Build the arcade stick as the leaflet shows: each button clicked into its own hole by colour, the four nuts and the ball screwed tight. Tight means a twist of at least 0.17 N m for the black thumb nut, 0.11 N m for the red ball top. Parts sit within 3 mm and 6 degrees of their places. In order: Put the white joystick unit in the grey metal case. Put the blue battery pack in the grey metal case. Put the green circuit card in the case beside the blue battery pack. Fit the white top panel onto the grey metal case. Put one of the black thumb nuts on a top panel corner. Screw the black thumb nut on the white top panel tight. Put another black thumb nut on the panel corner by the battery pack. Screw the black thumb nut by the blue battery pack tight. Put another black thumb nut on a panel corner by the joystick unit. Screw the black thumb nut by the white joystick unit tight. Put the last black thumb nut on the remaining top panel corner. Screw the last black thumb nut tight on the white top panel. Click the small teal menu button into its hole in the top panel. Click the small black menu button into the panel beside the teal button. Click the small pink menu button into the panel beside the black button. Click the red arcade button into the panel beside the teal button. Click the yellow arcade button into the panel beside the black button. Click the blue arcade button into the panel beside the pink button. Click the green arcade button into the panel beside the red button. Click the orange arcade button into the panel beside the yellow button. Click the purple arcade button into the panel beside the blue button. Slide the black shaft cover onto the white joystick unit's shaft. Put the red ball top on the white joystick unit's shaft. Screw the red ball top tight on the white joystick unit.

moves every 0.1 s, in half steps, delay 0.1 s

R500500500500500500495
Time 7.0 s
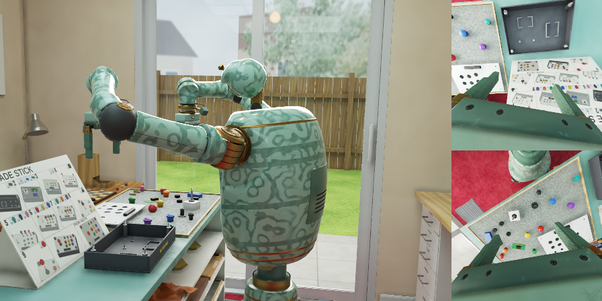C507 R464556693500600500456500410110e515503744 L408551601500600500455500411110e434521537

R502510505
R504526511500502500485
R507550521500504500500 L502498501
R509574531500506500489
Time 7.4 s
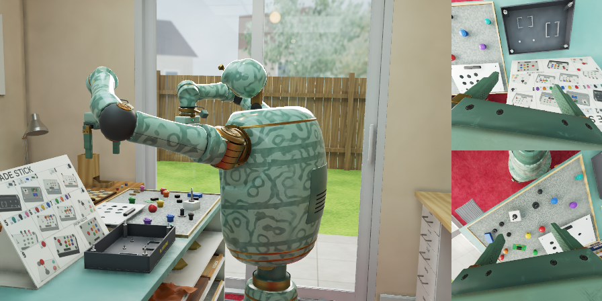C507 R464559694500600500455500411095e515504745 L408551601500600500455500411110e434521538

R507588539500506500500
R508596542500506500490
R511596541500508500500
R510590538500508500496
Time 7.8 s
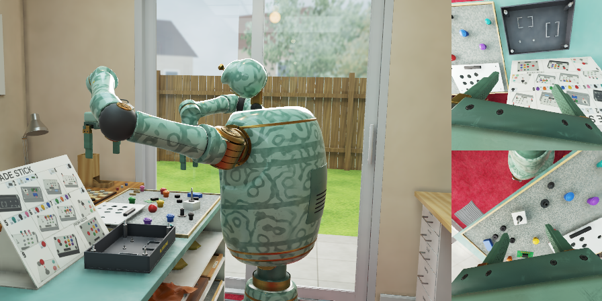C507 R466579703500600500451500413074e517514751 L408551601500600500455500411110e434521538

R508574533
R506552523501504503500
R505528513
R502510505
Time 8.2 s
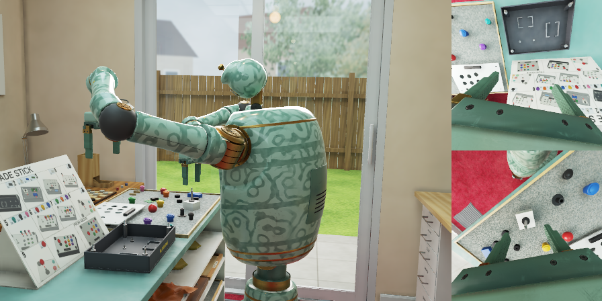C507 R467593709500600500447500415070e520523756 L408551601500600500455500411110e434521538

hold
hold
R501502498
R504516497501500498500
R504534497
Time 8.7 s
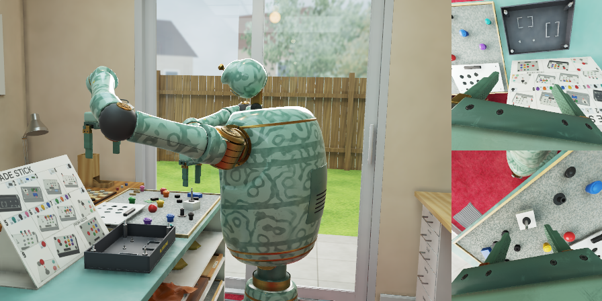C507 R467594709499600500447500415070e520524756 L408551601500600500455500411110e434521538

R503546499
R500552500
R502554501
R503554499
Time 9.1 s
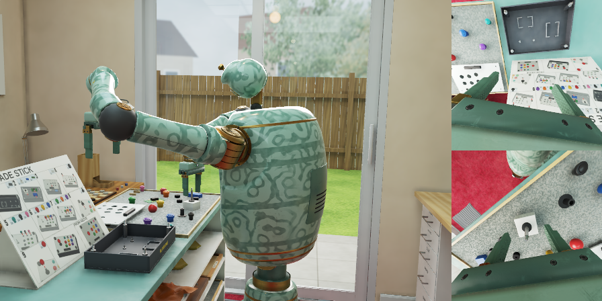C507 R467605709500600500447501415070e518529756 L408551601500600500455500411110e434521538

R503548499
R503540499
R500524500
R500508500
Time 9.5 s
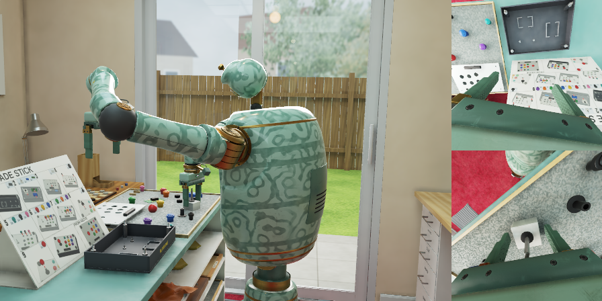C507 R468614709501600500447501415070e517535756 L408551601500600500455500411110e434521538

hold
R503500499500500500460
R500500500500500500460
R500498500500500500460
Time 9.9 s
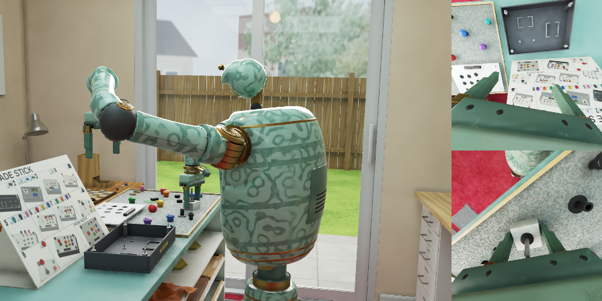C507 R468615709500600500447500415049e516536756 L408551601500600500455500411110e434521538

R500498500500500500490
R500496500500500500490
R500478500500500500490
R500456500
R501432498
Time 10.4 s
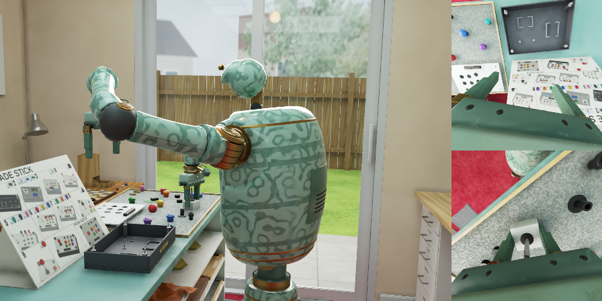C507 R467613709500600500447500415049e517535756 L408551601500600500455500411110e434521538

R501420498
R500428500
R500448500
R500472500
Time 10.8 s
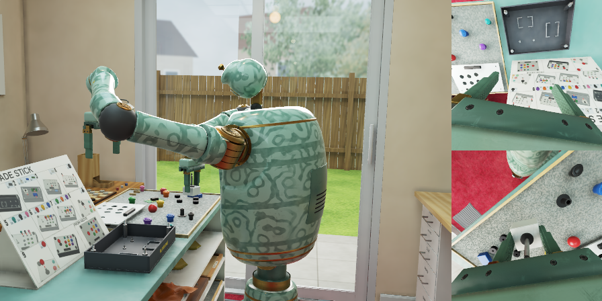C507 R467599709500600500447500415049e519527756 L408551601500600500455500411110e434521538

hold
hold
hold
B500500503
B498501510
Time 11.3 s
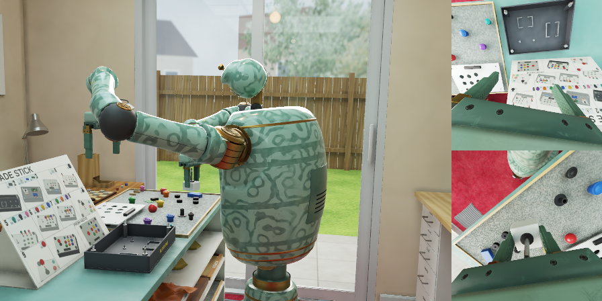C507 R467595709501600500447501415049e520525756 L408551601500600500455500411110e434521538

B496502521
B494503532
B492504543
B490505553
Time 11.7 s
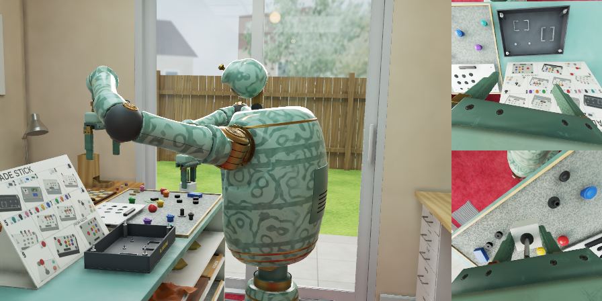C507 R464595703501600500452500412049e513525753 L411551592500600500460500408110e440521530

B488506561
B486507568
B485507573
B485507578
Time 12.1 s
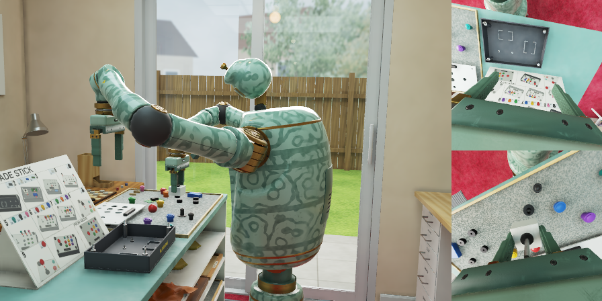C507 R454595684501600500468501405049e495525742 L422551565500600500477500403110e462521510

B485507580
B484508580
B484508579
B485507576
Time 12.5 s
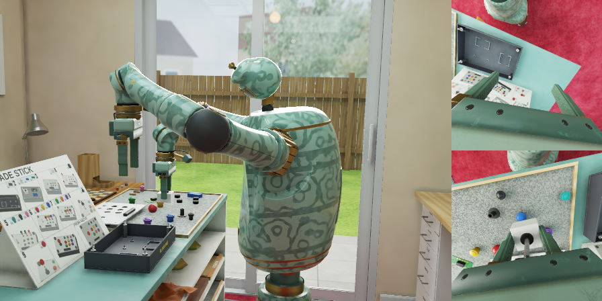C507 R448595657501600501491501400049e473525722 L444551534500600500500500400110e496521489

B486506571
L501498503 B488506565
B489505557
B491505548
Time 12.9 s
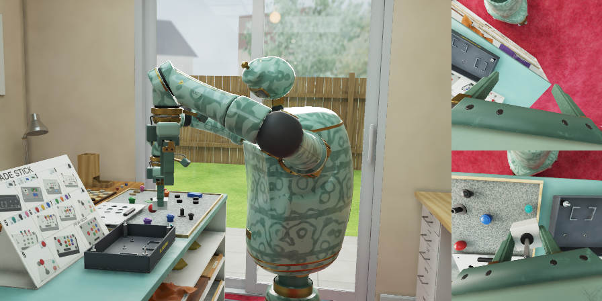C507 R447595632500600501513501401049e458525701 L470551511500600500521500402110e530521478

B493504538
B495503527
B497502516
hold
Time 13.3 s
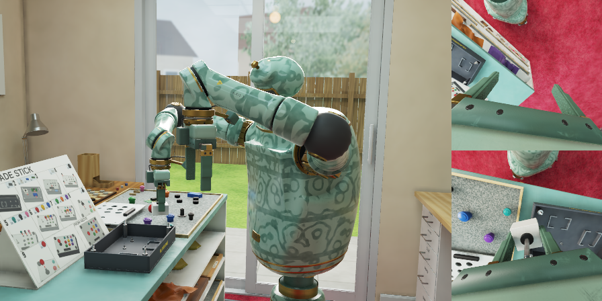C507 R449595617500600501524501403049e452525688 L486551500500600500533500405110e549521474

hold
hold
hold
hold
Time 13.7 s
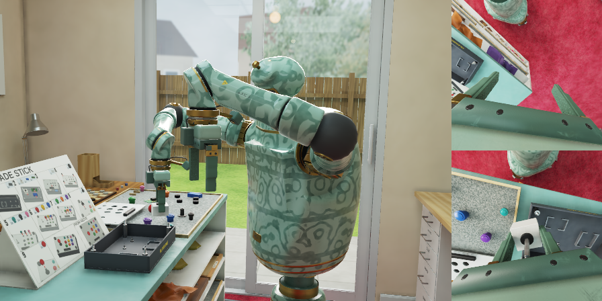C507 R449595616500600501525501403049e451525686 L487551499500600500534500406110e551521474

R494498477500506500500
R483500449500512500500
R472500417500518500500
R464500396499522502500
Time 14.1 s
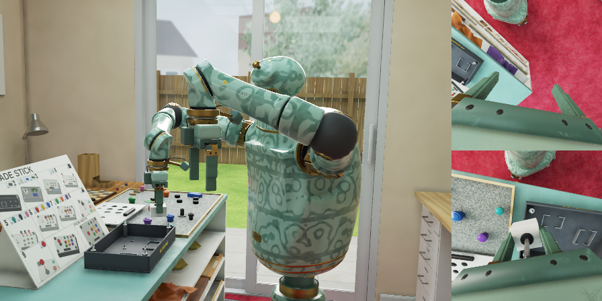C507 R448595611501600501521501402049e450525681 L487551499500600500534500406110e551521474

R460500382498524504500
R460500378498526504500
R461502376496526503500
R460510382496526503500
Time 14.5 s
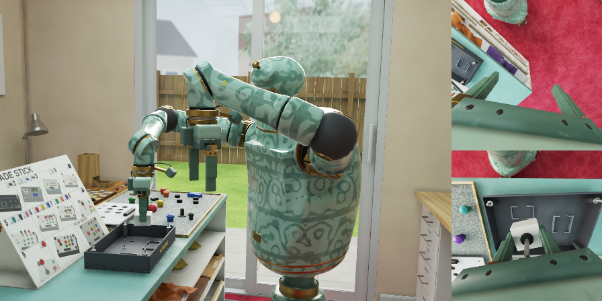C507 R440596587501600501503501400049e447527657 L487551499500600500534500406110e551521474

R467532404498522504500
R477554429499516502500
R487562463
R495554488
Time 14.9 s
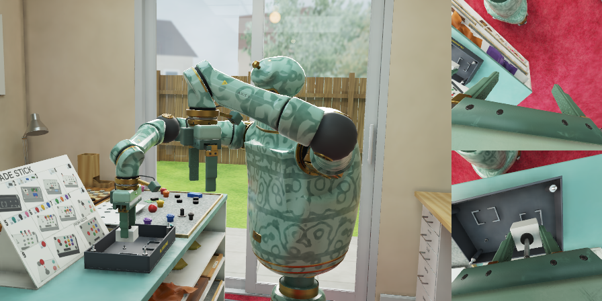C507 R433602566501600501487501401049e451534635 L487551499500600500534500406110e551521474

R500532500
hold
hold
hold
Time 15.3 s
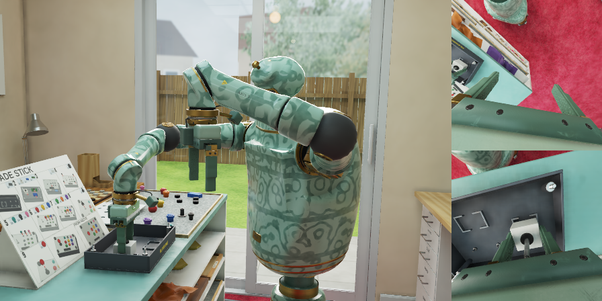C507 R433610565501600500487500401049e452539632 L487551499500600500534500406110e551521474

R499498502
hold
hold
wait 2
R504500500492502494500
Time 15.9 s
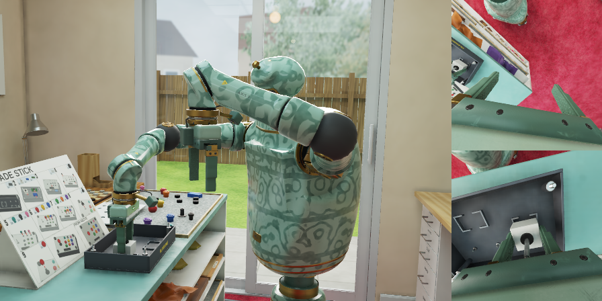C507 R432610565500600500487500401049e452539632 L487551499500600500534500406110e551521474

R508504497487502491500
R507506499490502493500
R504508502495500496500
R499504502
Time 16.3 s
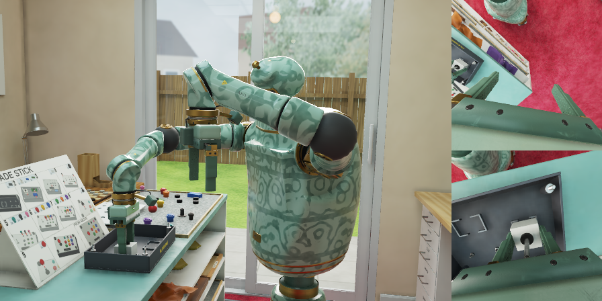C507 R433611565505600494485495401049e450541636 L487551499500600500534500406110e551521474

R497500505
R496498507
R496500507
R497502505504500502500
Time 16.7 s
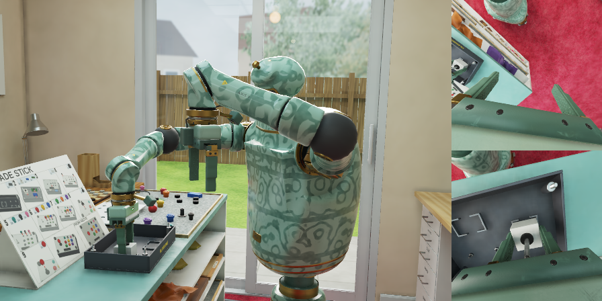C507 R433612565506600493486494401049e450542637 L487551499500600500534500406110e551521474

R498504504506500505500
R499506502508500506500
R500508500510500507500
R502510501508500506500
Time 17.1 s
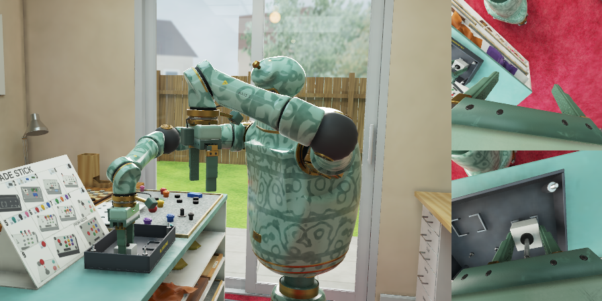C507 R433613565503600497486498401049e451542635 L487551499500600500534500406110e551521474

R502510501
R502506501
R502502501
hold
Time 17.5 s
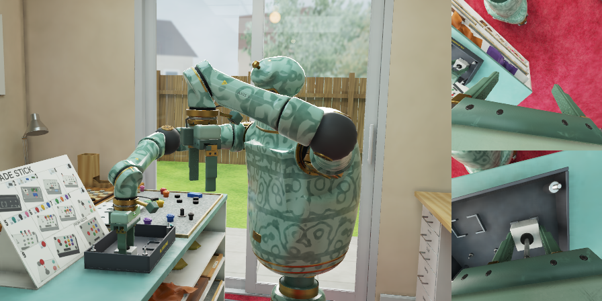C507 R433614565501600500486500401049e452542632 L487551499500600500534500406110e551521474

hold
R502500501500500500510
R502496501
R500478500
R500456500
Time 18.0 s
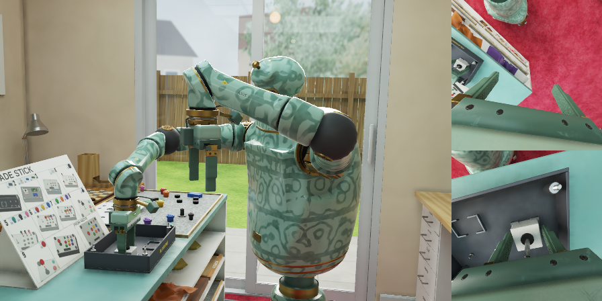C507 R433614565501600500486500401059e452542632 L487551499500600500534500406110e551521474

R500444500
R501440503500502500508
R505424518500506500500
R507414541500512500513
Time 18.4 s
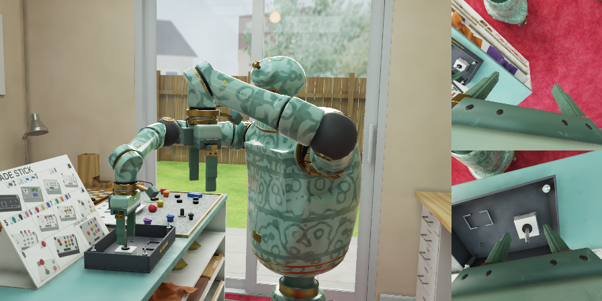C507 R433602565501600500485500401067e451535634 L487551499500600500534500406110e551521474

R510442579500522500500
R514482612501530498500
R515504628501534498500
R517510629501536498500
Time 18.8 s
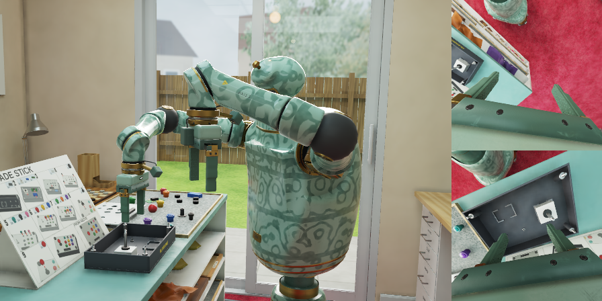C507 R435592583500600499468499405080e448527651 L487551499500600500534500406110e551521474

R517512629501538498500e504512627
R517512629501538498500
R517514629501536498500
R516514630501536498500
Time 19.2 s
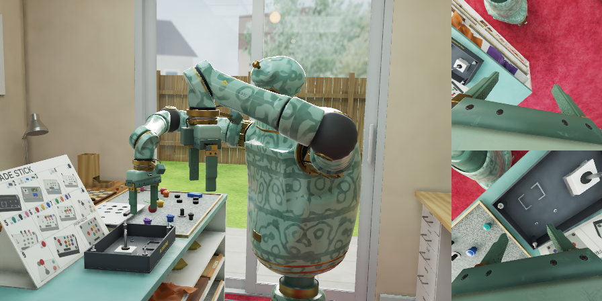C507 R438595610500600499444499417080e449528678 L487551499500600500534500406110e551521474

R516512630501536498500
R516512630503536499500
R514514630503536499500
R514514630501536498500
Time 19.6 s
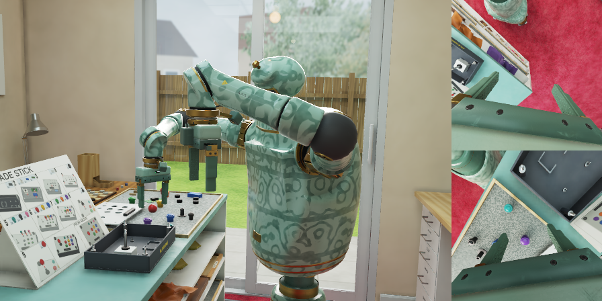C507 R441597638499600499424499435080e459531704 L487551499500600500534500406110e551521474

R514512630501538498500
R516512630503538499500
R519514630503536499500
R520514628503536499500
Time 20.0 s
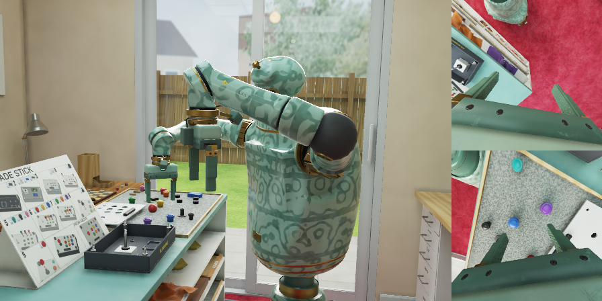C507 R444600665499600498410499457080e478537725 L487551499500600500534500406110e551521474

R526514629503536499500
R531514627503536499500
R536514627503536499500e613538529
R537514625503536499500e607534519
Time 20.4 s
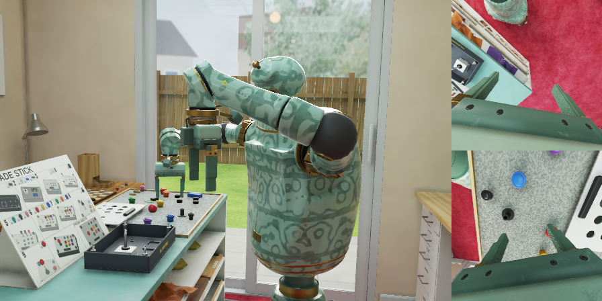C507 R449603691499600499402499482080e502545737 L487551499500600500534500406110e551521474

R537514625503538499500e598524510
R538512626503538499500e588516503
R538512628503536499500e580512499
R539514629503536499500e564508496
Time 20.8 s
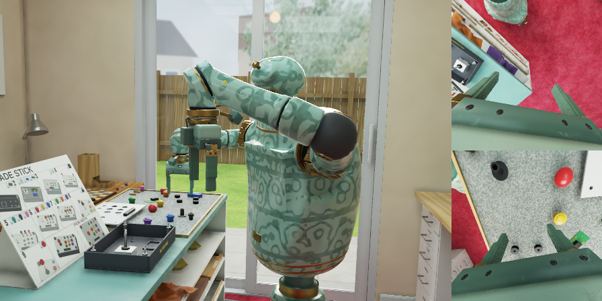C507 R456605717499600499400499509080e523550740 L487551499500600500534500406110e551521474

R538514628503536499500e552504494
R538514626501536498500e540502495
R538512623503536499500e527502495
R536512618503534499500e517502497
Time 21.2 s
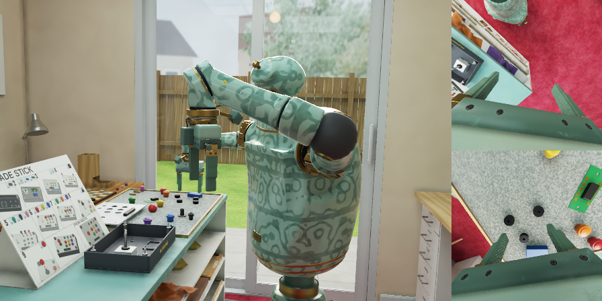C507 R463608743499600498406500535080e535552739 L487551499500600500534500406110e551521474

R528508592503528499500e507500499
R521506566503520499500e503500499
R512502535
R505500513
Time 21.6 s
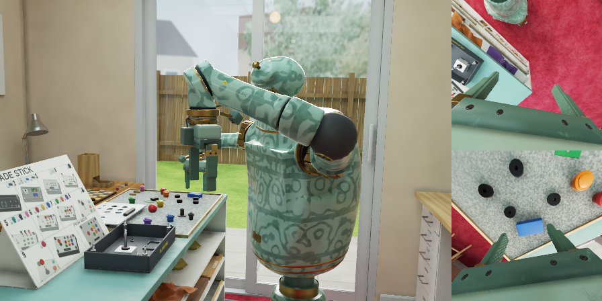C507 R468610761499600499414500551080e537552738 L487551499500600500534500406110e551521474

hold
hold
R494512499
R487524498503502499500
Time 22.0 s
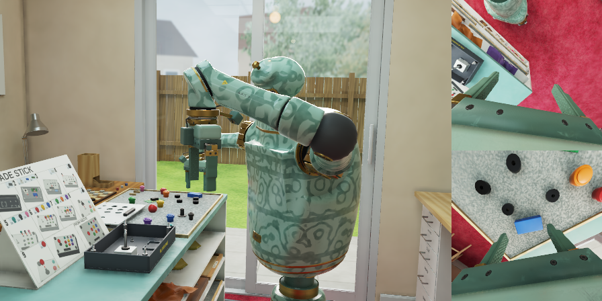C507 R468610761500600500414500551080e537552738 L487551499500600500534500406110e551521474

R489528499
R496526500
R500516500
R500506500
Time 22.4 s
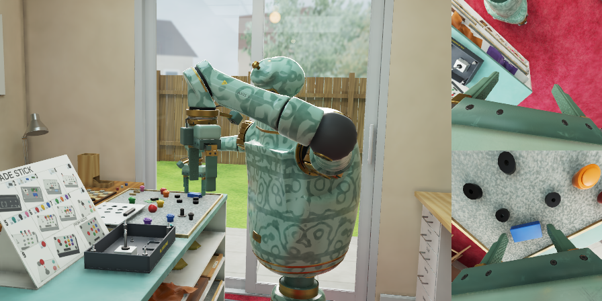C507 R466616761500600501415500552080e535554739 L487551499500600500534500406110e551521474

hold
hold
R502500501500500500460
R502500501500500500460
R503500499500500500460
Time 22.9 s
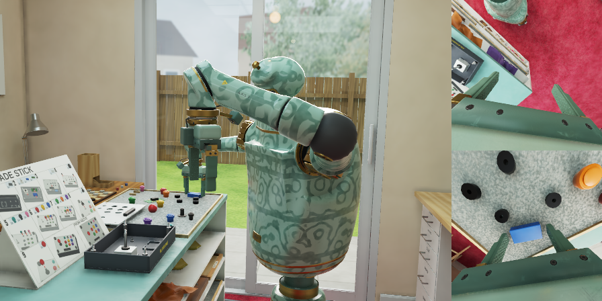C507 R466616761500600501414500552063e535554739 L487551499500600500534500406110e551521474

R500500500500500500490
R500496500500500500490
R500482500500500500490
R500466500e502492501
R501458498
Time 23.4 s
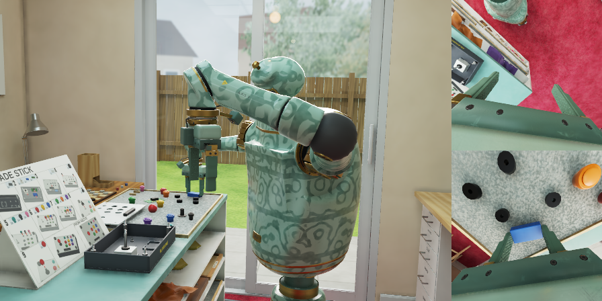C507 R466615761500600501415500552059e535553739 L487551499500600500534500406110e551521474

R501462498
R500478500
hold
R500498500
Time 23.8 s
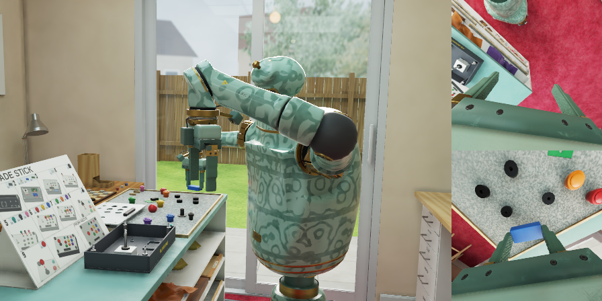C507 R466608761500600501414500552059e535551739 L487551499500600500534500406110e551521474

hold
hold
hold
R495498478500506500500
R488496452500510500500
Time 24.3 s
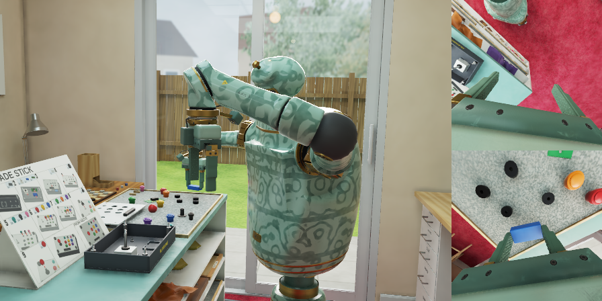C507 R466608761500600501415500552059e535551739 L487551499500600500534500406110e551521474

R479492421500516500500e497516496
R473490396497520501500
R469490382497522501500
R468490379498524499500e463508502
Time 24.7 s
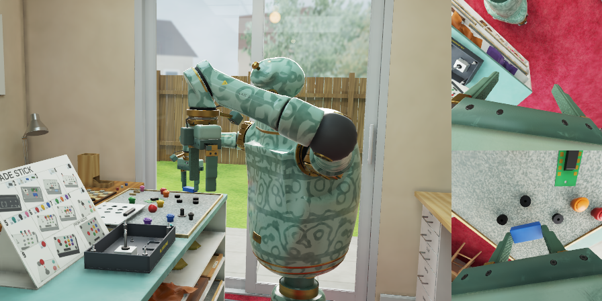C507 R462606742500600501422500563059e534553739 L487551499500600500534500406110e551521474

R468490379498526499500e454512502
R466488379499524502500e442510500
R467490377499524502500e432508498
R467488377498524499500e421498497
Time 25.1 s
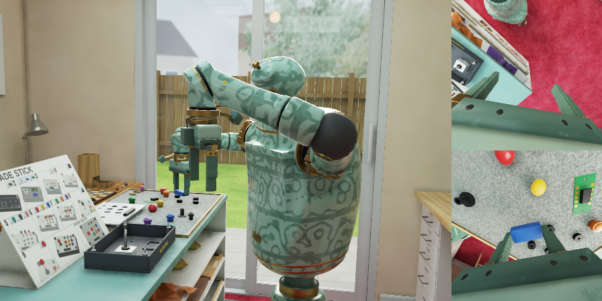C507 R455604717500600501435499576059e525555739 L487551499500600500534500406110e551521474

R468488379498524499500e408480493
R466488379499526502500e401458489
R466488379499526502500e393438481
R471490377497524501500
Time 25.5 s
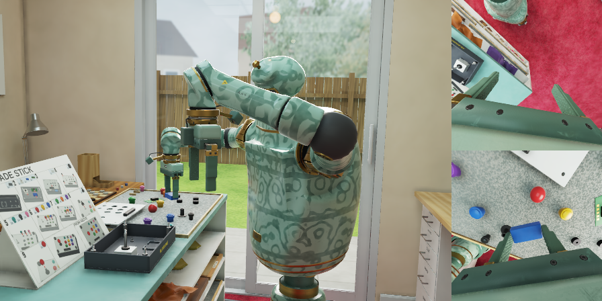C507 R448602691500600502450499587059e506550738 L487551499500600500534500406110e551521474

R476490377497524501500
R483488376497524501500
R491488373497526501500
R497490374497526501500
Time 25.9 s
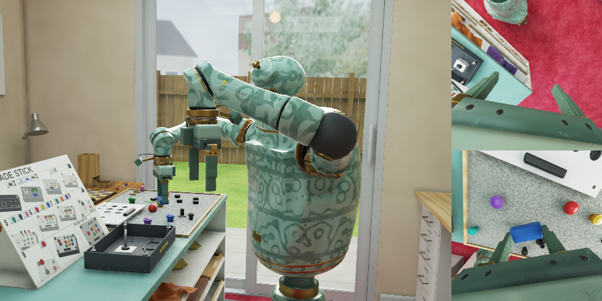C507 R444600665500600502466499594059e482536728 L487551499500600500534500406110e551521474

R503490372497524501500
R504490373497524501500
R505490371498524499500
R505492371496524498500e435486392
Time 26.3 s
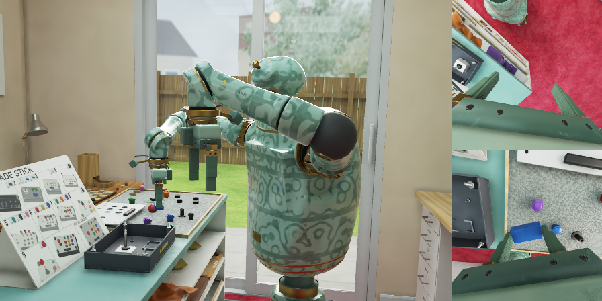C507 R444598638500600501484499599059e463529709 L487551499500600500534500406110e551521474

R505494371497524501500
R505496371497526501500
R507500372497526501500
R506510378497524501500
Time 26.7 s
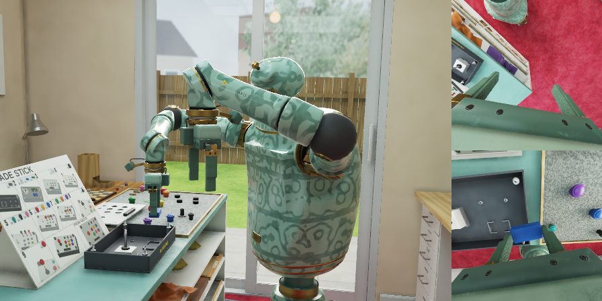C507 R446597611501600501503499600059e450527685 L487551499500600500534500406110e551521474

R505538404497518501500
R503562435497512501500
R502566470
R501554489
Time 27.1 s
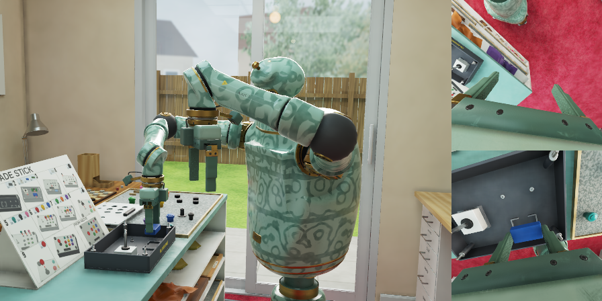C507 R447606593501600500514500599059e446533665 L487551499500600500534500406110e551521474

R501530498
R500510500
hold
hold
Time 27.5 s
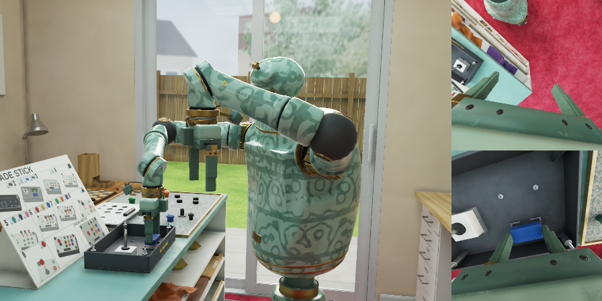C507 R447612593501600500514500599059e446538663 L487551499500600500534500406110e551521474

hold
hold
hold
R503498499
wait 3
R500502500493500492500
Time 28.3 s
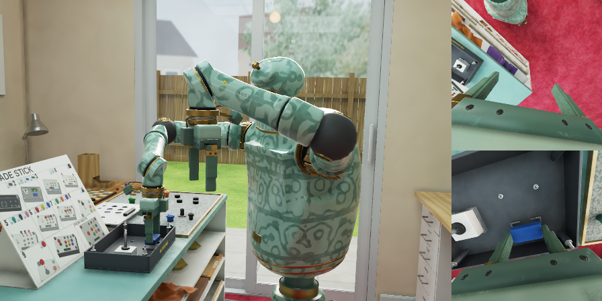C507 R447612593501600500514500599059e446538663 L487551499500600500534500406110e551521474

R497506501487500485500
R496508503490500488500
R499508502
R501506503
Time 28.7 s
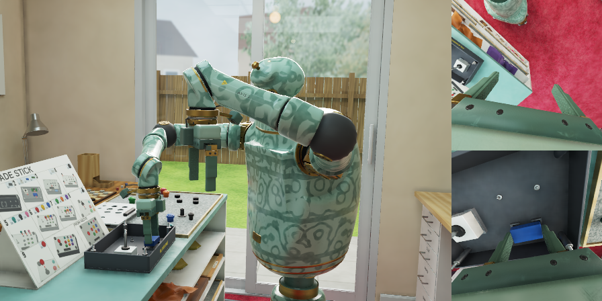C507 R446613593508599493515505599059e446541666 L487551499500600500534500406110e551521474

R500502504
R496500507
hold
R497502505504500502500
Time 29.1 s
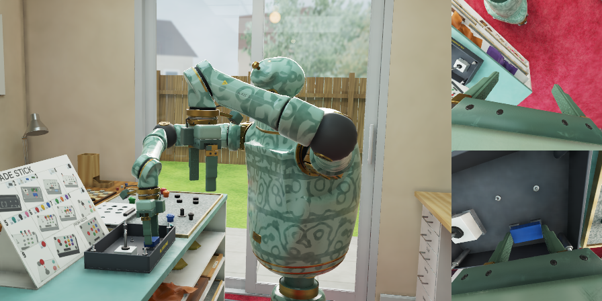C507 R446614593508599493515506599059e446541667 L487551499500600500534500406110e551521474

R498504504506500505500
R499506502508500511500
R500508500507500512500
R500506500507500508500
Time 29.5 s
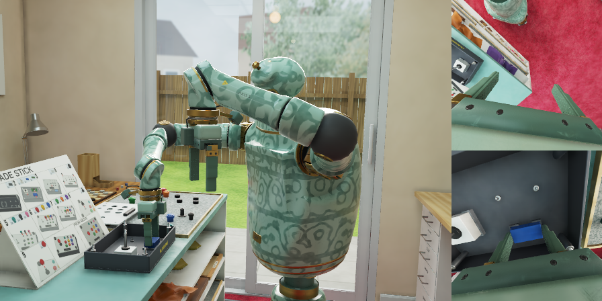C507 R446615593503600497514502599059e446541665 L487551499500600500534500406110e551521474

R500506500505500504500
R502504501
R502502501
hold
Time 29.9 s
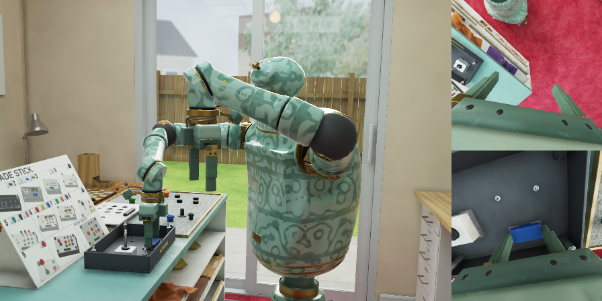C507 R446616593501600500514500599059e446540663 L487551499500600500534500406110e551521474

hold
R500502500500500500510
R500500500
R500492500
R502478501
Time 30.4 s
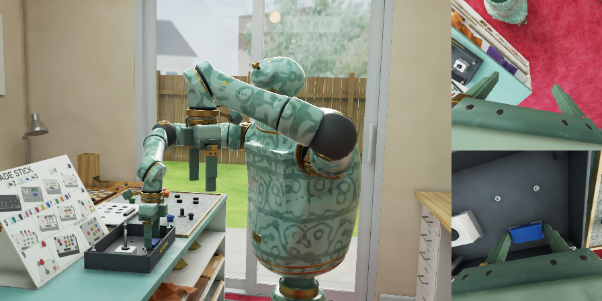C507 R446616593501600500514500599069e446540662 L487551499500600500534500406110e551521474

R502460501
R500446504500500500482
R497434530500496500500
R493432559500490500474
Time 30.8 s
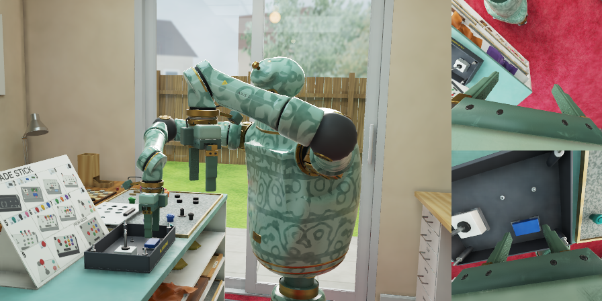C507 R446606594500600499514500599052e446536664 L487551499500600500534500406110e551521474

R489456595500484500500e518462587
R485484617501480498500
R484498628501480498500
R483502630503480499500
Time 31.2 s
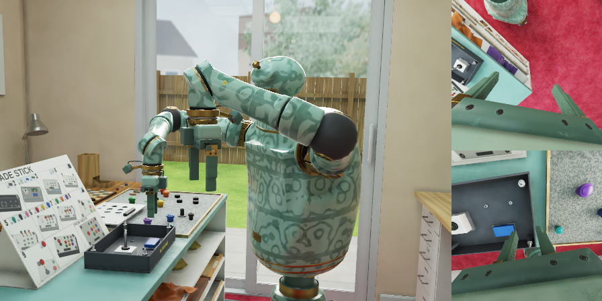C507 R443599615500600499502501600038e449528682 L487551499500600500534500406110e551521474

R485506631503478499500
R486508629502478501500
R484508628502480501500
R483508630503480499500
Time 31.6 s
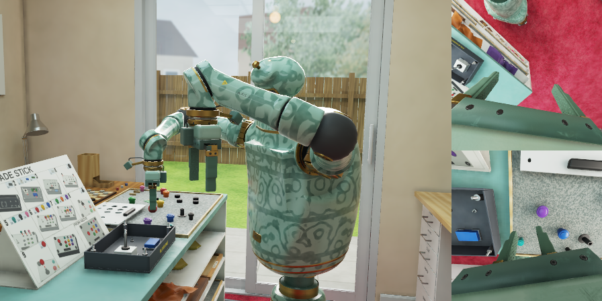C507 R439600642500600499487501599038e460530706 L487551499500600500534500406110e551521474

R483510630503478499500
R483512630502478501500
R485512631500480500500
R485510631503480499500
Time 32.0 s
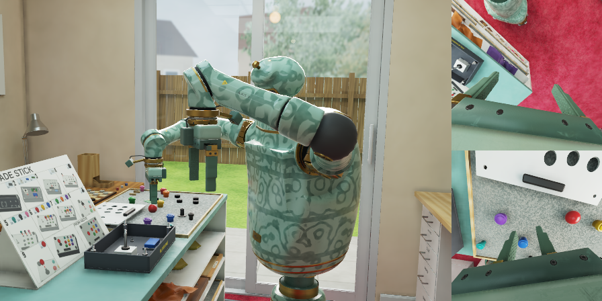C507 R435602669500600499471501596038e477535724 L487551499500600500534500406110e551521474

R483510630503478499500
R483510630503478499500
R485510631502480501500
R485510631502480501500
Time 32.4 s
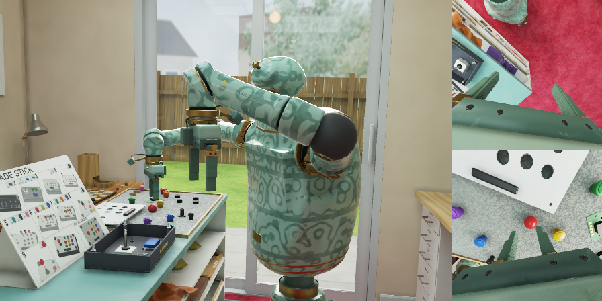C507 R432604696500600499457501590038e491542733 L487551499500600500534500406110e551521474

R485512631503480499500
R483514630504480500500
R485518626504480502500
R486518620502480501500
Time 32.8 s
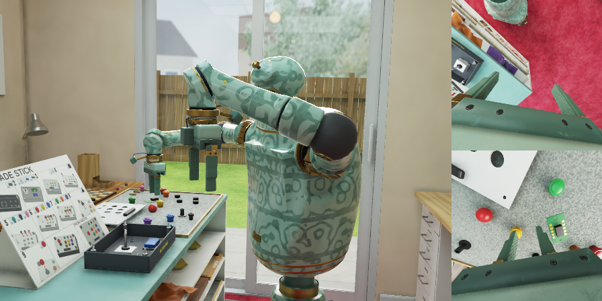C507 R428607723500600499444501583038e498544736 L487551499500600500534500406110e551521474

R490516598503484499500
R492512567504490500500
R496506536504494502500
hold
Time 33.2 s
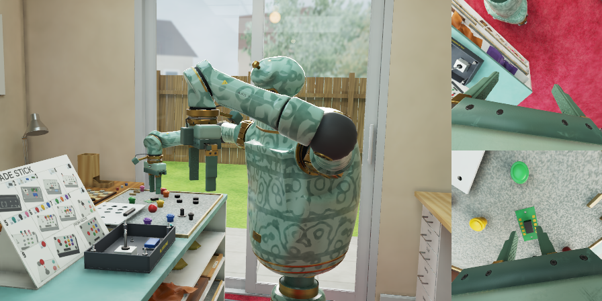C507 R425610740500600500436500577038e497544735 L487551499500600500534500406110e551521474

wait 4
R500500500
hold
hold
R497512496
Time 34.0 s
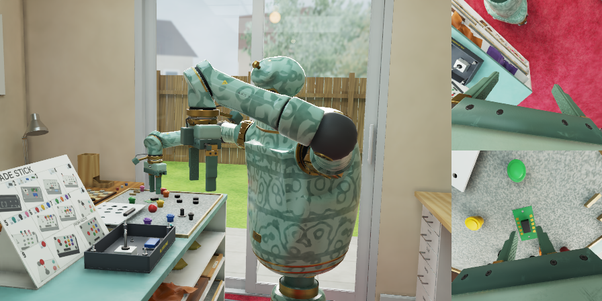C507 R425610741500600501436499576038e497544735 L487551499500600500534500406110e551521474

R495526496498500499500
R497530496
R500528500
R502518501
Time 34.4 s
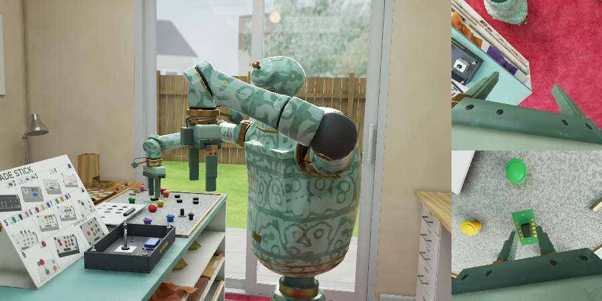C507 R425615740501600500436501576038e495544735 L487551499500600500534500406110e551521474

hold
hold
R500500500500502500462
hold
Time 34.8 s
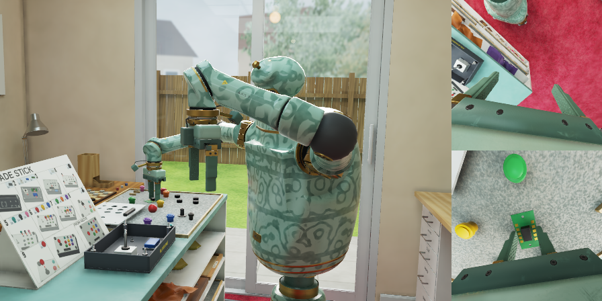C507 R425617740500600500436500576038e494544734 L487551499500600500534500406110e551521474

hold
hold
R502496501
R502480501
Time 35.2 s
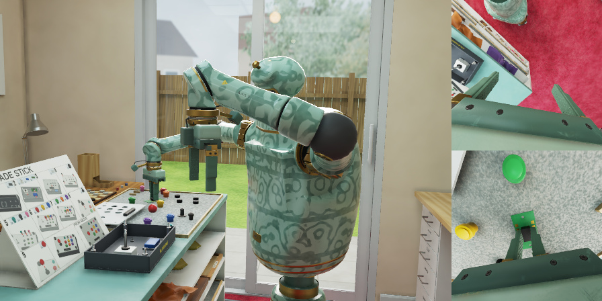C507 R425617740501600500436501577017e494544734 L487551499500600500534500406110e551521474

R500466500
R501458498
R501462498
R500476500
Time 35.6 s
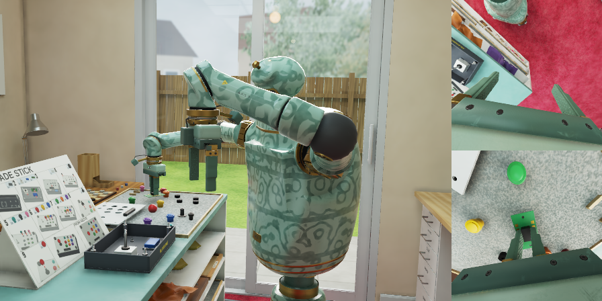C507 R425610740500600500436500577017e496543735 L487551499500600500534500406110e551521474

R500492500
hold
hold
R501496476500496500500
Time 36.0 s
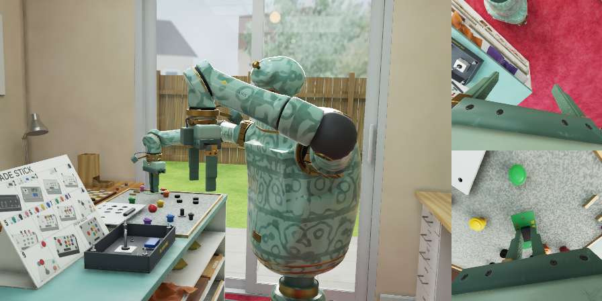C507 R425608740500600500436500577017e496543735 L487551499500600500534500406110e551521474

R502492450500492500500
R502486419500488500500
R503484394498484499500
R501484380498482499500
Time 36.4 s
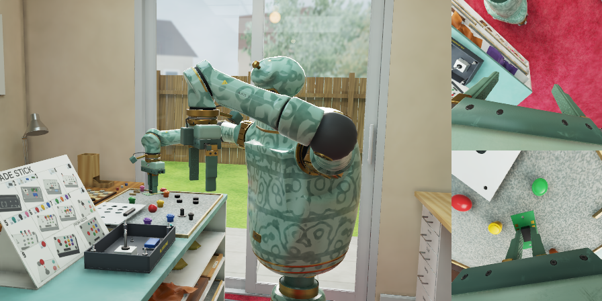C507 R425606727500600500431500572017e496543735 L487551499500600500534500406110e551521474

R503488377498482499500
R502490374497482501500
R501490376497482501500
R502488374498482499500
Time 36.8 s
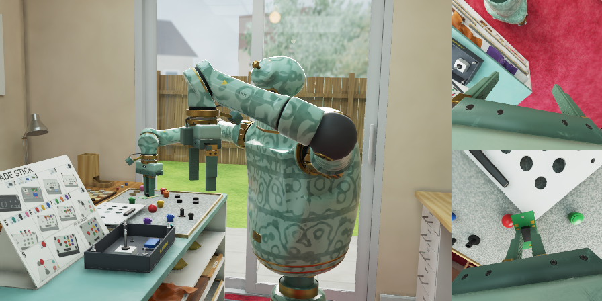C507 R426604701500600500422500563017e491542733 L487551499500600500534500406110e551521474

R504488375498482499500e441480466
R504488375498482499500e434478458
R502488374498482499500e431474450
R501490376500482500500
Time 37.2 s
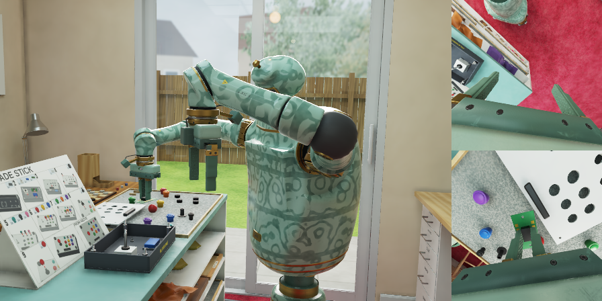C507 R426602675500600500414500552017e479538726 L488551499500600500534500406110e551521474

R501488376499482502500
R504488375497482501500
R504488375497482501500
R502490374498482499500
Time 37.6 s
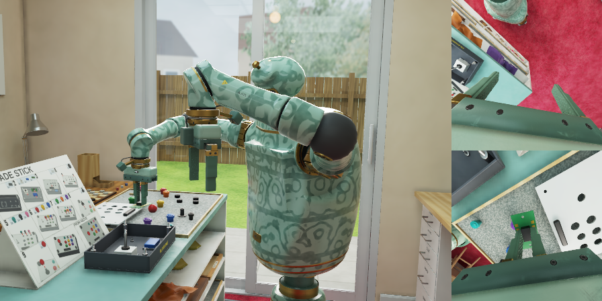C507 R427600649500600500408500540017e464534712 L487551499500600500534500406110e551521474

R502492374498482499500
R502496374497482501500
R502496374499482502500
R501500376499482502500
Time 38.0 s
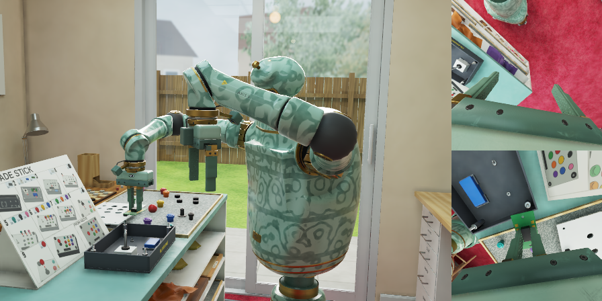C507 R428598622501600500404501527017e452532692 L487551499500600500534500406110e551521474

R502508378497482501500
R502532401497486501500
R500554427499490502500
R501560462499494502500
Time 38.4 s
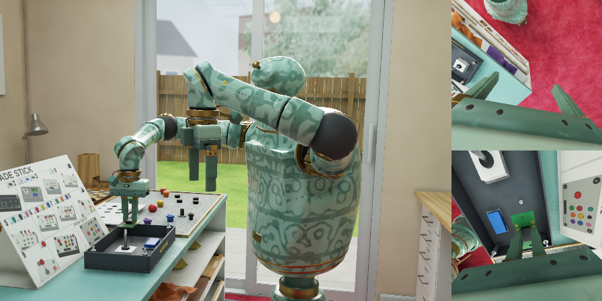C507 R428603599501600500401501516017e446534669 L487551499500600500534500406110e551521474

R499552488
R500530500
R499510502
hold
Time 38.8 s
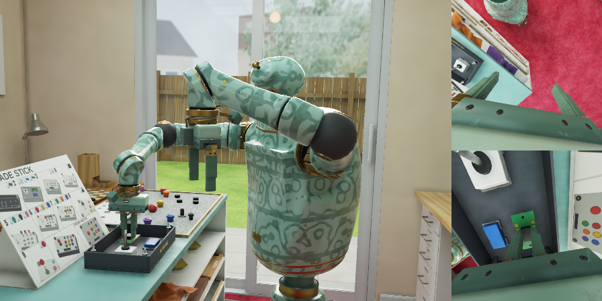C507 R428612595500600500401500514017e446540664 L487551499500600500534500406110e551521474

hold
R500502500498500499500
R498506499499500497500
R498506499
R498506499
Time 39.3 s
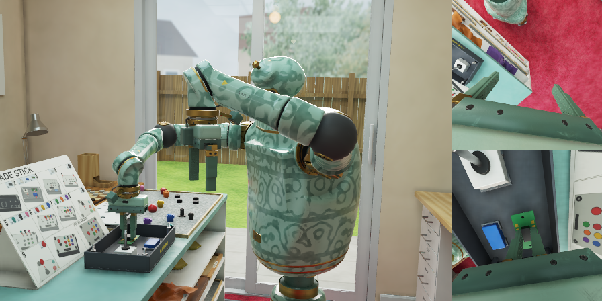C507 R428613595501600499401501514017e446541664 L487551499500600500534500406110e551521474

R500506500
R502508501
R502510501
R502514501
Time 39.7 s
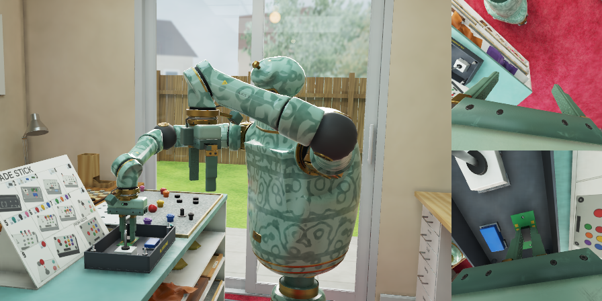C507 R428614595501600500401501514017e446542663 L487551499500600500534500406110e551521474

hold
hold
hold
R500504500500500500510
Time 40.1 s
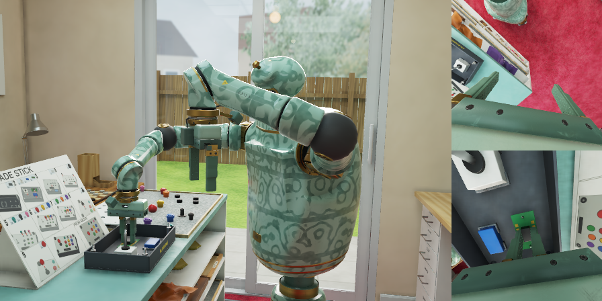C507 R428616595501600500401501514017e446543663 L487551499500600500534500406110e551521474

R500502500
R500492500
R502478501
R502460501
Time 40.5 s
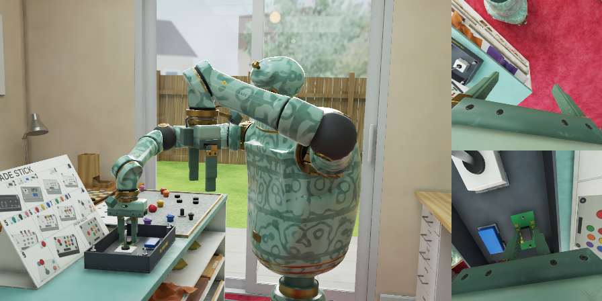C507 R428615595501600500401501514027e446543663 L487551499500600500534500406110e551521474

R500446504498500499505
R493434528
R489432559500502500504
R484454592
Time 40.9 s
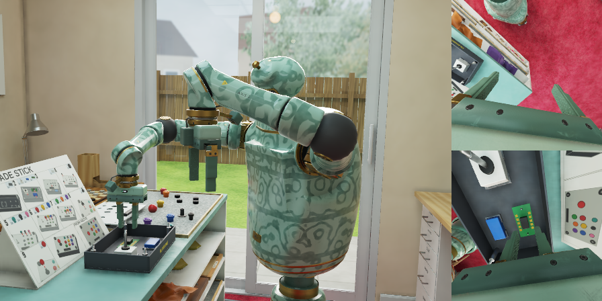C507 R427603599501600499401501514036e446537666 L487551499500600500534500406110e551521474

R478484614
R475500624503502499500
R476504626
R479510625
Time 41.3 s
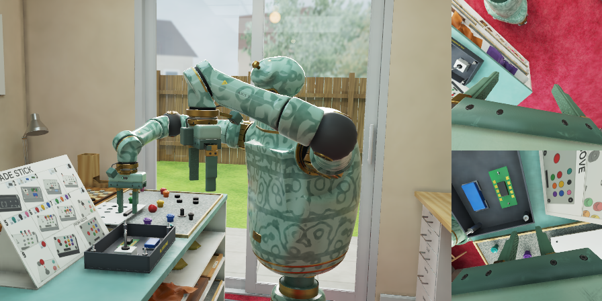C507 R422599623501600499401501515036e450533686 L487551499500600500534500406110e551521474

R479514625500502500500
R476518626
R477522624502502501500
R477522620
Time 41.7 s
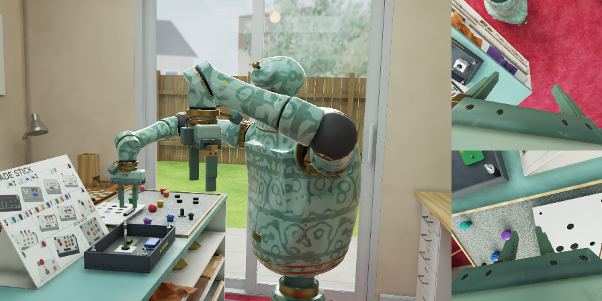C507 R417603649500600499401501516036e459534704 L487551499500600500534500406110e551521474

R480520613
R485516589e525502530
R490512562502502501500
R494504530
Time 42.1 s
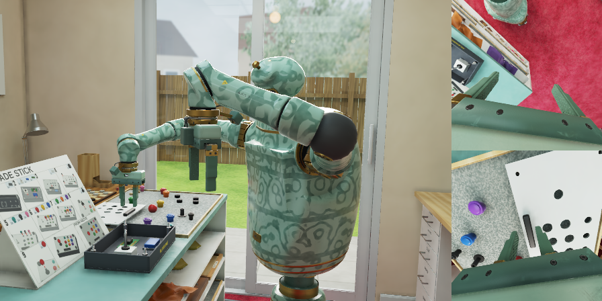C507 R412607671500600499401500517036e467536715 L487551499500600500534500406110e551521474

hold
hold
R500498500
R500502500
R503512499
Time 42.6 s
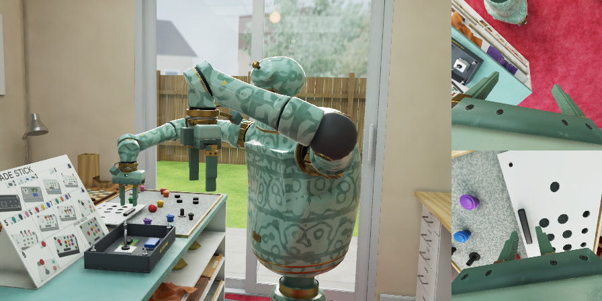C507 R412607673500600500402500518036e468536716 L487551499500600500534500406110e551521474

R505524498
R503528499
R502526501
R502516501
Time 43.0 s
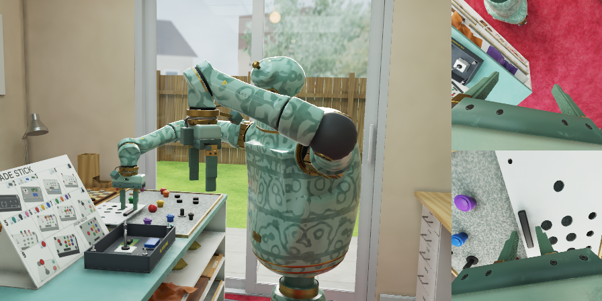C507 R412612673500600500402500518036e467538716 L487551499500600500534500406110e551521474

hold
hold
R500500500500500500464
hold
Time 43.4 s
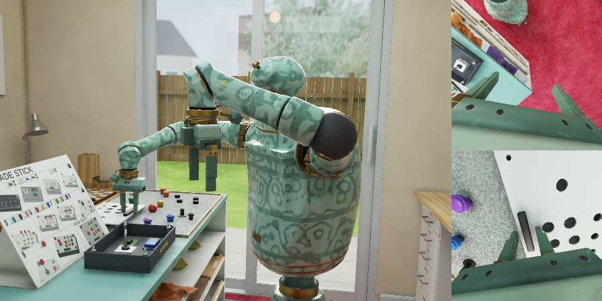C507 R412614673500600500402500518036e467539716 L487551499500600500534500406110e551521474

hold
R500498500
R500496500
R500480500
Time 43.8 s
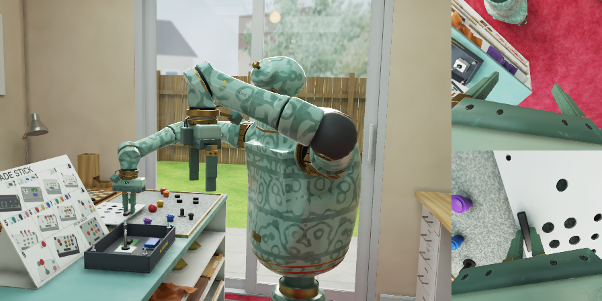C507 R412614673500600500402500518015e467539716 L487551499500600500534500406110e551521474

R500464500
R501456498
R501458498
R500474500
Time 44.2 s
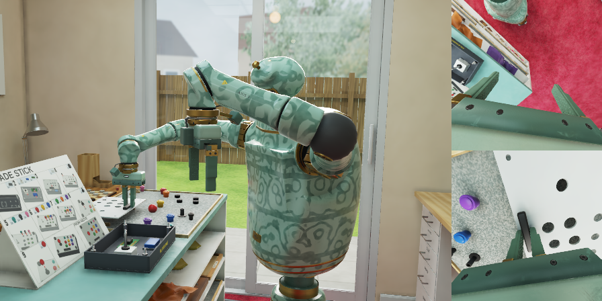C507 R412607673500600500402500518016e468537716 L487551499500600500534500406110e551521474

hold
hold
hold
R522490491
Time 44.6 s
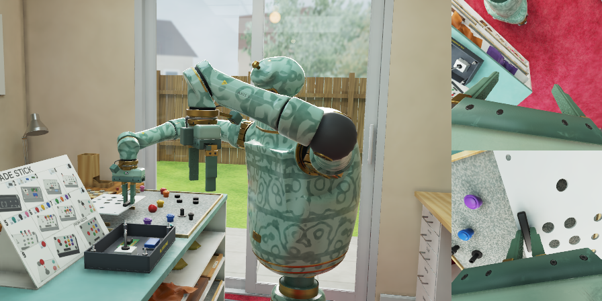C507 R412605673500600500402500518016e468536716 L487551499500600500534500406110e551521474

R544482479
R565474467
R579470461500498500500
R586466457
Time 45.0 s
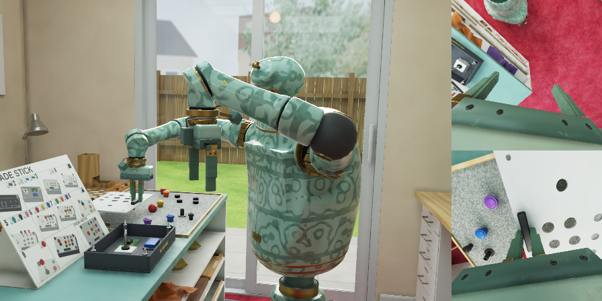C507 R423601668500600500402500518016e471536719 L487551499500600500534500406110e551521474

R585466455
R579468448499498497500
R571472437
R556478423e464478464
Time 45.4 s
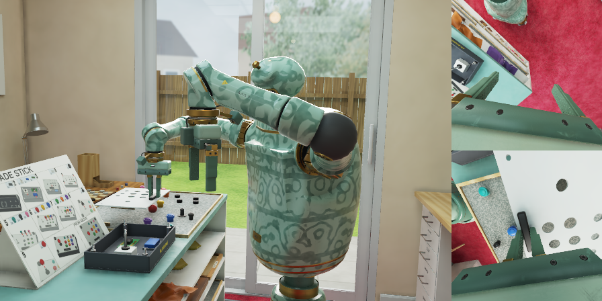C507 R440595658500600500401500517016e474535722 L487551499500600500534500406110e551521474

R539484412
R520488405500498500500
R506494401
R497498398
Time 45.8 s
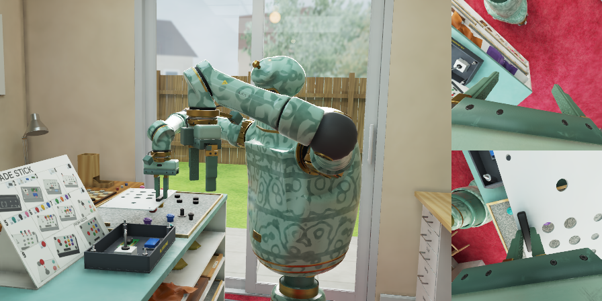C507 R447592639501600501401501516016e464530711 L487551499500600500534500406110e551521474

R492498398
R492498398497498501500
R492500398
R491500400
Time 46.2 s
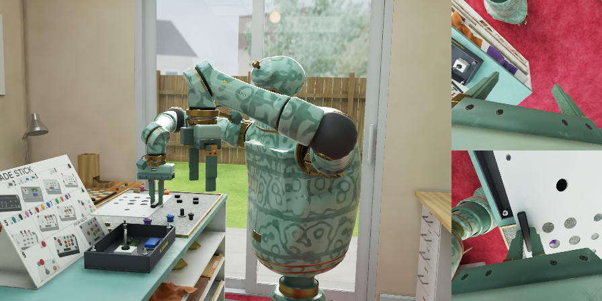C507 R445592618501600501401501515016e453529691 L487551499500600500534500406110e551521474

R492500398
R490498397
R492498398
R491498400499498502500
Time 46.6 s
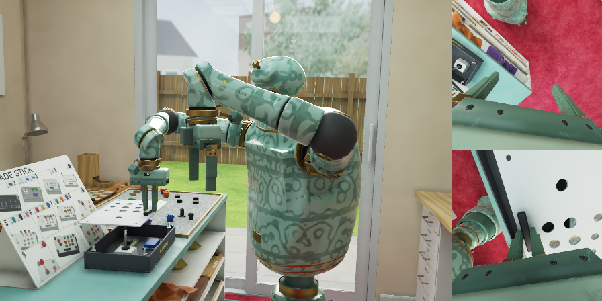C507 R444592597502600501401502515016e447529671 L487551499500600500534500406110e551521474

R492498403
R494498417
R497498438498500504500
R498498468
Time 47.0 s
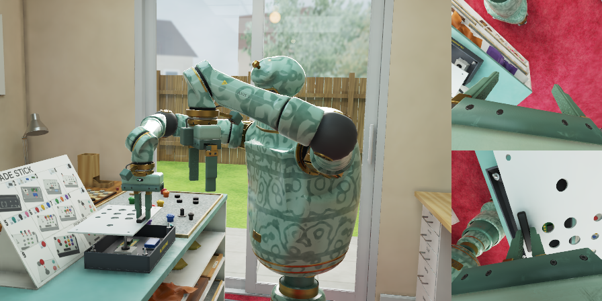C507 R442592578502600501401502514016e447530651 L487551499500600500534500406110e551521474

hold
hold
R500498500
R503498499
R518498504
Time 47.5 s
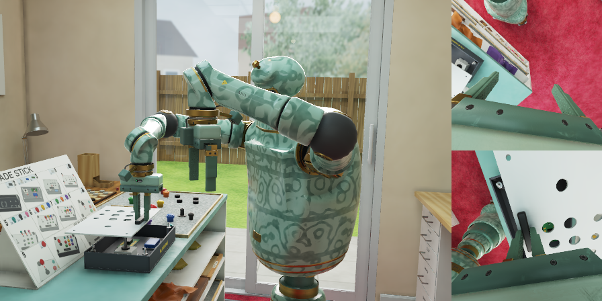C507 R442592576501600501401501514016e448530647 L487551499500600500534500406110e551521474

R535500510
R548502517
R549508518
R536520513
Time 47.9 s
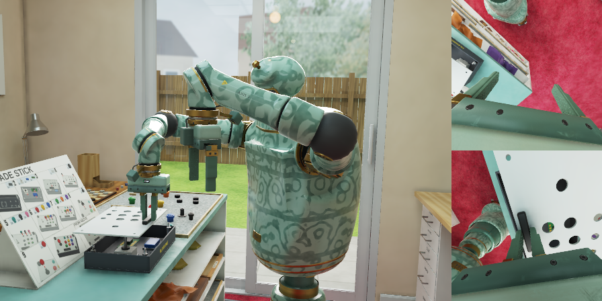C507 R448593578501600501401500514016e448530649 L487551499500600500534500406110e551521474

R519530507
R507534504
R502530501
R500516500
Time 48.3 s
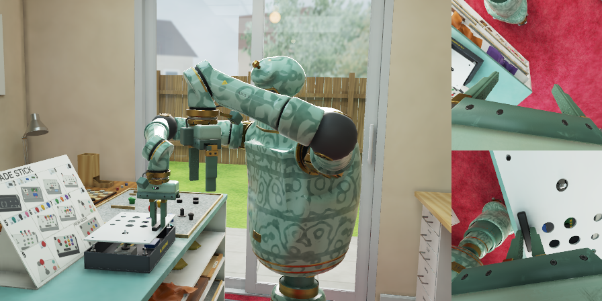C507 R453599580501600501401501514016e447534650 L487551499500600500534500406110e551521474

R502504501
hold
hold
hold
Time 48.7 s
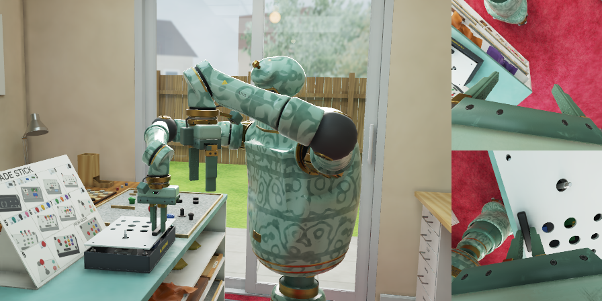C507 R453601580501600501401501514016e447535650 L487551499500600500534500406110e551521474

R500498500
hold
R501498503499498502500
R501500503
hold
R500502500
R500506500
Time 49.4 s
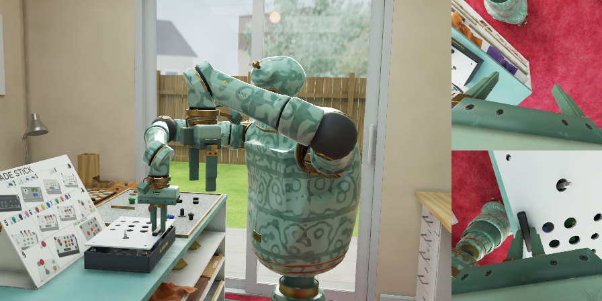C507 R453602580500600500401500513016e447535651 L487551499500600500534500406110e551521474

R500512500
R502522501
R502520501
R502510501
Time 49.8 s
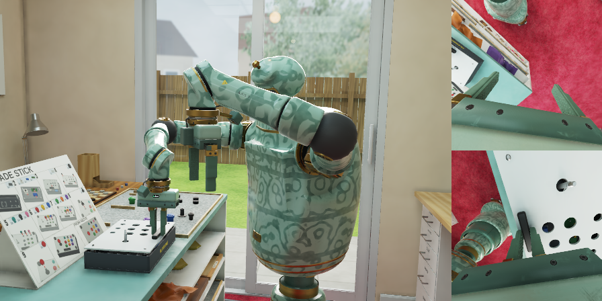C507 R453605580500600500401500513016e447537650 L487551499500600500534500406110e551521474

hold
hold
R500502500500500500510
R500498500
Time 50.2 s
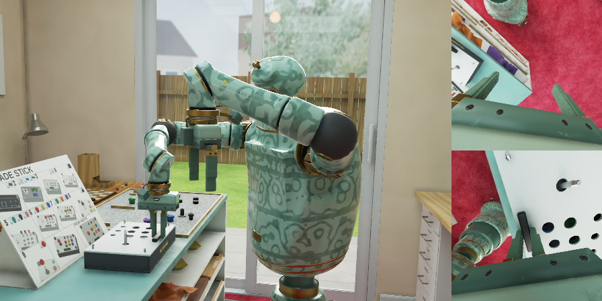C507 R453606580500600500401500513020e447538650 L487551499500600500534500406110e551521474

R502486501
R501474503500500500505
R499468515500502500500
R497468534500506500514
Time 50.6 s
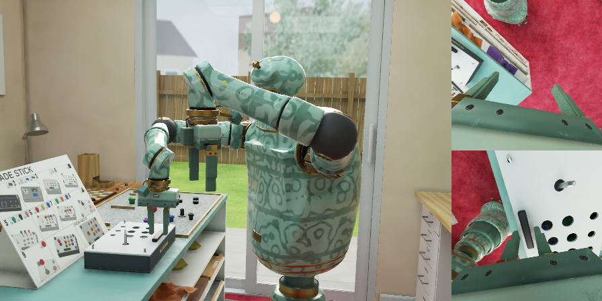C507 R453603580500600500401500513031e447536651 L487551499500600500534500406110e551521474

R492478570500510500500
R487492603500512500500
R486498620500514500500
R486500624500516500500
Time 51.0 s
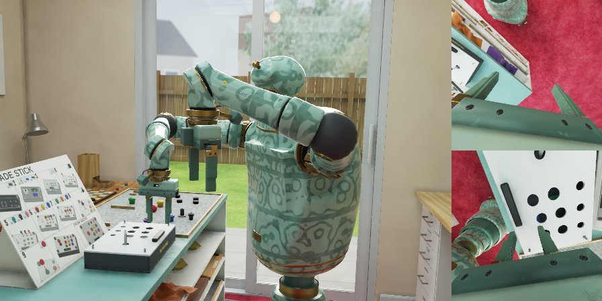C507 R451599597500600500402500521045e446533665 L487551499500600500534500406110e551521474

R487500623501516498500
R487500623503516499500
R486502624503516499500
R485504626501516498500
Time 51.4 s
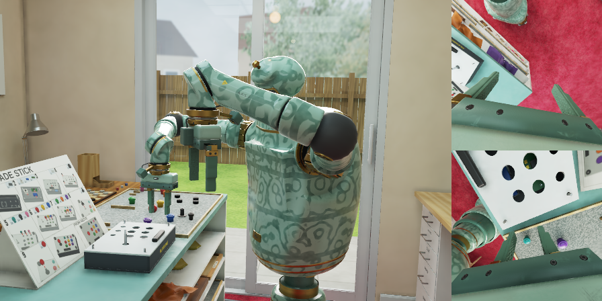C507 R447599623500600500405500532045e452533691 L487551499500600500534500406110e551521474

R486506624501516498500
R486508624502516501500
R490508624502516501500
R492508625503516499500
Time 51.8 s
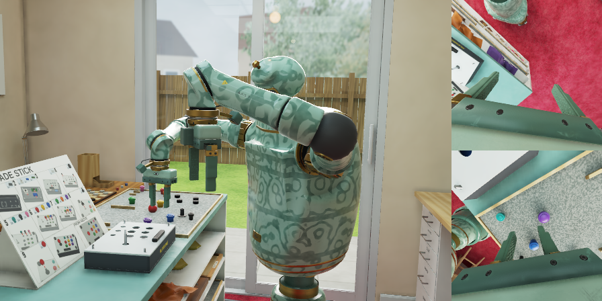C507 R444601649500600499410500543045e466535714 L487551499500600500534500406110e551521474

R497508628503516499500
R503508626502516501500
R507508626502516501500
R507508626503516499500
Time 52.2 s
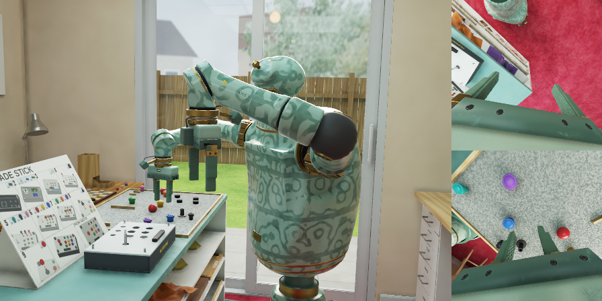C507 R444602675500600499415500553045e486540731 L487551499500600500534500406110e551521474

R506508628503516499500e590528531
R507508626503516499500e582528523
R509510627503516499500e574522516
R509508627502516501500e564512511
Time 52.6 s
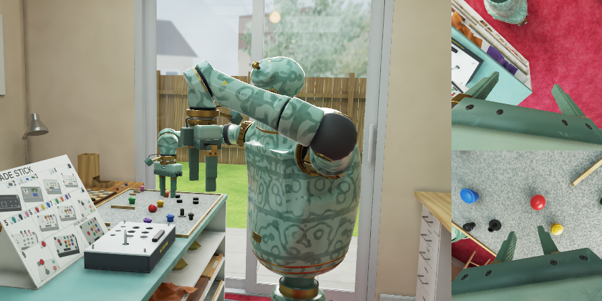C507 R445604701500600499422500563045e505546738 L487551499500600500534500406110e551521474

R508508629502516501500e550508507
R506508628503516499500e540506504
R506508628503516499500e528502502
R507508626503514499500e517498502
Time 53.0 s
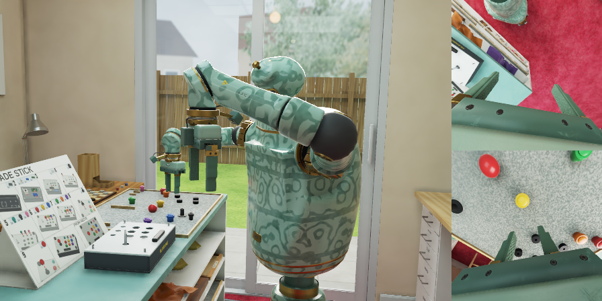C507 R446606728500600499430501572045e517548740 L487551499500600500534500406110e551521474

R506510623502514501500e504498500
R505514616502514501500e496498500
R504518587503512499500e492498498
R503520557503508499500e490504497
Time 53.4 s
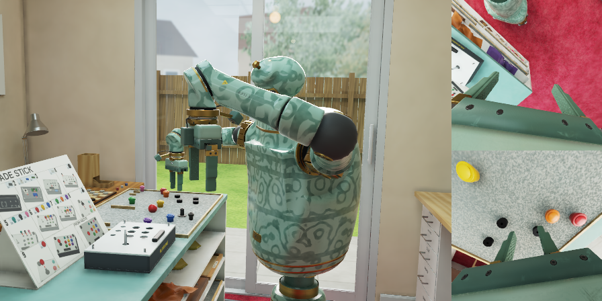C507 R447609752500600499438501578045e518548740 L487551499500600500534500406110e551521474

R501512530e494504499
hold
hold
R500500500502500501500
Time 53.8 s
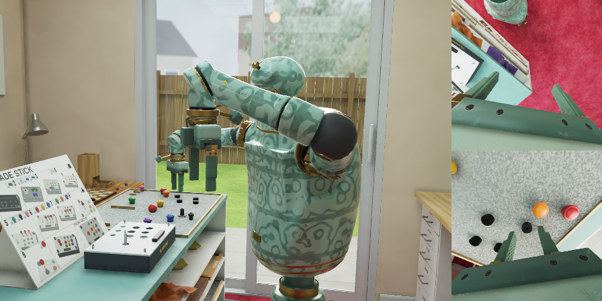C507 R447611757500600499440501580045e517548740 L487551499500600500534500406110e551521474

hold
hold
R502512501
R502526501
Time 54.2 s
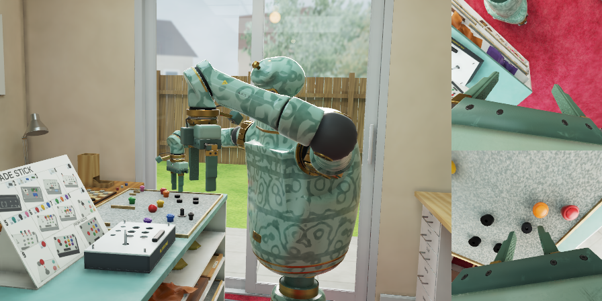C507 R447611757500600500440500580045e517548740 L487551499500600500534500406110e551521474

R500532500
R500528500
R500516500
R500506500
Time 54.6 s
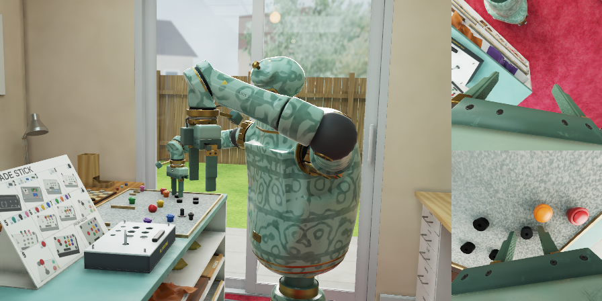C507 R447618758500600500440500580045e516549740 L487551499500600500534500406110e551521474

hold
hold
R502500501500500500460
R502500501501500498460
R502500501501500498467
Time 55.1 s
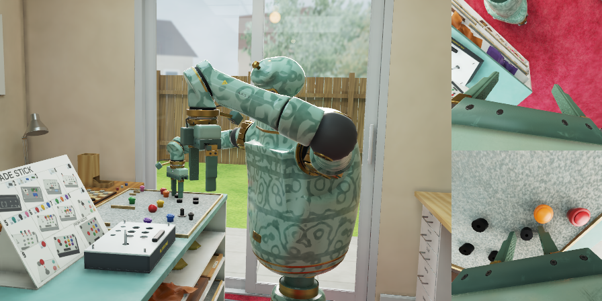C507 R447618758500600500440500580033e516549739 L487551499500600500534500406110e551521474

R500500500500500500500
R500496500
R500482500
R501466498
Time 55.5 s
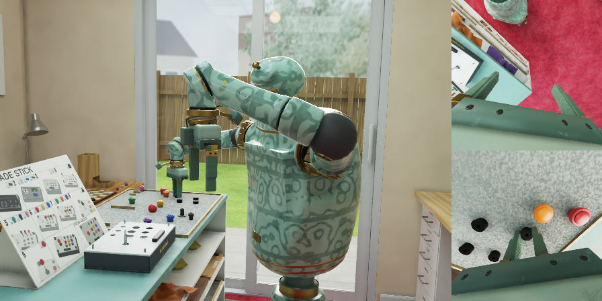C507 R447618758500600500440500580022e516549739 L487551499500600500534500406110e551521474

R501458498
R500462500
R500478500
R500492500
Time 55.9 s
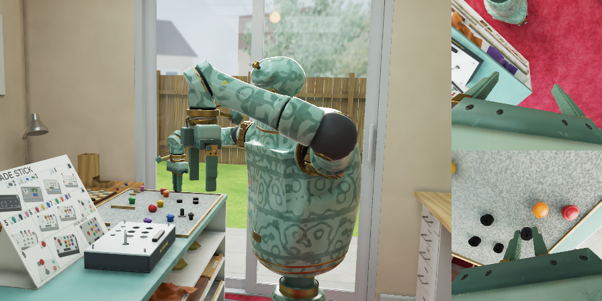C507 R447610757500600500440500580022e517547740 L487551499500600500534500406110e551521474

hold
hold
R496488480500490500500e502504496
R493480456500478500500
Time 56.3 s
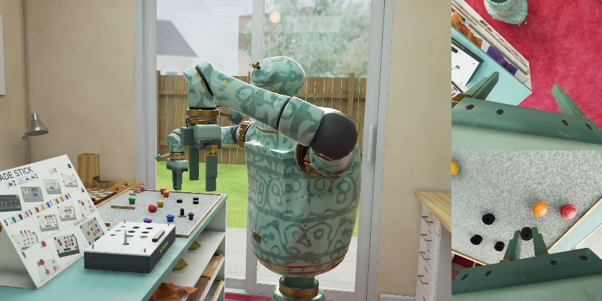C507 R447609757500600500439500579022e517547740 L487551499500600500534500406110e551521474

R487480422500462500500
R480486395498446499500
R477488379498438499500e478494500
R476488377498438499500e469498496
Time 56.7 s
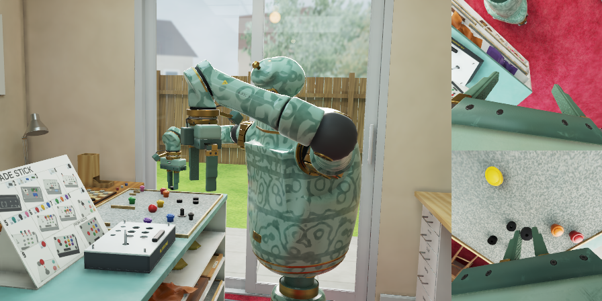C507 R444605739500600501417499556022e517546740 L487551499500600500534500406110e551521474

R477488375498436499500e458494495
R475488374498436499500e446490491
R476488372498436499500e437488487
R476488372496436498500
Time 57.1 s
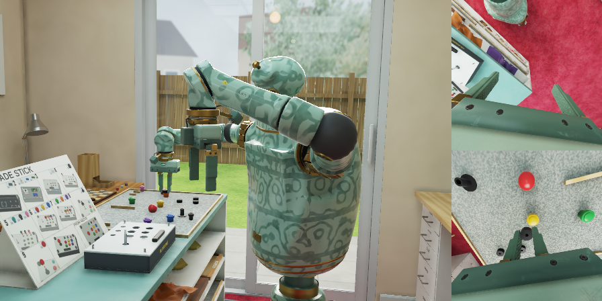C507 R439603713500600501401500512022e508544739 L487551499500600500534500406110e551521474

R477488375496436498500
R475488374497436501500
R476488372497436501500
R476486372498434499500
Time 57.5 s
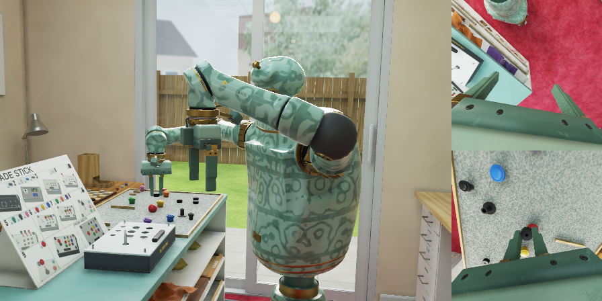C507 R434601686500600501406500465022e492541733 L487551499500600500534500406110e551521474

R477486375500436500500
R477488375500436500500e411478432
R477488375498436499500e413476419
R475486374497436501500
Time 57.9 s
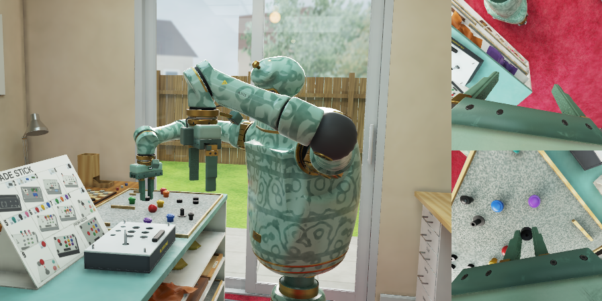C507 R429598659500600501433501426022e472538720 L487551499500600500534500406110e551521474

R475488374497436501500
R475488374497436501500
R476488377497438501500
R479488385499442502500
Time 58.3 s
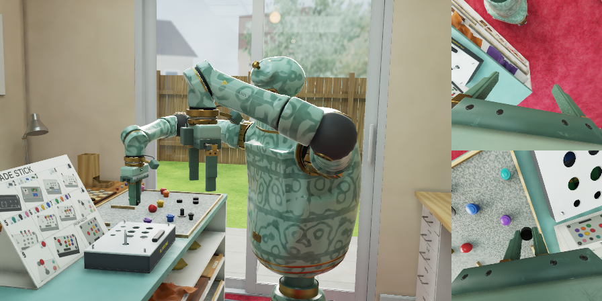C507 R425596633500600500474500403022e456534701 L487551499500600500534500406110e551521474

R482490409500452500500
R488492438500468500500
R494494468499484502500
hold
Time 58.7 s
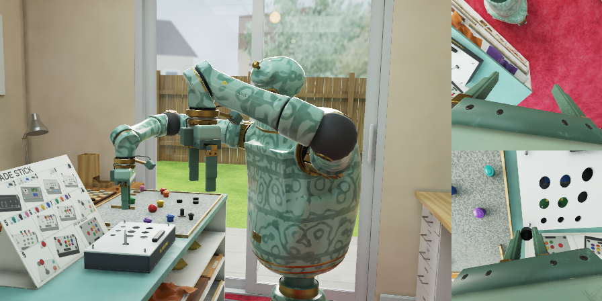C507 R422594615501600501504501400022e449532682 L487551499500600500534500406110e551521474

hold
hold
R498516499
R499532497
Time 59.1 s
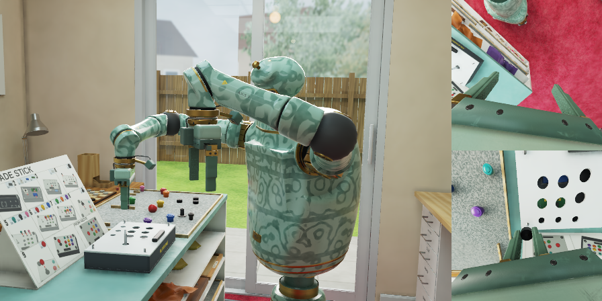C507 R421594615500600500505500400022e449532681 L487551499500600500534500406110e551521474

R500538500
R500532500
R500522500
R502512501
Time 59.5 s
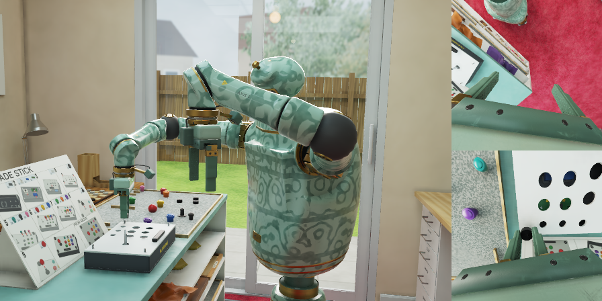C507 R421602615500600501505501400022e448535680 L487551499500600500534500406110e551521474

R502506501
R502508501
R500510500
R500512500
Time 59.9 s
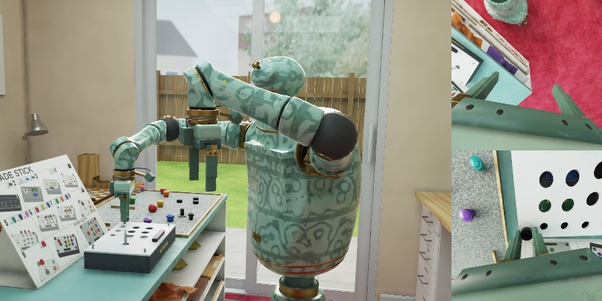C507 R421604615500600501505501400022e448537680 L487551499500600500534500406110e551521474

hold
R502502501
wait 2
R502502501500548500500
R502502501500598500500
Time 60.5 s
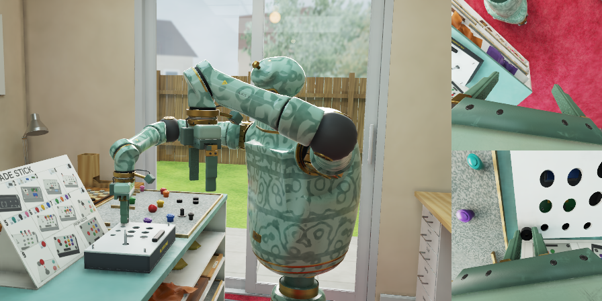C507 R421605615500600500505500400022e448537680 L487551499500600500534500406110e551521474

R502502501500620500500
R502502501500620500500
R502502501499620502500
R502502501499620502500
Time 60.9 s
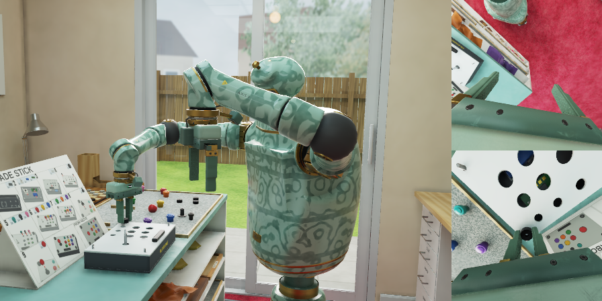C507 R421605615500600500433501426022e448541681 L487551499500600500534500406110e551521474

R502502501500622500500
R503502499500622500500
R503502499499622502500
R503502499500620500500
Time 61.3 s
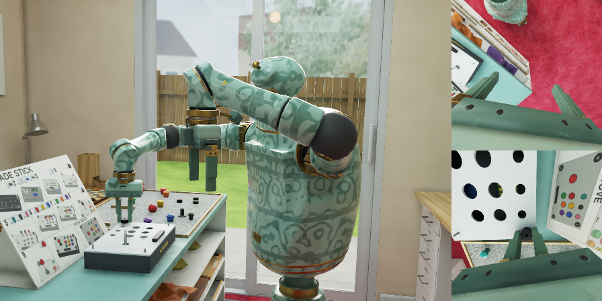C507 R421605615500600500400500506022e448544681 L487551499500600500534500406110e551521474

R503502499500620500500
R503502499500620500500
R503502499500622500500
R503502499500622500500e504532497
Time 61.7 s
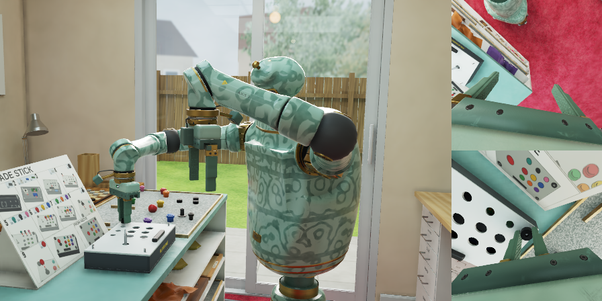C507 R421605615500600500441501581022e449549681 L487551499500600500534500406110e551521474

R503502499500620500500
R503502499502620501500
R503502499502622501500
R503502499500622500500
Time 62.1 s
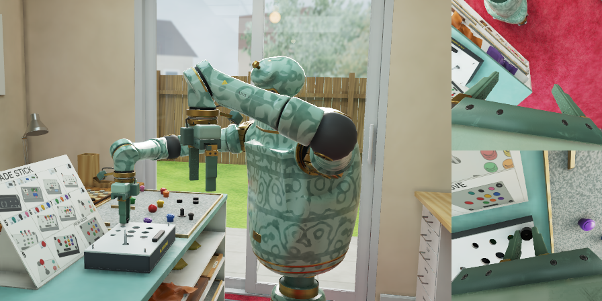C507 R421605615500600500526500597022e449554681 L487551499500600500534500406110e551521474

R503502499500620500500
R503502499500620500500e503518495
R503502499500622500500e501506498
R503502499500614500500
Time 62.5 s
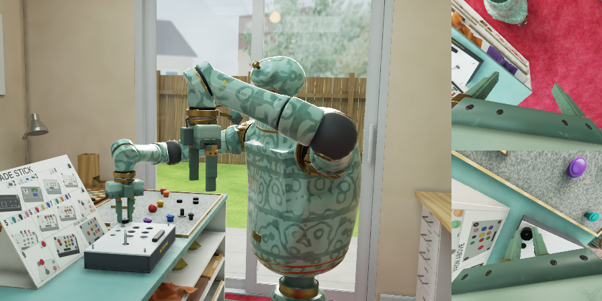C507 R421605615500600500591500541022e450559680 L487551499500600500534500406110e551521474

R503502499500572500500e500500500
hold
R503502499500504500500
hold
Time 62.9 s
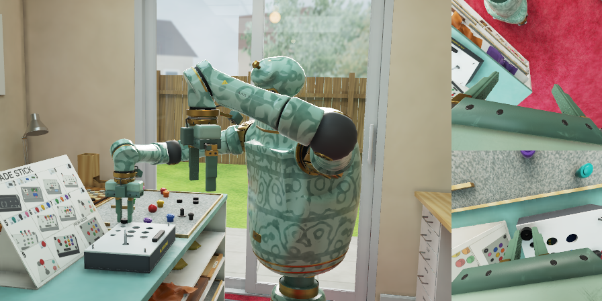C507 R421605615500600500599500488022e450559680 L487551499500600500534500406110e551521474

R503502499500500500513
hold
hold
hold
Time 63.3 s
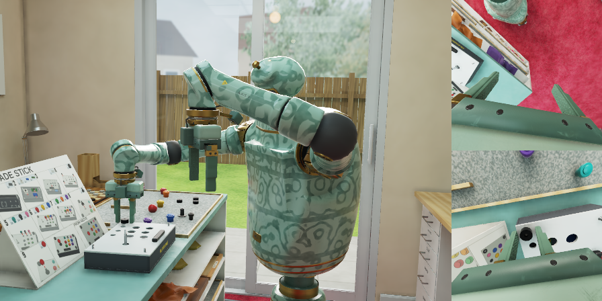C507 R421606615500600500599500488035e450559680 L487551499500600500534500406110e551521474

R500500500500492500500
R500500500500452500500
R500498500500406500500
R500496500500384500500
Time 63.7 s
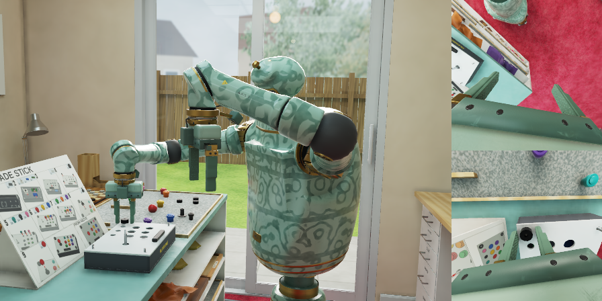C507 R421606614500600500599500512035e450558680 L487551499500600500534500406110e551521474

R502498501500382500500
R501498503500382500500
R499498502498380499500
R500498500498380499500
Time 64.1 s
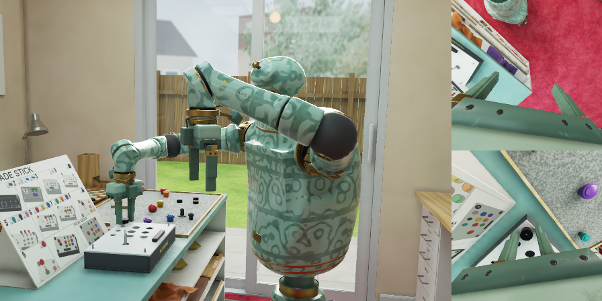C507 R421606615500600500553500585035e449552681 L487551499500600500534500406110e551521474

R500498500500380500500
R502498501500380500500
R502498501500380500500
R500498500500382500500
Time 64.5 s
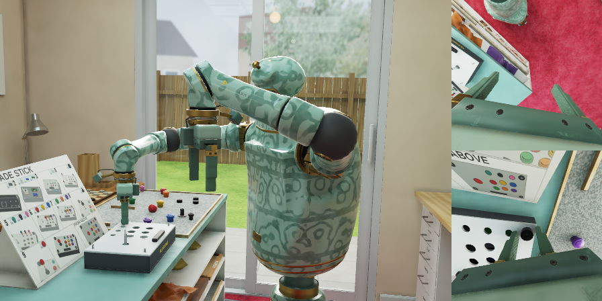C507 R421605615500600500468500595035e449547681 L487551499500600500534500406110e551521474

R500496500500382500500
R500498500500380500500
R500498500498380499500
R500498500498382499500
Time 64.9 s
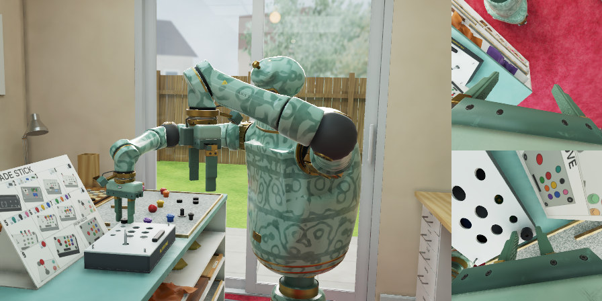C507 R421605615500600500406500535035e448542681 L487551499500600500534500406110e551521474

R502498501500380500500
R502498501500380500500
R500498500500380500500
R500498500500380500500
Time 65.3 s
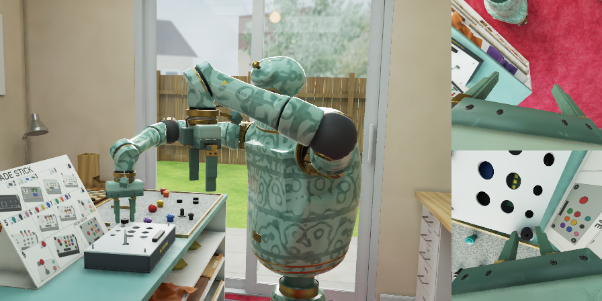C507 R421605614500600499414500449035e448538681 L487551499500600500534500406110e551521474

R499498502500380500500
R501498503500380500500
R502498501500390500479
R502498501502430501500
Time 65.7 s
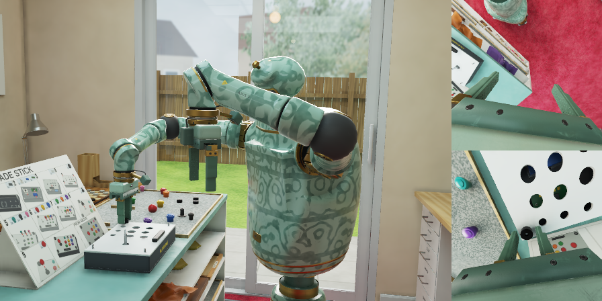C507 R421605615500600499485499401035e448535680 L487551499500600500534500406110e551521474

hold
R500498500500496500500
hold
hold
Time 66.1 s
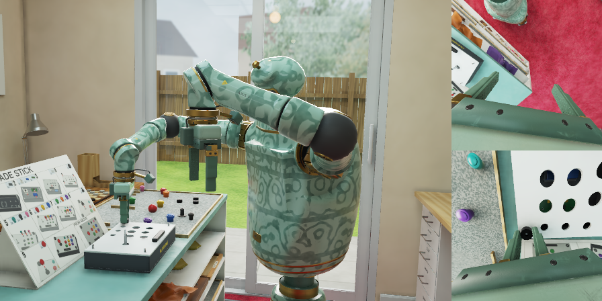C507 R421605615500600500506500400023e448534680 L487551499500600500534500406110e551521474

R500500500500508500500
R500500500500550500500
R500500500500594500500
R502500501500616500500
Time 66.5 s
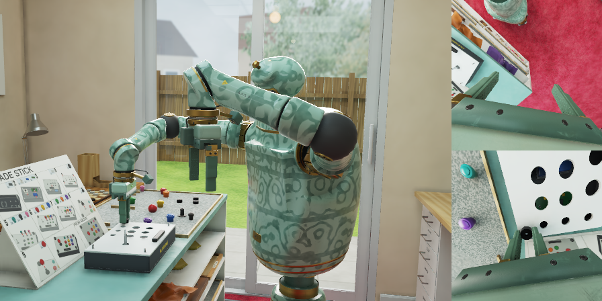C507 R421605615500600500481500402023e448534680 L487551499500600500534500406110e551521474

R502500501500620500500
R500500500500618500500
R500500500500620500500e500524504
R500500500500620500500
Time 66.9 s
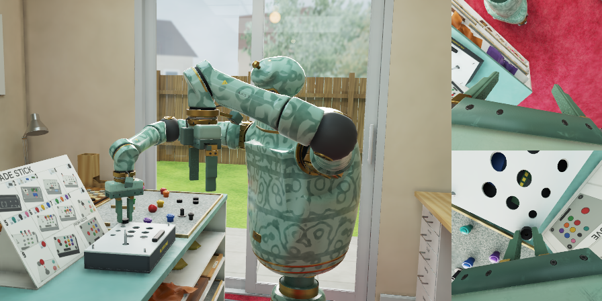C507 R421605615500600500412500452022e448537680 L487551499500600500534500406110e551521474

R500500500499620502500
R500500500499620502500
R500500500500620500500
R498500499500620500500
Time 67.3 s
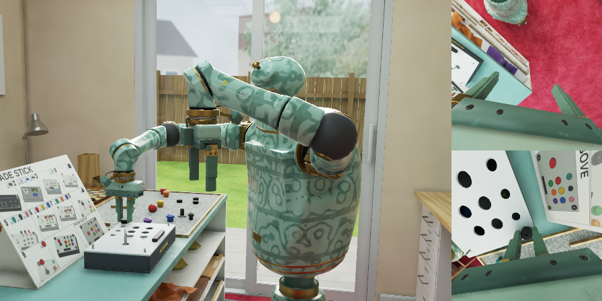C507 R421605615500600500408500538022e448542681 L487551499500600500534500406110e551521474

R498500499500620500500
R498500499501618503500
R498500499501620503500
R498500499500620500500
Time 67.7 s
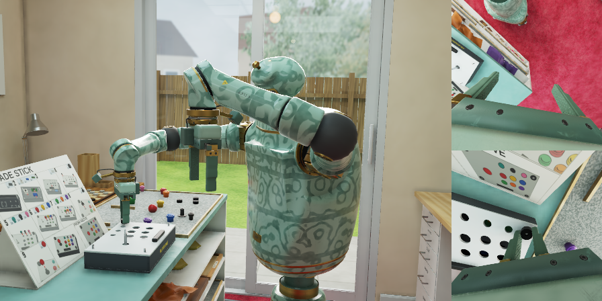C507 R421605615500600500471500596022e448546681 L487551499500600500534500406110e551521474

R498500499500620500500
R497500501501620503500
R497500501502620501500
R499500502502620501500
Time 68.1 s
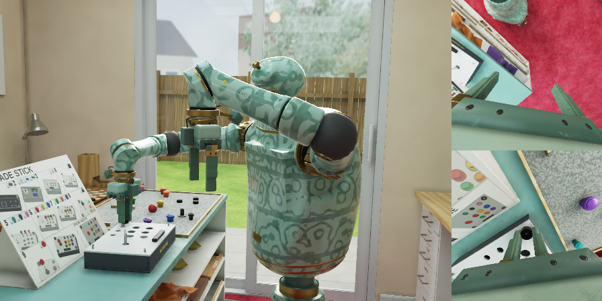C507 R421605615500600500556500583022e449550681 L487551499500600500534500406110e551521474

R499500502502620501500
R499500502502618501500e506532496
R499500502499612502513
R499500502499572502500
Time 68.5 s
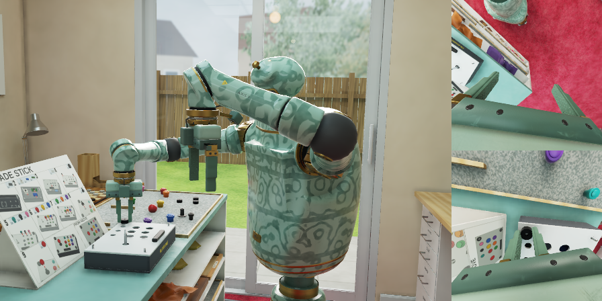C507 R421605615500600500600500509025e450556681 L487551499500600500534500406110e551521474

R502500501500526500500
hold
R501500498500490500500
R500500500500450500500
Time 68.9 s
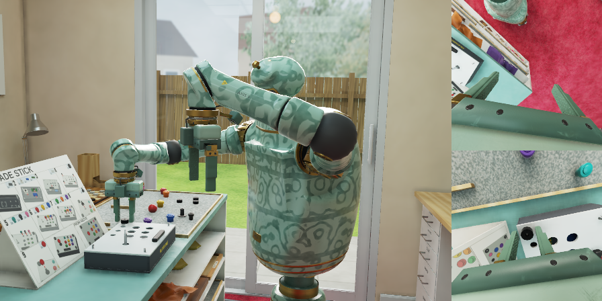C507 R421605615500600500599500488035e450559681 L487551499500600500534500406110e551521474

R502498501500406500500
R502498501500384500500
R502498501500380500500
R500498500500380500500
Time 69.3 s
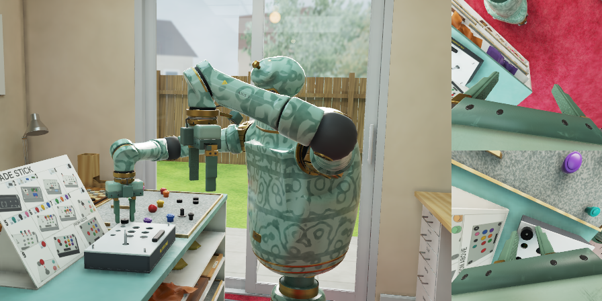C507 R421605615500600500584500554035e450555681 L487551499500600500534500406110e551521474

R500498500500380500500
R500500500500382500500
R502498501500382500500
R502498501498380499500
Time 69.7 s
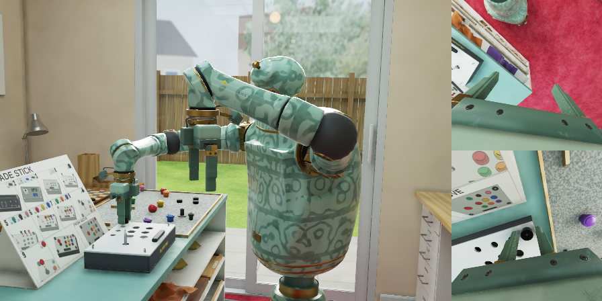C507 R421605615500600500512500599035e449549681 L487551499500600500534500406110e551521474

R502498501498380499500
R500498500500380500500
R500498500500380500500
R500500500500382500500
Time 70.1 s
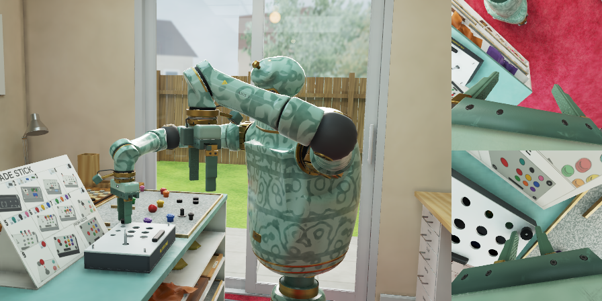C507 R421605615500600500430500572035e448544681 L487551499500600500534500406110e551521474

R500500500500380500500
R502498501500380500500
R502498501500380500500
R500498500500380500500
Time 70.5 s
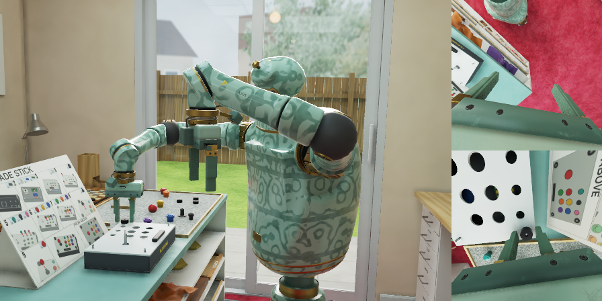C507 R421605615500600500400500491035e448540681 L487551499500600500534500406110e551521474

R500498500500382500500
R502498501501382498500
R502500501500380500500
R502500501500380500500
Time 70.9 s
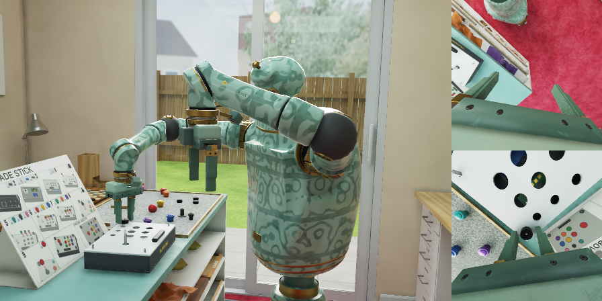C507 R421605615500600500444500417035e448537680 L487551499500600500534500406110e551521474

R500498500500388500500
R500498500500430500500
R500500500500474500500
hold
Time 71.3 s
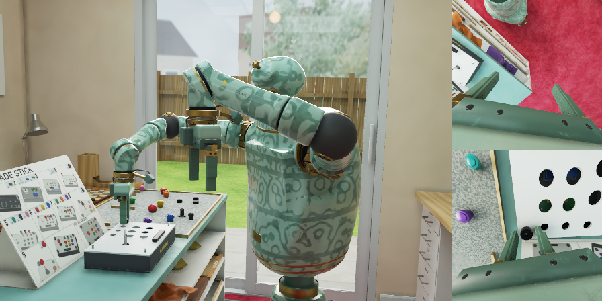C507 R421605614500600499505499400035e448534680 L487551499500600500534500406110e551521474

R502498501
R502498501
hold
hold
R500498500500500500479
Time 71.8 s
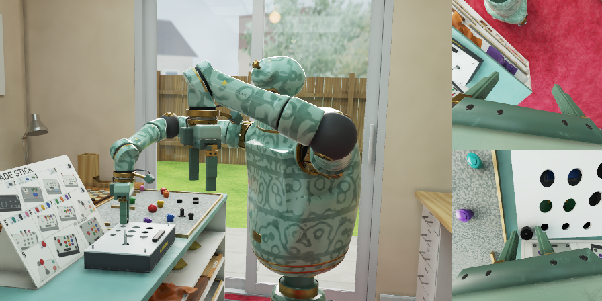C507 R421605615500600499506500400035e448534680 L487551499500600500534500406110e551521474

hold
hold
R502500501
R502500501500526500500
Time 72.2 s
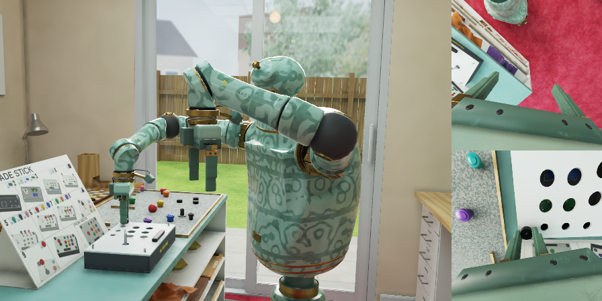C507 R421605615500600500506500400023e448534680 L487551499500600500534500406110e551521474

R502500501500574500500
R502500501500608500500
R502500501500618500500
R502500501500620500500
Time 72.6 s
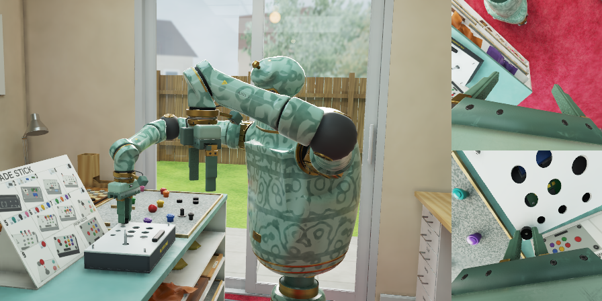C507 R421605615500600500451500413022e448535680 L487551499500600500534500406110e551521474

R501500498500620500500
R501500498500620500500
R501500498500620500500
R500500500500620500500
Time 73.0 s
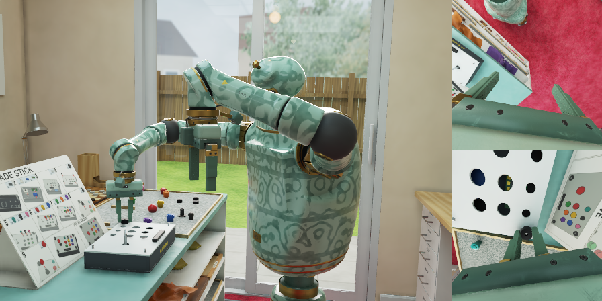C507 R421605615500600500401500484022e448539681 L487551499500600500534500406110e551521474

R500500500499620502500e502526505
R500500500499620502500
R498500499499620502500
R498500499499620502500
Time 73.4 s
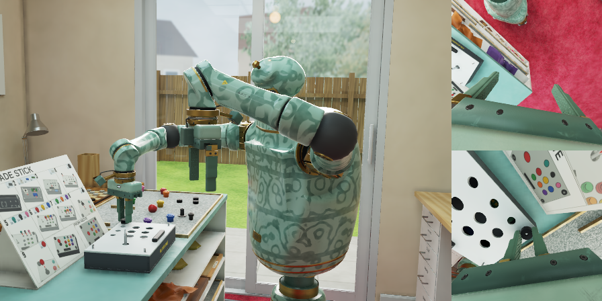C507 R421605615500600500425500567022e448543681 L487551499500600500534500406110e551521474

R498500499499620502500
R498500499500620500500
R498500499500618500500
R498500499501618503500
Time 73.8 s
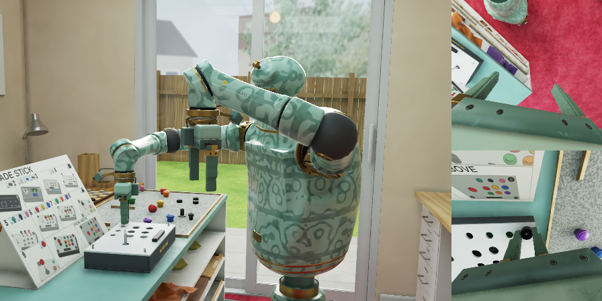C507 R421605615501600500504500600022e449548681 L487551499500600500534500406110e551521474

R497500501502620501500
R497500501500620500500
R497500501500620500500
R499500502502620501500
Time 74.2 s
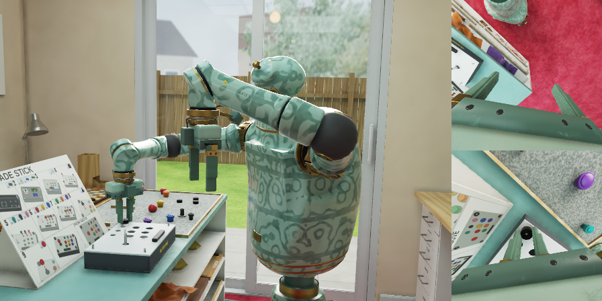C507 R421605615501600499580500559022e449552681 L487551499500600500534500406110e551521474

R499500502502620501500
R499500502502592501513
R499500502500546500500
hold
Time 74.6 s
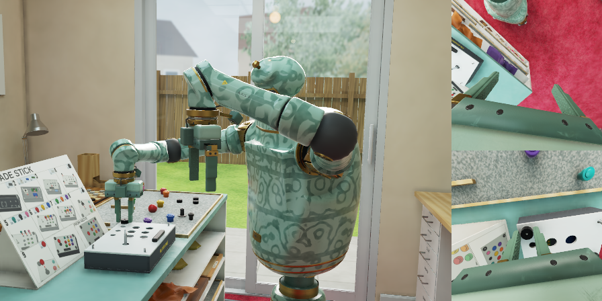C507 R420605615500600500599500490036e450557680 L487551499500600500534500406110e551521474

hold
R502498501500472500500
R502498501500426500500
R502500501500392500500
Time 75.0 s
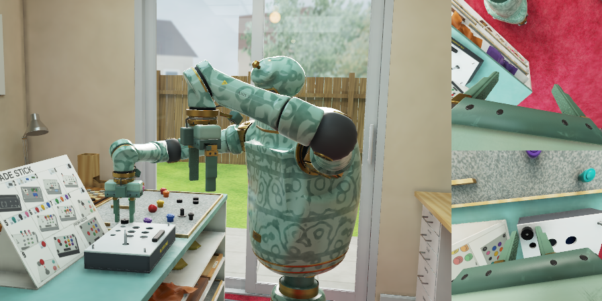C507 R421605615501600500600499502035e450557681 L487551499500600500534500406110e551521474

R500498500499380502500
R500498500500380500500
R503498499500380500500
R503498499498380499500
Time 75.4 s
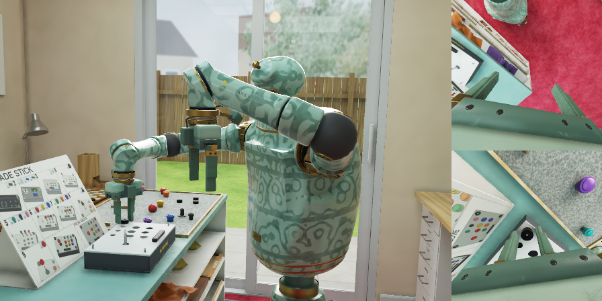C507 R421605615500600500563500578035e449552681 L487551499500600500534500406110e551521474

R502498501498380499500
R500498500500380500500
R500500500500382500500
R500498500500382500500
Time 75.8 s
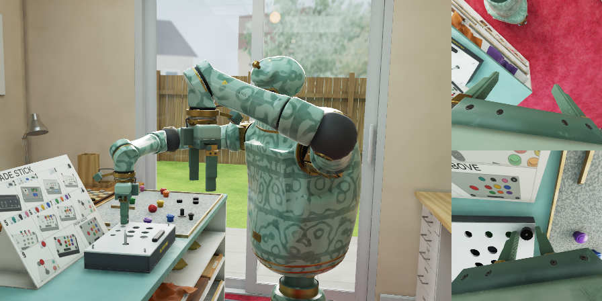C507 R421605615500600500478500598035e449547681 L487551499500600500534500406110e551521474

R502498501500380500500
R502498501500380500500
R500500500498380499500
R500498500498380499500
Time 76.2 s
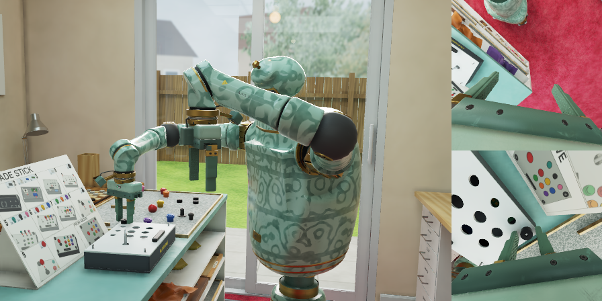C507 R421605615500600500411500545035e448542681 L487551499500600500534500406110e551521474

R502498501500380500500
R502498501500380500500
R500500500500380500500
R500498500500382500500
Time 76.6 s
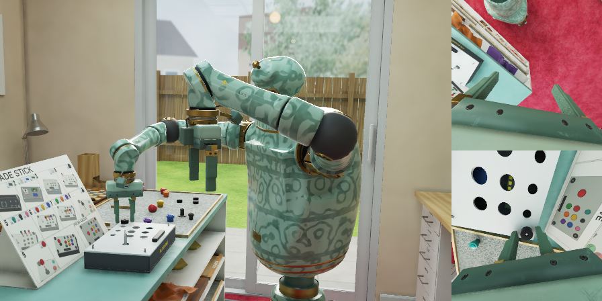C507 R421605615500600500409500459035e448538681 L487551499500600500534500406110e551521474

R500498500500380500500
R502498501500380500500
R502500501500382500500
R500500500500408500479
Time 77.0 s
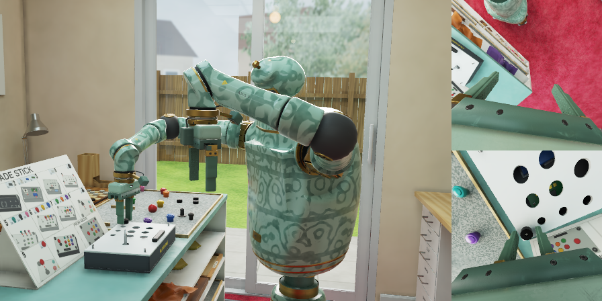C507 R421605615500600499474499403035e448535680 L487551499500600500534500406110e551521474

R500500500501454498500
hold
R502498501500498500500
R502498501500526500500
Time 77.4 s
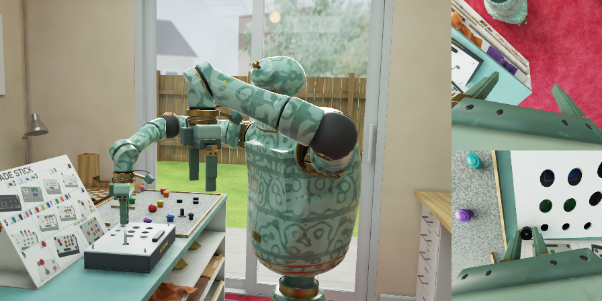C507 R421606615501600500505500400023e448534679 L487551499500600500534500406110e551521474

R502498501500570500500
R502498501500602500500e500516504
R500498500500612500500
R500498500500614500500
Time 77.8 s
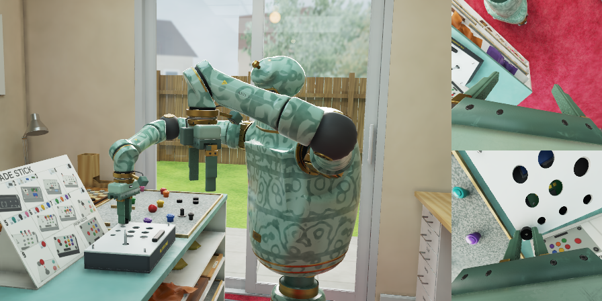C507 R421606615501600500453500412023e448535680 L487551499500600500534500406110e551521474

R500498500502614501500
R500498500502614501500
R500498500499614502500
R500498500499614502500
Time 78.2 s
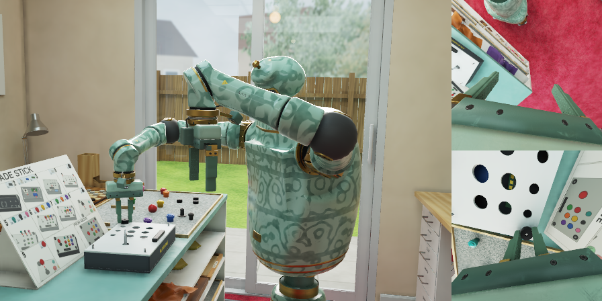C507 R421606615501600500403501476023e448539680 L487551499500600500534500406110e551521474

R500498500499614502500
R500498500500614500500
R500498500500614500500
R500498500500614500500
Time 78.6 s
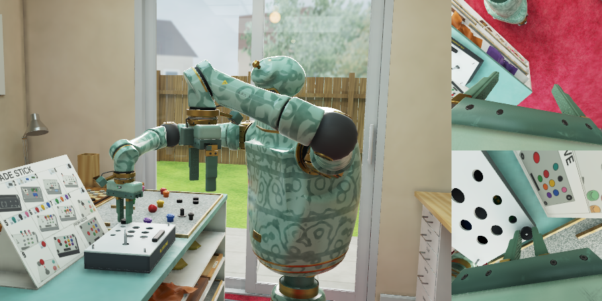C507 R421606615501600500418501557022e448542681 L487551499500600500534500406110e551521474

R498498499500614500500
R498498499502614501500e502526501
R498498499502612501500
R500498500501612503500
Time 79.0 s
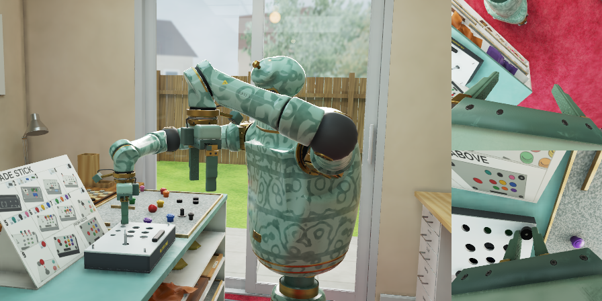C507 R421606615501600500488500599022e449547681 L487551499500600500534500406110e551521474

R500498500501614503500
R499498502500614500500
R499498502500614500500
R499498502502614501500
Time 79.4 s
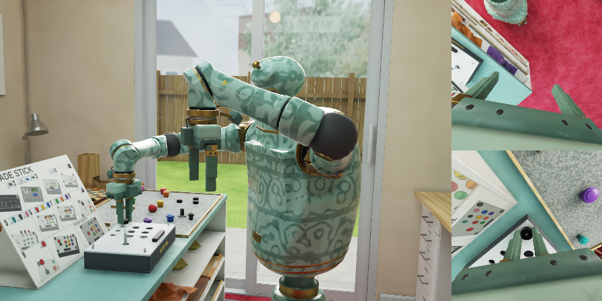C507 R421606615501600500566500575022e449552681 L487551499500600500534500406110e551521474

R499498502502614501500
R499498502500614500500
R499498502500612500490
R501498503502588501500
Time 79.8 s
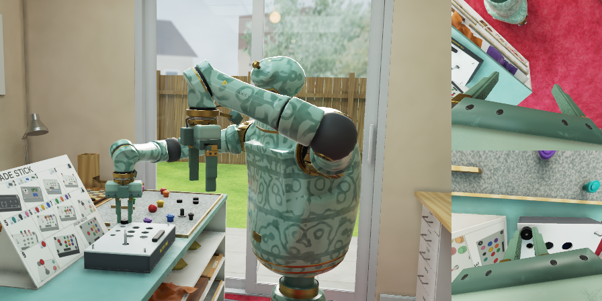C507 R421606615500600500600500500022e450556681 L487551499500600500534500406110e551521474

R501498503502544501500
R502498501500514500500
hold
hold
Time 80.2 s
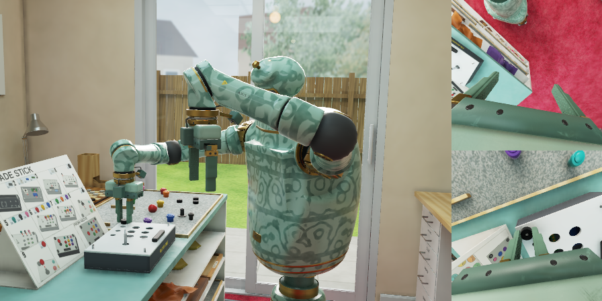C507 R421605615500600500596500471022e450559680 L487551499500600500534500406110e551521474

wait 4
R504496502
hold
hold
hold
R504496502500544500500
R504496502500578500500
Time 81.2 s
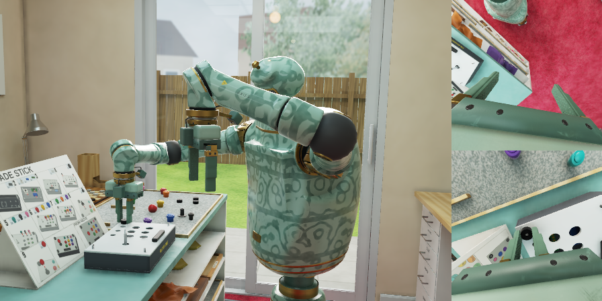C507 R421605615500600500596500471022e450559680 L487551499500600500534500406110e551521474

R504496502500562500500
R503498499500526500490
hold
hold
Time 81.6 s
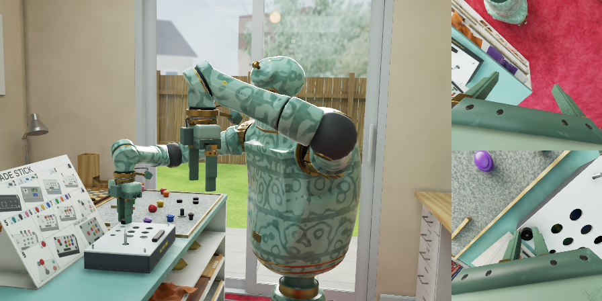C507 R421605615500600500578500438024e451561680 L487551499500600500534500406110e551521474

hold
hold
R501498498500500500511
hold
hold
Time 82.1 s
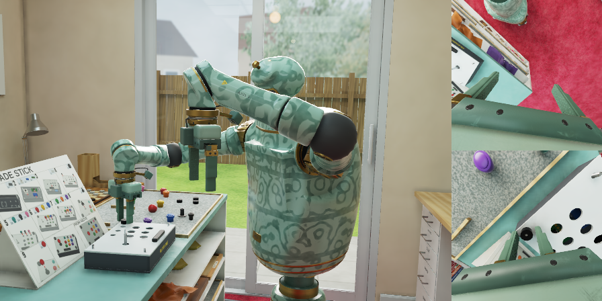C507 R421605615500600500578500437035e451561680 L487551499500600500534500406110e551521474

R501498503
R501498503500478500500
R502498501500440500500
R500500500500410500500
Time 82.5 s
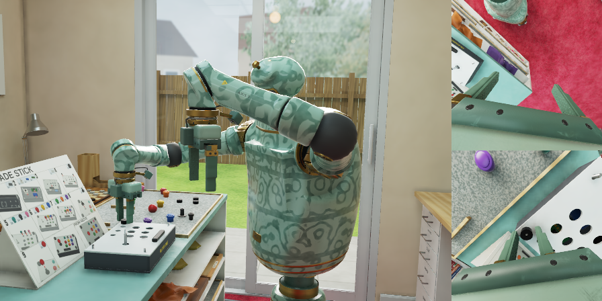C507 R421605615500600500582500442035e451560680 L487551499500600500534500406110e551521474

R500498500500400500500
R501498503500400500500
R501498503498402499500
R500498500498402499500
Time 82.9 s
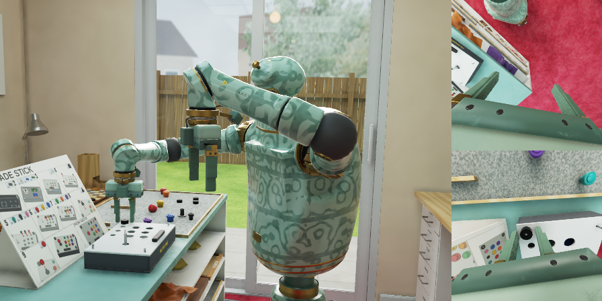C507 R421605615500600500600500508035e450556681 L487551499500600500534500406110e551521474

R500500500500400500500
R500498500500418500500
R500498500500448500500
R502498501500474500479
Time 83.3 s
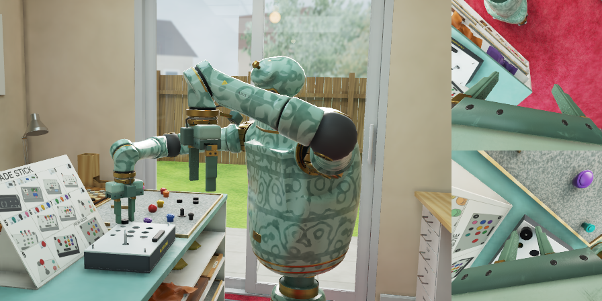C507 R421605615500600500571500570035e449552682 L487551499500600500534500406110e551521474

hold
hold
hold
R502500501500524500500
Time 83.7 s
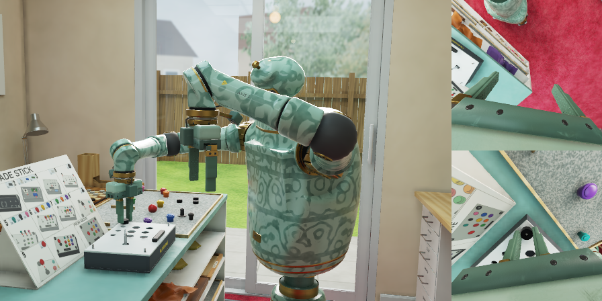C507 R421605615500600500563500578024e449551682 L487551499500600500534500406110e551521474

R502500501500564500500
R502500501500570500500
R502500501500540500500
hold
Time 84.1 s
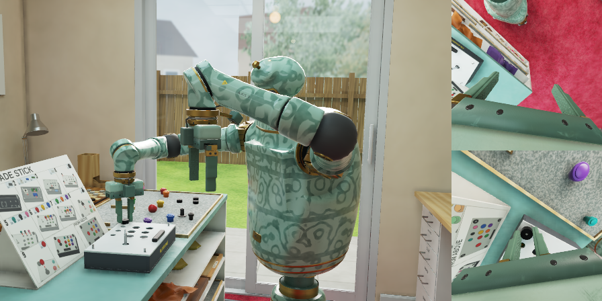C507 R421605615500600499585500553024e449553682 L487551499500600500534500406110e551521474

hold
R502500501500542500500
R502500501500578500500
R502500501500560500500
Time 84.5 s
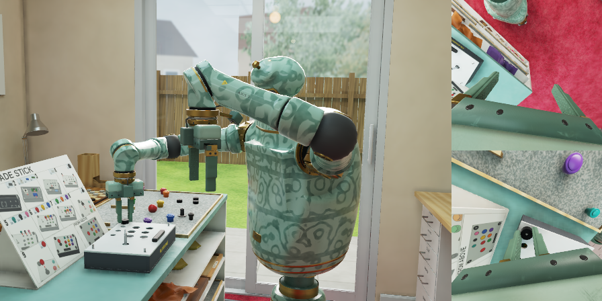C507 R421605615500600499593500538023e449554682 L487551499500600500534500406110e551521474

hold
hold
hold
R502500501501544498500
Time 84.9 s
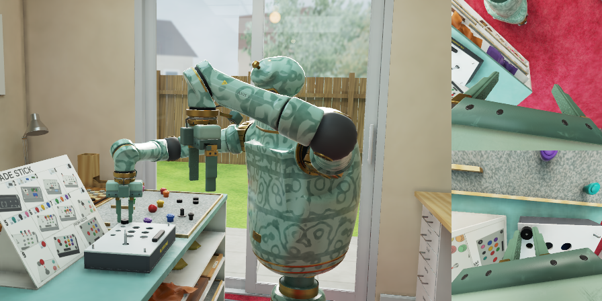C507 R421605615500600499599500513024e450555681 L487551499500600500534500406110e551521474

R502500501501580498500
R502498501502562501500
R502498501502524501511
hold
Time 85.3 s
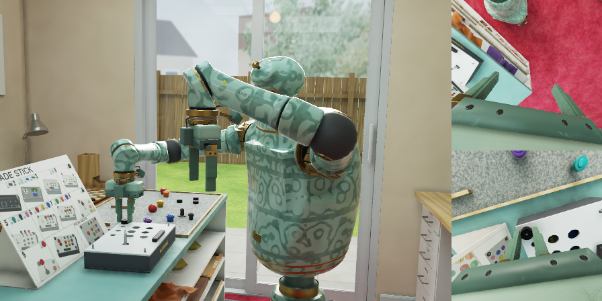C507 R421605615500600500597500476024e450558681 L487551499500600500534500406110e551521474

hold
hold
R500498500498492499500
R500488500498460499500
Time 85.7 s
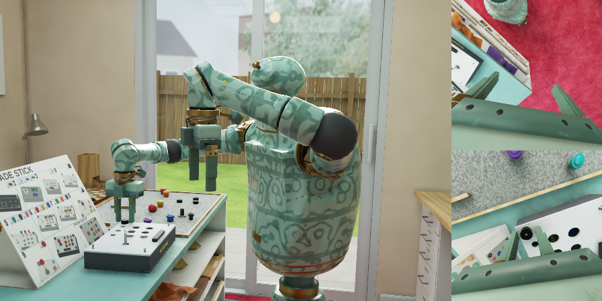C507 R421605615500600500596500474035e450558681 L487551499500600500534500406110e551521474

R500476504500430500500
R505470516500438500503
R510472534500458500509
R518482567500452500500
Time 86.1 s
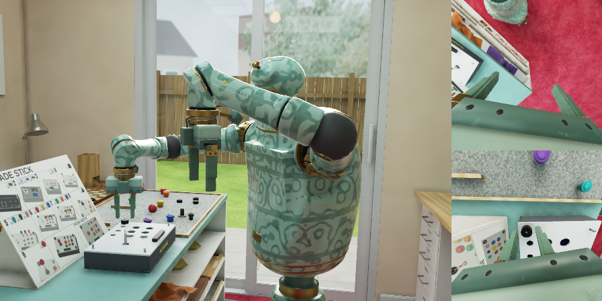C507 R421601616500600500599500511037e450553682 L487551499500600500534500406110e551521474

R526494597500436500500
R530504615498426499500
R533508619499424497500
R533510619501422498500
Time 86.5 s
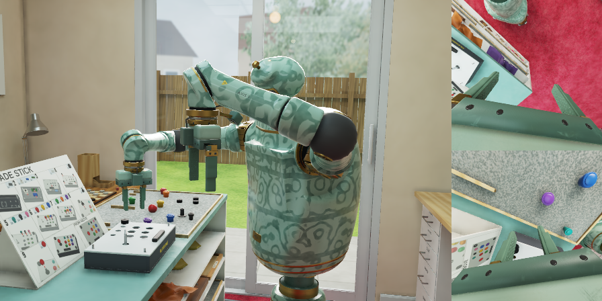C507 R426599635499600499585501552044e456549700 L487551499500600500534500406110e551521474

R533510619500422500500
R532510621500422500500
R532510621501422498500
R533510619501422498500
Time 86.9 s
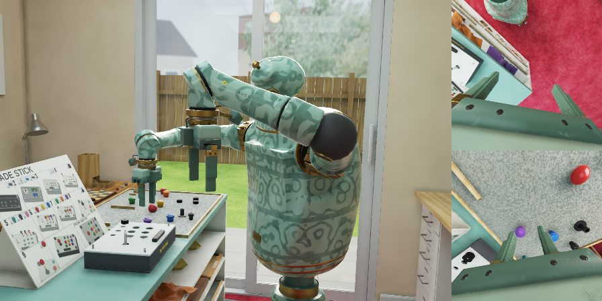C507 R432602660499600499543501590044e472545721 L487551499500600500534500406110e551521474

R533510619500422500500
R533510619500422500500
R531510618500422500500
R531510618500422500500
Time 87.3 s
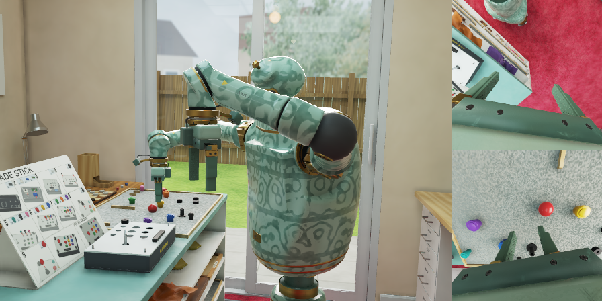C507 R439604685500600499486501599044e492541734 L487551499500600500534500406110e551521474

R531510618502422501500
R533512619502422501500
R531512618500422500500
R531514613500424500500e553484506
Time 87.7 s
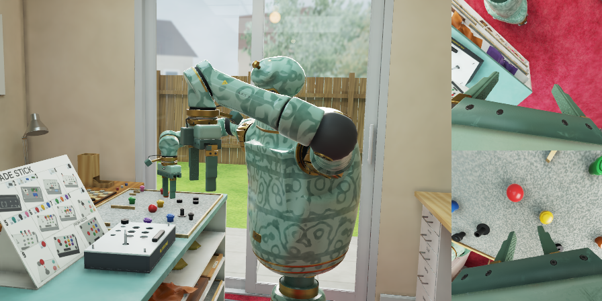C507 R445607710500600499434500576044e510536739 L487551499500600500534500406110e551521474

R528518605502430501500e543490503
R523516585502444501500
R517510557503462499500
R508504529501480498500
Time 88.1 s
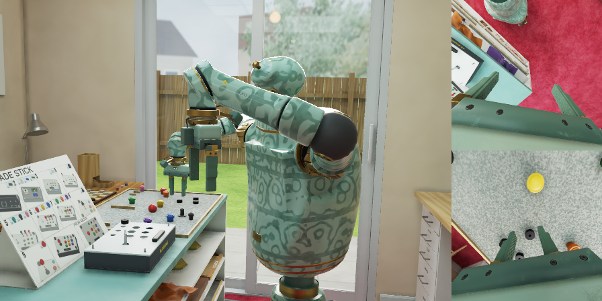C507 R451610732500600499406500535044e519533740 L487551499500600500534500406110e551521474

hold
R500500500
hold
hold
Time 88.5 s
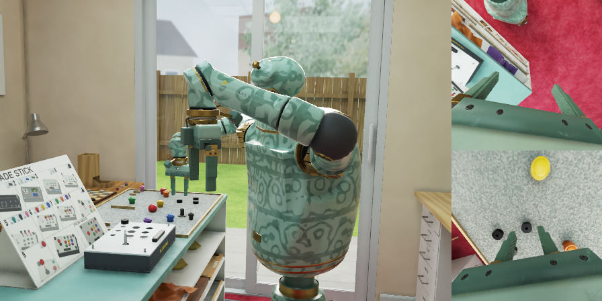C507 R452611736501600500404501527044e520532740 L487551499500600500534500406110e551521474

hold
hold
R499500497
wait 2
R500500500
hold
R502506501
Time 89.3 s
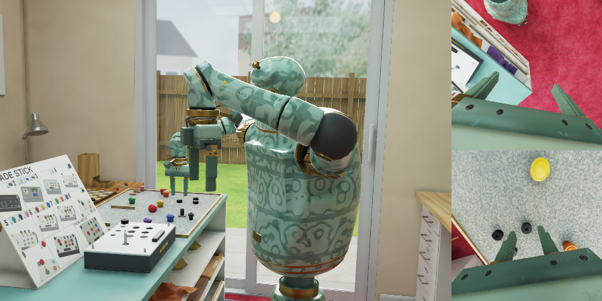C507 R452611736501600500404501527044e519532740 L487551499500600500534500406110e551521474

R502520501501500503500
R502528501
R502528501
R502522501
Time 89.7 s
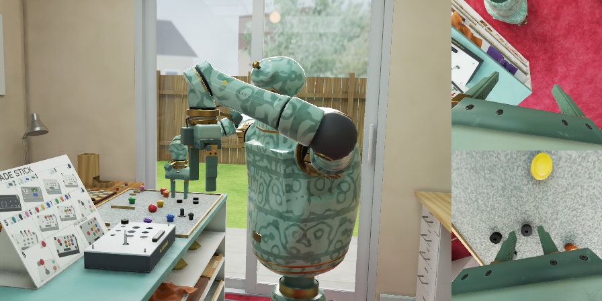C507 R452615736499600500404500527044e519533740 L487551499500600500534500406110e551521474

R500512500
hold
hold
R502498501500500500460
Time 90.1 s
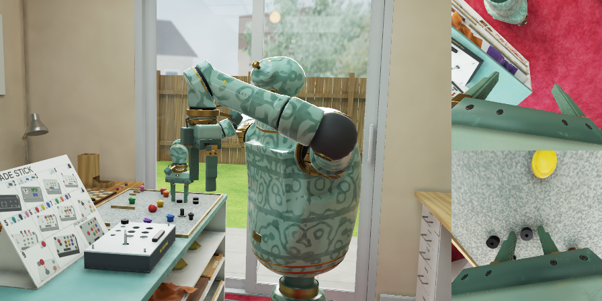C507 R452618736499600500404500527044e518533740 L487551499500600500534500406110e551521474

R502500501500500500460
R500500500500500500473
hold
R500496500
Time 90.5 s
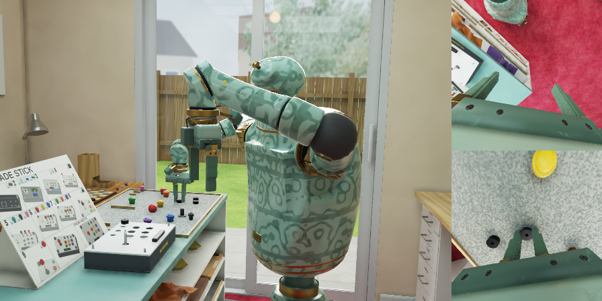C507 R452618736500600500404500527022e518533740 L487551499500600500534500406110e551521474

R500482500
R500466500
R502460501e515498501
R502462501
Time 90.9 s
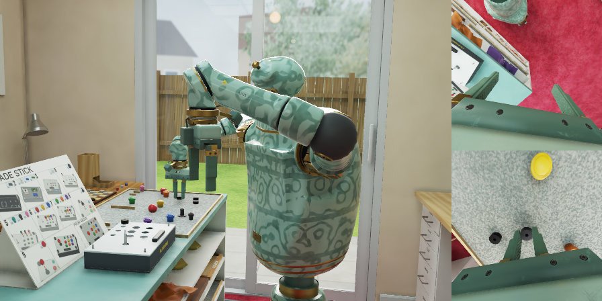C507 R452613736499600500404499527022e519532740 L487551499500600500534500406110e551521474

R501476498
hold
hold
hold
hold
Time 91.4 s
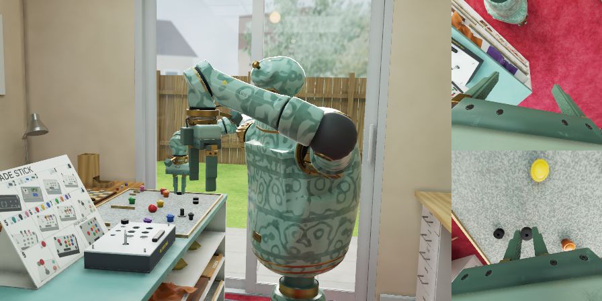C507 R452609736500600500404500527022e521532740 L487551499500600500534500406110e551521474

R497496479500488500500
R493492450500472500500
R490490417500456500500
R488488394498444499500
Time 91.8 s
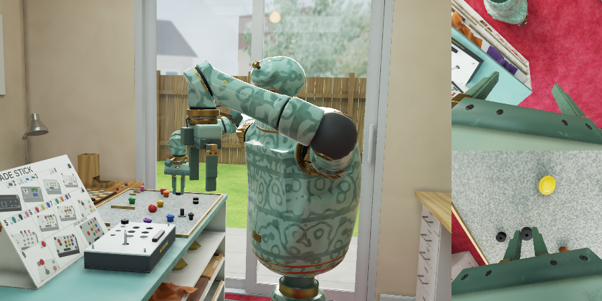C507 R451608729499600500401499513022e520532740 L487551499500600500534500406110e551521474

R487486382499436497500
R484484378498434499500e445516493
R483484376498434499500e436524491
R485484377498434499500e427532486
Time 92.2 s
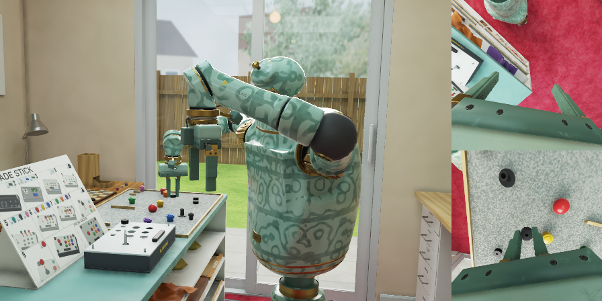C507 R448605704500600500406500467022e511533739 L487551499500600500534500406110e551521474

R485484377498434499500
R484486378498434499500
R485486377500434500500
R487486376500434500500
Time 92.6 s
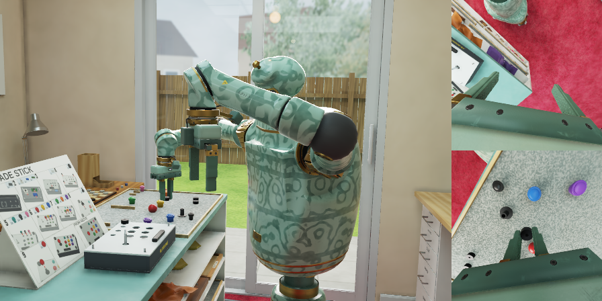C507 R445602678500600500433501426022e493540734 L487551499500600500534500406110e551521474

R496484376498434499500
R505484377498434499500
R515484378500434500500
R522484377499434502500
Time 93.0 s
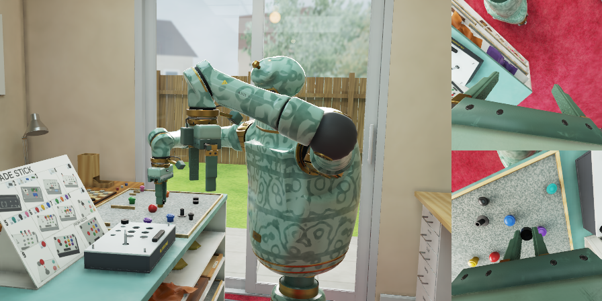C507 R445599651500600501477501403022e473548721 L487551499500600500534500406110e551521474

R530484381498434499500
R535484383498434499500
R538484387498436499500
R539486394498440499500
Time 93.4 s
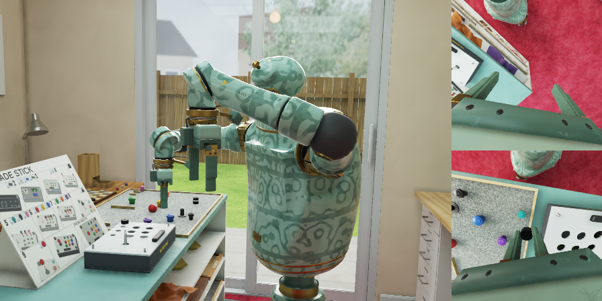C507 R451596626500600501525501403022e456550700 L487551499500600500534500406110e551521474

R530490417498454499500
R521492444498468499500
R511494474498484499500
R504498493
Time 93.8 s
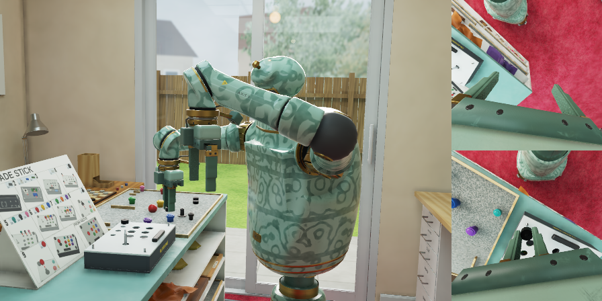C507 R457594610500600501554500416022e449548682 L487551499500600500534500406110e551521474

hold
hold
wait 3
R501500503
hold
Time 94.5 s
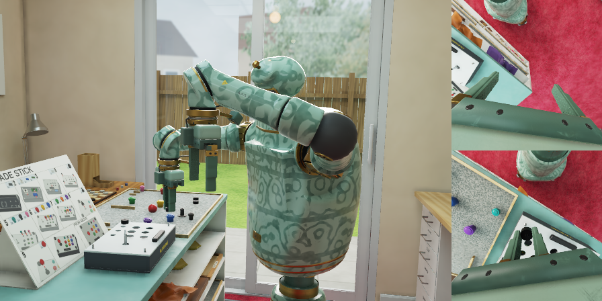C507 R457594610500600500554500416022e448548681 L487551499500600500534500406110e551521474

hold
hold
R499516502
R498532504
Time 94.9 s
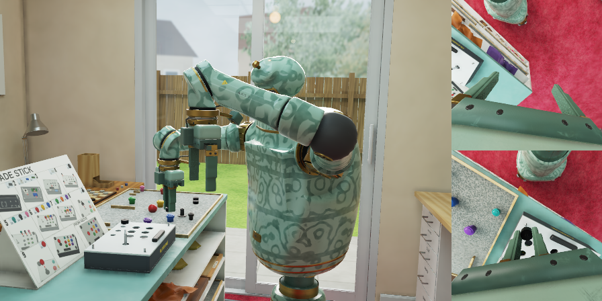C507 R457594610500600500554500416022e449548681 L487551499500600500534500406110e551521474

R498538504
R499536502
R499524502
R500512500
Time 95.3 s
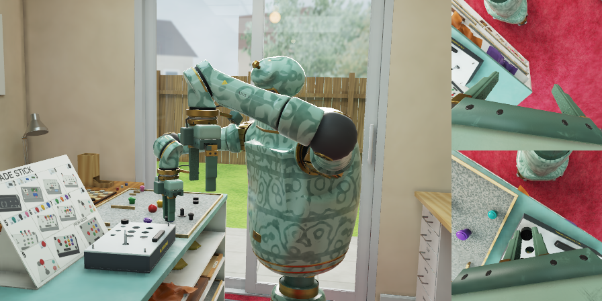C507 R457602610501600500554500416022e449552682 L487551499500600500534500406110e551521474

R500506500
R502508501
R502510501
R500512500
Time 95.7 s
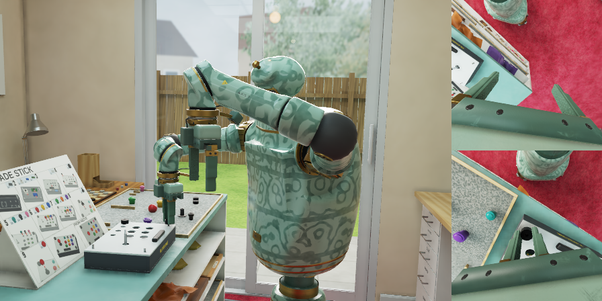C507 R456604610501600500554500416022e449553682 L487551499500600500534500406110e551521474

R500508500
hold
hold
R502502501500548500500
R502502501502598501500e505532498
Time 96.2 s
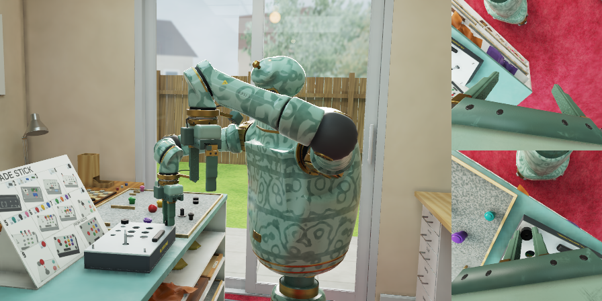C507 R456605610500600500554500416022e450554682 L487551499500600500534500406110e551521474

R502502501502618501500
R502502501500620500500
R502502501500622500500
R502502501500622500500e504514497
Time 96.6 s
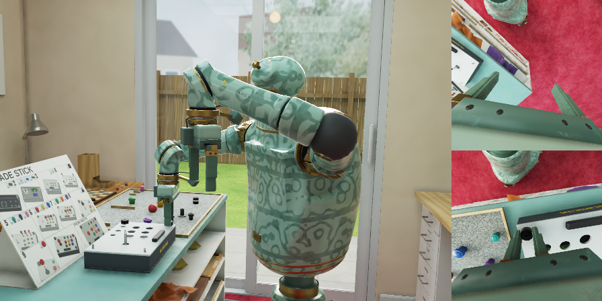C507 R456605610500600500479500402022e451560682 L487551499500600500534500406110e551521474

R502502501500620500500e501504498
R502502501502620501500e500504500
R502502501502622501500e501506498
R502502501499622502500e502502501
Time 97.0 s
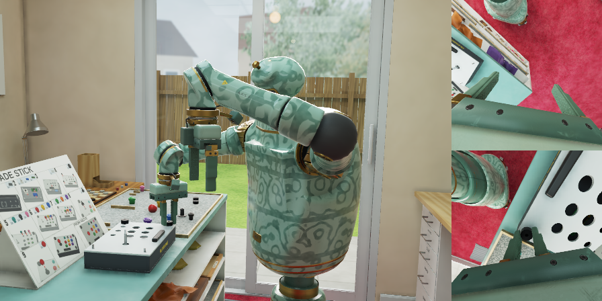C507 R456605610500600500411500455022e451562681 L487551499500600500534500406110e551521474

R502502501499620502500e500498500
R502502501502620501500e498498499
R502502501502620501500e499500497
R502502501502620501500e501500498
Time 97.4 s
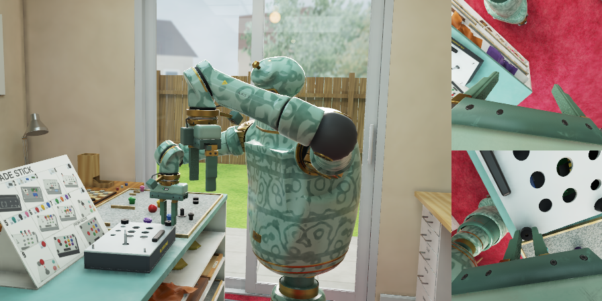C507 R456605610500600500409500541022e451562681 L487551499500600500534500406110e551521474

R502502501500622500500e501500498
R502502501500622500500e500500500
R502502501502620501500e498500499
R502500501502620501500e500504500
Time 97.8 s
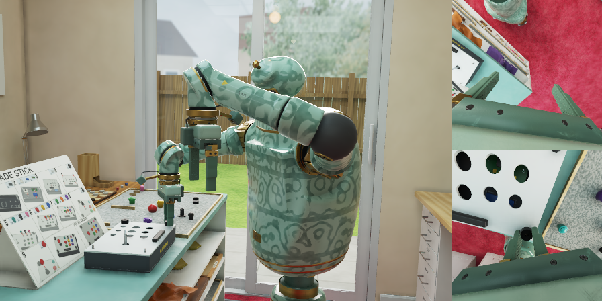C507 R456605610500600500474500597022e451562681 L487551499500600500534500406110e551521474

R502500501500620500500e501502498
R502500501500620500500e501500498
R502500501500620500500e499500497
R502500501500612500500e500500500
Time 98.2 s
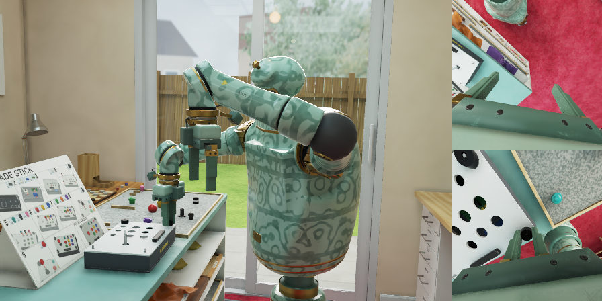C507 R456605610500600500559500581022e451562681 L487551499500600500534500406110e551521474

R502500501500570500500
R502500501500526500500
hold
hold
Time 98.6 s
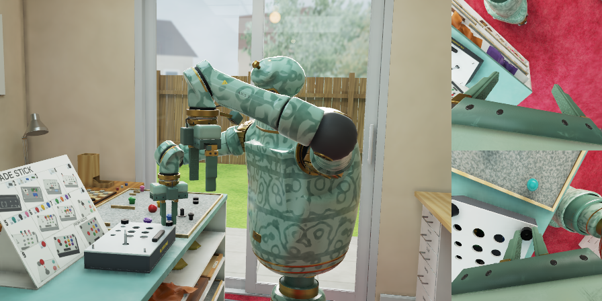C507 R456605610500600500592500540022e452563681 L487551499500600500534500406110e551521474

R502500501500500500513
hold
hold
hold
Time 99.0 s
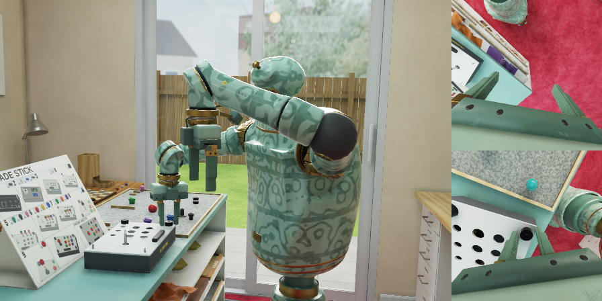C507 R456605610500600500592500539035e452563681 L487551499500600500534500406110e551521474

R500500500500474500500
R500500500500426500500
R500498500500392500500
R500498500500382500500
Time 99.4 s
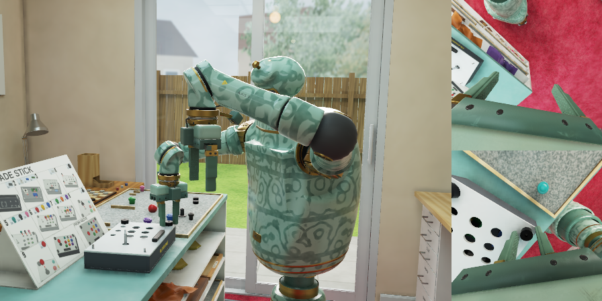C507 R456606610500600500573500569035e451561682 L487551499500600500534500406110e551521474

R500498500500382500500
R500498500500380500500
R502498501500380500500
R502498501501382498500
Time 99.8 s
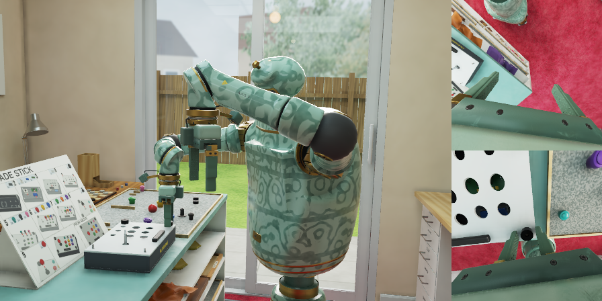C507 R456606610499600500492500600035e449553682 L487551499500600500534500406110e551521474

R502498501501382498500
R500498500498380499500
R500498500498380499500
R499496502500380500500
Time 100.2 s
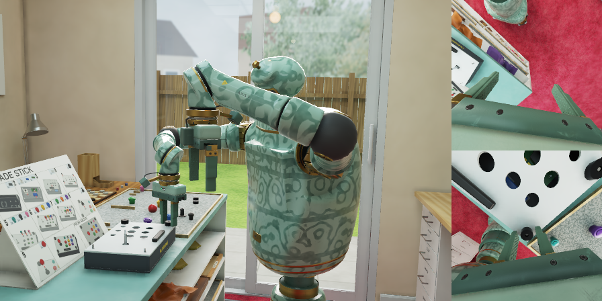C507 R456605610500600500418500557035e449546682 L487551499500600500534500406110e551521474

R500498500500380500500
R502498501500380500500
R502498501501380498500
R500498500501380498500
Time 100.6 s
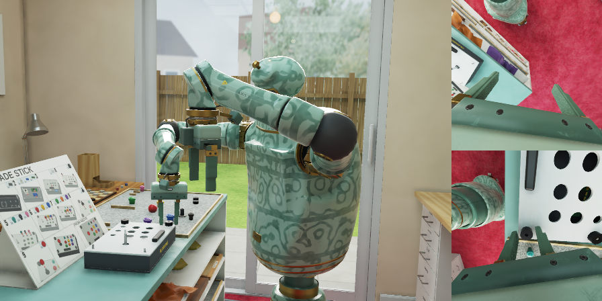C507 R457605610499600500404499472035e448540681 L487551499500600500534500406110e551521474

R500498500498382499500
R500498500498382499500
R499498502500380500500
R499498502502380501500
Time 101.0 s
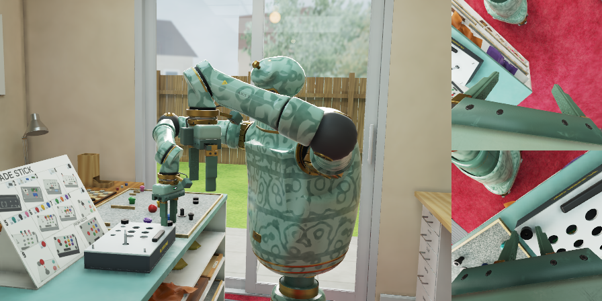C507 R456605610500600500461500408035e448534680 L487551499500600500534500406110e551521474

R502498501500380500500
R502498501500380500500
R500498500500408500479
R500498500500454500500
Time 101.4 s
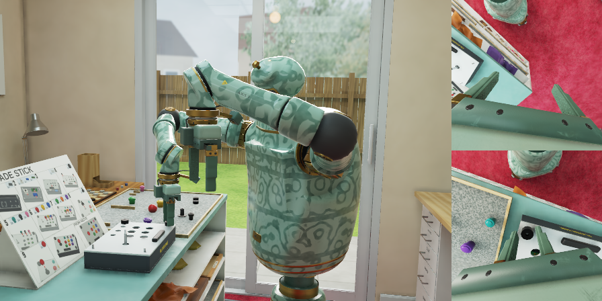C507 R456605610499600500545500411035e449529679 L487551499500600500534500406110e551521474

hold
hold
R501500503500528500500
R502500501500574500500
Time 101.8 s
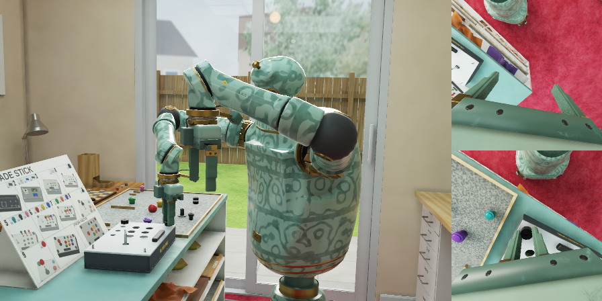C507 R456605610500600499553500415022e449528679 L487551499500600500534500406110e551521474

R502500501501608498500
R502500501500620500500
R502500501500620500500
R502500501500620500500
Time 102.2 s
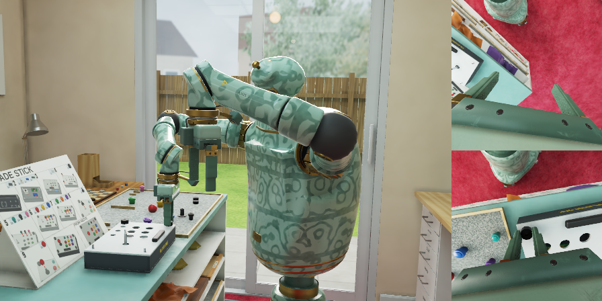C507 R456605610499600500478500402022e448532679 L487551499500600500534500406110e551521474

R502500501500620500500
R502500501500620500500
R502500501500620500500
R500500500500618500500
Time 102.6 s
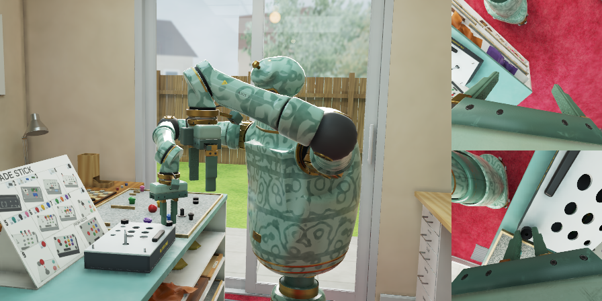C507 R456605610500600500410500455022e448537681 L487551499500600500534500406110e551521474

R500500500500618500500
R500500500500620500500
R500500500500620500500
R500500500499620502500
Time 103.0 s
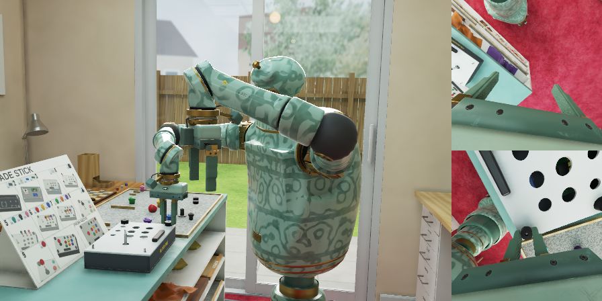C507 R456605610500600500409500541022e448543682 L487551499500600500534500406110e551521474

R500500500499620502500
R500500500500620500500
R500500500500620500500
R500500500500620500500
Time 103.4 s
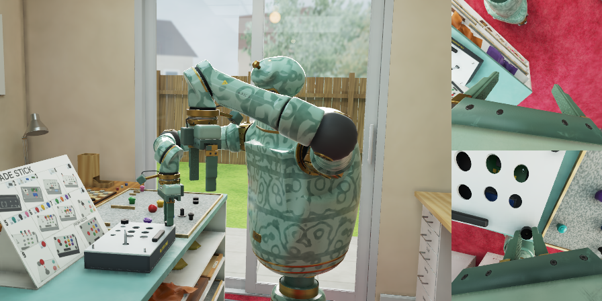C507 R456605610500600500474500597022e449549682 L487551499500600500534500406110e551521474

R500500500502620501500
R500500500502620501500
R502500501500620500500
R502500501500620500500
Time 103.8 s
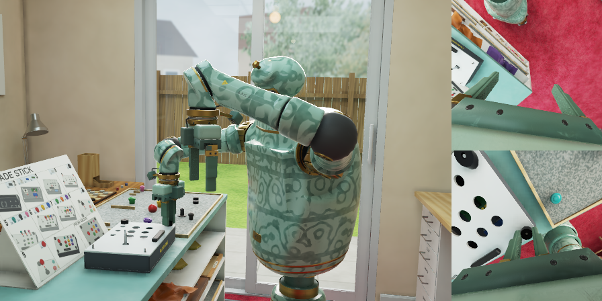C507 R456605610500600500559500581022e450556682 L487551499500600500534500406110e551521474

R502500501500592500513
R503500499500546500500
hold
hold
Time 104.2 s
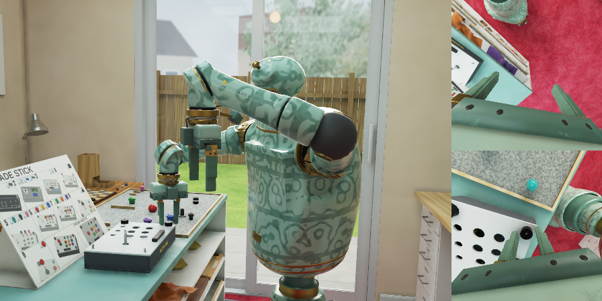C507 R456605610500600500592500539035e451561681 L487551499500600500534500406110e551521474

R502500501500472500500
R501500503500426500500
R499500502500392500500
R500498500500382500500
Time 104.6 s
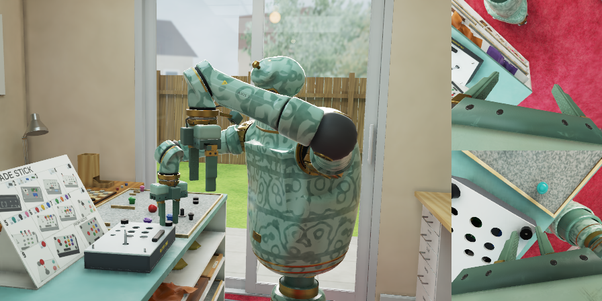C507 R456605610500600500573500568035e451559682 L487551499500600500534500406110e551521474

R500498500500380500500
R502498501500380500500
R502498501498380499500
R500498500499382497500
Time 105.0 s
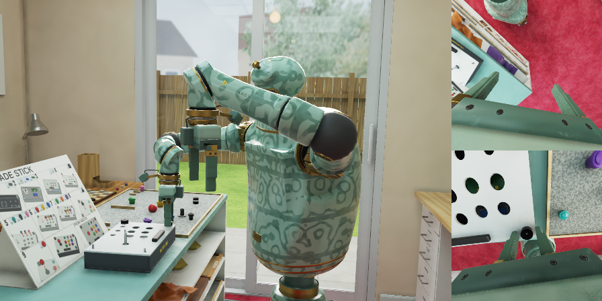C507 R456605610499600500492500600035e449551682 L487551499500600500534500406110e551521474

R500500500500382500500
R500500500500380500500
R502498501500380500500
R501498503500380500500
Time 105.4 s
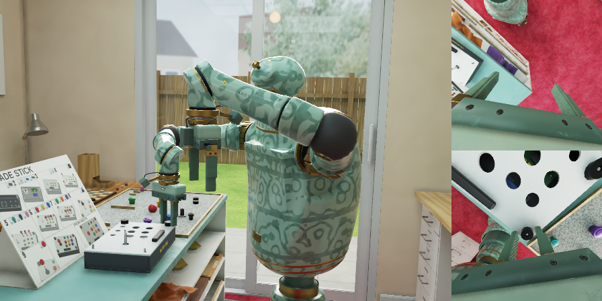C507 R456605610500600500418500557035e448545682 L487551499500600500534500406110e551521474

R502498501500380500500
R500498500501382498500
R500498500501380498500
R500498500500380500500
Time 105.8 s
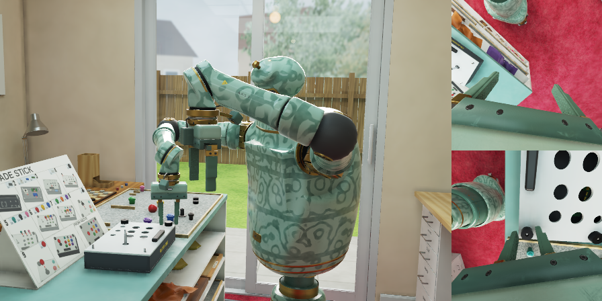C507 R456605610500600501404500473035e448539681 L487551499500600500534500406110e551521474

R502498501498380499500
R501500503501380498500
R499500502500382500500
R498498499500382500500
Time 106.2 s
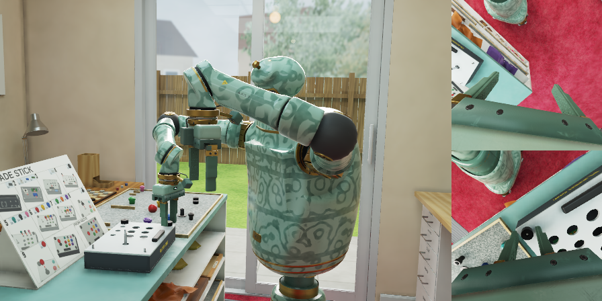C507 R456605610500600500461500408035e448533680 L487551499500600500534500406110e551521474

R503498499500380500500
R502498501500380500500
R500498500500406500500
R500498500500454500500
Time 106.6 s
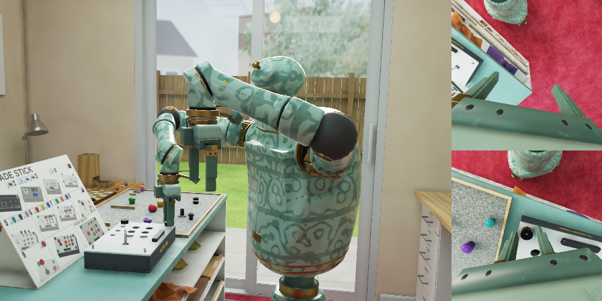C507 R456605610499600500545500411035e449528679 L487551499500600500534500406110e551521474

R500500500501488498500
hold
hold
R502498501
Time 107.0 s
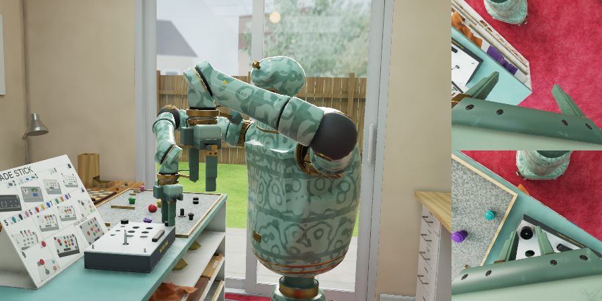C507 R456605610500600500555500416035e449527678 L487551499500600500534500406110e551521474

hold
hold
R502498501
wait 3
R502500501499500502479
hold
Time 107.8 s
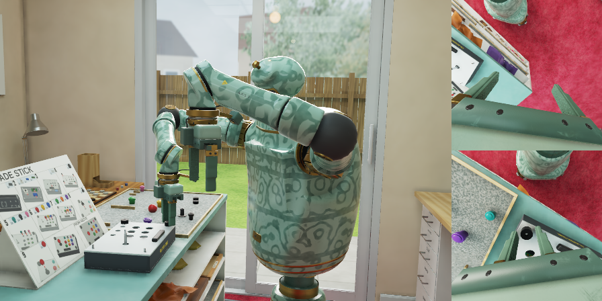C507 R457605610500600500555500416033e449527678 L487551499500600500534500406110e551521474

R500500500500500500500
hold
R500500500500526500500
R500500500500574500500
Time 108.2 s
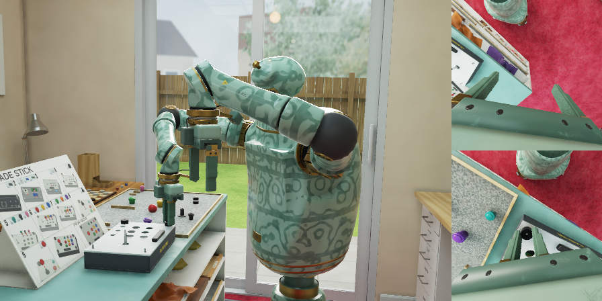C507 R457605610500600500553500415022e449527678 L487551499500600500534500406110e551521474

R500500500500608500490
R500500500500618500500
R500500500500620500500
R500500500500620500500
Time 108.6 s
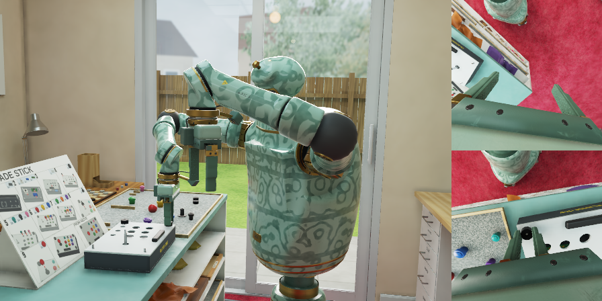C507 R457605610500600500478500402022e448531679 L487551499500600500534500406110e551521474

R502500501500620500500
R502500501500620500500
R502500501500620500500
R502500501500620500500
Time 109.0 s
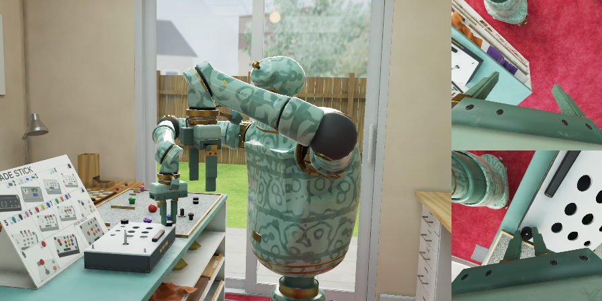C507 R456605610500600500410500455022e448536680 L487551499500600500534500406110e551521474

R502500501500618500500
R502500501502620501500
R504500502502620501500
R504500502500620500500
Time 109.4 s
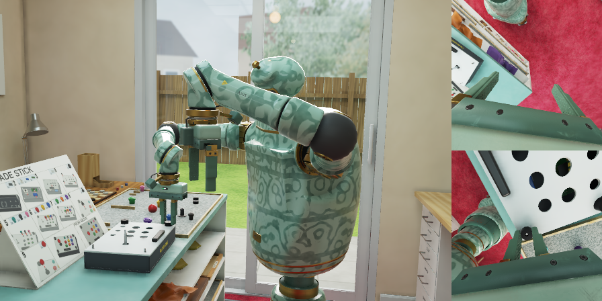C507 R456605610500600500409500541022e448542681 L487551499500600500534500406110e551521474

R504500502500620500500
R504500502500618500500
R504500500500618500500e504538500
R504500500500620500500
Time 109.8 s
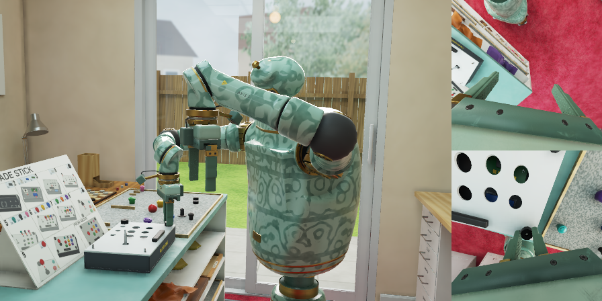C507 R456605610500600500474500597022e449548682 L487551499500600500534500406110e551521474

R504500500500620500500
R504500500500620500500
R504500500500620500500
R504500500500618500500
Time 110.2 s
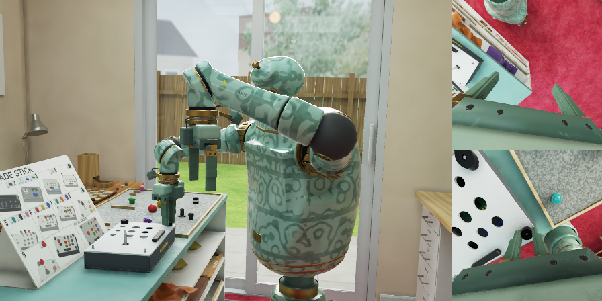C507 R456605610499600500559500580022e450556682 L487551499500600500534500406110e551521474

R505500498500592500513
R505500498500546500500
R503500499
hold
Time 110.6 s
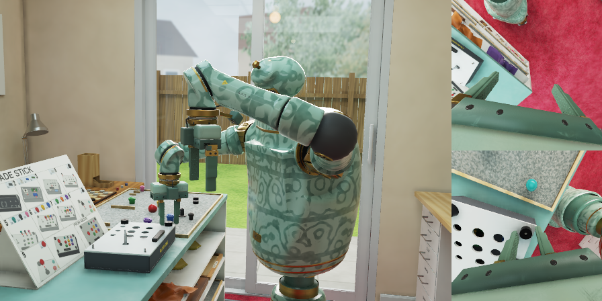C507 R457605610499600500592500539035e451561681 L487551499500600500534500406110e551521474

R500500500500472500500
R500500500500426500500
R500498500500392500500
R502498501500382500500
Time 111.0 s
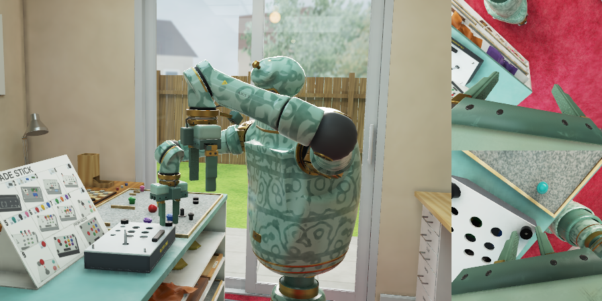C507 R456605610499600500573500568035e451559681 L487551499500600500534500406110e551521474

R502498501499380497500
R500500500499380497500
R500500500500380500500
R500498500500380500500
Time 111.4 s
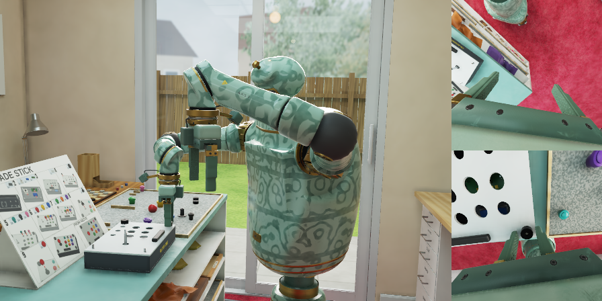C507 R456605610500600500493500600035e449552682 L487551499500600500534500406110e551521474

R502498501500380500500
R501498503498380499500
R501498503498380499500
R500498500500382500500
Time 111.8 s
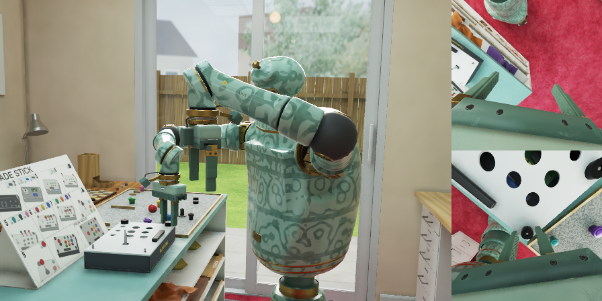C507 R457605610500600500418500557035e448545682 L487551499500600500534500406110e551521474

R500498500500382500500
R500498500500382500500
R502500501500380500500
R502500501500380500500
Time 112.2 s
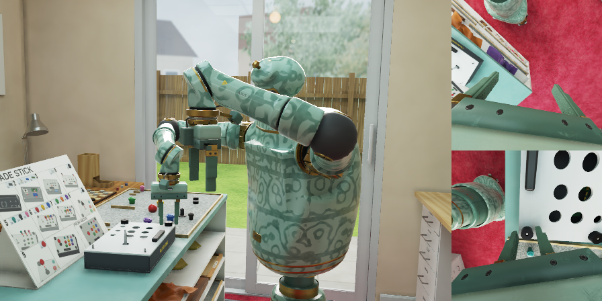C507 R456605610499600500404499473035e448539681 L487551499500600500534500406110e551521474

R500498500501380498500
R500498500501382498500
R500498500500382500500
R500498500500380500500
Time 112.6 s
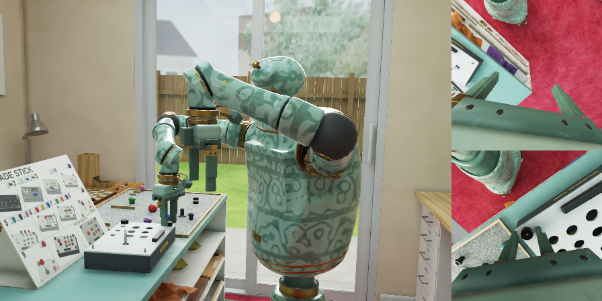C507 R456605610500600500461500408035e448533680 L487551499500600500534500406110e551521474

R502498501500380500500
R501500503500380500500
R499500502500406500479
R500498500500454500500
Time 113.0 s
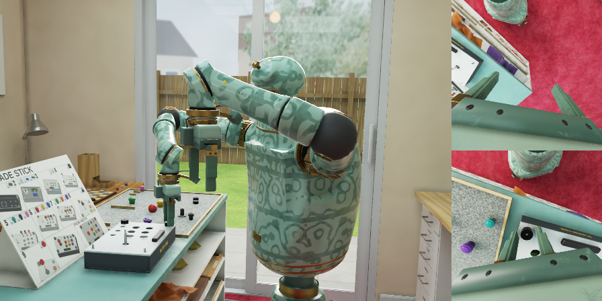C507 R457605610499600500545500411035e449528679 L487551499500600500534500406110e551521474

hold
hold
R500498500500526500500
R500498500500570500500
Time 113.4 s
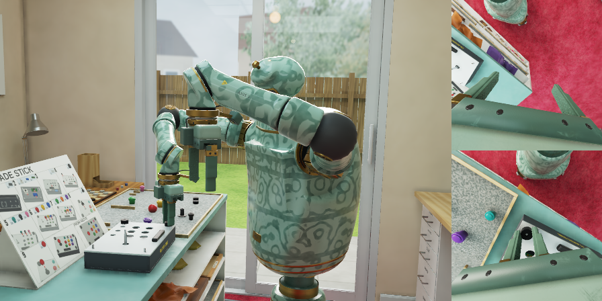C507 R457605610500600500553500415023e449527678 L487551499500600500534500406110e551521474

R500498500500602500500
R502498501500612500500
R502498501500614500500
R502498501500614500500
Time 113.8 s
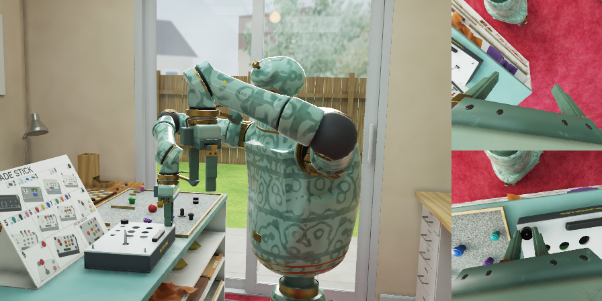C507 R457605610500600500483500402022e448531679 L487551499500600500534500406110e551521474

R502498501500614500500
R502498501500614500500
R502498501500614500500
R502498501500614500500
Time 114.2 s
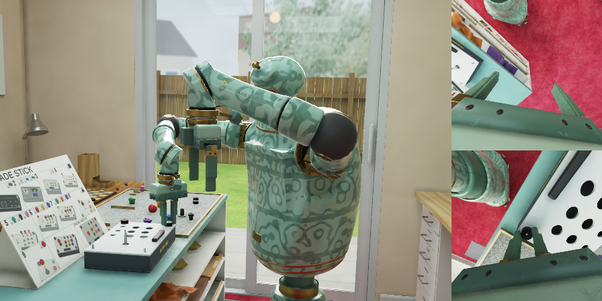C507 R456605610500600500415500448022e448536680 L487551499500600500534500406110e551521474

R502498501500614500500
R502498501500612500500
R504498502500612500500
R504500502500614500500
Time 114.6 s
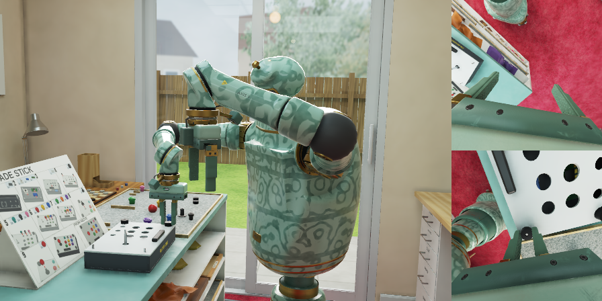C507 R456605610500600500404500529022e448541681 L487551499500600500534500406110e551521474

R504500500500614500500
R504500500500614500500
R504500500500612500500
R504500500500612500500
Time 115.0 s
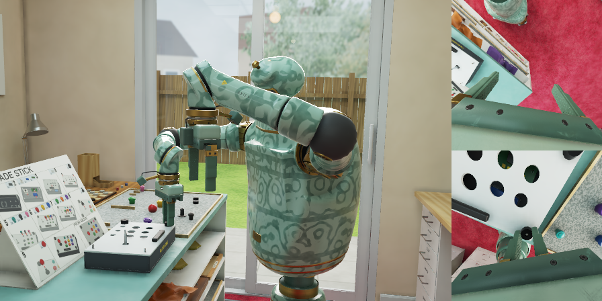C507 R456605610500600500458500591022e449547682 L487551499500600500534500406110e551521474

R504500500500612500500
R504500500500614500500
R504500500500614500500
R504500500500614500500
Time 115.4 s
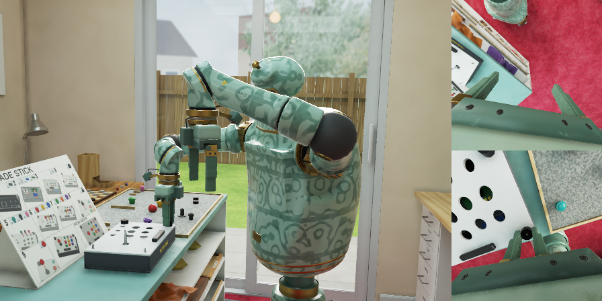C507 R456605610499600500540500592022e450553682 L487551499500600500534500406110e551521474

R504500500500612500500
R505500498500612500500
R505500498498588499500
R505500498498544499500
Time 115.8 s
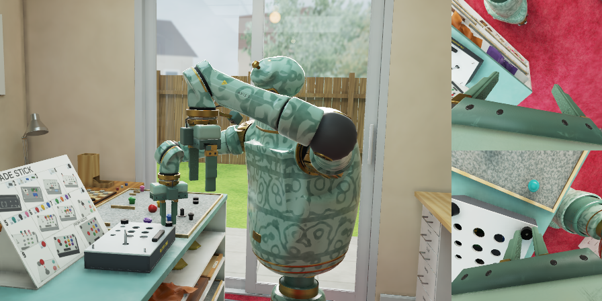C507 R456605610499600501594501533023e451560682 L487551499500600500534500406110e551521474

hold
hold
R504500500501544498500
R504500500501580498500e508532493
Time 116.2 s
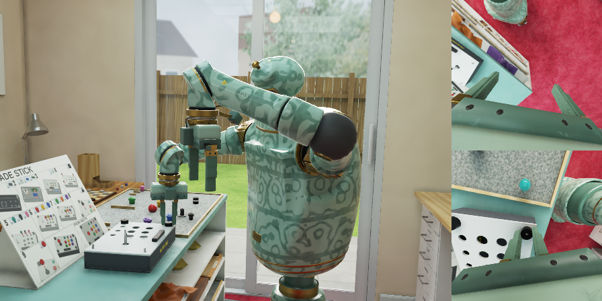C507 R456605610499600500598501520023e451562682 L487551499500600500534500406110e551521474

R504500500500562500500
R504500500500524500511
hold
hold
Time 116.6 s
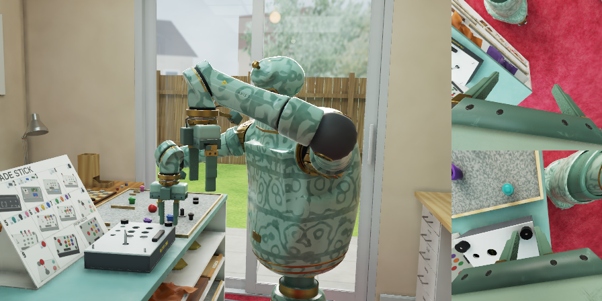C507 R456605610499600500599501484035e452566681 L487551499500600500534500406110e551521474

hold
R500498500500492500500
R500488500500460500500
R500476504500432500503
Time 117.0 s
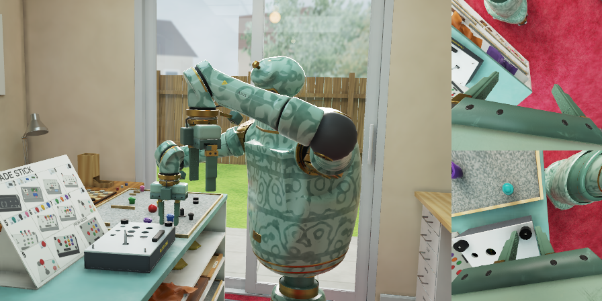C507 R456605610499600500599501490035e452566681 L487551499500600500534500406110e551521474

R497468516500440500500
R490470535501462498506
R477482569501460498500
R467494600498448499500
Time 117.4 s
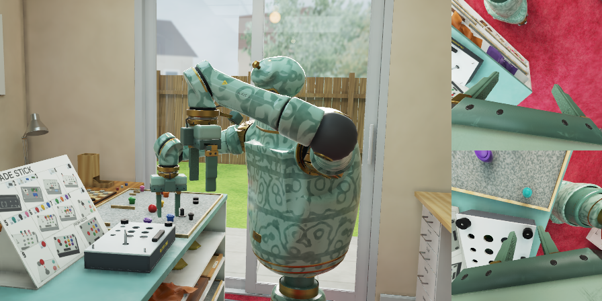C507 R455599615500600500596500529044e451559684 L487551499500600500534500406110e551521474

R462504617498440499500
R465508621500436500500
R470510621502436501500
R474510621502436501500
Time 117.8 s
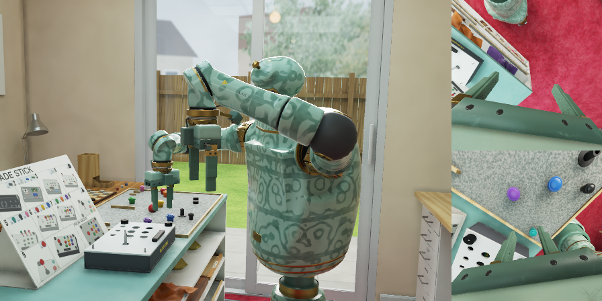C507 R447600640500600500573500568044e461552708 L487551499500600500534500406110e551521474

R483510625500436500500
R494510626500436500500
R505510625500436500500
R515510623502434501500
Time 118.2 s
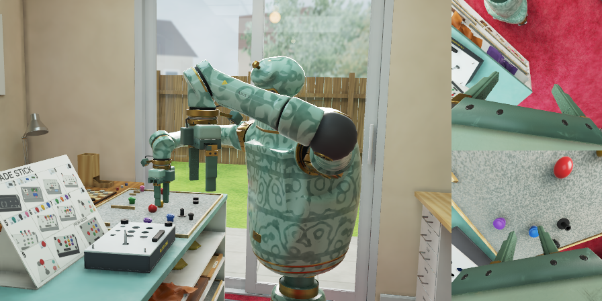C507 R444603666500600499534501594044e479545726 L487551499500600500534500406110e551521474

R524510623502434501500
R532510621500436500500
R538510621500436500500
R542510619502436501500e598464519
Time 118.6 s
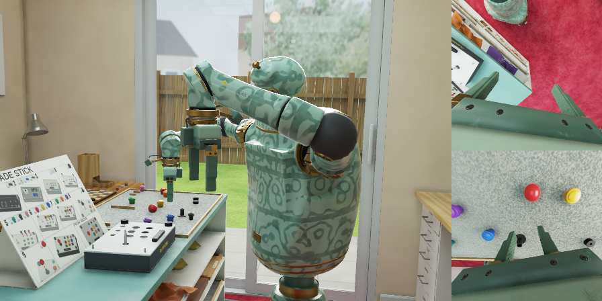C507 R449605692500600499486501599044e501537737 L487551499500600500534500406110e551521474

R544510620502436501500e593468510
R545512618500436500500e583466503
R545512618500436500500e566470497
R543510617502436501500e556472494
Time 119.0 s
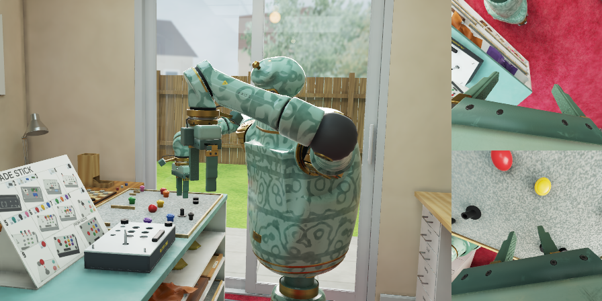C507 R458608718500600500442500582044e521530739 L487551499500600500534500406110e551521474

R541510616502436501500e541478493
R538508608501440498500e531486495
R531506587501452498500
R523504558502468501500
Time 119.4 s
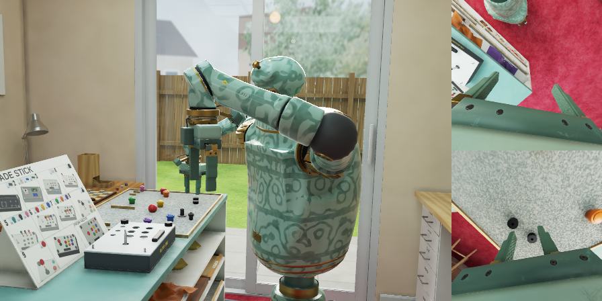C507 R466610741500600499413500549044e531525738 L487551499500600500534500406110e551521474

R512502530502484501500
hold
hold
hold
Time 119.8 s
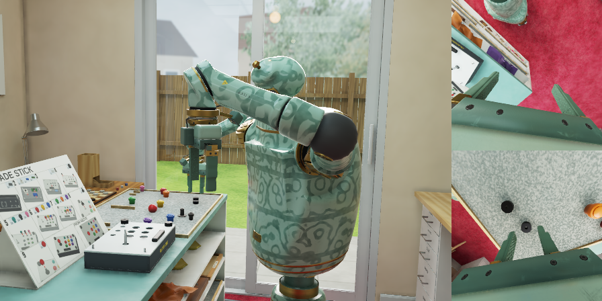C507 R468611747499600500408500539044e533524738 L487551499500600500534500406110e551521474

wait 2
R498500499
R496500498
R498500499
hold
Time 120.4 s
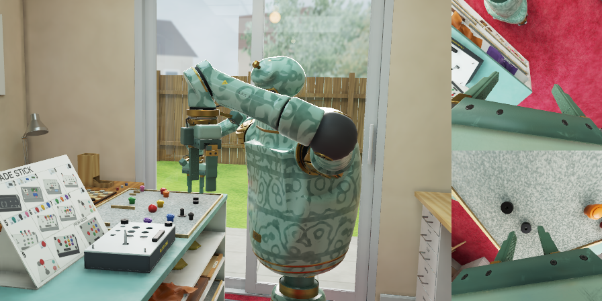C507 R468611747499600500408500539044e533524738 L487551499500600500534500406110e551521474

hold
R503514499
R505528498501500498500
R504532500
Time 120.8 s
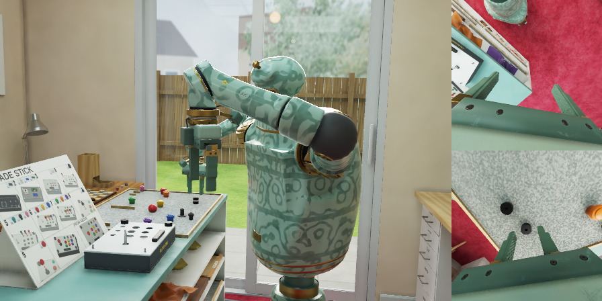C507 R468613747500600500408500540044e532525738 L487551499500600500534500406110e551521474

R502528501
R500518500
hold
R502500501
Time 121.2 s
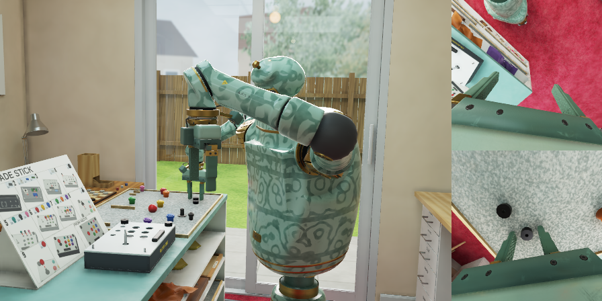C507 R468618746500600500408500540044e530526739 L487551499500600500534500406110e551521474

R502500501500498500460
R502500501500498500460
R500500500500500500464
hold
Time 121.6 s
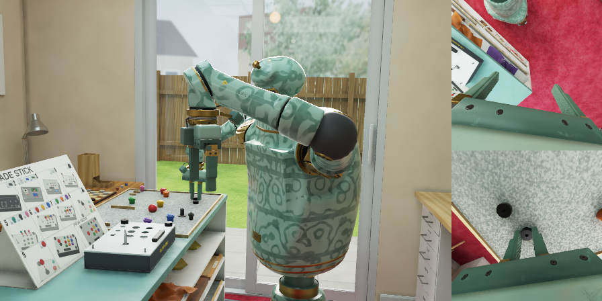C507 R468618747500600500408500539022e530526739 L487551499500600500534500406110e551521474

R501496498
R500484500
R500470500
R500464500e515492496
R501468498
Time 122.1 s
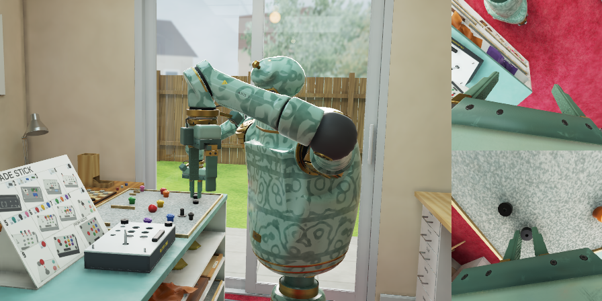C507 R468615747500600500408500539022e531525739 L487551499500600500534500406110e551521474

R500480500
hold
hold
hold
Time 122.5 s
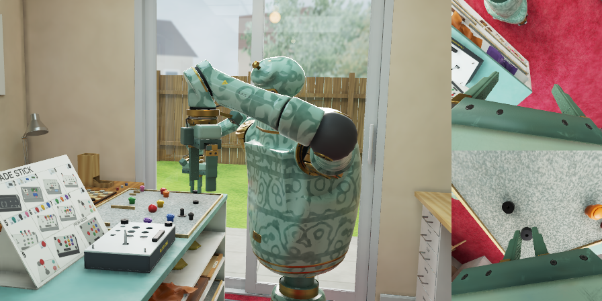C507 R468610747500600500408500539022e533524738 L487551499500600500534500406110e551521474

hold
hold
B500503500
B501511500
B503523500
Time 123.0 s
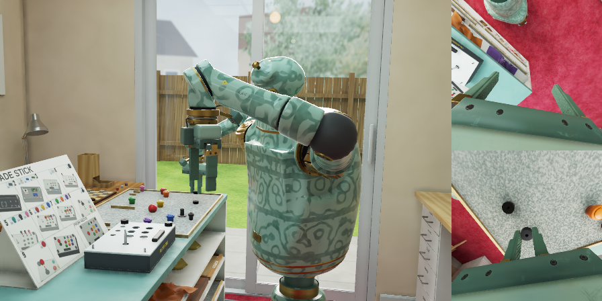C507 R468611746500600500408500539022e533524738 L488551499500600500534500406110e551521474

B505535500
B506545500
R502496496 B506552499
B507556499
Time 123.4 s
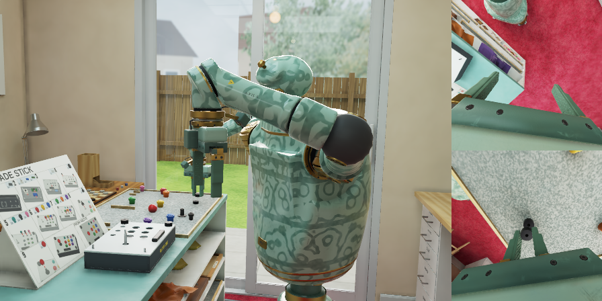C507 R472611730500600500408500539022e536524724 L491551482500600500534500406110e554521460

B507558499
B507556500
B507551500
B506543500
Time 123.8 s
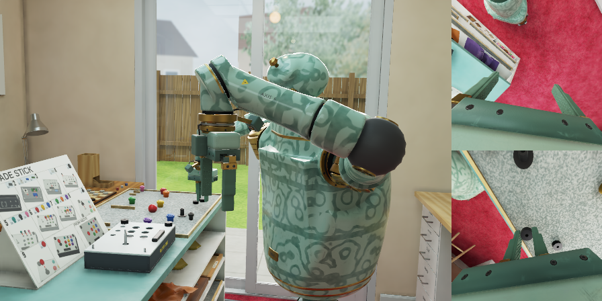C507 R478610706500600501408500539022e542524701 L497551459500600500534500406110e559521437

B504533499
B502521500
hold
hold
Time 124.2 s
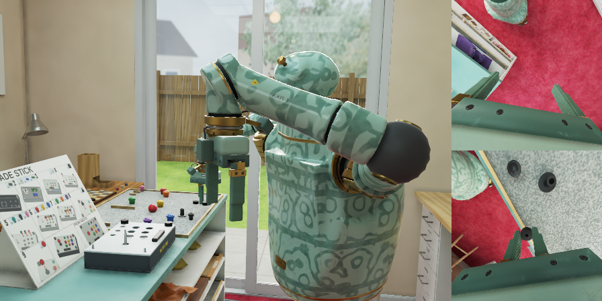C507 R481610694500600501408500539022e545524686 L499551446500600500533500406110e563521423

hold
hold
hold
hold
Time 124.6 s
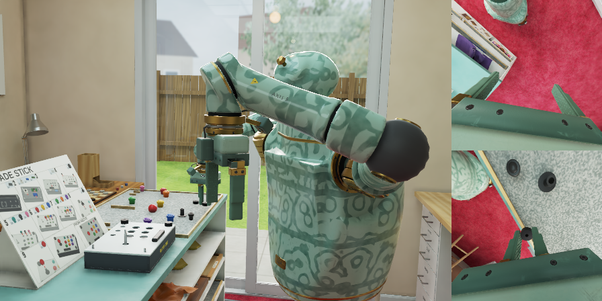C507 R481611695500600500408500539022e545524686 L499551447500600500533500406110e563521422

hold
R493494479500490500500
R483488449500476500500
R470482416500462500500
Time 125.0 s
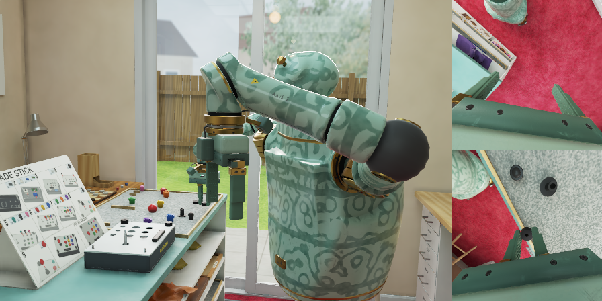C507 R480610692500600500406500534022e545524686 L499551447500600500533500406110e563521422

R461478394498452499500
R457478383498446499500e455508505
R457480379498444499500e446518505
R455480378497444501500e432524502
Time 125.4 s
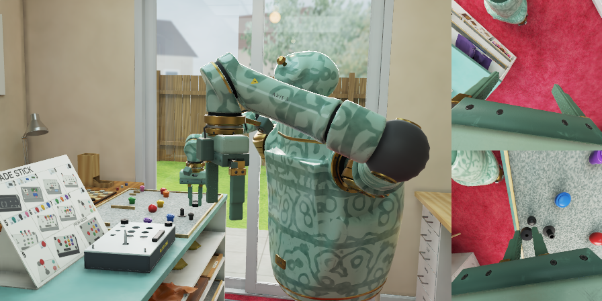C507 R472605669500600501400500499022e538523686 L499551447500600500533500406110e563521422

R456482376498444499500e422528500
R455482378498444499500e410538493
R460482378498444499500e402550485
R462482377497444501500e398562477
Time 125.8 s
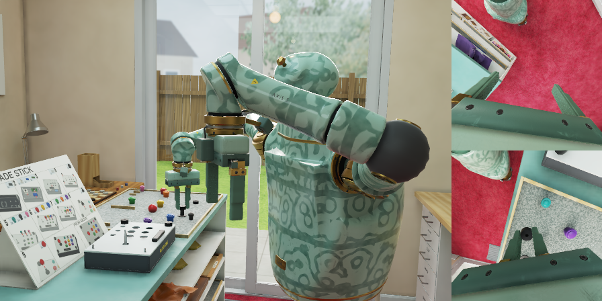C507 R463601643501600501409501458022e521530686 L499551447500600500533500406110e563521422

R468484375497444501500
R474486371500444500500
R479488371500444500500
R481490370500442500500
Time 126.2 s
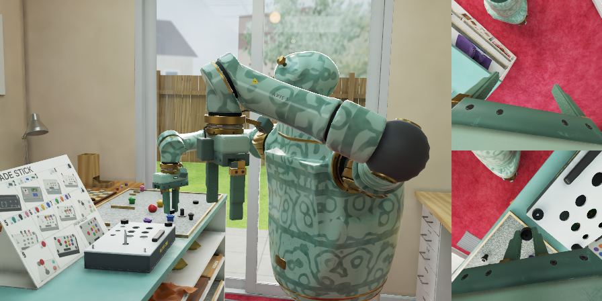C507 R456598616500600501434501425022e498544679 L499551447500600500533500406110e563521422

R486490370499444502500e400538409
R486490370499444502500
R486490370497442501500
R485492372498444499500
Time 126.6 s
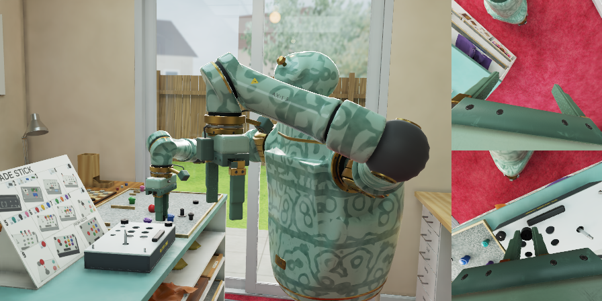C507 R453596589500600501471500404022e477554659 L499551447500600500533500406110e563521422

R485492372498444499500
R484492374499444502500
R485492381499448502500e460474391
R489492405497458501500
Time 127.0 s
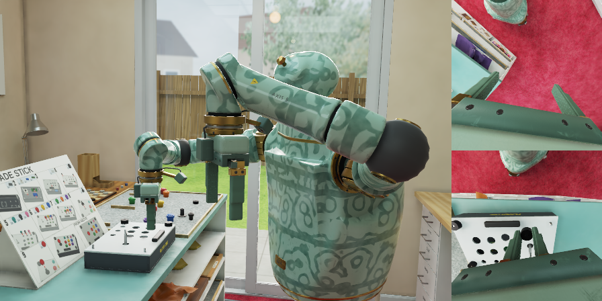C507 R450594561500600501512501401022e463552634 L499551447500600500533500406110e563521422

R491494436497472501500
R495498469497486501500
hold
hold
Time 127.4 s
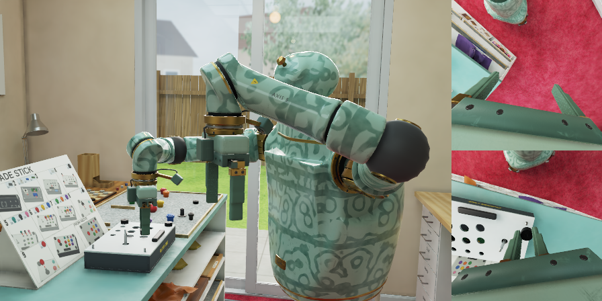C507 R448593550500600500530500405022e459549620 L499551447500600500533500406110e563521422

hold
hold
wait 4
R504516502
R504532502e502504505
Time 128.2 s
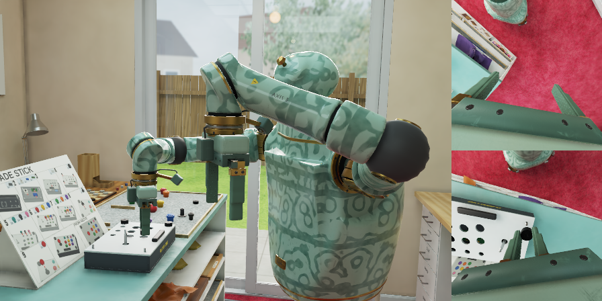C507 R448594550500600500530500404022e459549621 L499551447500600500533500406110e563521422

R503538504
R501534503
R502524501
R500512500
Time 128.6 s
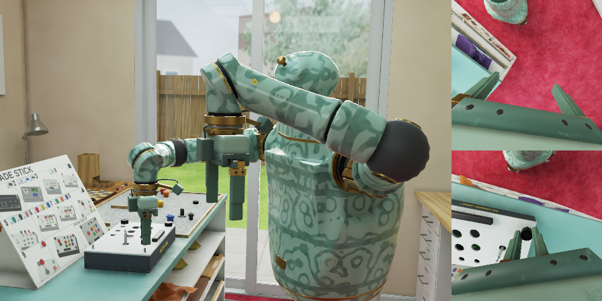C507 R449601550500600500530500404022e460551621 L499551447500600500533500406110e563521422

R500506500
R502506501
R502510501
R502514501
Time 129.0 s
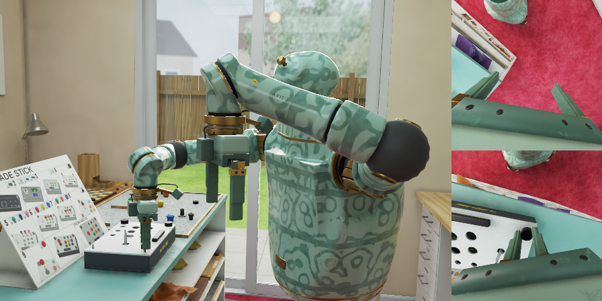C507 R448603550500600500530500404022e460552621 L499551447500600500533500406110e563521422

R502512501
hold
hold
R504500502501548498500
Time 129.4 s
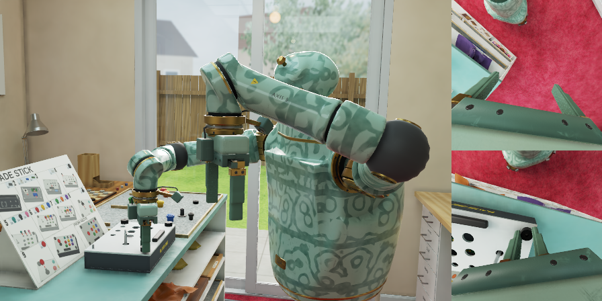C507 R448605550499600500530500404022e460553621 L499551447500600500533500406110e563521422

R504502502500598500500
R504502502500618500500e506534496
R504500502500622500500
R504500502500622500500e504518497
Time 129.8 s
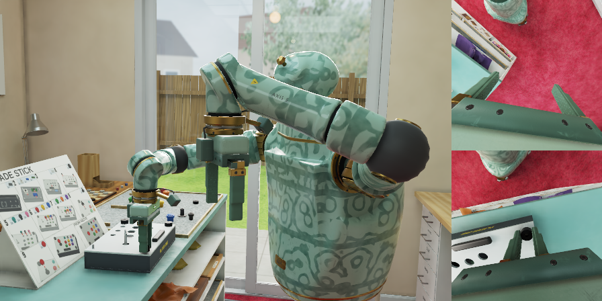C507 R448605550499600500474500403022e460557621 L499551447500600500533500406110e563521422

R504502502500620500500e501502498
R504502502500622500500e500498500
R504502502500622500500e500500500
R504502502500620500500e500500500
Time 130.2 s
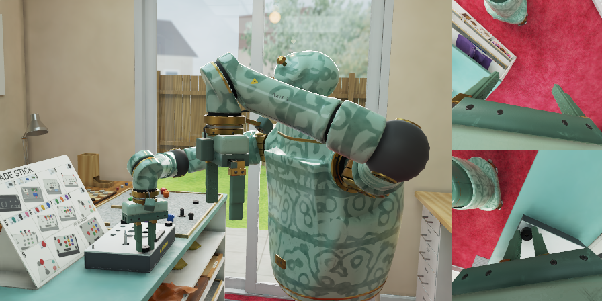C507 R448605550500600500409500460022e461559620 L499551447500600500533500406110e563521422

R504502502500622500500
R505502503500622500500e500504500
R505500503502620501500e499496502
R505502503502620501500e500498500
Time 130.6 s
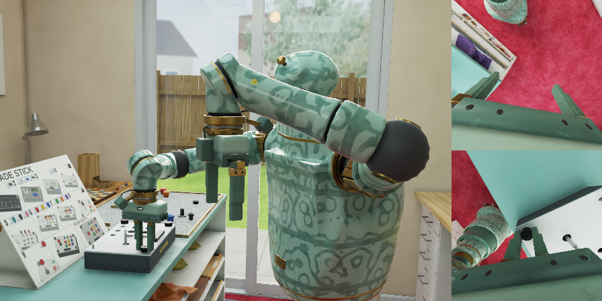C507 R448605550500600500411500546022e461560621 L499551447500600500533500406110e563521422

R505502503500622500500e501504498
R505502503501620498500e500504500
R505502503501620498500e499500497
R505500503501622498500e500502500
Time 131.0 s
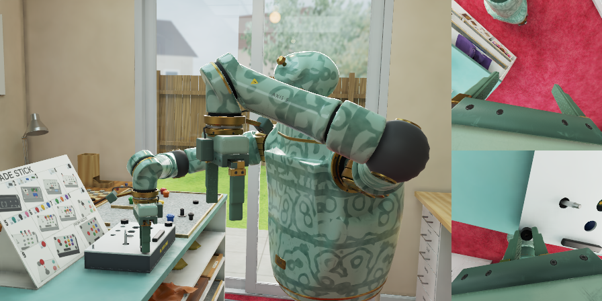C507 R448605550500600500479500598022e461560621 L499551447500600500533500406110e563521422

R505500503501622498500e501502498
R506500501500620500500e501500498
R504500500500620500500e499498497
R504502500501622498500e499500497
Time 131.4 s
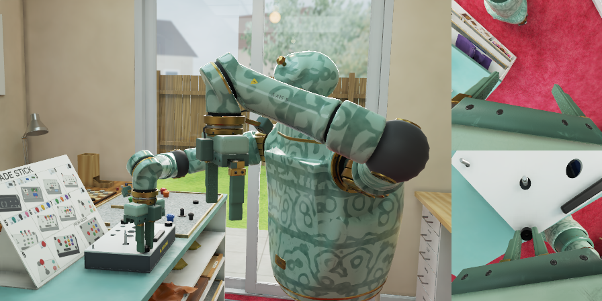C507 R448605550500600499562501578022e461560621 L499551447500600500533500406110e563521422

R504502500501614498500e499502497
R504500500500572500500
hold
R504500500501504498500
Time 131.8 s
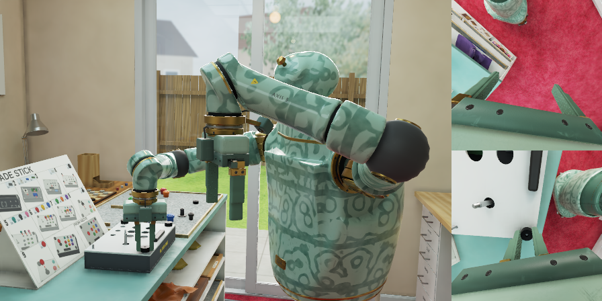C507 R448605550500600500599500515022e461560621 L499551447500600500533500406110e563521422

hold
hold
R504502500500500500513
hold
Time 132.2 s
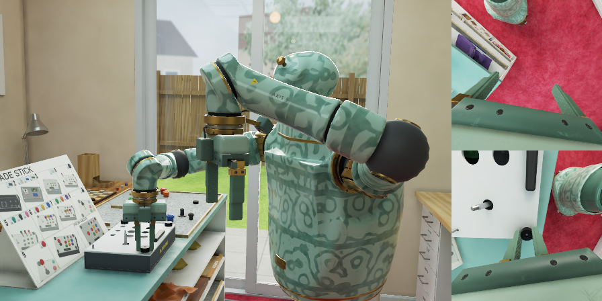C507 R448605550500600500599500513023e461560621 L499551447500600500533500406110e563521422

hold
hold
R500498500501492498500
R500498500501452498500
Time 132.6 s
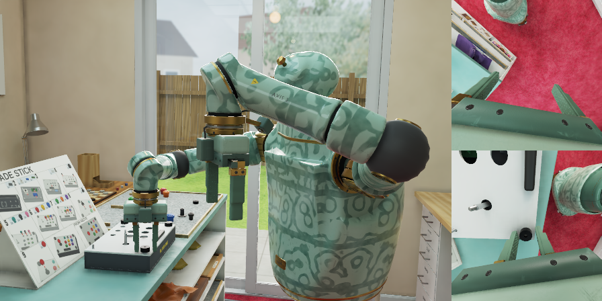C507 R449606550500600500599500514035e461560621 L499551447500600500533500406110e563521422

R500498500500406500500
R501498503498384499500
R501498503498380499500
R500498500500382500500
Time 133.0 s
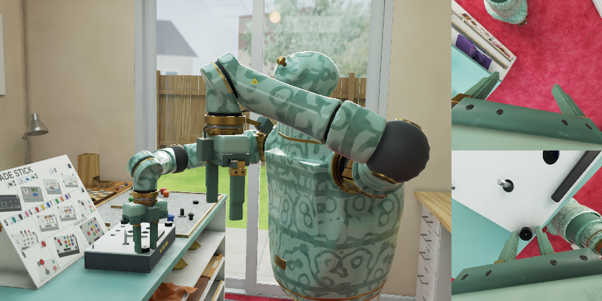C507 R449605550501600500569500573035e460555621 L499551447500600500533500406110e563521422

R500498500500382500500
R500498500498380499500
R499498502498380499500
R501498503500380500500
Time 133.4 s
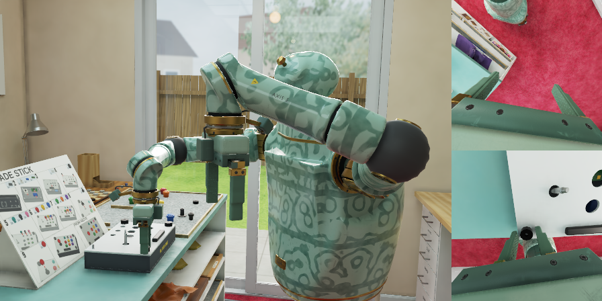C507 R448605550500600500487500599035e459549621 L499551447500600500533500406110e563521422

R502498501500380500500
R500496500498380499500
R500496500498380499500
R500498500500380500500
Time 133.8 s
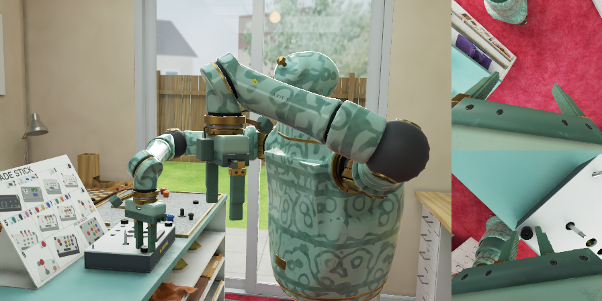C507 R448605550500600500415500552035e459543621 L499551447500600500533500406110e563521422

R500500500500382500500
R500498500500382500500
R502498501500380500500
R502498501501380498500
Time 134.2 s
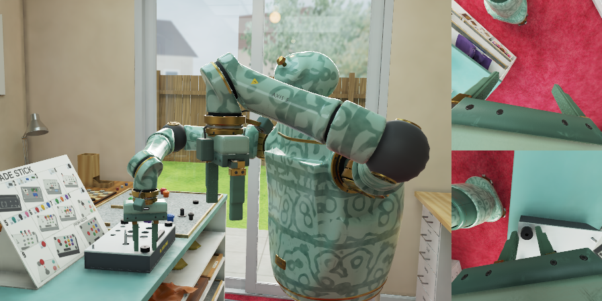C507 R448605550500600500406500467035e459538620 L499551447500600500533500406110e563521422

R500498500501380498500
R500498500498380499500
R500498500498380499500
R501498503500382500500
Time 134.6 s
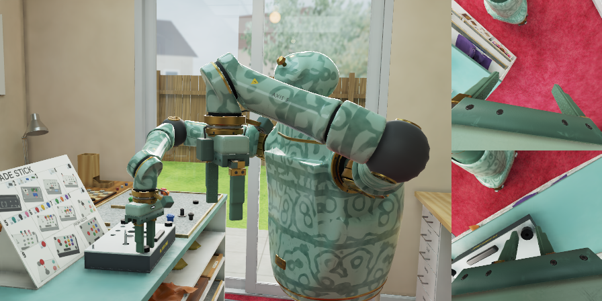C507 R448605550500600500466500406035e459534619 L499551447500600500533500406110e563521422

R502498501500388500479
R500498500500428500500
hold
hold
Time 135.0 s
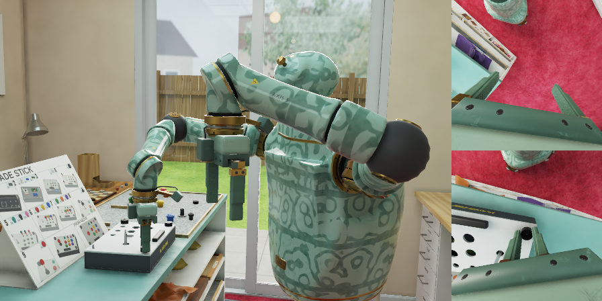C507 R449605550500600500530500405023e459531619 L499551447500600500533500406110e563521422

R499498502500508500500
R499498502502550501500
R499498502502596501500
R499498502500618500500
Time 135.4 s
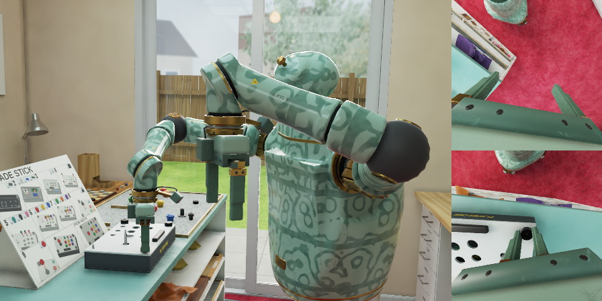C507 R449605550500600500506500400022e459531619 L499551447500600500533500406110e563521422

R499500502500620500500
R499500502500620500500
R499500502502622501500e499526506
R501500503502622501500
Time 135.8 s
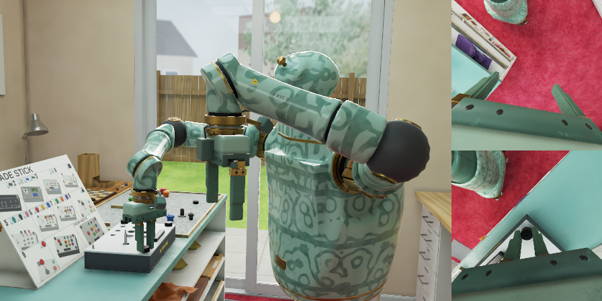C507 R449605550501600500427500431022e459535620 L499551447500600500533500406110e563521422

R501500503500620500500
R501500503500620500500
R501500503502620501500
R501500503502620501500
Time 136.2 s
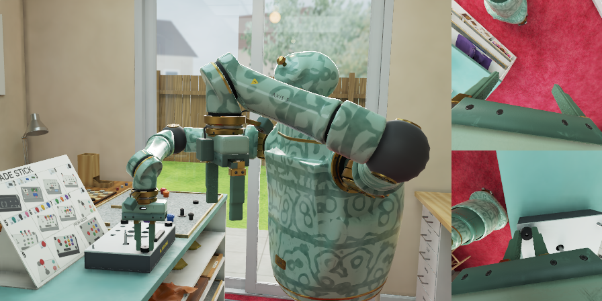C507 R448605550500600500401501514022e459540621 L499551447500600500533500406110e563521422

R501500503502620501500
R501500503500620500500
R501500503500620500500
R503500504502620501500
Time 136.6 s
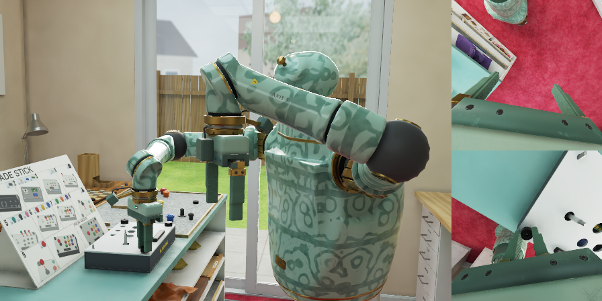C507 R448605550500600500448500586022e459544621 L499551447500600500533500406110e563521422

R503500504502620501500
R502500501502620501500
R502500501502620501500
R502500501500620500500
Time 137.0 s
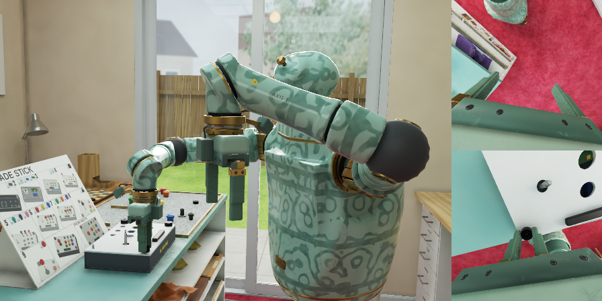C507 R448605550500600500534500594022e459550621 L499551447500600500533500406110e563521422

R502500501500620500500
R502500501500620500500
R502500501500610500513
R502500501500570500500
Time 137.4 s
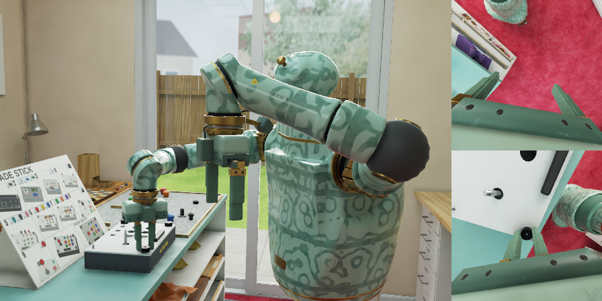C507 R448605550500600500594500533027e460556621 L499551447500600500533500406110e563521422

hold
hold
R501500498500492500500
R500500500500450500500e498494499
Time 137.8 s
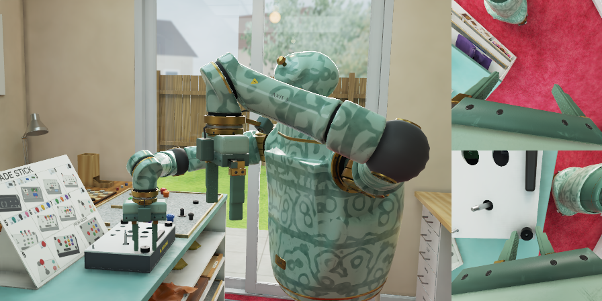C507 R448605550500600500599500513035e461558621 L499551447500600500533500406110e563521422

R502498501500406500500
R502498501500384500500
R500498500498380499500
R499498502498380499500
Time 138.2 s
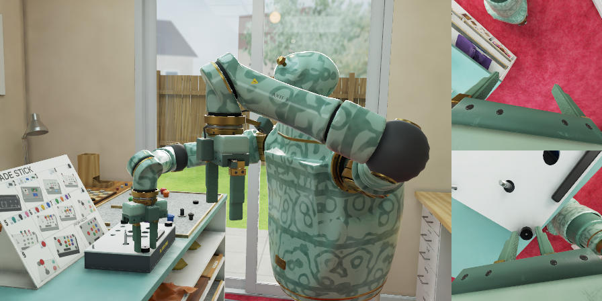C507 R448605550500600500568500573035e460554621 L499551447500600500533500406110e563521422

R501498503500382500500
R502498501500382500500
R502498501500380500500
R500498500500380500500
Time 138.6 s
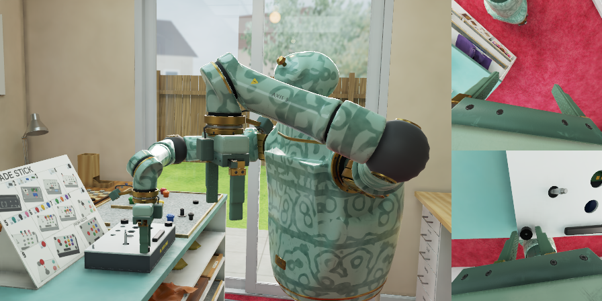C507 R448605550500600500487500599035e459548621 L499551447500600500533500406110e563521422

R500500500500382500500
R502500501499380497500
R502498501499380497500
R500498500500380500500
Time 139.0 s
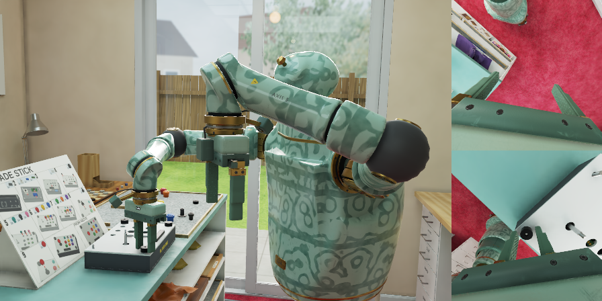C507 R448605550501600500415500552035e459543621 L499551447500600500533500406110e563521422

R500498500500382500500
R502498501498382499500
R502498501498380499500
R502498501500380500500
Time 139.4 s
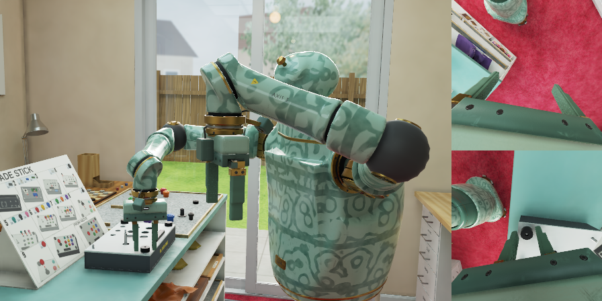C507 R449605550500600500405500467035e459538620 L499551447500600500533500406110e563521422

R500498500500380500500
R500498500500380500500
R500500500500380500500
R500498500500380500500
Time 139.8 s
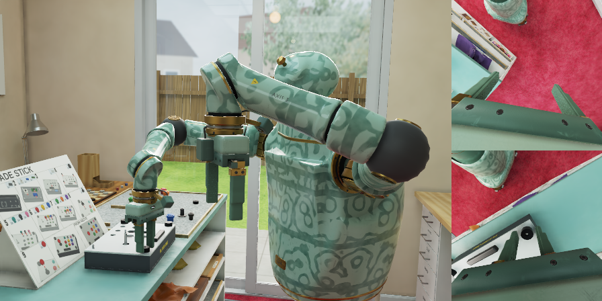C507 R448605550500600500466500406035e459533619 L499551447500600500533500406110e563521422

R502498501501388498500
R501498503501430498500
R500500500500474500500
hold
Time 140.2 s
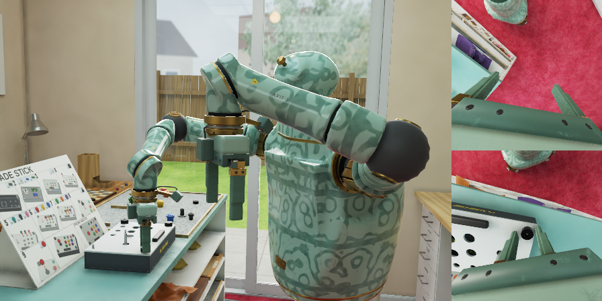C507 R449605550500600500530500405035e459530618 L499551447500600500533500406110e563521422

hold
R502498501500502500479
hold
hold
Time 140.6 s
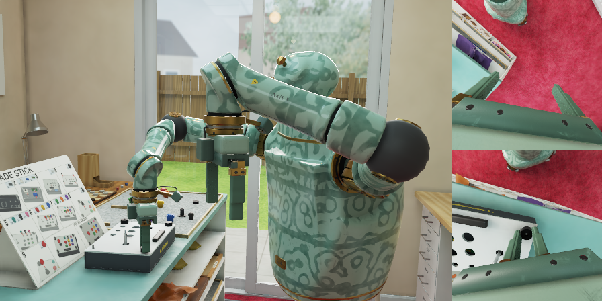C507 R449605550500600500530500405023e459530618 L499551447500600500533500406110e563521422

hold
R501498503500508500500
R501498503500548500500
R501500503500594500500
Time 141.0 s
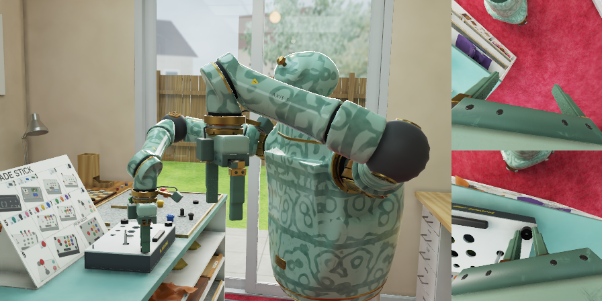C507 R449605550500600500524500403022e459530618 L499551447500600500533500406110e563521422

R501500503500616500500
R501500503500620500500
R501500503500620500500e498526504
R501500503500620500500
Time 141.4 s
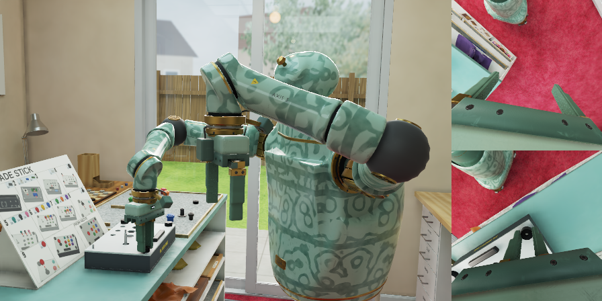C507 R448605550500600500444500417022e459533619 L499551447500600500533500406110e563521422

R501500503500622500500
R501500503500620500500
R501500503502620501500
R501500503502620501500
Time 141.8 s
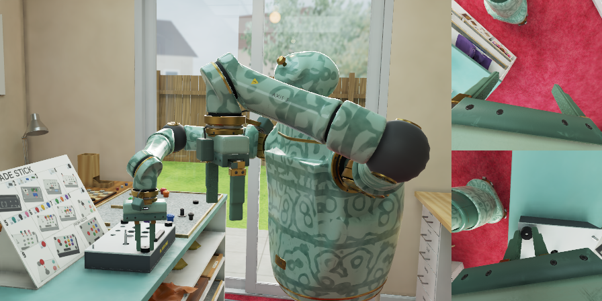C507 R448605550500600500400500492022e459538621 L499551447500600500533500406110e563521422

R501500503500620500500
R501500503500620500500
R501500503502618501500
R501500503502620501500
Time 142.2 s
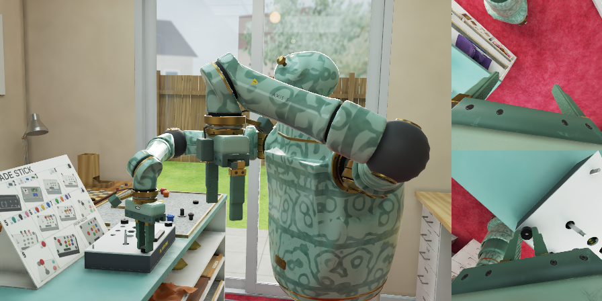C507 R448605550500600500431500572022e459543621 L499551447500600500533500406110e563521422

R501500503502620501500
R501500503502620501500
R502500501502620501500
R502500501502620501500
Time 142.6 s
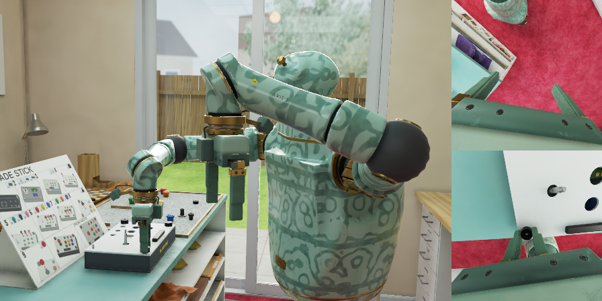C507 R448605550500600500513500599022e459548621 L499551447500600500533500406110e563521422

R502500501500620500500
R502500501500620500500e505536498
R502500501500620500500
R502500501500610500513
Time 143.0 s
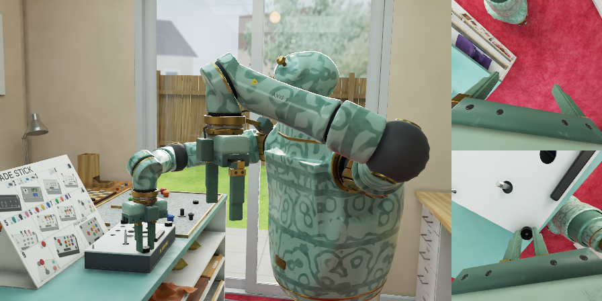C507 R448605550500600500585500552022e460554621 L499551447500600500533500406110e563521422

R502500501500570500500
R502500501500526500500
R500500500
R500500500500490500500
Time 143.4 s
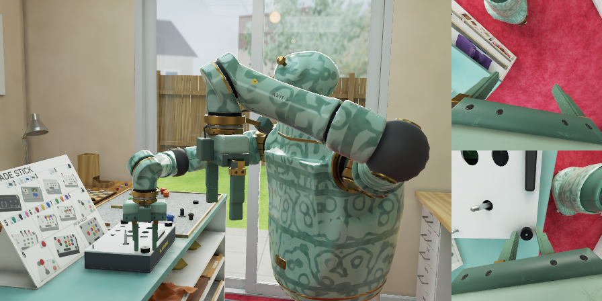C507 R448605550500600500599500512035e461558621 L499551447500600500533500406110e563521422

R500500500500450500500
R500498500500406500500
R502498501500384500500
R502498501498380499500
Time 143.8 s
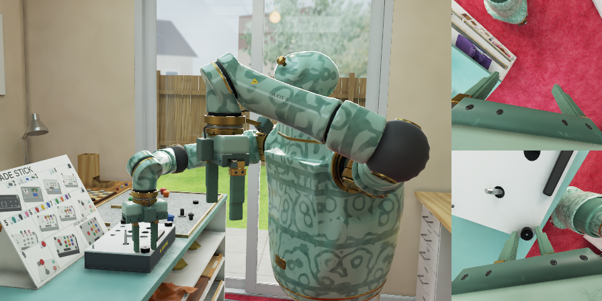C507 R448605550500600500583500556035e460556621 L499551447500600500533500406110e563521422

R502498501498382499500
R499498502500382500500
R500498500500380500500
R500498500500380500500
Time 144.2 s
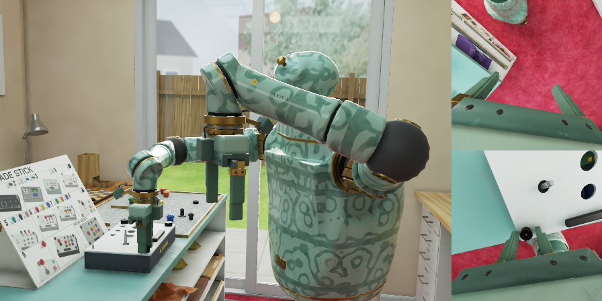C507 R448605550500600500509500600035e459549621 L499551447500600500533500406110e563521422

R502498501498380499500
R502498501498380499500
R502498501500380500500
R500498500500380500500
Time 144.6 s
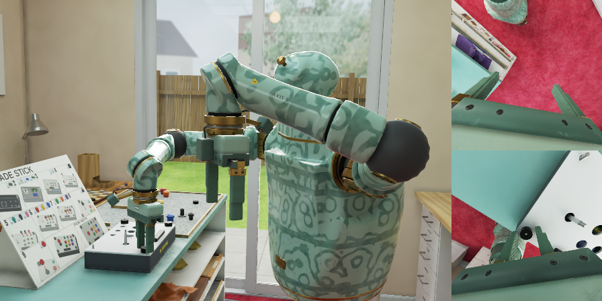C507 R448605550500600500428500570035e459544621 L499551447500600500533500406110e563521422

R500498500500382500500
R500498500500382500500
R502500501501380498500
R502498501501380498500
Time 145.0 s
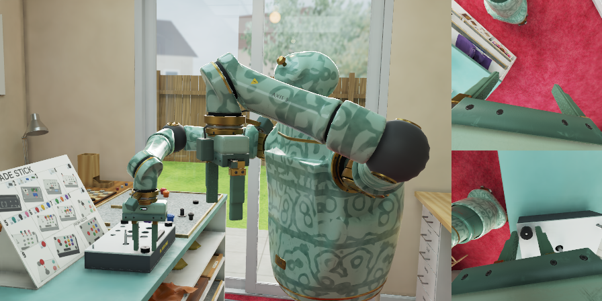C507 R448605550500600500401500489035e459538620 L499551447500600500533500406110e563521422

R500498500498380499500
R500498500498380499500
R500498500500380500500
R502500501500380500500
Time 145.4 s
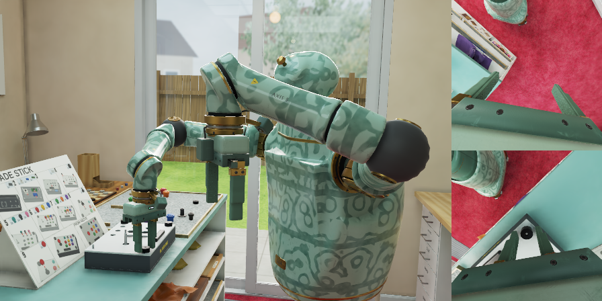C507 R448605550500600500446500416035e459534620 L499551447500600500533500406110e563521422

R502500501500382500500
R502498501500390500479
R500498500500430500500
R500498500501474498500
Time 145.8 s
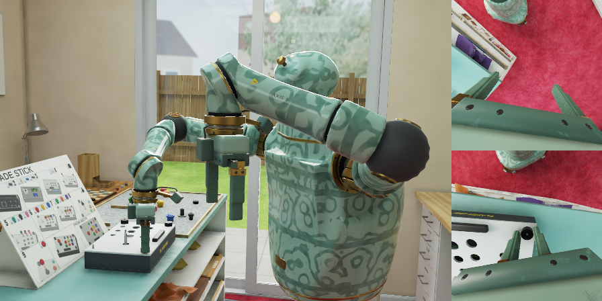C507 R449605550500600500525500403023e459530619 L499551447500600500533500406110e563521422

hold
R501500503500508500500
R501500503500546500500
R501500503500590500490
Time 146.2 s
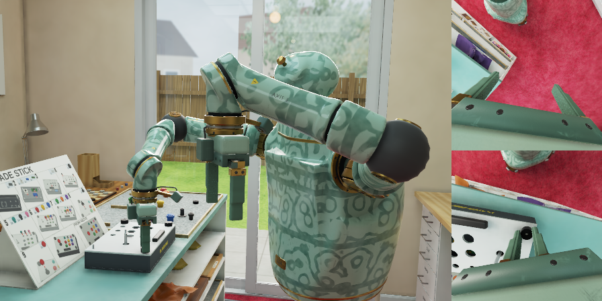C507 R449605550500600500524500403022e459530618 L499551447500600500533500406110e563521422

R502500501502610501500
R502500501502614501500e498522504
R502500501500614500500
R502500501500614500500
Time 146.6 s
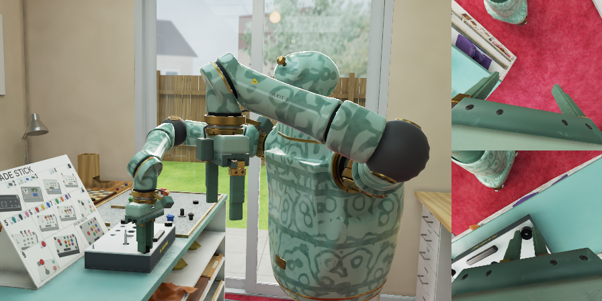C507 R448605550500600500447500415022e459533619 L499551447500600500533500406110e563521422

R502500501500614500500
R500500500500614500500
R500500500500614500500
R500500500500614500500
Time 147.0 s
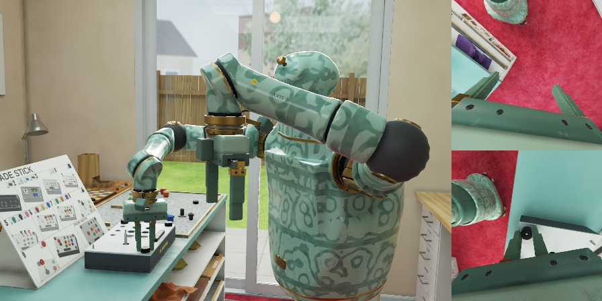C507 R448605550500600500401500483022e459538620 L499551447500600500533500406110e563521422

R500500500502614501500
R500500500502614501500
R500500500500612500500
R500500500499614502500
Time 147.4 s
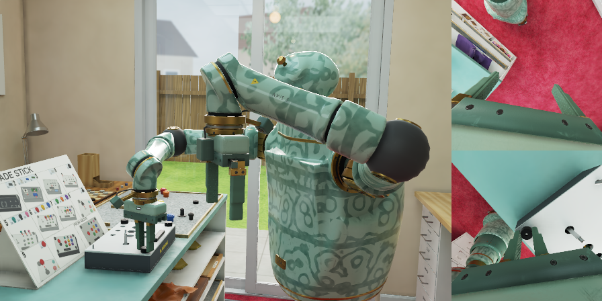C507 R448605550501600500422500563022e459542621 L499551447500600500533500406110e563521422

R500500500501614503500
R500500500502614501500
R500500500500614500500
R500500500502612501500
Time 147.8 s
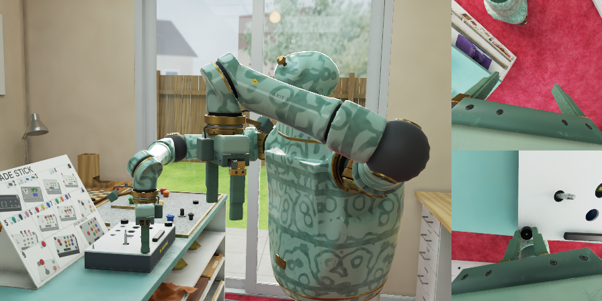C507 R448605550501600500495500600022e459547621 L499551447500600500533500406110e563521422

R500500500502612501500
R500500500502614501500
R500500500500614500500e504534500
R500500500500614500500
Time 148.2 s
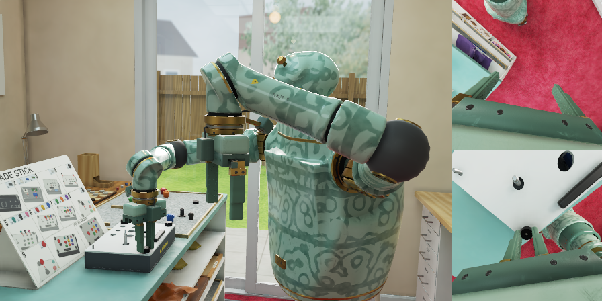C507 R448605550501600500571500570022e460552621 L499551447500600500533500406110e563521422

R500500500502614501500
R502500501502606501500
R502500501499566502500
R502500501500526500500
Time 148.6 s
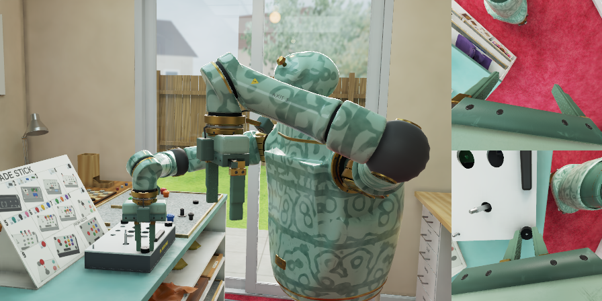C507 R448605550500600500600500500022e461558621 L499551447500600500533500406110e563521422

R502500501500506500500
hold
hold
R502500501500544500500
R502500501500580500500
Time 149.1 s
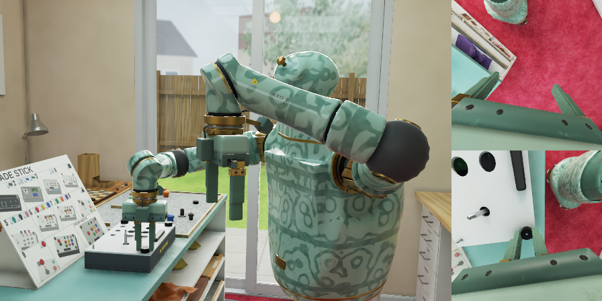C507 R448605550500600500600500496022e461559621 L499551447500600500533500406110e563521422

R502500501500562500500
R502500501500524500511
hold
R500500500
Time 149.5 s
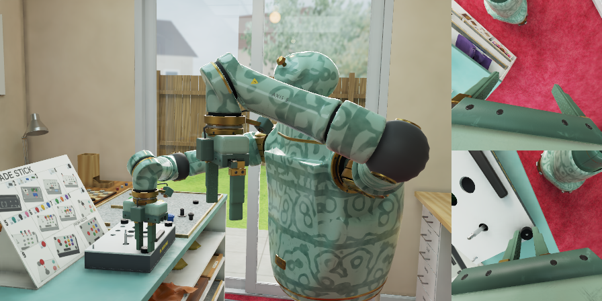C507 R448605550500600500591500459035e461562620 L499551447500600500533500406110e563521422

hold
R500498500500494500500
R500488500500462500500
R501476503500432500503
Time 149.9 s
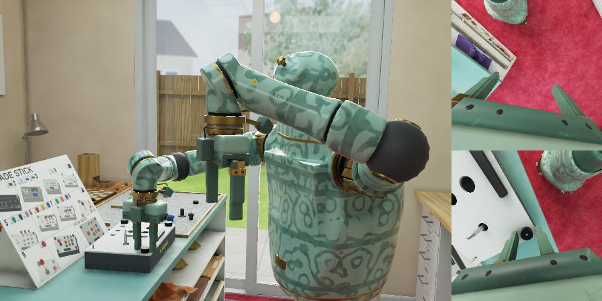C507 R448605550500600500593500463035e461562620 L499551447500600500533500406110e563521422

R503470517500442500500
R506470538500464500506
R509480573500468500500
R513492605499462497500
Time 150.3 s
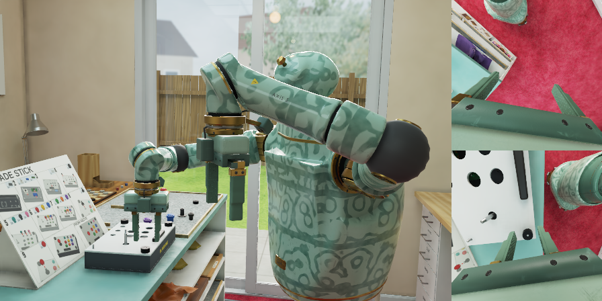C507 R449599556500600500600500500044e461556624 L499551447500600500533500406110e563521422

R516498622499456497500
R517498624500454500500
R516498626500452500500
R516500626501452498500
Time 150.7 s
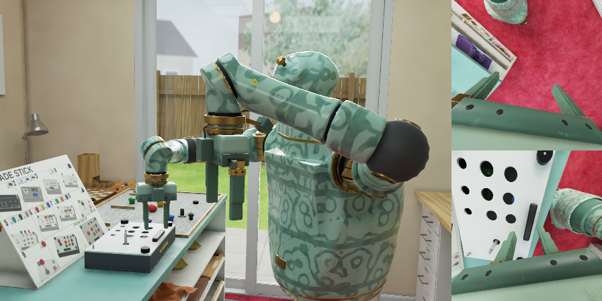C507 R452599581499600499594501533044e469552648 L499551447500600500533500406110e563521422

R516500626501452498500
R518500627501452498500
R518500627501452498500
R516502626502452501500
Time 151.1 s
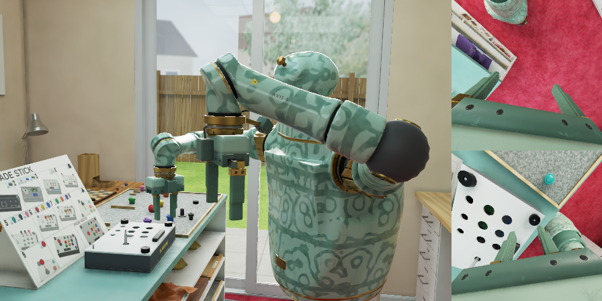C507 R455599608500600499577500564044e486546670 L499551447500600500533500406110e563521422

R516504626502452501500
R516506626500452500500
R516510626501454498500
R514512625502454501500
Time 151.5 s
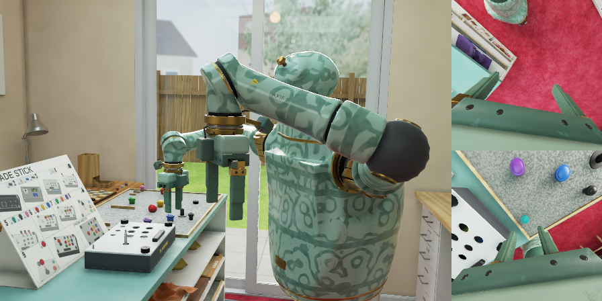C507 R458600634500600499550501587044e508540683 L499551447500600500533500406110e563521422

R517512624502452501500
R517512624500452500500e568478511
R515512623500452500500e559480507
R517512624502452501500e547484503
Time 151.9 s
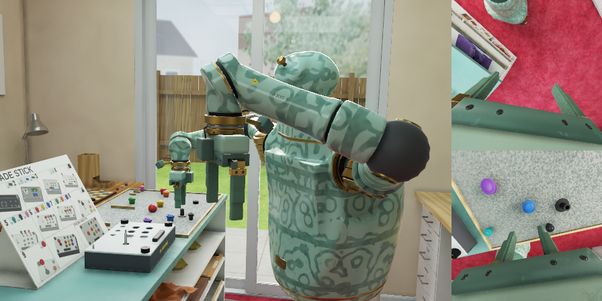C507 R461603661500600499517501599044e525534687 L499551447500600500533500406110e563521422

R517512624502452501500
R517512624500452500500
R517514624503452499500
R517512624503452499500e500500500
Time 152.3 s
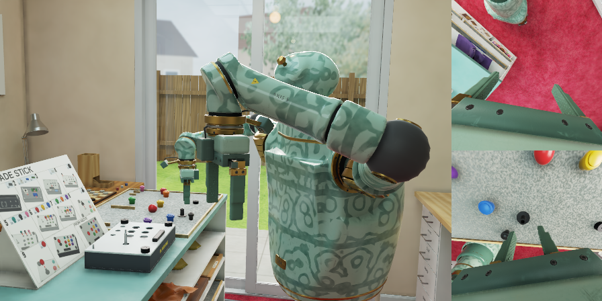C507 R464606687500600499481501598044e533530688 L499551447500600500533500406110e563521422

R515512623502450501500e493508501
R515512623502450501500e484512501
R516512622502452501500e470516501
R513510614501456498500e459522498
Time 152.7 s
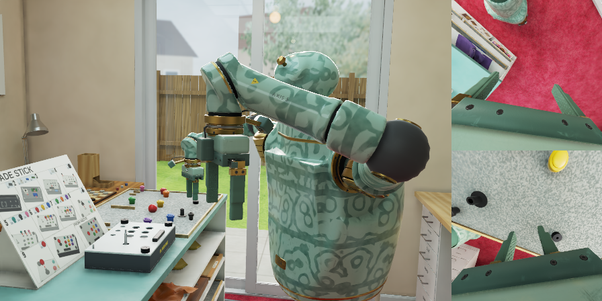C507 R467609714500600500448500585044e531531688 L499551447500600500533500406110e563521422

R510508588503466499500
R507506559502476501500
R503502530502486501500
hold
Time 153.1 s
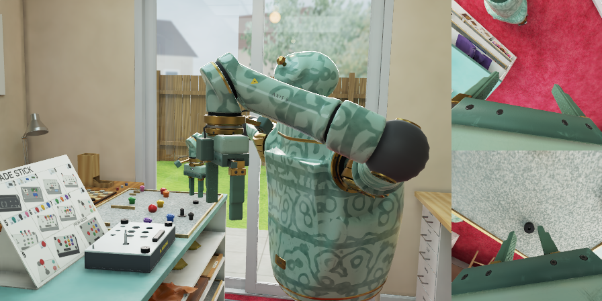C507 R469611731500600499430500572044e524535687 L499551447500600500533500406110e563521422

hold
hold
hold
hold
R498514499
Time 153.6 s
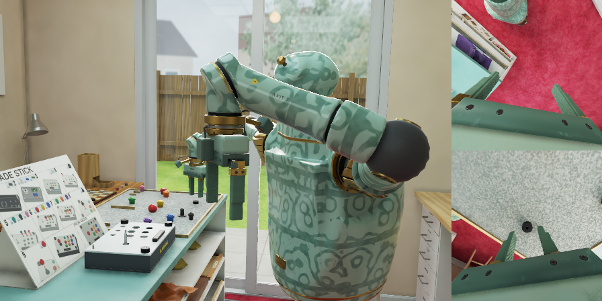C507 R469611731500600500429500571044e523536687 L499551447500600500533500406110e563521422

R497528501
R497534501
R499530502
R500518500
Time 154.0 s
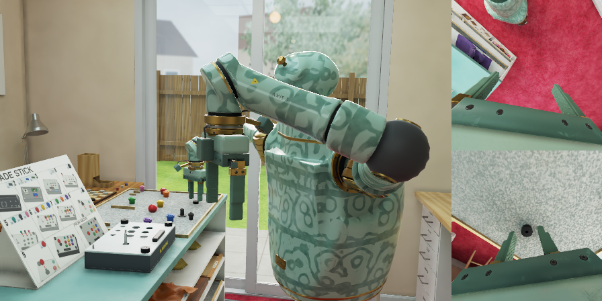C507 R469616731500600500429500571044e521537687 L499551447500600500533500406110e563521422

R502506501
hold
hold
R502500501501500498460
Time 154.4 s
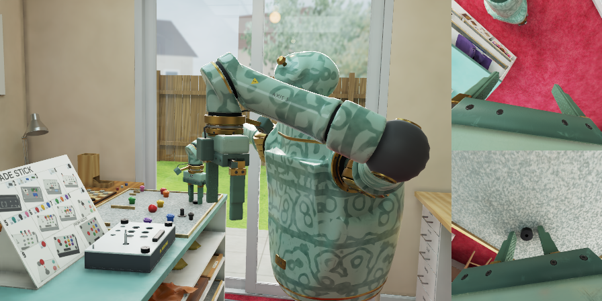C507 R469618731500600500429500571044e520538687 L499551447500600500533500406110e563521422

R502500501501500498460
R500500500500500500470
hold
R500496500
R500482500
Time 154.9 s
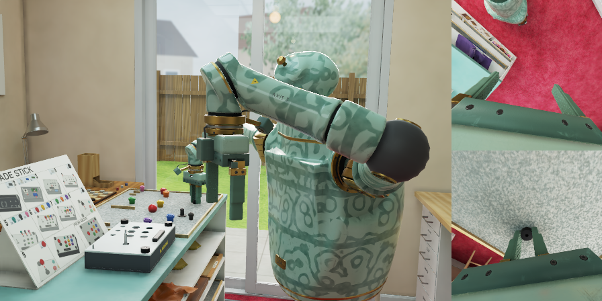C507 R469619731500600500429500571022e520538687 L499551447500600500533500406110e563521422

R500466500
R501458498
R501462498
R500476500
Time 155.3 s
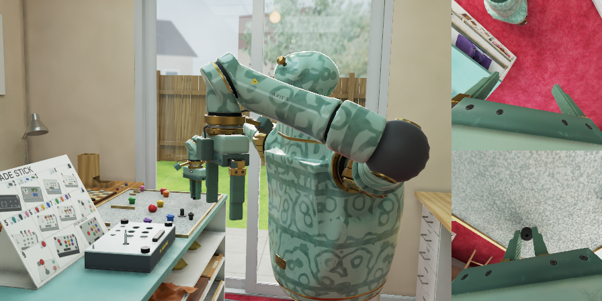C507 R469613731500600501429500571022e522536687 L499551447500600500533500406110e563521422

R500492500
hold
hold
R494496477500492500500
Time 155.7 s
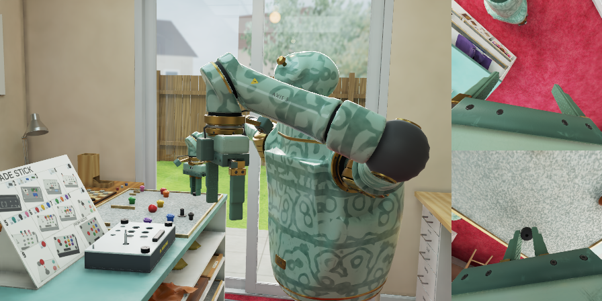C507 R469610731500600500429500571022e522535687 L499551447500600500533500406110e563521422

R484494450498484499500
R474492421498472499500e523490503
R465488398497464501500
R461486385497460501500
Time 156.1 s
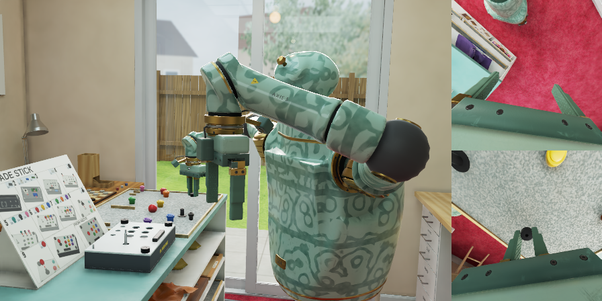C507 R466609722501600500422500562022e526533687 L499551447500600500533500406110e563521422

R461486380498458499500
R462488379498458499500
R462488379497458501500e483506498
R462486379497458501500e472512498
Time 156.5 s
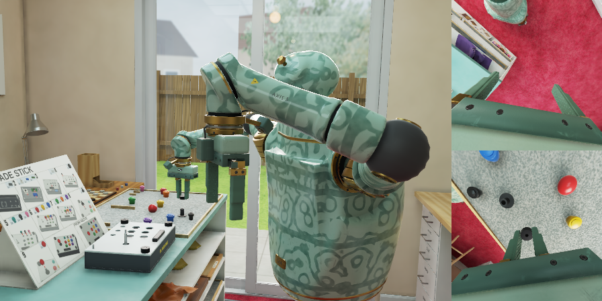C507 R458606697500600501406500535022e526531687 L499551447500600500533500406110e563521422

R460486378498456499500e462514495
R459486380498456499500e453516492
R461488380498458499500e445524489
R461486380498458499500
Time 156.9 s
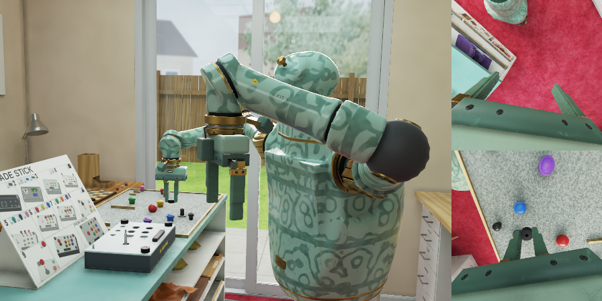C507 R450603671500600501400500504022e519534686 L499551447500600500533500406110e563521422

R462488379498458499500
R462486379498458499500
R461486380500458500500
R461486380499458502500e415536451
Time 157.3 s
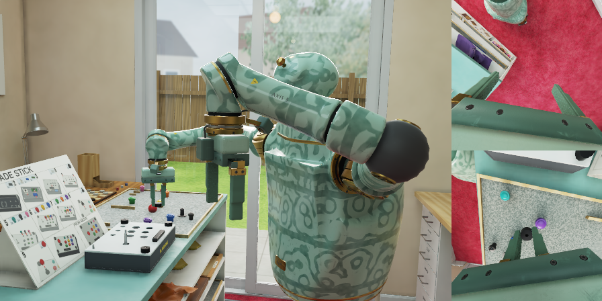C507 R441600645501600500404501473022e504541681 L499551447500600500533500406110e563521422

R462486379499456502500e415528442
R463484380500456500500
R462486381500458500500
R461486380498458499500
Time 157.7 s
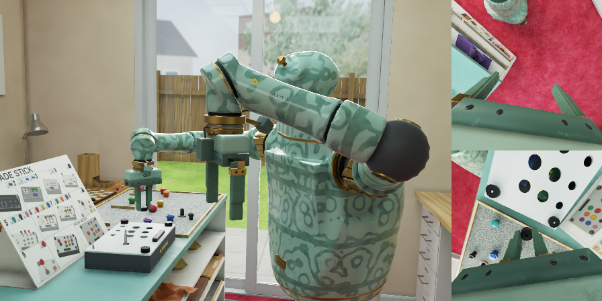C507 R433597620500600500417500444022e485548669 L499551447500600500533500406110e563521422

R461486380497458501500
R462486381499458502500
R462486381499458502500
R462486381499458502500
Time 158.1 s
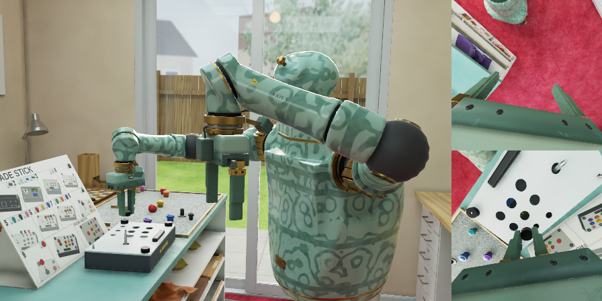C507 R425594594501600500439500421022e469549650 L499551447500600500533500406110e563521422

R462486383499458502500
R463494386499458502500
R464502391499460502500
R473506415499470502500
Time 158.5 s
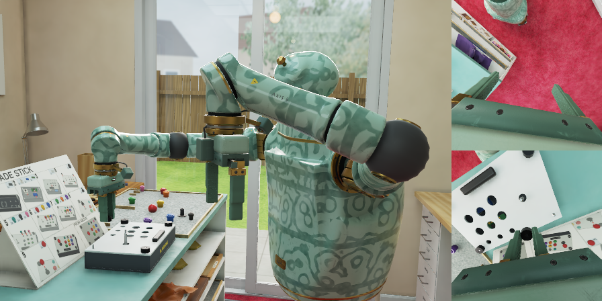C507 R417592569501600500466501406022e460546626 L499551447500600500533500406110e563521422

R482506442499480502500
R491506473499490502500
R496502494
hold
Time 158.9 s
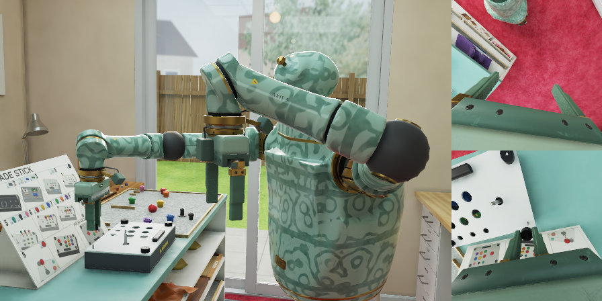C507 R413593555501600500482501402022e458544610 L499551447500600500533500406110e563521422

hold
R500518500
R501536498
R503542499
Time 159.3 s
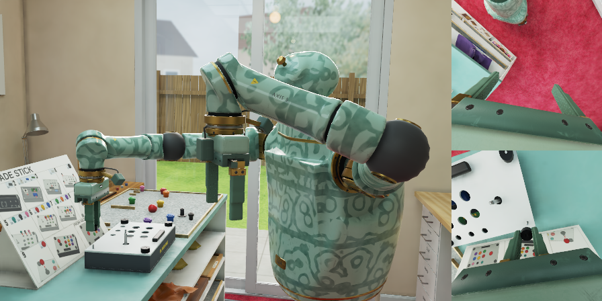C507 R413594555500600500482500402022e458545610 L499551447500600500533500406110e563521422

R503536499
R502524501
R500512500
R500508500
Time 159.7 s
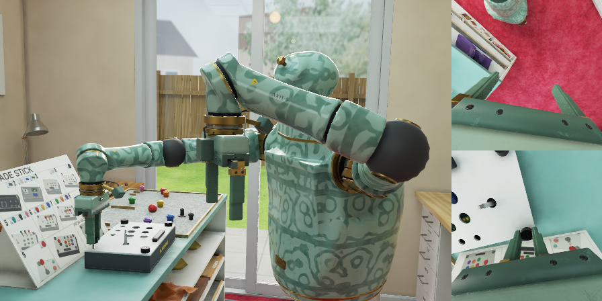C507 R413602554500600500482500402022e458549610 L499551447500600500533500406110e563521422

R502508501
R502510501
R500510500
R500508500
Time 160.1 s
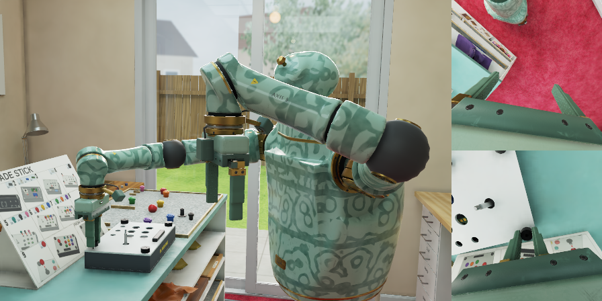C507 R413604554500600500482500402022e459550610 L499551447500600500533500406110e563521422

hold
hold
hold
R502502501499548502500
R502502501499598502500
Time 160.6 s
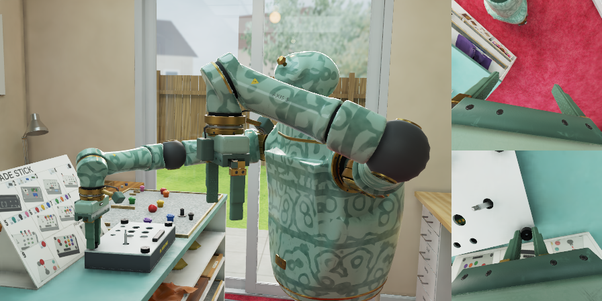C507 R413605554500600500482500402022e459551610 L499551447500600500533500406110e563521422

R502502501500620500500
R502502501499622502500
R502502501499622502500
R502502501497622501500e499506502
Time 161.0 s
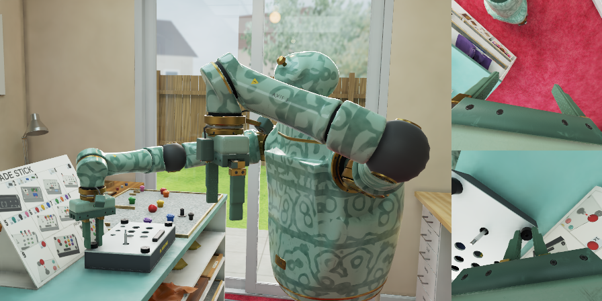C507 R413605554500600500418500443022e459553610 L499551447500600500533500406110e563521422

R502502501497620501500
R502502501499620502500e500502500
R502502501500622500500e500498500
R502502501500622500500
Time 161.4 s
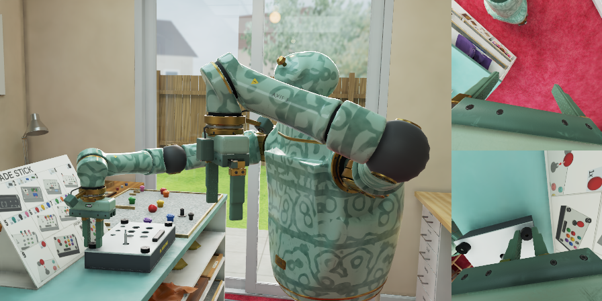C507 R413605554500600499404500528022e459554610 L499551447500600500533500406110e563521422

R502502501500620500500e501502503
R502502501499620502500
R502502501500620500500e500502500
R502502501500622500500e500496500
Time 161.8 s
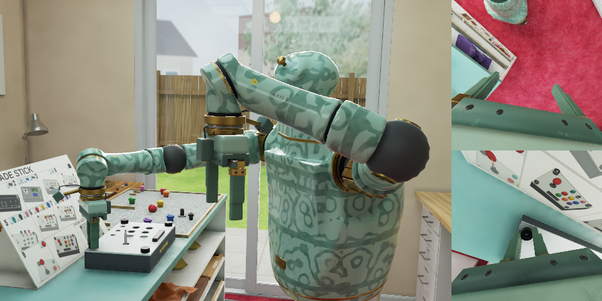C507 R413605554500600499461500592022e459554610 L499551447500600500533500406110e563521422

R502502501500622500500
R502502501500620500500e500502500
R502502501500620500500e499498502
R502502501499622502500
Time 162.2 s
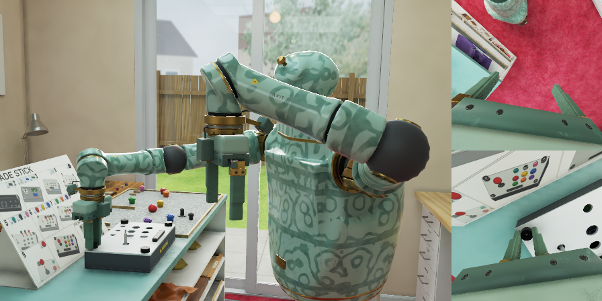C507 R413605554500600500547500588022e459554610 L499551447500600500533500406110e563521422

R502502501499620502500e498500499
R502502501500620500500
R500502500500622500500e501498498
R500502500499614502500
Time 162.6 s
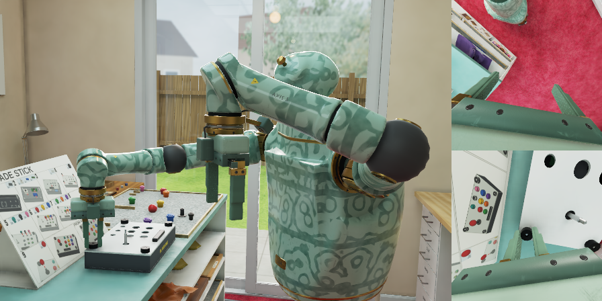C507 R413605554500600500598500519022e459554610 L499551447500600500533500406110e563521422

R500502500499570502500
hold
R500502500500504500500
hold
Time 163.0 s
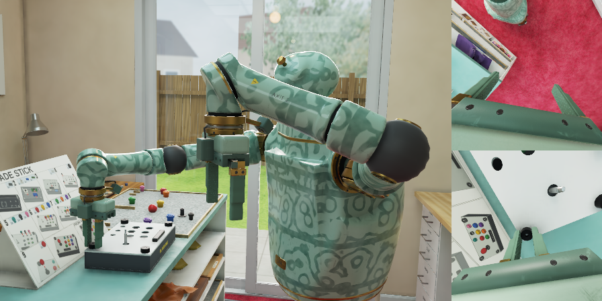C507 R413605554500600500594500466022e459555610 L499551447500600500533500406110e563521422

hold
R500502500500498500513
hold
hold
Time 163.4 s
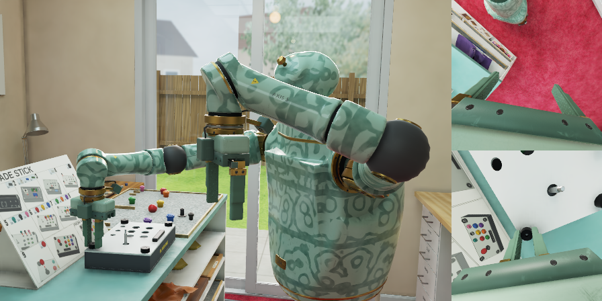C507 R413605554500600500594500465034e459555609 L499551447500600500533500406110e563521422

hold
R502498501499492502500
R502498501500452500500
R502498501500406500500
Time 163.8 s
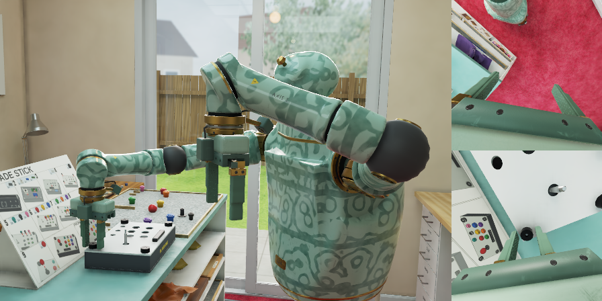C507 R413606554500600500595500468035e459555610 L499551447500600500533500406110e563521422

R500496500500384500500
R499498502500382500500
R499498502501382498500
R500498500501380498500
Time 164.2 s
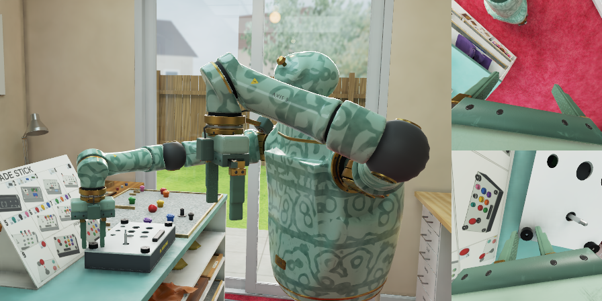C507 R413605554500600500590501543035e459551611 L499551447500600500533500406110e563521422

R500496500500380500500
R502498501500380500500
R502498501500380500500
R500498500500382500500
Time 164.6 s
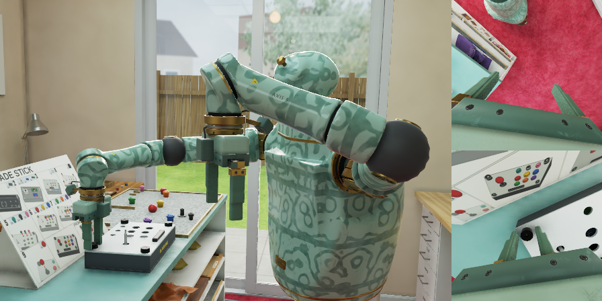C507 R413605554500600500523500597035e458547611 L499551447500600500533500406110e563521422

R500498500500382500500
R500498500500380500500
R500498500500380500500
R499498502500380500500
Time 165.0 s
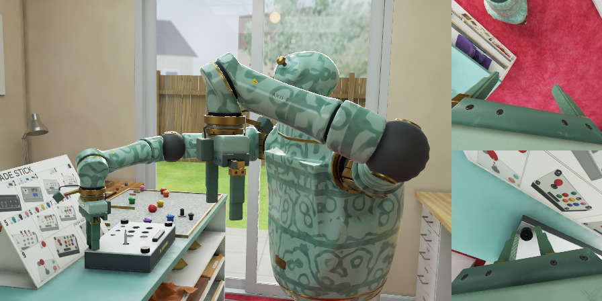C507 R413605554500600500439500579035e458544611 L499551447500600500533500406110e563521422

R501498503501382498500
R502496501501380498500
R502498501500380500500
R500498500500380500500
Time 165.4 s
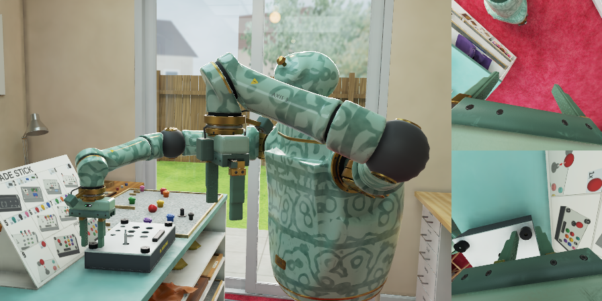C507 R413605554500600500400500503035e458541610 L499551447500600500533500406110e563521422

R500498500502382501500
R500498500500380500500
R502498501500380500500
R502498501500388500479
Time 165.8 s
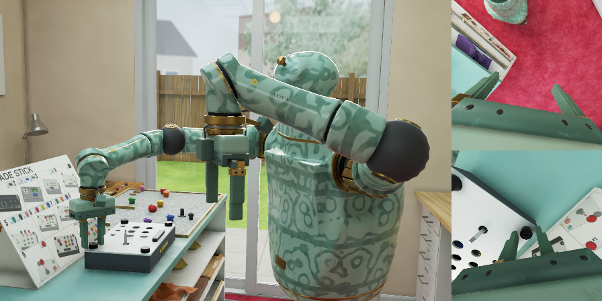C507 R413605554500600499435499424035e458539610 L499551447500600500533500406110e563521422

R502500501501430498500
R500498500503474499500
hold
R499498502500508500500
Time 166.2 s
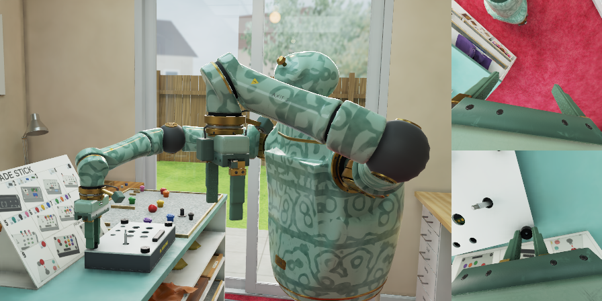C507 R413605554500600500483500401023e458538609 L499551447500600500533500406110e563521422

R499498502500550500500
R499500502499596502500
R500500500499616502500e501516507
R500500500499620502500
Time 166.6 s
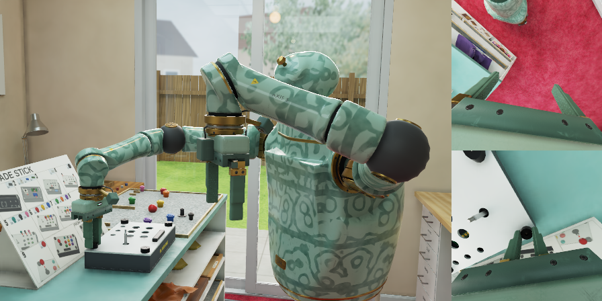C507 R413605554500600500450500413022e458538610 L499551447500600500533500406110e563521422

R500500500499620502500
R500500500499620502500
R500500500499620502500
R498500499499622502500
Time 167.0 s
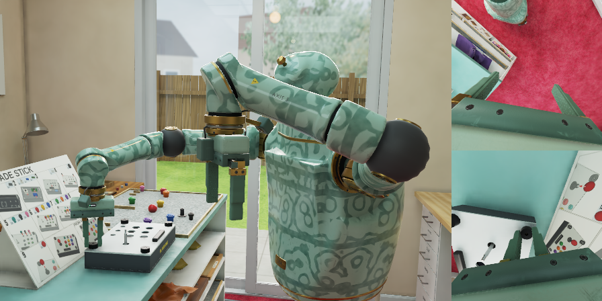C507 R413605555500600500401500484022e458541610 L499551447500600500533500406110e563521422

R498500499499620502500
R498500499499618502500
R498500499499620502500
R497500501498620504500
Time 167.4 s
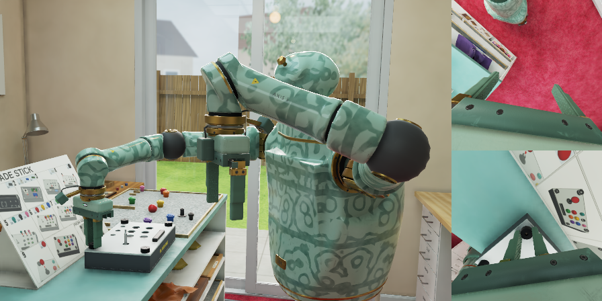C507 R413605555501600500426501567022e458543610 L499551447500600500533500406110e563521422

R497500501500620504500
R497500501501620503500
R497500501500620500500
R497500501499620502500e501520498
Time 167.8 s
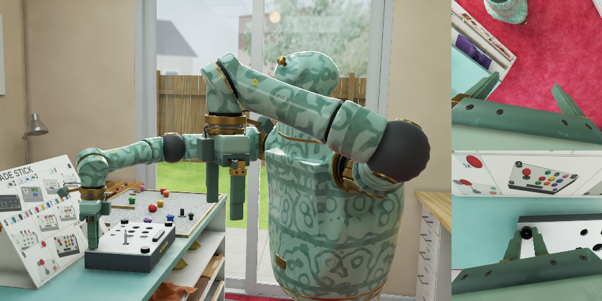C507 R413605554500600500505500600022e458546611 L499551447500600500533500406110e563521422

R496500503499620502500
R497500501499620502500
R499500502499620502500
R499500502499620502500
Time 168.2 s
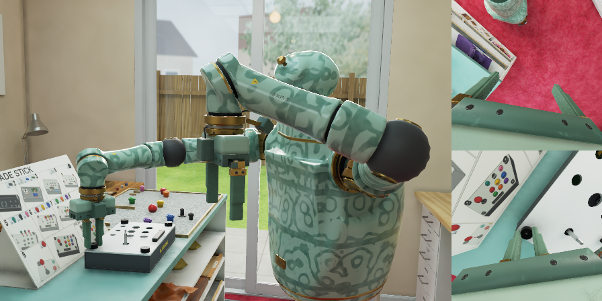C507 R413605554500600500581500559022e458549610 L499551447500600500533500406110e563521422

R499500502500620500500
R499500502500612500513
R501500503500570500500
R501500503500526500500
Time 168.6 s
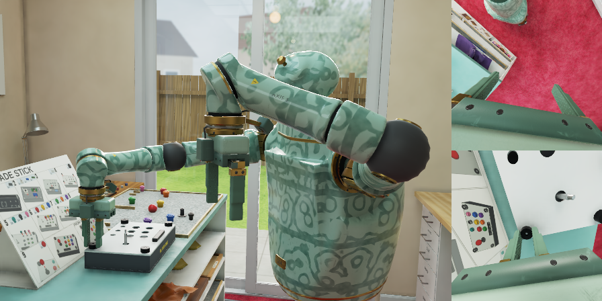C507 R412605554500600500597500476022e459552610 L499551447500600500533500406110e563521422

R502500501
R501500498500490500500
R501500498500450500500
R502498501500406500500
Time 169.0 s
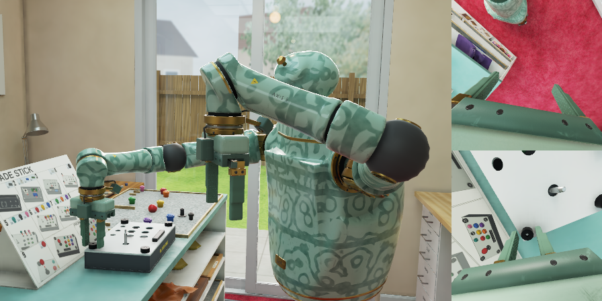C507 R412605555500600500595500468035e459553610 L499551447500600500533500406110e563521422

R501498503500384500500
R502498501500380500500
R500498500500380500500
R500498500500380500500
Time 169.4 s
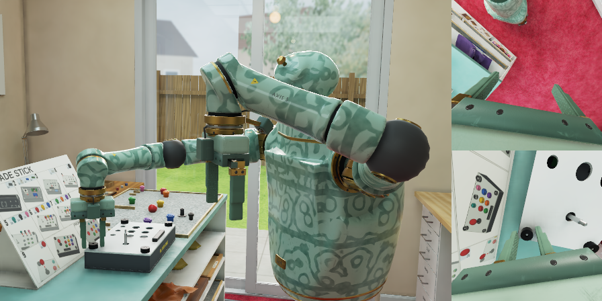C507 R413605555500600500590500543035e459550611 L499551447500600500533500406110e563521422

R499498502500382500500e499492502
R501498503500382500500
R502500501500380500500
R500498500500380500500
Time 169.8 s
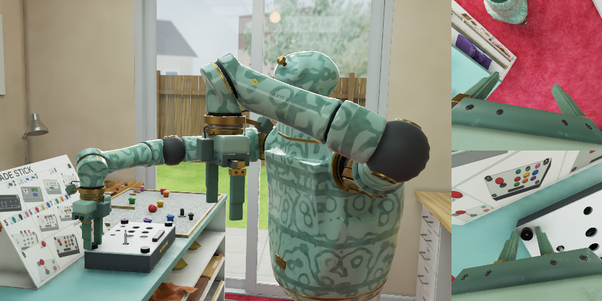C507 R412605555500600499524501597035e458547611 L499551447500600500533500406110e563521422

R500498500500380500500
R500498500500380500500
R502498501502380501500
R502498501502382501500
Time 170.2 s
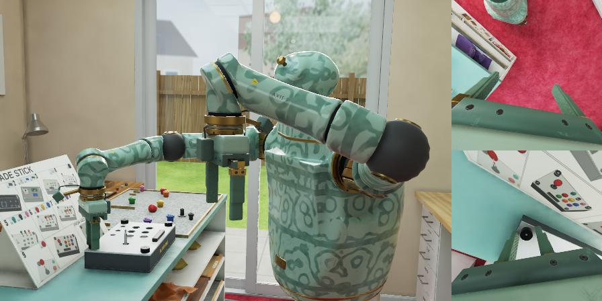C507 R412605554500600499439501579035e458544611 L499551447500600500533500406110e563521422

R502498501501382498500
R500498500501380498500
R500498500500380500500
R500498500500380500500
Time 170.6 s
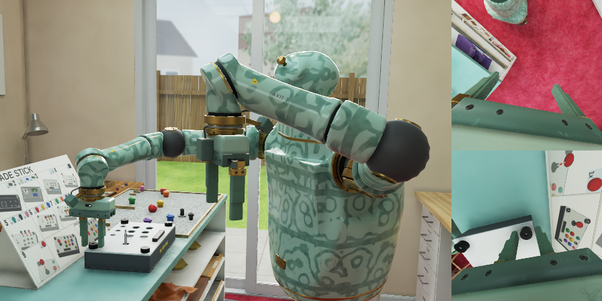C507 R413605555500600500400500503035e458541610 L499551447500600500533500406110e563521422

R502498501500380500500
R500500500501380498500
R500498500501380498500
R500498500500388500500
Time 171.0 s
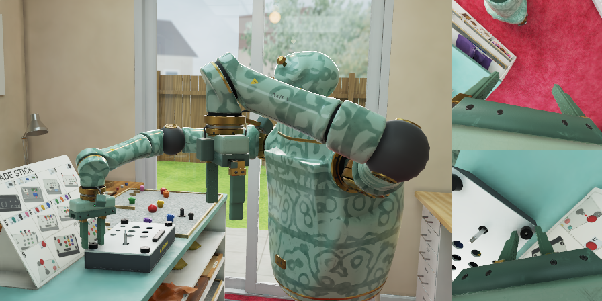C507 R413605554500600500434500424035e458539610 L499551447500600500533500406110e563521422

R502498501500430500500
R502500501500474500500
hold
hold
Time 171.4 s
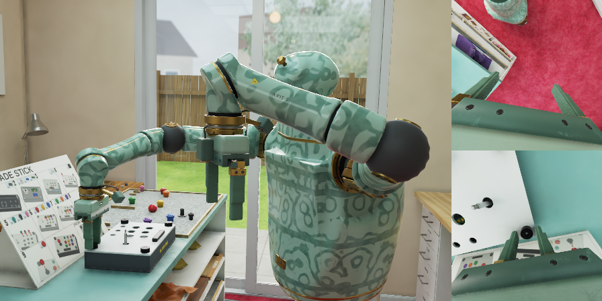C507 R413605554500600499483499401035e458538609 L499551447500600500533500406110e563521422

R502498501500502500479
hold
hold
hold
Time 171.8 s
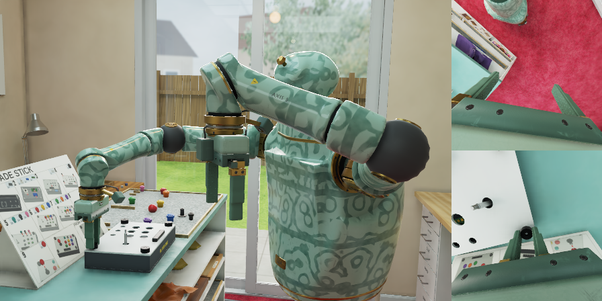C507 R413605554500600499482499402023e458538610 L499551447500600500533500406110e563521422

R502498501500508500500
R502498501500548500500
R502498501500594500500
R500498500500616500490e501514503
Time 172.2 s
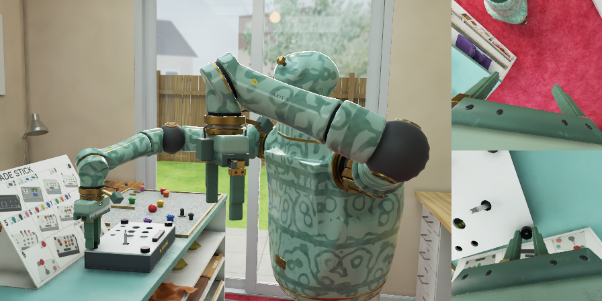C507 R413605554500600499468499405022e458538610 L499551447500600500533500406110e563521422

R500498500500620500500
R500498500499620502500
R500498500499620502500
R500498500499620502500
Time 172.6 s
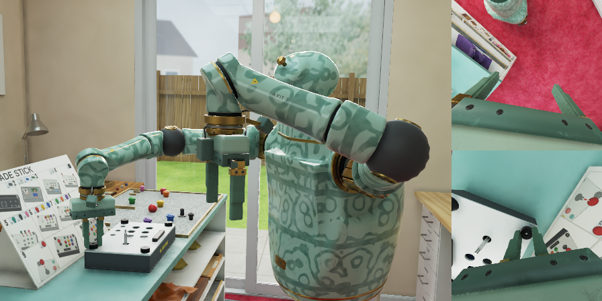C507 R413605555500600500407500463022e458540610 L499551447500600500533500406110e563521422

R500500500499620502500
R498500499499618502500
R498500499499618502500
R498500499499620502500
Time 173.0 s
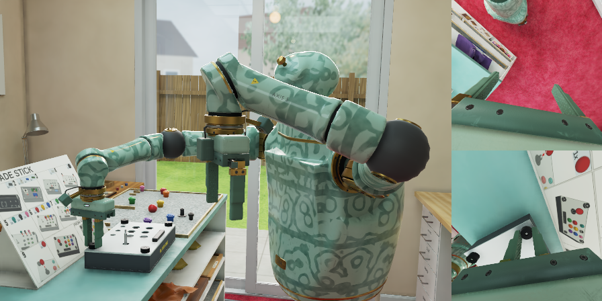C507 R413605555501600500413501549022e458542610 L499551447500600500533500406110e563521422

R498500499499620502500
R497500501501620503500
R497500501501620503500e503520504
R497500501501620503500
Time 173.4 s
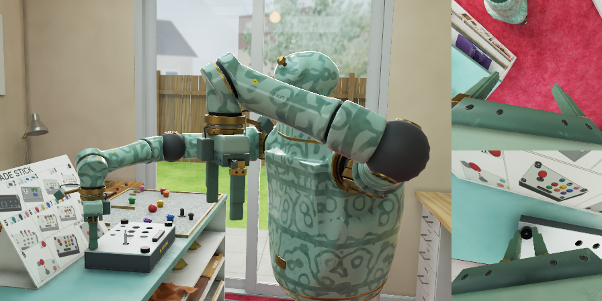C507 R413605554501600500483501598022e458545610 L499551447500600500533500406110e563521422

R497500501499620502500
R497500501499620502500
R497500501501620503500
R499500502501620503500
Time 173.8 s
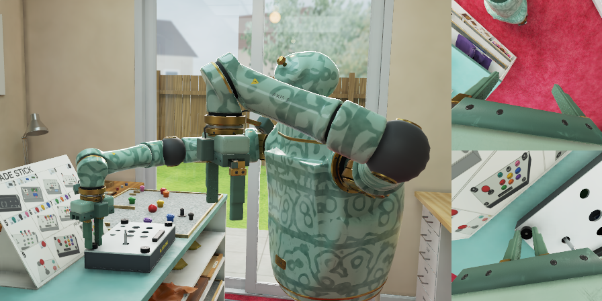C507 R413605554501600499565500576022e458549610 L499551447500600500533500406110e563521422

R499500502499620502500
R499500502499620502500
R499500502499612502513
R501500503500572500500
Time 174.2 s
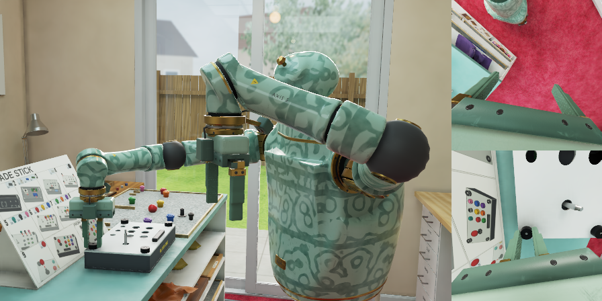C507 R413605554500600500600500497022e459552610 L499551447500600500533500406110e563521422

R502500501500526500500
hold
R500500500500490500500
R502498501500450500500
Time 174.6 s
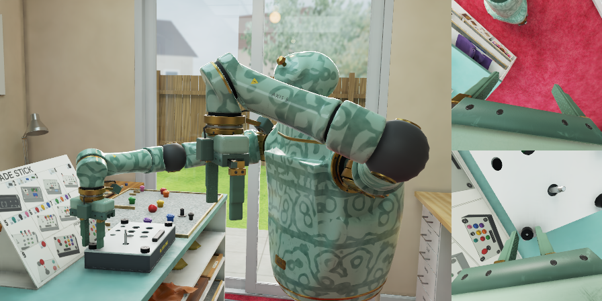C507 R412605555500600500594500465035e459553610 L499551447500600500533500406110e563521422

R502498501500406500500
R500498500500384500500
R500498500500380500500
R500498500500380500500
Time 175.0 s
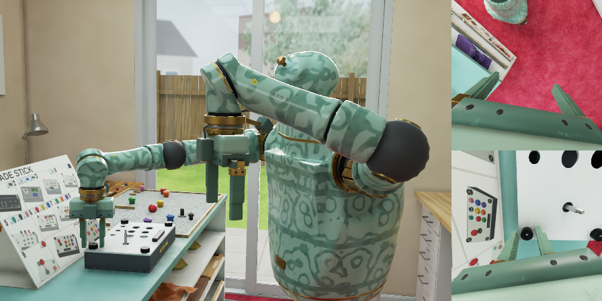C507 R412605555500600500598500522035e459550610 L499551447500600500533500406110e563521422

R502498501500380500500
R502498501500382500500
R500498500500380500500
R499498502500380500500e498492499
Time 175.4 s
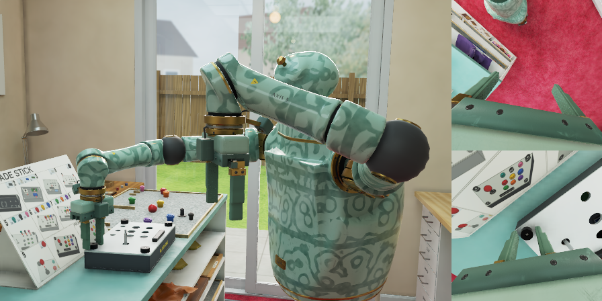C507 R413605554500600500545500590035e458547611 L499551447500600500533500406110e563521422

R499498502500380500500
R502500501500380500500
R502498501502382501500
R500498500500380500500
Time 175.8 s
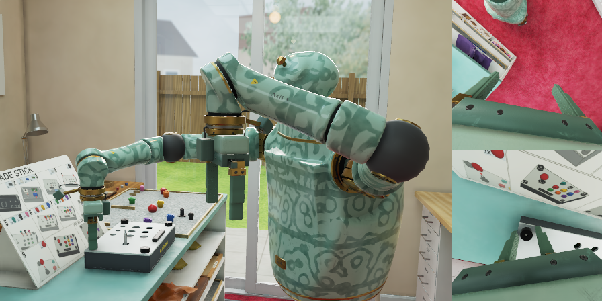C507 R412605554500600499458501591035e458545611 L499551447500600500533500406110e563521422

R500498500501380498500
R500498500500380500500
R502498501500380500500
R502498501500382500500
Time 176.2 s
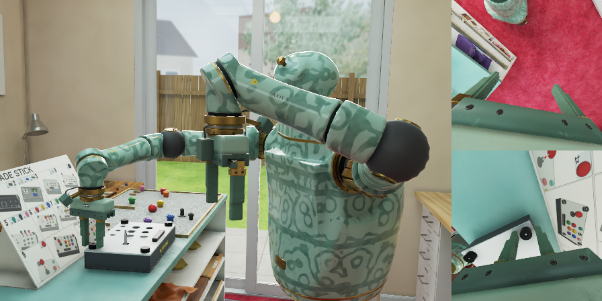C507 R412605554500600500403500525035e458542610 L499551447500600500533500406110e563521422

R500498500500382500500
R500500500503380499500
R500500500502380501500
R502498501500380500500
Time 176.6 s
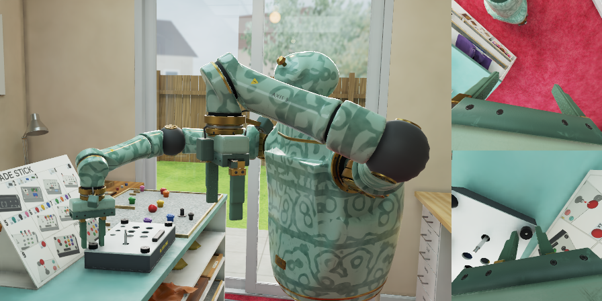C507 R412605554500600500420500440035e458539610 L499551447500600500533500406110e563521422

R501498503501388498479
R502498501501430498500
hold
hold
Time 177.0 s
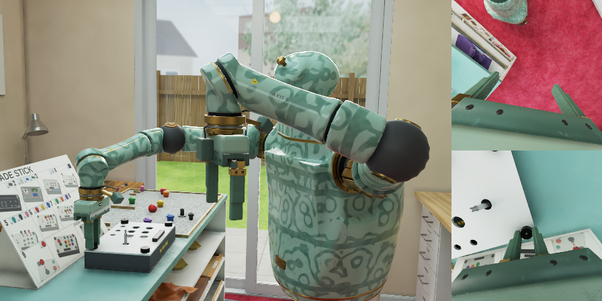C507 R412605554500600500481500402023e458538609 L499551447500600500533500406110e563521422

R502498501500508500500
R502498501500546500500
R502498501500590500500
R502498501500610500500
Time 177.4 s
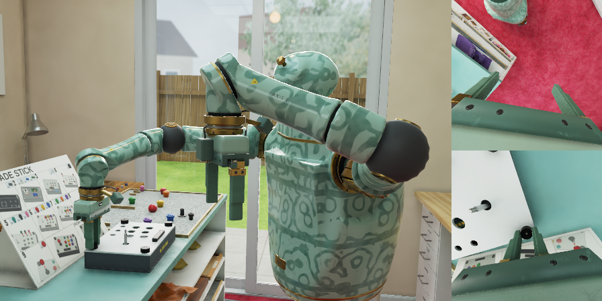C507 R412605554500600500469500405022e458538609 L499551447500600500533500406110e563521422

R502498501499614502500e498516504
R501500498499614502500
R501500498497612501500
R501500498497612501500
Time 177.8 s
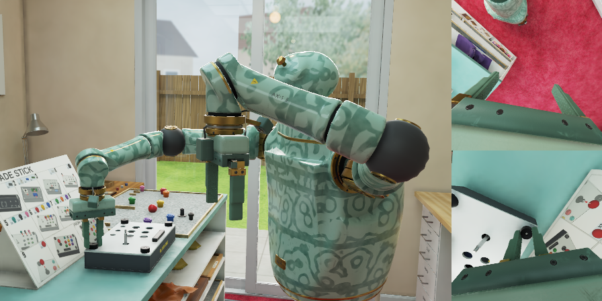C507 R413605555500600500409500459022e458541610 L499551447500600500533500406110e563521422

R501500498499614502500
R499500497499614502500
R498500499499612502500
R498500499499614502500
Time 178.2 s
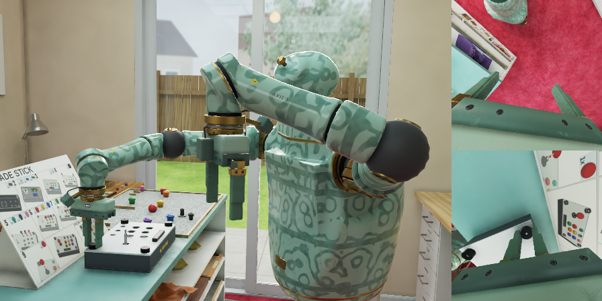C507 R413605555501600500409501540022e458542610 L499551447500600500533500406110e563521422

R498500499499614502500
R496500498499614502500
R496500498499614502500
R496500500501614503500
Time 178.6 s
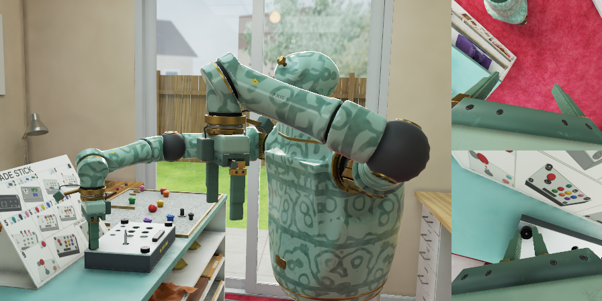C507 R413605555501600500469501595022e458545610 L499551447500600500533500406110e563521422

R497500501501614503500
R497500501501614503500
R497500501499614502500e502520501
R497500501499614502500
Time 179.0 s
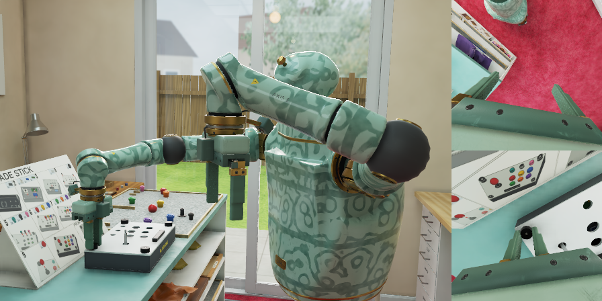C507 R413605554501600500550500586022e458547610 L499551447500600500533500406110e563521422

R497500501499614502500
R499500502499614502500
R499500502501614503500
R499500502499614502500
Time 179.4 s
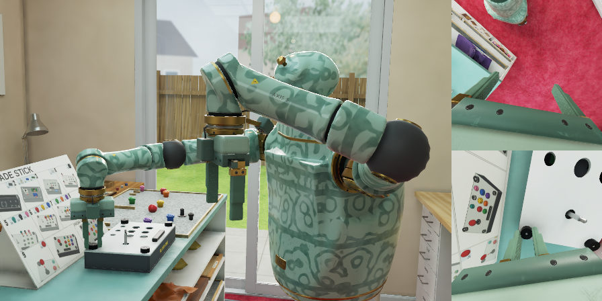C507 R413605554500600499598500520022e459551610 L499551447500600500533500406110e563521422

R501500503499606502500
R501500503500566500500
R501500503500526500500
hold
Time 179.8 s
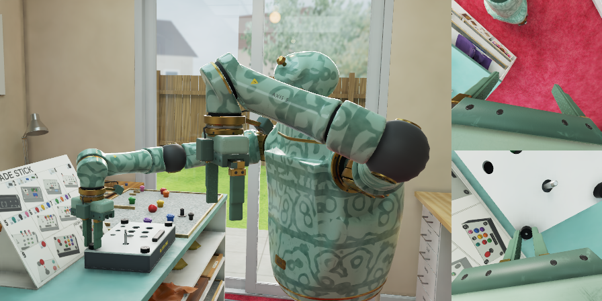C507 R412605554500600499588500452023e459553610 L499551447500600500533500406110e563521422

hold
R501500503500544500500
R501500503500580500500
R502500501500562500500
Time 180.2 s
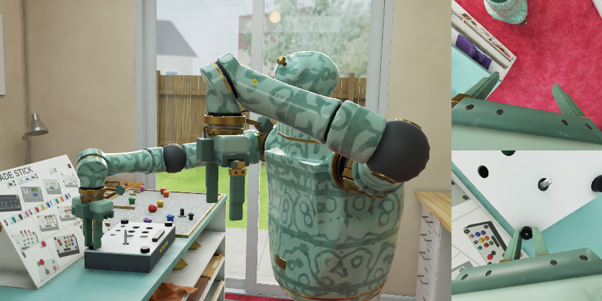C507 R412605555500600499580500441024e459554610 L499551447500600500533500406110e563521422

R500500500500524500510
hold
hold
hold
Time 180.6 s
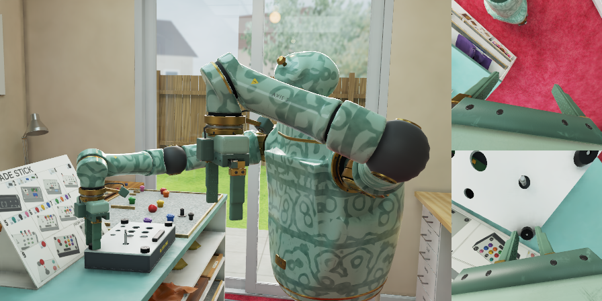C507 R412605555500600499561500421035e459555610 L499551447500600500533500406110e563521422

R502496501500494500500
R502488501500462500500
R501476503500432500500
R507464512500446500503
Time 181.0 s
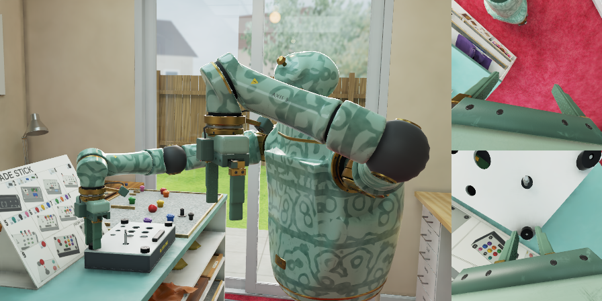C507 R412605555500600499570500428035e459554610 L499551447500600500533500406110e563521422

R517456529500476500507
R532452558500488500500
R547454586501486498500e513488600
R558470604501484498500
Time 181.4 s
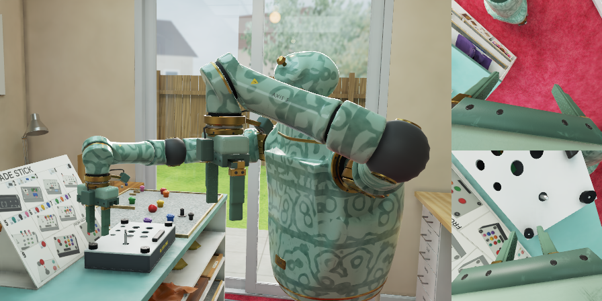C507 R416596561499600499587500450042e459549619 L499551447500600500533500406110e563521422

R563490611501484498500
R564504614499482497500
R566512615500482496500
R566516615502484496500
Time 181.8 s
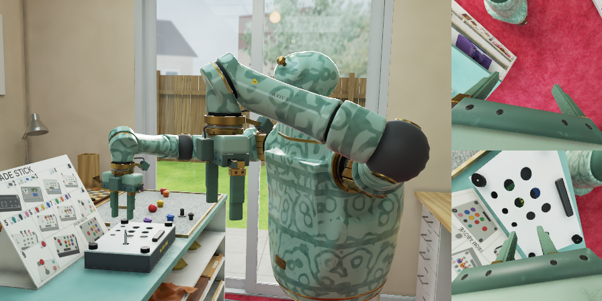C507 R428593584499600499592501462042e467549645 L499551447500600500533500406110e563521422

R564518614501484498500
R563520611501482498500
R563524611501482498500
R561536608499484497500
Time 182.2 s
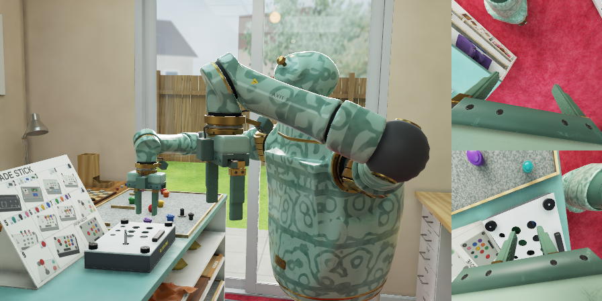C507 R441597608499600500597501474042e483548667 L499551447500600500533500406110e563521422

R555546596499486497500
R542542574500490500500
R529532550500492500500
R514516525
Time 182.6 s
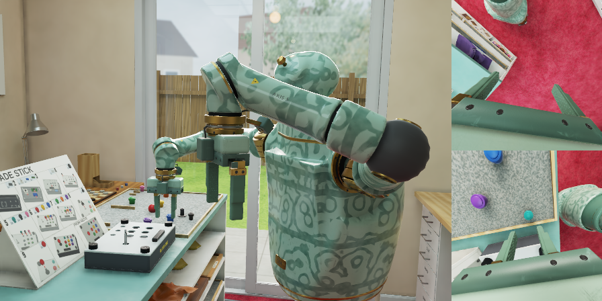C507 R452605628500600499599500485042e502542680 L499551447500600500533500406110e563521422

hold
R500500500
hold
R502502501
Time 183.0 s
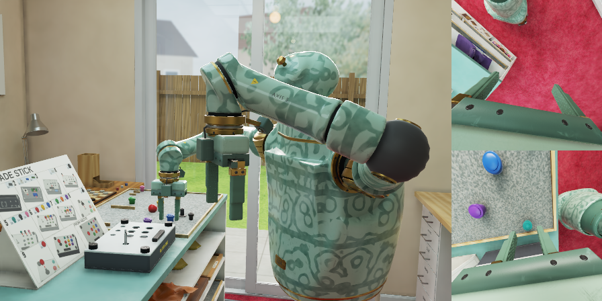C507 R454608631500600499599500487042e505541682 L499551447500600500533500406110e563521422

R503510504502500501500
R506522505
R505528504
R503526504
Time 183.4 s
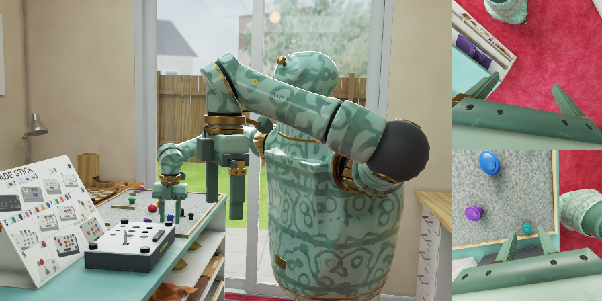C507 R455611631500600500599500487042e505541682 L499551447500600500533500406110e563521422

R502516501501500498500
hold
hold
hold
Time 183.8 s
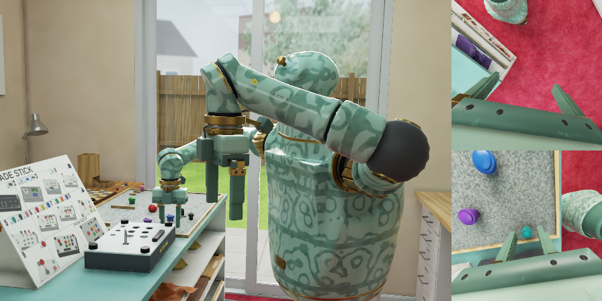C507 R455614632500600500599500487042e504542681 L499551447500600500533500406110e563521422

R502500501500500500460
hold
hold
hold
R500490500
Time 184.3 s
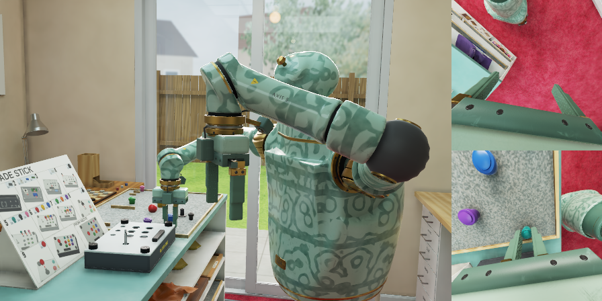C507 R455614632500600500599500487020e504542682 L499551447500600500533500406110e563521422

R500472500
R500460500
R500458500
R500470500
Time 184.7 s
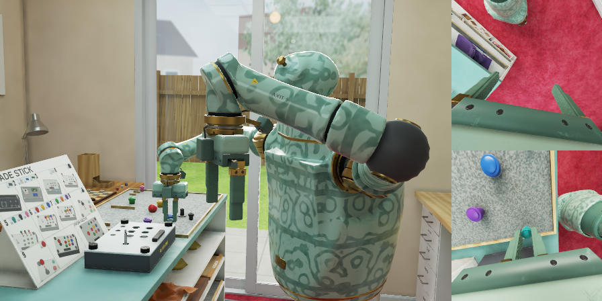C507 R455608632500600500599500487020e505541682 L499551447500600500533500406110e563521422

R500486500
hold
hold
hold
R490486484
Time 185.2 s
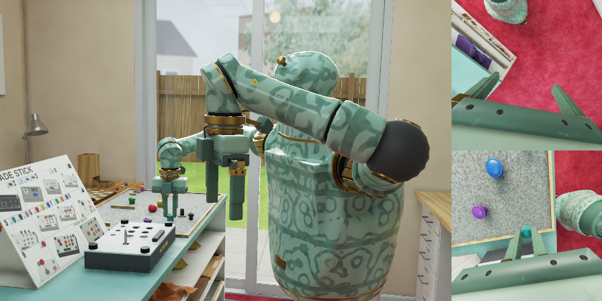C507 R455605632501600500599500487020e505540682 L499551447500600500533500406110e563521422

R475470465
R457456443
R442450423
R431464408e404524433
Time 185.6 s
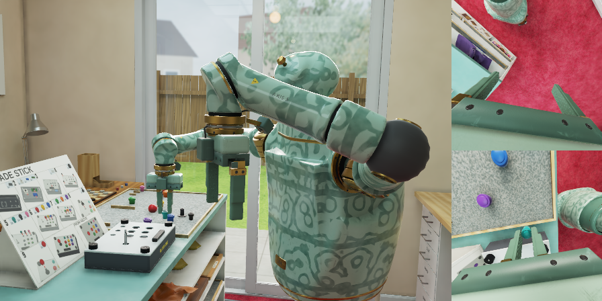C507 R450600625501600500599499487020e498544678 L499551447500600500533500406110e563521422

R426484401499500502500
R424494400
R424500400
R425506403
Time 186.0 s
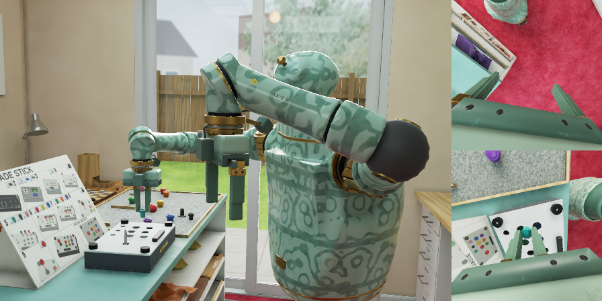C507 R435595605501600500599499487020e478548662 L499551447500600500533500406110e563521422

R430514410
R450524433
R472530462
R488522488
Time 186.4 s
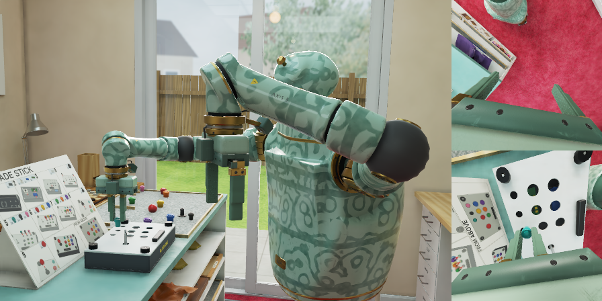C507 R421597586501600500599499487020e465551642 L499551447500600500533500406110e563521422

hold
hold
R500500500
hold
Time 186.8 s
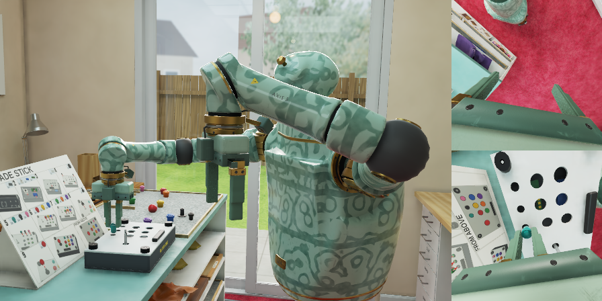C507 R419600584500600499599500487020e465552640 L499551447500600500533500406110e563521422

hold
R499502502
R496504503
R496506503
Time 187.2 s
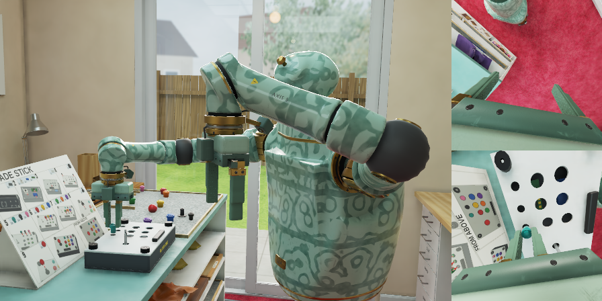C507 R419600584500600499599500487020e465552640 L499551447500600500533500406110e563521422

R499506502
R502506501
R502508501
R502512501
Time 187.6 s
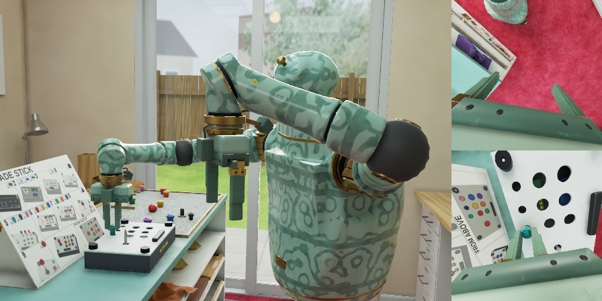C507 R418602584500600499599500487020e465553640 L499551447500600500533500406110e563521422

R502516501
R500518500
R500516500
R500514500
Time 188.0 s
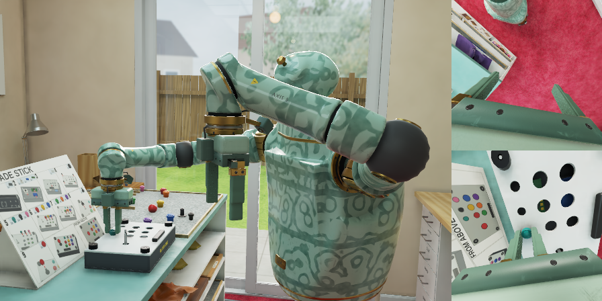C507 R418605584500600499599499487020e465555640 L499551447500600500533500406110e563521422

R502514501
R502514501
hold
R500506500
R500500500
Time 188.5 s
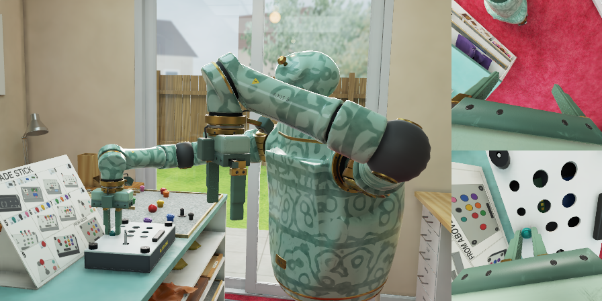C507 R418606584500600499599500487020e465555640 L499551447500600500533500406110e563521422

R500496500
R500492500
hold
hold
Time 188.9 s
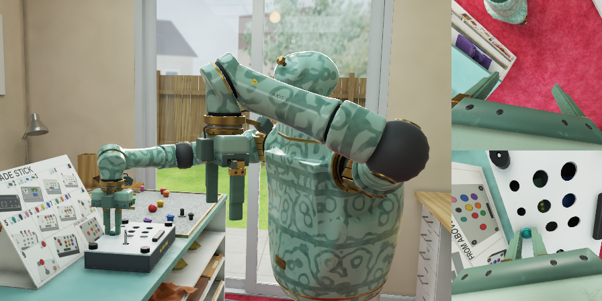C507 R418606584501600499599499487020e465555640 L499551447500600500533500406110e563521422

R500494500499500502510
R500492500499500502507
R500484500
R503480504501500498505
R509474513
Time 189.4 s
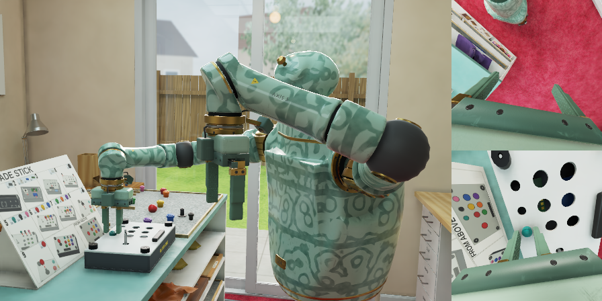C507 R418604584500600499599500487027e465554640 L499551447500600500533500406110e563521422

R519472529500500500513
R537480561
R553490586
R563498602
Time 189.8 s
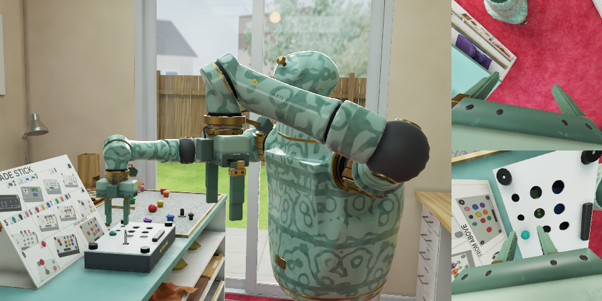C507 R422599591500600499599500487042e468552647 L499551447500600500533500406110e563521422

R564500605
R566500606
R564500605
R565504608
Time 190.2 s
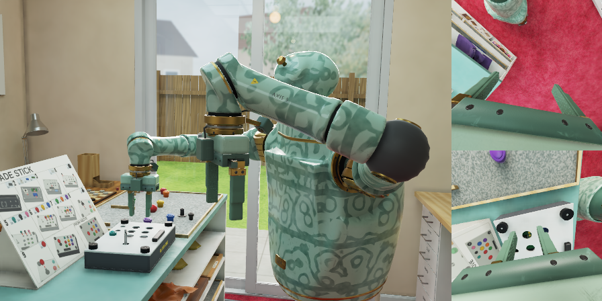C507 R435599613499600499599501487042e484549667 L499551447500600500533500406110e563521422

R565508608
R566514606
R564516605
R564518605e599454531
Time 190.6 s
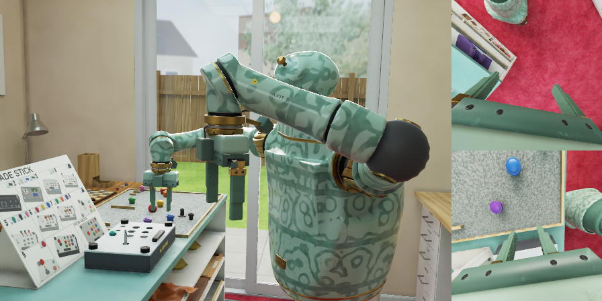C507 R449601636499600500599501487042e505540682 L499551447500600500533500406110e563521422

R562518604e596462523
R562518602e593464515
R559516594502502501500e577470507
R548514575
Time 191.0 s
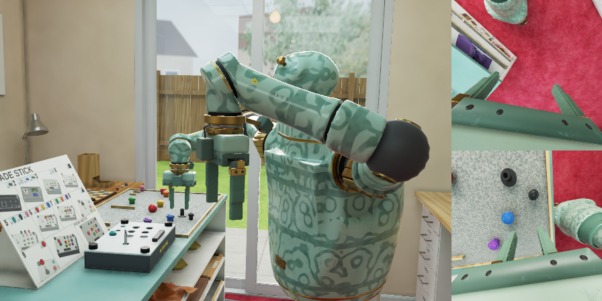C507 R462605658499600499599500487042e525531687 L499551447500600500533500406110e563521422

R531508551
R515504528501500498500
hold
hold
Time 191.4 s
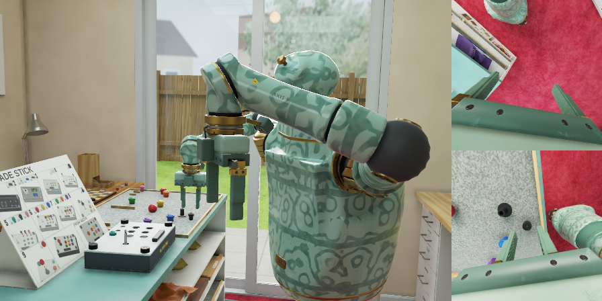C507 R469607669499600500599501486042e535528687 L499551447500600500533500406110e563521422

hold
R504512502
R504526502
R504532502
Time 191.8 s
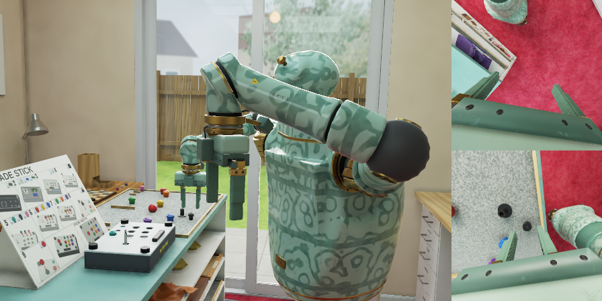C507 R469608670500600500599500486042e534528687 L499551447500600500533500406110e563521422

R502528501
R502516501
R500506500
hold
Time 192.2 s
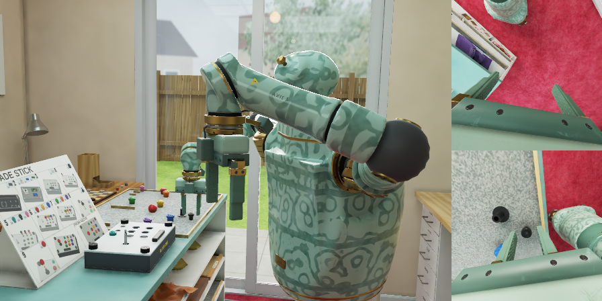C507 R469614670500600500599500486042e533529687 L499551447500600500533500406110e563521422

hold
R500500500500500500460
R502500501500500500460
R502498501500500500460
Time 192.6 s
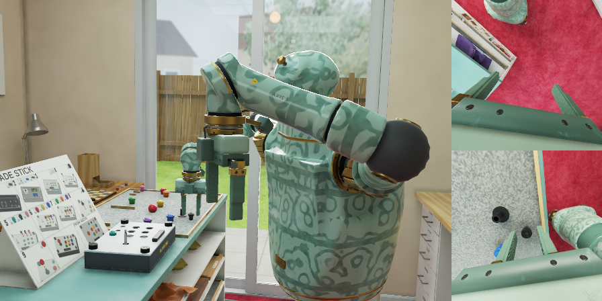C507 R469614670500600500599500486040e533529688 L499551447500600500533500406110e563521422

hold
R500496500
R500482500
R501466498
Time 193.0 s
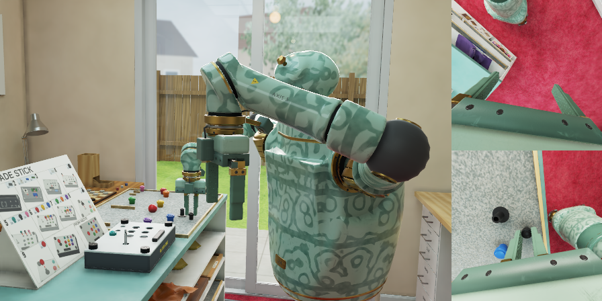C507 R469614670500600500599500486020e533529688 L499551447500600500533500406110e563521422

R501460498
R500462500
R500478500
R500492500
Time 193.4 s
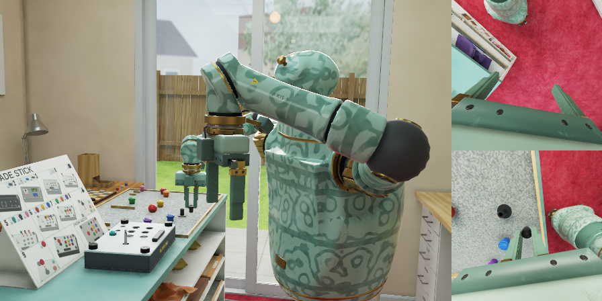C507 R469606670500600500599500486020e535527687 L499551447500600500533500406110e563521422

hold
hold
R490488484
R476478463
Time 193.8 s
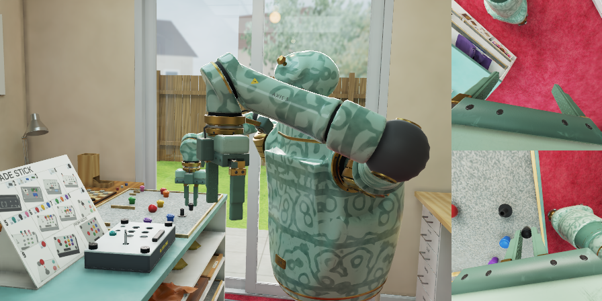C507 R469605670500600500599500486020e535526687 L499551447500600500533500406110e563521422

R455476433e446524500
R439480410
R430480397
R430480392
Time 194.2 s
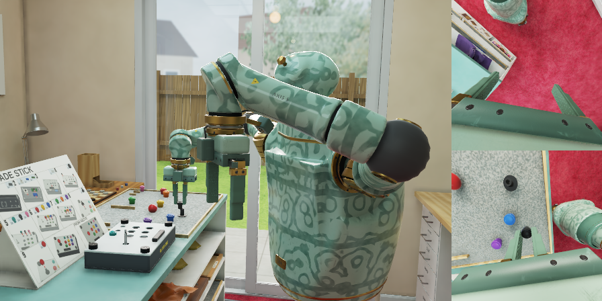C507 R459600654500600501599500486020e524531687 L499551447500600500533500406110e563521422

R430478392
R429480394
R429484394
R430490392
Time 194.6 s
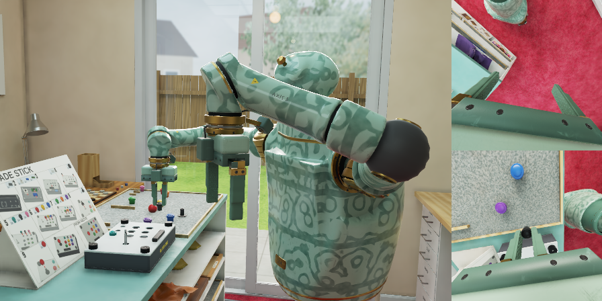C507 R444596631500600500599500486020e501542680 L499551447500600500533500406110e563521422

R430496392499498502500e402534423
R429500394
R430504397
R437512402
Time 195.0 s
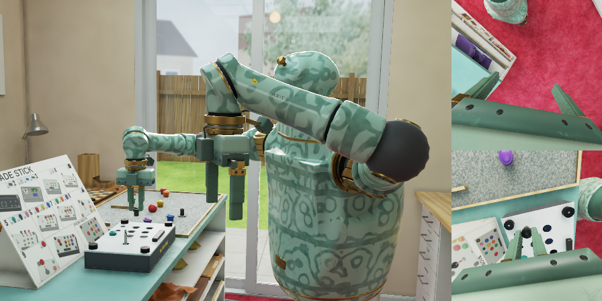C507 R429595608501600500599499486020e480550663 L499551447500600500533500406110e563521422

R454522431
R473528460
R489522486
hold
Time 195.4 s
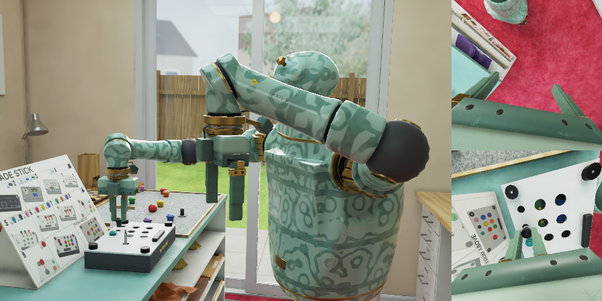C507 R420599595500600499599500487020e469553648 L499551447500600500533500406110e563521422

hold
hold
R501502503
R499506502
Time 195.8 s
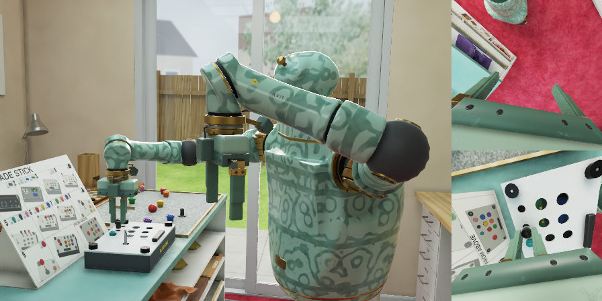C507 R420600595500600499599500487020e469554648 L499551447500600500533500406110e563521422

R499506502
R500506500
R502506501
R502510501
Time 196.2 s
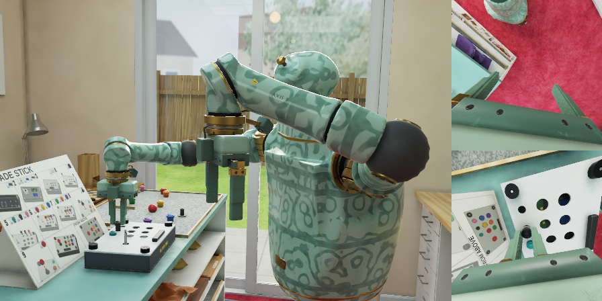C507 R420602595500600499599500487020e469555648 L499551447500600500533500406110e563521422

R502512501
R500516500
R500516500
R502516501
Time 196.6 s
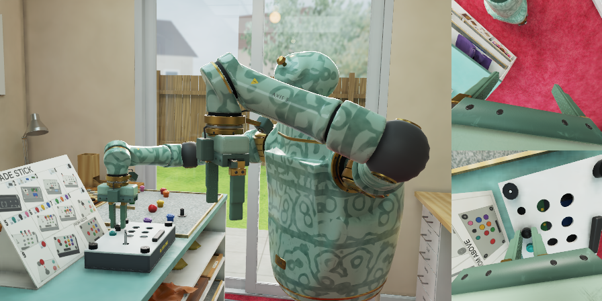C507 R420605595500600499599500487020e469556648 L499551447500600500533500406110e563521422

R502514501
R502516501
hold
hold
R502506501
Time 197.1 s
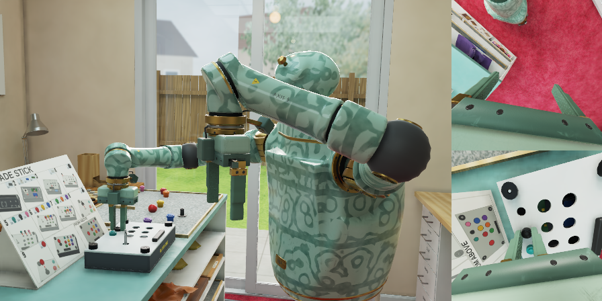C507 R420606595499600499599501487020e470557648 L499551447500600500533500406110e563521422

R502500501
R502496501
R502494501
hold
R502492501
hold
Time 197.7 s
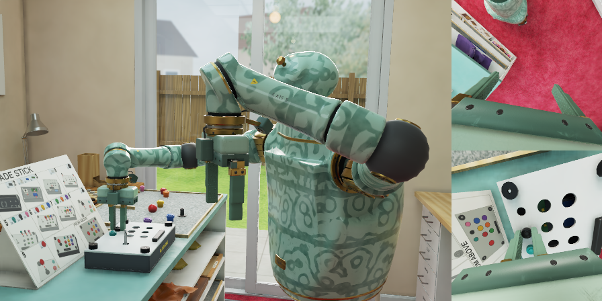C507 R420606595500600499599500487020e470557648 L499551447500600500533500406110e563521422

hold
R502494501500500500510
R502494501500500500507
R502484501
R502480501
R507474499
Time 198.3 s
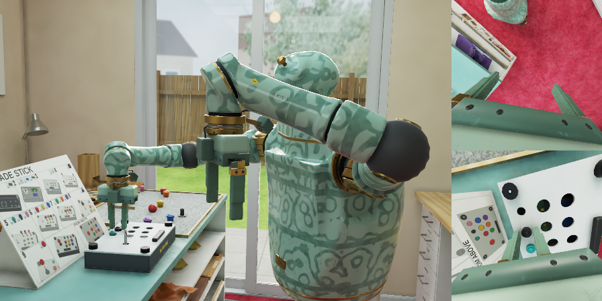C507 R420604595500600499599500486027e469556648 L499551447500600500533500406110e563521422

R514472498
R522478495
R527488495
R517494497
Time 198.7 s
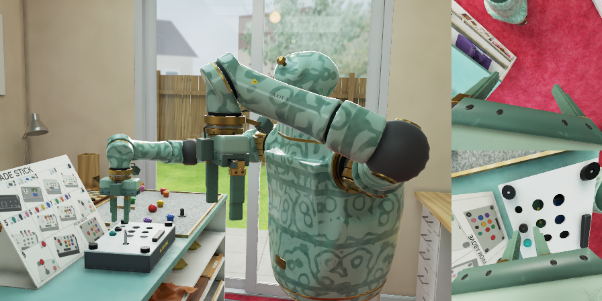C507 R423599595500600499599500487027e470554649 L499551447500600500533500406110e563521422

R507498499
hold
hold
hold
B500497500
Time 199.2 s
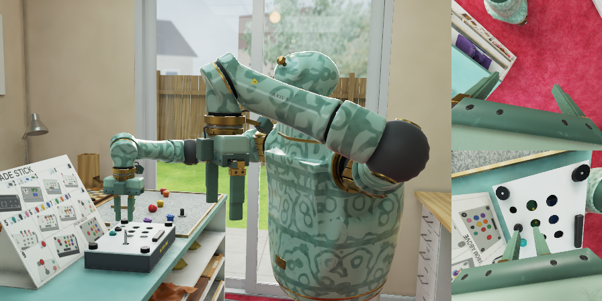C507 R425598594500600499599500487027e470554650 L499551447500600500533500406110e563521422

B499490500
B497483500
R499500506 B496476499
B496469499
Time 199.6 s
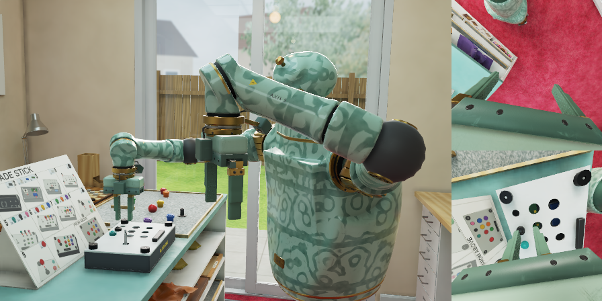C507 R424598598500600500599500487027e469554654 L498551451500600500533500406110e562521426

B495463500
B494457500
B493452499
B493449499
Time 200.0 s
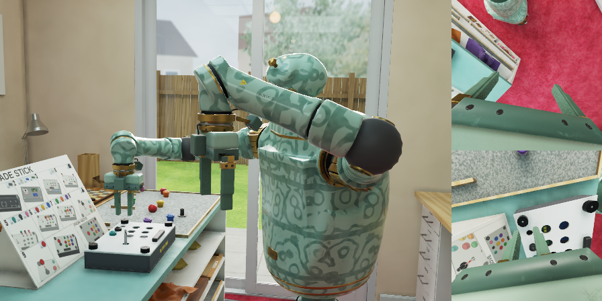C507 R421598613500600500599500486027e466554669 L495551466500600500533500406110e558521441

B493446499
B492444499
B492443499
B492444499
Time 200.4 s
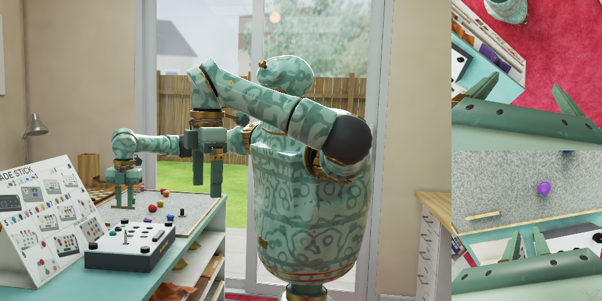C507 R416598636500600499599500486027e462554692 L490551489500600500533500406110e553521464

B492445499
B492447499
B493450499
B494454499
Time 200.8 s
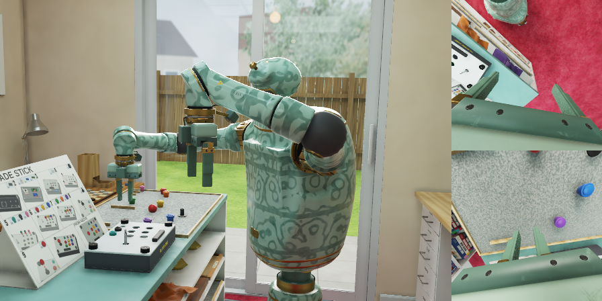C507 R411598660500600499599500486027e457554716 L485551513500600500533500406110e548521487

B495459499
B495464499
B496470500
B497477500
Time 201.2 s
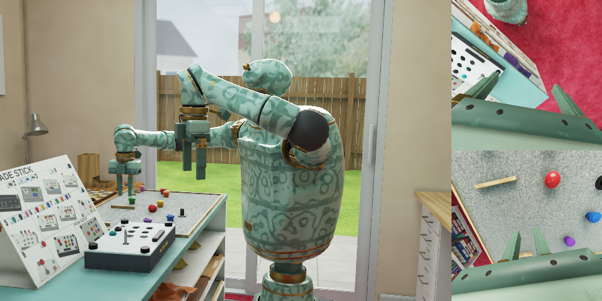C507 R408598678500600499599500486027e454554734 L480551531500600500532500405110e544521505

B498485500
B499492500
hold
hold
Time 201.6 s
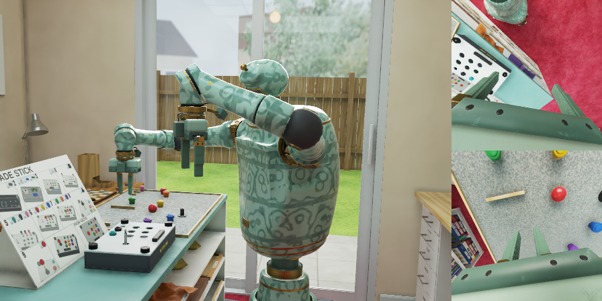C507 R406598686500600499599500486027e452554741 L479551538500600500532500405110e542521512

hold
hold
R500502522500498500507
R500504549500494500515
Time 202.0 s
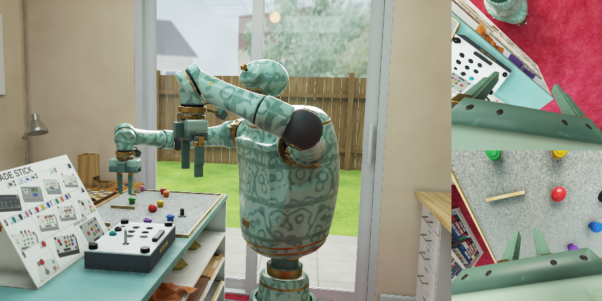C507 R406598685500600499599500486027e452554741 L479551538500600500532500405110e542521512

R501506580500490500500
R498508604500488500500
R498508617500488500500
R498510622500488500500
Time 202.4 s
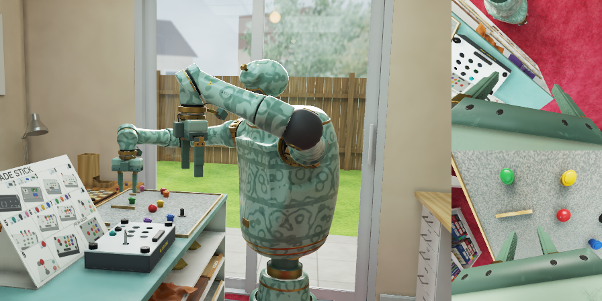C507 R406600701500600499600500492042e459552750 L479551538500600500532500405110e542521512

R498510622500486500500
R497510623500486500500
R498508622502486501500
R498508622503486499500
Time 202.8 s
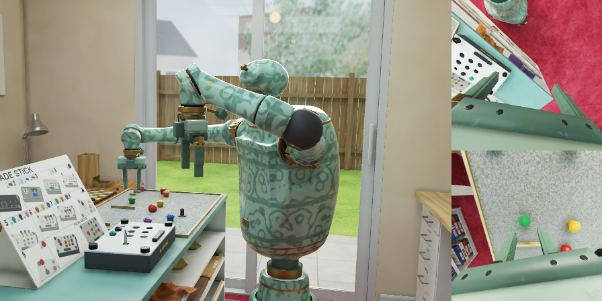C507 R405602727500600499600500502042e469549761 L479551538500600500532500405110e542521512

R498510622503486499500
R498510622500488500500
R500510623500488500500
R498508622502486501500
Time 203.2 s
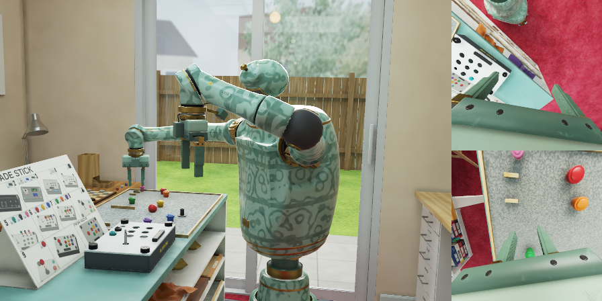C507 R404604753501600499599500513042e475547765 L479551538500600500532500405110e542521512

R498508617502486501500
R498508608502488501500
R498506586502490501500
R498504559502492501500
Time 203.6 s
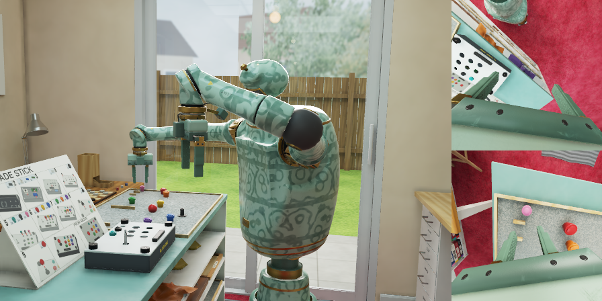C507 R403607778500600499598500522042e474547765 L479551538500600500532500405110e542521512

R499502529
R498500508
hold
hold
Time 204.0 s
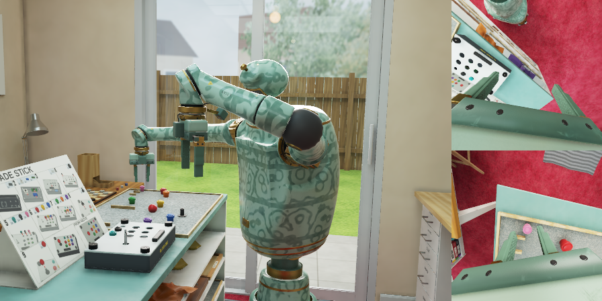C507 R403607786500600499597500526042e472548763 L479551538500600500532500405110e542521512

R503510495503500499500
R504522491
R504528493
R502526496
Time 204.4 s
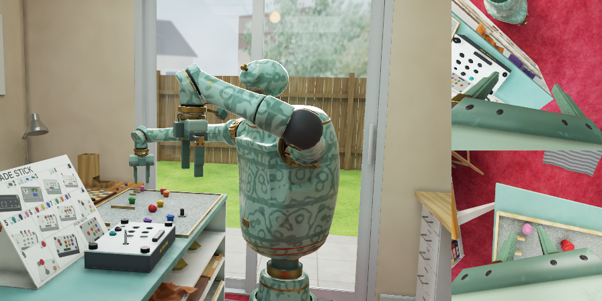C507 R403610785500600501597499526042e472549763 L479551538500600500532500405110e542521512

R500516500
R500506500
hold
hold
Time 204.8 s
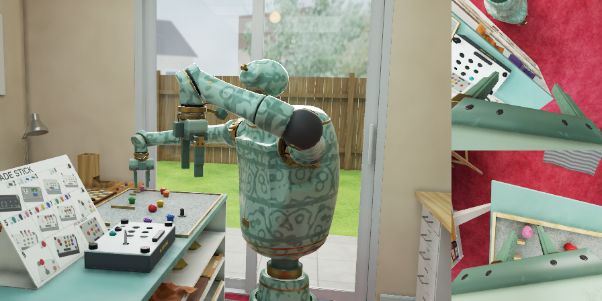C507 R403614784500600500597499526042e472550763 L479551538500600500532500405110e542521512

R502500501502500501460
R502500501502500501460
R502498501500500500460
hold
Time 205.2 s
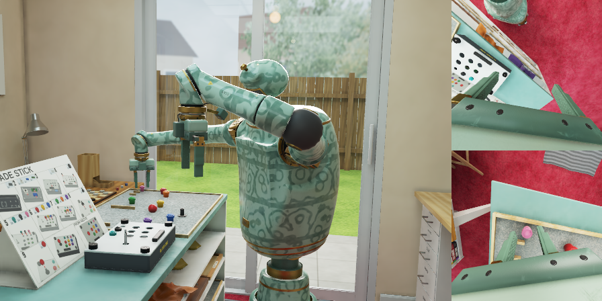C507 R404614785500600501597500526042e472550763 L479551538500600500532500405110e542521512

hold
R501500498500500500479
R501496498
R500482500
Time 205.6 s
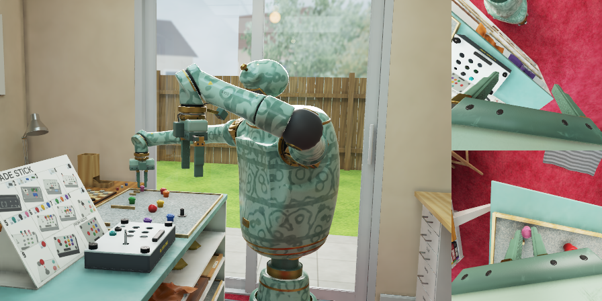C507 R404614784500600501597500526019e472550763 L479551538500600500532500405110e542521512

R500466500
R501460498
R500462500
R500476500
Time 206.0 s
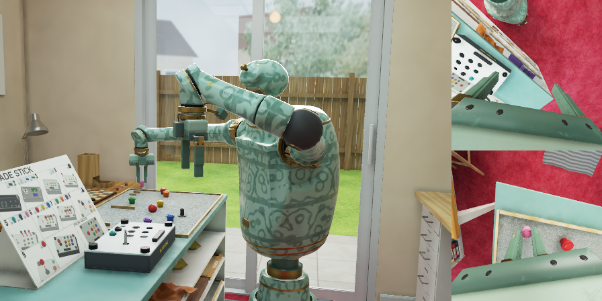C507 R404607784500600501597500526019e473548764 L479551538500600500532500405110e542521512

hold
hold
R502498479
R504496451
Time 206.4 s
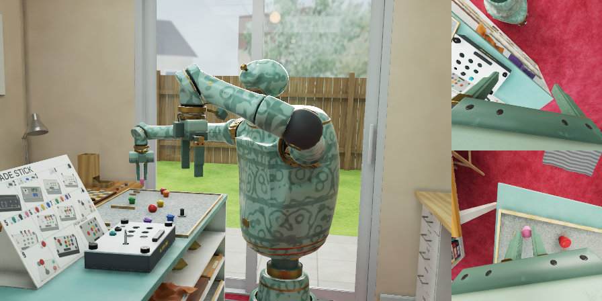C507 R403605784500600501597500525019e473547764 L479551538500600500532500405110e542521512

R508494419
R512492394
R512492381497500501500
R512492376
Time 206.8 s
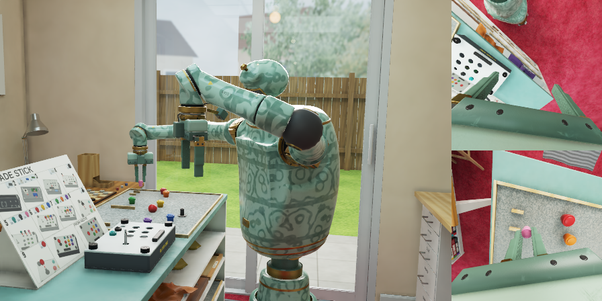C507 R405604766500600502597500526019e477546767 L479551538500600500532500405110e542521512

R510492376496500498500
R511490374
R511490374
R511490374e469506478
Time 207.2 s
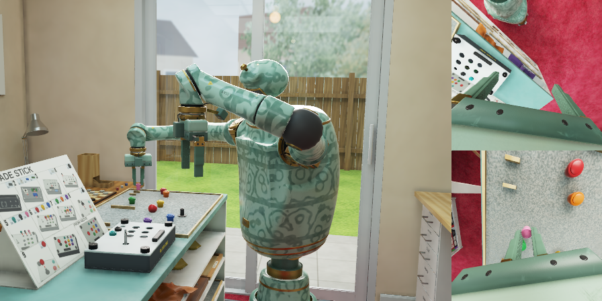C507 R408602740500600501597500525019e476546766 L479551538500600500532500405110e542521512

R511490374e458510468
R510490376e454516462
R512492376e452518457
R512492376
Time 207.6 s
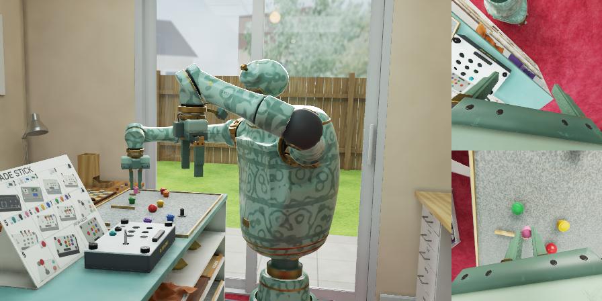C507 R410600713500600501597500525019e468549759 L479551538500600500532500405110e542521512

R512490376497500501500
R512490376
R511490378
R511490378
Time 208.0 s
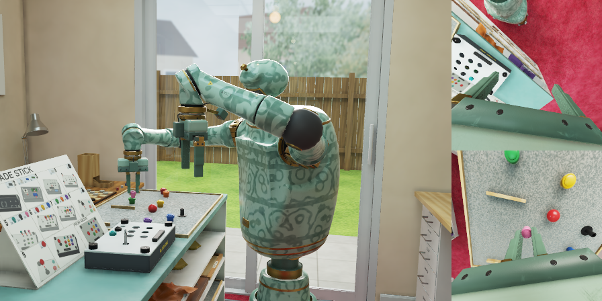C507 R413598687500600500597500525019e456552747 L479551538500600500532500405110e542521512

R511492378
R512490376
R513490377
R511490378
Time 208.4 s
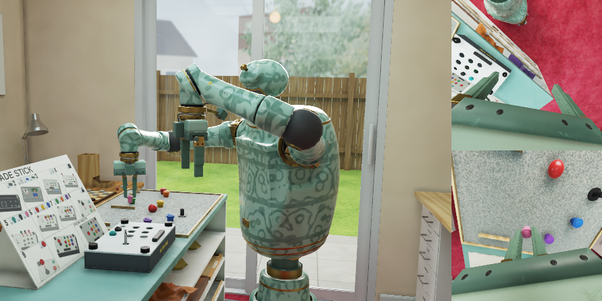C507 R415596660500600500597500525019e446554728 L479551538500600500532500405110e542521512

R511492378499500502500e475484396
R511490378
R513492379
R513496379
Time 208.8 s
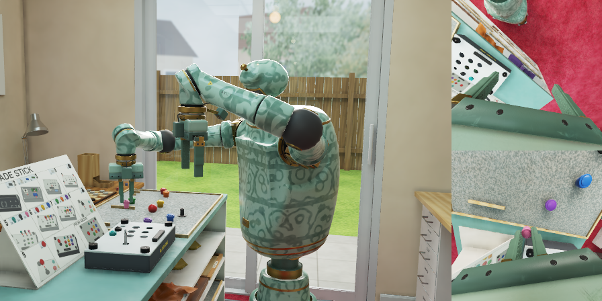C507 R418595634500600501597500525019e440551705 L479551538500600500532500405110e542521512

R511502383e510486389
R509510391e517486397
R507520423496500503500
R503528457
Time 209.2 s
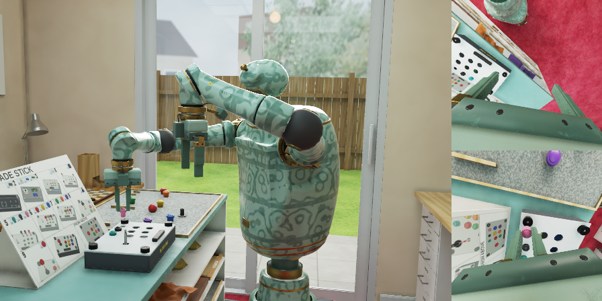C507 R421596610501600501597499525019e442549680 L479551537500600500532500405110e542521512

R499520484
R499508497
hold
hold
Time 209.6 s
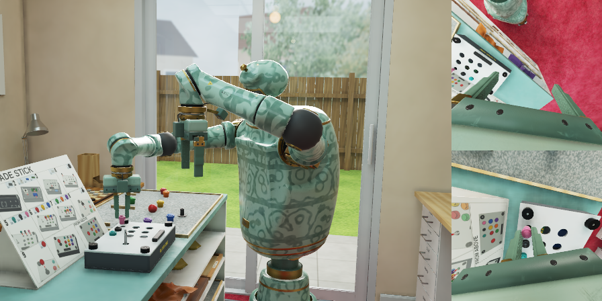C507 R421599607500600499597501525019e444551675 L479551538500600500532500405110e542521512

hold
hold
R501498503
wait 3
R503502499
R506506496
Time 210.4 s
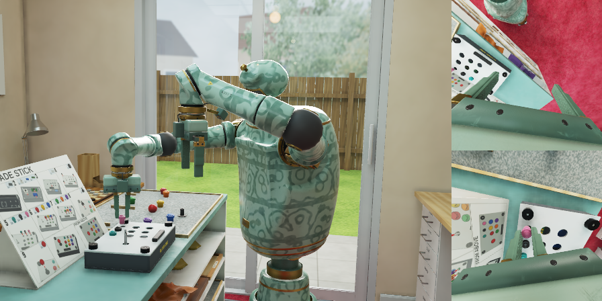C507 R421599607500600499597500525019e444551676 L479551538500600500532500405110e542521512

R506506496
R503506499
R502506501
R502510501
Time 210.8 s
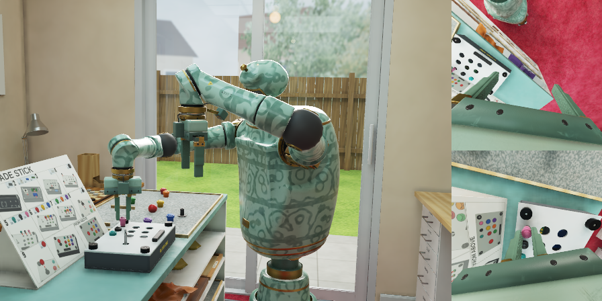C507 R421601606500600499597500525019e444552675 L479551538500600500532500405110e542521512

R500512500
R500516500
R502518501
R502516501
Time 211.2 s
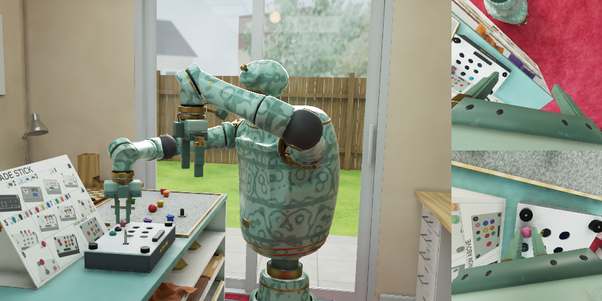C507 R421604606500600499597500525019e445553675 L479551538500600500532500405110e542521512

R502514501
R501514503
R501514503
R501512503
R501506503
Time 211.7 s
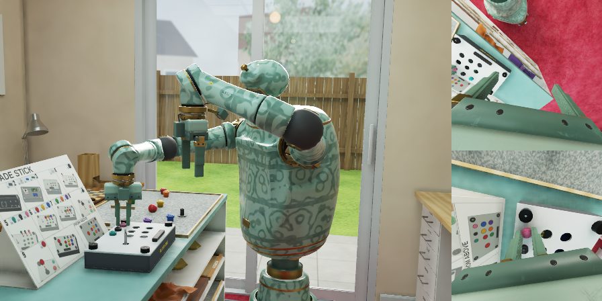C507 R421605606499600499597501525019e445554675 L479551538500600500532500405110e542521512

R501500503
R501496503
R501492503
hold
hold
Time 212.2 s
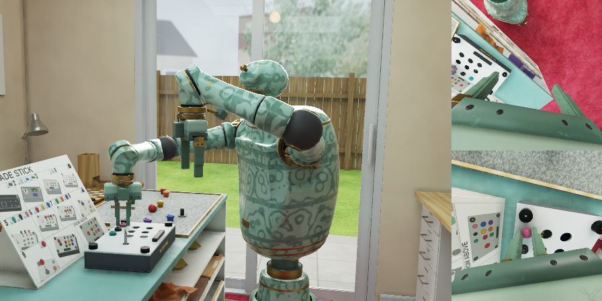C507 R421605606500600499597500525019e445554675 L479551537500600500532500405110e542521512

R501492503502500501510
R501492503502500501508
R501484503
R501478503500500500507
R501472516
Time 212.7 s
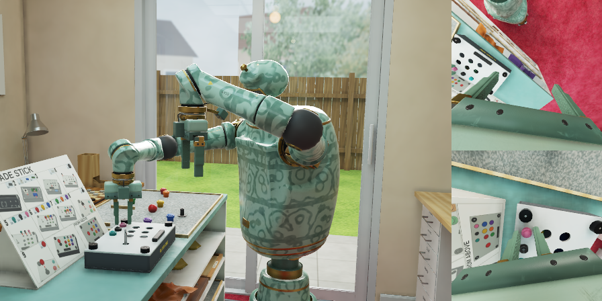C507 R421604606500600500597500525027e445553675 L479551538500600500532500405110e542521512

R502472537500498500515
R504480573
R505492603500498500500
R508502620499498497500
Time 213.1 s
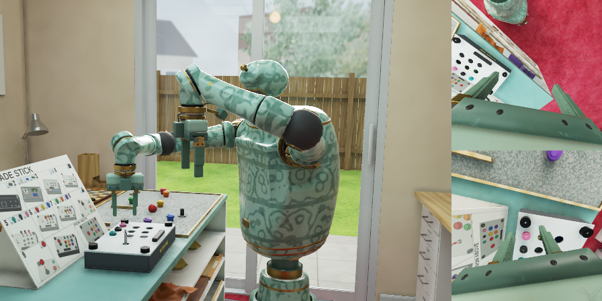C507 R422599614499600500597501526050e442551684 L479551537500600500532500405110e542521512

R508504624
R509506627501496498500
R508506624
R508506624
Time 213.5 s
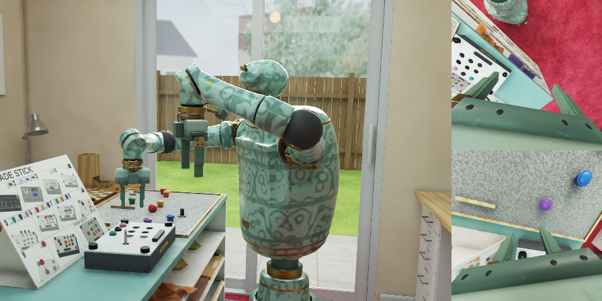C507 R423599640499600499596501528050e441552711 L479551538500600500532500405110e542521512

R507506626502498496500
R507506626502496496500
R509508627
R509508627501498498500
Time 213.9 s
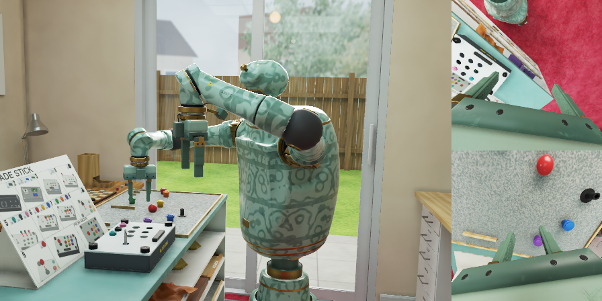C507 R424601667499600499595501530050e449552735 L479551538500600500532500405110e542521512

R508506624
R507506626502496501500
R508506624
R508506624501498498500
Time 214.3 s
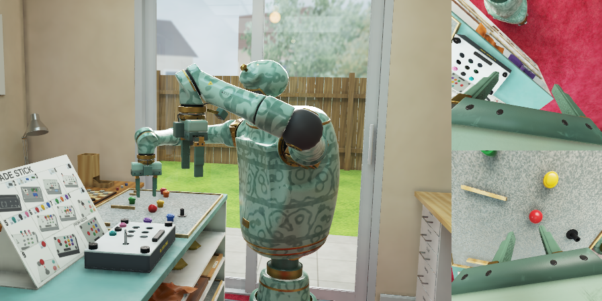C507 R425602693499600499595501532050e463549755 L479551538500600500532500405110e542521512

R508506624501498498500
R508506624
R507506626502498501500
R507504626
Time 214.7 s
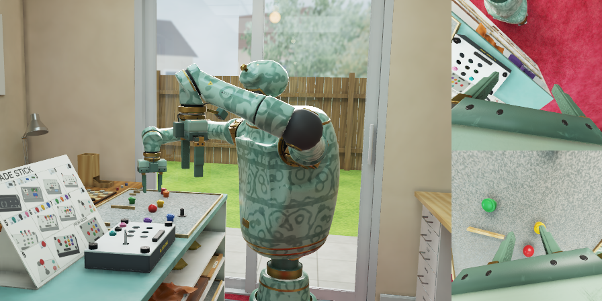C507 R427604720500600500594500534050e480544769 L479551538500600500532500405110e542521512

R508506624501498498500
R506506623501496498500
R506506623
R507504622502498501500
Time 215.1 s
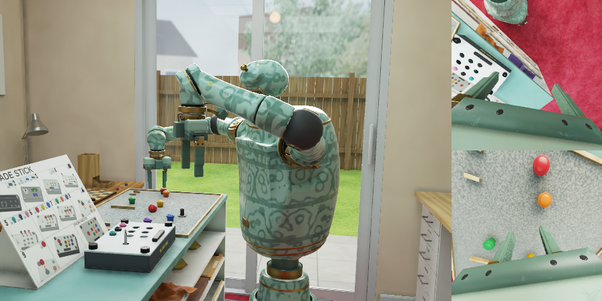C507 R428605746501600500593500536050e493538774 L479551538500600500532500405110e542521512

R509504614502498501500
R508504588
R504502560
R502500532502500501500
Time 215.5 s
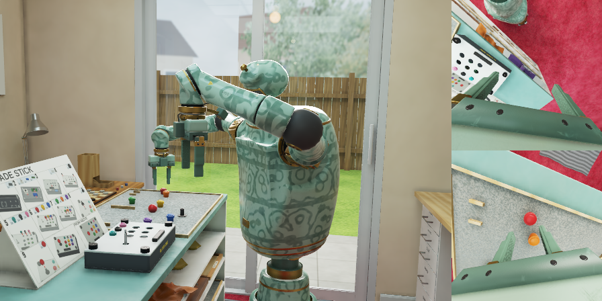C507 R429606770500600500593500537050e499535776 L479551538500600500532500405110e542521512

hold
hold
hold
hold
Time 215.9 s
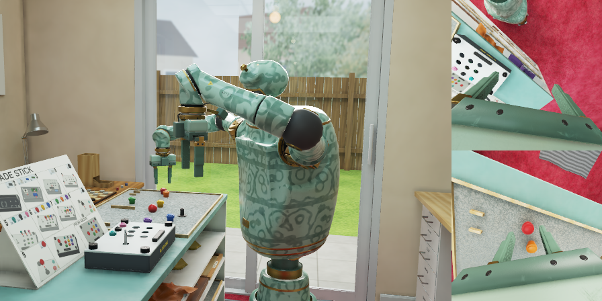C507 R429607774500600500593500537050e499535776 L479551538500600500532500405110e542521512

hold
R499500497
hold
R501500498
hold
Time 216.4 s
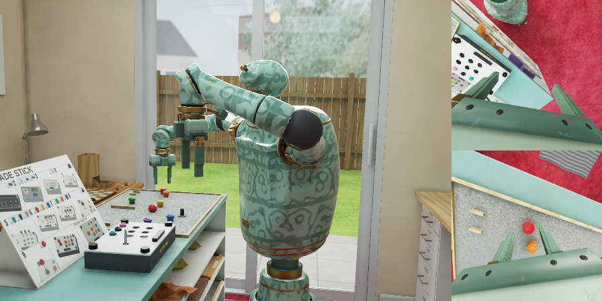C507 R429607773500600500593500537050e499535776 L479551538500600500532500405110e542521512

hold
R504512500
R508526497
R505532498
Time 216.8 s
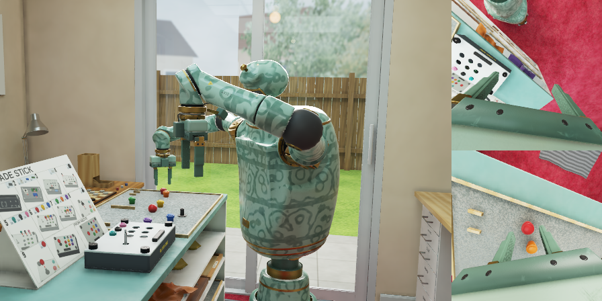C507 R430609773500600500593500537050e499535776 L479551538500600500532500405110e542521512

R503528499
R502518501
R502508501
hold
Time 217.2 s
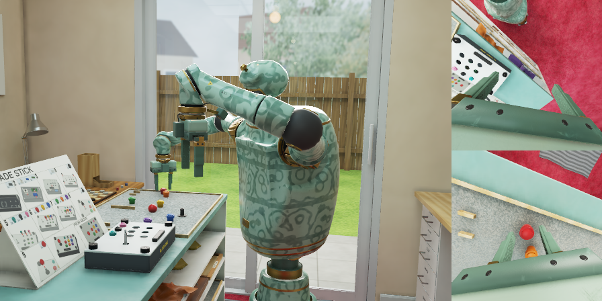C507 R430614773500600500593500537050e498536776 L479551538500600500532500405110e542521512

hold
R500498500500500500460
R500498500500500500460
R500500500500500500465
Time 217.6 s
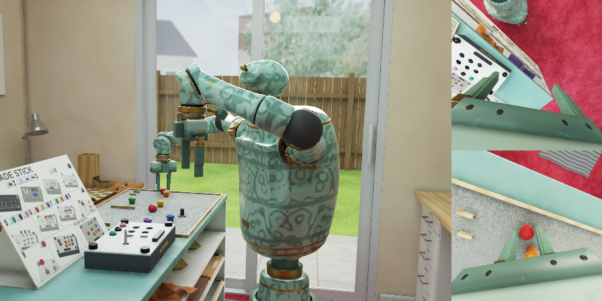C507 R430614773500600500593500537028e498536776 L479551538500600500532500405110e542521512

hold
R502496501
R500476500
R500454500e510496503
R500446500e516498503
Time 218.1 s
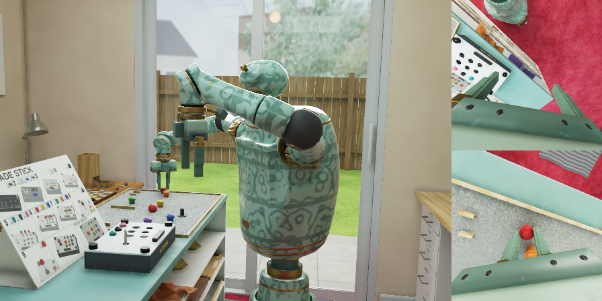C507 R430612773500600500593500537028e499535776 L479551538500600500532500405110e542521512

R500452500
R501470498
hold
hold
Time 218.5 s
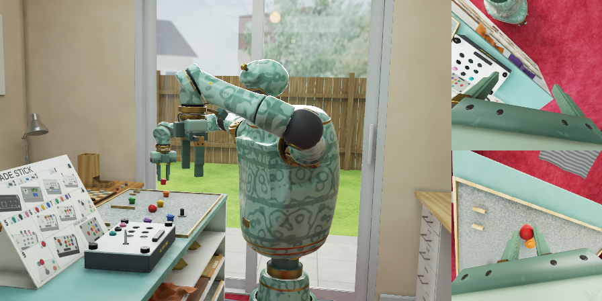C507 R430602773500600500593500537028e501535776 L479551538500600500532500405110e542521512

hold
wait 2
B500507500
B500520501
B499533501
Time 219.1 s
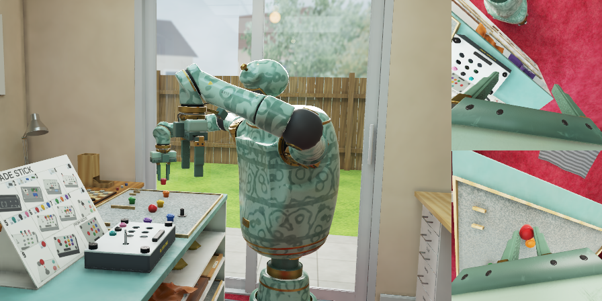C507 R430603772500600500593500537028e501535775 L479551537500600500532500405110e543521511

B499542502
B499545502
B499542502
B500534501
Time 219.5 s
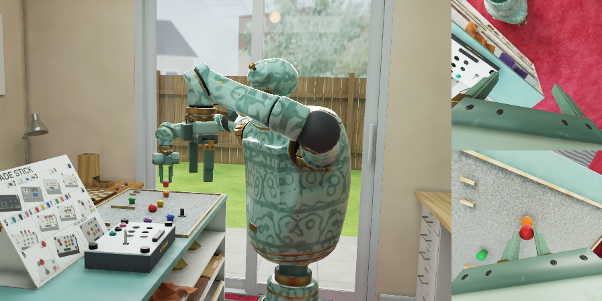C507 R436602755500600500593500538028e506535760 L486551520500600500533500406110e549521496

R500502504 B500522501
hold
hold
hold
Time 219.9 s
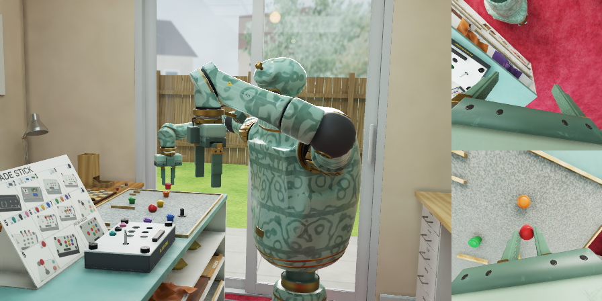C507 R439602746500600501593500538028e510535750 L490551511500600500533500406110e553521486

hold
hold
R500496478
R497498452
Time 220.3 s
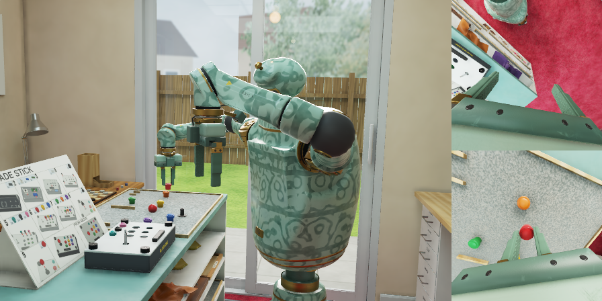C507 R439602746500600500593500538028e510535750 L490551511500600500533500406110e553521486

R497494420
R494490394
R494490381498500499500
R493492378
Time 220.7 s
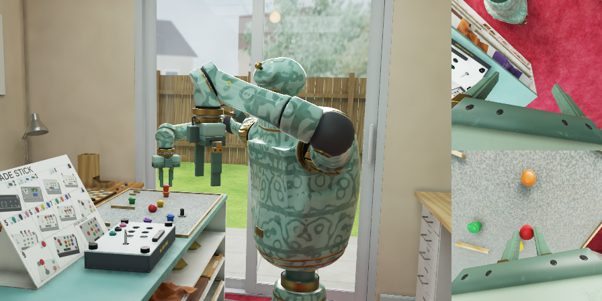C507 R438601731500600501593500538028e507536750 L490551512500600500533500406110e553521486

R493492378
R493492378
R494490377
R496490377
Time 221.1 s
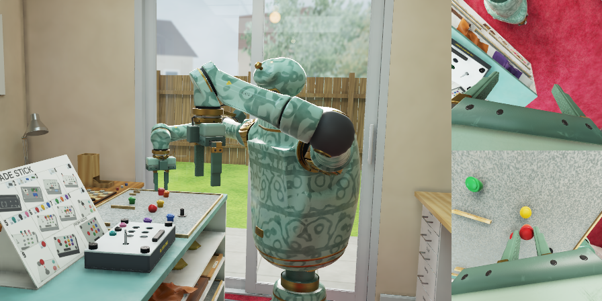C507 R437600705500600501593500538028e495540746 L490551512500600500533500406110e553521486

R496492377e423526453
R494492377
R493490378
R496490377
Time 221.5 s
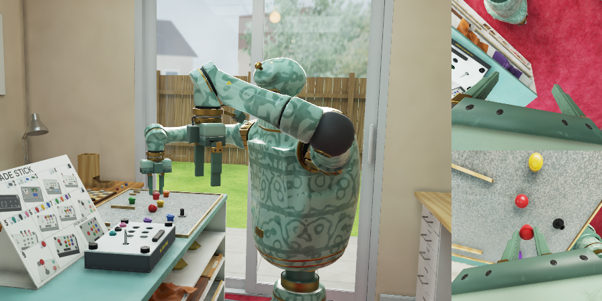C507 R435598679500600500593500538028e479546736 L490551512500600500533500406110e553521486

R494490377
R493490378
R495492379
R495492379
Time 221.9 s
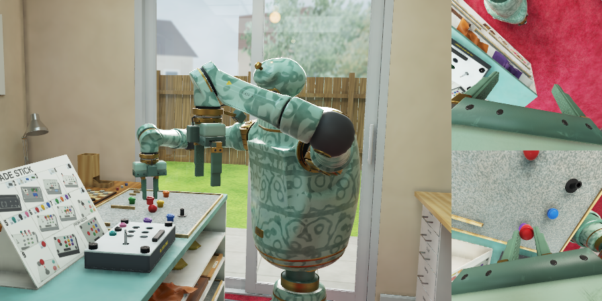C507 R434596652501600500593499537028e463550718 L490551512500600500533500406110e553521486

R496492377
R496494377
R493496378
R493498378498500504500
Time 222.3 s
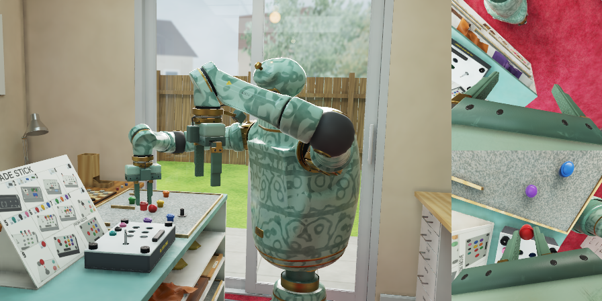C507 R433594626501600501593499538028e452551695 L490551512500600500533500406110e553521486

R493498378
R493500378
R493506383
R495512393
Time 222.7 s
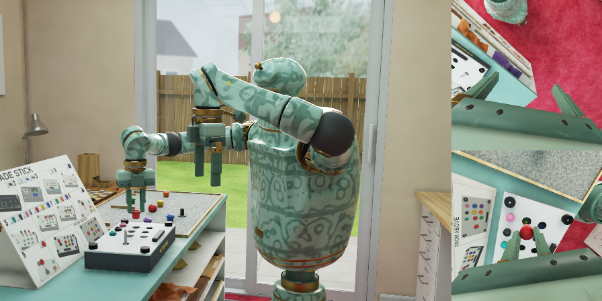C507 R432594600501600501593499537028e450550669 L490551511500600500533500406110e553521486

R495522424
R496528458
R498520486
R498508499
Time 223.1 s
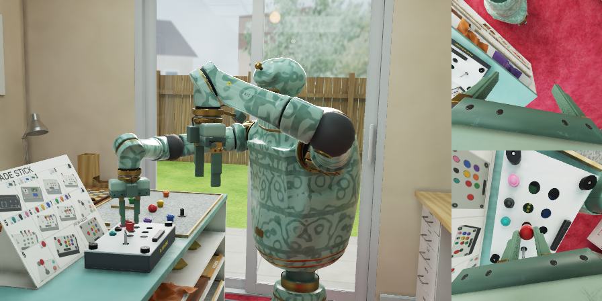C507 R431598583500600500593499537028e453551651 L490551511500600500533500406110e553521486

hold
hold
hold
hold
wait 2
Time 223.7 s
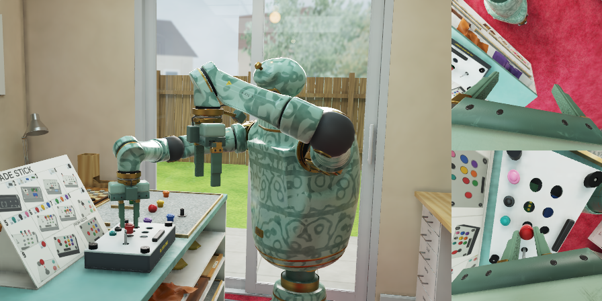C507 R431599582500600500593500538028e453552651 L490551511500600500533500406110e553521486

hold
R502504505
R504508506
R503508504
R502506501
R500508500
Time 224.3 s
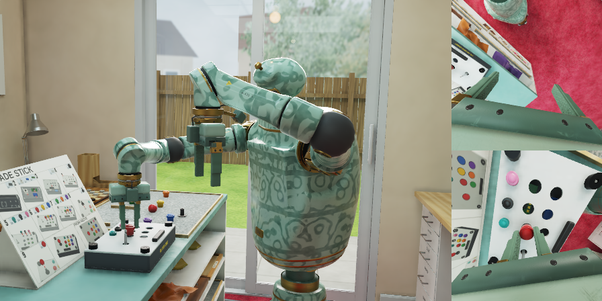C507 R431601583500600500593500537028e453553652 L490551512500600500533500406110e553521486

R500510500
R500512500
R502514501
R502516501
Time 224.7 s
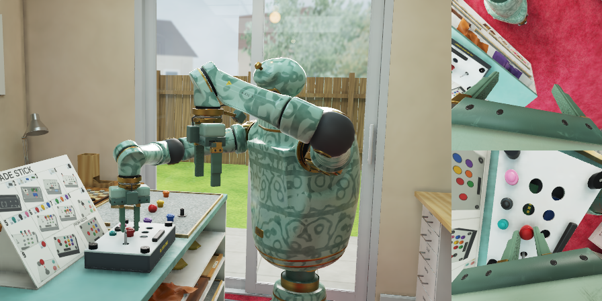C507 R431603583500600500593500537028e453554652 L490551511500600500533500406110e553521486

R502516501
R500514500
R502514501
R501514503
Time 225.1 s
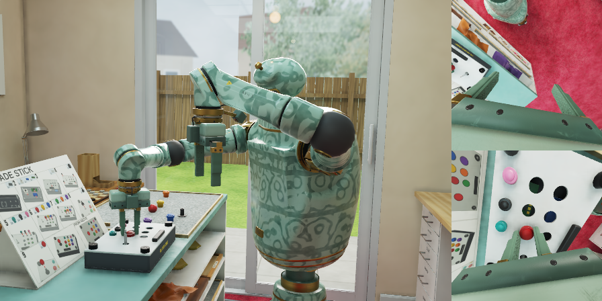C507 R431606583500600499593500537028e454556652 L490551512500600500533500406110e553521486

hold
R501506503
R501500503500500500500
R501496503
R501494503
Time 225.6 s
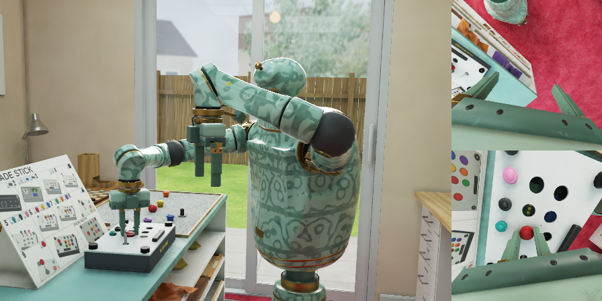C507 R431606583500600499593500538028e453556652 L490551511500600500533500406110e553521486

R502492501
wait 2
R501494503500500500510
R501492503500500500507
R501484503
R502472505500500500513
R502460519
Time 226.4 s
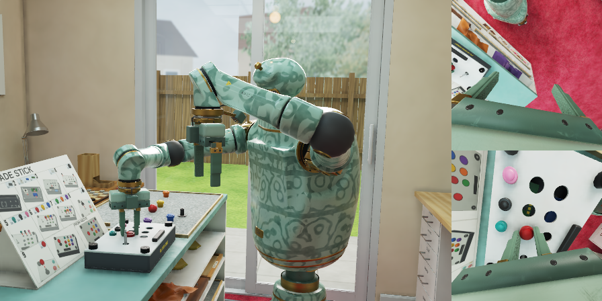C507 R431606583500600500593500538028e453555652 L489551511500600500533500406110e553521486

R504458542499498502517
R504482578500496500500
R503496608501494498500
R504502624501492498500
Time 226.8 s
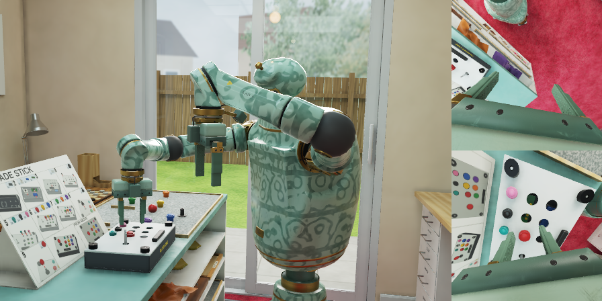C507 R432599592499600499592501539050e451552662 L490551511500600500533500406110e553521486

R506500628501492498500
R507502631501492498500
R507504631502492496500
R505506630502494496500
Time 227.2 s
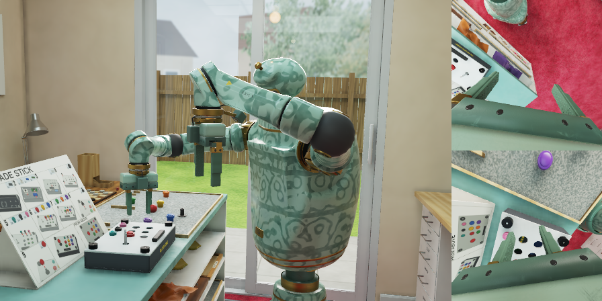C507 R432599618499600498590502544050e451553689 L490551511500600500533500406110e553521486

R505508630501494498500
R505510630503492499500
R505512630503492499500
R505514631501492498500
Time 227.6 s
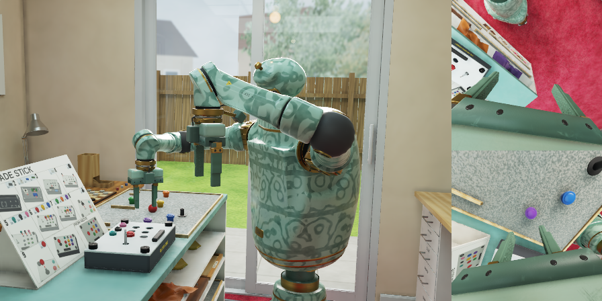C507 R433600646499600499587501549050e460552713 L490551512500600500533500406110e553521486

R505514630501494498500
R505510630501494498500
R505510630501492498500
R506510628502492501500
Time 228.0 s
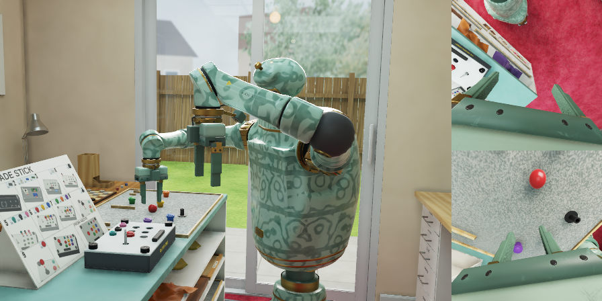C507 R433603673500600499585501553050e475548733 L490551512500600500533500406110e553521486

R506512628502494501500
R505512625500494500500
R504512618500494500500
R503510593502496501500
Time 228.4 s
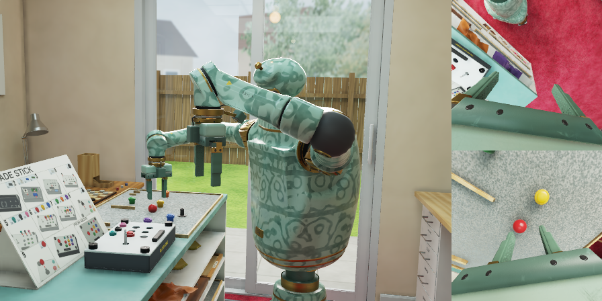C507 R434606700500600499581501558050e492543744 L490551512500600500533500406110e553521486

R504506564502496501500
R502502532
hold
hold
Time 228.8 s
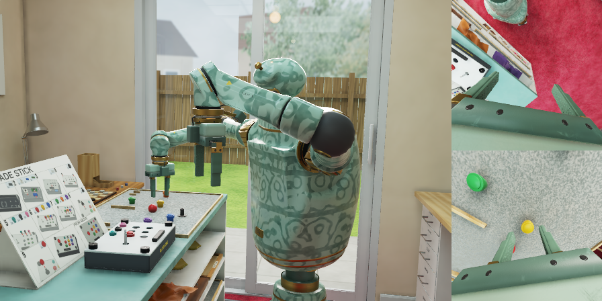C507 R435607715500600499580501561050e498540747 L490551512500600500533500406110e553521486

hold
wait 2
R501500498
hold
hold
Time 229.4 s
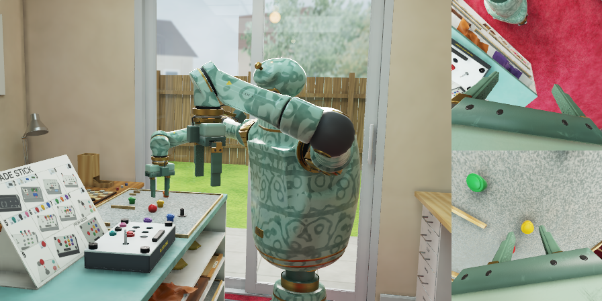C507 R435607715499600500580501561050e498540747 L490551512500600500533500406110e553521486

R501498498
hold
R500500500
R502512501501500498500
R504524502
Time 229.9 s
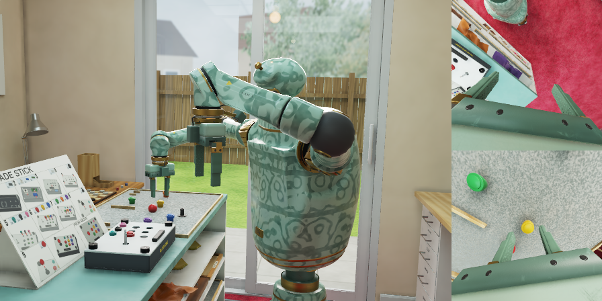C507 R434608715500600500580501561050e498540747 L490551512500600500533500406110e553521486

R504528502
R502524501
R502516501
hold
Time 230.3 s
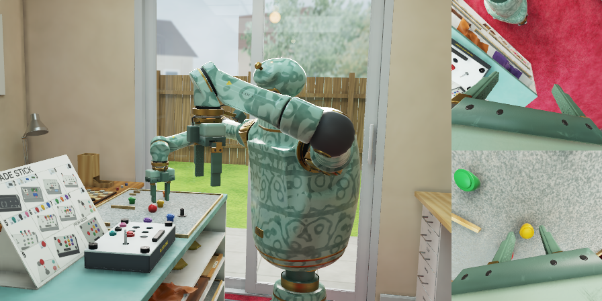C507 R435613715501600500580500561050e497541747 L490551512500600500533500406110e553521486

hold
R500500500
R500500500500500500460
R500500500500500500460
R500498500500500500460
R500498500500500500472
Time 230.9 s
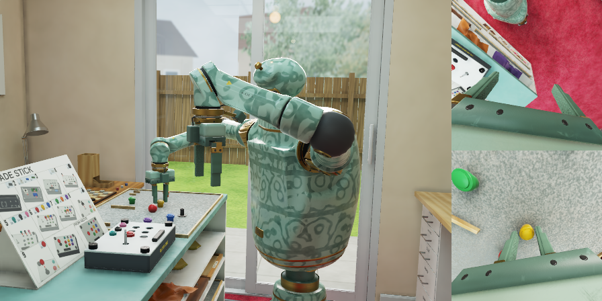C507 R435614715500600500580500561028e497541747 L490551512500600500533500406110e553521486

hold
hold
R502490501
R502474501
R500460500
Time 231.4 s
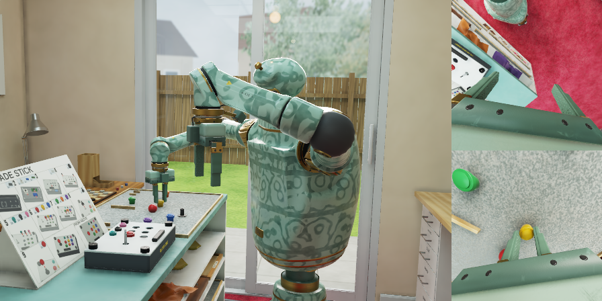C507 R435613715500600500580500561027e497541747 L490551512500600500533500406110e553521486

R501458498
R501470498
R500486500
hold
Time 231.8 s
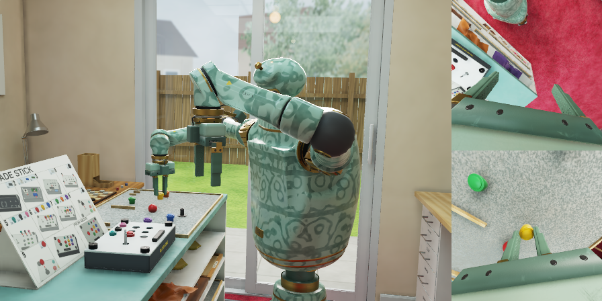C507 R435605715500600500580500561027e498540747 L490551512500600500533500406110e553521486

hold
hold
R501492480
R500484455
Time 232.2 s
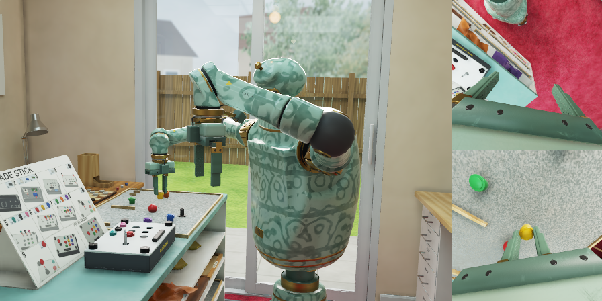C507 R435605715500600500580500560027e498540747 L490551512500600500533500406110e553521486

R498478423
R496478400
R495482388
R493486383e431520459
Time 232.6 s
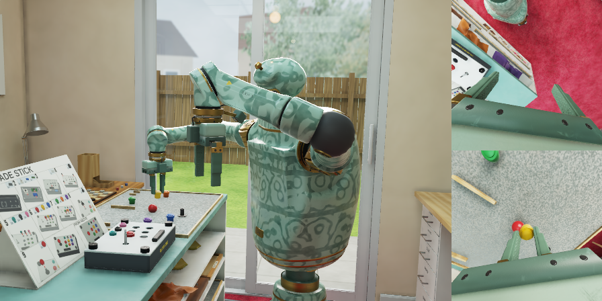C507 R434601697500600500580500560027e491543744 L490551512500600500533500406110e553521486

R495488379
R496488380
R496490380
R496490382
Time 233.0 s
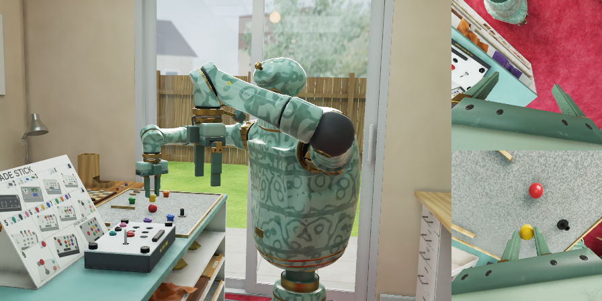C507 R433598672500600501580499560027e476547733 L490551512500600500533500406110e553521486

R496490382
R496490382
R496490380
R496490382
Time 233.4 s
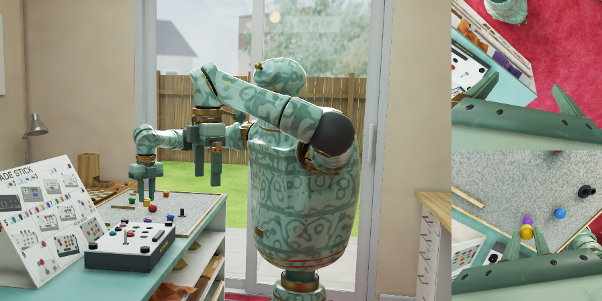C507 R432596646501600500580499560027e461550715 L490551512500600500533500406110e553521486

R496490382
R496492382
R496498382
R496500382
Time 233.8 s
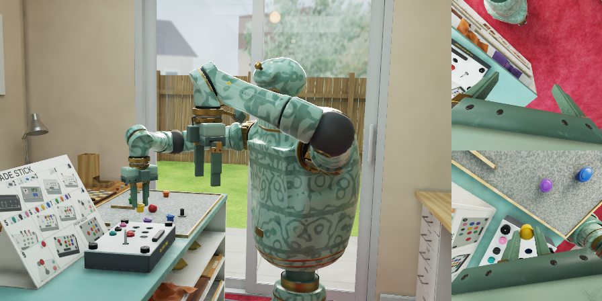C507 R431595620501600501580499560027e451550692 L490551512500600500533500406110e553521486

R494504386496500503500
R496512395
R496522427
R498528459499500502500
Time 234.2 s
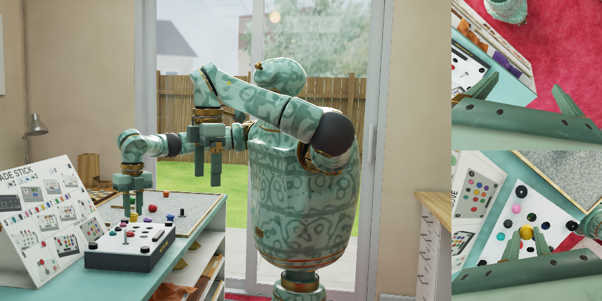C507 R431596597501600500580499560027e450550668 L490551511500600500533500406110e553521486

R498520486
hold
hold
hold
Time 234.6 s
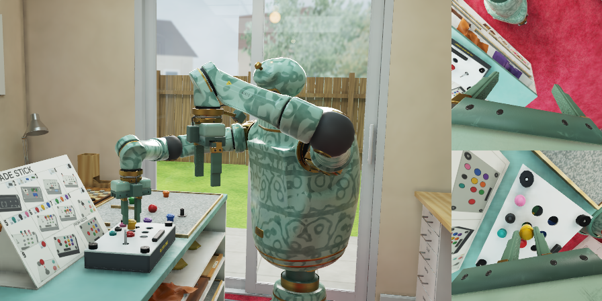C507 R430600594500600500580500560027e450552663 L490551512500600500533500406110e553521486

hold
hold
hold
R501500503
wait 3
R500500500
R500504500
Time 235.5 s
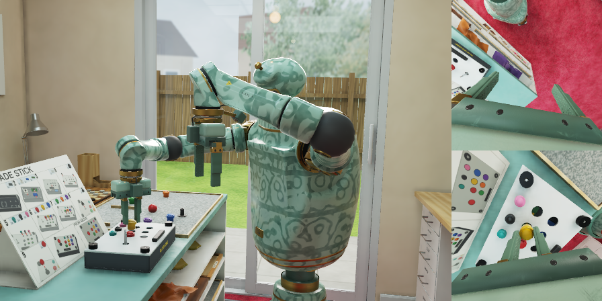C507 R430600594500600500580500560027e450553663 L490551511500600500533500406110e553521486

R502506501
R502506501
R502506501
R500508500
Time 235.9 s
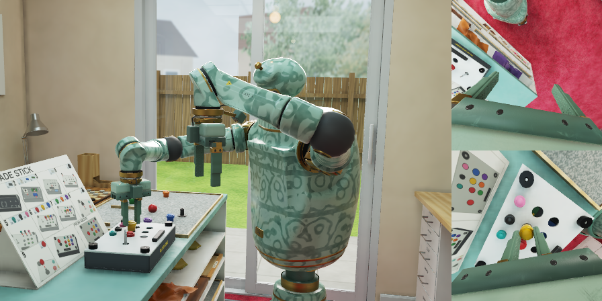C507 R430601594500600500580500560027e451553663 L490551511500600500533500406110e553521486

R500512500
R502516501
R502518501
R502516501
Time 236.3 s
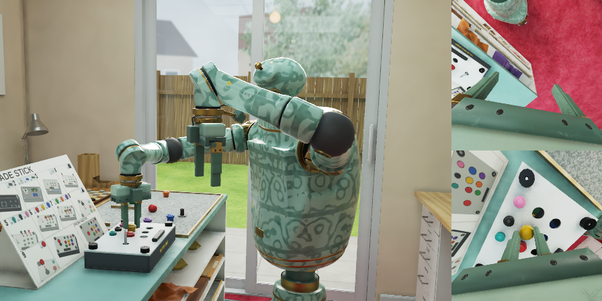C507 R430604594501600500580500560027e451555663 L490551511500600500533500406110e553521486

R502514501
R502514501
hold
hold
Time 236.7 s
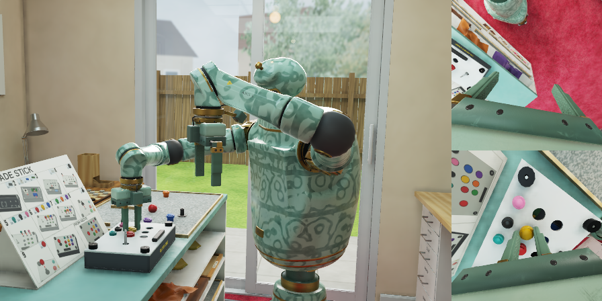C507 R430606594500600499580500560028e451556663 L490551512500600500533500406110e553521486

R499506502
R499498502
R499494502
R500492500
hold
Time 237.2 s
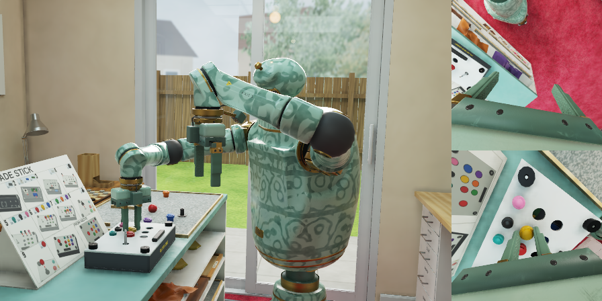C507 R430606594501600499580500560028e451556663 L490551511500600500533500406110e553521486

hold
R500492500500500500510
R499492502500500500507
R501486503
R503478504500500500505
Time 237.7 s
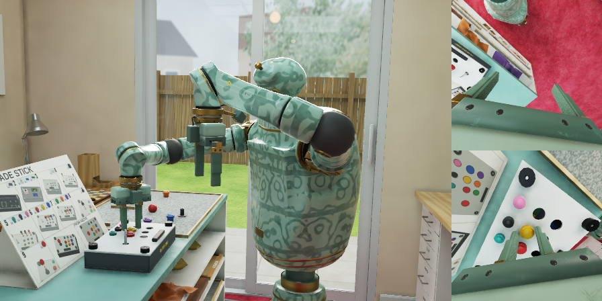C507 R430605594501600499580500560035e451555663 L490551511500600500533500406110e553521486

R506472514
R512472535500500500510
R520482568
R530492597
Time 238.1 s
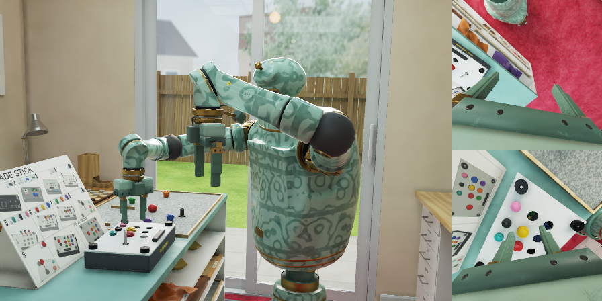C507 R432599599500600499580500560049e450553667 L490551511500600500533500406110e553521486

R536500613
R537502616
R538508617
R538514617
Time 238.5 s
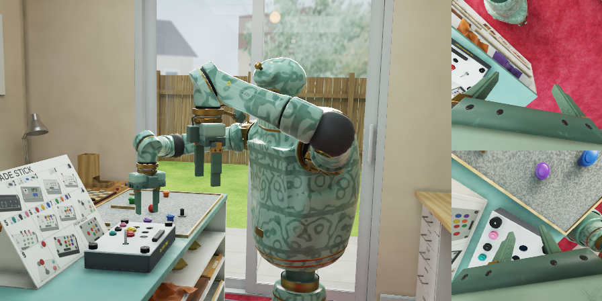C507 R439599623499600499580501560049e452554691 L490551512500600500533500406110e553521486

R538520619
R537522616
R537524612
R534524604
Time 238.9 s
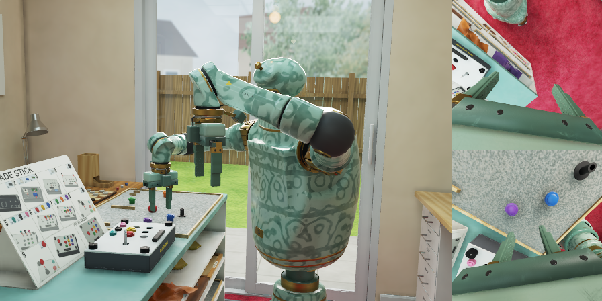C507 R446603647499600499580501560049e462554715 L490551512500600500533500406110e553521486

R527518582
R518512558
R510506529
hold
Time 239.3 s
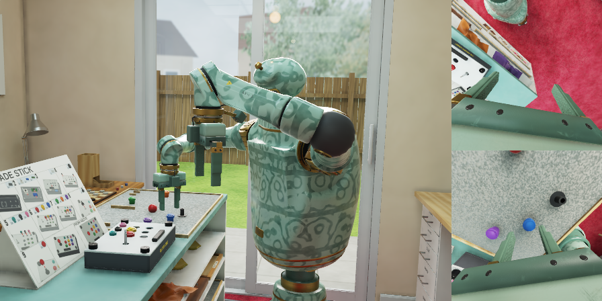C507 R451607663499600499580501560049e474552731 L490551512500600500533500406110e553521486

hold
hold
R502514505501500498500
R502526505
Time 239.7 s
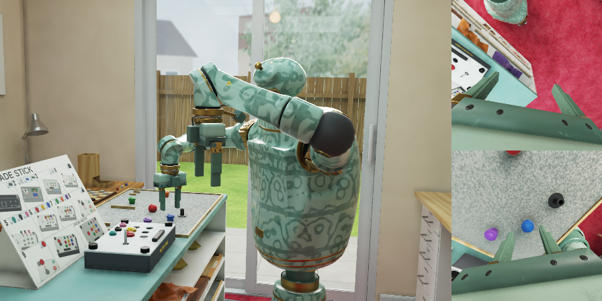C507 R451607663500600500580500560049e475552732 L490551511500600500533500406110e553521486

R503532504
R502528501
R502518501
hold
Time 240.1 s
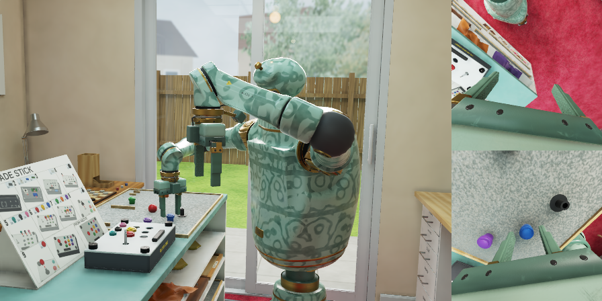C507 R451614664501600500580499560049e475554732 L490551512500600500533500406110e553521486

hold
R500500500500500500460
R500500500500500500460
R502500501500500500462
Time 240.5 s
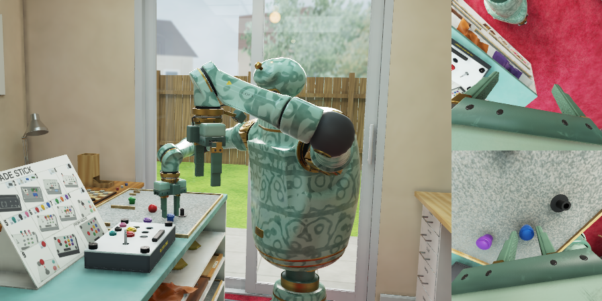C507 R451614664500600500580500560028e475554732 L490551512500600500533500406110e553521486

hold
R502496501
R500482500
R500466500
R500458500
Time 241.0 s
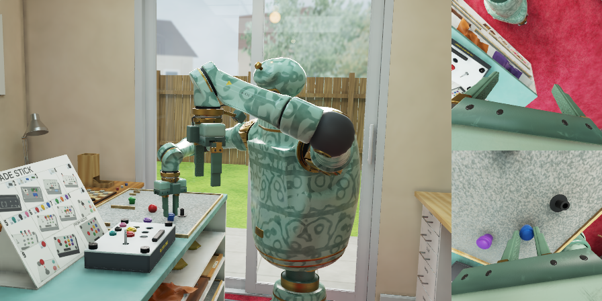C507 R451613664500600500580500560028e476554732 L490551512500600500533500406110e553521486

R500462500
R500476500
hold
R500498500
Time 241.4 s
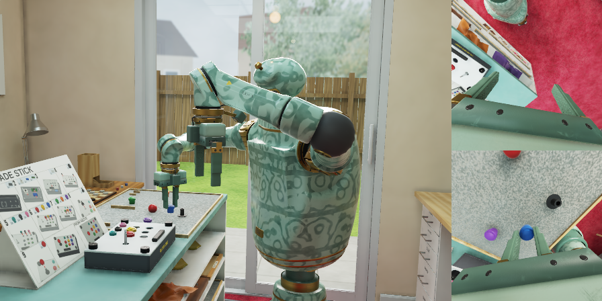C507 R451605664500600500580500560028e475551732 L490551512500600500533500406110e553521486

hold
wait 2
R493492479
R484484452
R473476420
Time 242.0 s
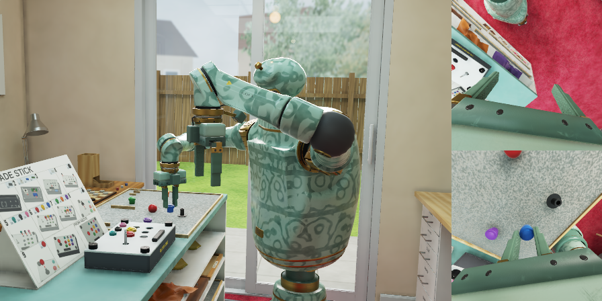C507 R451605662500600500580500560028e474552731 L490551512500600500533500406110e553521486

R465470398
R463468386
R462470383499500502500
R461474380
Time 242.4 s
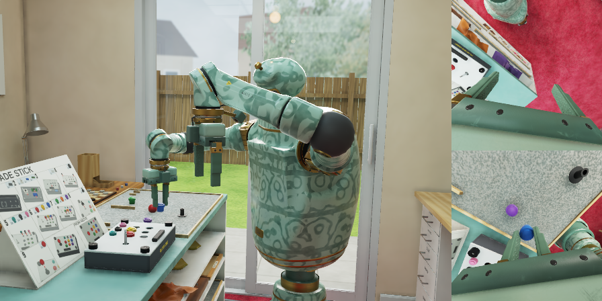C507 R444599642501600500580499560028e460553712 L490551511500600500533500406110e553521486

R461482380
R462496383
R464508391498500504500
R474522421
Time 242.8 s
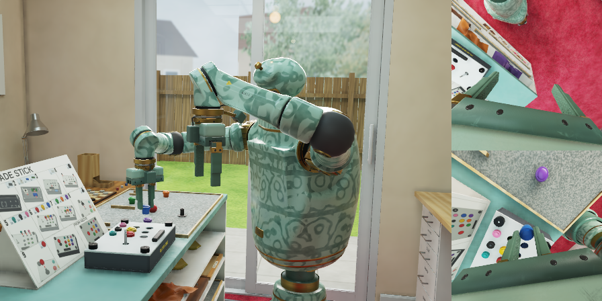C507 R436595617501600500580499560028e450552686 L490551511500600500533500406110e553521486

R484528454
R493520483
R497508496
hold
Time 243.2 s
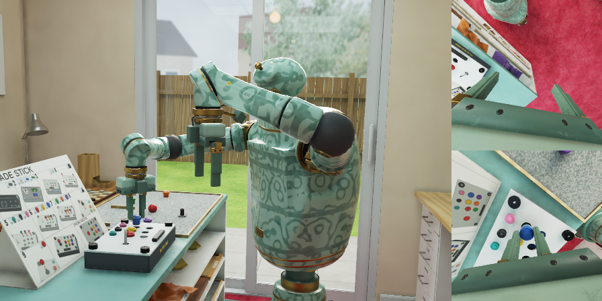C507 R432600605500600500580500560028e450553674 L490551511500600500533500406110e553521486

hold
R499504502
R499506502
R501506503
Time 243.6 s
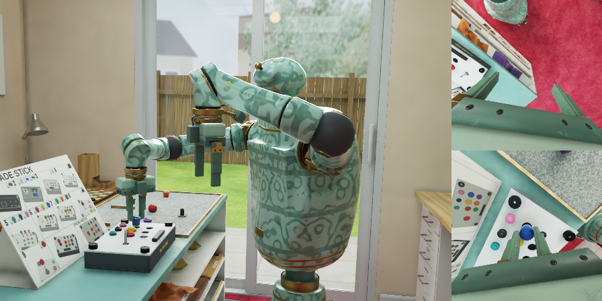C507 R432600605500600500580500560028e450554674 L490551511500600500533500406110e553521486

R501506503
R502506501
R500508500
R500514500
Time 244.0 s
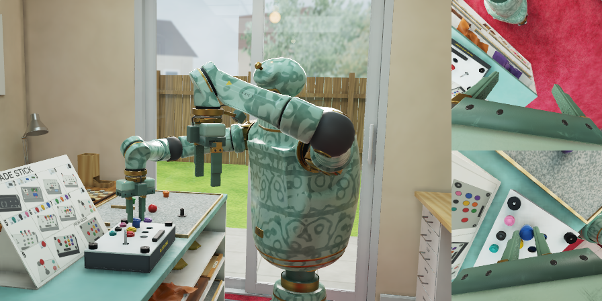C507 R432602605500600500580500560028e450555675 L490551511500600500533500406110e553521486

R502516501
R502516501
R500516500
R500514500
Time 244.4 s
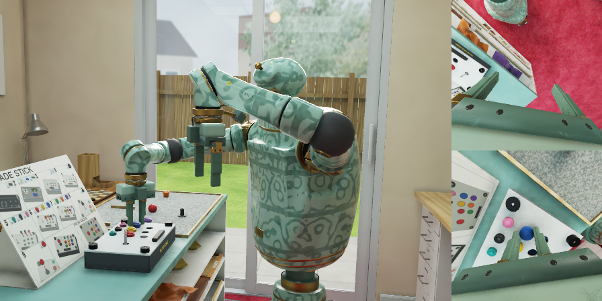C507 R432605605500600500580500560028e450557675 L490551511500600500533500406110e553521486

R502514501
R502514501
hold
R501508503
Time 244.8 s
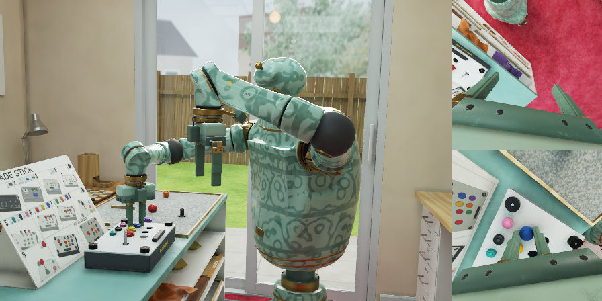C507 R432606605500600499580501560028e451557675 L490551512500600500533500406110e553521486

R501500503
R500496500
R500494500
hold
hold
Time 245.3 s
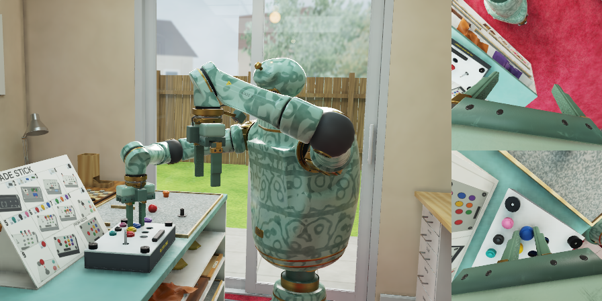C507 R432606605500600500580500560028e450557675 L490551511500600500533500406110e553521486

R500494500500500500510
R500494500500500500507
R502486501
R502478505500500500503
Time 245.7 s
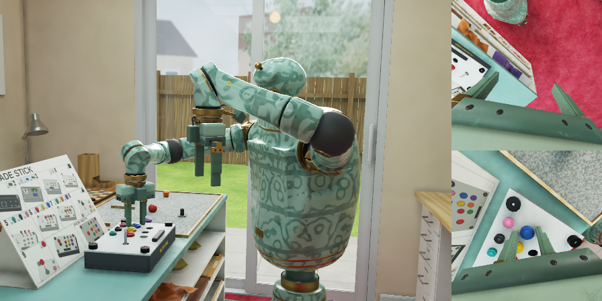C507 R431605605500600499580500560035e450557675 L490551511500600500533500406110e553521486

R498472517
R494472535500500500515
R485480566500498500500
R479492597501496498500
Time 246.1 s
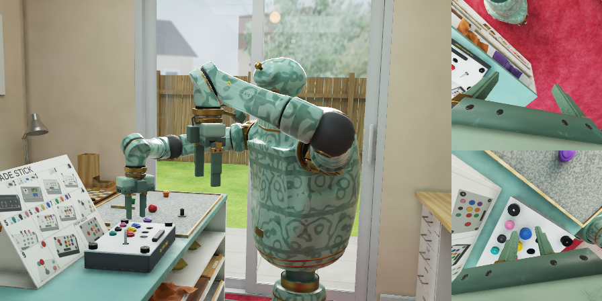C507 R430599610500600499580501560043e450553678 L490551511500600500533500406110e553521486

R475500615501496498500
R475502619
R475506619500498500500
R475508619500496500500
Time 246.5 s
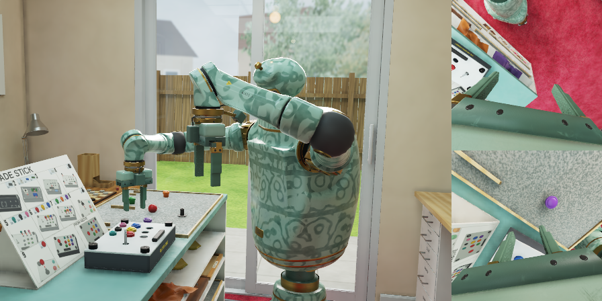C507 R425599634500600499578500562050e453552698 L490551512500600500533500406110e553521486

R475508619501496498500
R475508619503496499500
R475510619
R475510619502496501500
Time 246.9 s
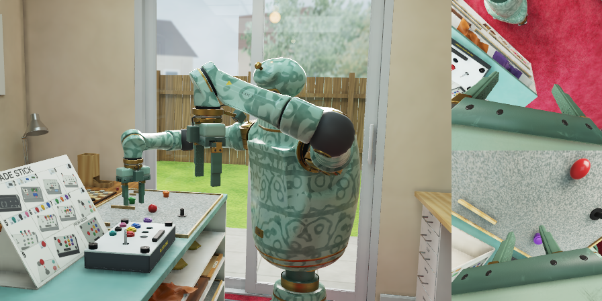C507 R419601659500600500576500565050e461550716 L490551512500600500533500406110e553521486

R475508619500496500500
R475508619500496500500
R476508617
R476510617502498501500
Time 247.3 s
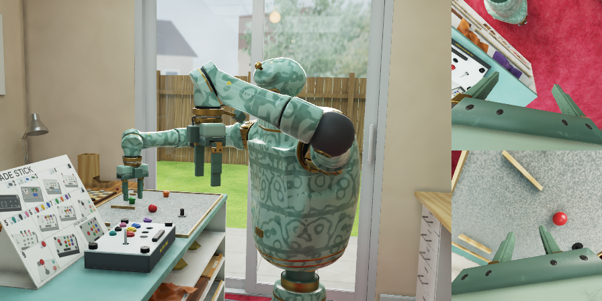C507 R413603685500600499574500567050e470548727 L490551512500600500533500406110e553521486

R475508619502496501500
R475508619502496501500
R475508615502496501500
R478508607
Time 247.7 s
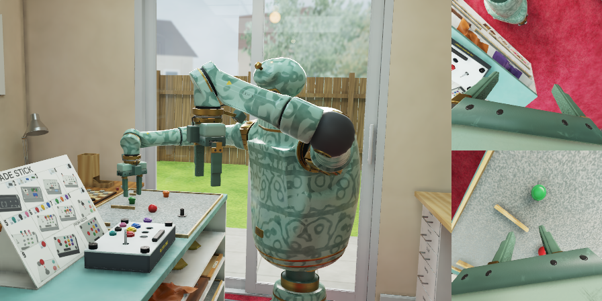C507 R408606710500600500572500569050e476547733 L490551512500600500533500406110e553521486

R484506583502498501500
R488504556
R493502528
hold
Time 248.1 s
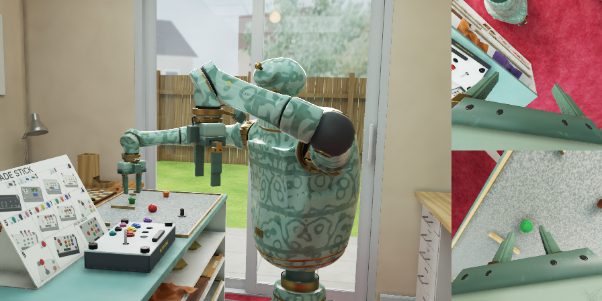C507 R404607726500600500572500570050e476547733 L490551512500600500533500406110e553521486

hold
R501498498
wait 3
R501498498
hold
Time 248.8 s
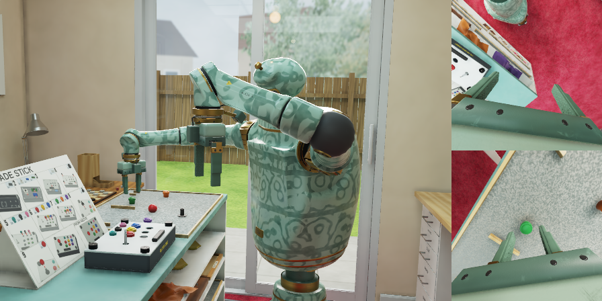C507 R404607726500600500572500570050e476547733 L490551512500600500533500406110e553521486

hold
hold
R501514498
R501526498
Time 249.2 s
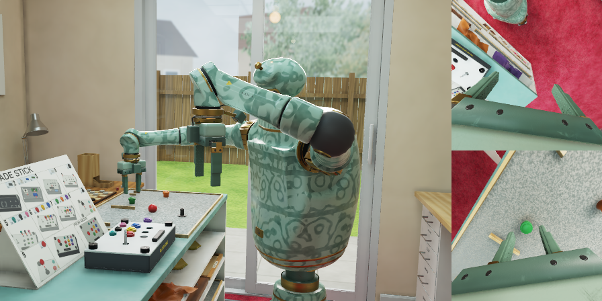C507 R404607726500600500572500570050e476547733 L490551512500600500533500406110e553521486

R501532498
R500526500
R500516500
R500506500
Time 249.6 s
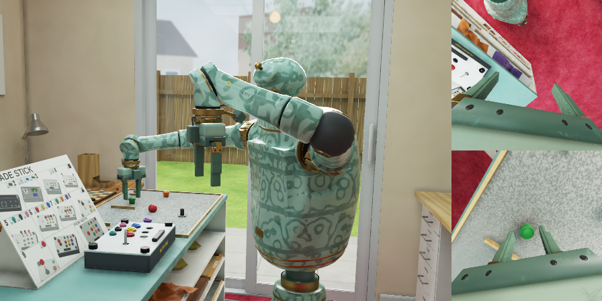C507 R404613725500600500572500570050e475549732 L490551512500600500533500406110e553521486

hold
R502500501
R502500501500500500460
R502500501500500500460
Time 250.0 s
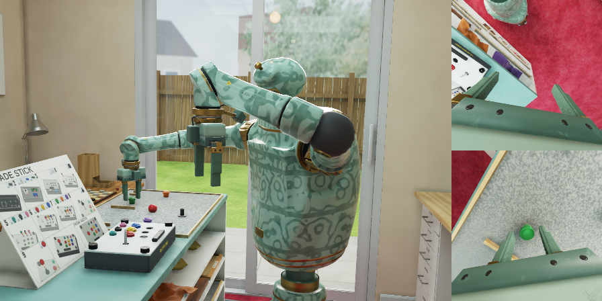C507 R404614725500600500572500570050e475550732 L490551512500600500533500406110e553521486

R500498500500500500460
hold
R500496500
R502482501
R502466501
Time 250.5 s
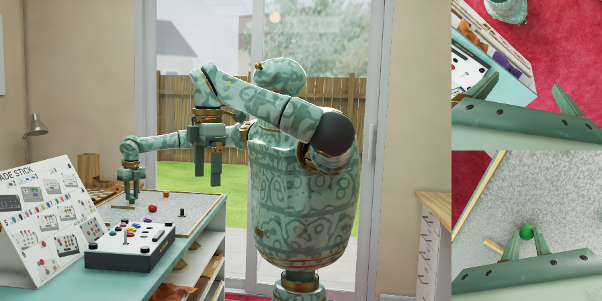C507 R404614725500600500572500570028e475550732 L490551512500600500533500406110e553521486

R501458498
R501462498
R500476500
hold
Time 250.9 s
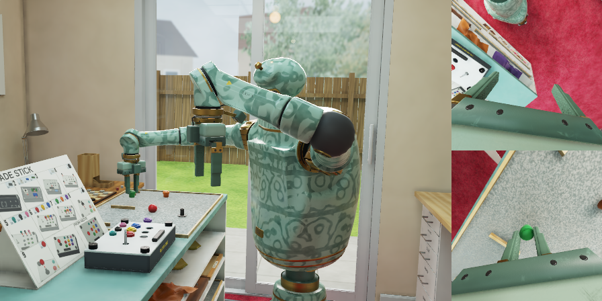C507 R404606725500600500571500570028e476547733 L490551512500600500533500406110e553521486

hold
hold
R506496478
R512494453
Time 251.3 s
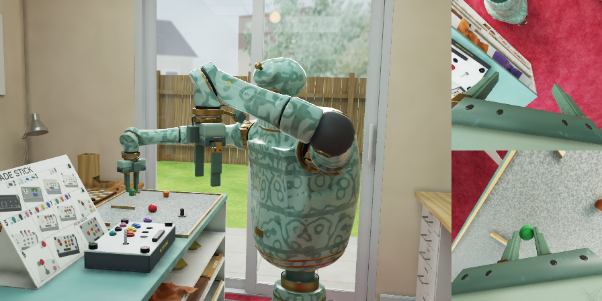C507 R404605725500600500572500570028e476547733 L490551512500600500533500406110e553521486

R520490423
R526488401
R531488388
R530488384
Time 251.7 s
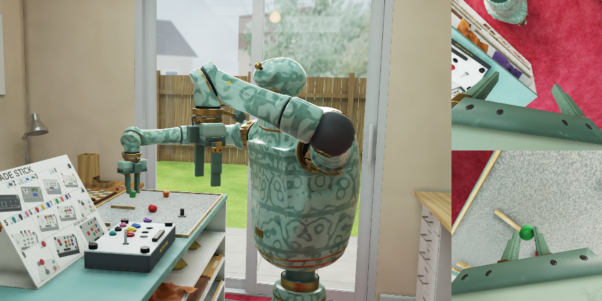C507 R409603708500600501572500570028e476547734 L490551512500600500533500406110e553521486

R531486382
R530486384
R531486382
R530486381
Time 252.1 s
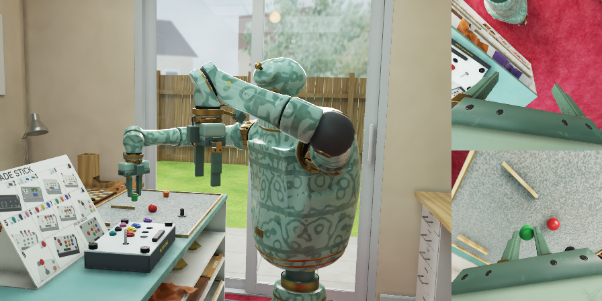C507 R415600683500600501572499570028e472548729 L490551512500600500533500406110e553521486

R531486382498498499500
R530486384
R530486384
R530486384497500501500e459500433
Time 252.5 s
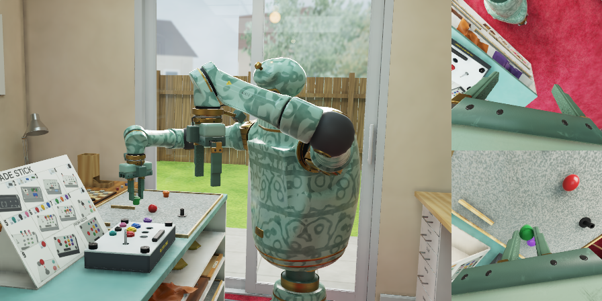C507 R422598658500600501571500570028e463550719 L490551512500600500533500406110e553521486

R530488384
R530488384
R530490384
R530492384
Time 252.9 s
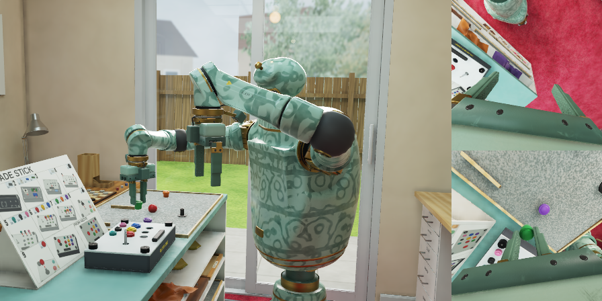C507 R428595633500600500571500570028e455550702 L490551512500600500533500406110e553521486

R530496384
R532498384
R532498384
R530500384
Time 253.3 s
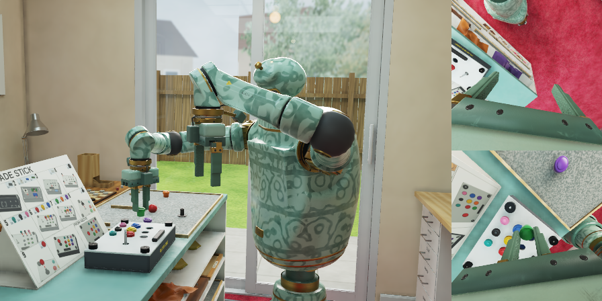C507 R435594608500600500571500570028e450550681 L490551512500600500533500406110e553521486

R529506387499500502500
R526512397
R520520427
R510526461
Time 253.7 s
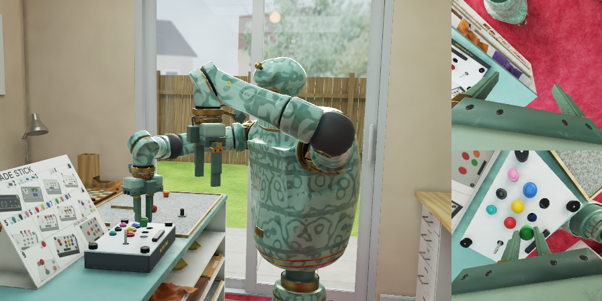C507 R441596585500600501571499570028e451550658 L490551511500600500533500406110e553521486

R503520484
hold
hold
hold
hold
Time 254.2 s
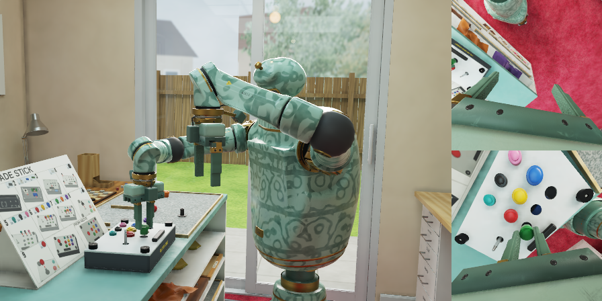C507 R442600581500600500571500570028e453553653 L490551511500600500533500406110e553521486

hold
R501500503
hold
R499498502
R499498502
hold
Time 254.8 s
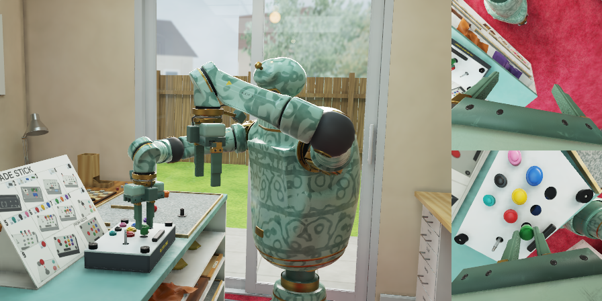C507 R442600582500600500571500570028e453553653 L490551511500600500533500406110e553521486

R502500501
R502504501
R500508500
R500508500
R500506500e499496502
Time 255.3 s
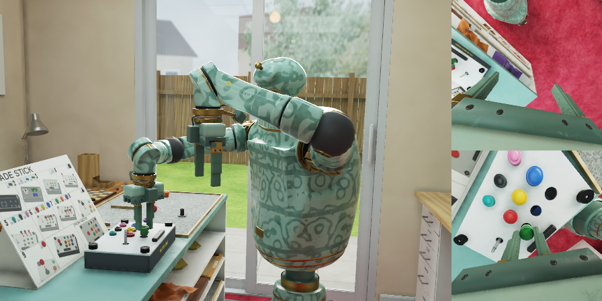C507 R442601582500600500571500570028e453553653 L490551511500600500533500406110e553521486

R502506501
R502508501
R502512501
R500516500
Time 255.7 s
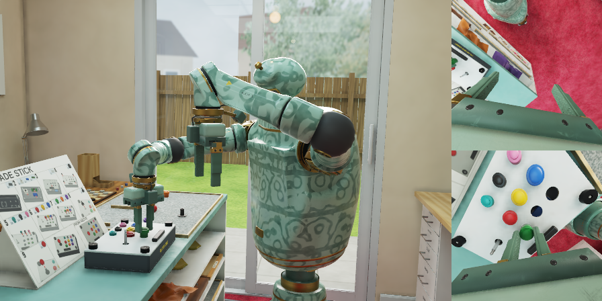C507 R442602582500600500571500570028e453553653 L490551511500600500533500406110e553521486

R500516500
R502516501
R502514501
R502514501
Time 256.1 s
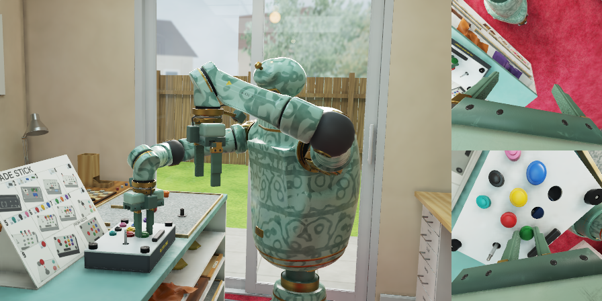C507 R442606582500600500571500570028e453555653 L490551511500600500533500406110e553521486

R502514501
hold
R502506501
R502500501
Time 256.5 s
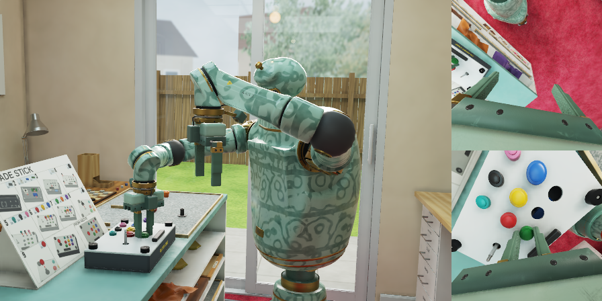C507 R442606582499600500571501570028e453555653 L490551512500600500533500406110e553521486

R502496501
R502494501
R502492501
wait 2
R502494501500500500510
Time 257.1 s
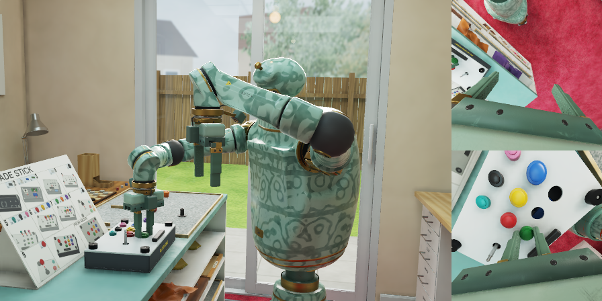C507 R442606582500600500571500570028e453555653 L489551511500600500533500406110e553521486

R502492501500500500507
R502484501
R500478504500500500505
R500472518
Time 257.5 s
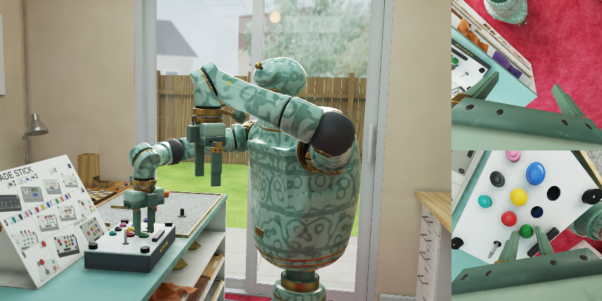C507 R442604582500600500571501570035e453554653 L490551511500600500533500406110e553521486

R500472536500500500513
R499482571
R497492601
R495498618501500498500
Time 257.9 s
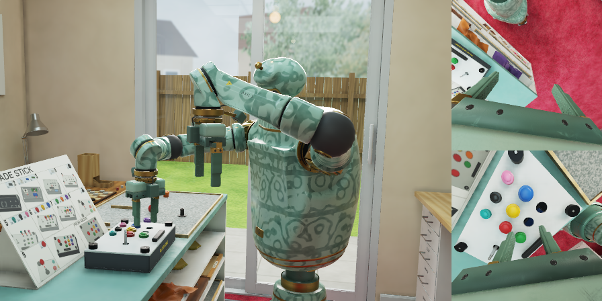C507 R442599593499600499571501570049e451552662 L490551511500600500533500406110e553521486

R495500623
R497500623
R499502624
R497504623501500498500
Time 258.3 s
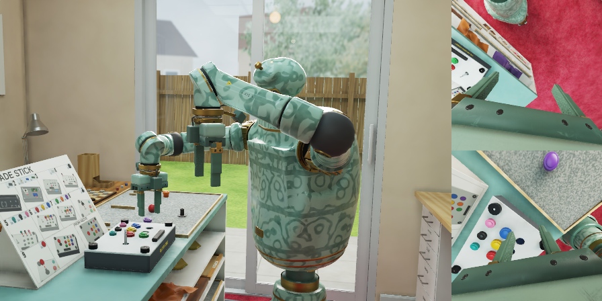C507 R440599618499600499571501570049e451552687 L490551511500600500533500406110e553521486

R496504625
R496506625
R496506625
R497508623
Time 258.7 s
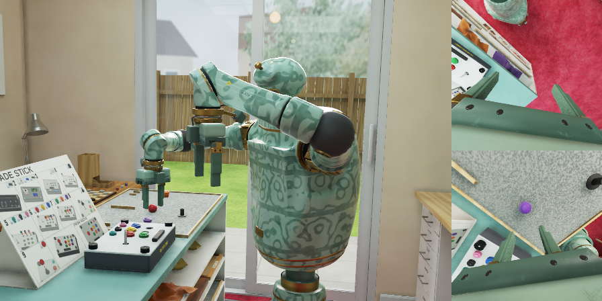C507 R439600645499600499571501570049e459551711 L490551512500600500533500406110e553521486

R497508623
R497508623
R495506623
R495506623
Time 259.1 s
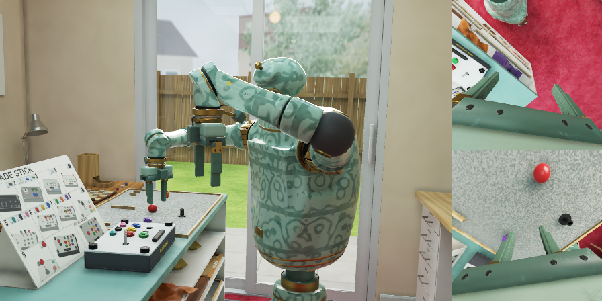C507 R438602671499600499571501570049e474548731 L490551512500600500533500406110e553521486

R497506623
R497506623
R497506623
R495506623
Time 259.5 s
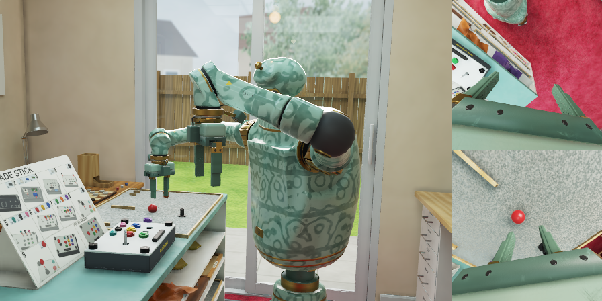C507 R437603697499600499571501570049e490543743 L490551512500600500533500406110e553521486

R495508623
R497508623
R497506623
R498504622
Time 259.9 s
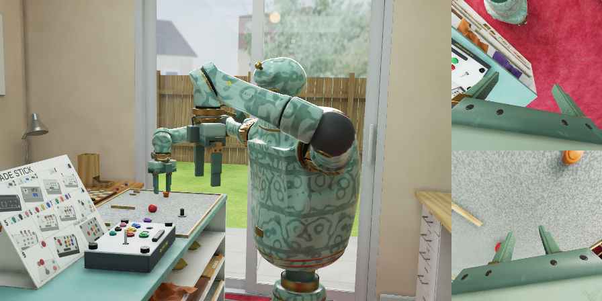C507 R436605723500600499571501571049e502538748 L490551512500600500533500406110e553521486

R498506622503500499500e515498505
R497506619e510504503
R496506612
R498504586
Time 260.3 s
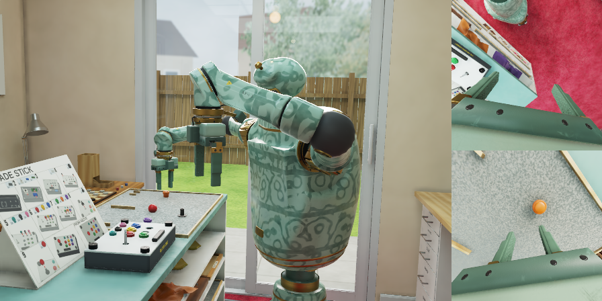C507 R435606749500600499571500571049e506537750 L490551512500600500533500406110e553521486

R499502557
R499500529
R499500511
hold
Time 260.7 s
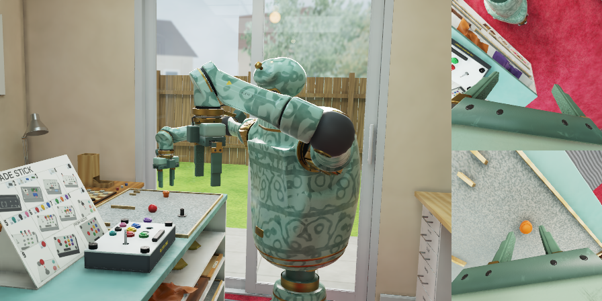C507 R435607760500600499571500571049e505537749 L490551512500600500533500406110e553521486

hold
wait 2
R501500498
hold
R501500498
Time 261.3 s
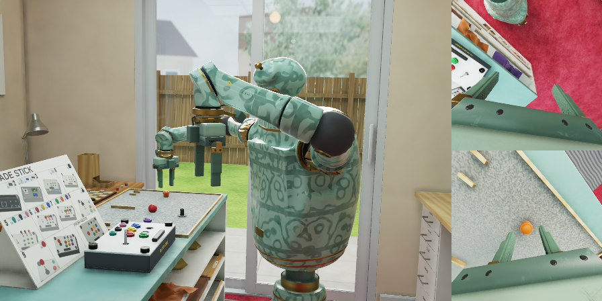C507 R435607759500600500571500571049e505538749 L490551512500600500533500406110e553521486

hold
hold
R501512498
R501524498
R501530498
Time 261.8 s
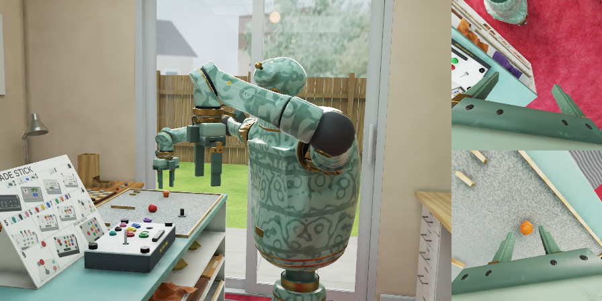C507 R435609759500600500571500571049e505538749 L490551512500600500533500406110e553521486

R501526498
R500516500
R500506500
hold
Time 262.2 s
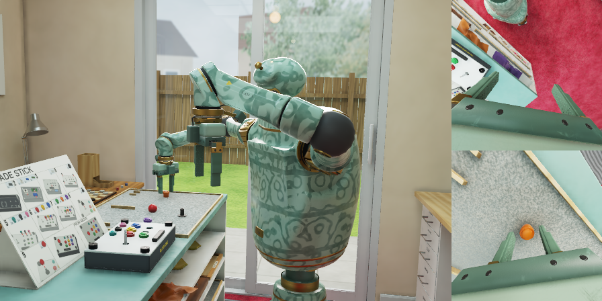C507 R435614759500600500571500571049e503539749 L490551512500600500533500406110e553521486

hold
R502500501502500501460
R502500501502500501460
R500498500500500500468
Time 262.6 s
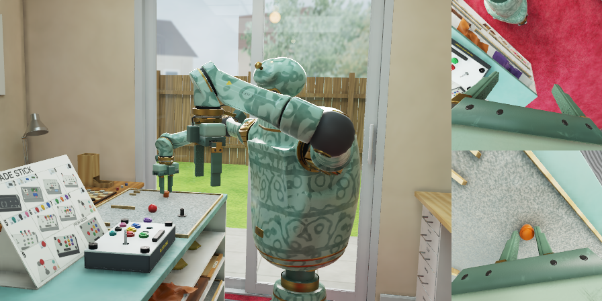C507 R435614759500600500571500571028e503539749 L490551512500600500533500406110e553521486

R500498500
R500496500
R502482501
R500466500
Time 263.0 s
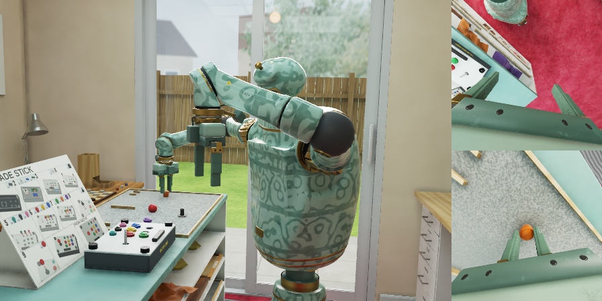C507 R435613759500600500571500571028e503539749 L490551512500600500533500406110e553521486

R500460500
R501462498
R501476498
hold
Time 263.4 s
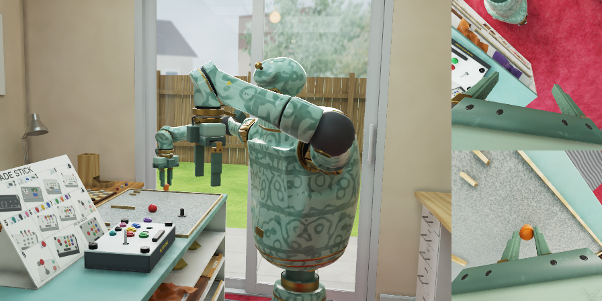C507 R435605759500600500571500571028e505537749 L490551512500600500533500406110e553521486

hold
hold
R502498479
R502496450
R502492419
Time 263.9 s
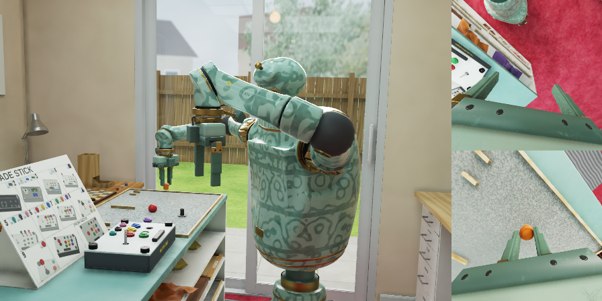C507 R435605757500600500571500571028e505537749 L490551512500600500533500406110e553521486

R503490394
R503490381498502499500
R503490377
R504490375
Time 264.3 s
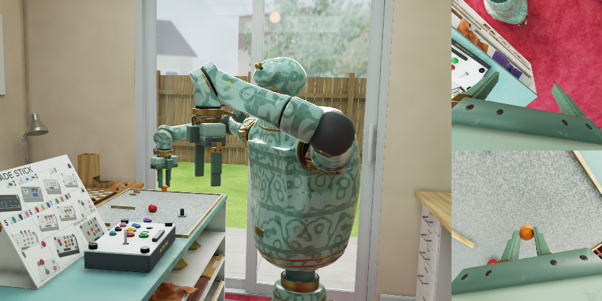C507 R435603737500600501571500570028e505536749 L490551512500600500533500406110e553521486

R504490373
R504490373
R504490375
R504490375
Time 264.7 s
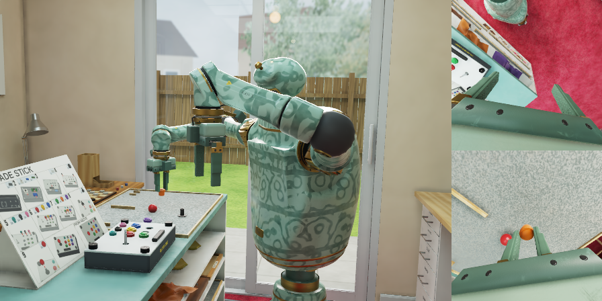C507 R436601710500600501572499570028e498539747 L490551512500600500533500406110e553521486

R504490375
R504490375498498499500e425522454
R504488375
R503488377
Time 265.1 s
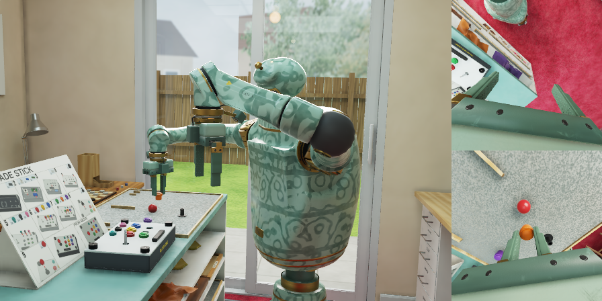C507 R437599683500600501571499570028e483545739 L490551512500600500533500406110e553521486

R505490376
R505490377
R505490377
R505490377
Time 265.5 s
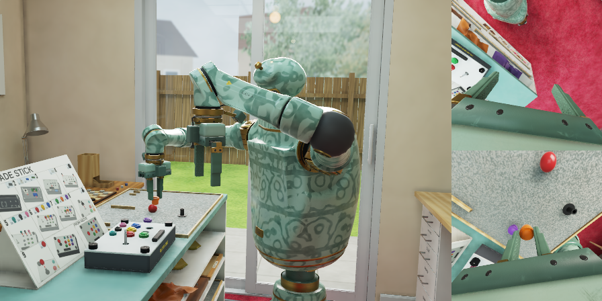C507 R438597657500600501571499570028e466549723 L490551512500600500533500406110e553521486

R505490377497500501500
R503492377
R505494377
R505494376
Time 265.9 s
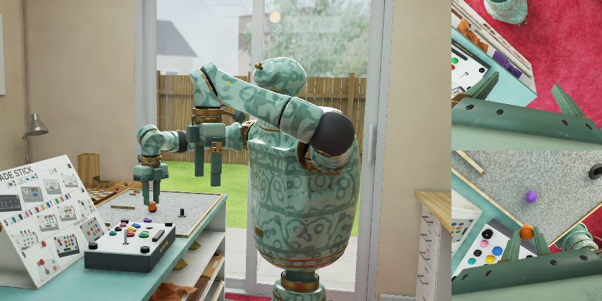C507 R439595631501600500571499570028e454551700 L490551511500600500533500406110e553521486

R505498377
R503504381
R502512392
R502522423
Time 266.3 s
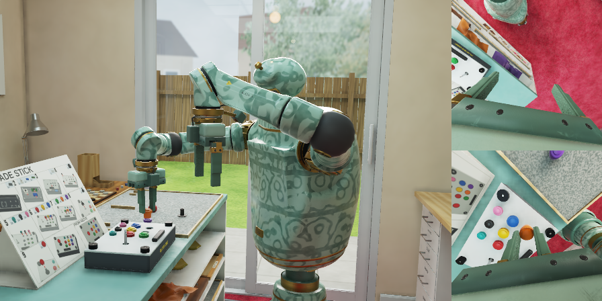C507 R440595604501600500571499570028e450551675 L490551511500600500533500406110e553521486

R501528456
R501520485
R499508497
hold
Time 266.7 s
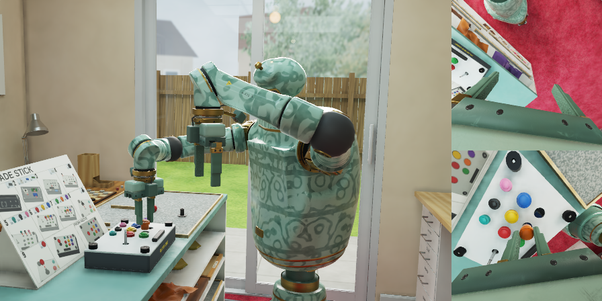C507 R441600593501600500571500570028e451553664 L490551511500600500533500406110e553521486

hold
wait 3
R501498503
hold
hold
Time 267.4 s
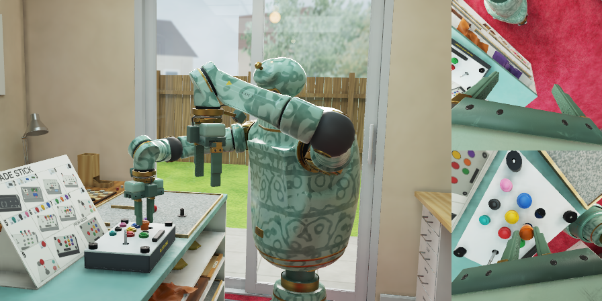C507 R440600593501600499571500570028e451554664 L490551511500600500533500406110e553521486

hold
R503504499
R504506500
R504506500
R502506501
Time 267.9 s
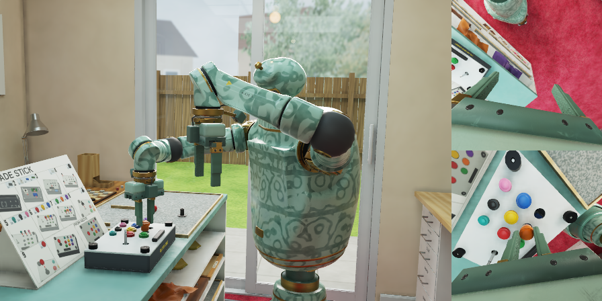C507 R441600593501600499571500570028e451554664 L490551511500600500533500406110e553521486

R500508500
R500510500
R500512500
R502514501
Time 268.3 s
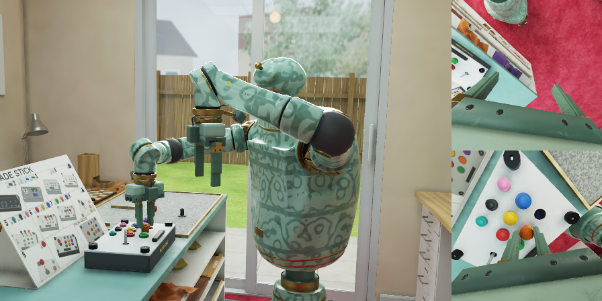C507 R441602593501600499571500570028e451555664 L490551511500600500533500406110e553521486

R502516501
R502516501
R500514500
R500514500
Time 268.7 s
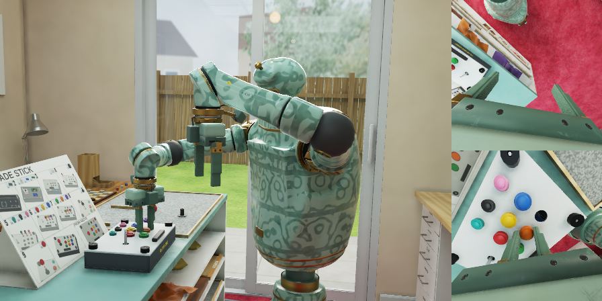C507 R441605593501600499571500570028e451557664 L490551511500600500533500406110e553521486

R502514501
hold
R502506501
R502500501
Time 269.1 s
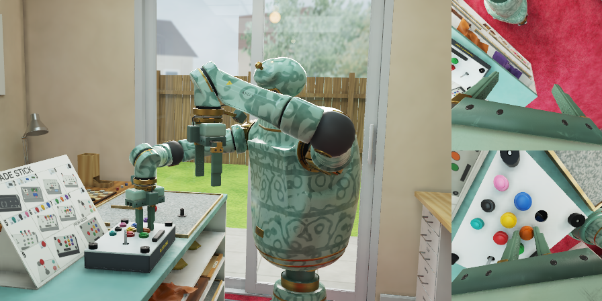C507 R441606593500600499571500570028e451557664 L490551512500600500533500406110e553521486

R502496501
R502494501
R500492500
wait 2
R502494501500500500510
R502492501500500500507
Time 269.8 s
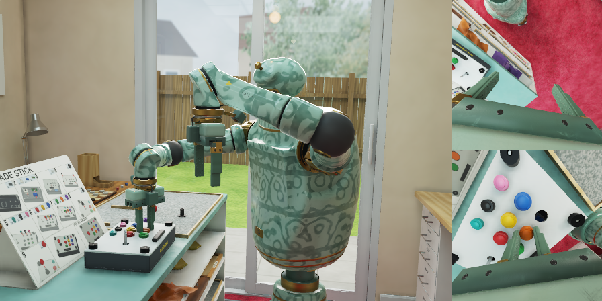C507 R441606593501600499571500570028e451557664 L490551511500600500533500406110e553521486

R502484501
R500478504502500501503
R499474515502502501500
R497474534500502500509
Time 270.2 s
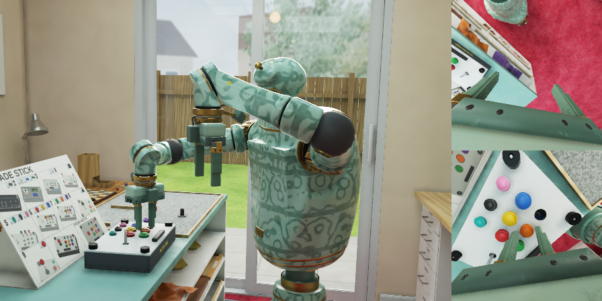C507 R441603593500600499571500570040e451555664 L490551511500600500533500406110e553521486

R492482567500504500500
R486492596500506500500
R486498611501508498500
R487502618501508498500
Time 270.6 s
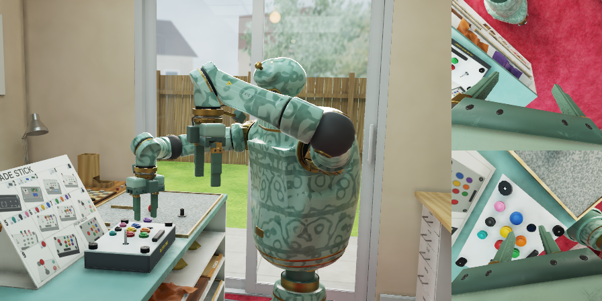C507 R439599606499600499573501568049e450553677 L490551511500600500533500406110e553521486

R487510618501508498500
R486518615503508499500
R486526611503508499500
R487530603502506501500
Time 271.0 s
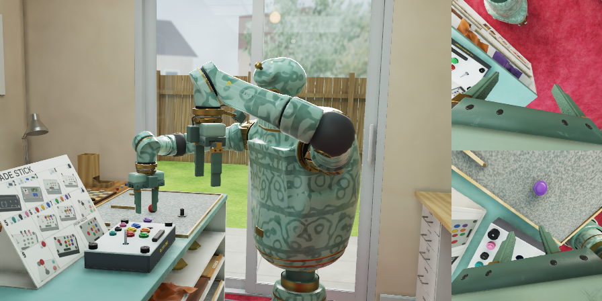C507 R436601630500600499577501563049e454554700 L490551512500600500533500406110e553521486

R491528578500504500500
R494520553501504498500
R498510528
hold
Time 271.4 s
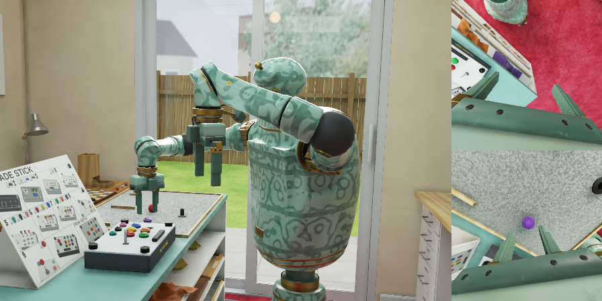C507 R433606647500600500580500560049e461555714 L490551512500600500533500406110e553521486

hold
hold
hold
R501514503
R503526504
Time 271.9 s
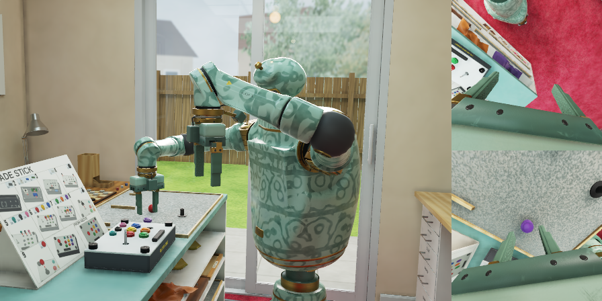C507 R433607649500600500580500560049e462555715 L490551512500600500533500406110e553521486

R501530503
R501528503499500502500
R502518501
hold
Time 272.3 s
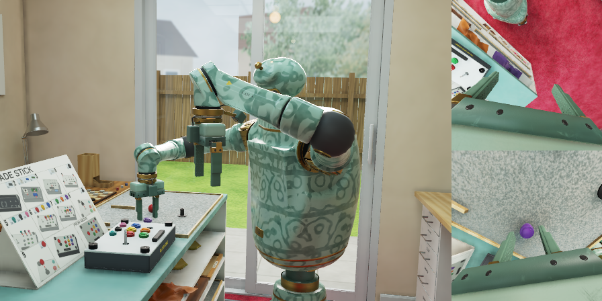C507 R433613649500600500580500560049e462557715 L490551512500600500533500406110e553521486

R500500500
R500500500500500500460
R500500500500500500460
R502500501500500500460
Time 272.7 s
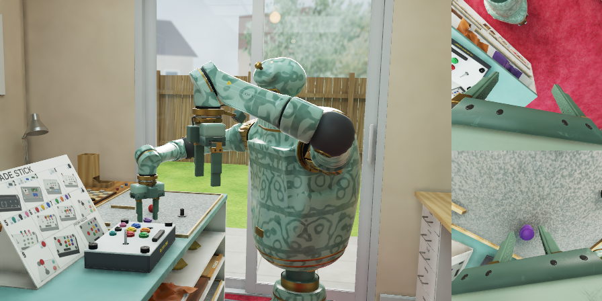C507 R433614649500600500580500560047e463558715 L490551511500600500533500406110e553521486

R502498501500500500490
R502496501500500500490
R500482500500500500490
R500466500
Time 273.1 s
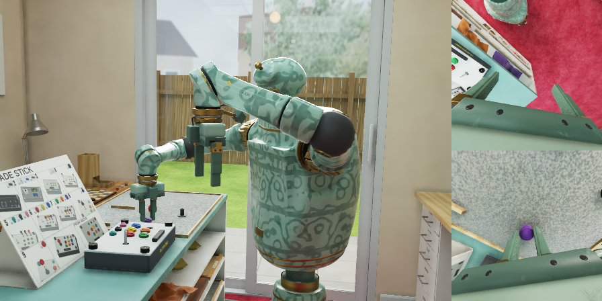C507 R433614649500600500580500560028e463558715 L490551512500600500533500406110e553521486

R500458500
R500460500
R500476500
hold
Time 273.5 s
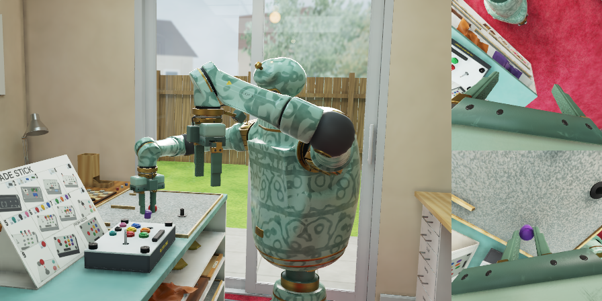C507 R433606649500600500580500560028e462554715 L490551511500600500533500406110e553521486

hold
R506488478
R511476454
R515464425
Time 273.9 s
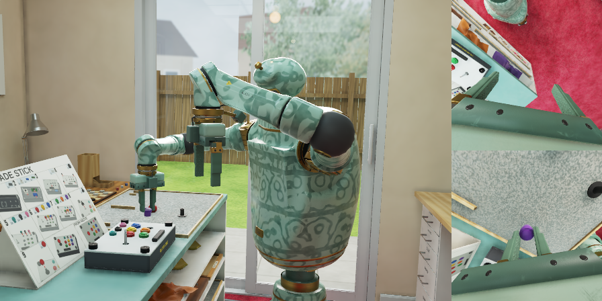C507 R433604648500600500580500560028e461554714 L490551512500600500533500406110e553521486

R519458402
R522464386
R525476381
R525490381
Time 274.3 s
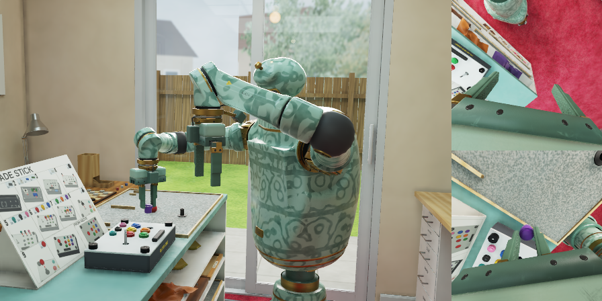C507 R437597628500600500580500560028e453552698 L490551512500600500533500406110e553521486

R523504389
R517520419
R510528453
R504520482
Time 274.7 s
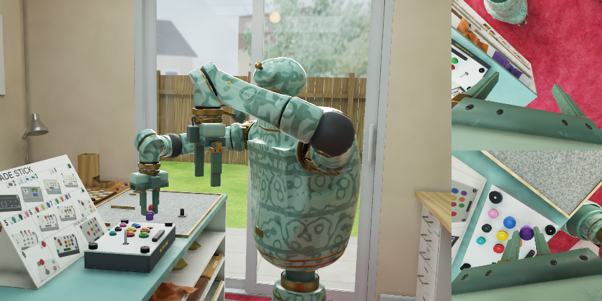C507 R442597606500600501580499560028e450553677 L490551511500600500533500406110e553521486

R502508496
hold
hold
R499502502
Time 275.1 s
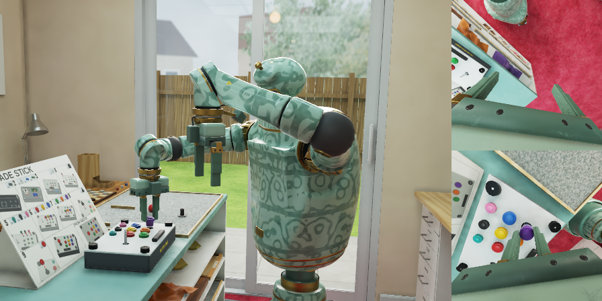C507 R443600603500600500580500560028e450555675 L490551511500600500533500406110e553521486

R498506504
R499508502
R500506500
R502508501
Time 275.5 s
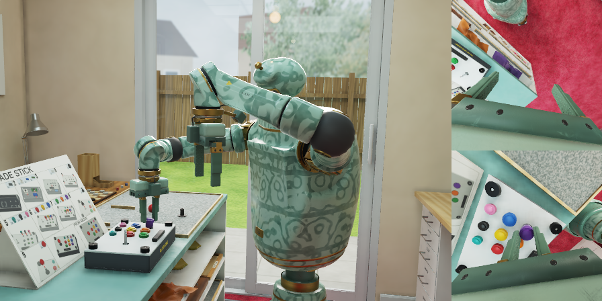C507 R442601603500600500580500560028e450555675 L490551512500600500533500406110e553521486

R502510501
R502512501
R500514500
R500516500
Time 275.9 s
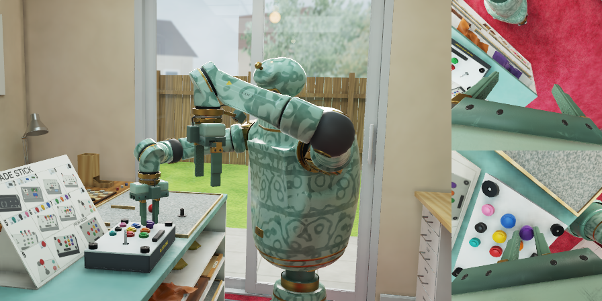C507 R442604603500600500580500560028e450557675 L490551511500600500533500406110e553521486

R502516501
R502514501
R502516501
hold
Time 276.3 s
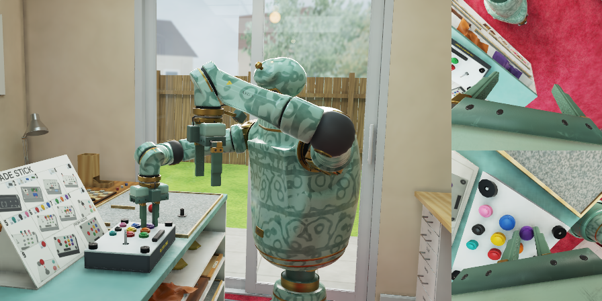C507 R442606603500600500580500560028e451558675 L490551512500600500533500406110e553521486

hold
R500508500
R500500500
R500496500
R500494500
hold
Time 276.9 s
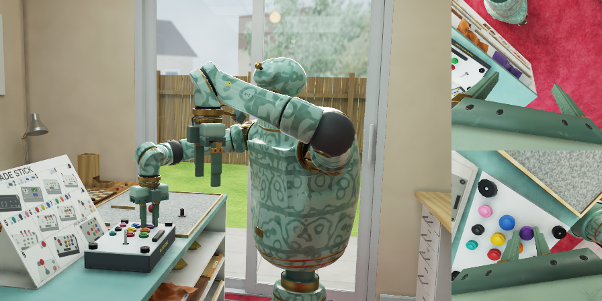C507 R442606603500600500580500560028e451558675 L490551511500600500533500406110e553521486

hold
R500494500500500500510
R500494500500500500507
R500484500
R502476501
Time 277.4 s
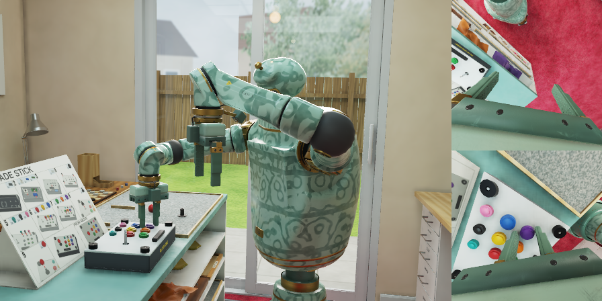C507 R442605603500600500580500560035e451558675 L490551511500600500533500406110e553521486

R502460501
R502450501
R502446501
R499450502
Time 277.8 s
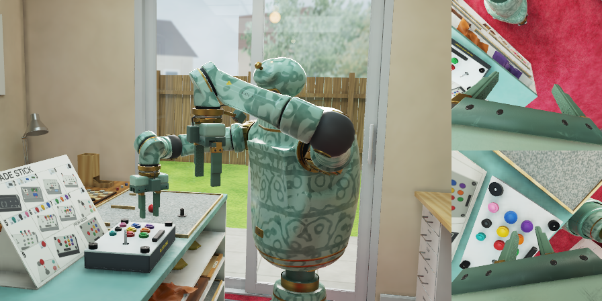C507 R442596603500600500580500560035e450553675 L490551511500600500533500406110e553521486

R500468500
hold
hold
hold
B501504500
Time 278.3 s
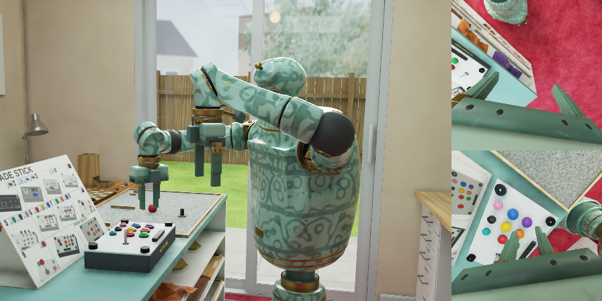C507 R442591603500600500580500560035e449548674 L490551511500600500533500406110e553521486

B503515500
B506529500
B510541500
B512549500
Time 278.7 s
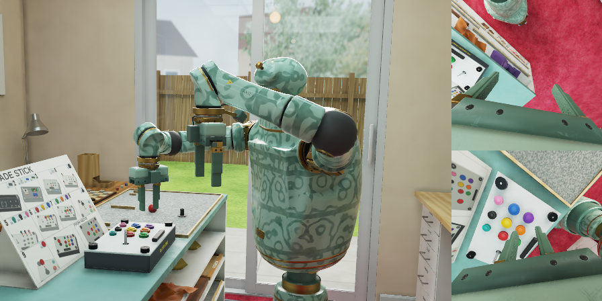C507 R443591598500600499580500560035e450549668 L490551506500600499533499406110e554521480

B512550499
B510546499
B508537500
B505523500
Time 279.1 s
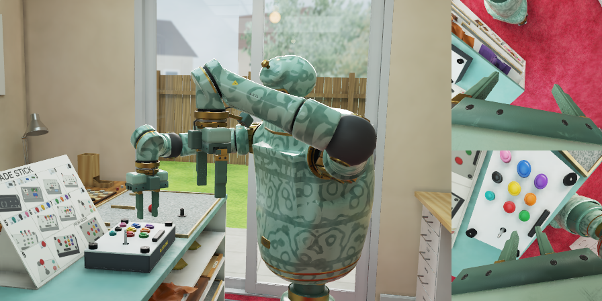C507 R446591576500600500580500560035e453549647 L493551484500600500533500406110e556521459

hold
hold
hold
hold
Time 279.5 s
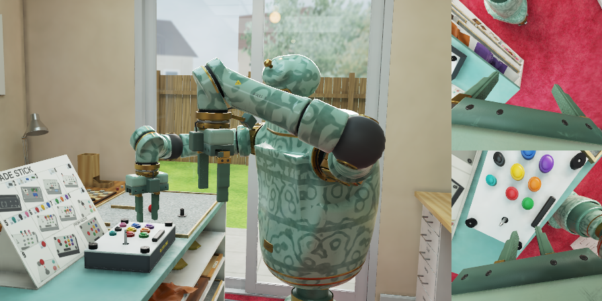C507 R446591571500600500580500560035e453549641 L493551479500600500533500406110e557521453

hold
hold
hold
hold
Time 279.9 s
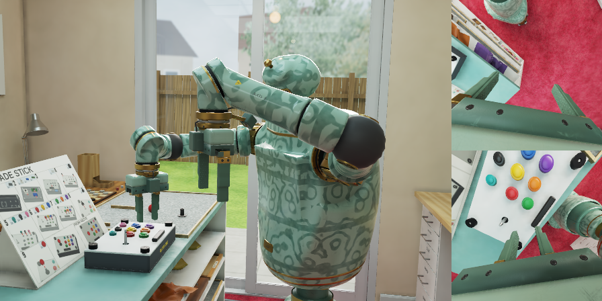C507 R446591570500600500580500560035e453549641 L494551478500600500533500406110e557521453

hold
R503502521
R505506549
R510510580
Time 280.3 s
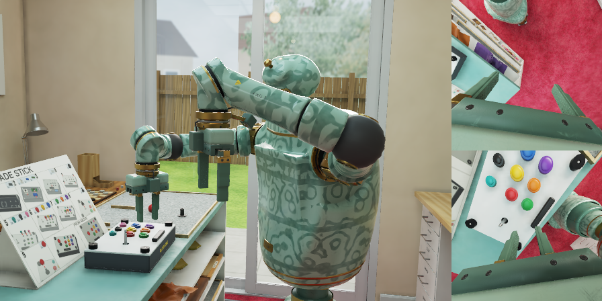C507 R446591572500600500580500560035e453549643 L494551478500600500533500406110e557521453

R511512604
R512514617
R511516619
R510516621501500498500
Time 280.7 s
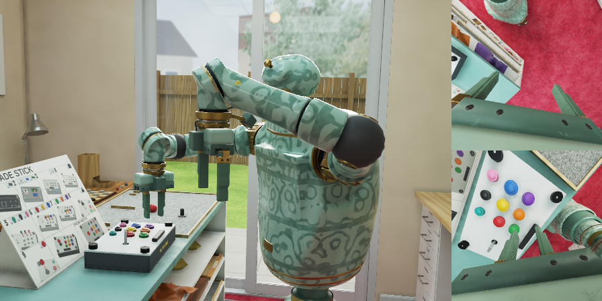C507 R448594592499600499580501560035e457551663 L494551479500600500533500406110e557521453

R510516621
R512516622
R509516622
R509516622
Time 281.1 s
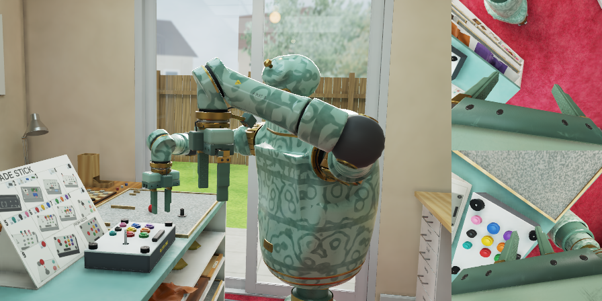C507 R450598618499600499580501560035e469551688 L494551479500600500533500406110e557521453

R509516622
R510514621
R514514621
R520516619
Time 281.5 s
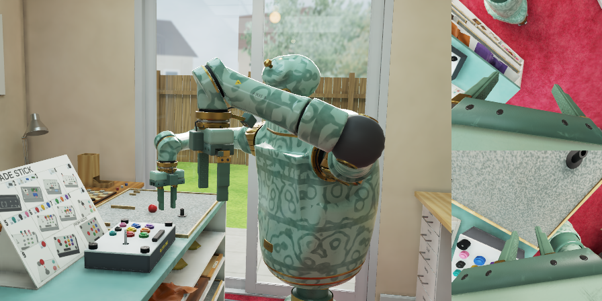C507 R452601644500600500580500560035e488546707 L494551479500600500533500406110e557521453

R524516619
R529514614
R530514606
R526512584
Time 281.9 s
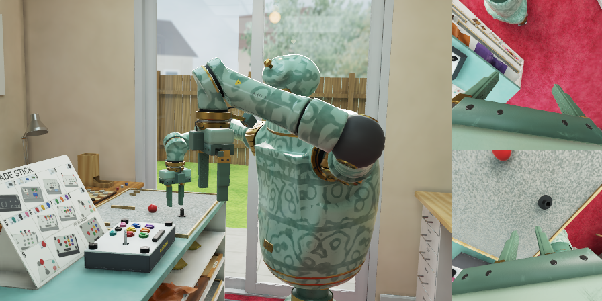C507 R456605669500600500580500560035e509536716 L494551479500600500533500406110e557521453

R517506557e543486508
R508502529
hold
hold
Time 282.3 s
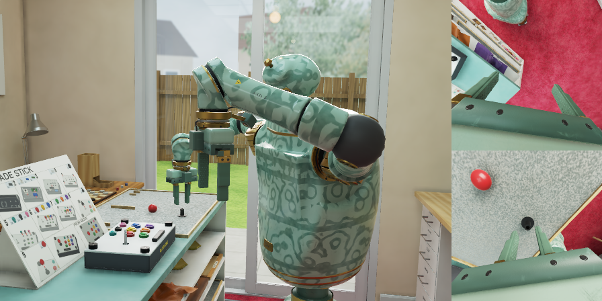C507 R460607682500600500580500560035e519532718 L494551479500600500533500406110e557521453

hold
hold
hold
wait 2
R500516500
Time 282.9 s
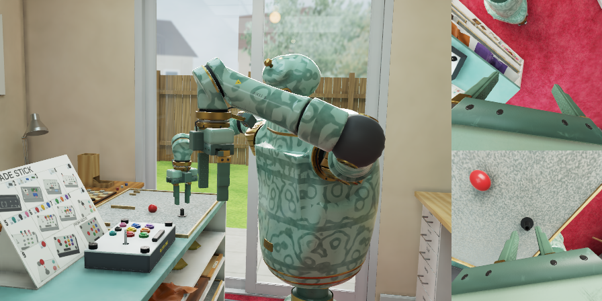C507 R460607682500600500580500560035e519532718 L494551479500600500533500406110e557521453

R501532503
R501538503
R501534503
R502522501
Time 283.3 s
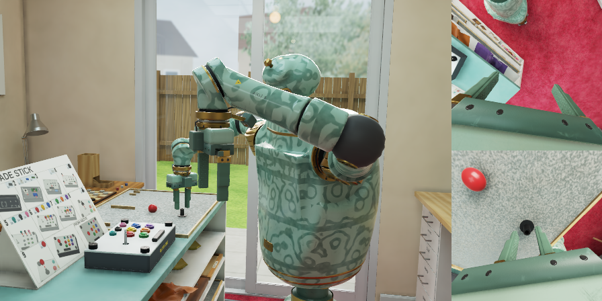C507 R460612682500600500580500560035e517533718 L494551479500600500533500406110e557521453

R500510500
hold
hold
R502498501500500500465
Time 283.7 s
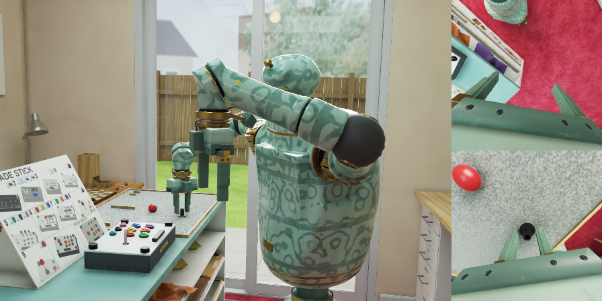C507 R460615682500600500580500560035e516533718 L494551479500600500533500406110e557521453

hold
hold
hold
R500496500
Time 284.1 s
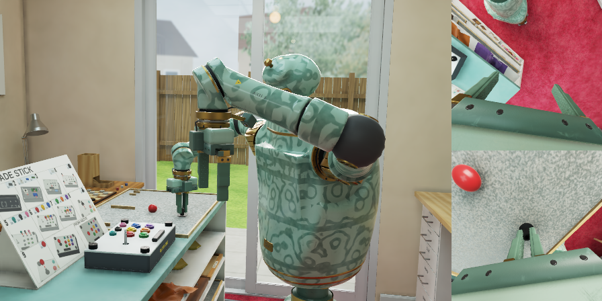C507 R460615682500600500580500560013e517533718 L494551479500600500533500406110e557521453

R500482500
R500466500
R501458498
R501462498
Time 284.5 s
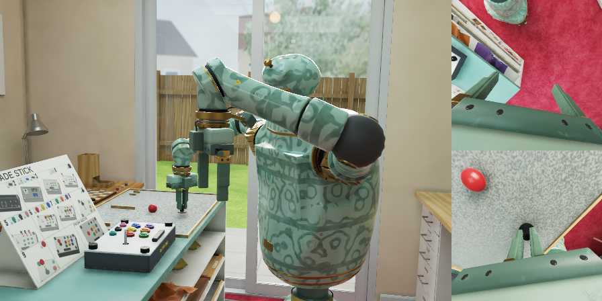C507 R460610682500600500580500560013e518532718 L494551479500600500533500406110e557521453

R500478500
R500492500
hold
hold
R494494477
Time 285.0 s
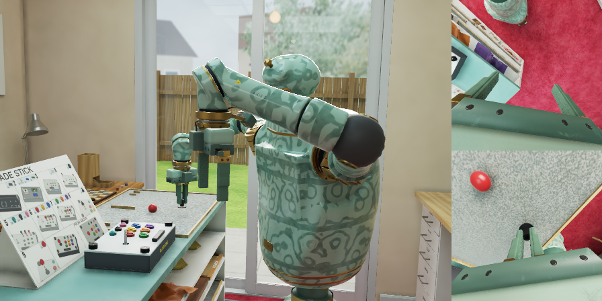C507 R460606682500600500580500560013e519531718 L494551479500600500533500406110e557521453

R485490448
R476484417
R470480394498500499500
R468476379
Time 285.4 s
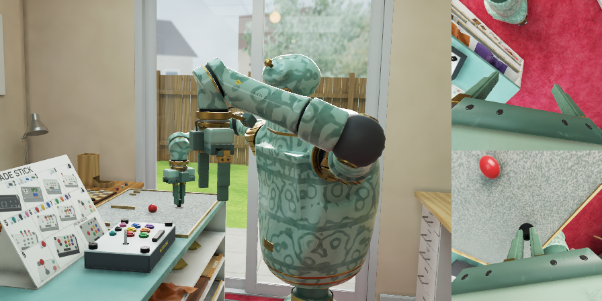C507 R457604672500600500580500560013e511535717 L494551479500600500533500406110e557521453

R470476376
R471476377
R472474375e393540427
R470474374e397528418
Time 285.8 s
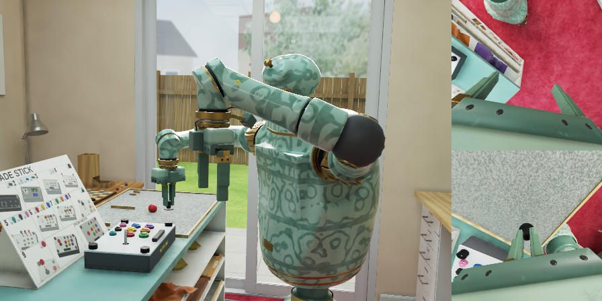C507 R451599646500600500580500560013e489545707 L494551479500600500533500406110e557521453

R470476374e402516405
R470478376e413512400
R471478377499498502500
R471480377
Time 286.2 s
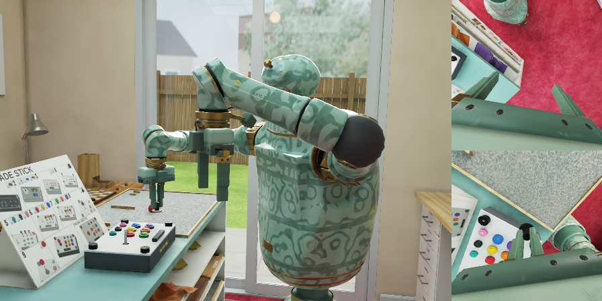C507 R444594620501600500580500560013e468550687 L493551479500600500533500406110e557521453

R472480375
R470480374
R470484376
R471490379
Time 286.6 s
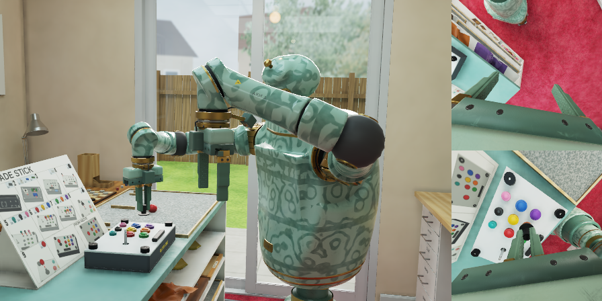C507 R438590593501600500580499561013e456548662 L494551479500600500533500406110e557521453

R473498387498500504500
R477504411
R483510440
R491508473
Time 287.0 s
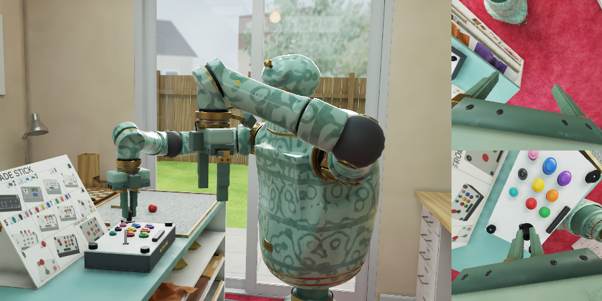C507 R433589569500600500580500560013e453546637 L494551478500600500533500406110e557521453

R496504494
hold
hold
hold
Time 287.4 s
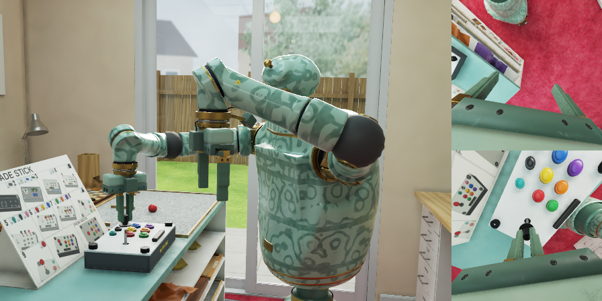C507 R432590565500600499580501560013e454546634 L494551479500600500533500406110e557521453

hold
R501500503
hold
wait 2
R502502501
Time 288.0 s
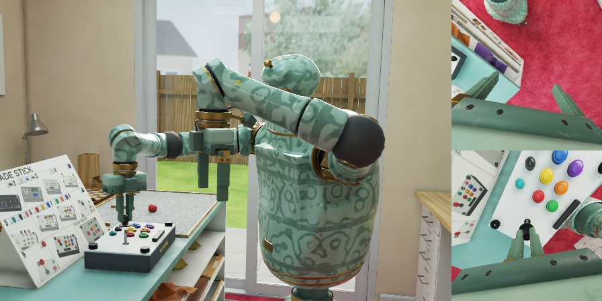C507 R432590565500600499580501561013e454547634 L494551479500600500533500406110e557521453

R501506503
R501508503
R502506501
R502506501
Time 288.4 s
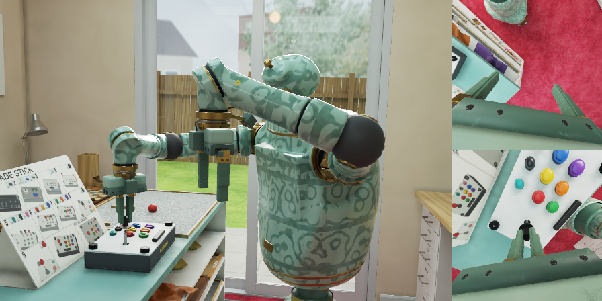C507 R432592566500600499580501560013e454547634 L494551479500600500533500406110e557521453

R502506501
R502506501
R502508501
R500512500
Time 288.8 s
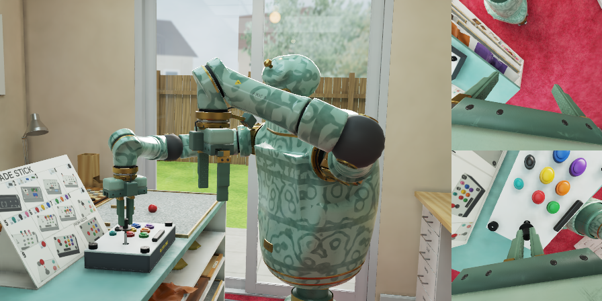C507 R432593566500600499580501561013e454548634 L494551479500600500533500406110e557521453

R500516500
R503518499
R503516499
R502510501
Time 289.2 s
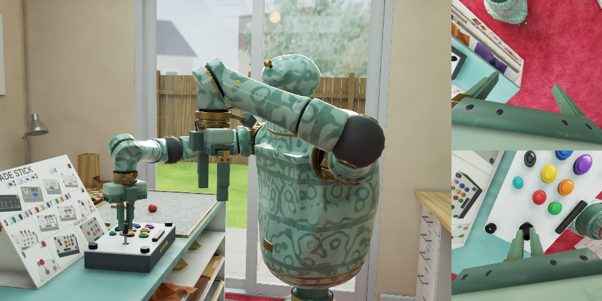C507 R432597566500600499580501561013e454550634 L494551479500600500533500406110e557521453

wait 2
R500498500
R500500500
R500514500
R502526501
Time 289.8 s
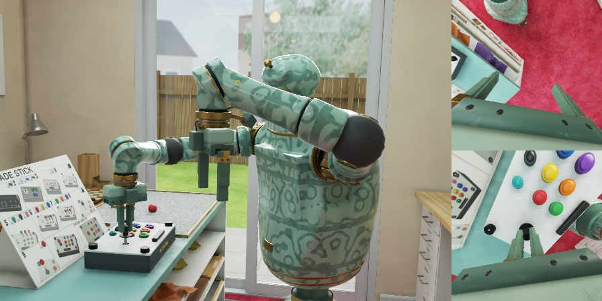C507 R432598566500600499580501560013e454551634 L494551479500600500533500406110e557521453

R502526501
R502520501
hold
hold
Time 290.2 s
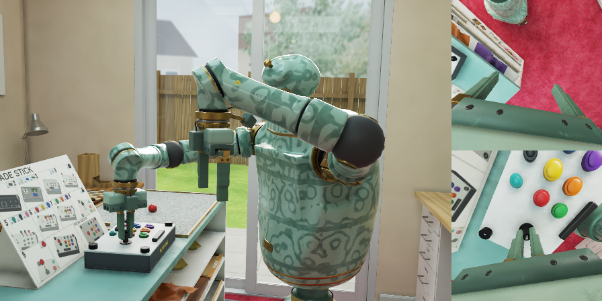C507 R432603566500600499580501560013e455554635 L494551479500600500533500406110e557521453

R500502500500500500511
R500500500
hold
hold
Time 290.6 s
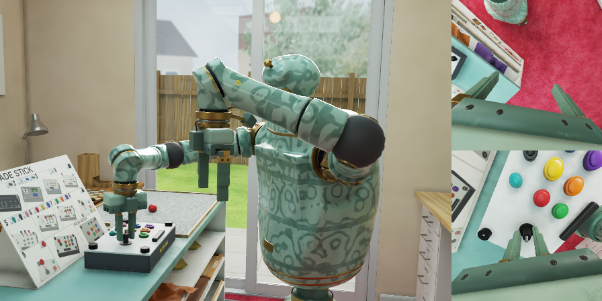C507 R432603566500600499580500561024e455555634 L494551479500600500533500406110e557521453

R502494501
R502480501
R499464502500500500505
R500454509500496500500
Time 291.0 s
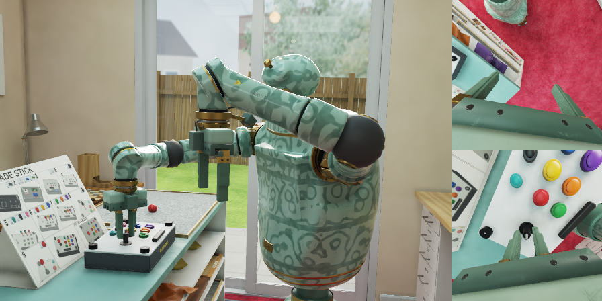C507 R432601566500600499580501560026e454554635 L494551479500600500533500406110e557521453

R500452522500490500524
R501464561500470500500
R500482600500452500500
R500498623499440497500
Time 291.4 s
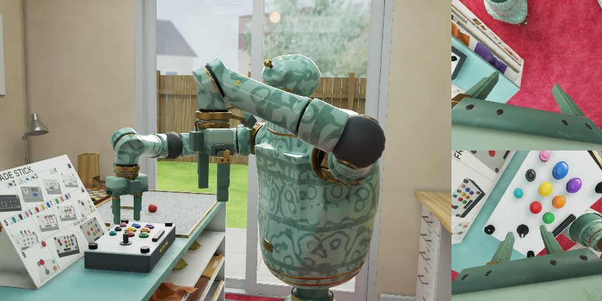C507 R432592574499600499569501572053e453548641 L494551478500600500533500406110e557521453

R499508629501438498500
R501512630501436498500
R501514630501436498500
R501516630501436498500
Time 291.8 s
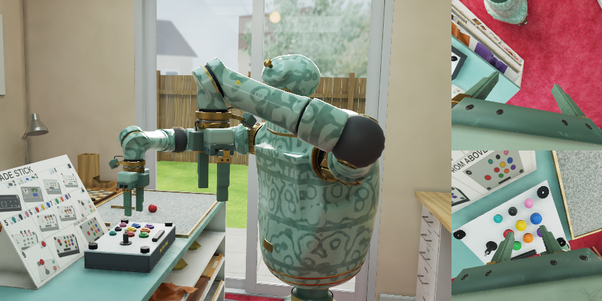C507 R431594601500600499530501595053e457545666 L494551479500600500533500406110e557521453

R501516630501436498500
R501516630501438498500
R501514630502438501500
R499514629502438501500
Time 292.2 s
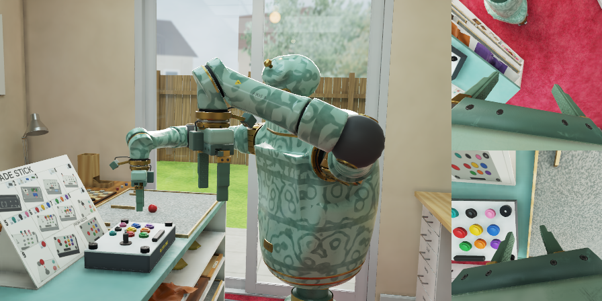C507 R431598629501600499484501599053e468543688 L494551479500600500533500406110e557521453

R500514627500436500500
R500516627501436498500
R501516630502436501500
R502514628502438501500
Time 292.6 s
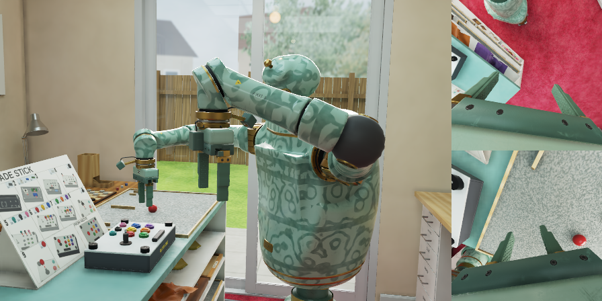C507 R431601656501600499440501580053e483542703 L494551479500600500533500406110e557521453

R502514628500438500500
R499514624500438500500
R500514618502440501500
R501510594502454501500
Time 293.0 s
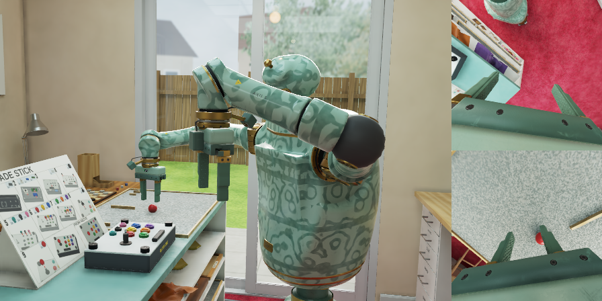C507 R430604683500600499411501546053e495542711 L494551479500600500533500406110e557521453

R501506565502468501500
R500502531500482500500
hold
hold
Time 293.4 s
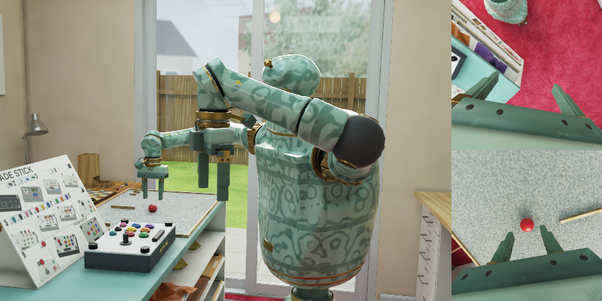C507 R431606695500600499404500526053e500541713 L494551479500600500533500406110e557521453

hold
R500498500
hold
R498510499502500501500
R499532497
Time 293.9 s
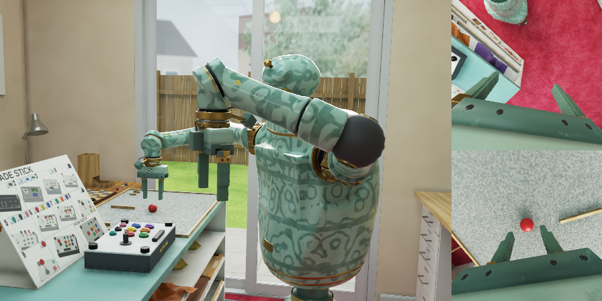C507 R430606695500600499404500527053e500541713 L494551479500600500533500406110e557521453

R499548497
R500550500
R502538501
R503518499
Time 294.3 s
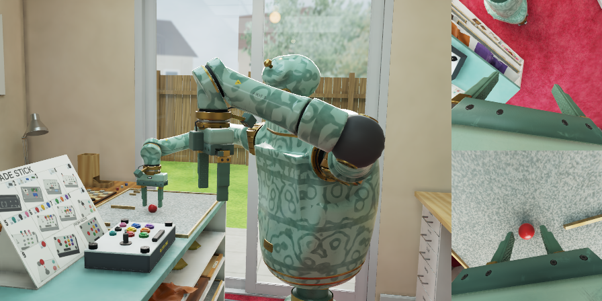C507 R430614694500600500404500527053e498543712 L494551479500600500533500406110e557521453

R503506499
R500500500
hold
R500498500500500500460
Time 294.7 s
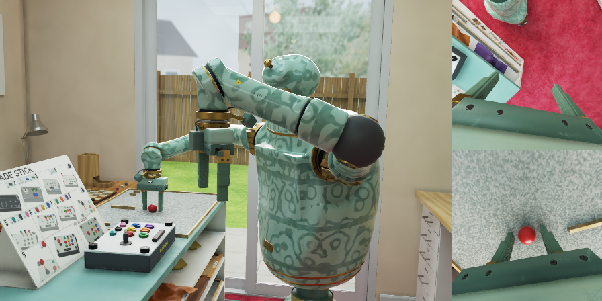C507 R430617694500600500404500527053e498543712 L494551479500600500533500406110e557521453

R500498500500500500460
R500498500500500500461
hold
R502496501
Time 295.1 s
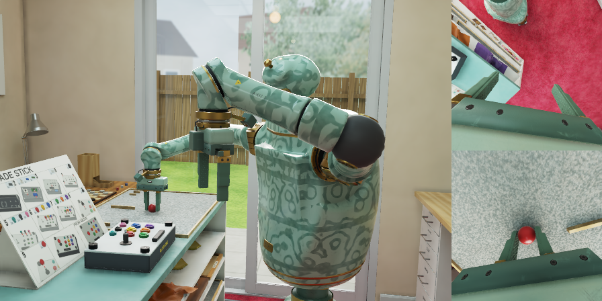C507 R430617694500600500404500527033e497543712 L494551479500600500533500406110e557521453

R502482501
R500466500
R501458498
R501462498
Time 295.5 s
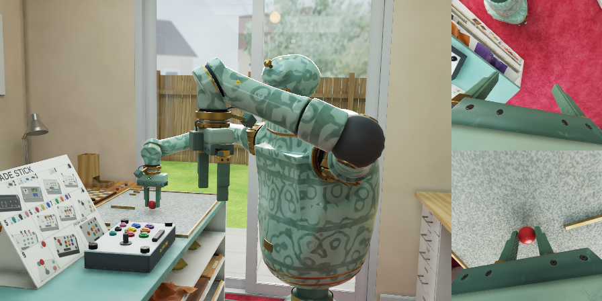C507 R430612694500600500404500526033e498542712 L494551479500600500533500406110e557521453

R500478500
R500492500
hold
hold
hold
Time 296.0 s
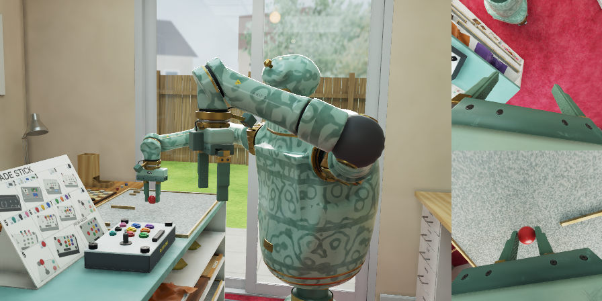C507 R430608694500600500404500527033e499542713 L494551479500600500533500406110e557521453

hold
hold
R503498499
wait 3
R500496478500490500500
R501490449500478500500
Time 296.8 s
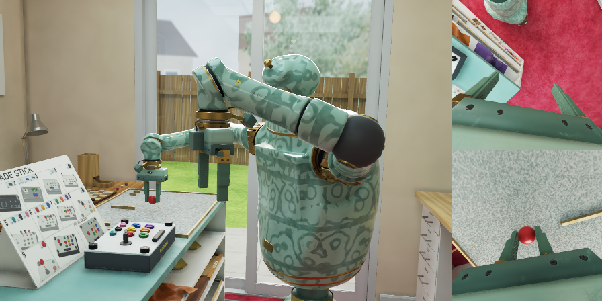C507 R430608694500600500404500527033e499542713 L494551479500600500533500406110e557521453

R500484418500464500500
R501480394500452500500
R501480380501448498500
R501478376498446499500
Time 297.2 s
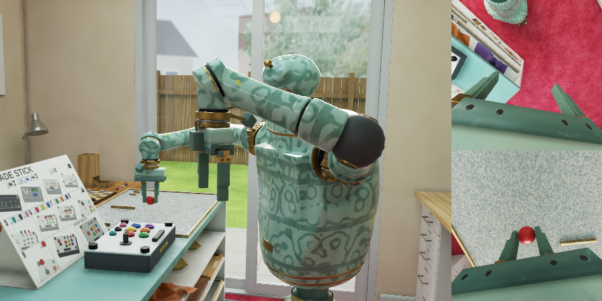C507 R430605678500600501400500502033e495542711 L494551479500600500533500406110e557521453

R501476376498444499500e442498463
R502478378498444499500e436494453
R500476377498446499500e433490445
R503478377498446499500
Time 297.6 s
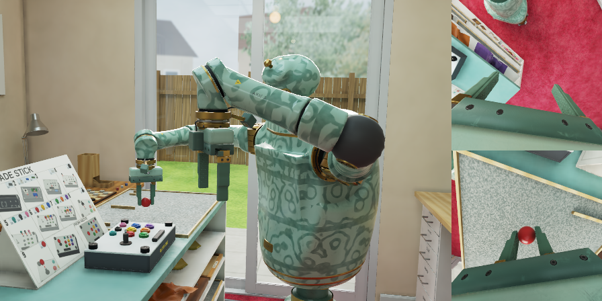C507 R431601652500600501408500462033e482542702 L494551479500600500533500406110e557521453

R503478377500446500500
R501478376500444500500
R501476376498444499500
R502476378498446499500
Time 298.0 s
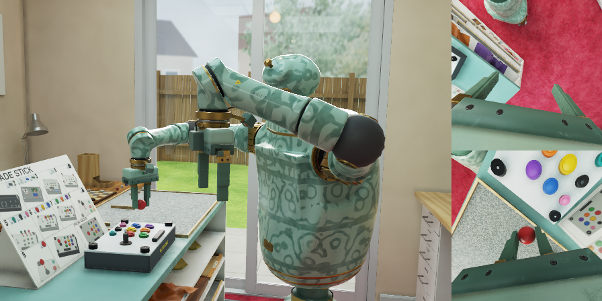C507 R431596625500600501431501428033e468540687 L494551479500600500533500406110e557521453

R502478378498446499500
R503478377498444499500
R500476377499444502500
R500476377499446502500
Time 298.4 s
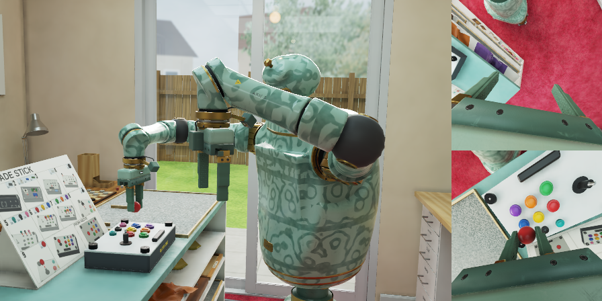C507 R432591599501600501466501406033e457537666 L494551479500600500533500406110e557521453

R501478380497448501500
R501480389497450501500
R500482413499460502500
R500488440499474502500
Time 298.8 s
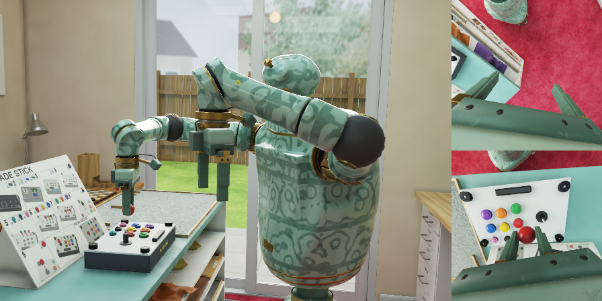C507 R432587574501600501504501400033e454532642 L494551479500600500533500406110e557521453

R499494470497486501500
hold
hold
R502498501
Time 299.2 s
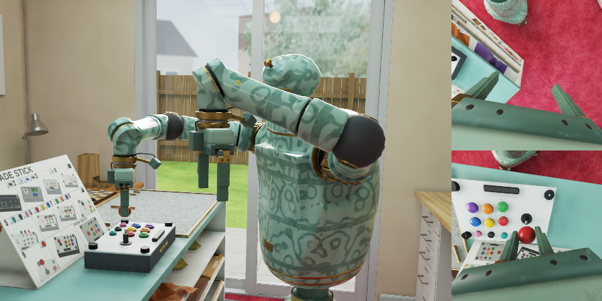C507 R432585565500600500517500402033e454531634 L494551479500600500533500406110e557521453

hold
hold
R502516501
R504532502
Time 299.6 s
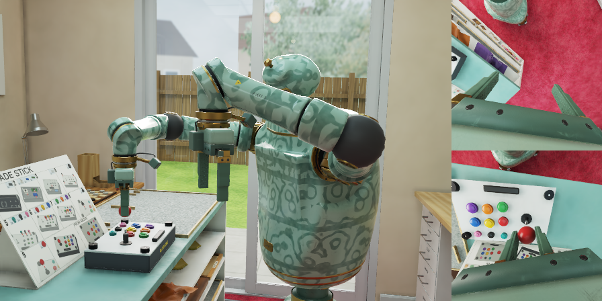C507 R432585565500600500517500402033e454531634 L494551479500600500533500406110e557521453

R504538502
R502534501
R502522501
R502512501
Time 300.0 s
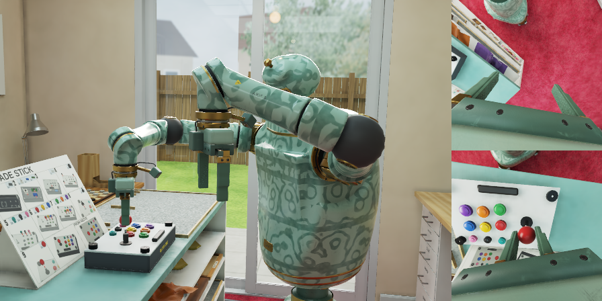C507 R433592565500600500517500401033e454535634 L494551479500600500533500406110e557521453

R502506501
R502508501
R502510501
R502512501
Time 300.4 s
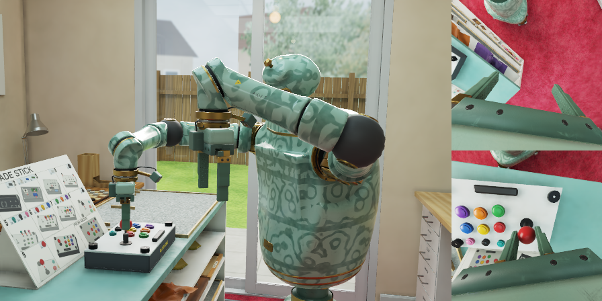C507 R433595565500600500517500401033e453536634 L494551479500600500533500406110e557521453

hold
hold
hold
R502500501500550500500
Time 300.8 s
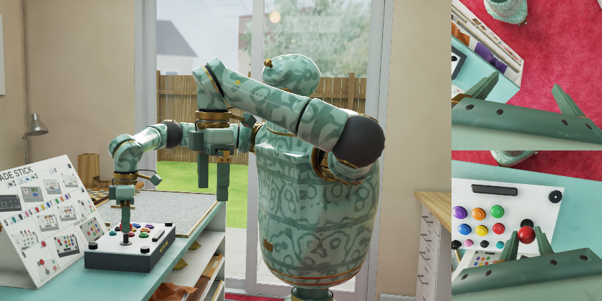C507 R433597565500600500517500401033e453537634 L493551479500600500533500406110e557521453

R502500501500598500500e498522499
R502500501500618500500
R502500501500620500500
R502500501500620500500
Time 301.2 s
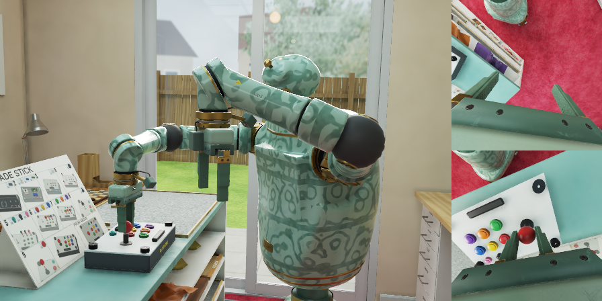C507 R433597565500600500461500408033e453540634 L494551479500600500533500406110e557521453

R502500501499618502500
R502500501500620500500e501526498
R502500501500620500500
R502500501502620501500
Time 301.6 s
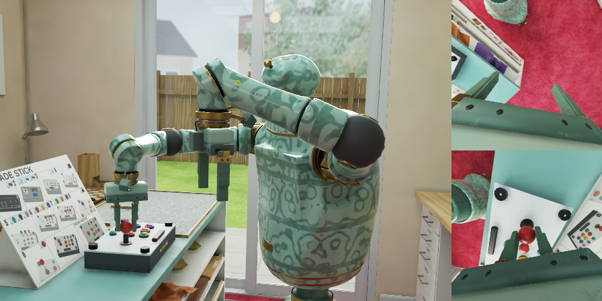C507 R433597565500600500404500472033e453545635 L494551479500600500533500406110e557521453

R502500501502620501500
R502500501500618500500e504530495
R502502501499620502500
R502502501501620503500e502512496
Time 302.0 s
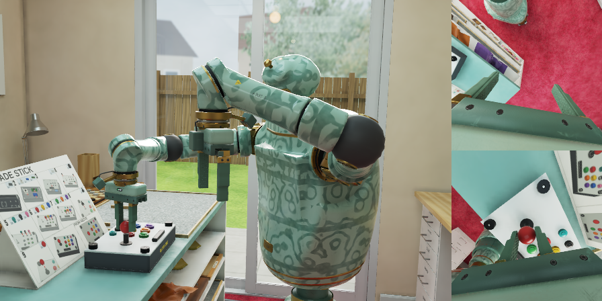C507 R433596565500600500418500557033e454550634 L494551479500600500533500406110e557521453

R502502501502620501500e499498497
R502502501500618500500e498496499
R501502503502620501500
R501502503502620501500e501500498
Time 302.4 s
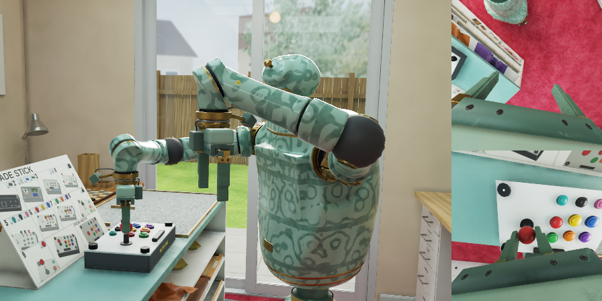C507 R433596565500600500493500600033e454551634 L494551479500600500533500406110e557521453

R502502501502620501500e500494500
R504502502502620501500e498492499
R504502502500620500500
R504502502501618498500e501502498
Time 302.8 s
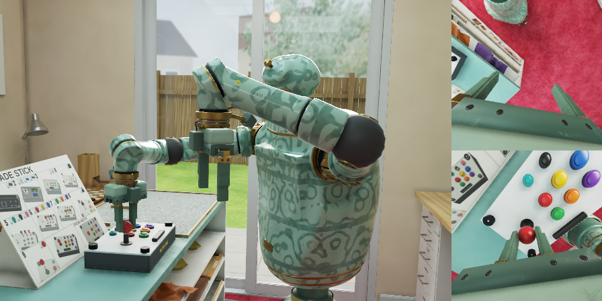C507 R432596565499600500573501568033e454551634 L494551479500600500533500406110e557521453

R504502502501612498500e499492497
R504502502501572498500
hold
hold
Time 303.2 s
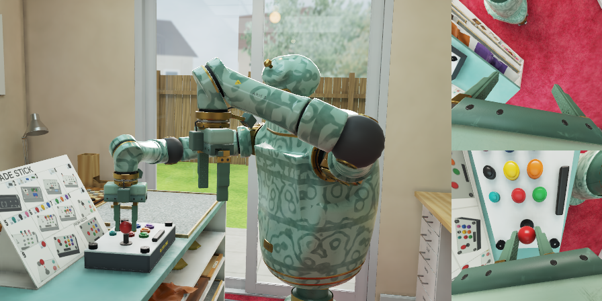C507 R432597566499600500600501501033e454551634 L494551479500600500533500406110e557521453

hold
R503502499501500498513
hold
hold
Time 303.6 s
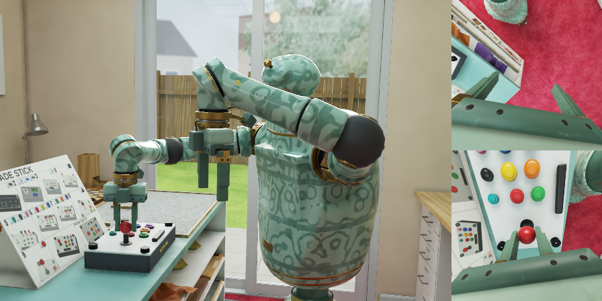C507 R432597566500600500600500499033e454551634 L494551479500600500533500406110e557521453

R502498501500498500500
R502498501500472500500
R502498501500426500500
R500498500500392500500
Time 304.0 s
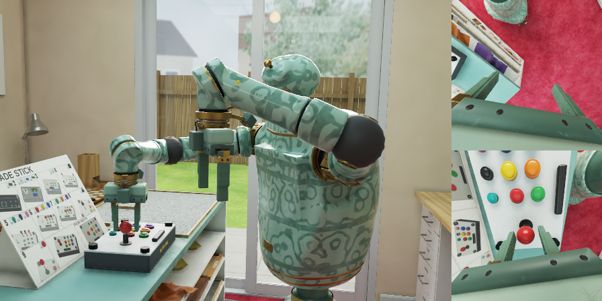C507 R433597565500600501600500507046e454551634 L494551479500600500533500406110e557521453

R499498502499380497500
R499498502499380497500
R500498500500382500500
R500498500500382500500
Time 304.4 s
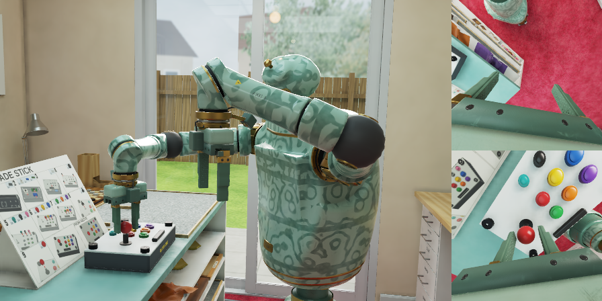C507 R433597565501600500562499579046e453545634 L494551479500600500533500406110e557521453

R502498501500380500500
R502498501501380498500
R500498500501380498500
R500498500499380497500
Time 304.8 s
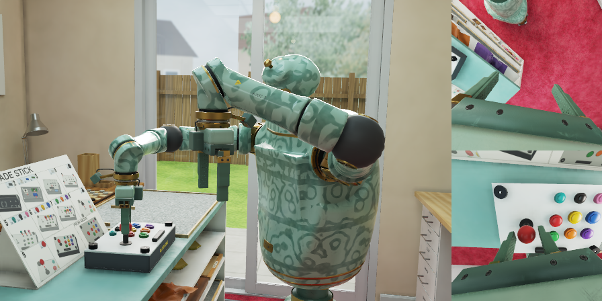C507 R433597565500600501478499598046e453540634 L494551479500600500533500406110e557521453

R500498500498380499500
R499498502500380500500
R502500501500380500500
R502498501501380498500
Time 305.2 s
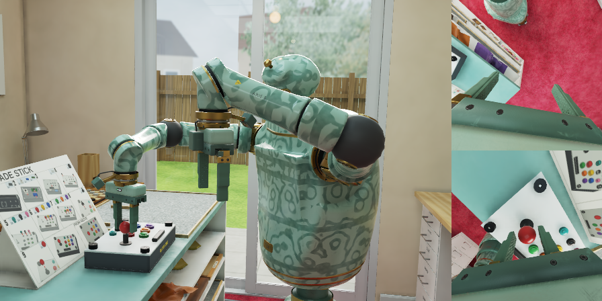C507 R433597565500600501410500544046e453536634 L494551479500600500533500406110e557521453

R502498501501382498500
R500498500500382500500
R500500500500382500500
R500498500501380498500e501496498
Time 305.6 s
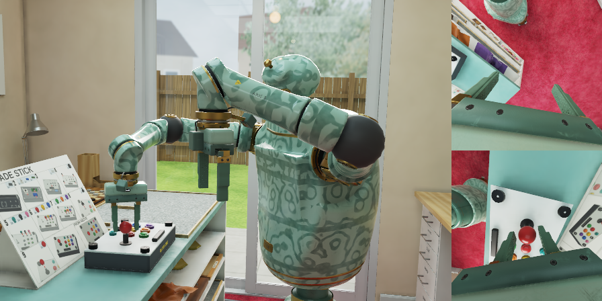C507 R433597565500600501409500459046e454532634 L494551479500600500533500406110e557521453

R500498500501380498500
R501500503501380498500
R501498503501380498500
R502498501501408498478
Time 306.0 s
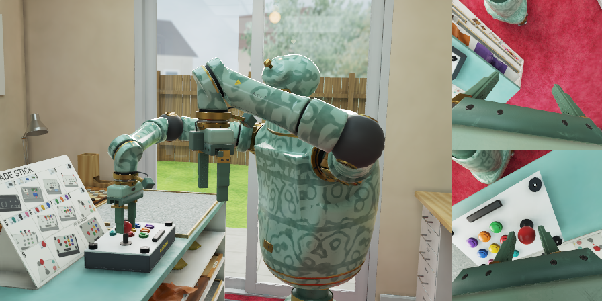C507 R433597565500600500475500403046e454531633 L494551479500600500533500406110e557521453

R500498500500454500500
hold
hold
R500500500500528500500
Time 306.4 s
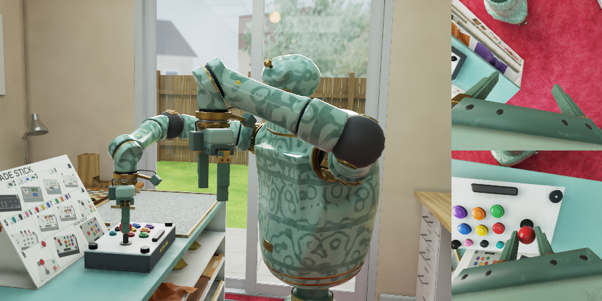C507 R433597565500600500518500402033e454529633 L494551479500600500533500406110e557521453

R500500500500574500500
R502500501499608502500
R502500501499618502500
R502500501499620502500
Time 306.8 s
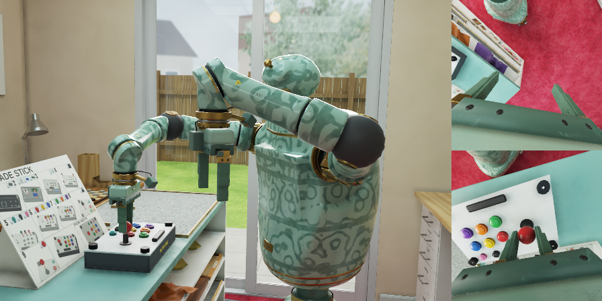C507 R433597565500600501471501404033e454530633 L494551479500600500533500406110e557521453

R500500500499620502500
R499500502499620502500
R499500502499620502500
R501500503499620502500
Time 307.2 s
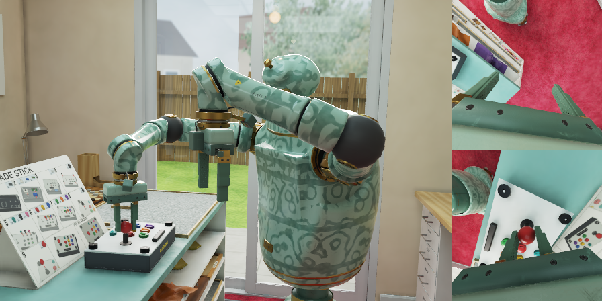C507 R433597565500600501408501462033e454533633 L494551479500600500533500406110e557521453

R502500501499620502500e497522501
R500500500501620503500
R500500500501620503500
R500500500499620502500
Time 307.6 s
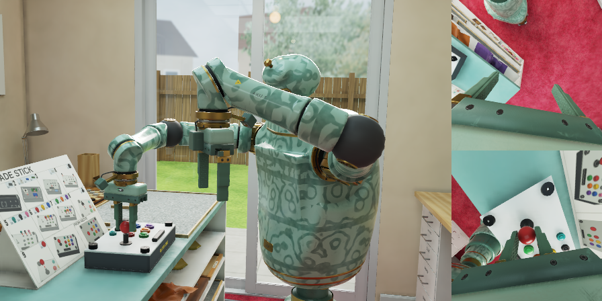C507 R433597565500600500412500548033e453537634 L494551479500600500533500406110e557521453

R499500502499620502500
R501500503501620503500
R501500503502620501500
R502500501502620501500
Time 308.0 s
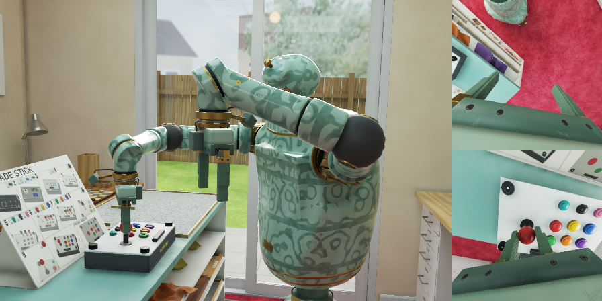C507 R432597565500600500482500598033e453540635 L494551479500600500533500406110e557521453

R502502501502620501500
R502502501502618501500e502528496
R502502501500620500500
R502500501500620500500
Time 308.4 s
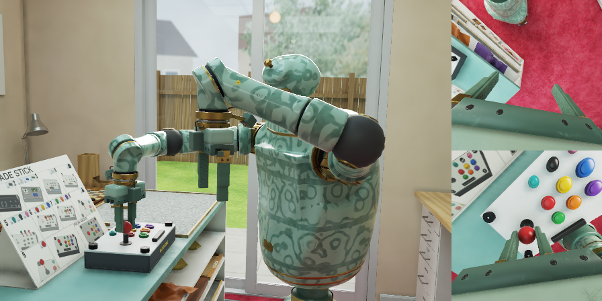C507 R432597565499600500565500576033e453545634 L494551479500600500533500406110e557521453

R502500501500620500500
R502500501500592500513
R502500501500546500500
hold
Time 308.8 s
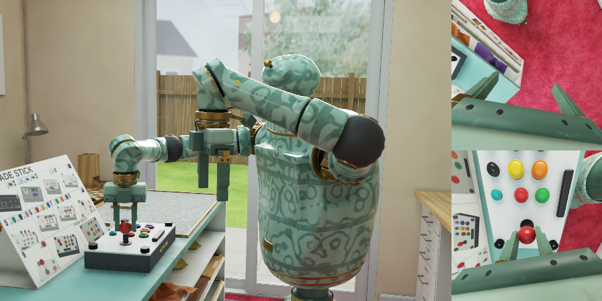C507 R432597566500600500600500505044e454550634 L494551479500600500533500406110e557521453

hold
R503498499500472500500
R502498501500426500500
R502500501501392498500
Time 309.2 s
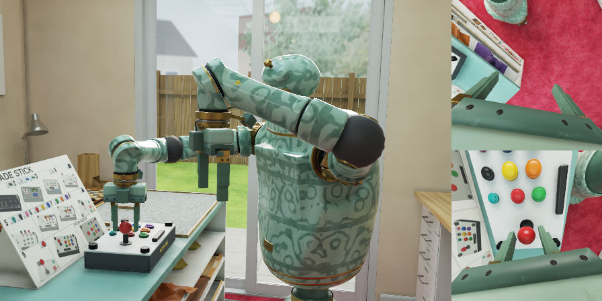C507 R432597565500600500600500507046e454549634 L494551479500600500533500406110e557521453

R500500500501380498500
R500498500500380500500
R500496500500380500500
R502498501501380498500
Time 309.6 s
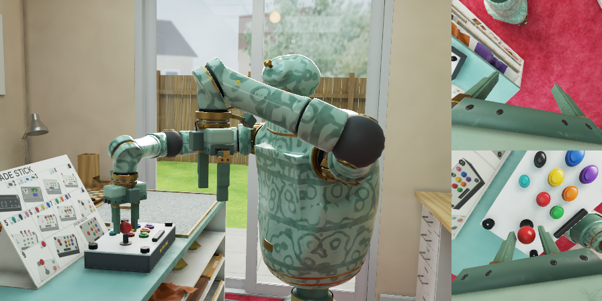C507 R432597565500600501562500579046e453544634 L494551479500600500533500406110e557521453

R502500501499380497500
R500498500498382499500
R499498502500382500500e500488500
R502498501500382500500
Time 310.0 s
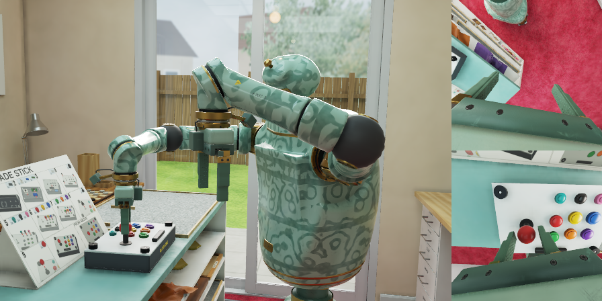C507 R432597565500600500478500597046e453540634 L494551479500600500533500406110e557521453

R502500501501380498500
R500498500501380498500
R500498500500380500500
R502498501500382500500
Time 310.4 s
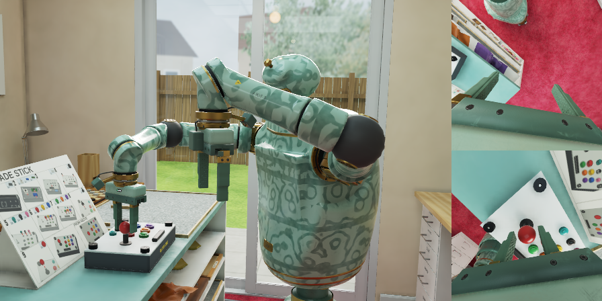C507 R432597565500600501410500544046e454536634 L494551479500600500533500406110e557521453

R502498501501380498500
R500498500501380498500
R500498500501382498500
R502500501501382498500
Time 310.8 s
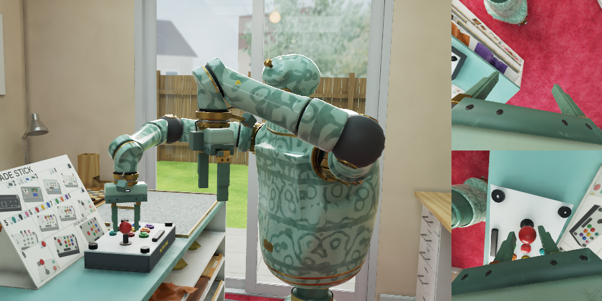C507 R433597565500600501409500458046e454533633 L494551479500600500533500406110e557521453

R502498501499380497500
R500498500499380497500
R499498502500380500500
R500500500500408500500
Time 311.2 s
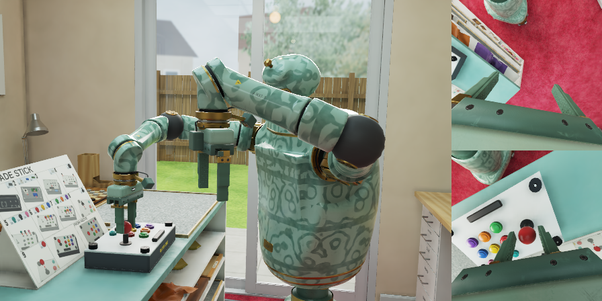C507 R433597565501600500475500403046e454530633 L494551479500600500533500406110e557521453

R502500501500454500500
hold
hold
hold
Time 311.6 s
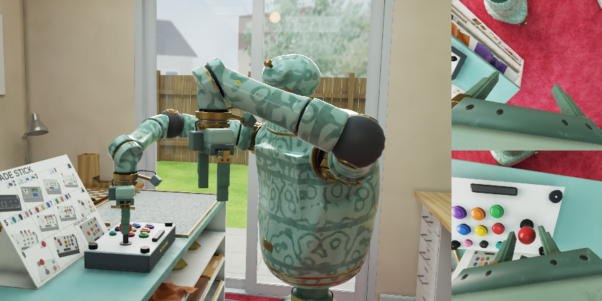C507 R433597565500600500517500402046e454529633 L494551479500600500533500406110e557521453

R502498501500500500478
hold
hold
hold
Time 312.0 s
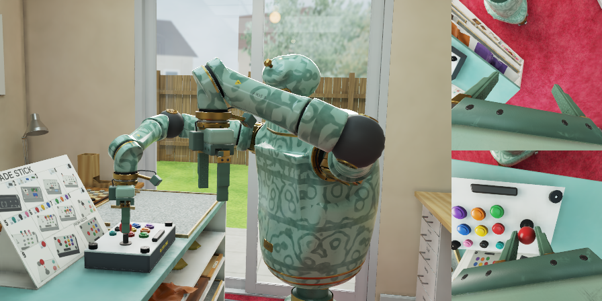C507 R433597565500600500517500402033e454529633 L494551479500600500533500406110e557521453

R500498500500528500500
R500498500500574500500
R500500500500608500500e497516501
R501500503499618502500
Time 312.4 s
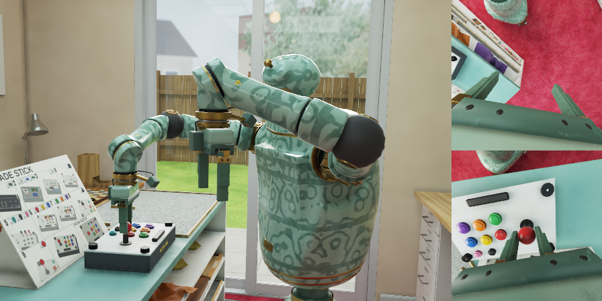C507 R433597565500600500482500402033e454529633 L494551479500600500533500406110e557521453

R501500503499620502500
R501500503500620500500
R499500502502620501500
R500500500502620501500
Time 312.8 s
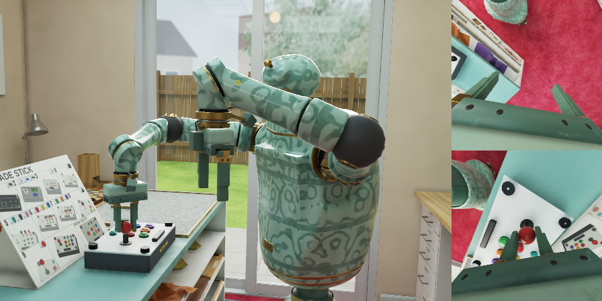C507 R433597565500600500412500452033e454532634 L494551479500600500533500406110e557521453

R502500501499620502500
R502500501499620502500
R502500501499620502500e498522504
R502500501500620500500
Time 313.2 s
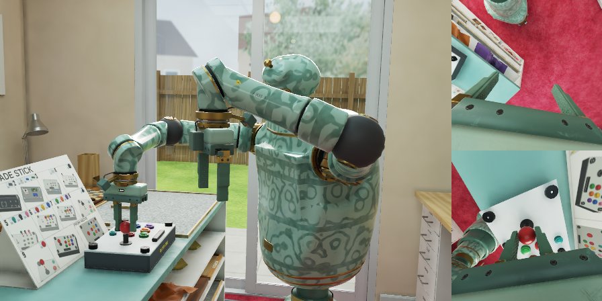C507 R433597565500600500407500538033e454535634 L494551479500600500533500406110e557521453

R501500503500618500500
R501502503502618501500
R502502501501620503500
R502502501501620503500
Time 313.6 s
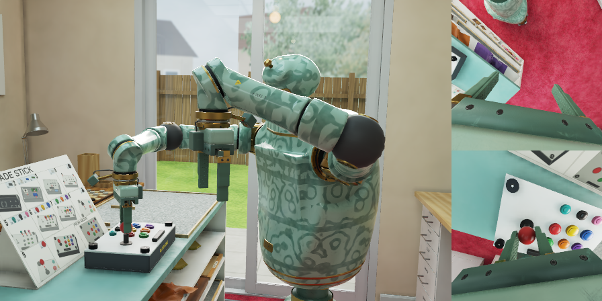C507 R433597565500600500471500596033e453539635 L494551479500600500533500406110e557521453

R501500503502620501500
R501502503500620500500
R502502501502620501500e502528496
R502500501502620501500
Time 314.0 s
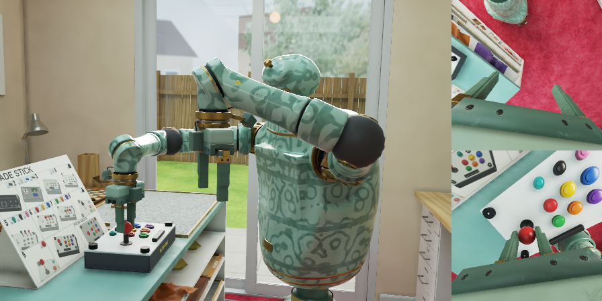C507 R432597565500600500556500583033e453543635 L494551479500600500533500406110e557521453

R502500501500620500500
R502500501500618500500
R502500501500592500513
R503500499500546500500
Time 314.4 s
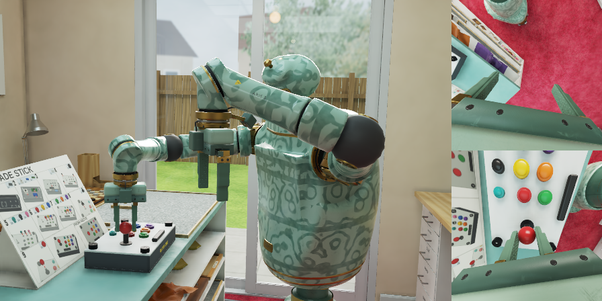C507 R432597566500600500599500511033e454549634 L494551479500600500533500406110e557521453

hold
hold
R500498500500472500500
R500498500500426500500
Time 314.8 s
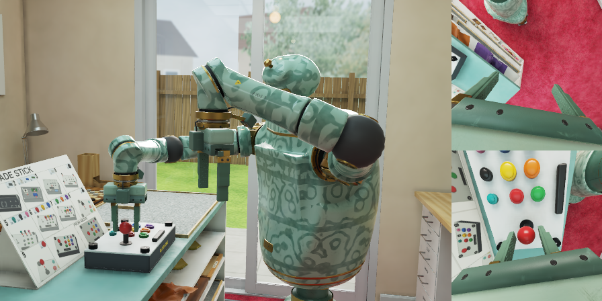C507 R432597565500600500600500502046e454550634 L494551479500600500533500406110e557521453

R502500501501392498500
R502500501501382498500
R500498500500380500500
R499496502498380499500
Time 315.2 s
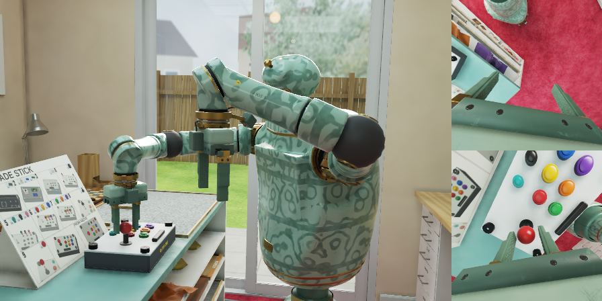C507 R432597565500600501570499571046e453545634 L494551479500600500533500406110e557521453

R501498503501380498500
R502500501501380498500
R500498500500380500500
R500498500498382499500
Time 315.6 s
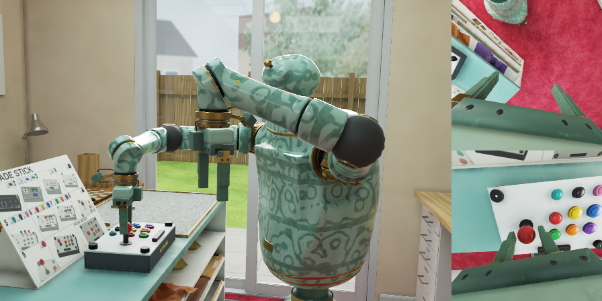C507 R433597565500600501489499599046e453540634 L494551479500600500533500406110e557521453

R502498501501380498500e501488498
R502498501501380498500
R500498500500380500500
R500498500498380499500
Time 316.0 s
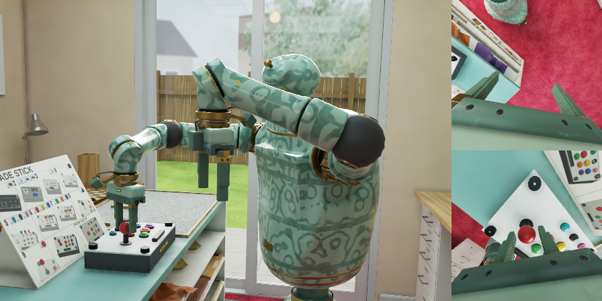C507 R433597565500600501416500554046e453537634 L494551479500600500533500406110e557521453

R502500501501382498500
R502500501501382498500
R500498500500380500500
R500498500500380500500
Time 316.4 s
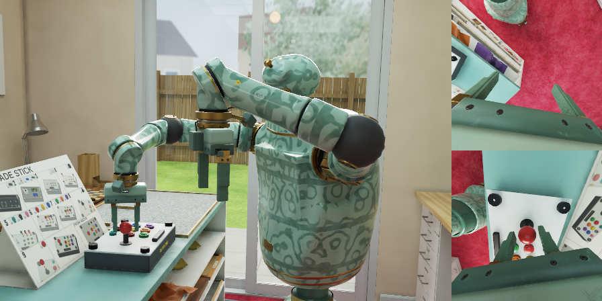C507 R433597565500600501405500469046e454534634 L494551479500600500533500406110e557521453

R502498501501380498500
R502498501501380498500
R500498500501380498500
R500500500501380498500
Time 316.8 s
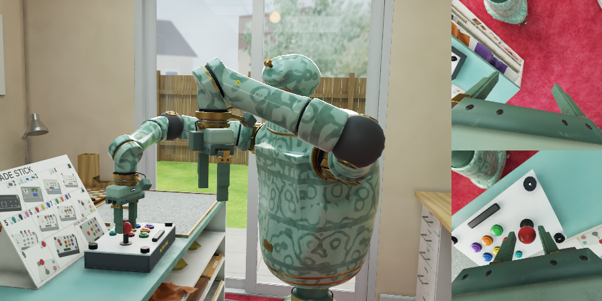C507 R433597565500600501464500407046e454530633 L494551479500600500533500406110e557521453

R500498500500408500478
R502498501500454500500
hold
hold
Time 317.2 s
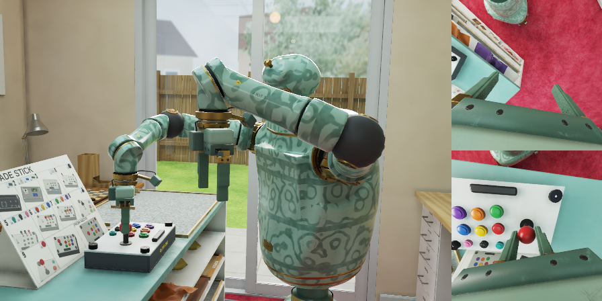C507 R433597565500600500517500401034e454529633 L494551479500600500533500406110e557521453

R502500501500524500500
R502500501500568500500
R501500503500600500500
R501500503500612500500e497516505
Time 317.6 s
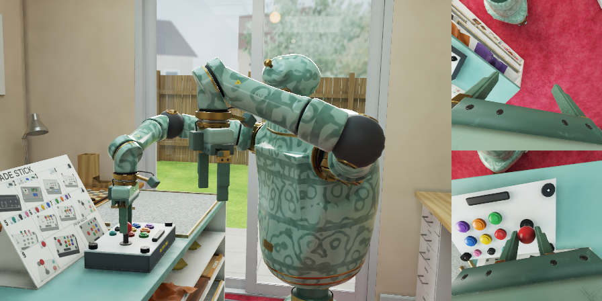C507 R433597565500600501485501401033e454529633 L494551479500600500533500406110e557521453

R502500501499612502500
R502500501499612502500
R502500501500612500500
R500500500500612500500
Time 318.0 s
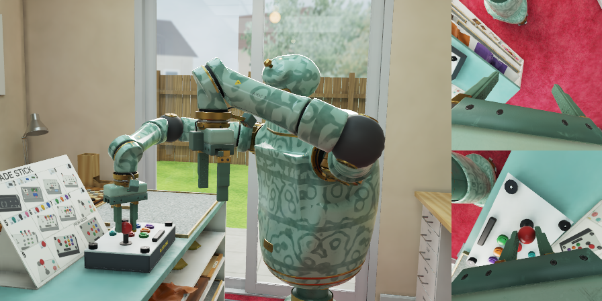C507 R433597565500600500417500445033e454532633 L494551479500600500533500406110e557521453

R500500500499612502500
R501500503499612502500
R501500503499612502500
R500500500500610500500e499520502
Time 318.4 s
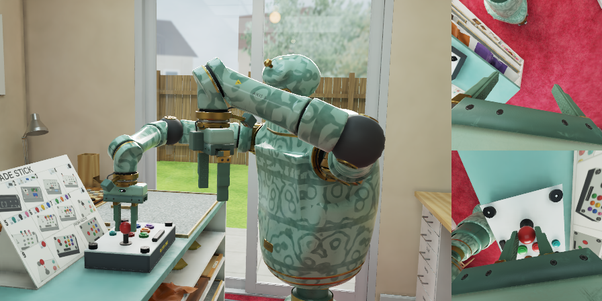C507 R433597565500600500403500524033e454534634 L494551479500600500533500406110e557521453

R500500500502610501500
R502500501501612503500
R502500501501612503500
R501500503499612502500
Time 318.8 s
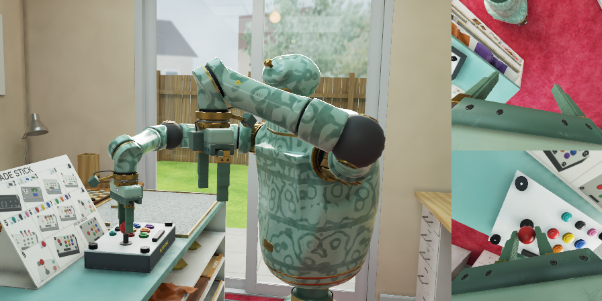C507 R433597565500600500452500588033e453538634 L494551479500600500533500406110e557521453

R499500502500612500500
R501500503502612501500
R502500501502612501500
R502500501502612501500e501526498
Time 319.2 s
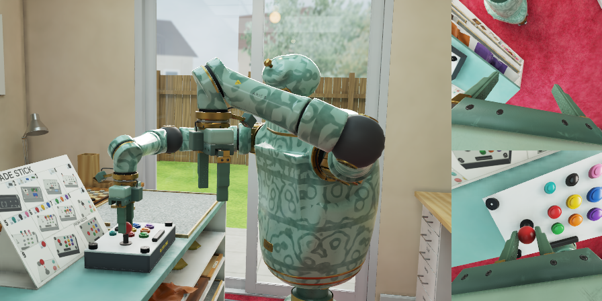C507 R432597565500600500533500594033e453542635 L493551479500600500533500406110e557521453

R502500501500610500500
R502500501500610500500
R504500502500612500500
R504500502500612500500
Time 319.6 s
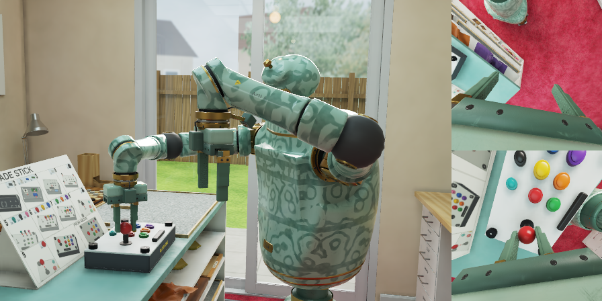C507 R432597565500600500591500541034e453547635 L493551479500600500533500406110e557521453

R502500501500588500500
R502500501501546498500
hold
R502500501500502500500
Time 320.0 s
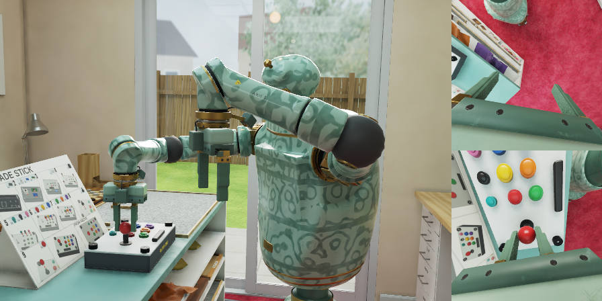C507 R432597566500600500600500492033e454550634 L494551479500600500533500406110e557521453

R502500501500502500500
hold
R502500501500524500500
R502500501500564500500
R502500501500572500500
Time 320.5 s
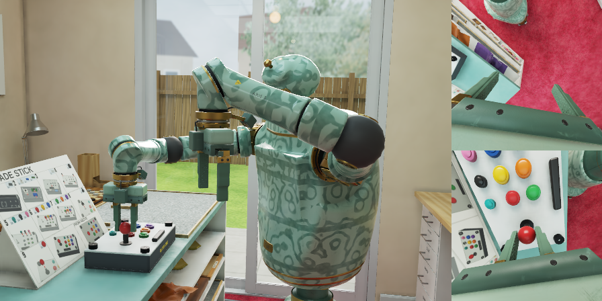C507 R432597566500600500598500479034e454550634 L494551479500600500533500406110e557521453

R502500501500542500500
hold
hold
R502500501500500500513
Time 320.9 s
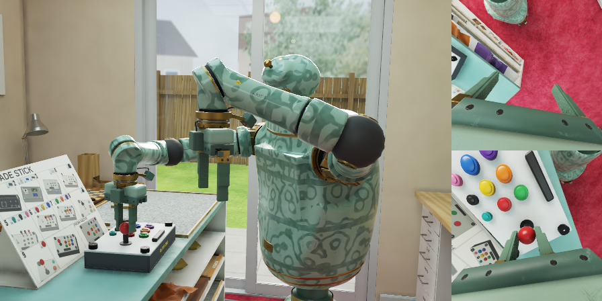C507 R432597566500600500589500455033e454552634 L494551479500600500533500406110e557521453

hold
hold
hold
R500498500500494500500
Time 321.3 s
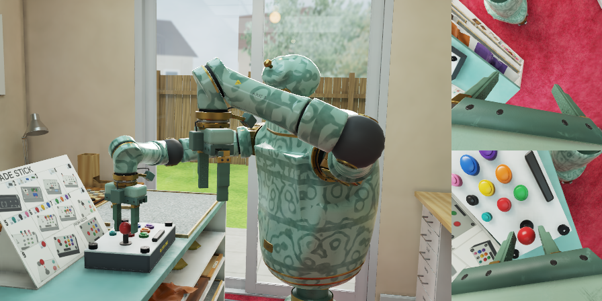C507 R432597566500600501589500455046e454552634 L494551479500600500533500406110e557521453

R500498500500460500500
R500498500500422500500
R500500500500404500500
R502498501501400498500
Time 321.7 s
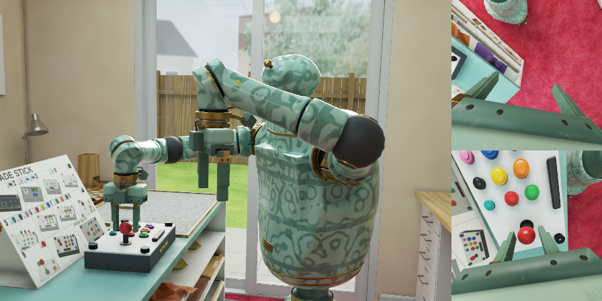C507 R432597566500600501600500491046e454550634 L494551479500600500533500406110e557521453

R502498501501400498500
R500498500498402499500
R500500500498400499500
R500498500500406500500
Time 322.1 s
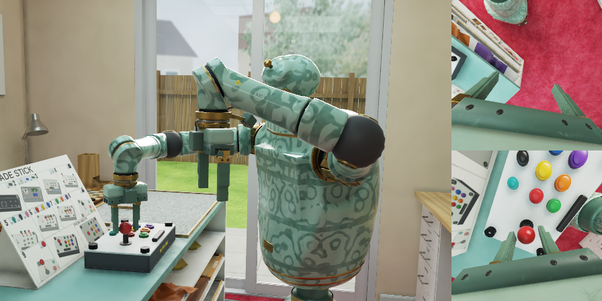C507 R432597565500600500579500561046e453546634 L494551479500600500533500406110e557521453

R500498500500432500500
R502498501500462500478
R501500503500484500500
hold
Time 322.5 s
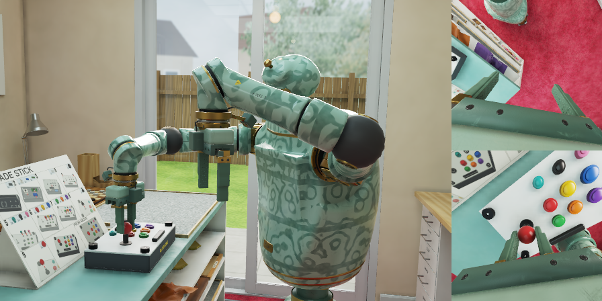C507 R432597565500600500546500589033e453543634 L494551479500600500533500406110e557521453

hold
R500500500500508500500
R502500501500542500500
R502500501500574500500e501520498
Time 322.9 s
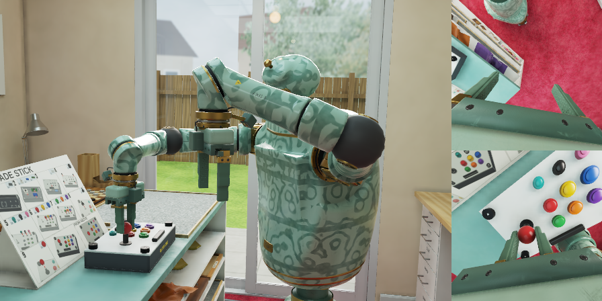C507 R432597565500600500550500586033e453543635 L494551479500600500533500406110e557521453

R501500503500560500500
hold
R502500501
hold
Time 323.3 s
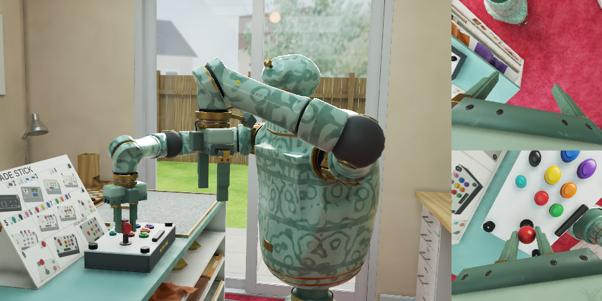C507 R432597565500600500575500566033e453545635 L494551479500600500533500406110e557521453

R502500501500508500500
R502500501500544500500
R502500501500576500500
R502500501502560501500
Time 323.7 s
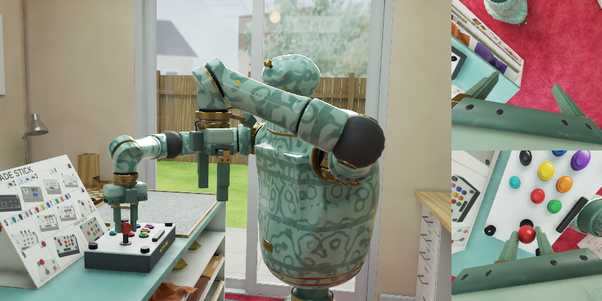C507 R432597565500600500587500550034e453546635 L494551479500600500533500406110e557521453

hold
R502500501500506500500
hold
hold
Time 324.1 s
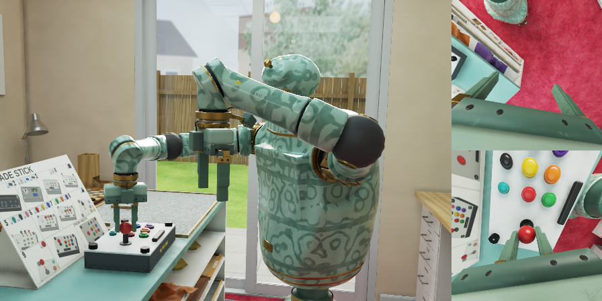C507 R432597565500600500595500532033e454547634 L494551479500600500533500406110e557521453

R502500501500542500500
R502500501500578500500
R501500503500562500500
R502500501500526500500
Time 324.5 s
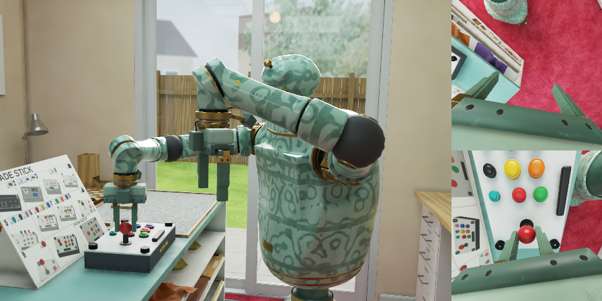C507 R432597565500600500600500500034e454549634 L493551479500600500533500406110e557521453

hold
R502500501
R502500501500508500500
R502500501500544500500
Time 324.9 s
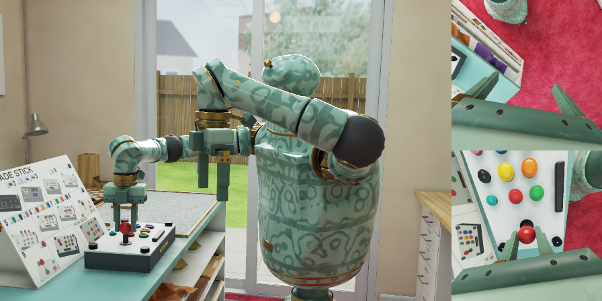C507 R432597565500600500600500494033e454549634 L494551479500600500533500406110e557521453

R502500501500574500500
R502500501500558500500
R502498501500526500500
hold
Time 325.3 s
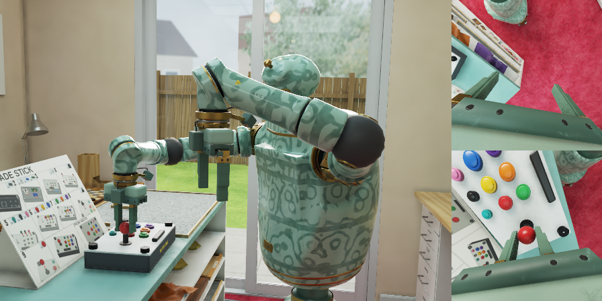C507 R432597566500600500591500459034e454551634 L493551479500600500533500406110e557521453

hold
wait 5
R502498501500500500513
hold
hold
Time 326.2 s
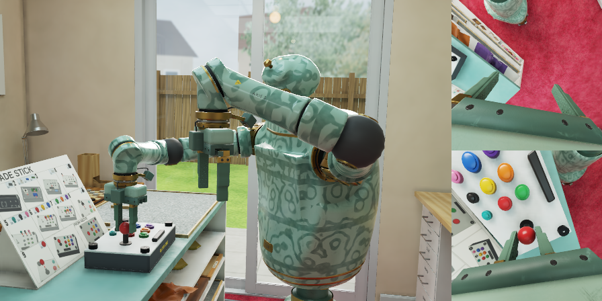C507 R432597566500600501591500458046e454551634 L494551479500600500533500406110e557521453

hold
R500498500500478500500
R500498500500440500500
R502498501500412500500
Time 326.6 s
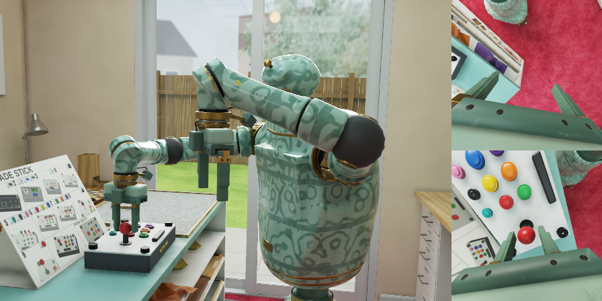C507 R432597565500600501595500469046e454551634 L494551479500600500533500406110e557521453

R502498501501402498500
R502498501501400498500
R500498500498400499500
R499498502498400499500
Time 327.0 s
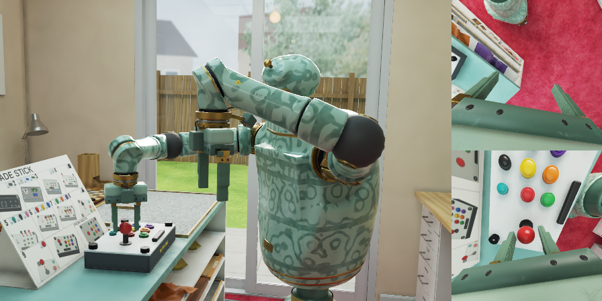C507 R432597565500600501592500540046e454547634 L494551479500600500533500406110e557521453

R499498502500400500500
R500500500500418500500
R500498500500448500500e500498500
R502498501500474500478
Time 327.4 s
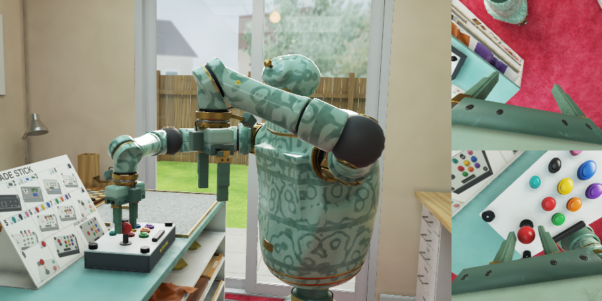C507 R432597566500600500549500587046e453543635 L494551479500600500533500406110e557521453

hold
hold
hold
R500500500500522500500
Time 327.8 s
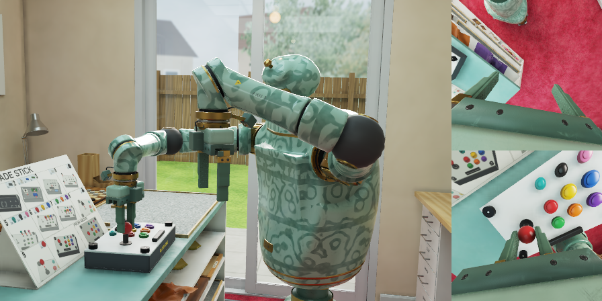C507 R432597566500600500543500590033e453543635 L494551479500600500533500406110e557521453

R502500501500564500500
R502500501500572500500
R501500503500542500500
hold
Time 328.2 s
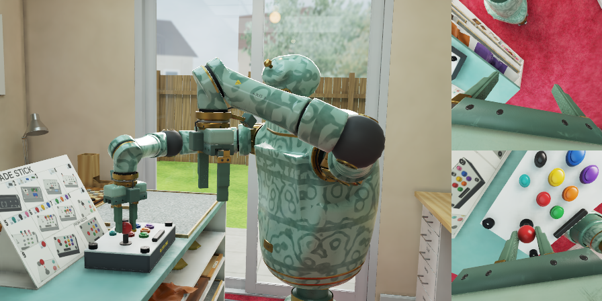C507 R432597565500600500572500569034e453545635 L494551479500600500533500406110e557521453

hold
hold
R502500501500542500500
R502500501502578501500
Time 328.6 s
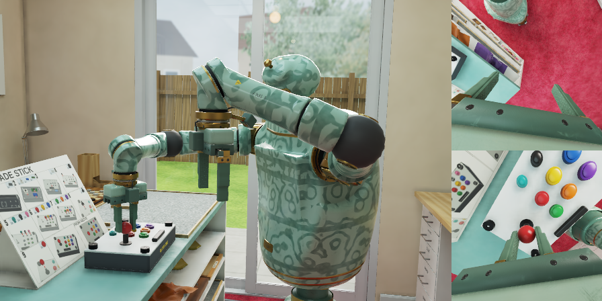C507 R432597566500600500575500566034e453545635 L494551479500600500533500406110e557521453

R502500501502562501500
R502500501500526500500
hold
hold
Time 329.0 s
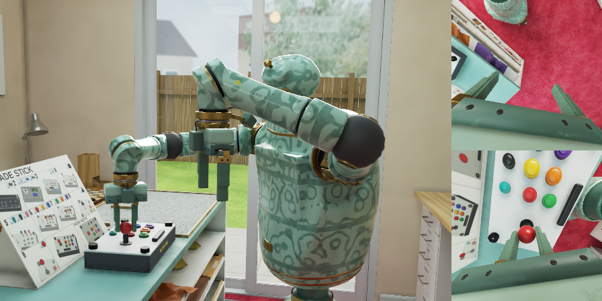C507 R432597566500600500593500536034e454547634 L494551479500600500533500406110e557521453

R502500501500542500500
R502500501500578500500
R502500501500562500500
hold
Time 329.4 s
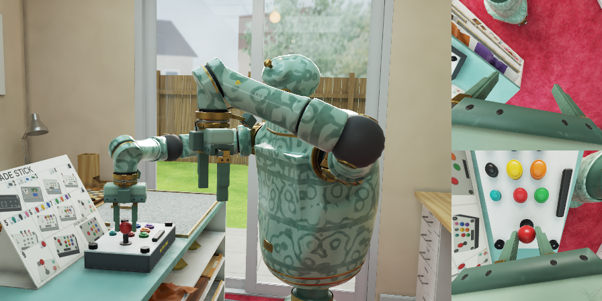C507 R432597566500600500600500503034e454548634 L493551479500600500533500406110e557521453

hold
R502500501500502500500
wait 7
R502500501500506500500
R502500501500512500500
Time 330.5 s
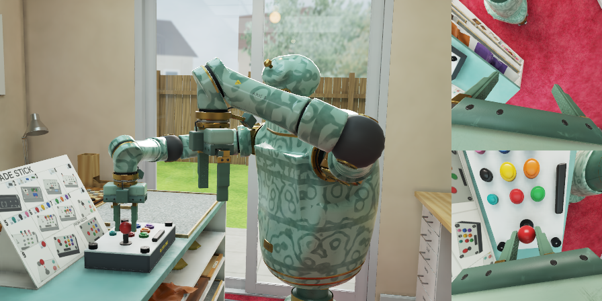C507 R432597566500600500600500498033e454549634 L494551479500600500533500406110e557521453

R502500501500514500500
R502500501500514500500
R502500501500512500500
R502500501500510500500
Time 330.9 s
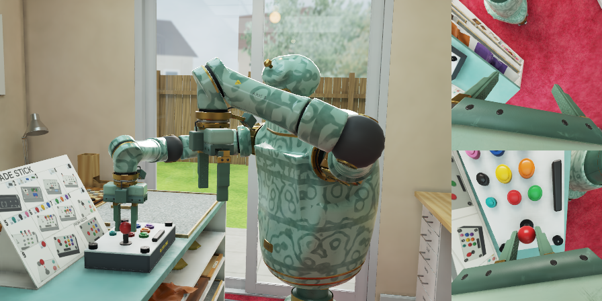C507 R432597566500600500599500489033e454549634 L494551479500600500533500406110e557521453

R502500501500508500500
R502500501500506500500
R502500501500506500500
hold
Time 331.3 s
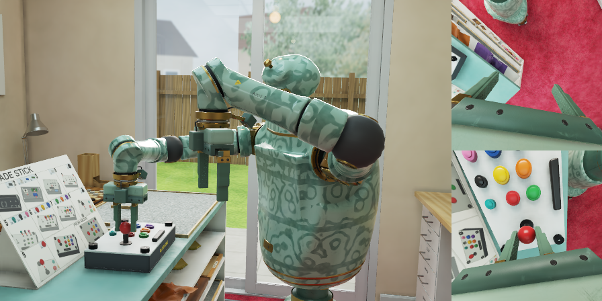C507 R432597566500600500599500486033e454550634 L494551479500600500533500406110e557521453

hold
R502500501500502500513
hold
hold
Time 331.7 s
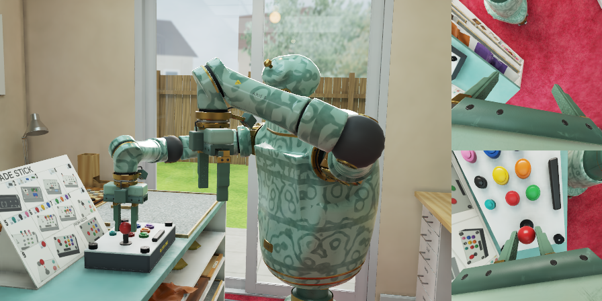C507 R432597566500600500599500485046e454550634 L494551479500600500533500406110e557521453

R500498500
R500494500500494500500
R500476500500462500500
R500458500500434500512
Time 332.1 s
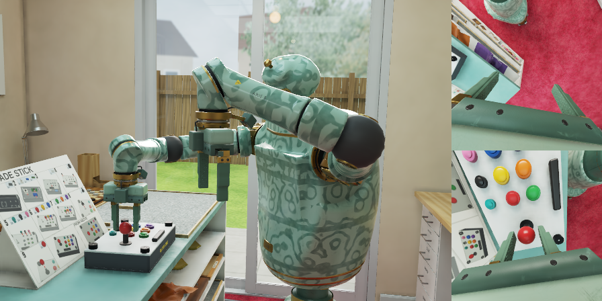C507 R432596566500600501599500489046e454549634 L494551479500600500533500406110e557521453

R502448501500448500500
R504448500501480498515
R518442495
R535436493500500500507
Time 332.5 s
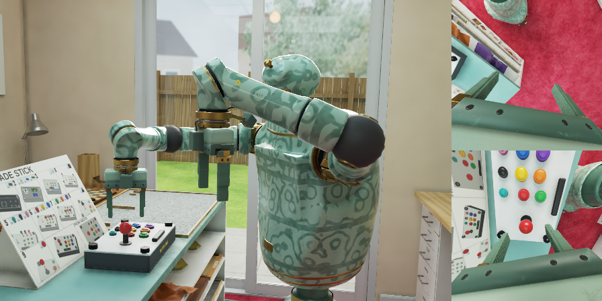C507 R433586566500600501598500519073e453541634 L494551479500600500533500406110e557521453

R554440489
R569446487500500500506
R574452485
R573456487501500498504
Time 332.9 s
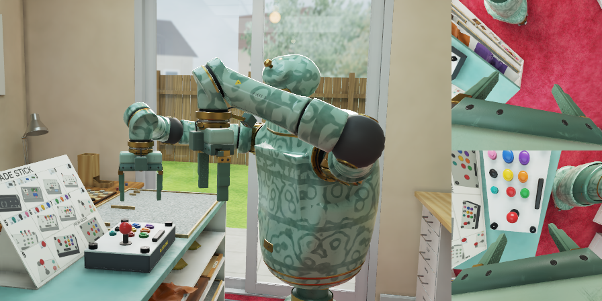C507 R445574563499600501598500519086e454534633 L494551479500600500533500406110e557521453

R561464490
R544474493e503494486
R524484496
hold
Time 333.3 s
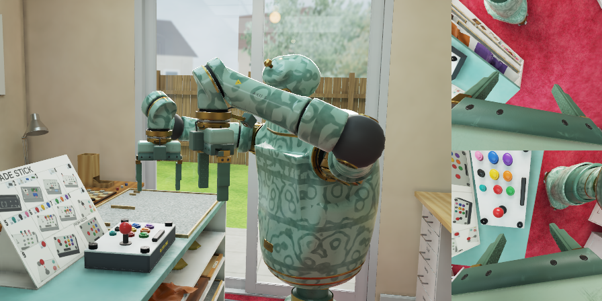C507 R457567561500600501598500519090e454531631 L494551479500600500533500406110e557521453

hold
R500500500
hold
hold
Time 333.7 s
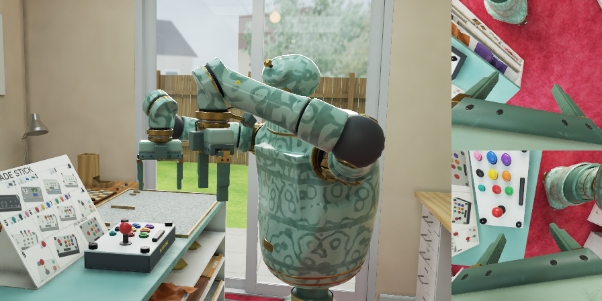C507 R457567561500600501598500519090e454531630 L494551479500600500533500406110e557521453

hold
hold
R502500501
hold
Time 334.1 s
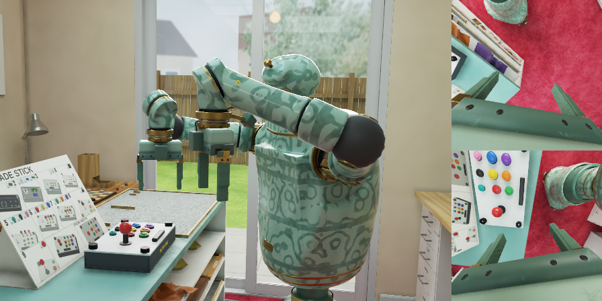C507 R457567561500600501598500519090e454531630 L494551479500600500533500406110e557521453

R500500500
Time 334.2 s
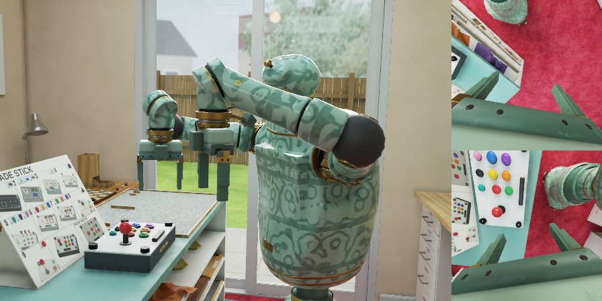C507 R457567561500600501598500519090e454531630 L494551479500600500533500406110e557521453

hold
hold
hold
hold
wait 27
done
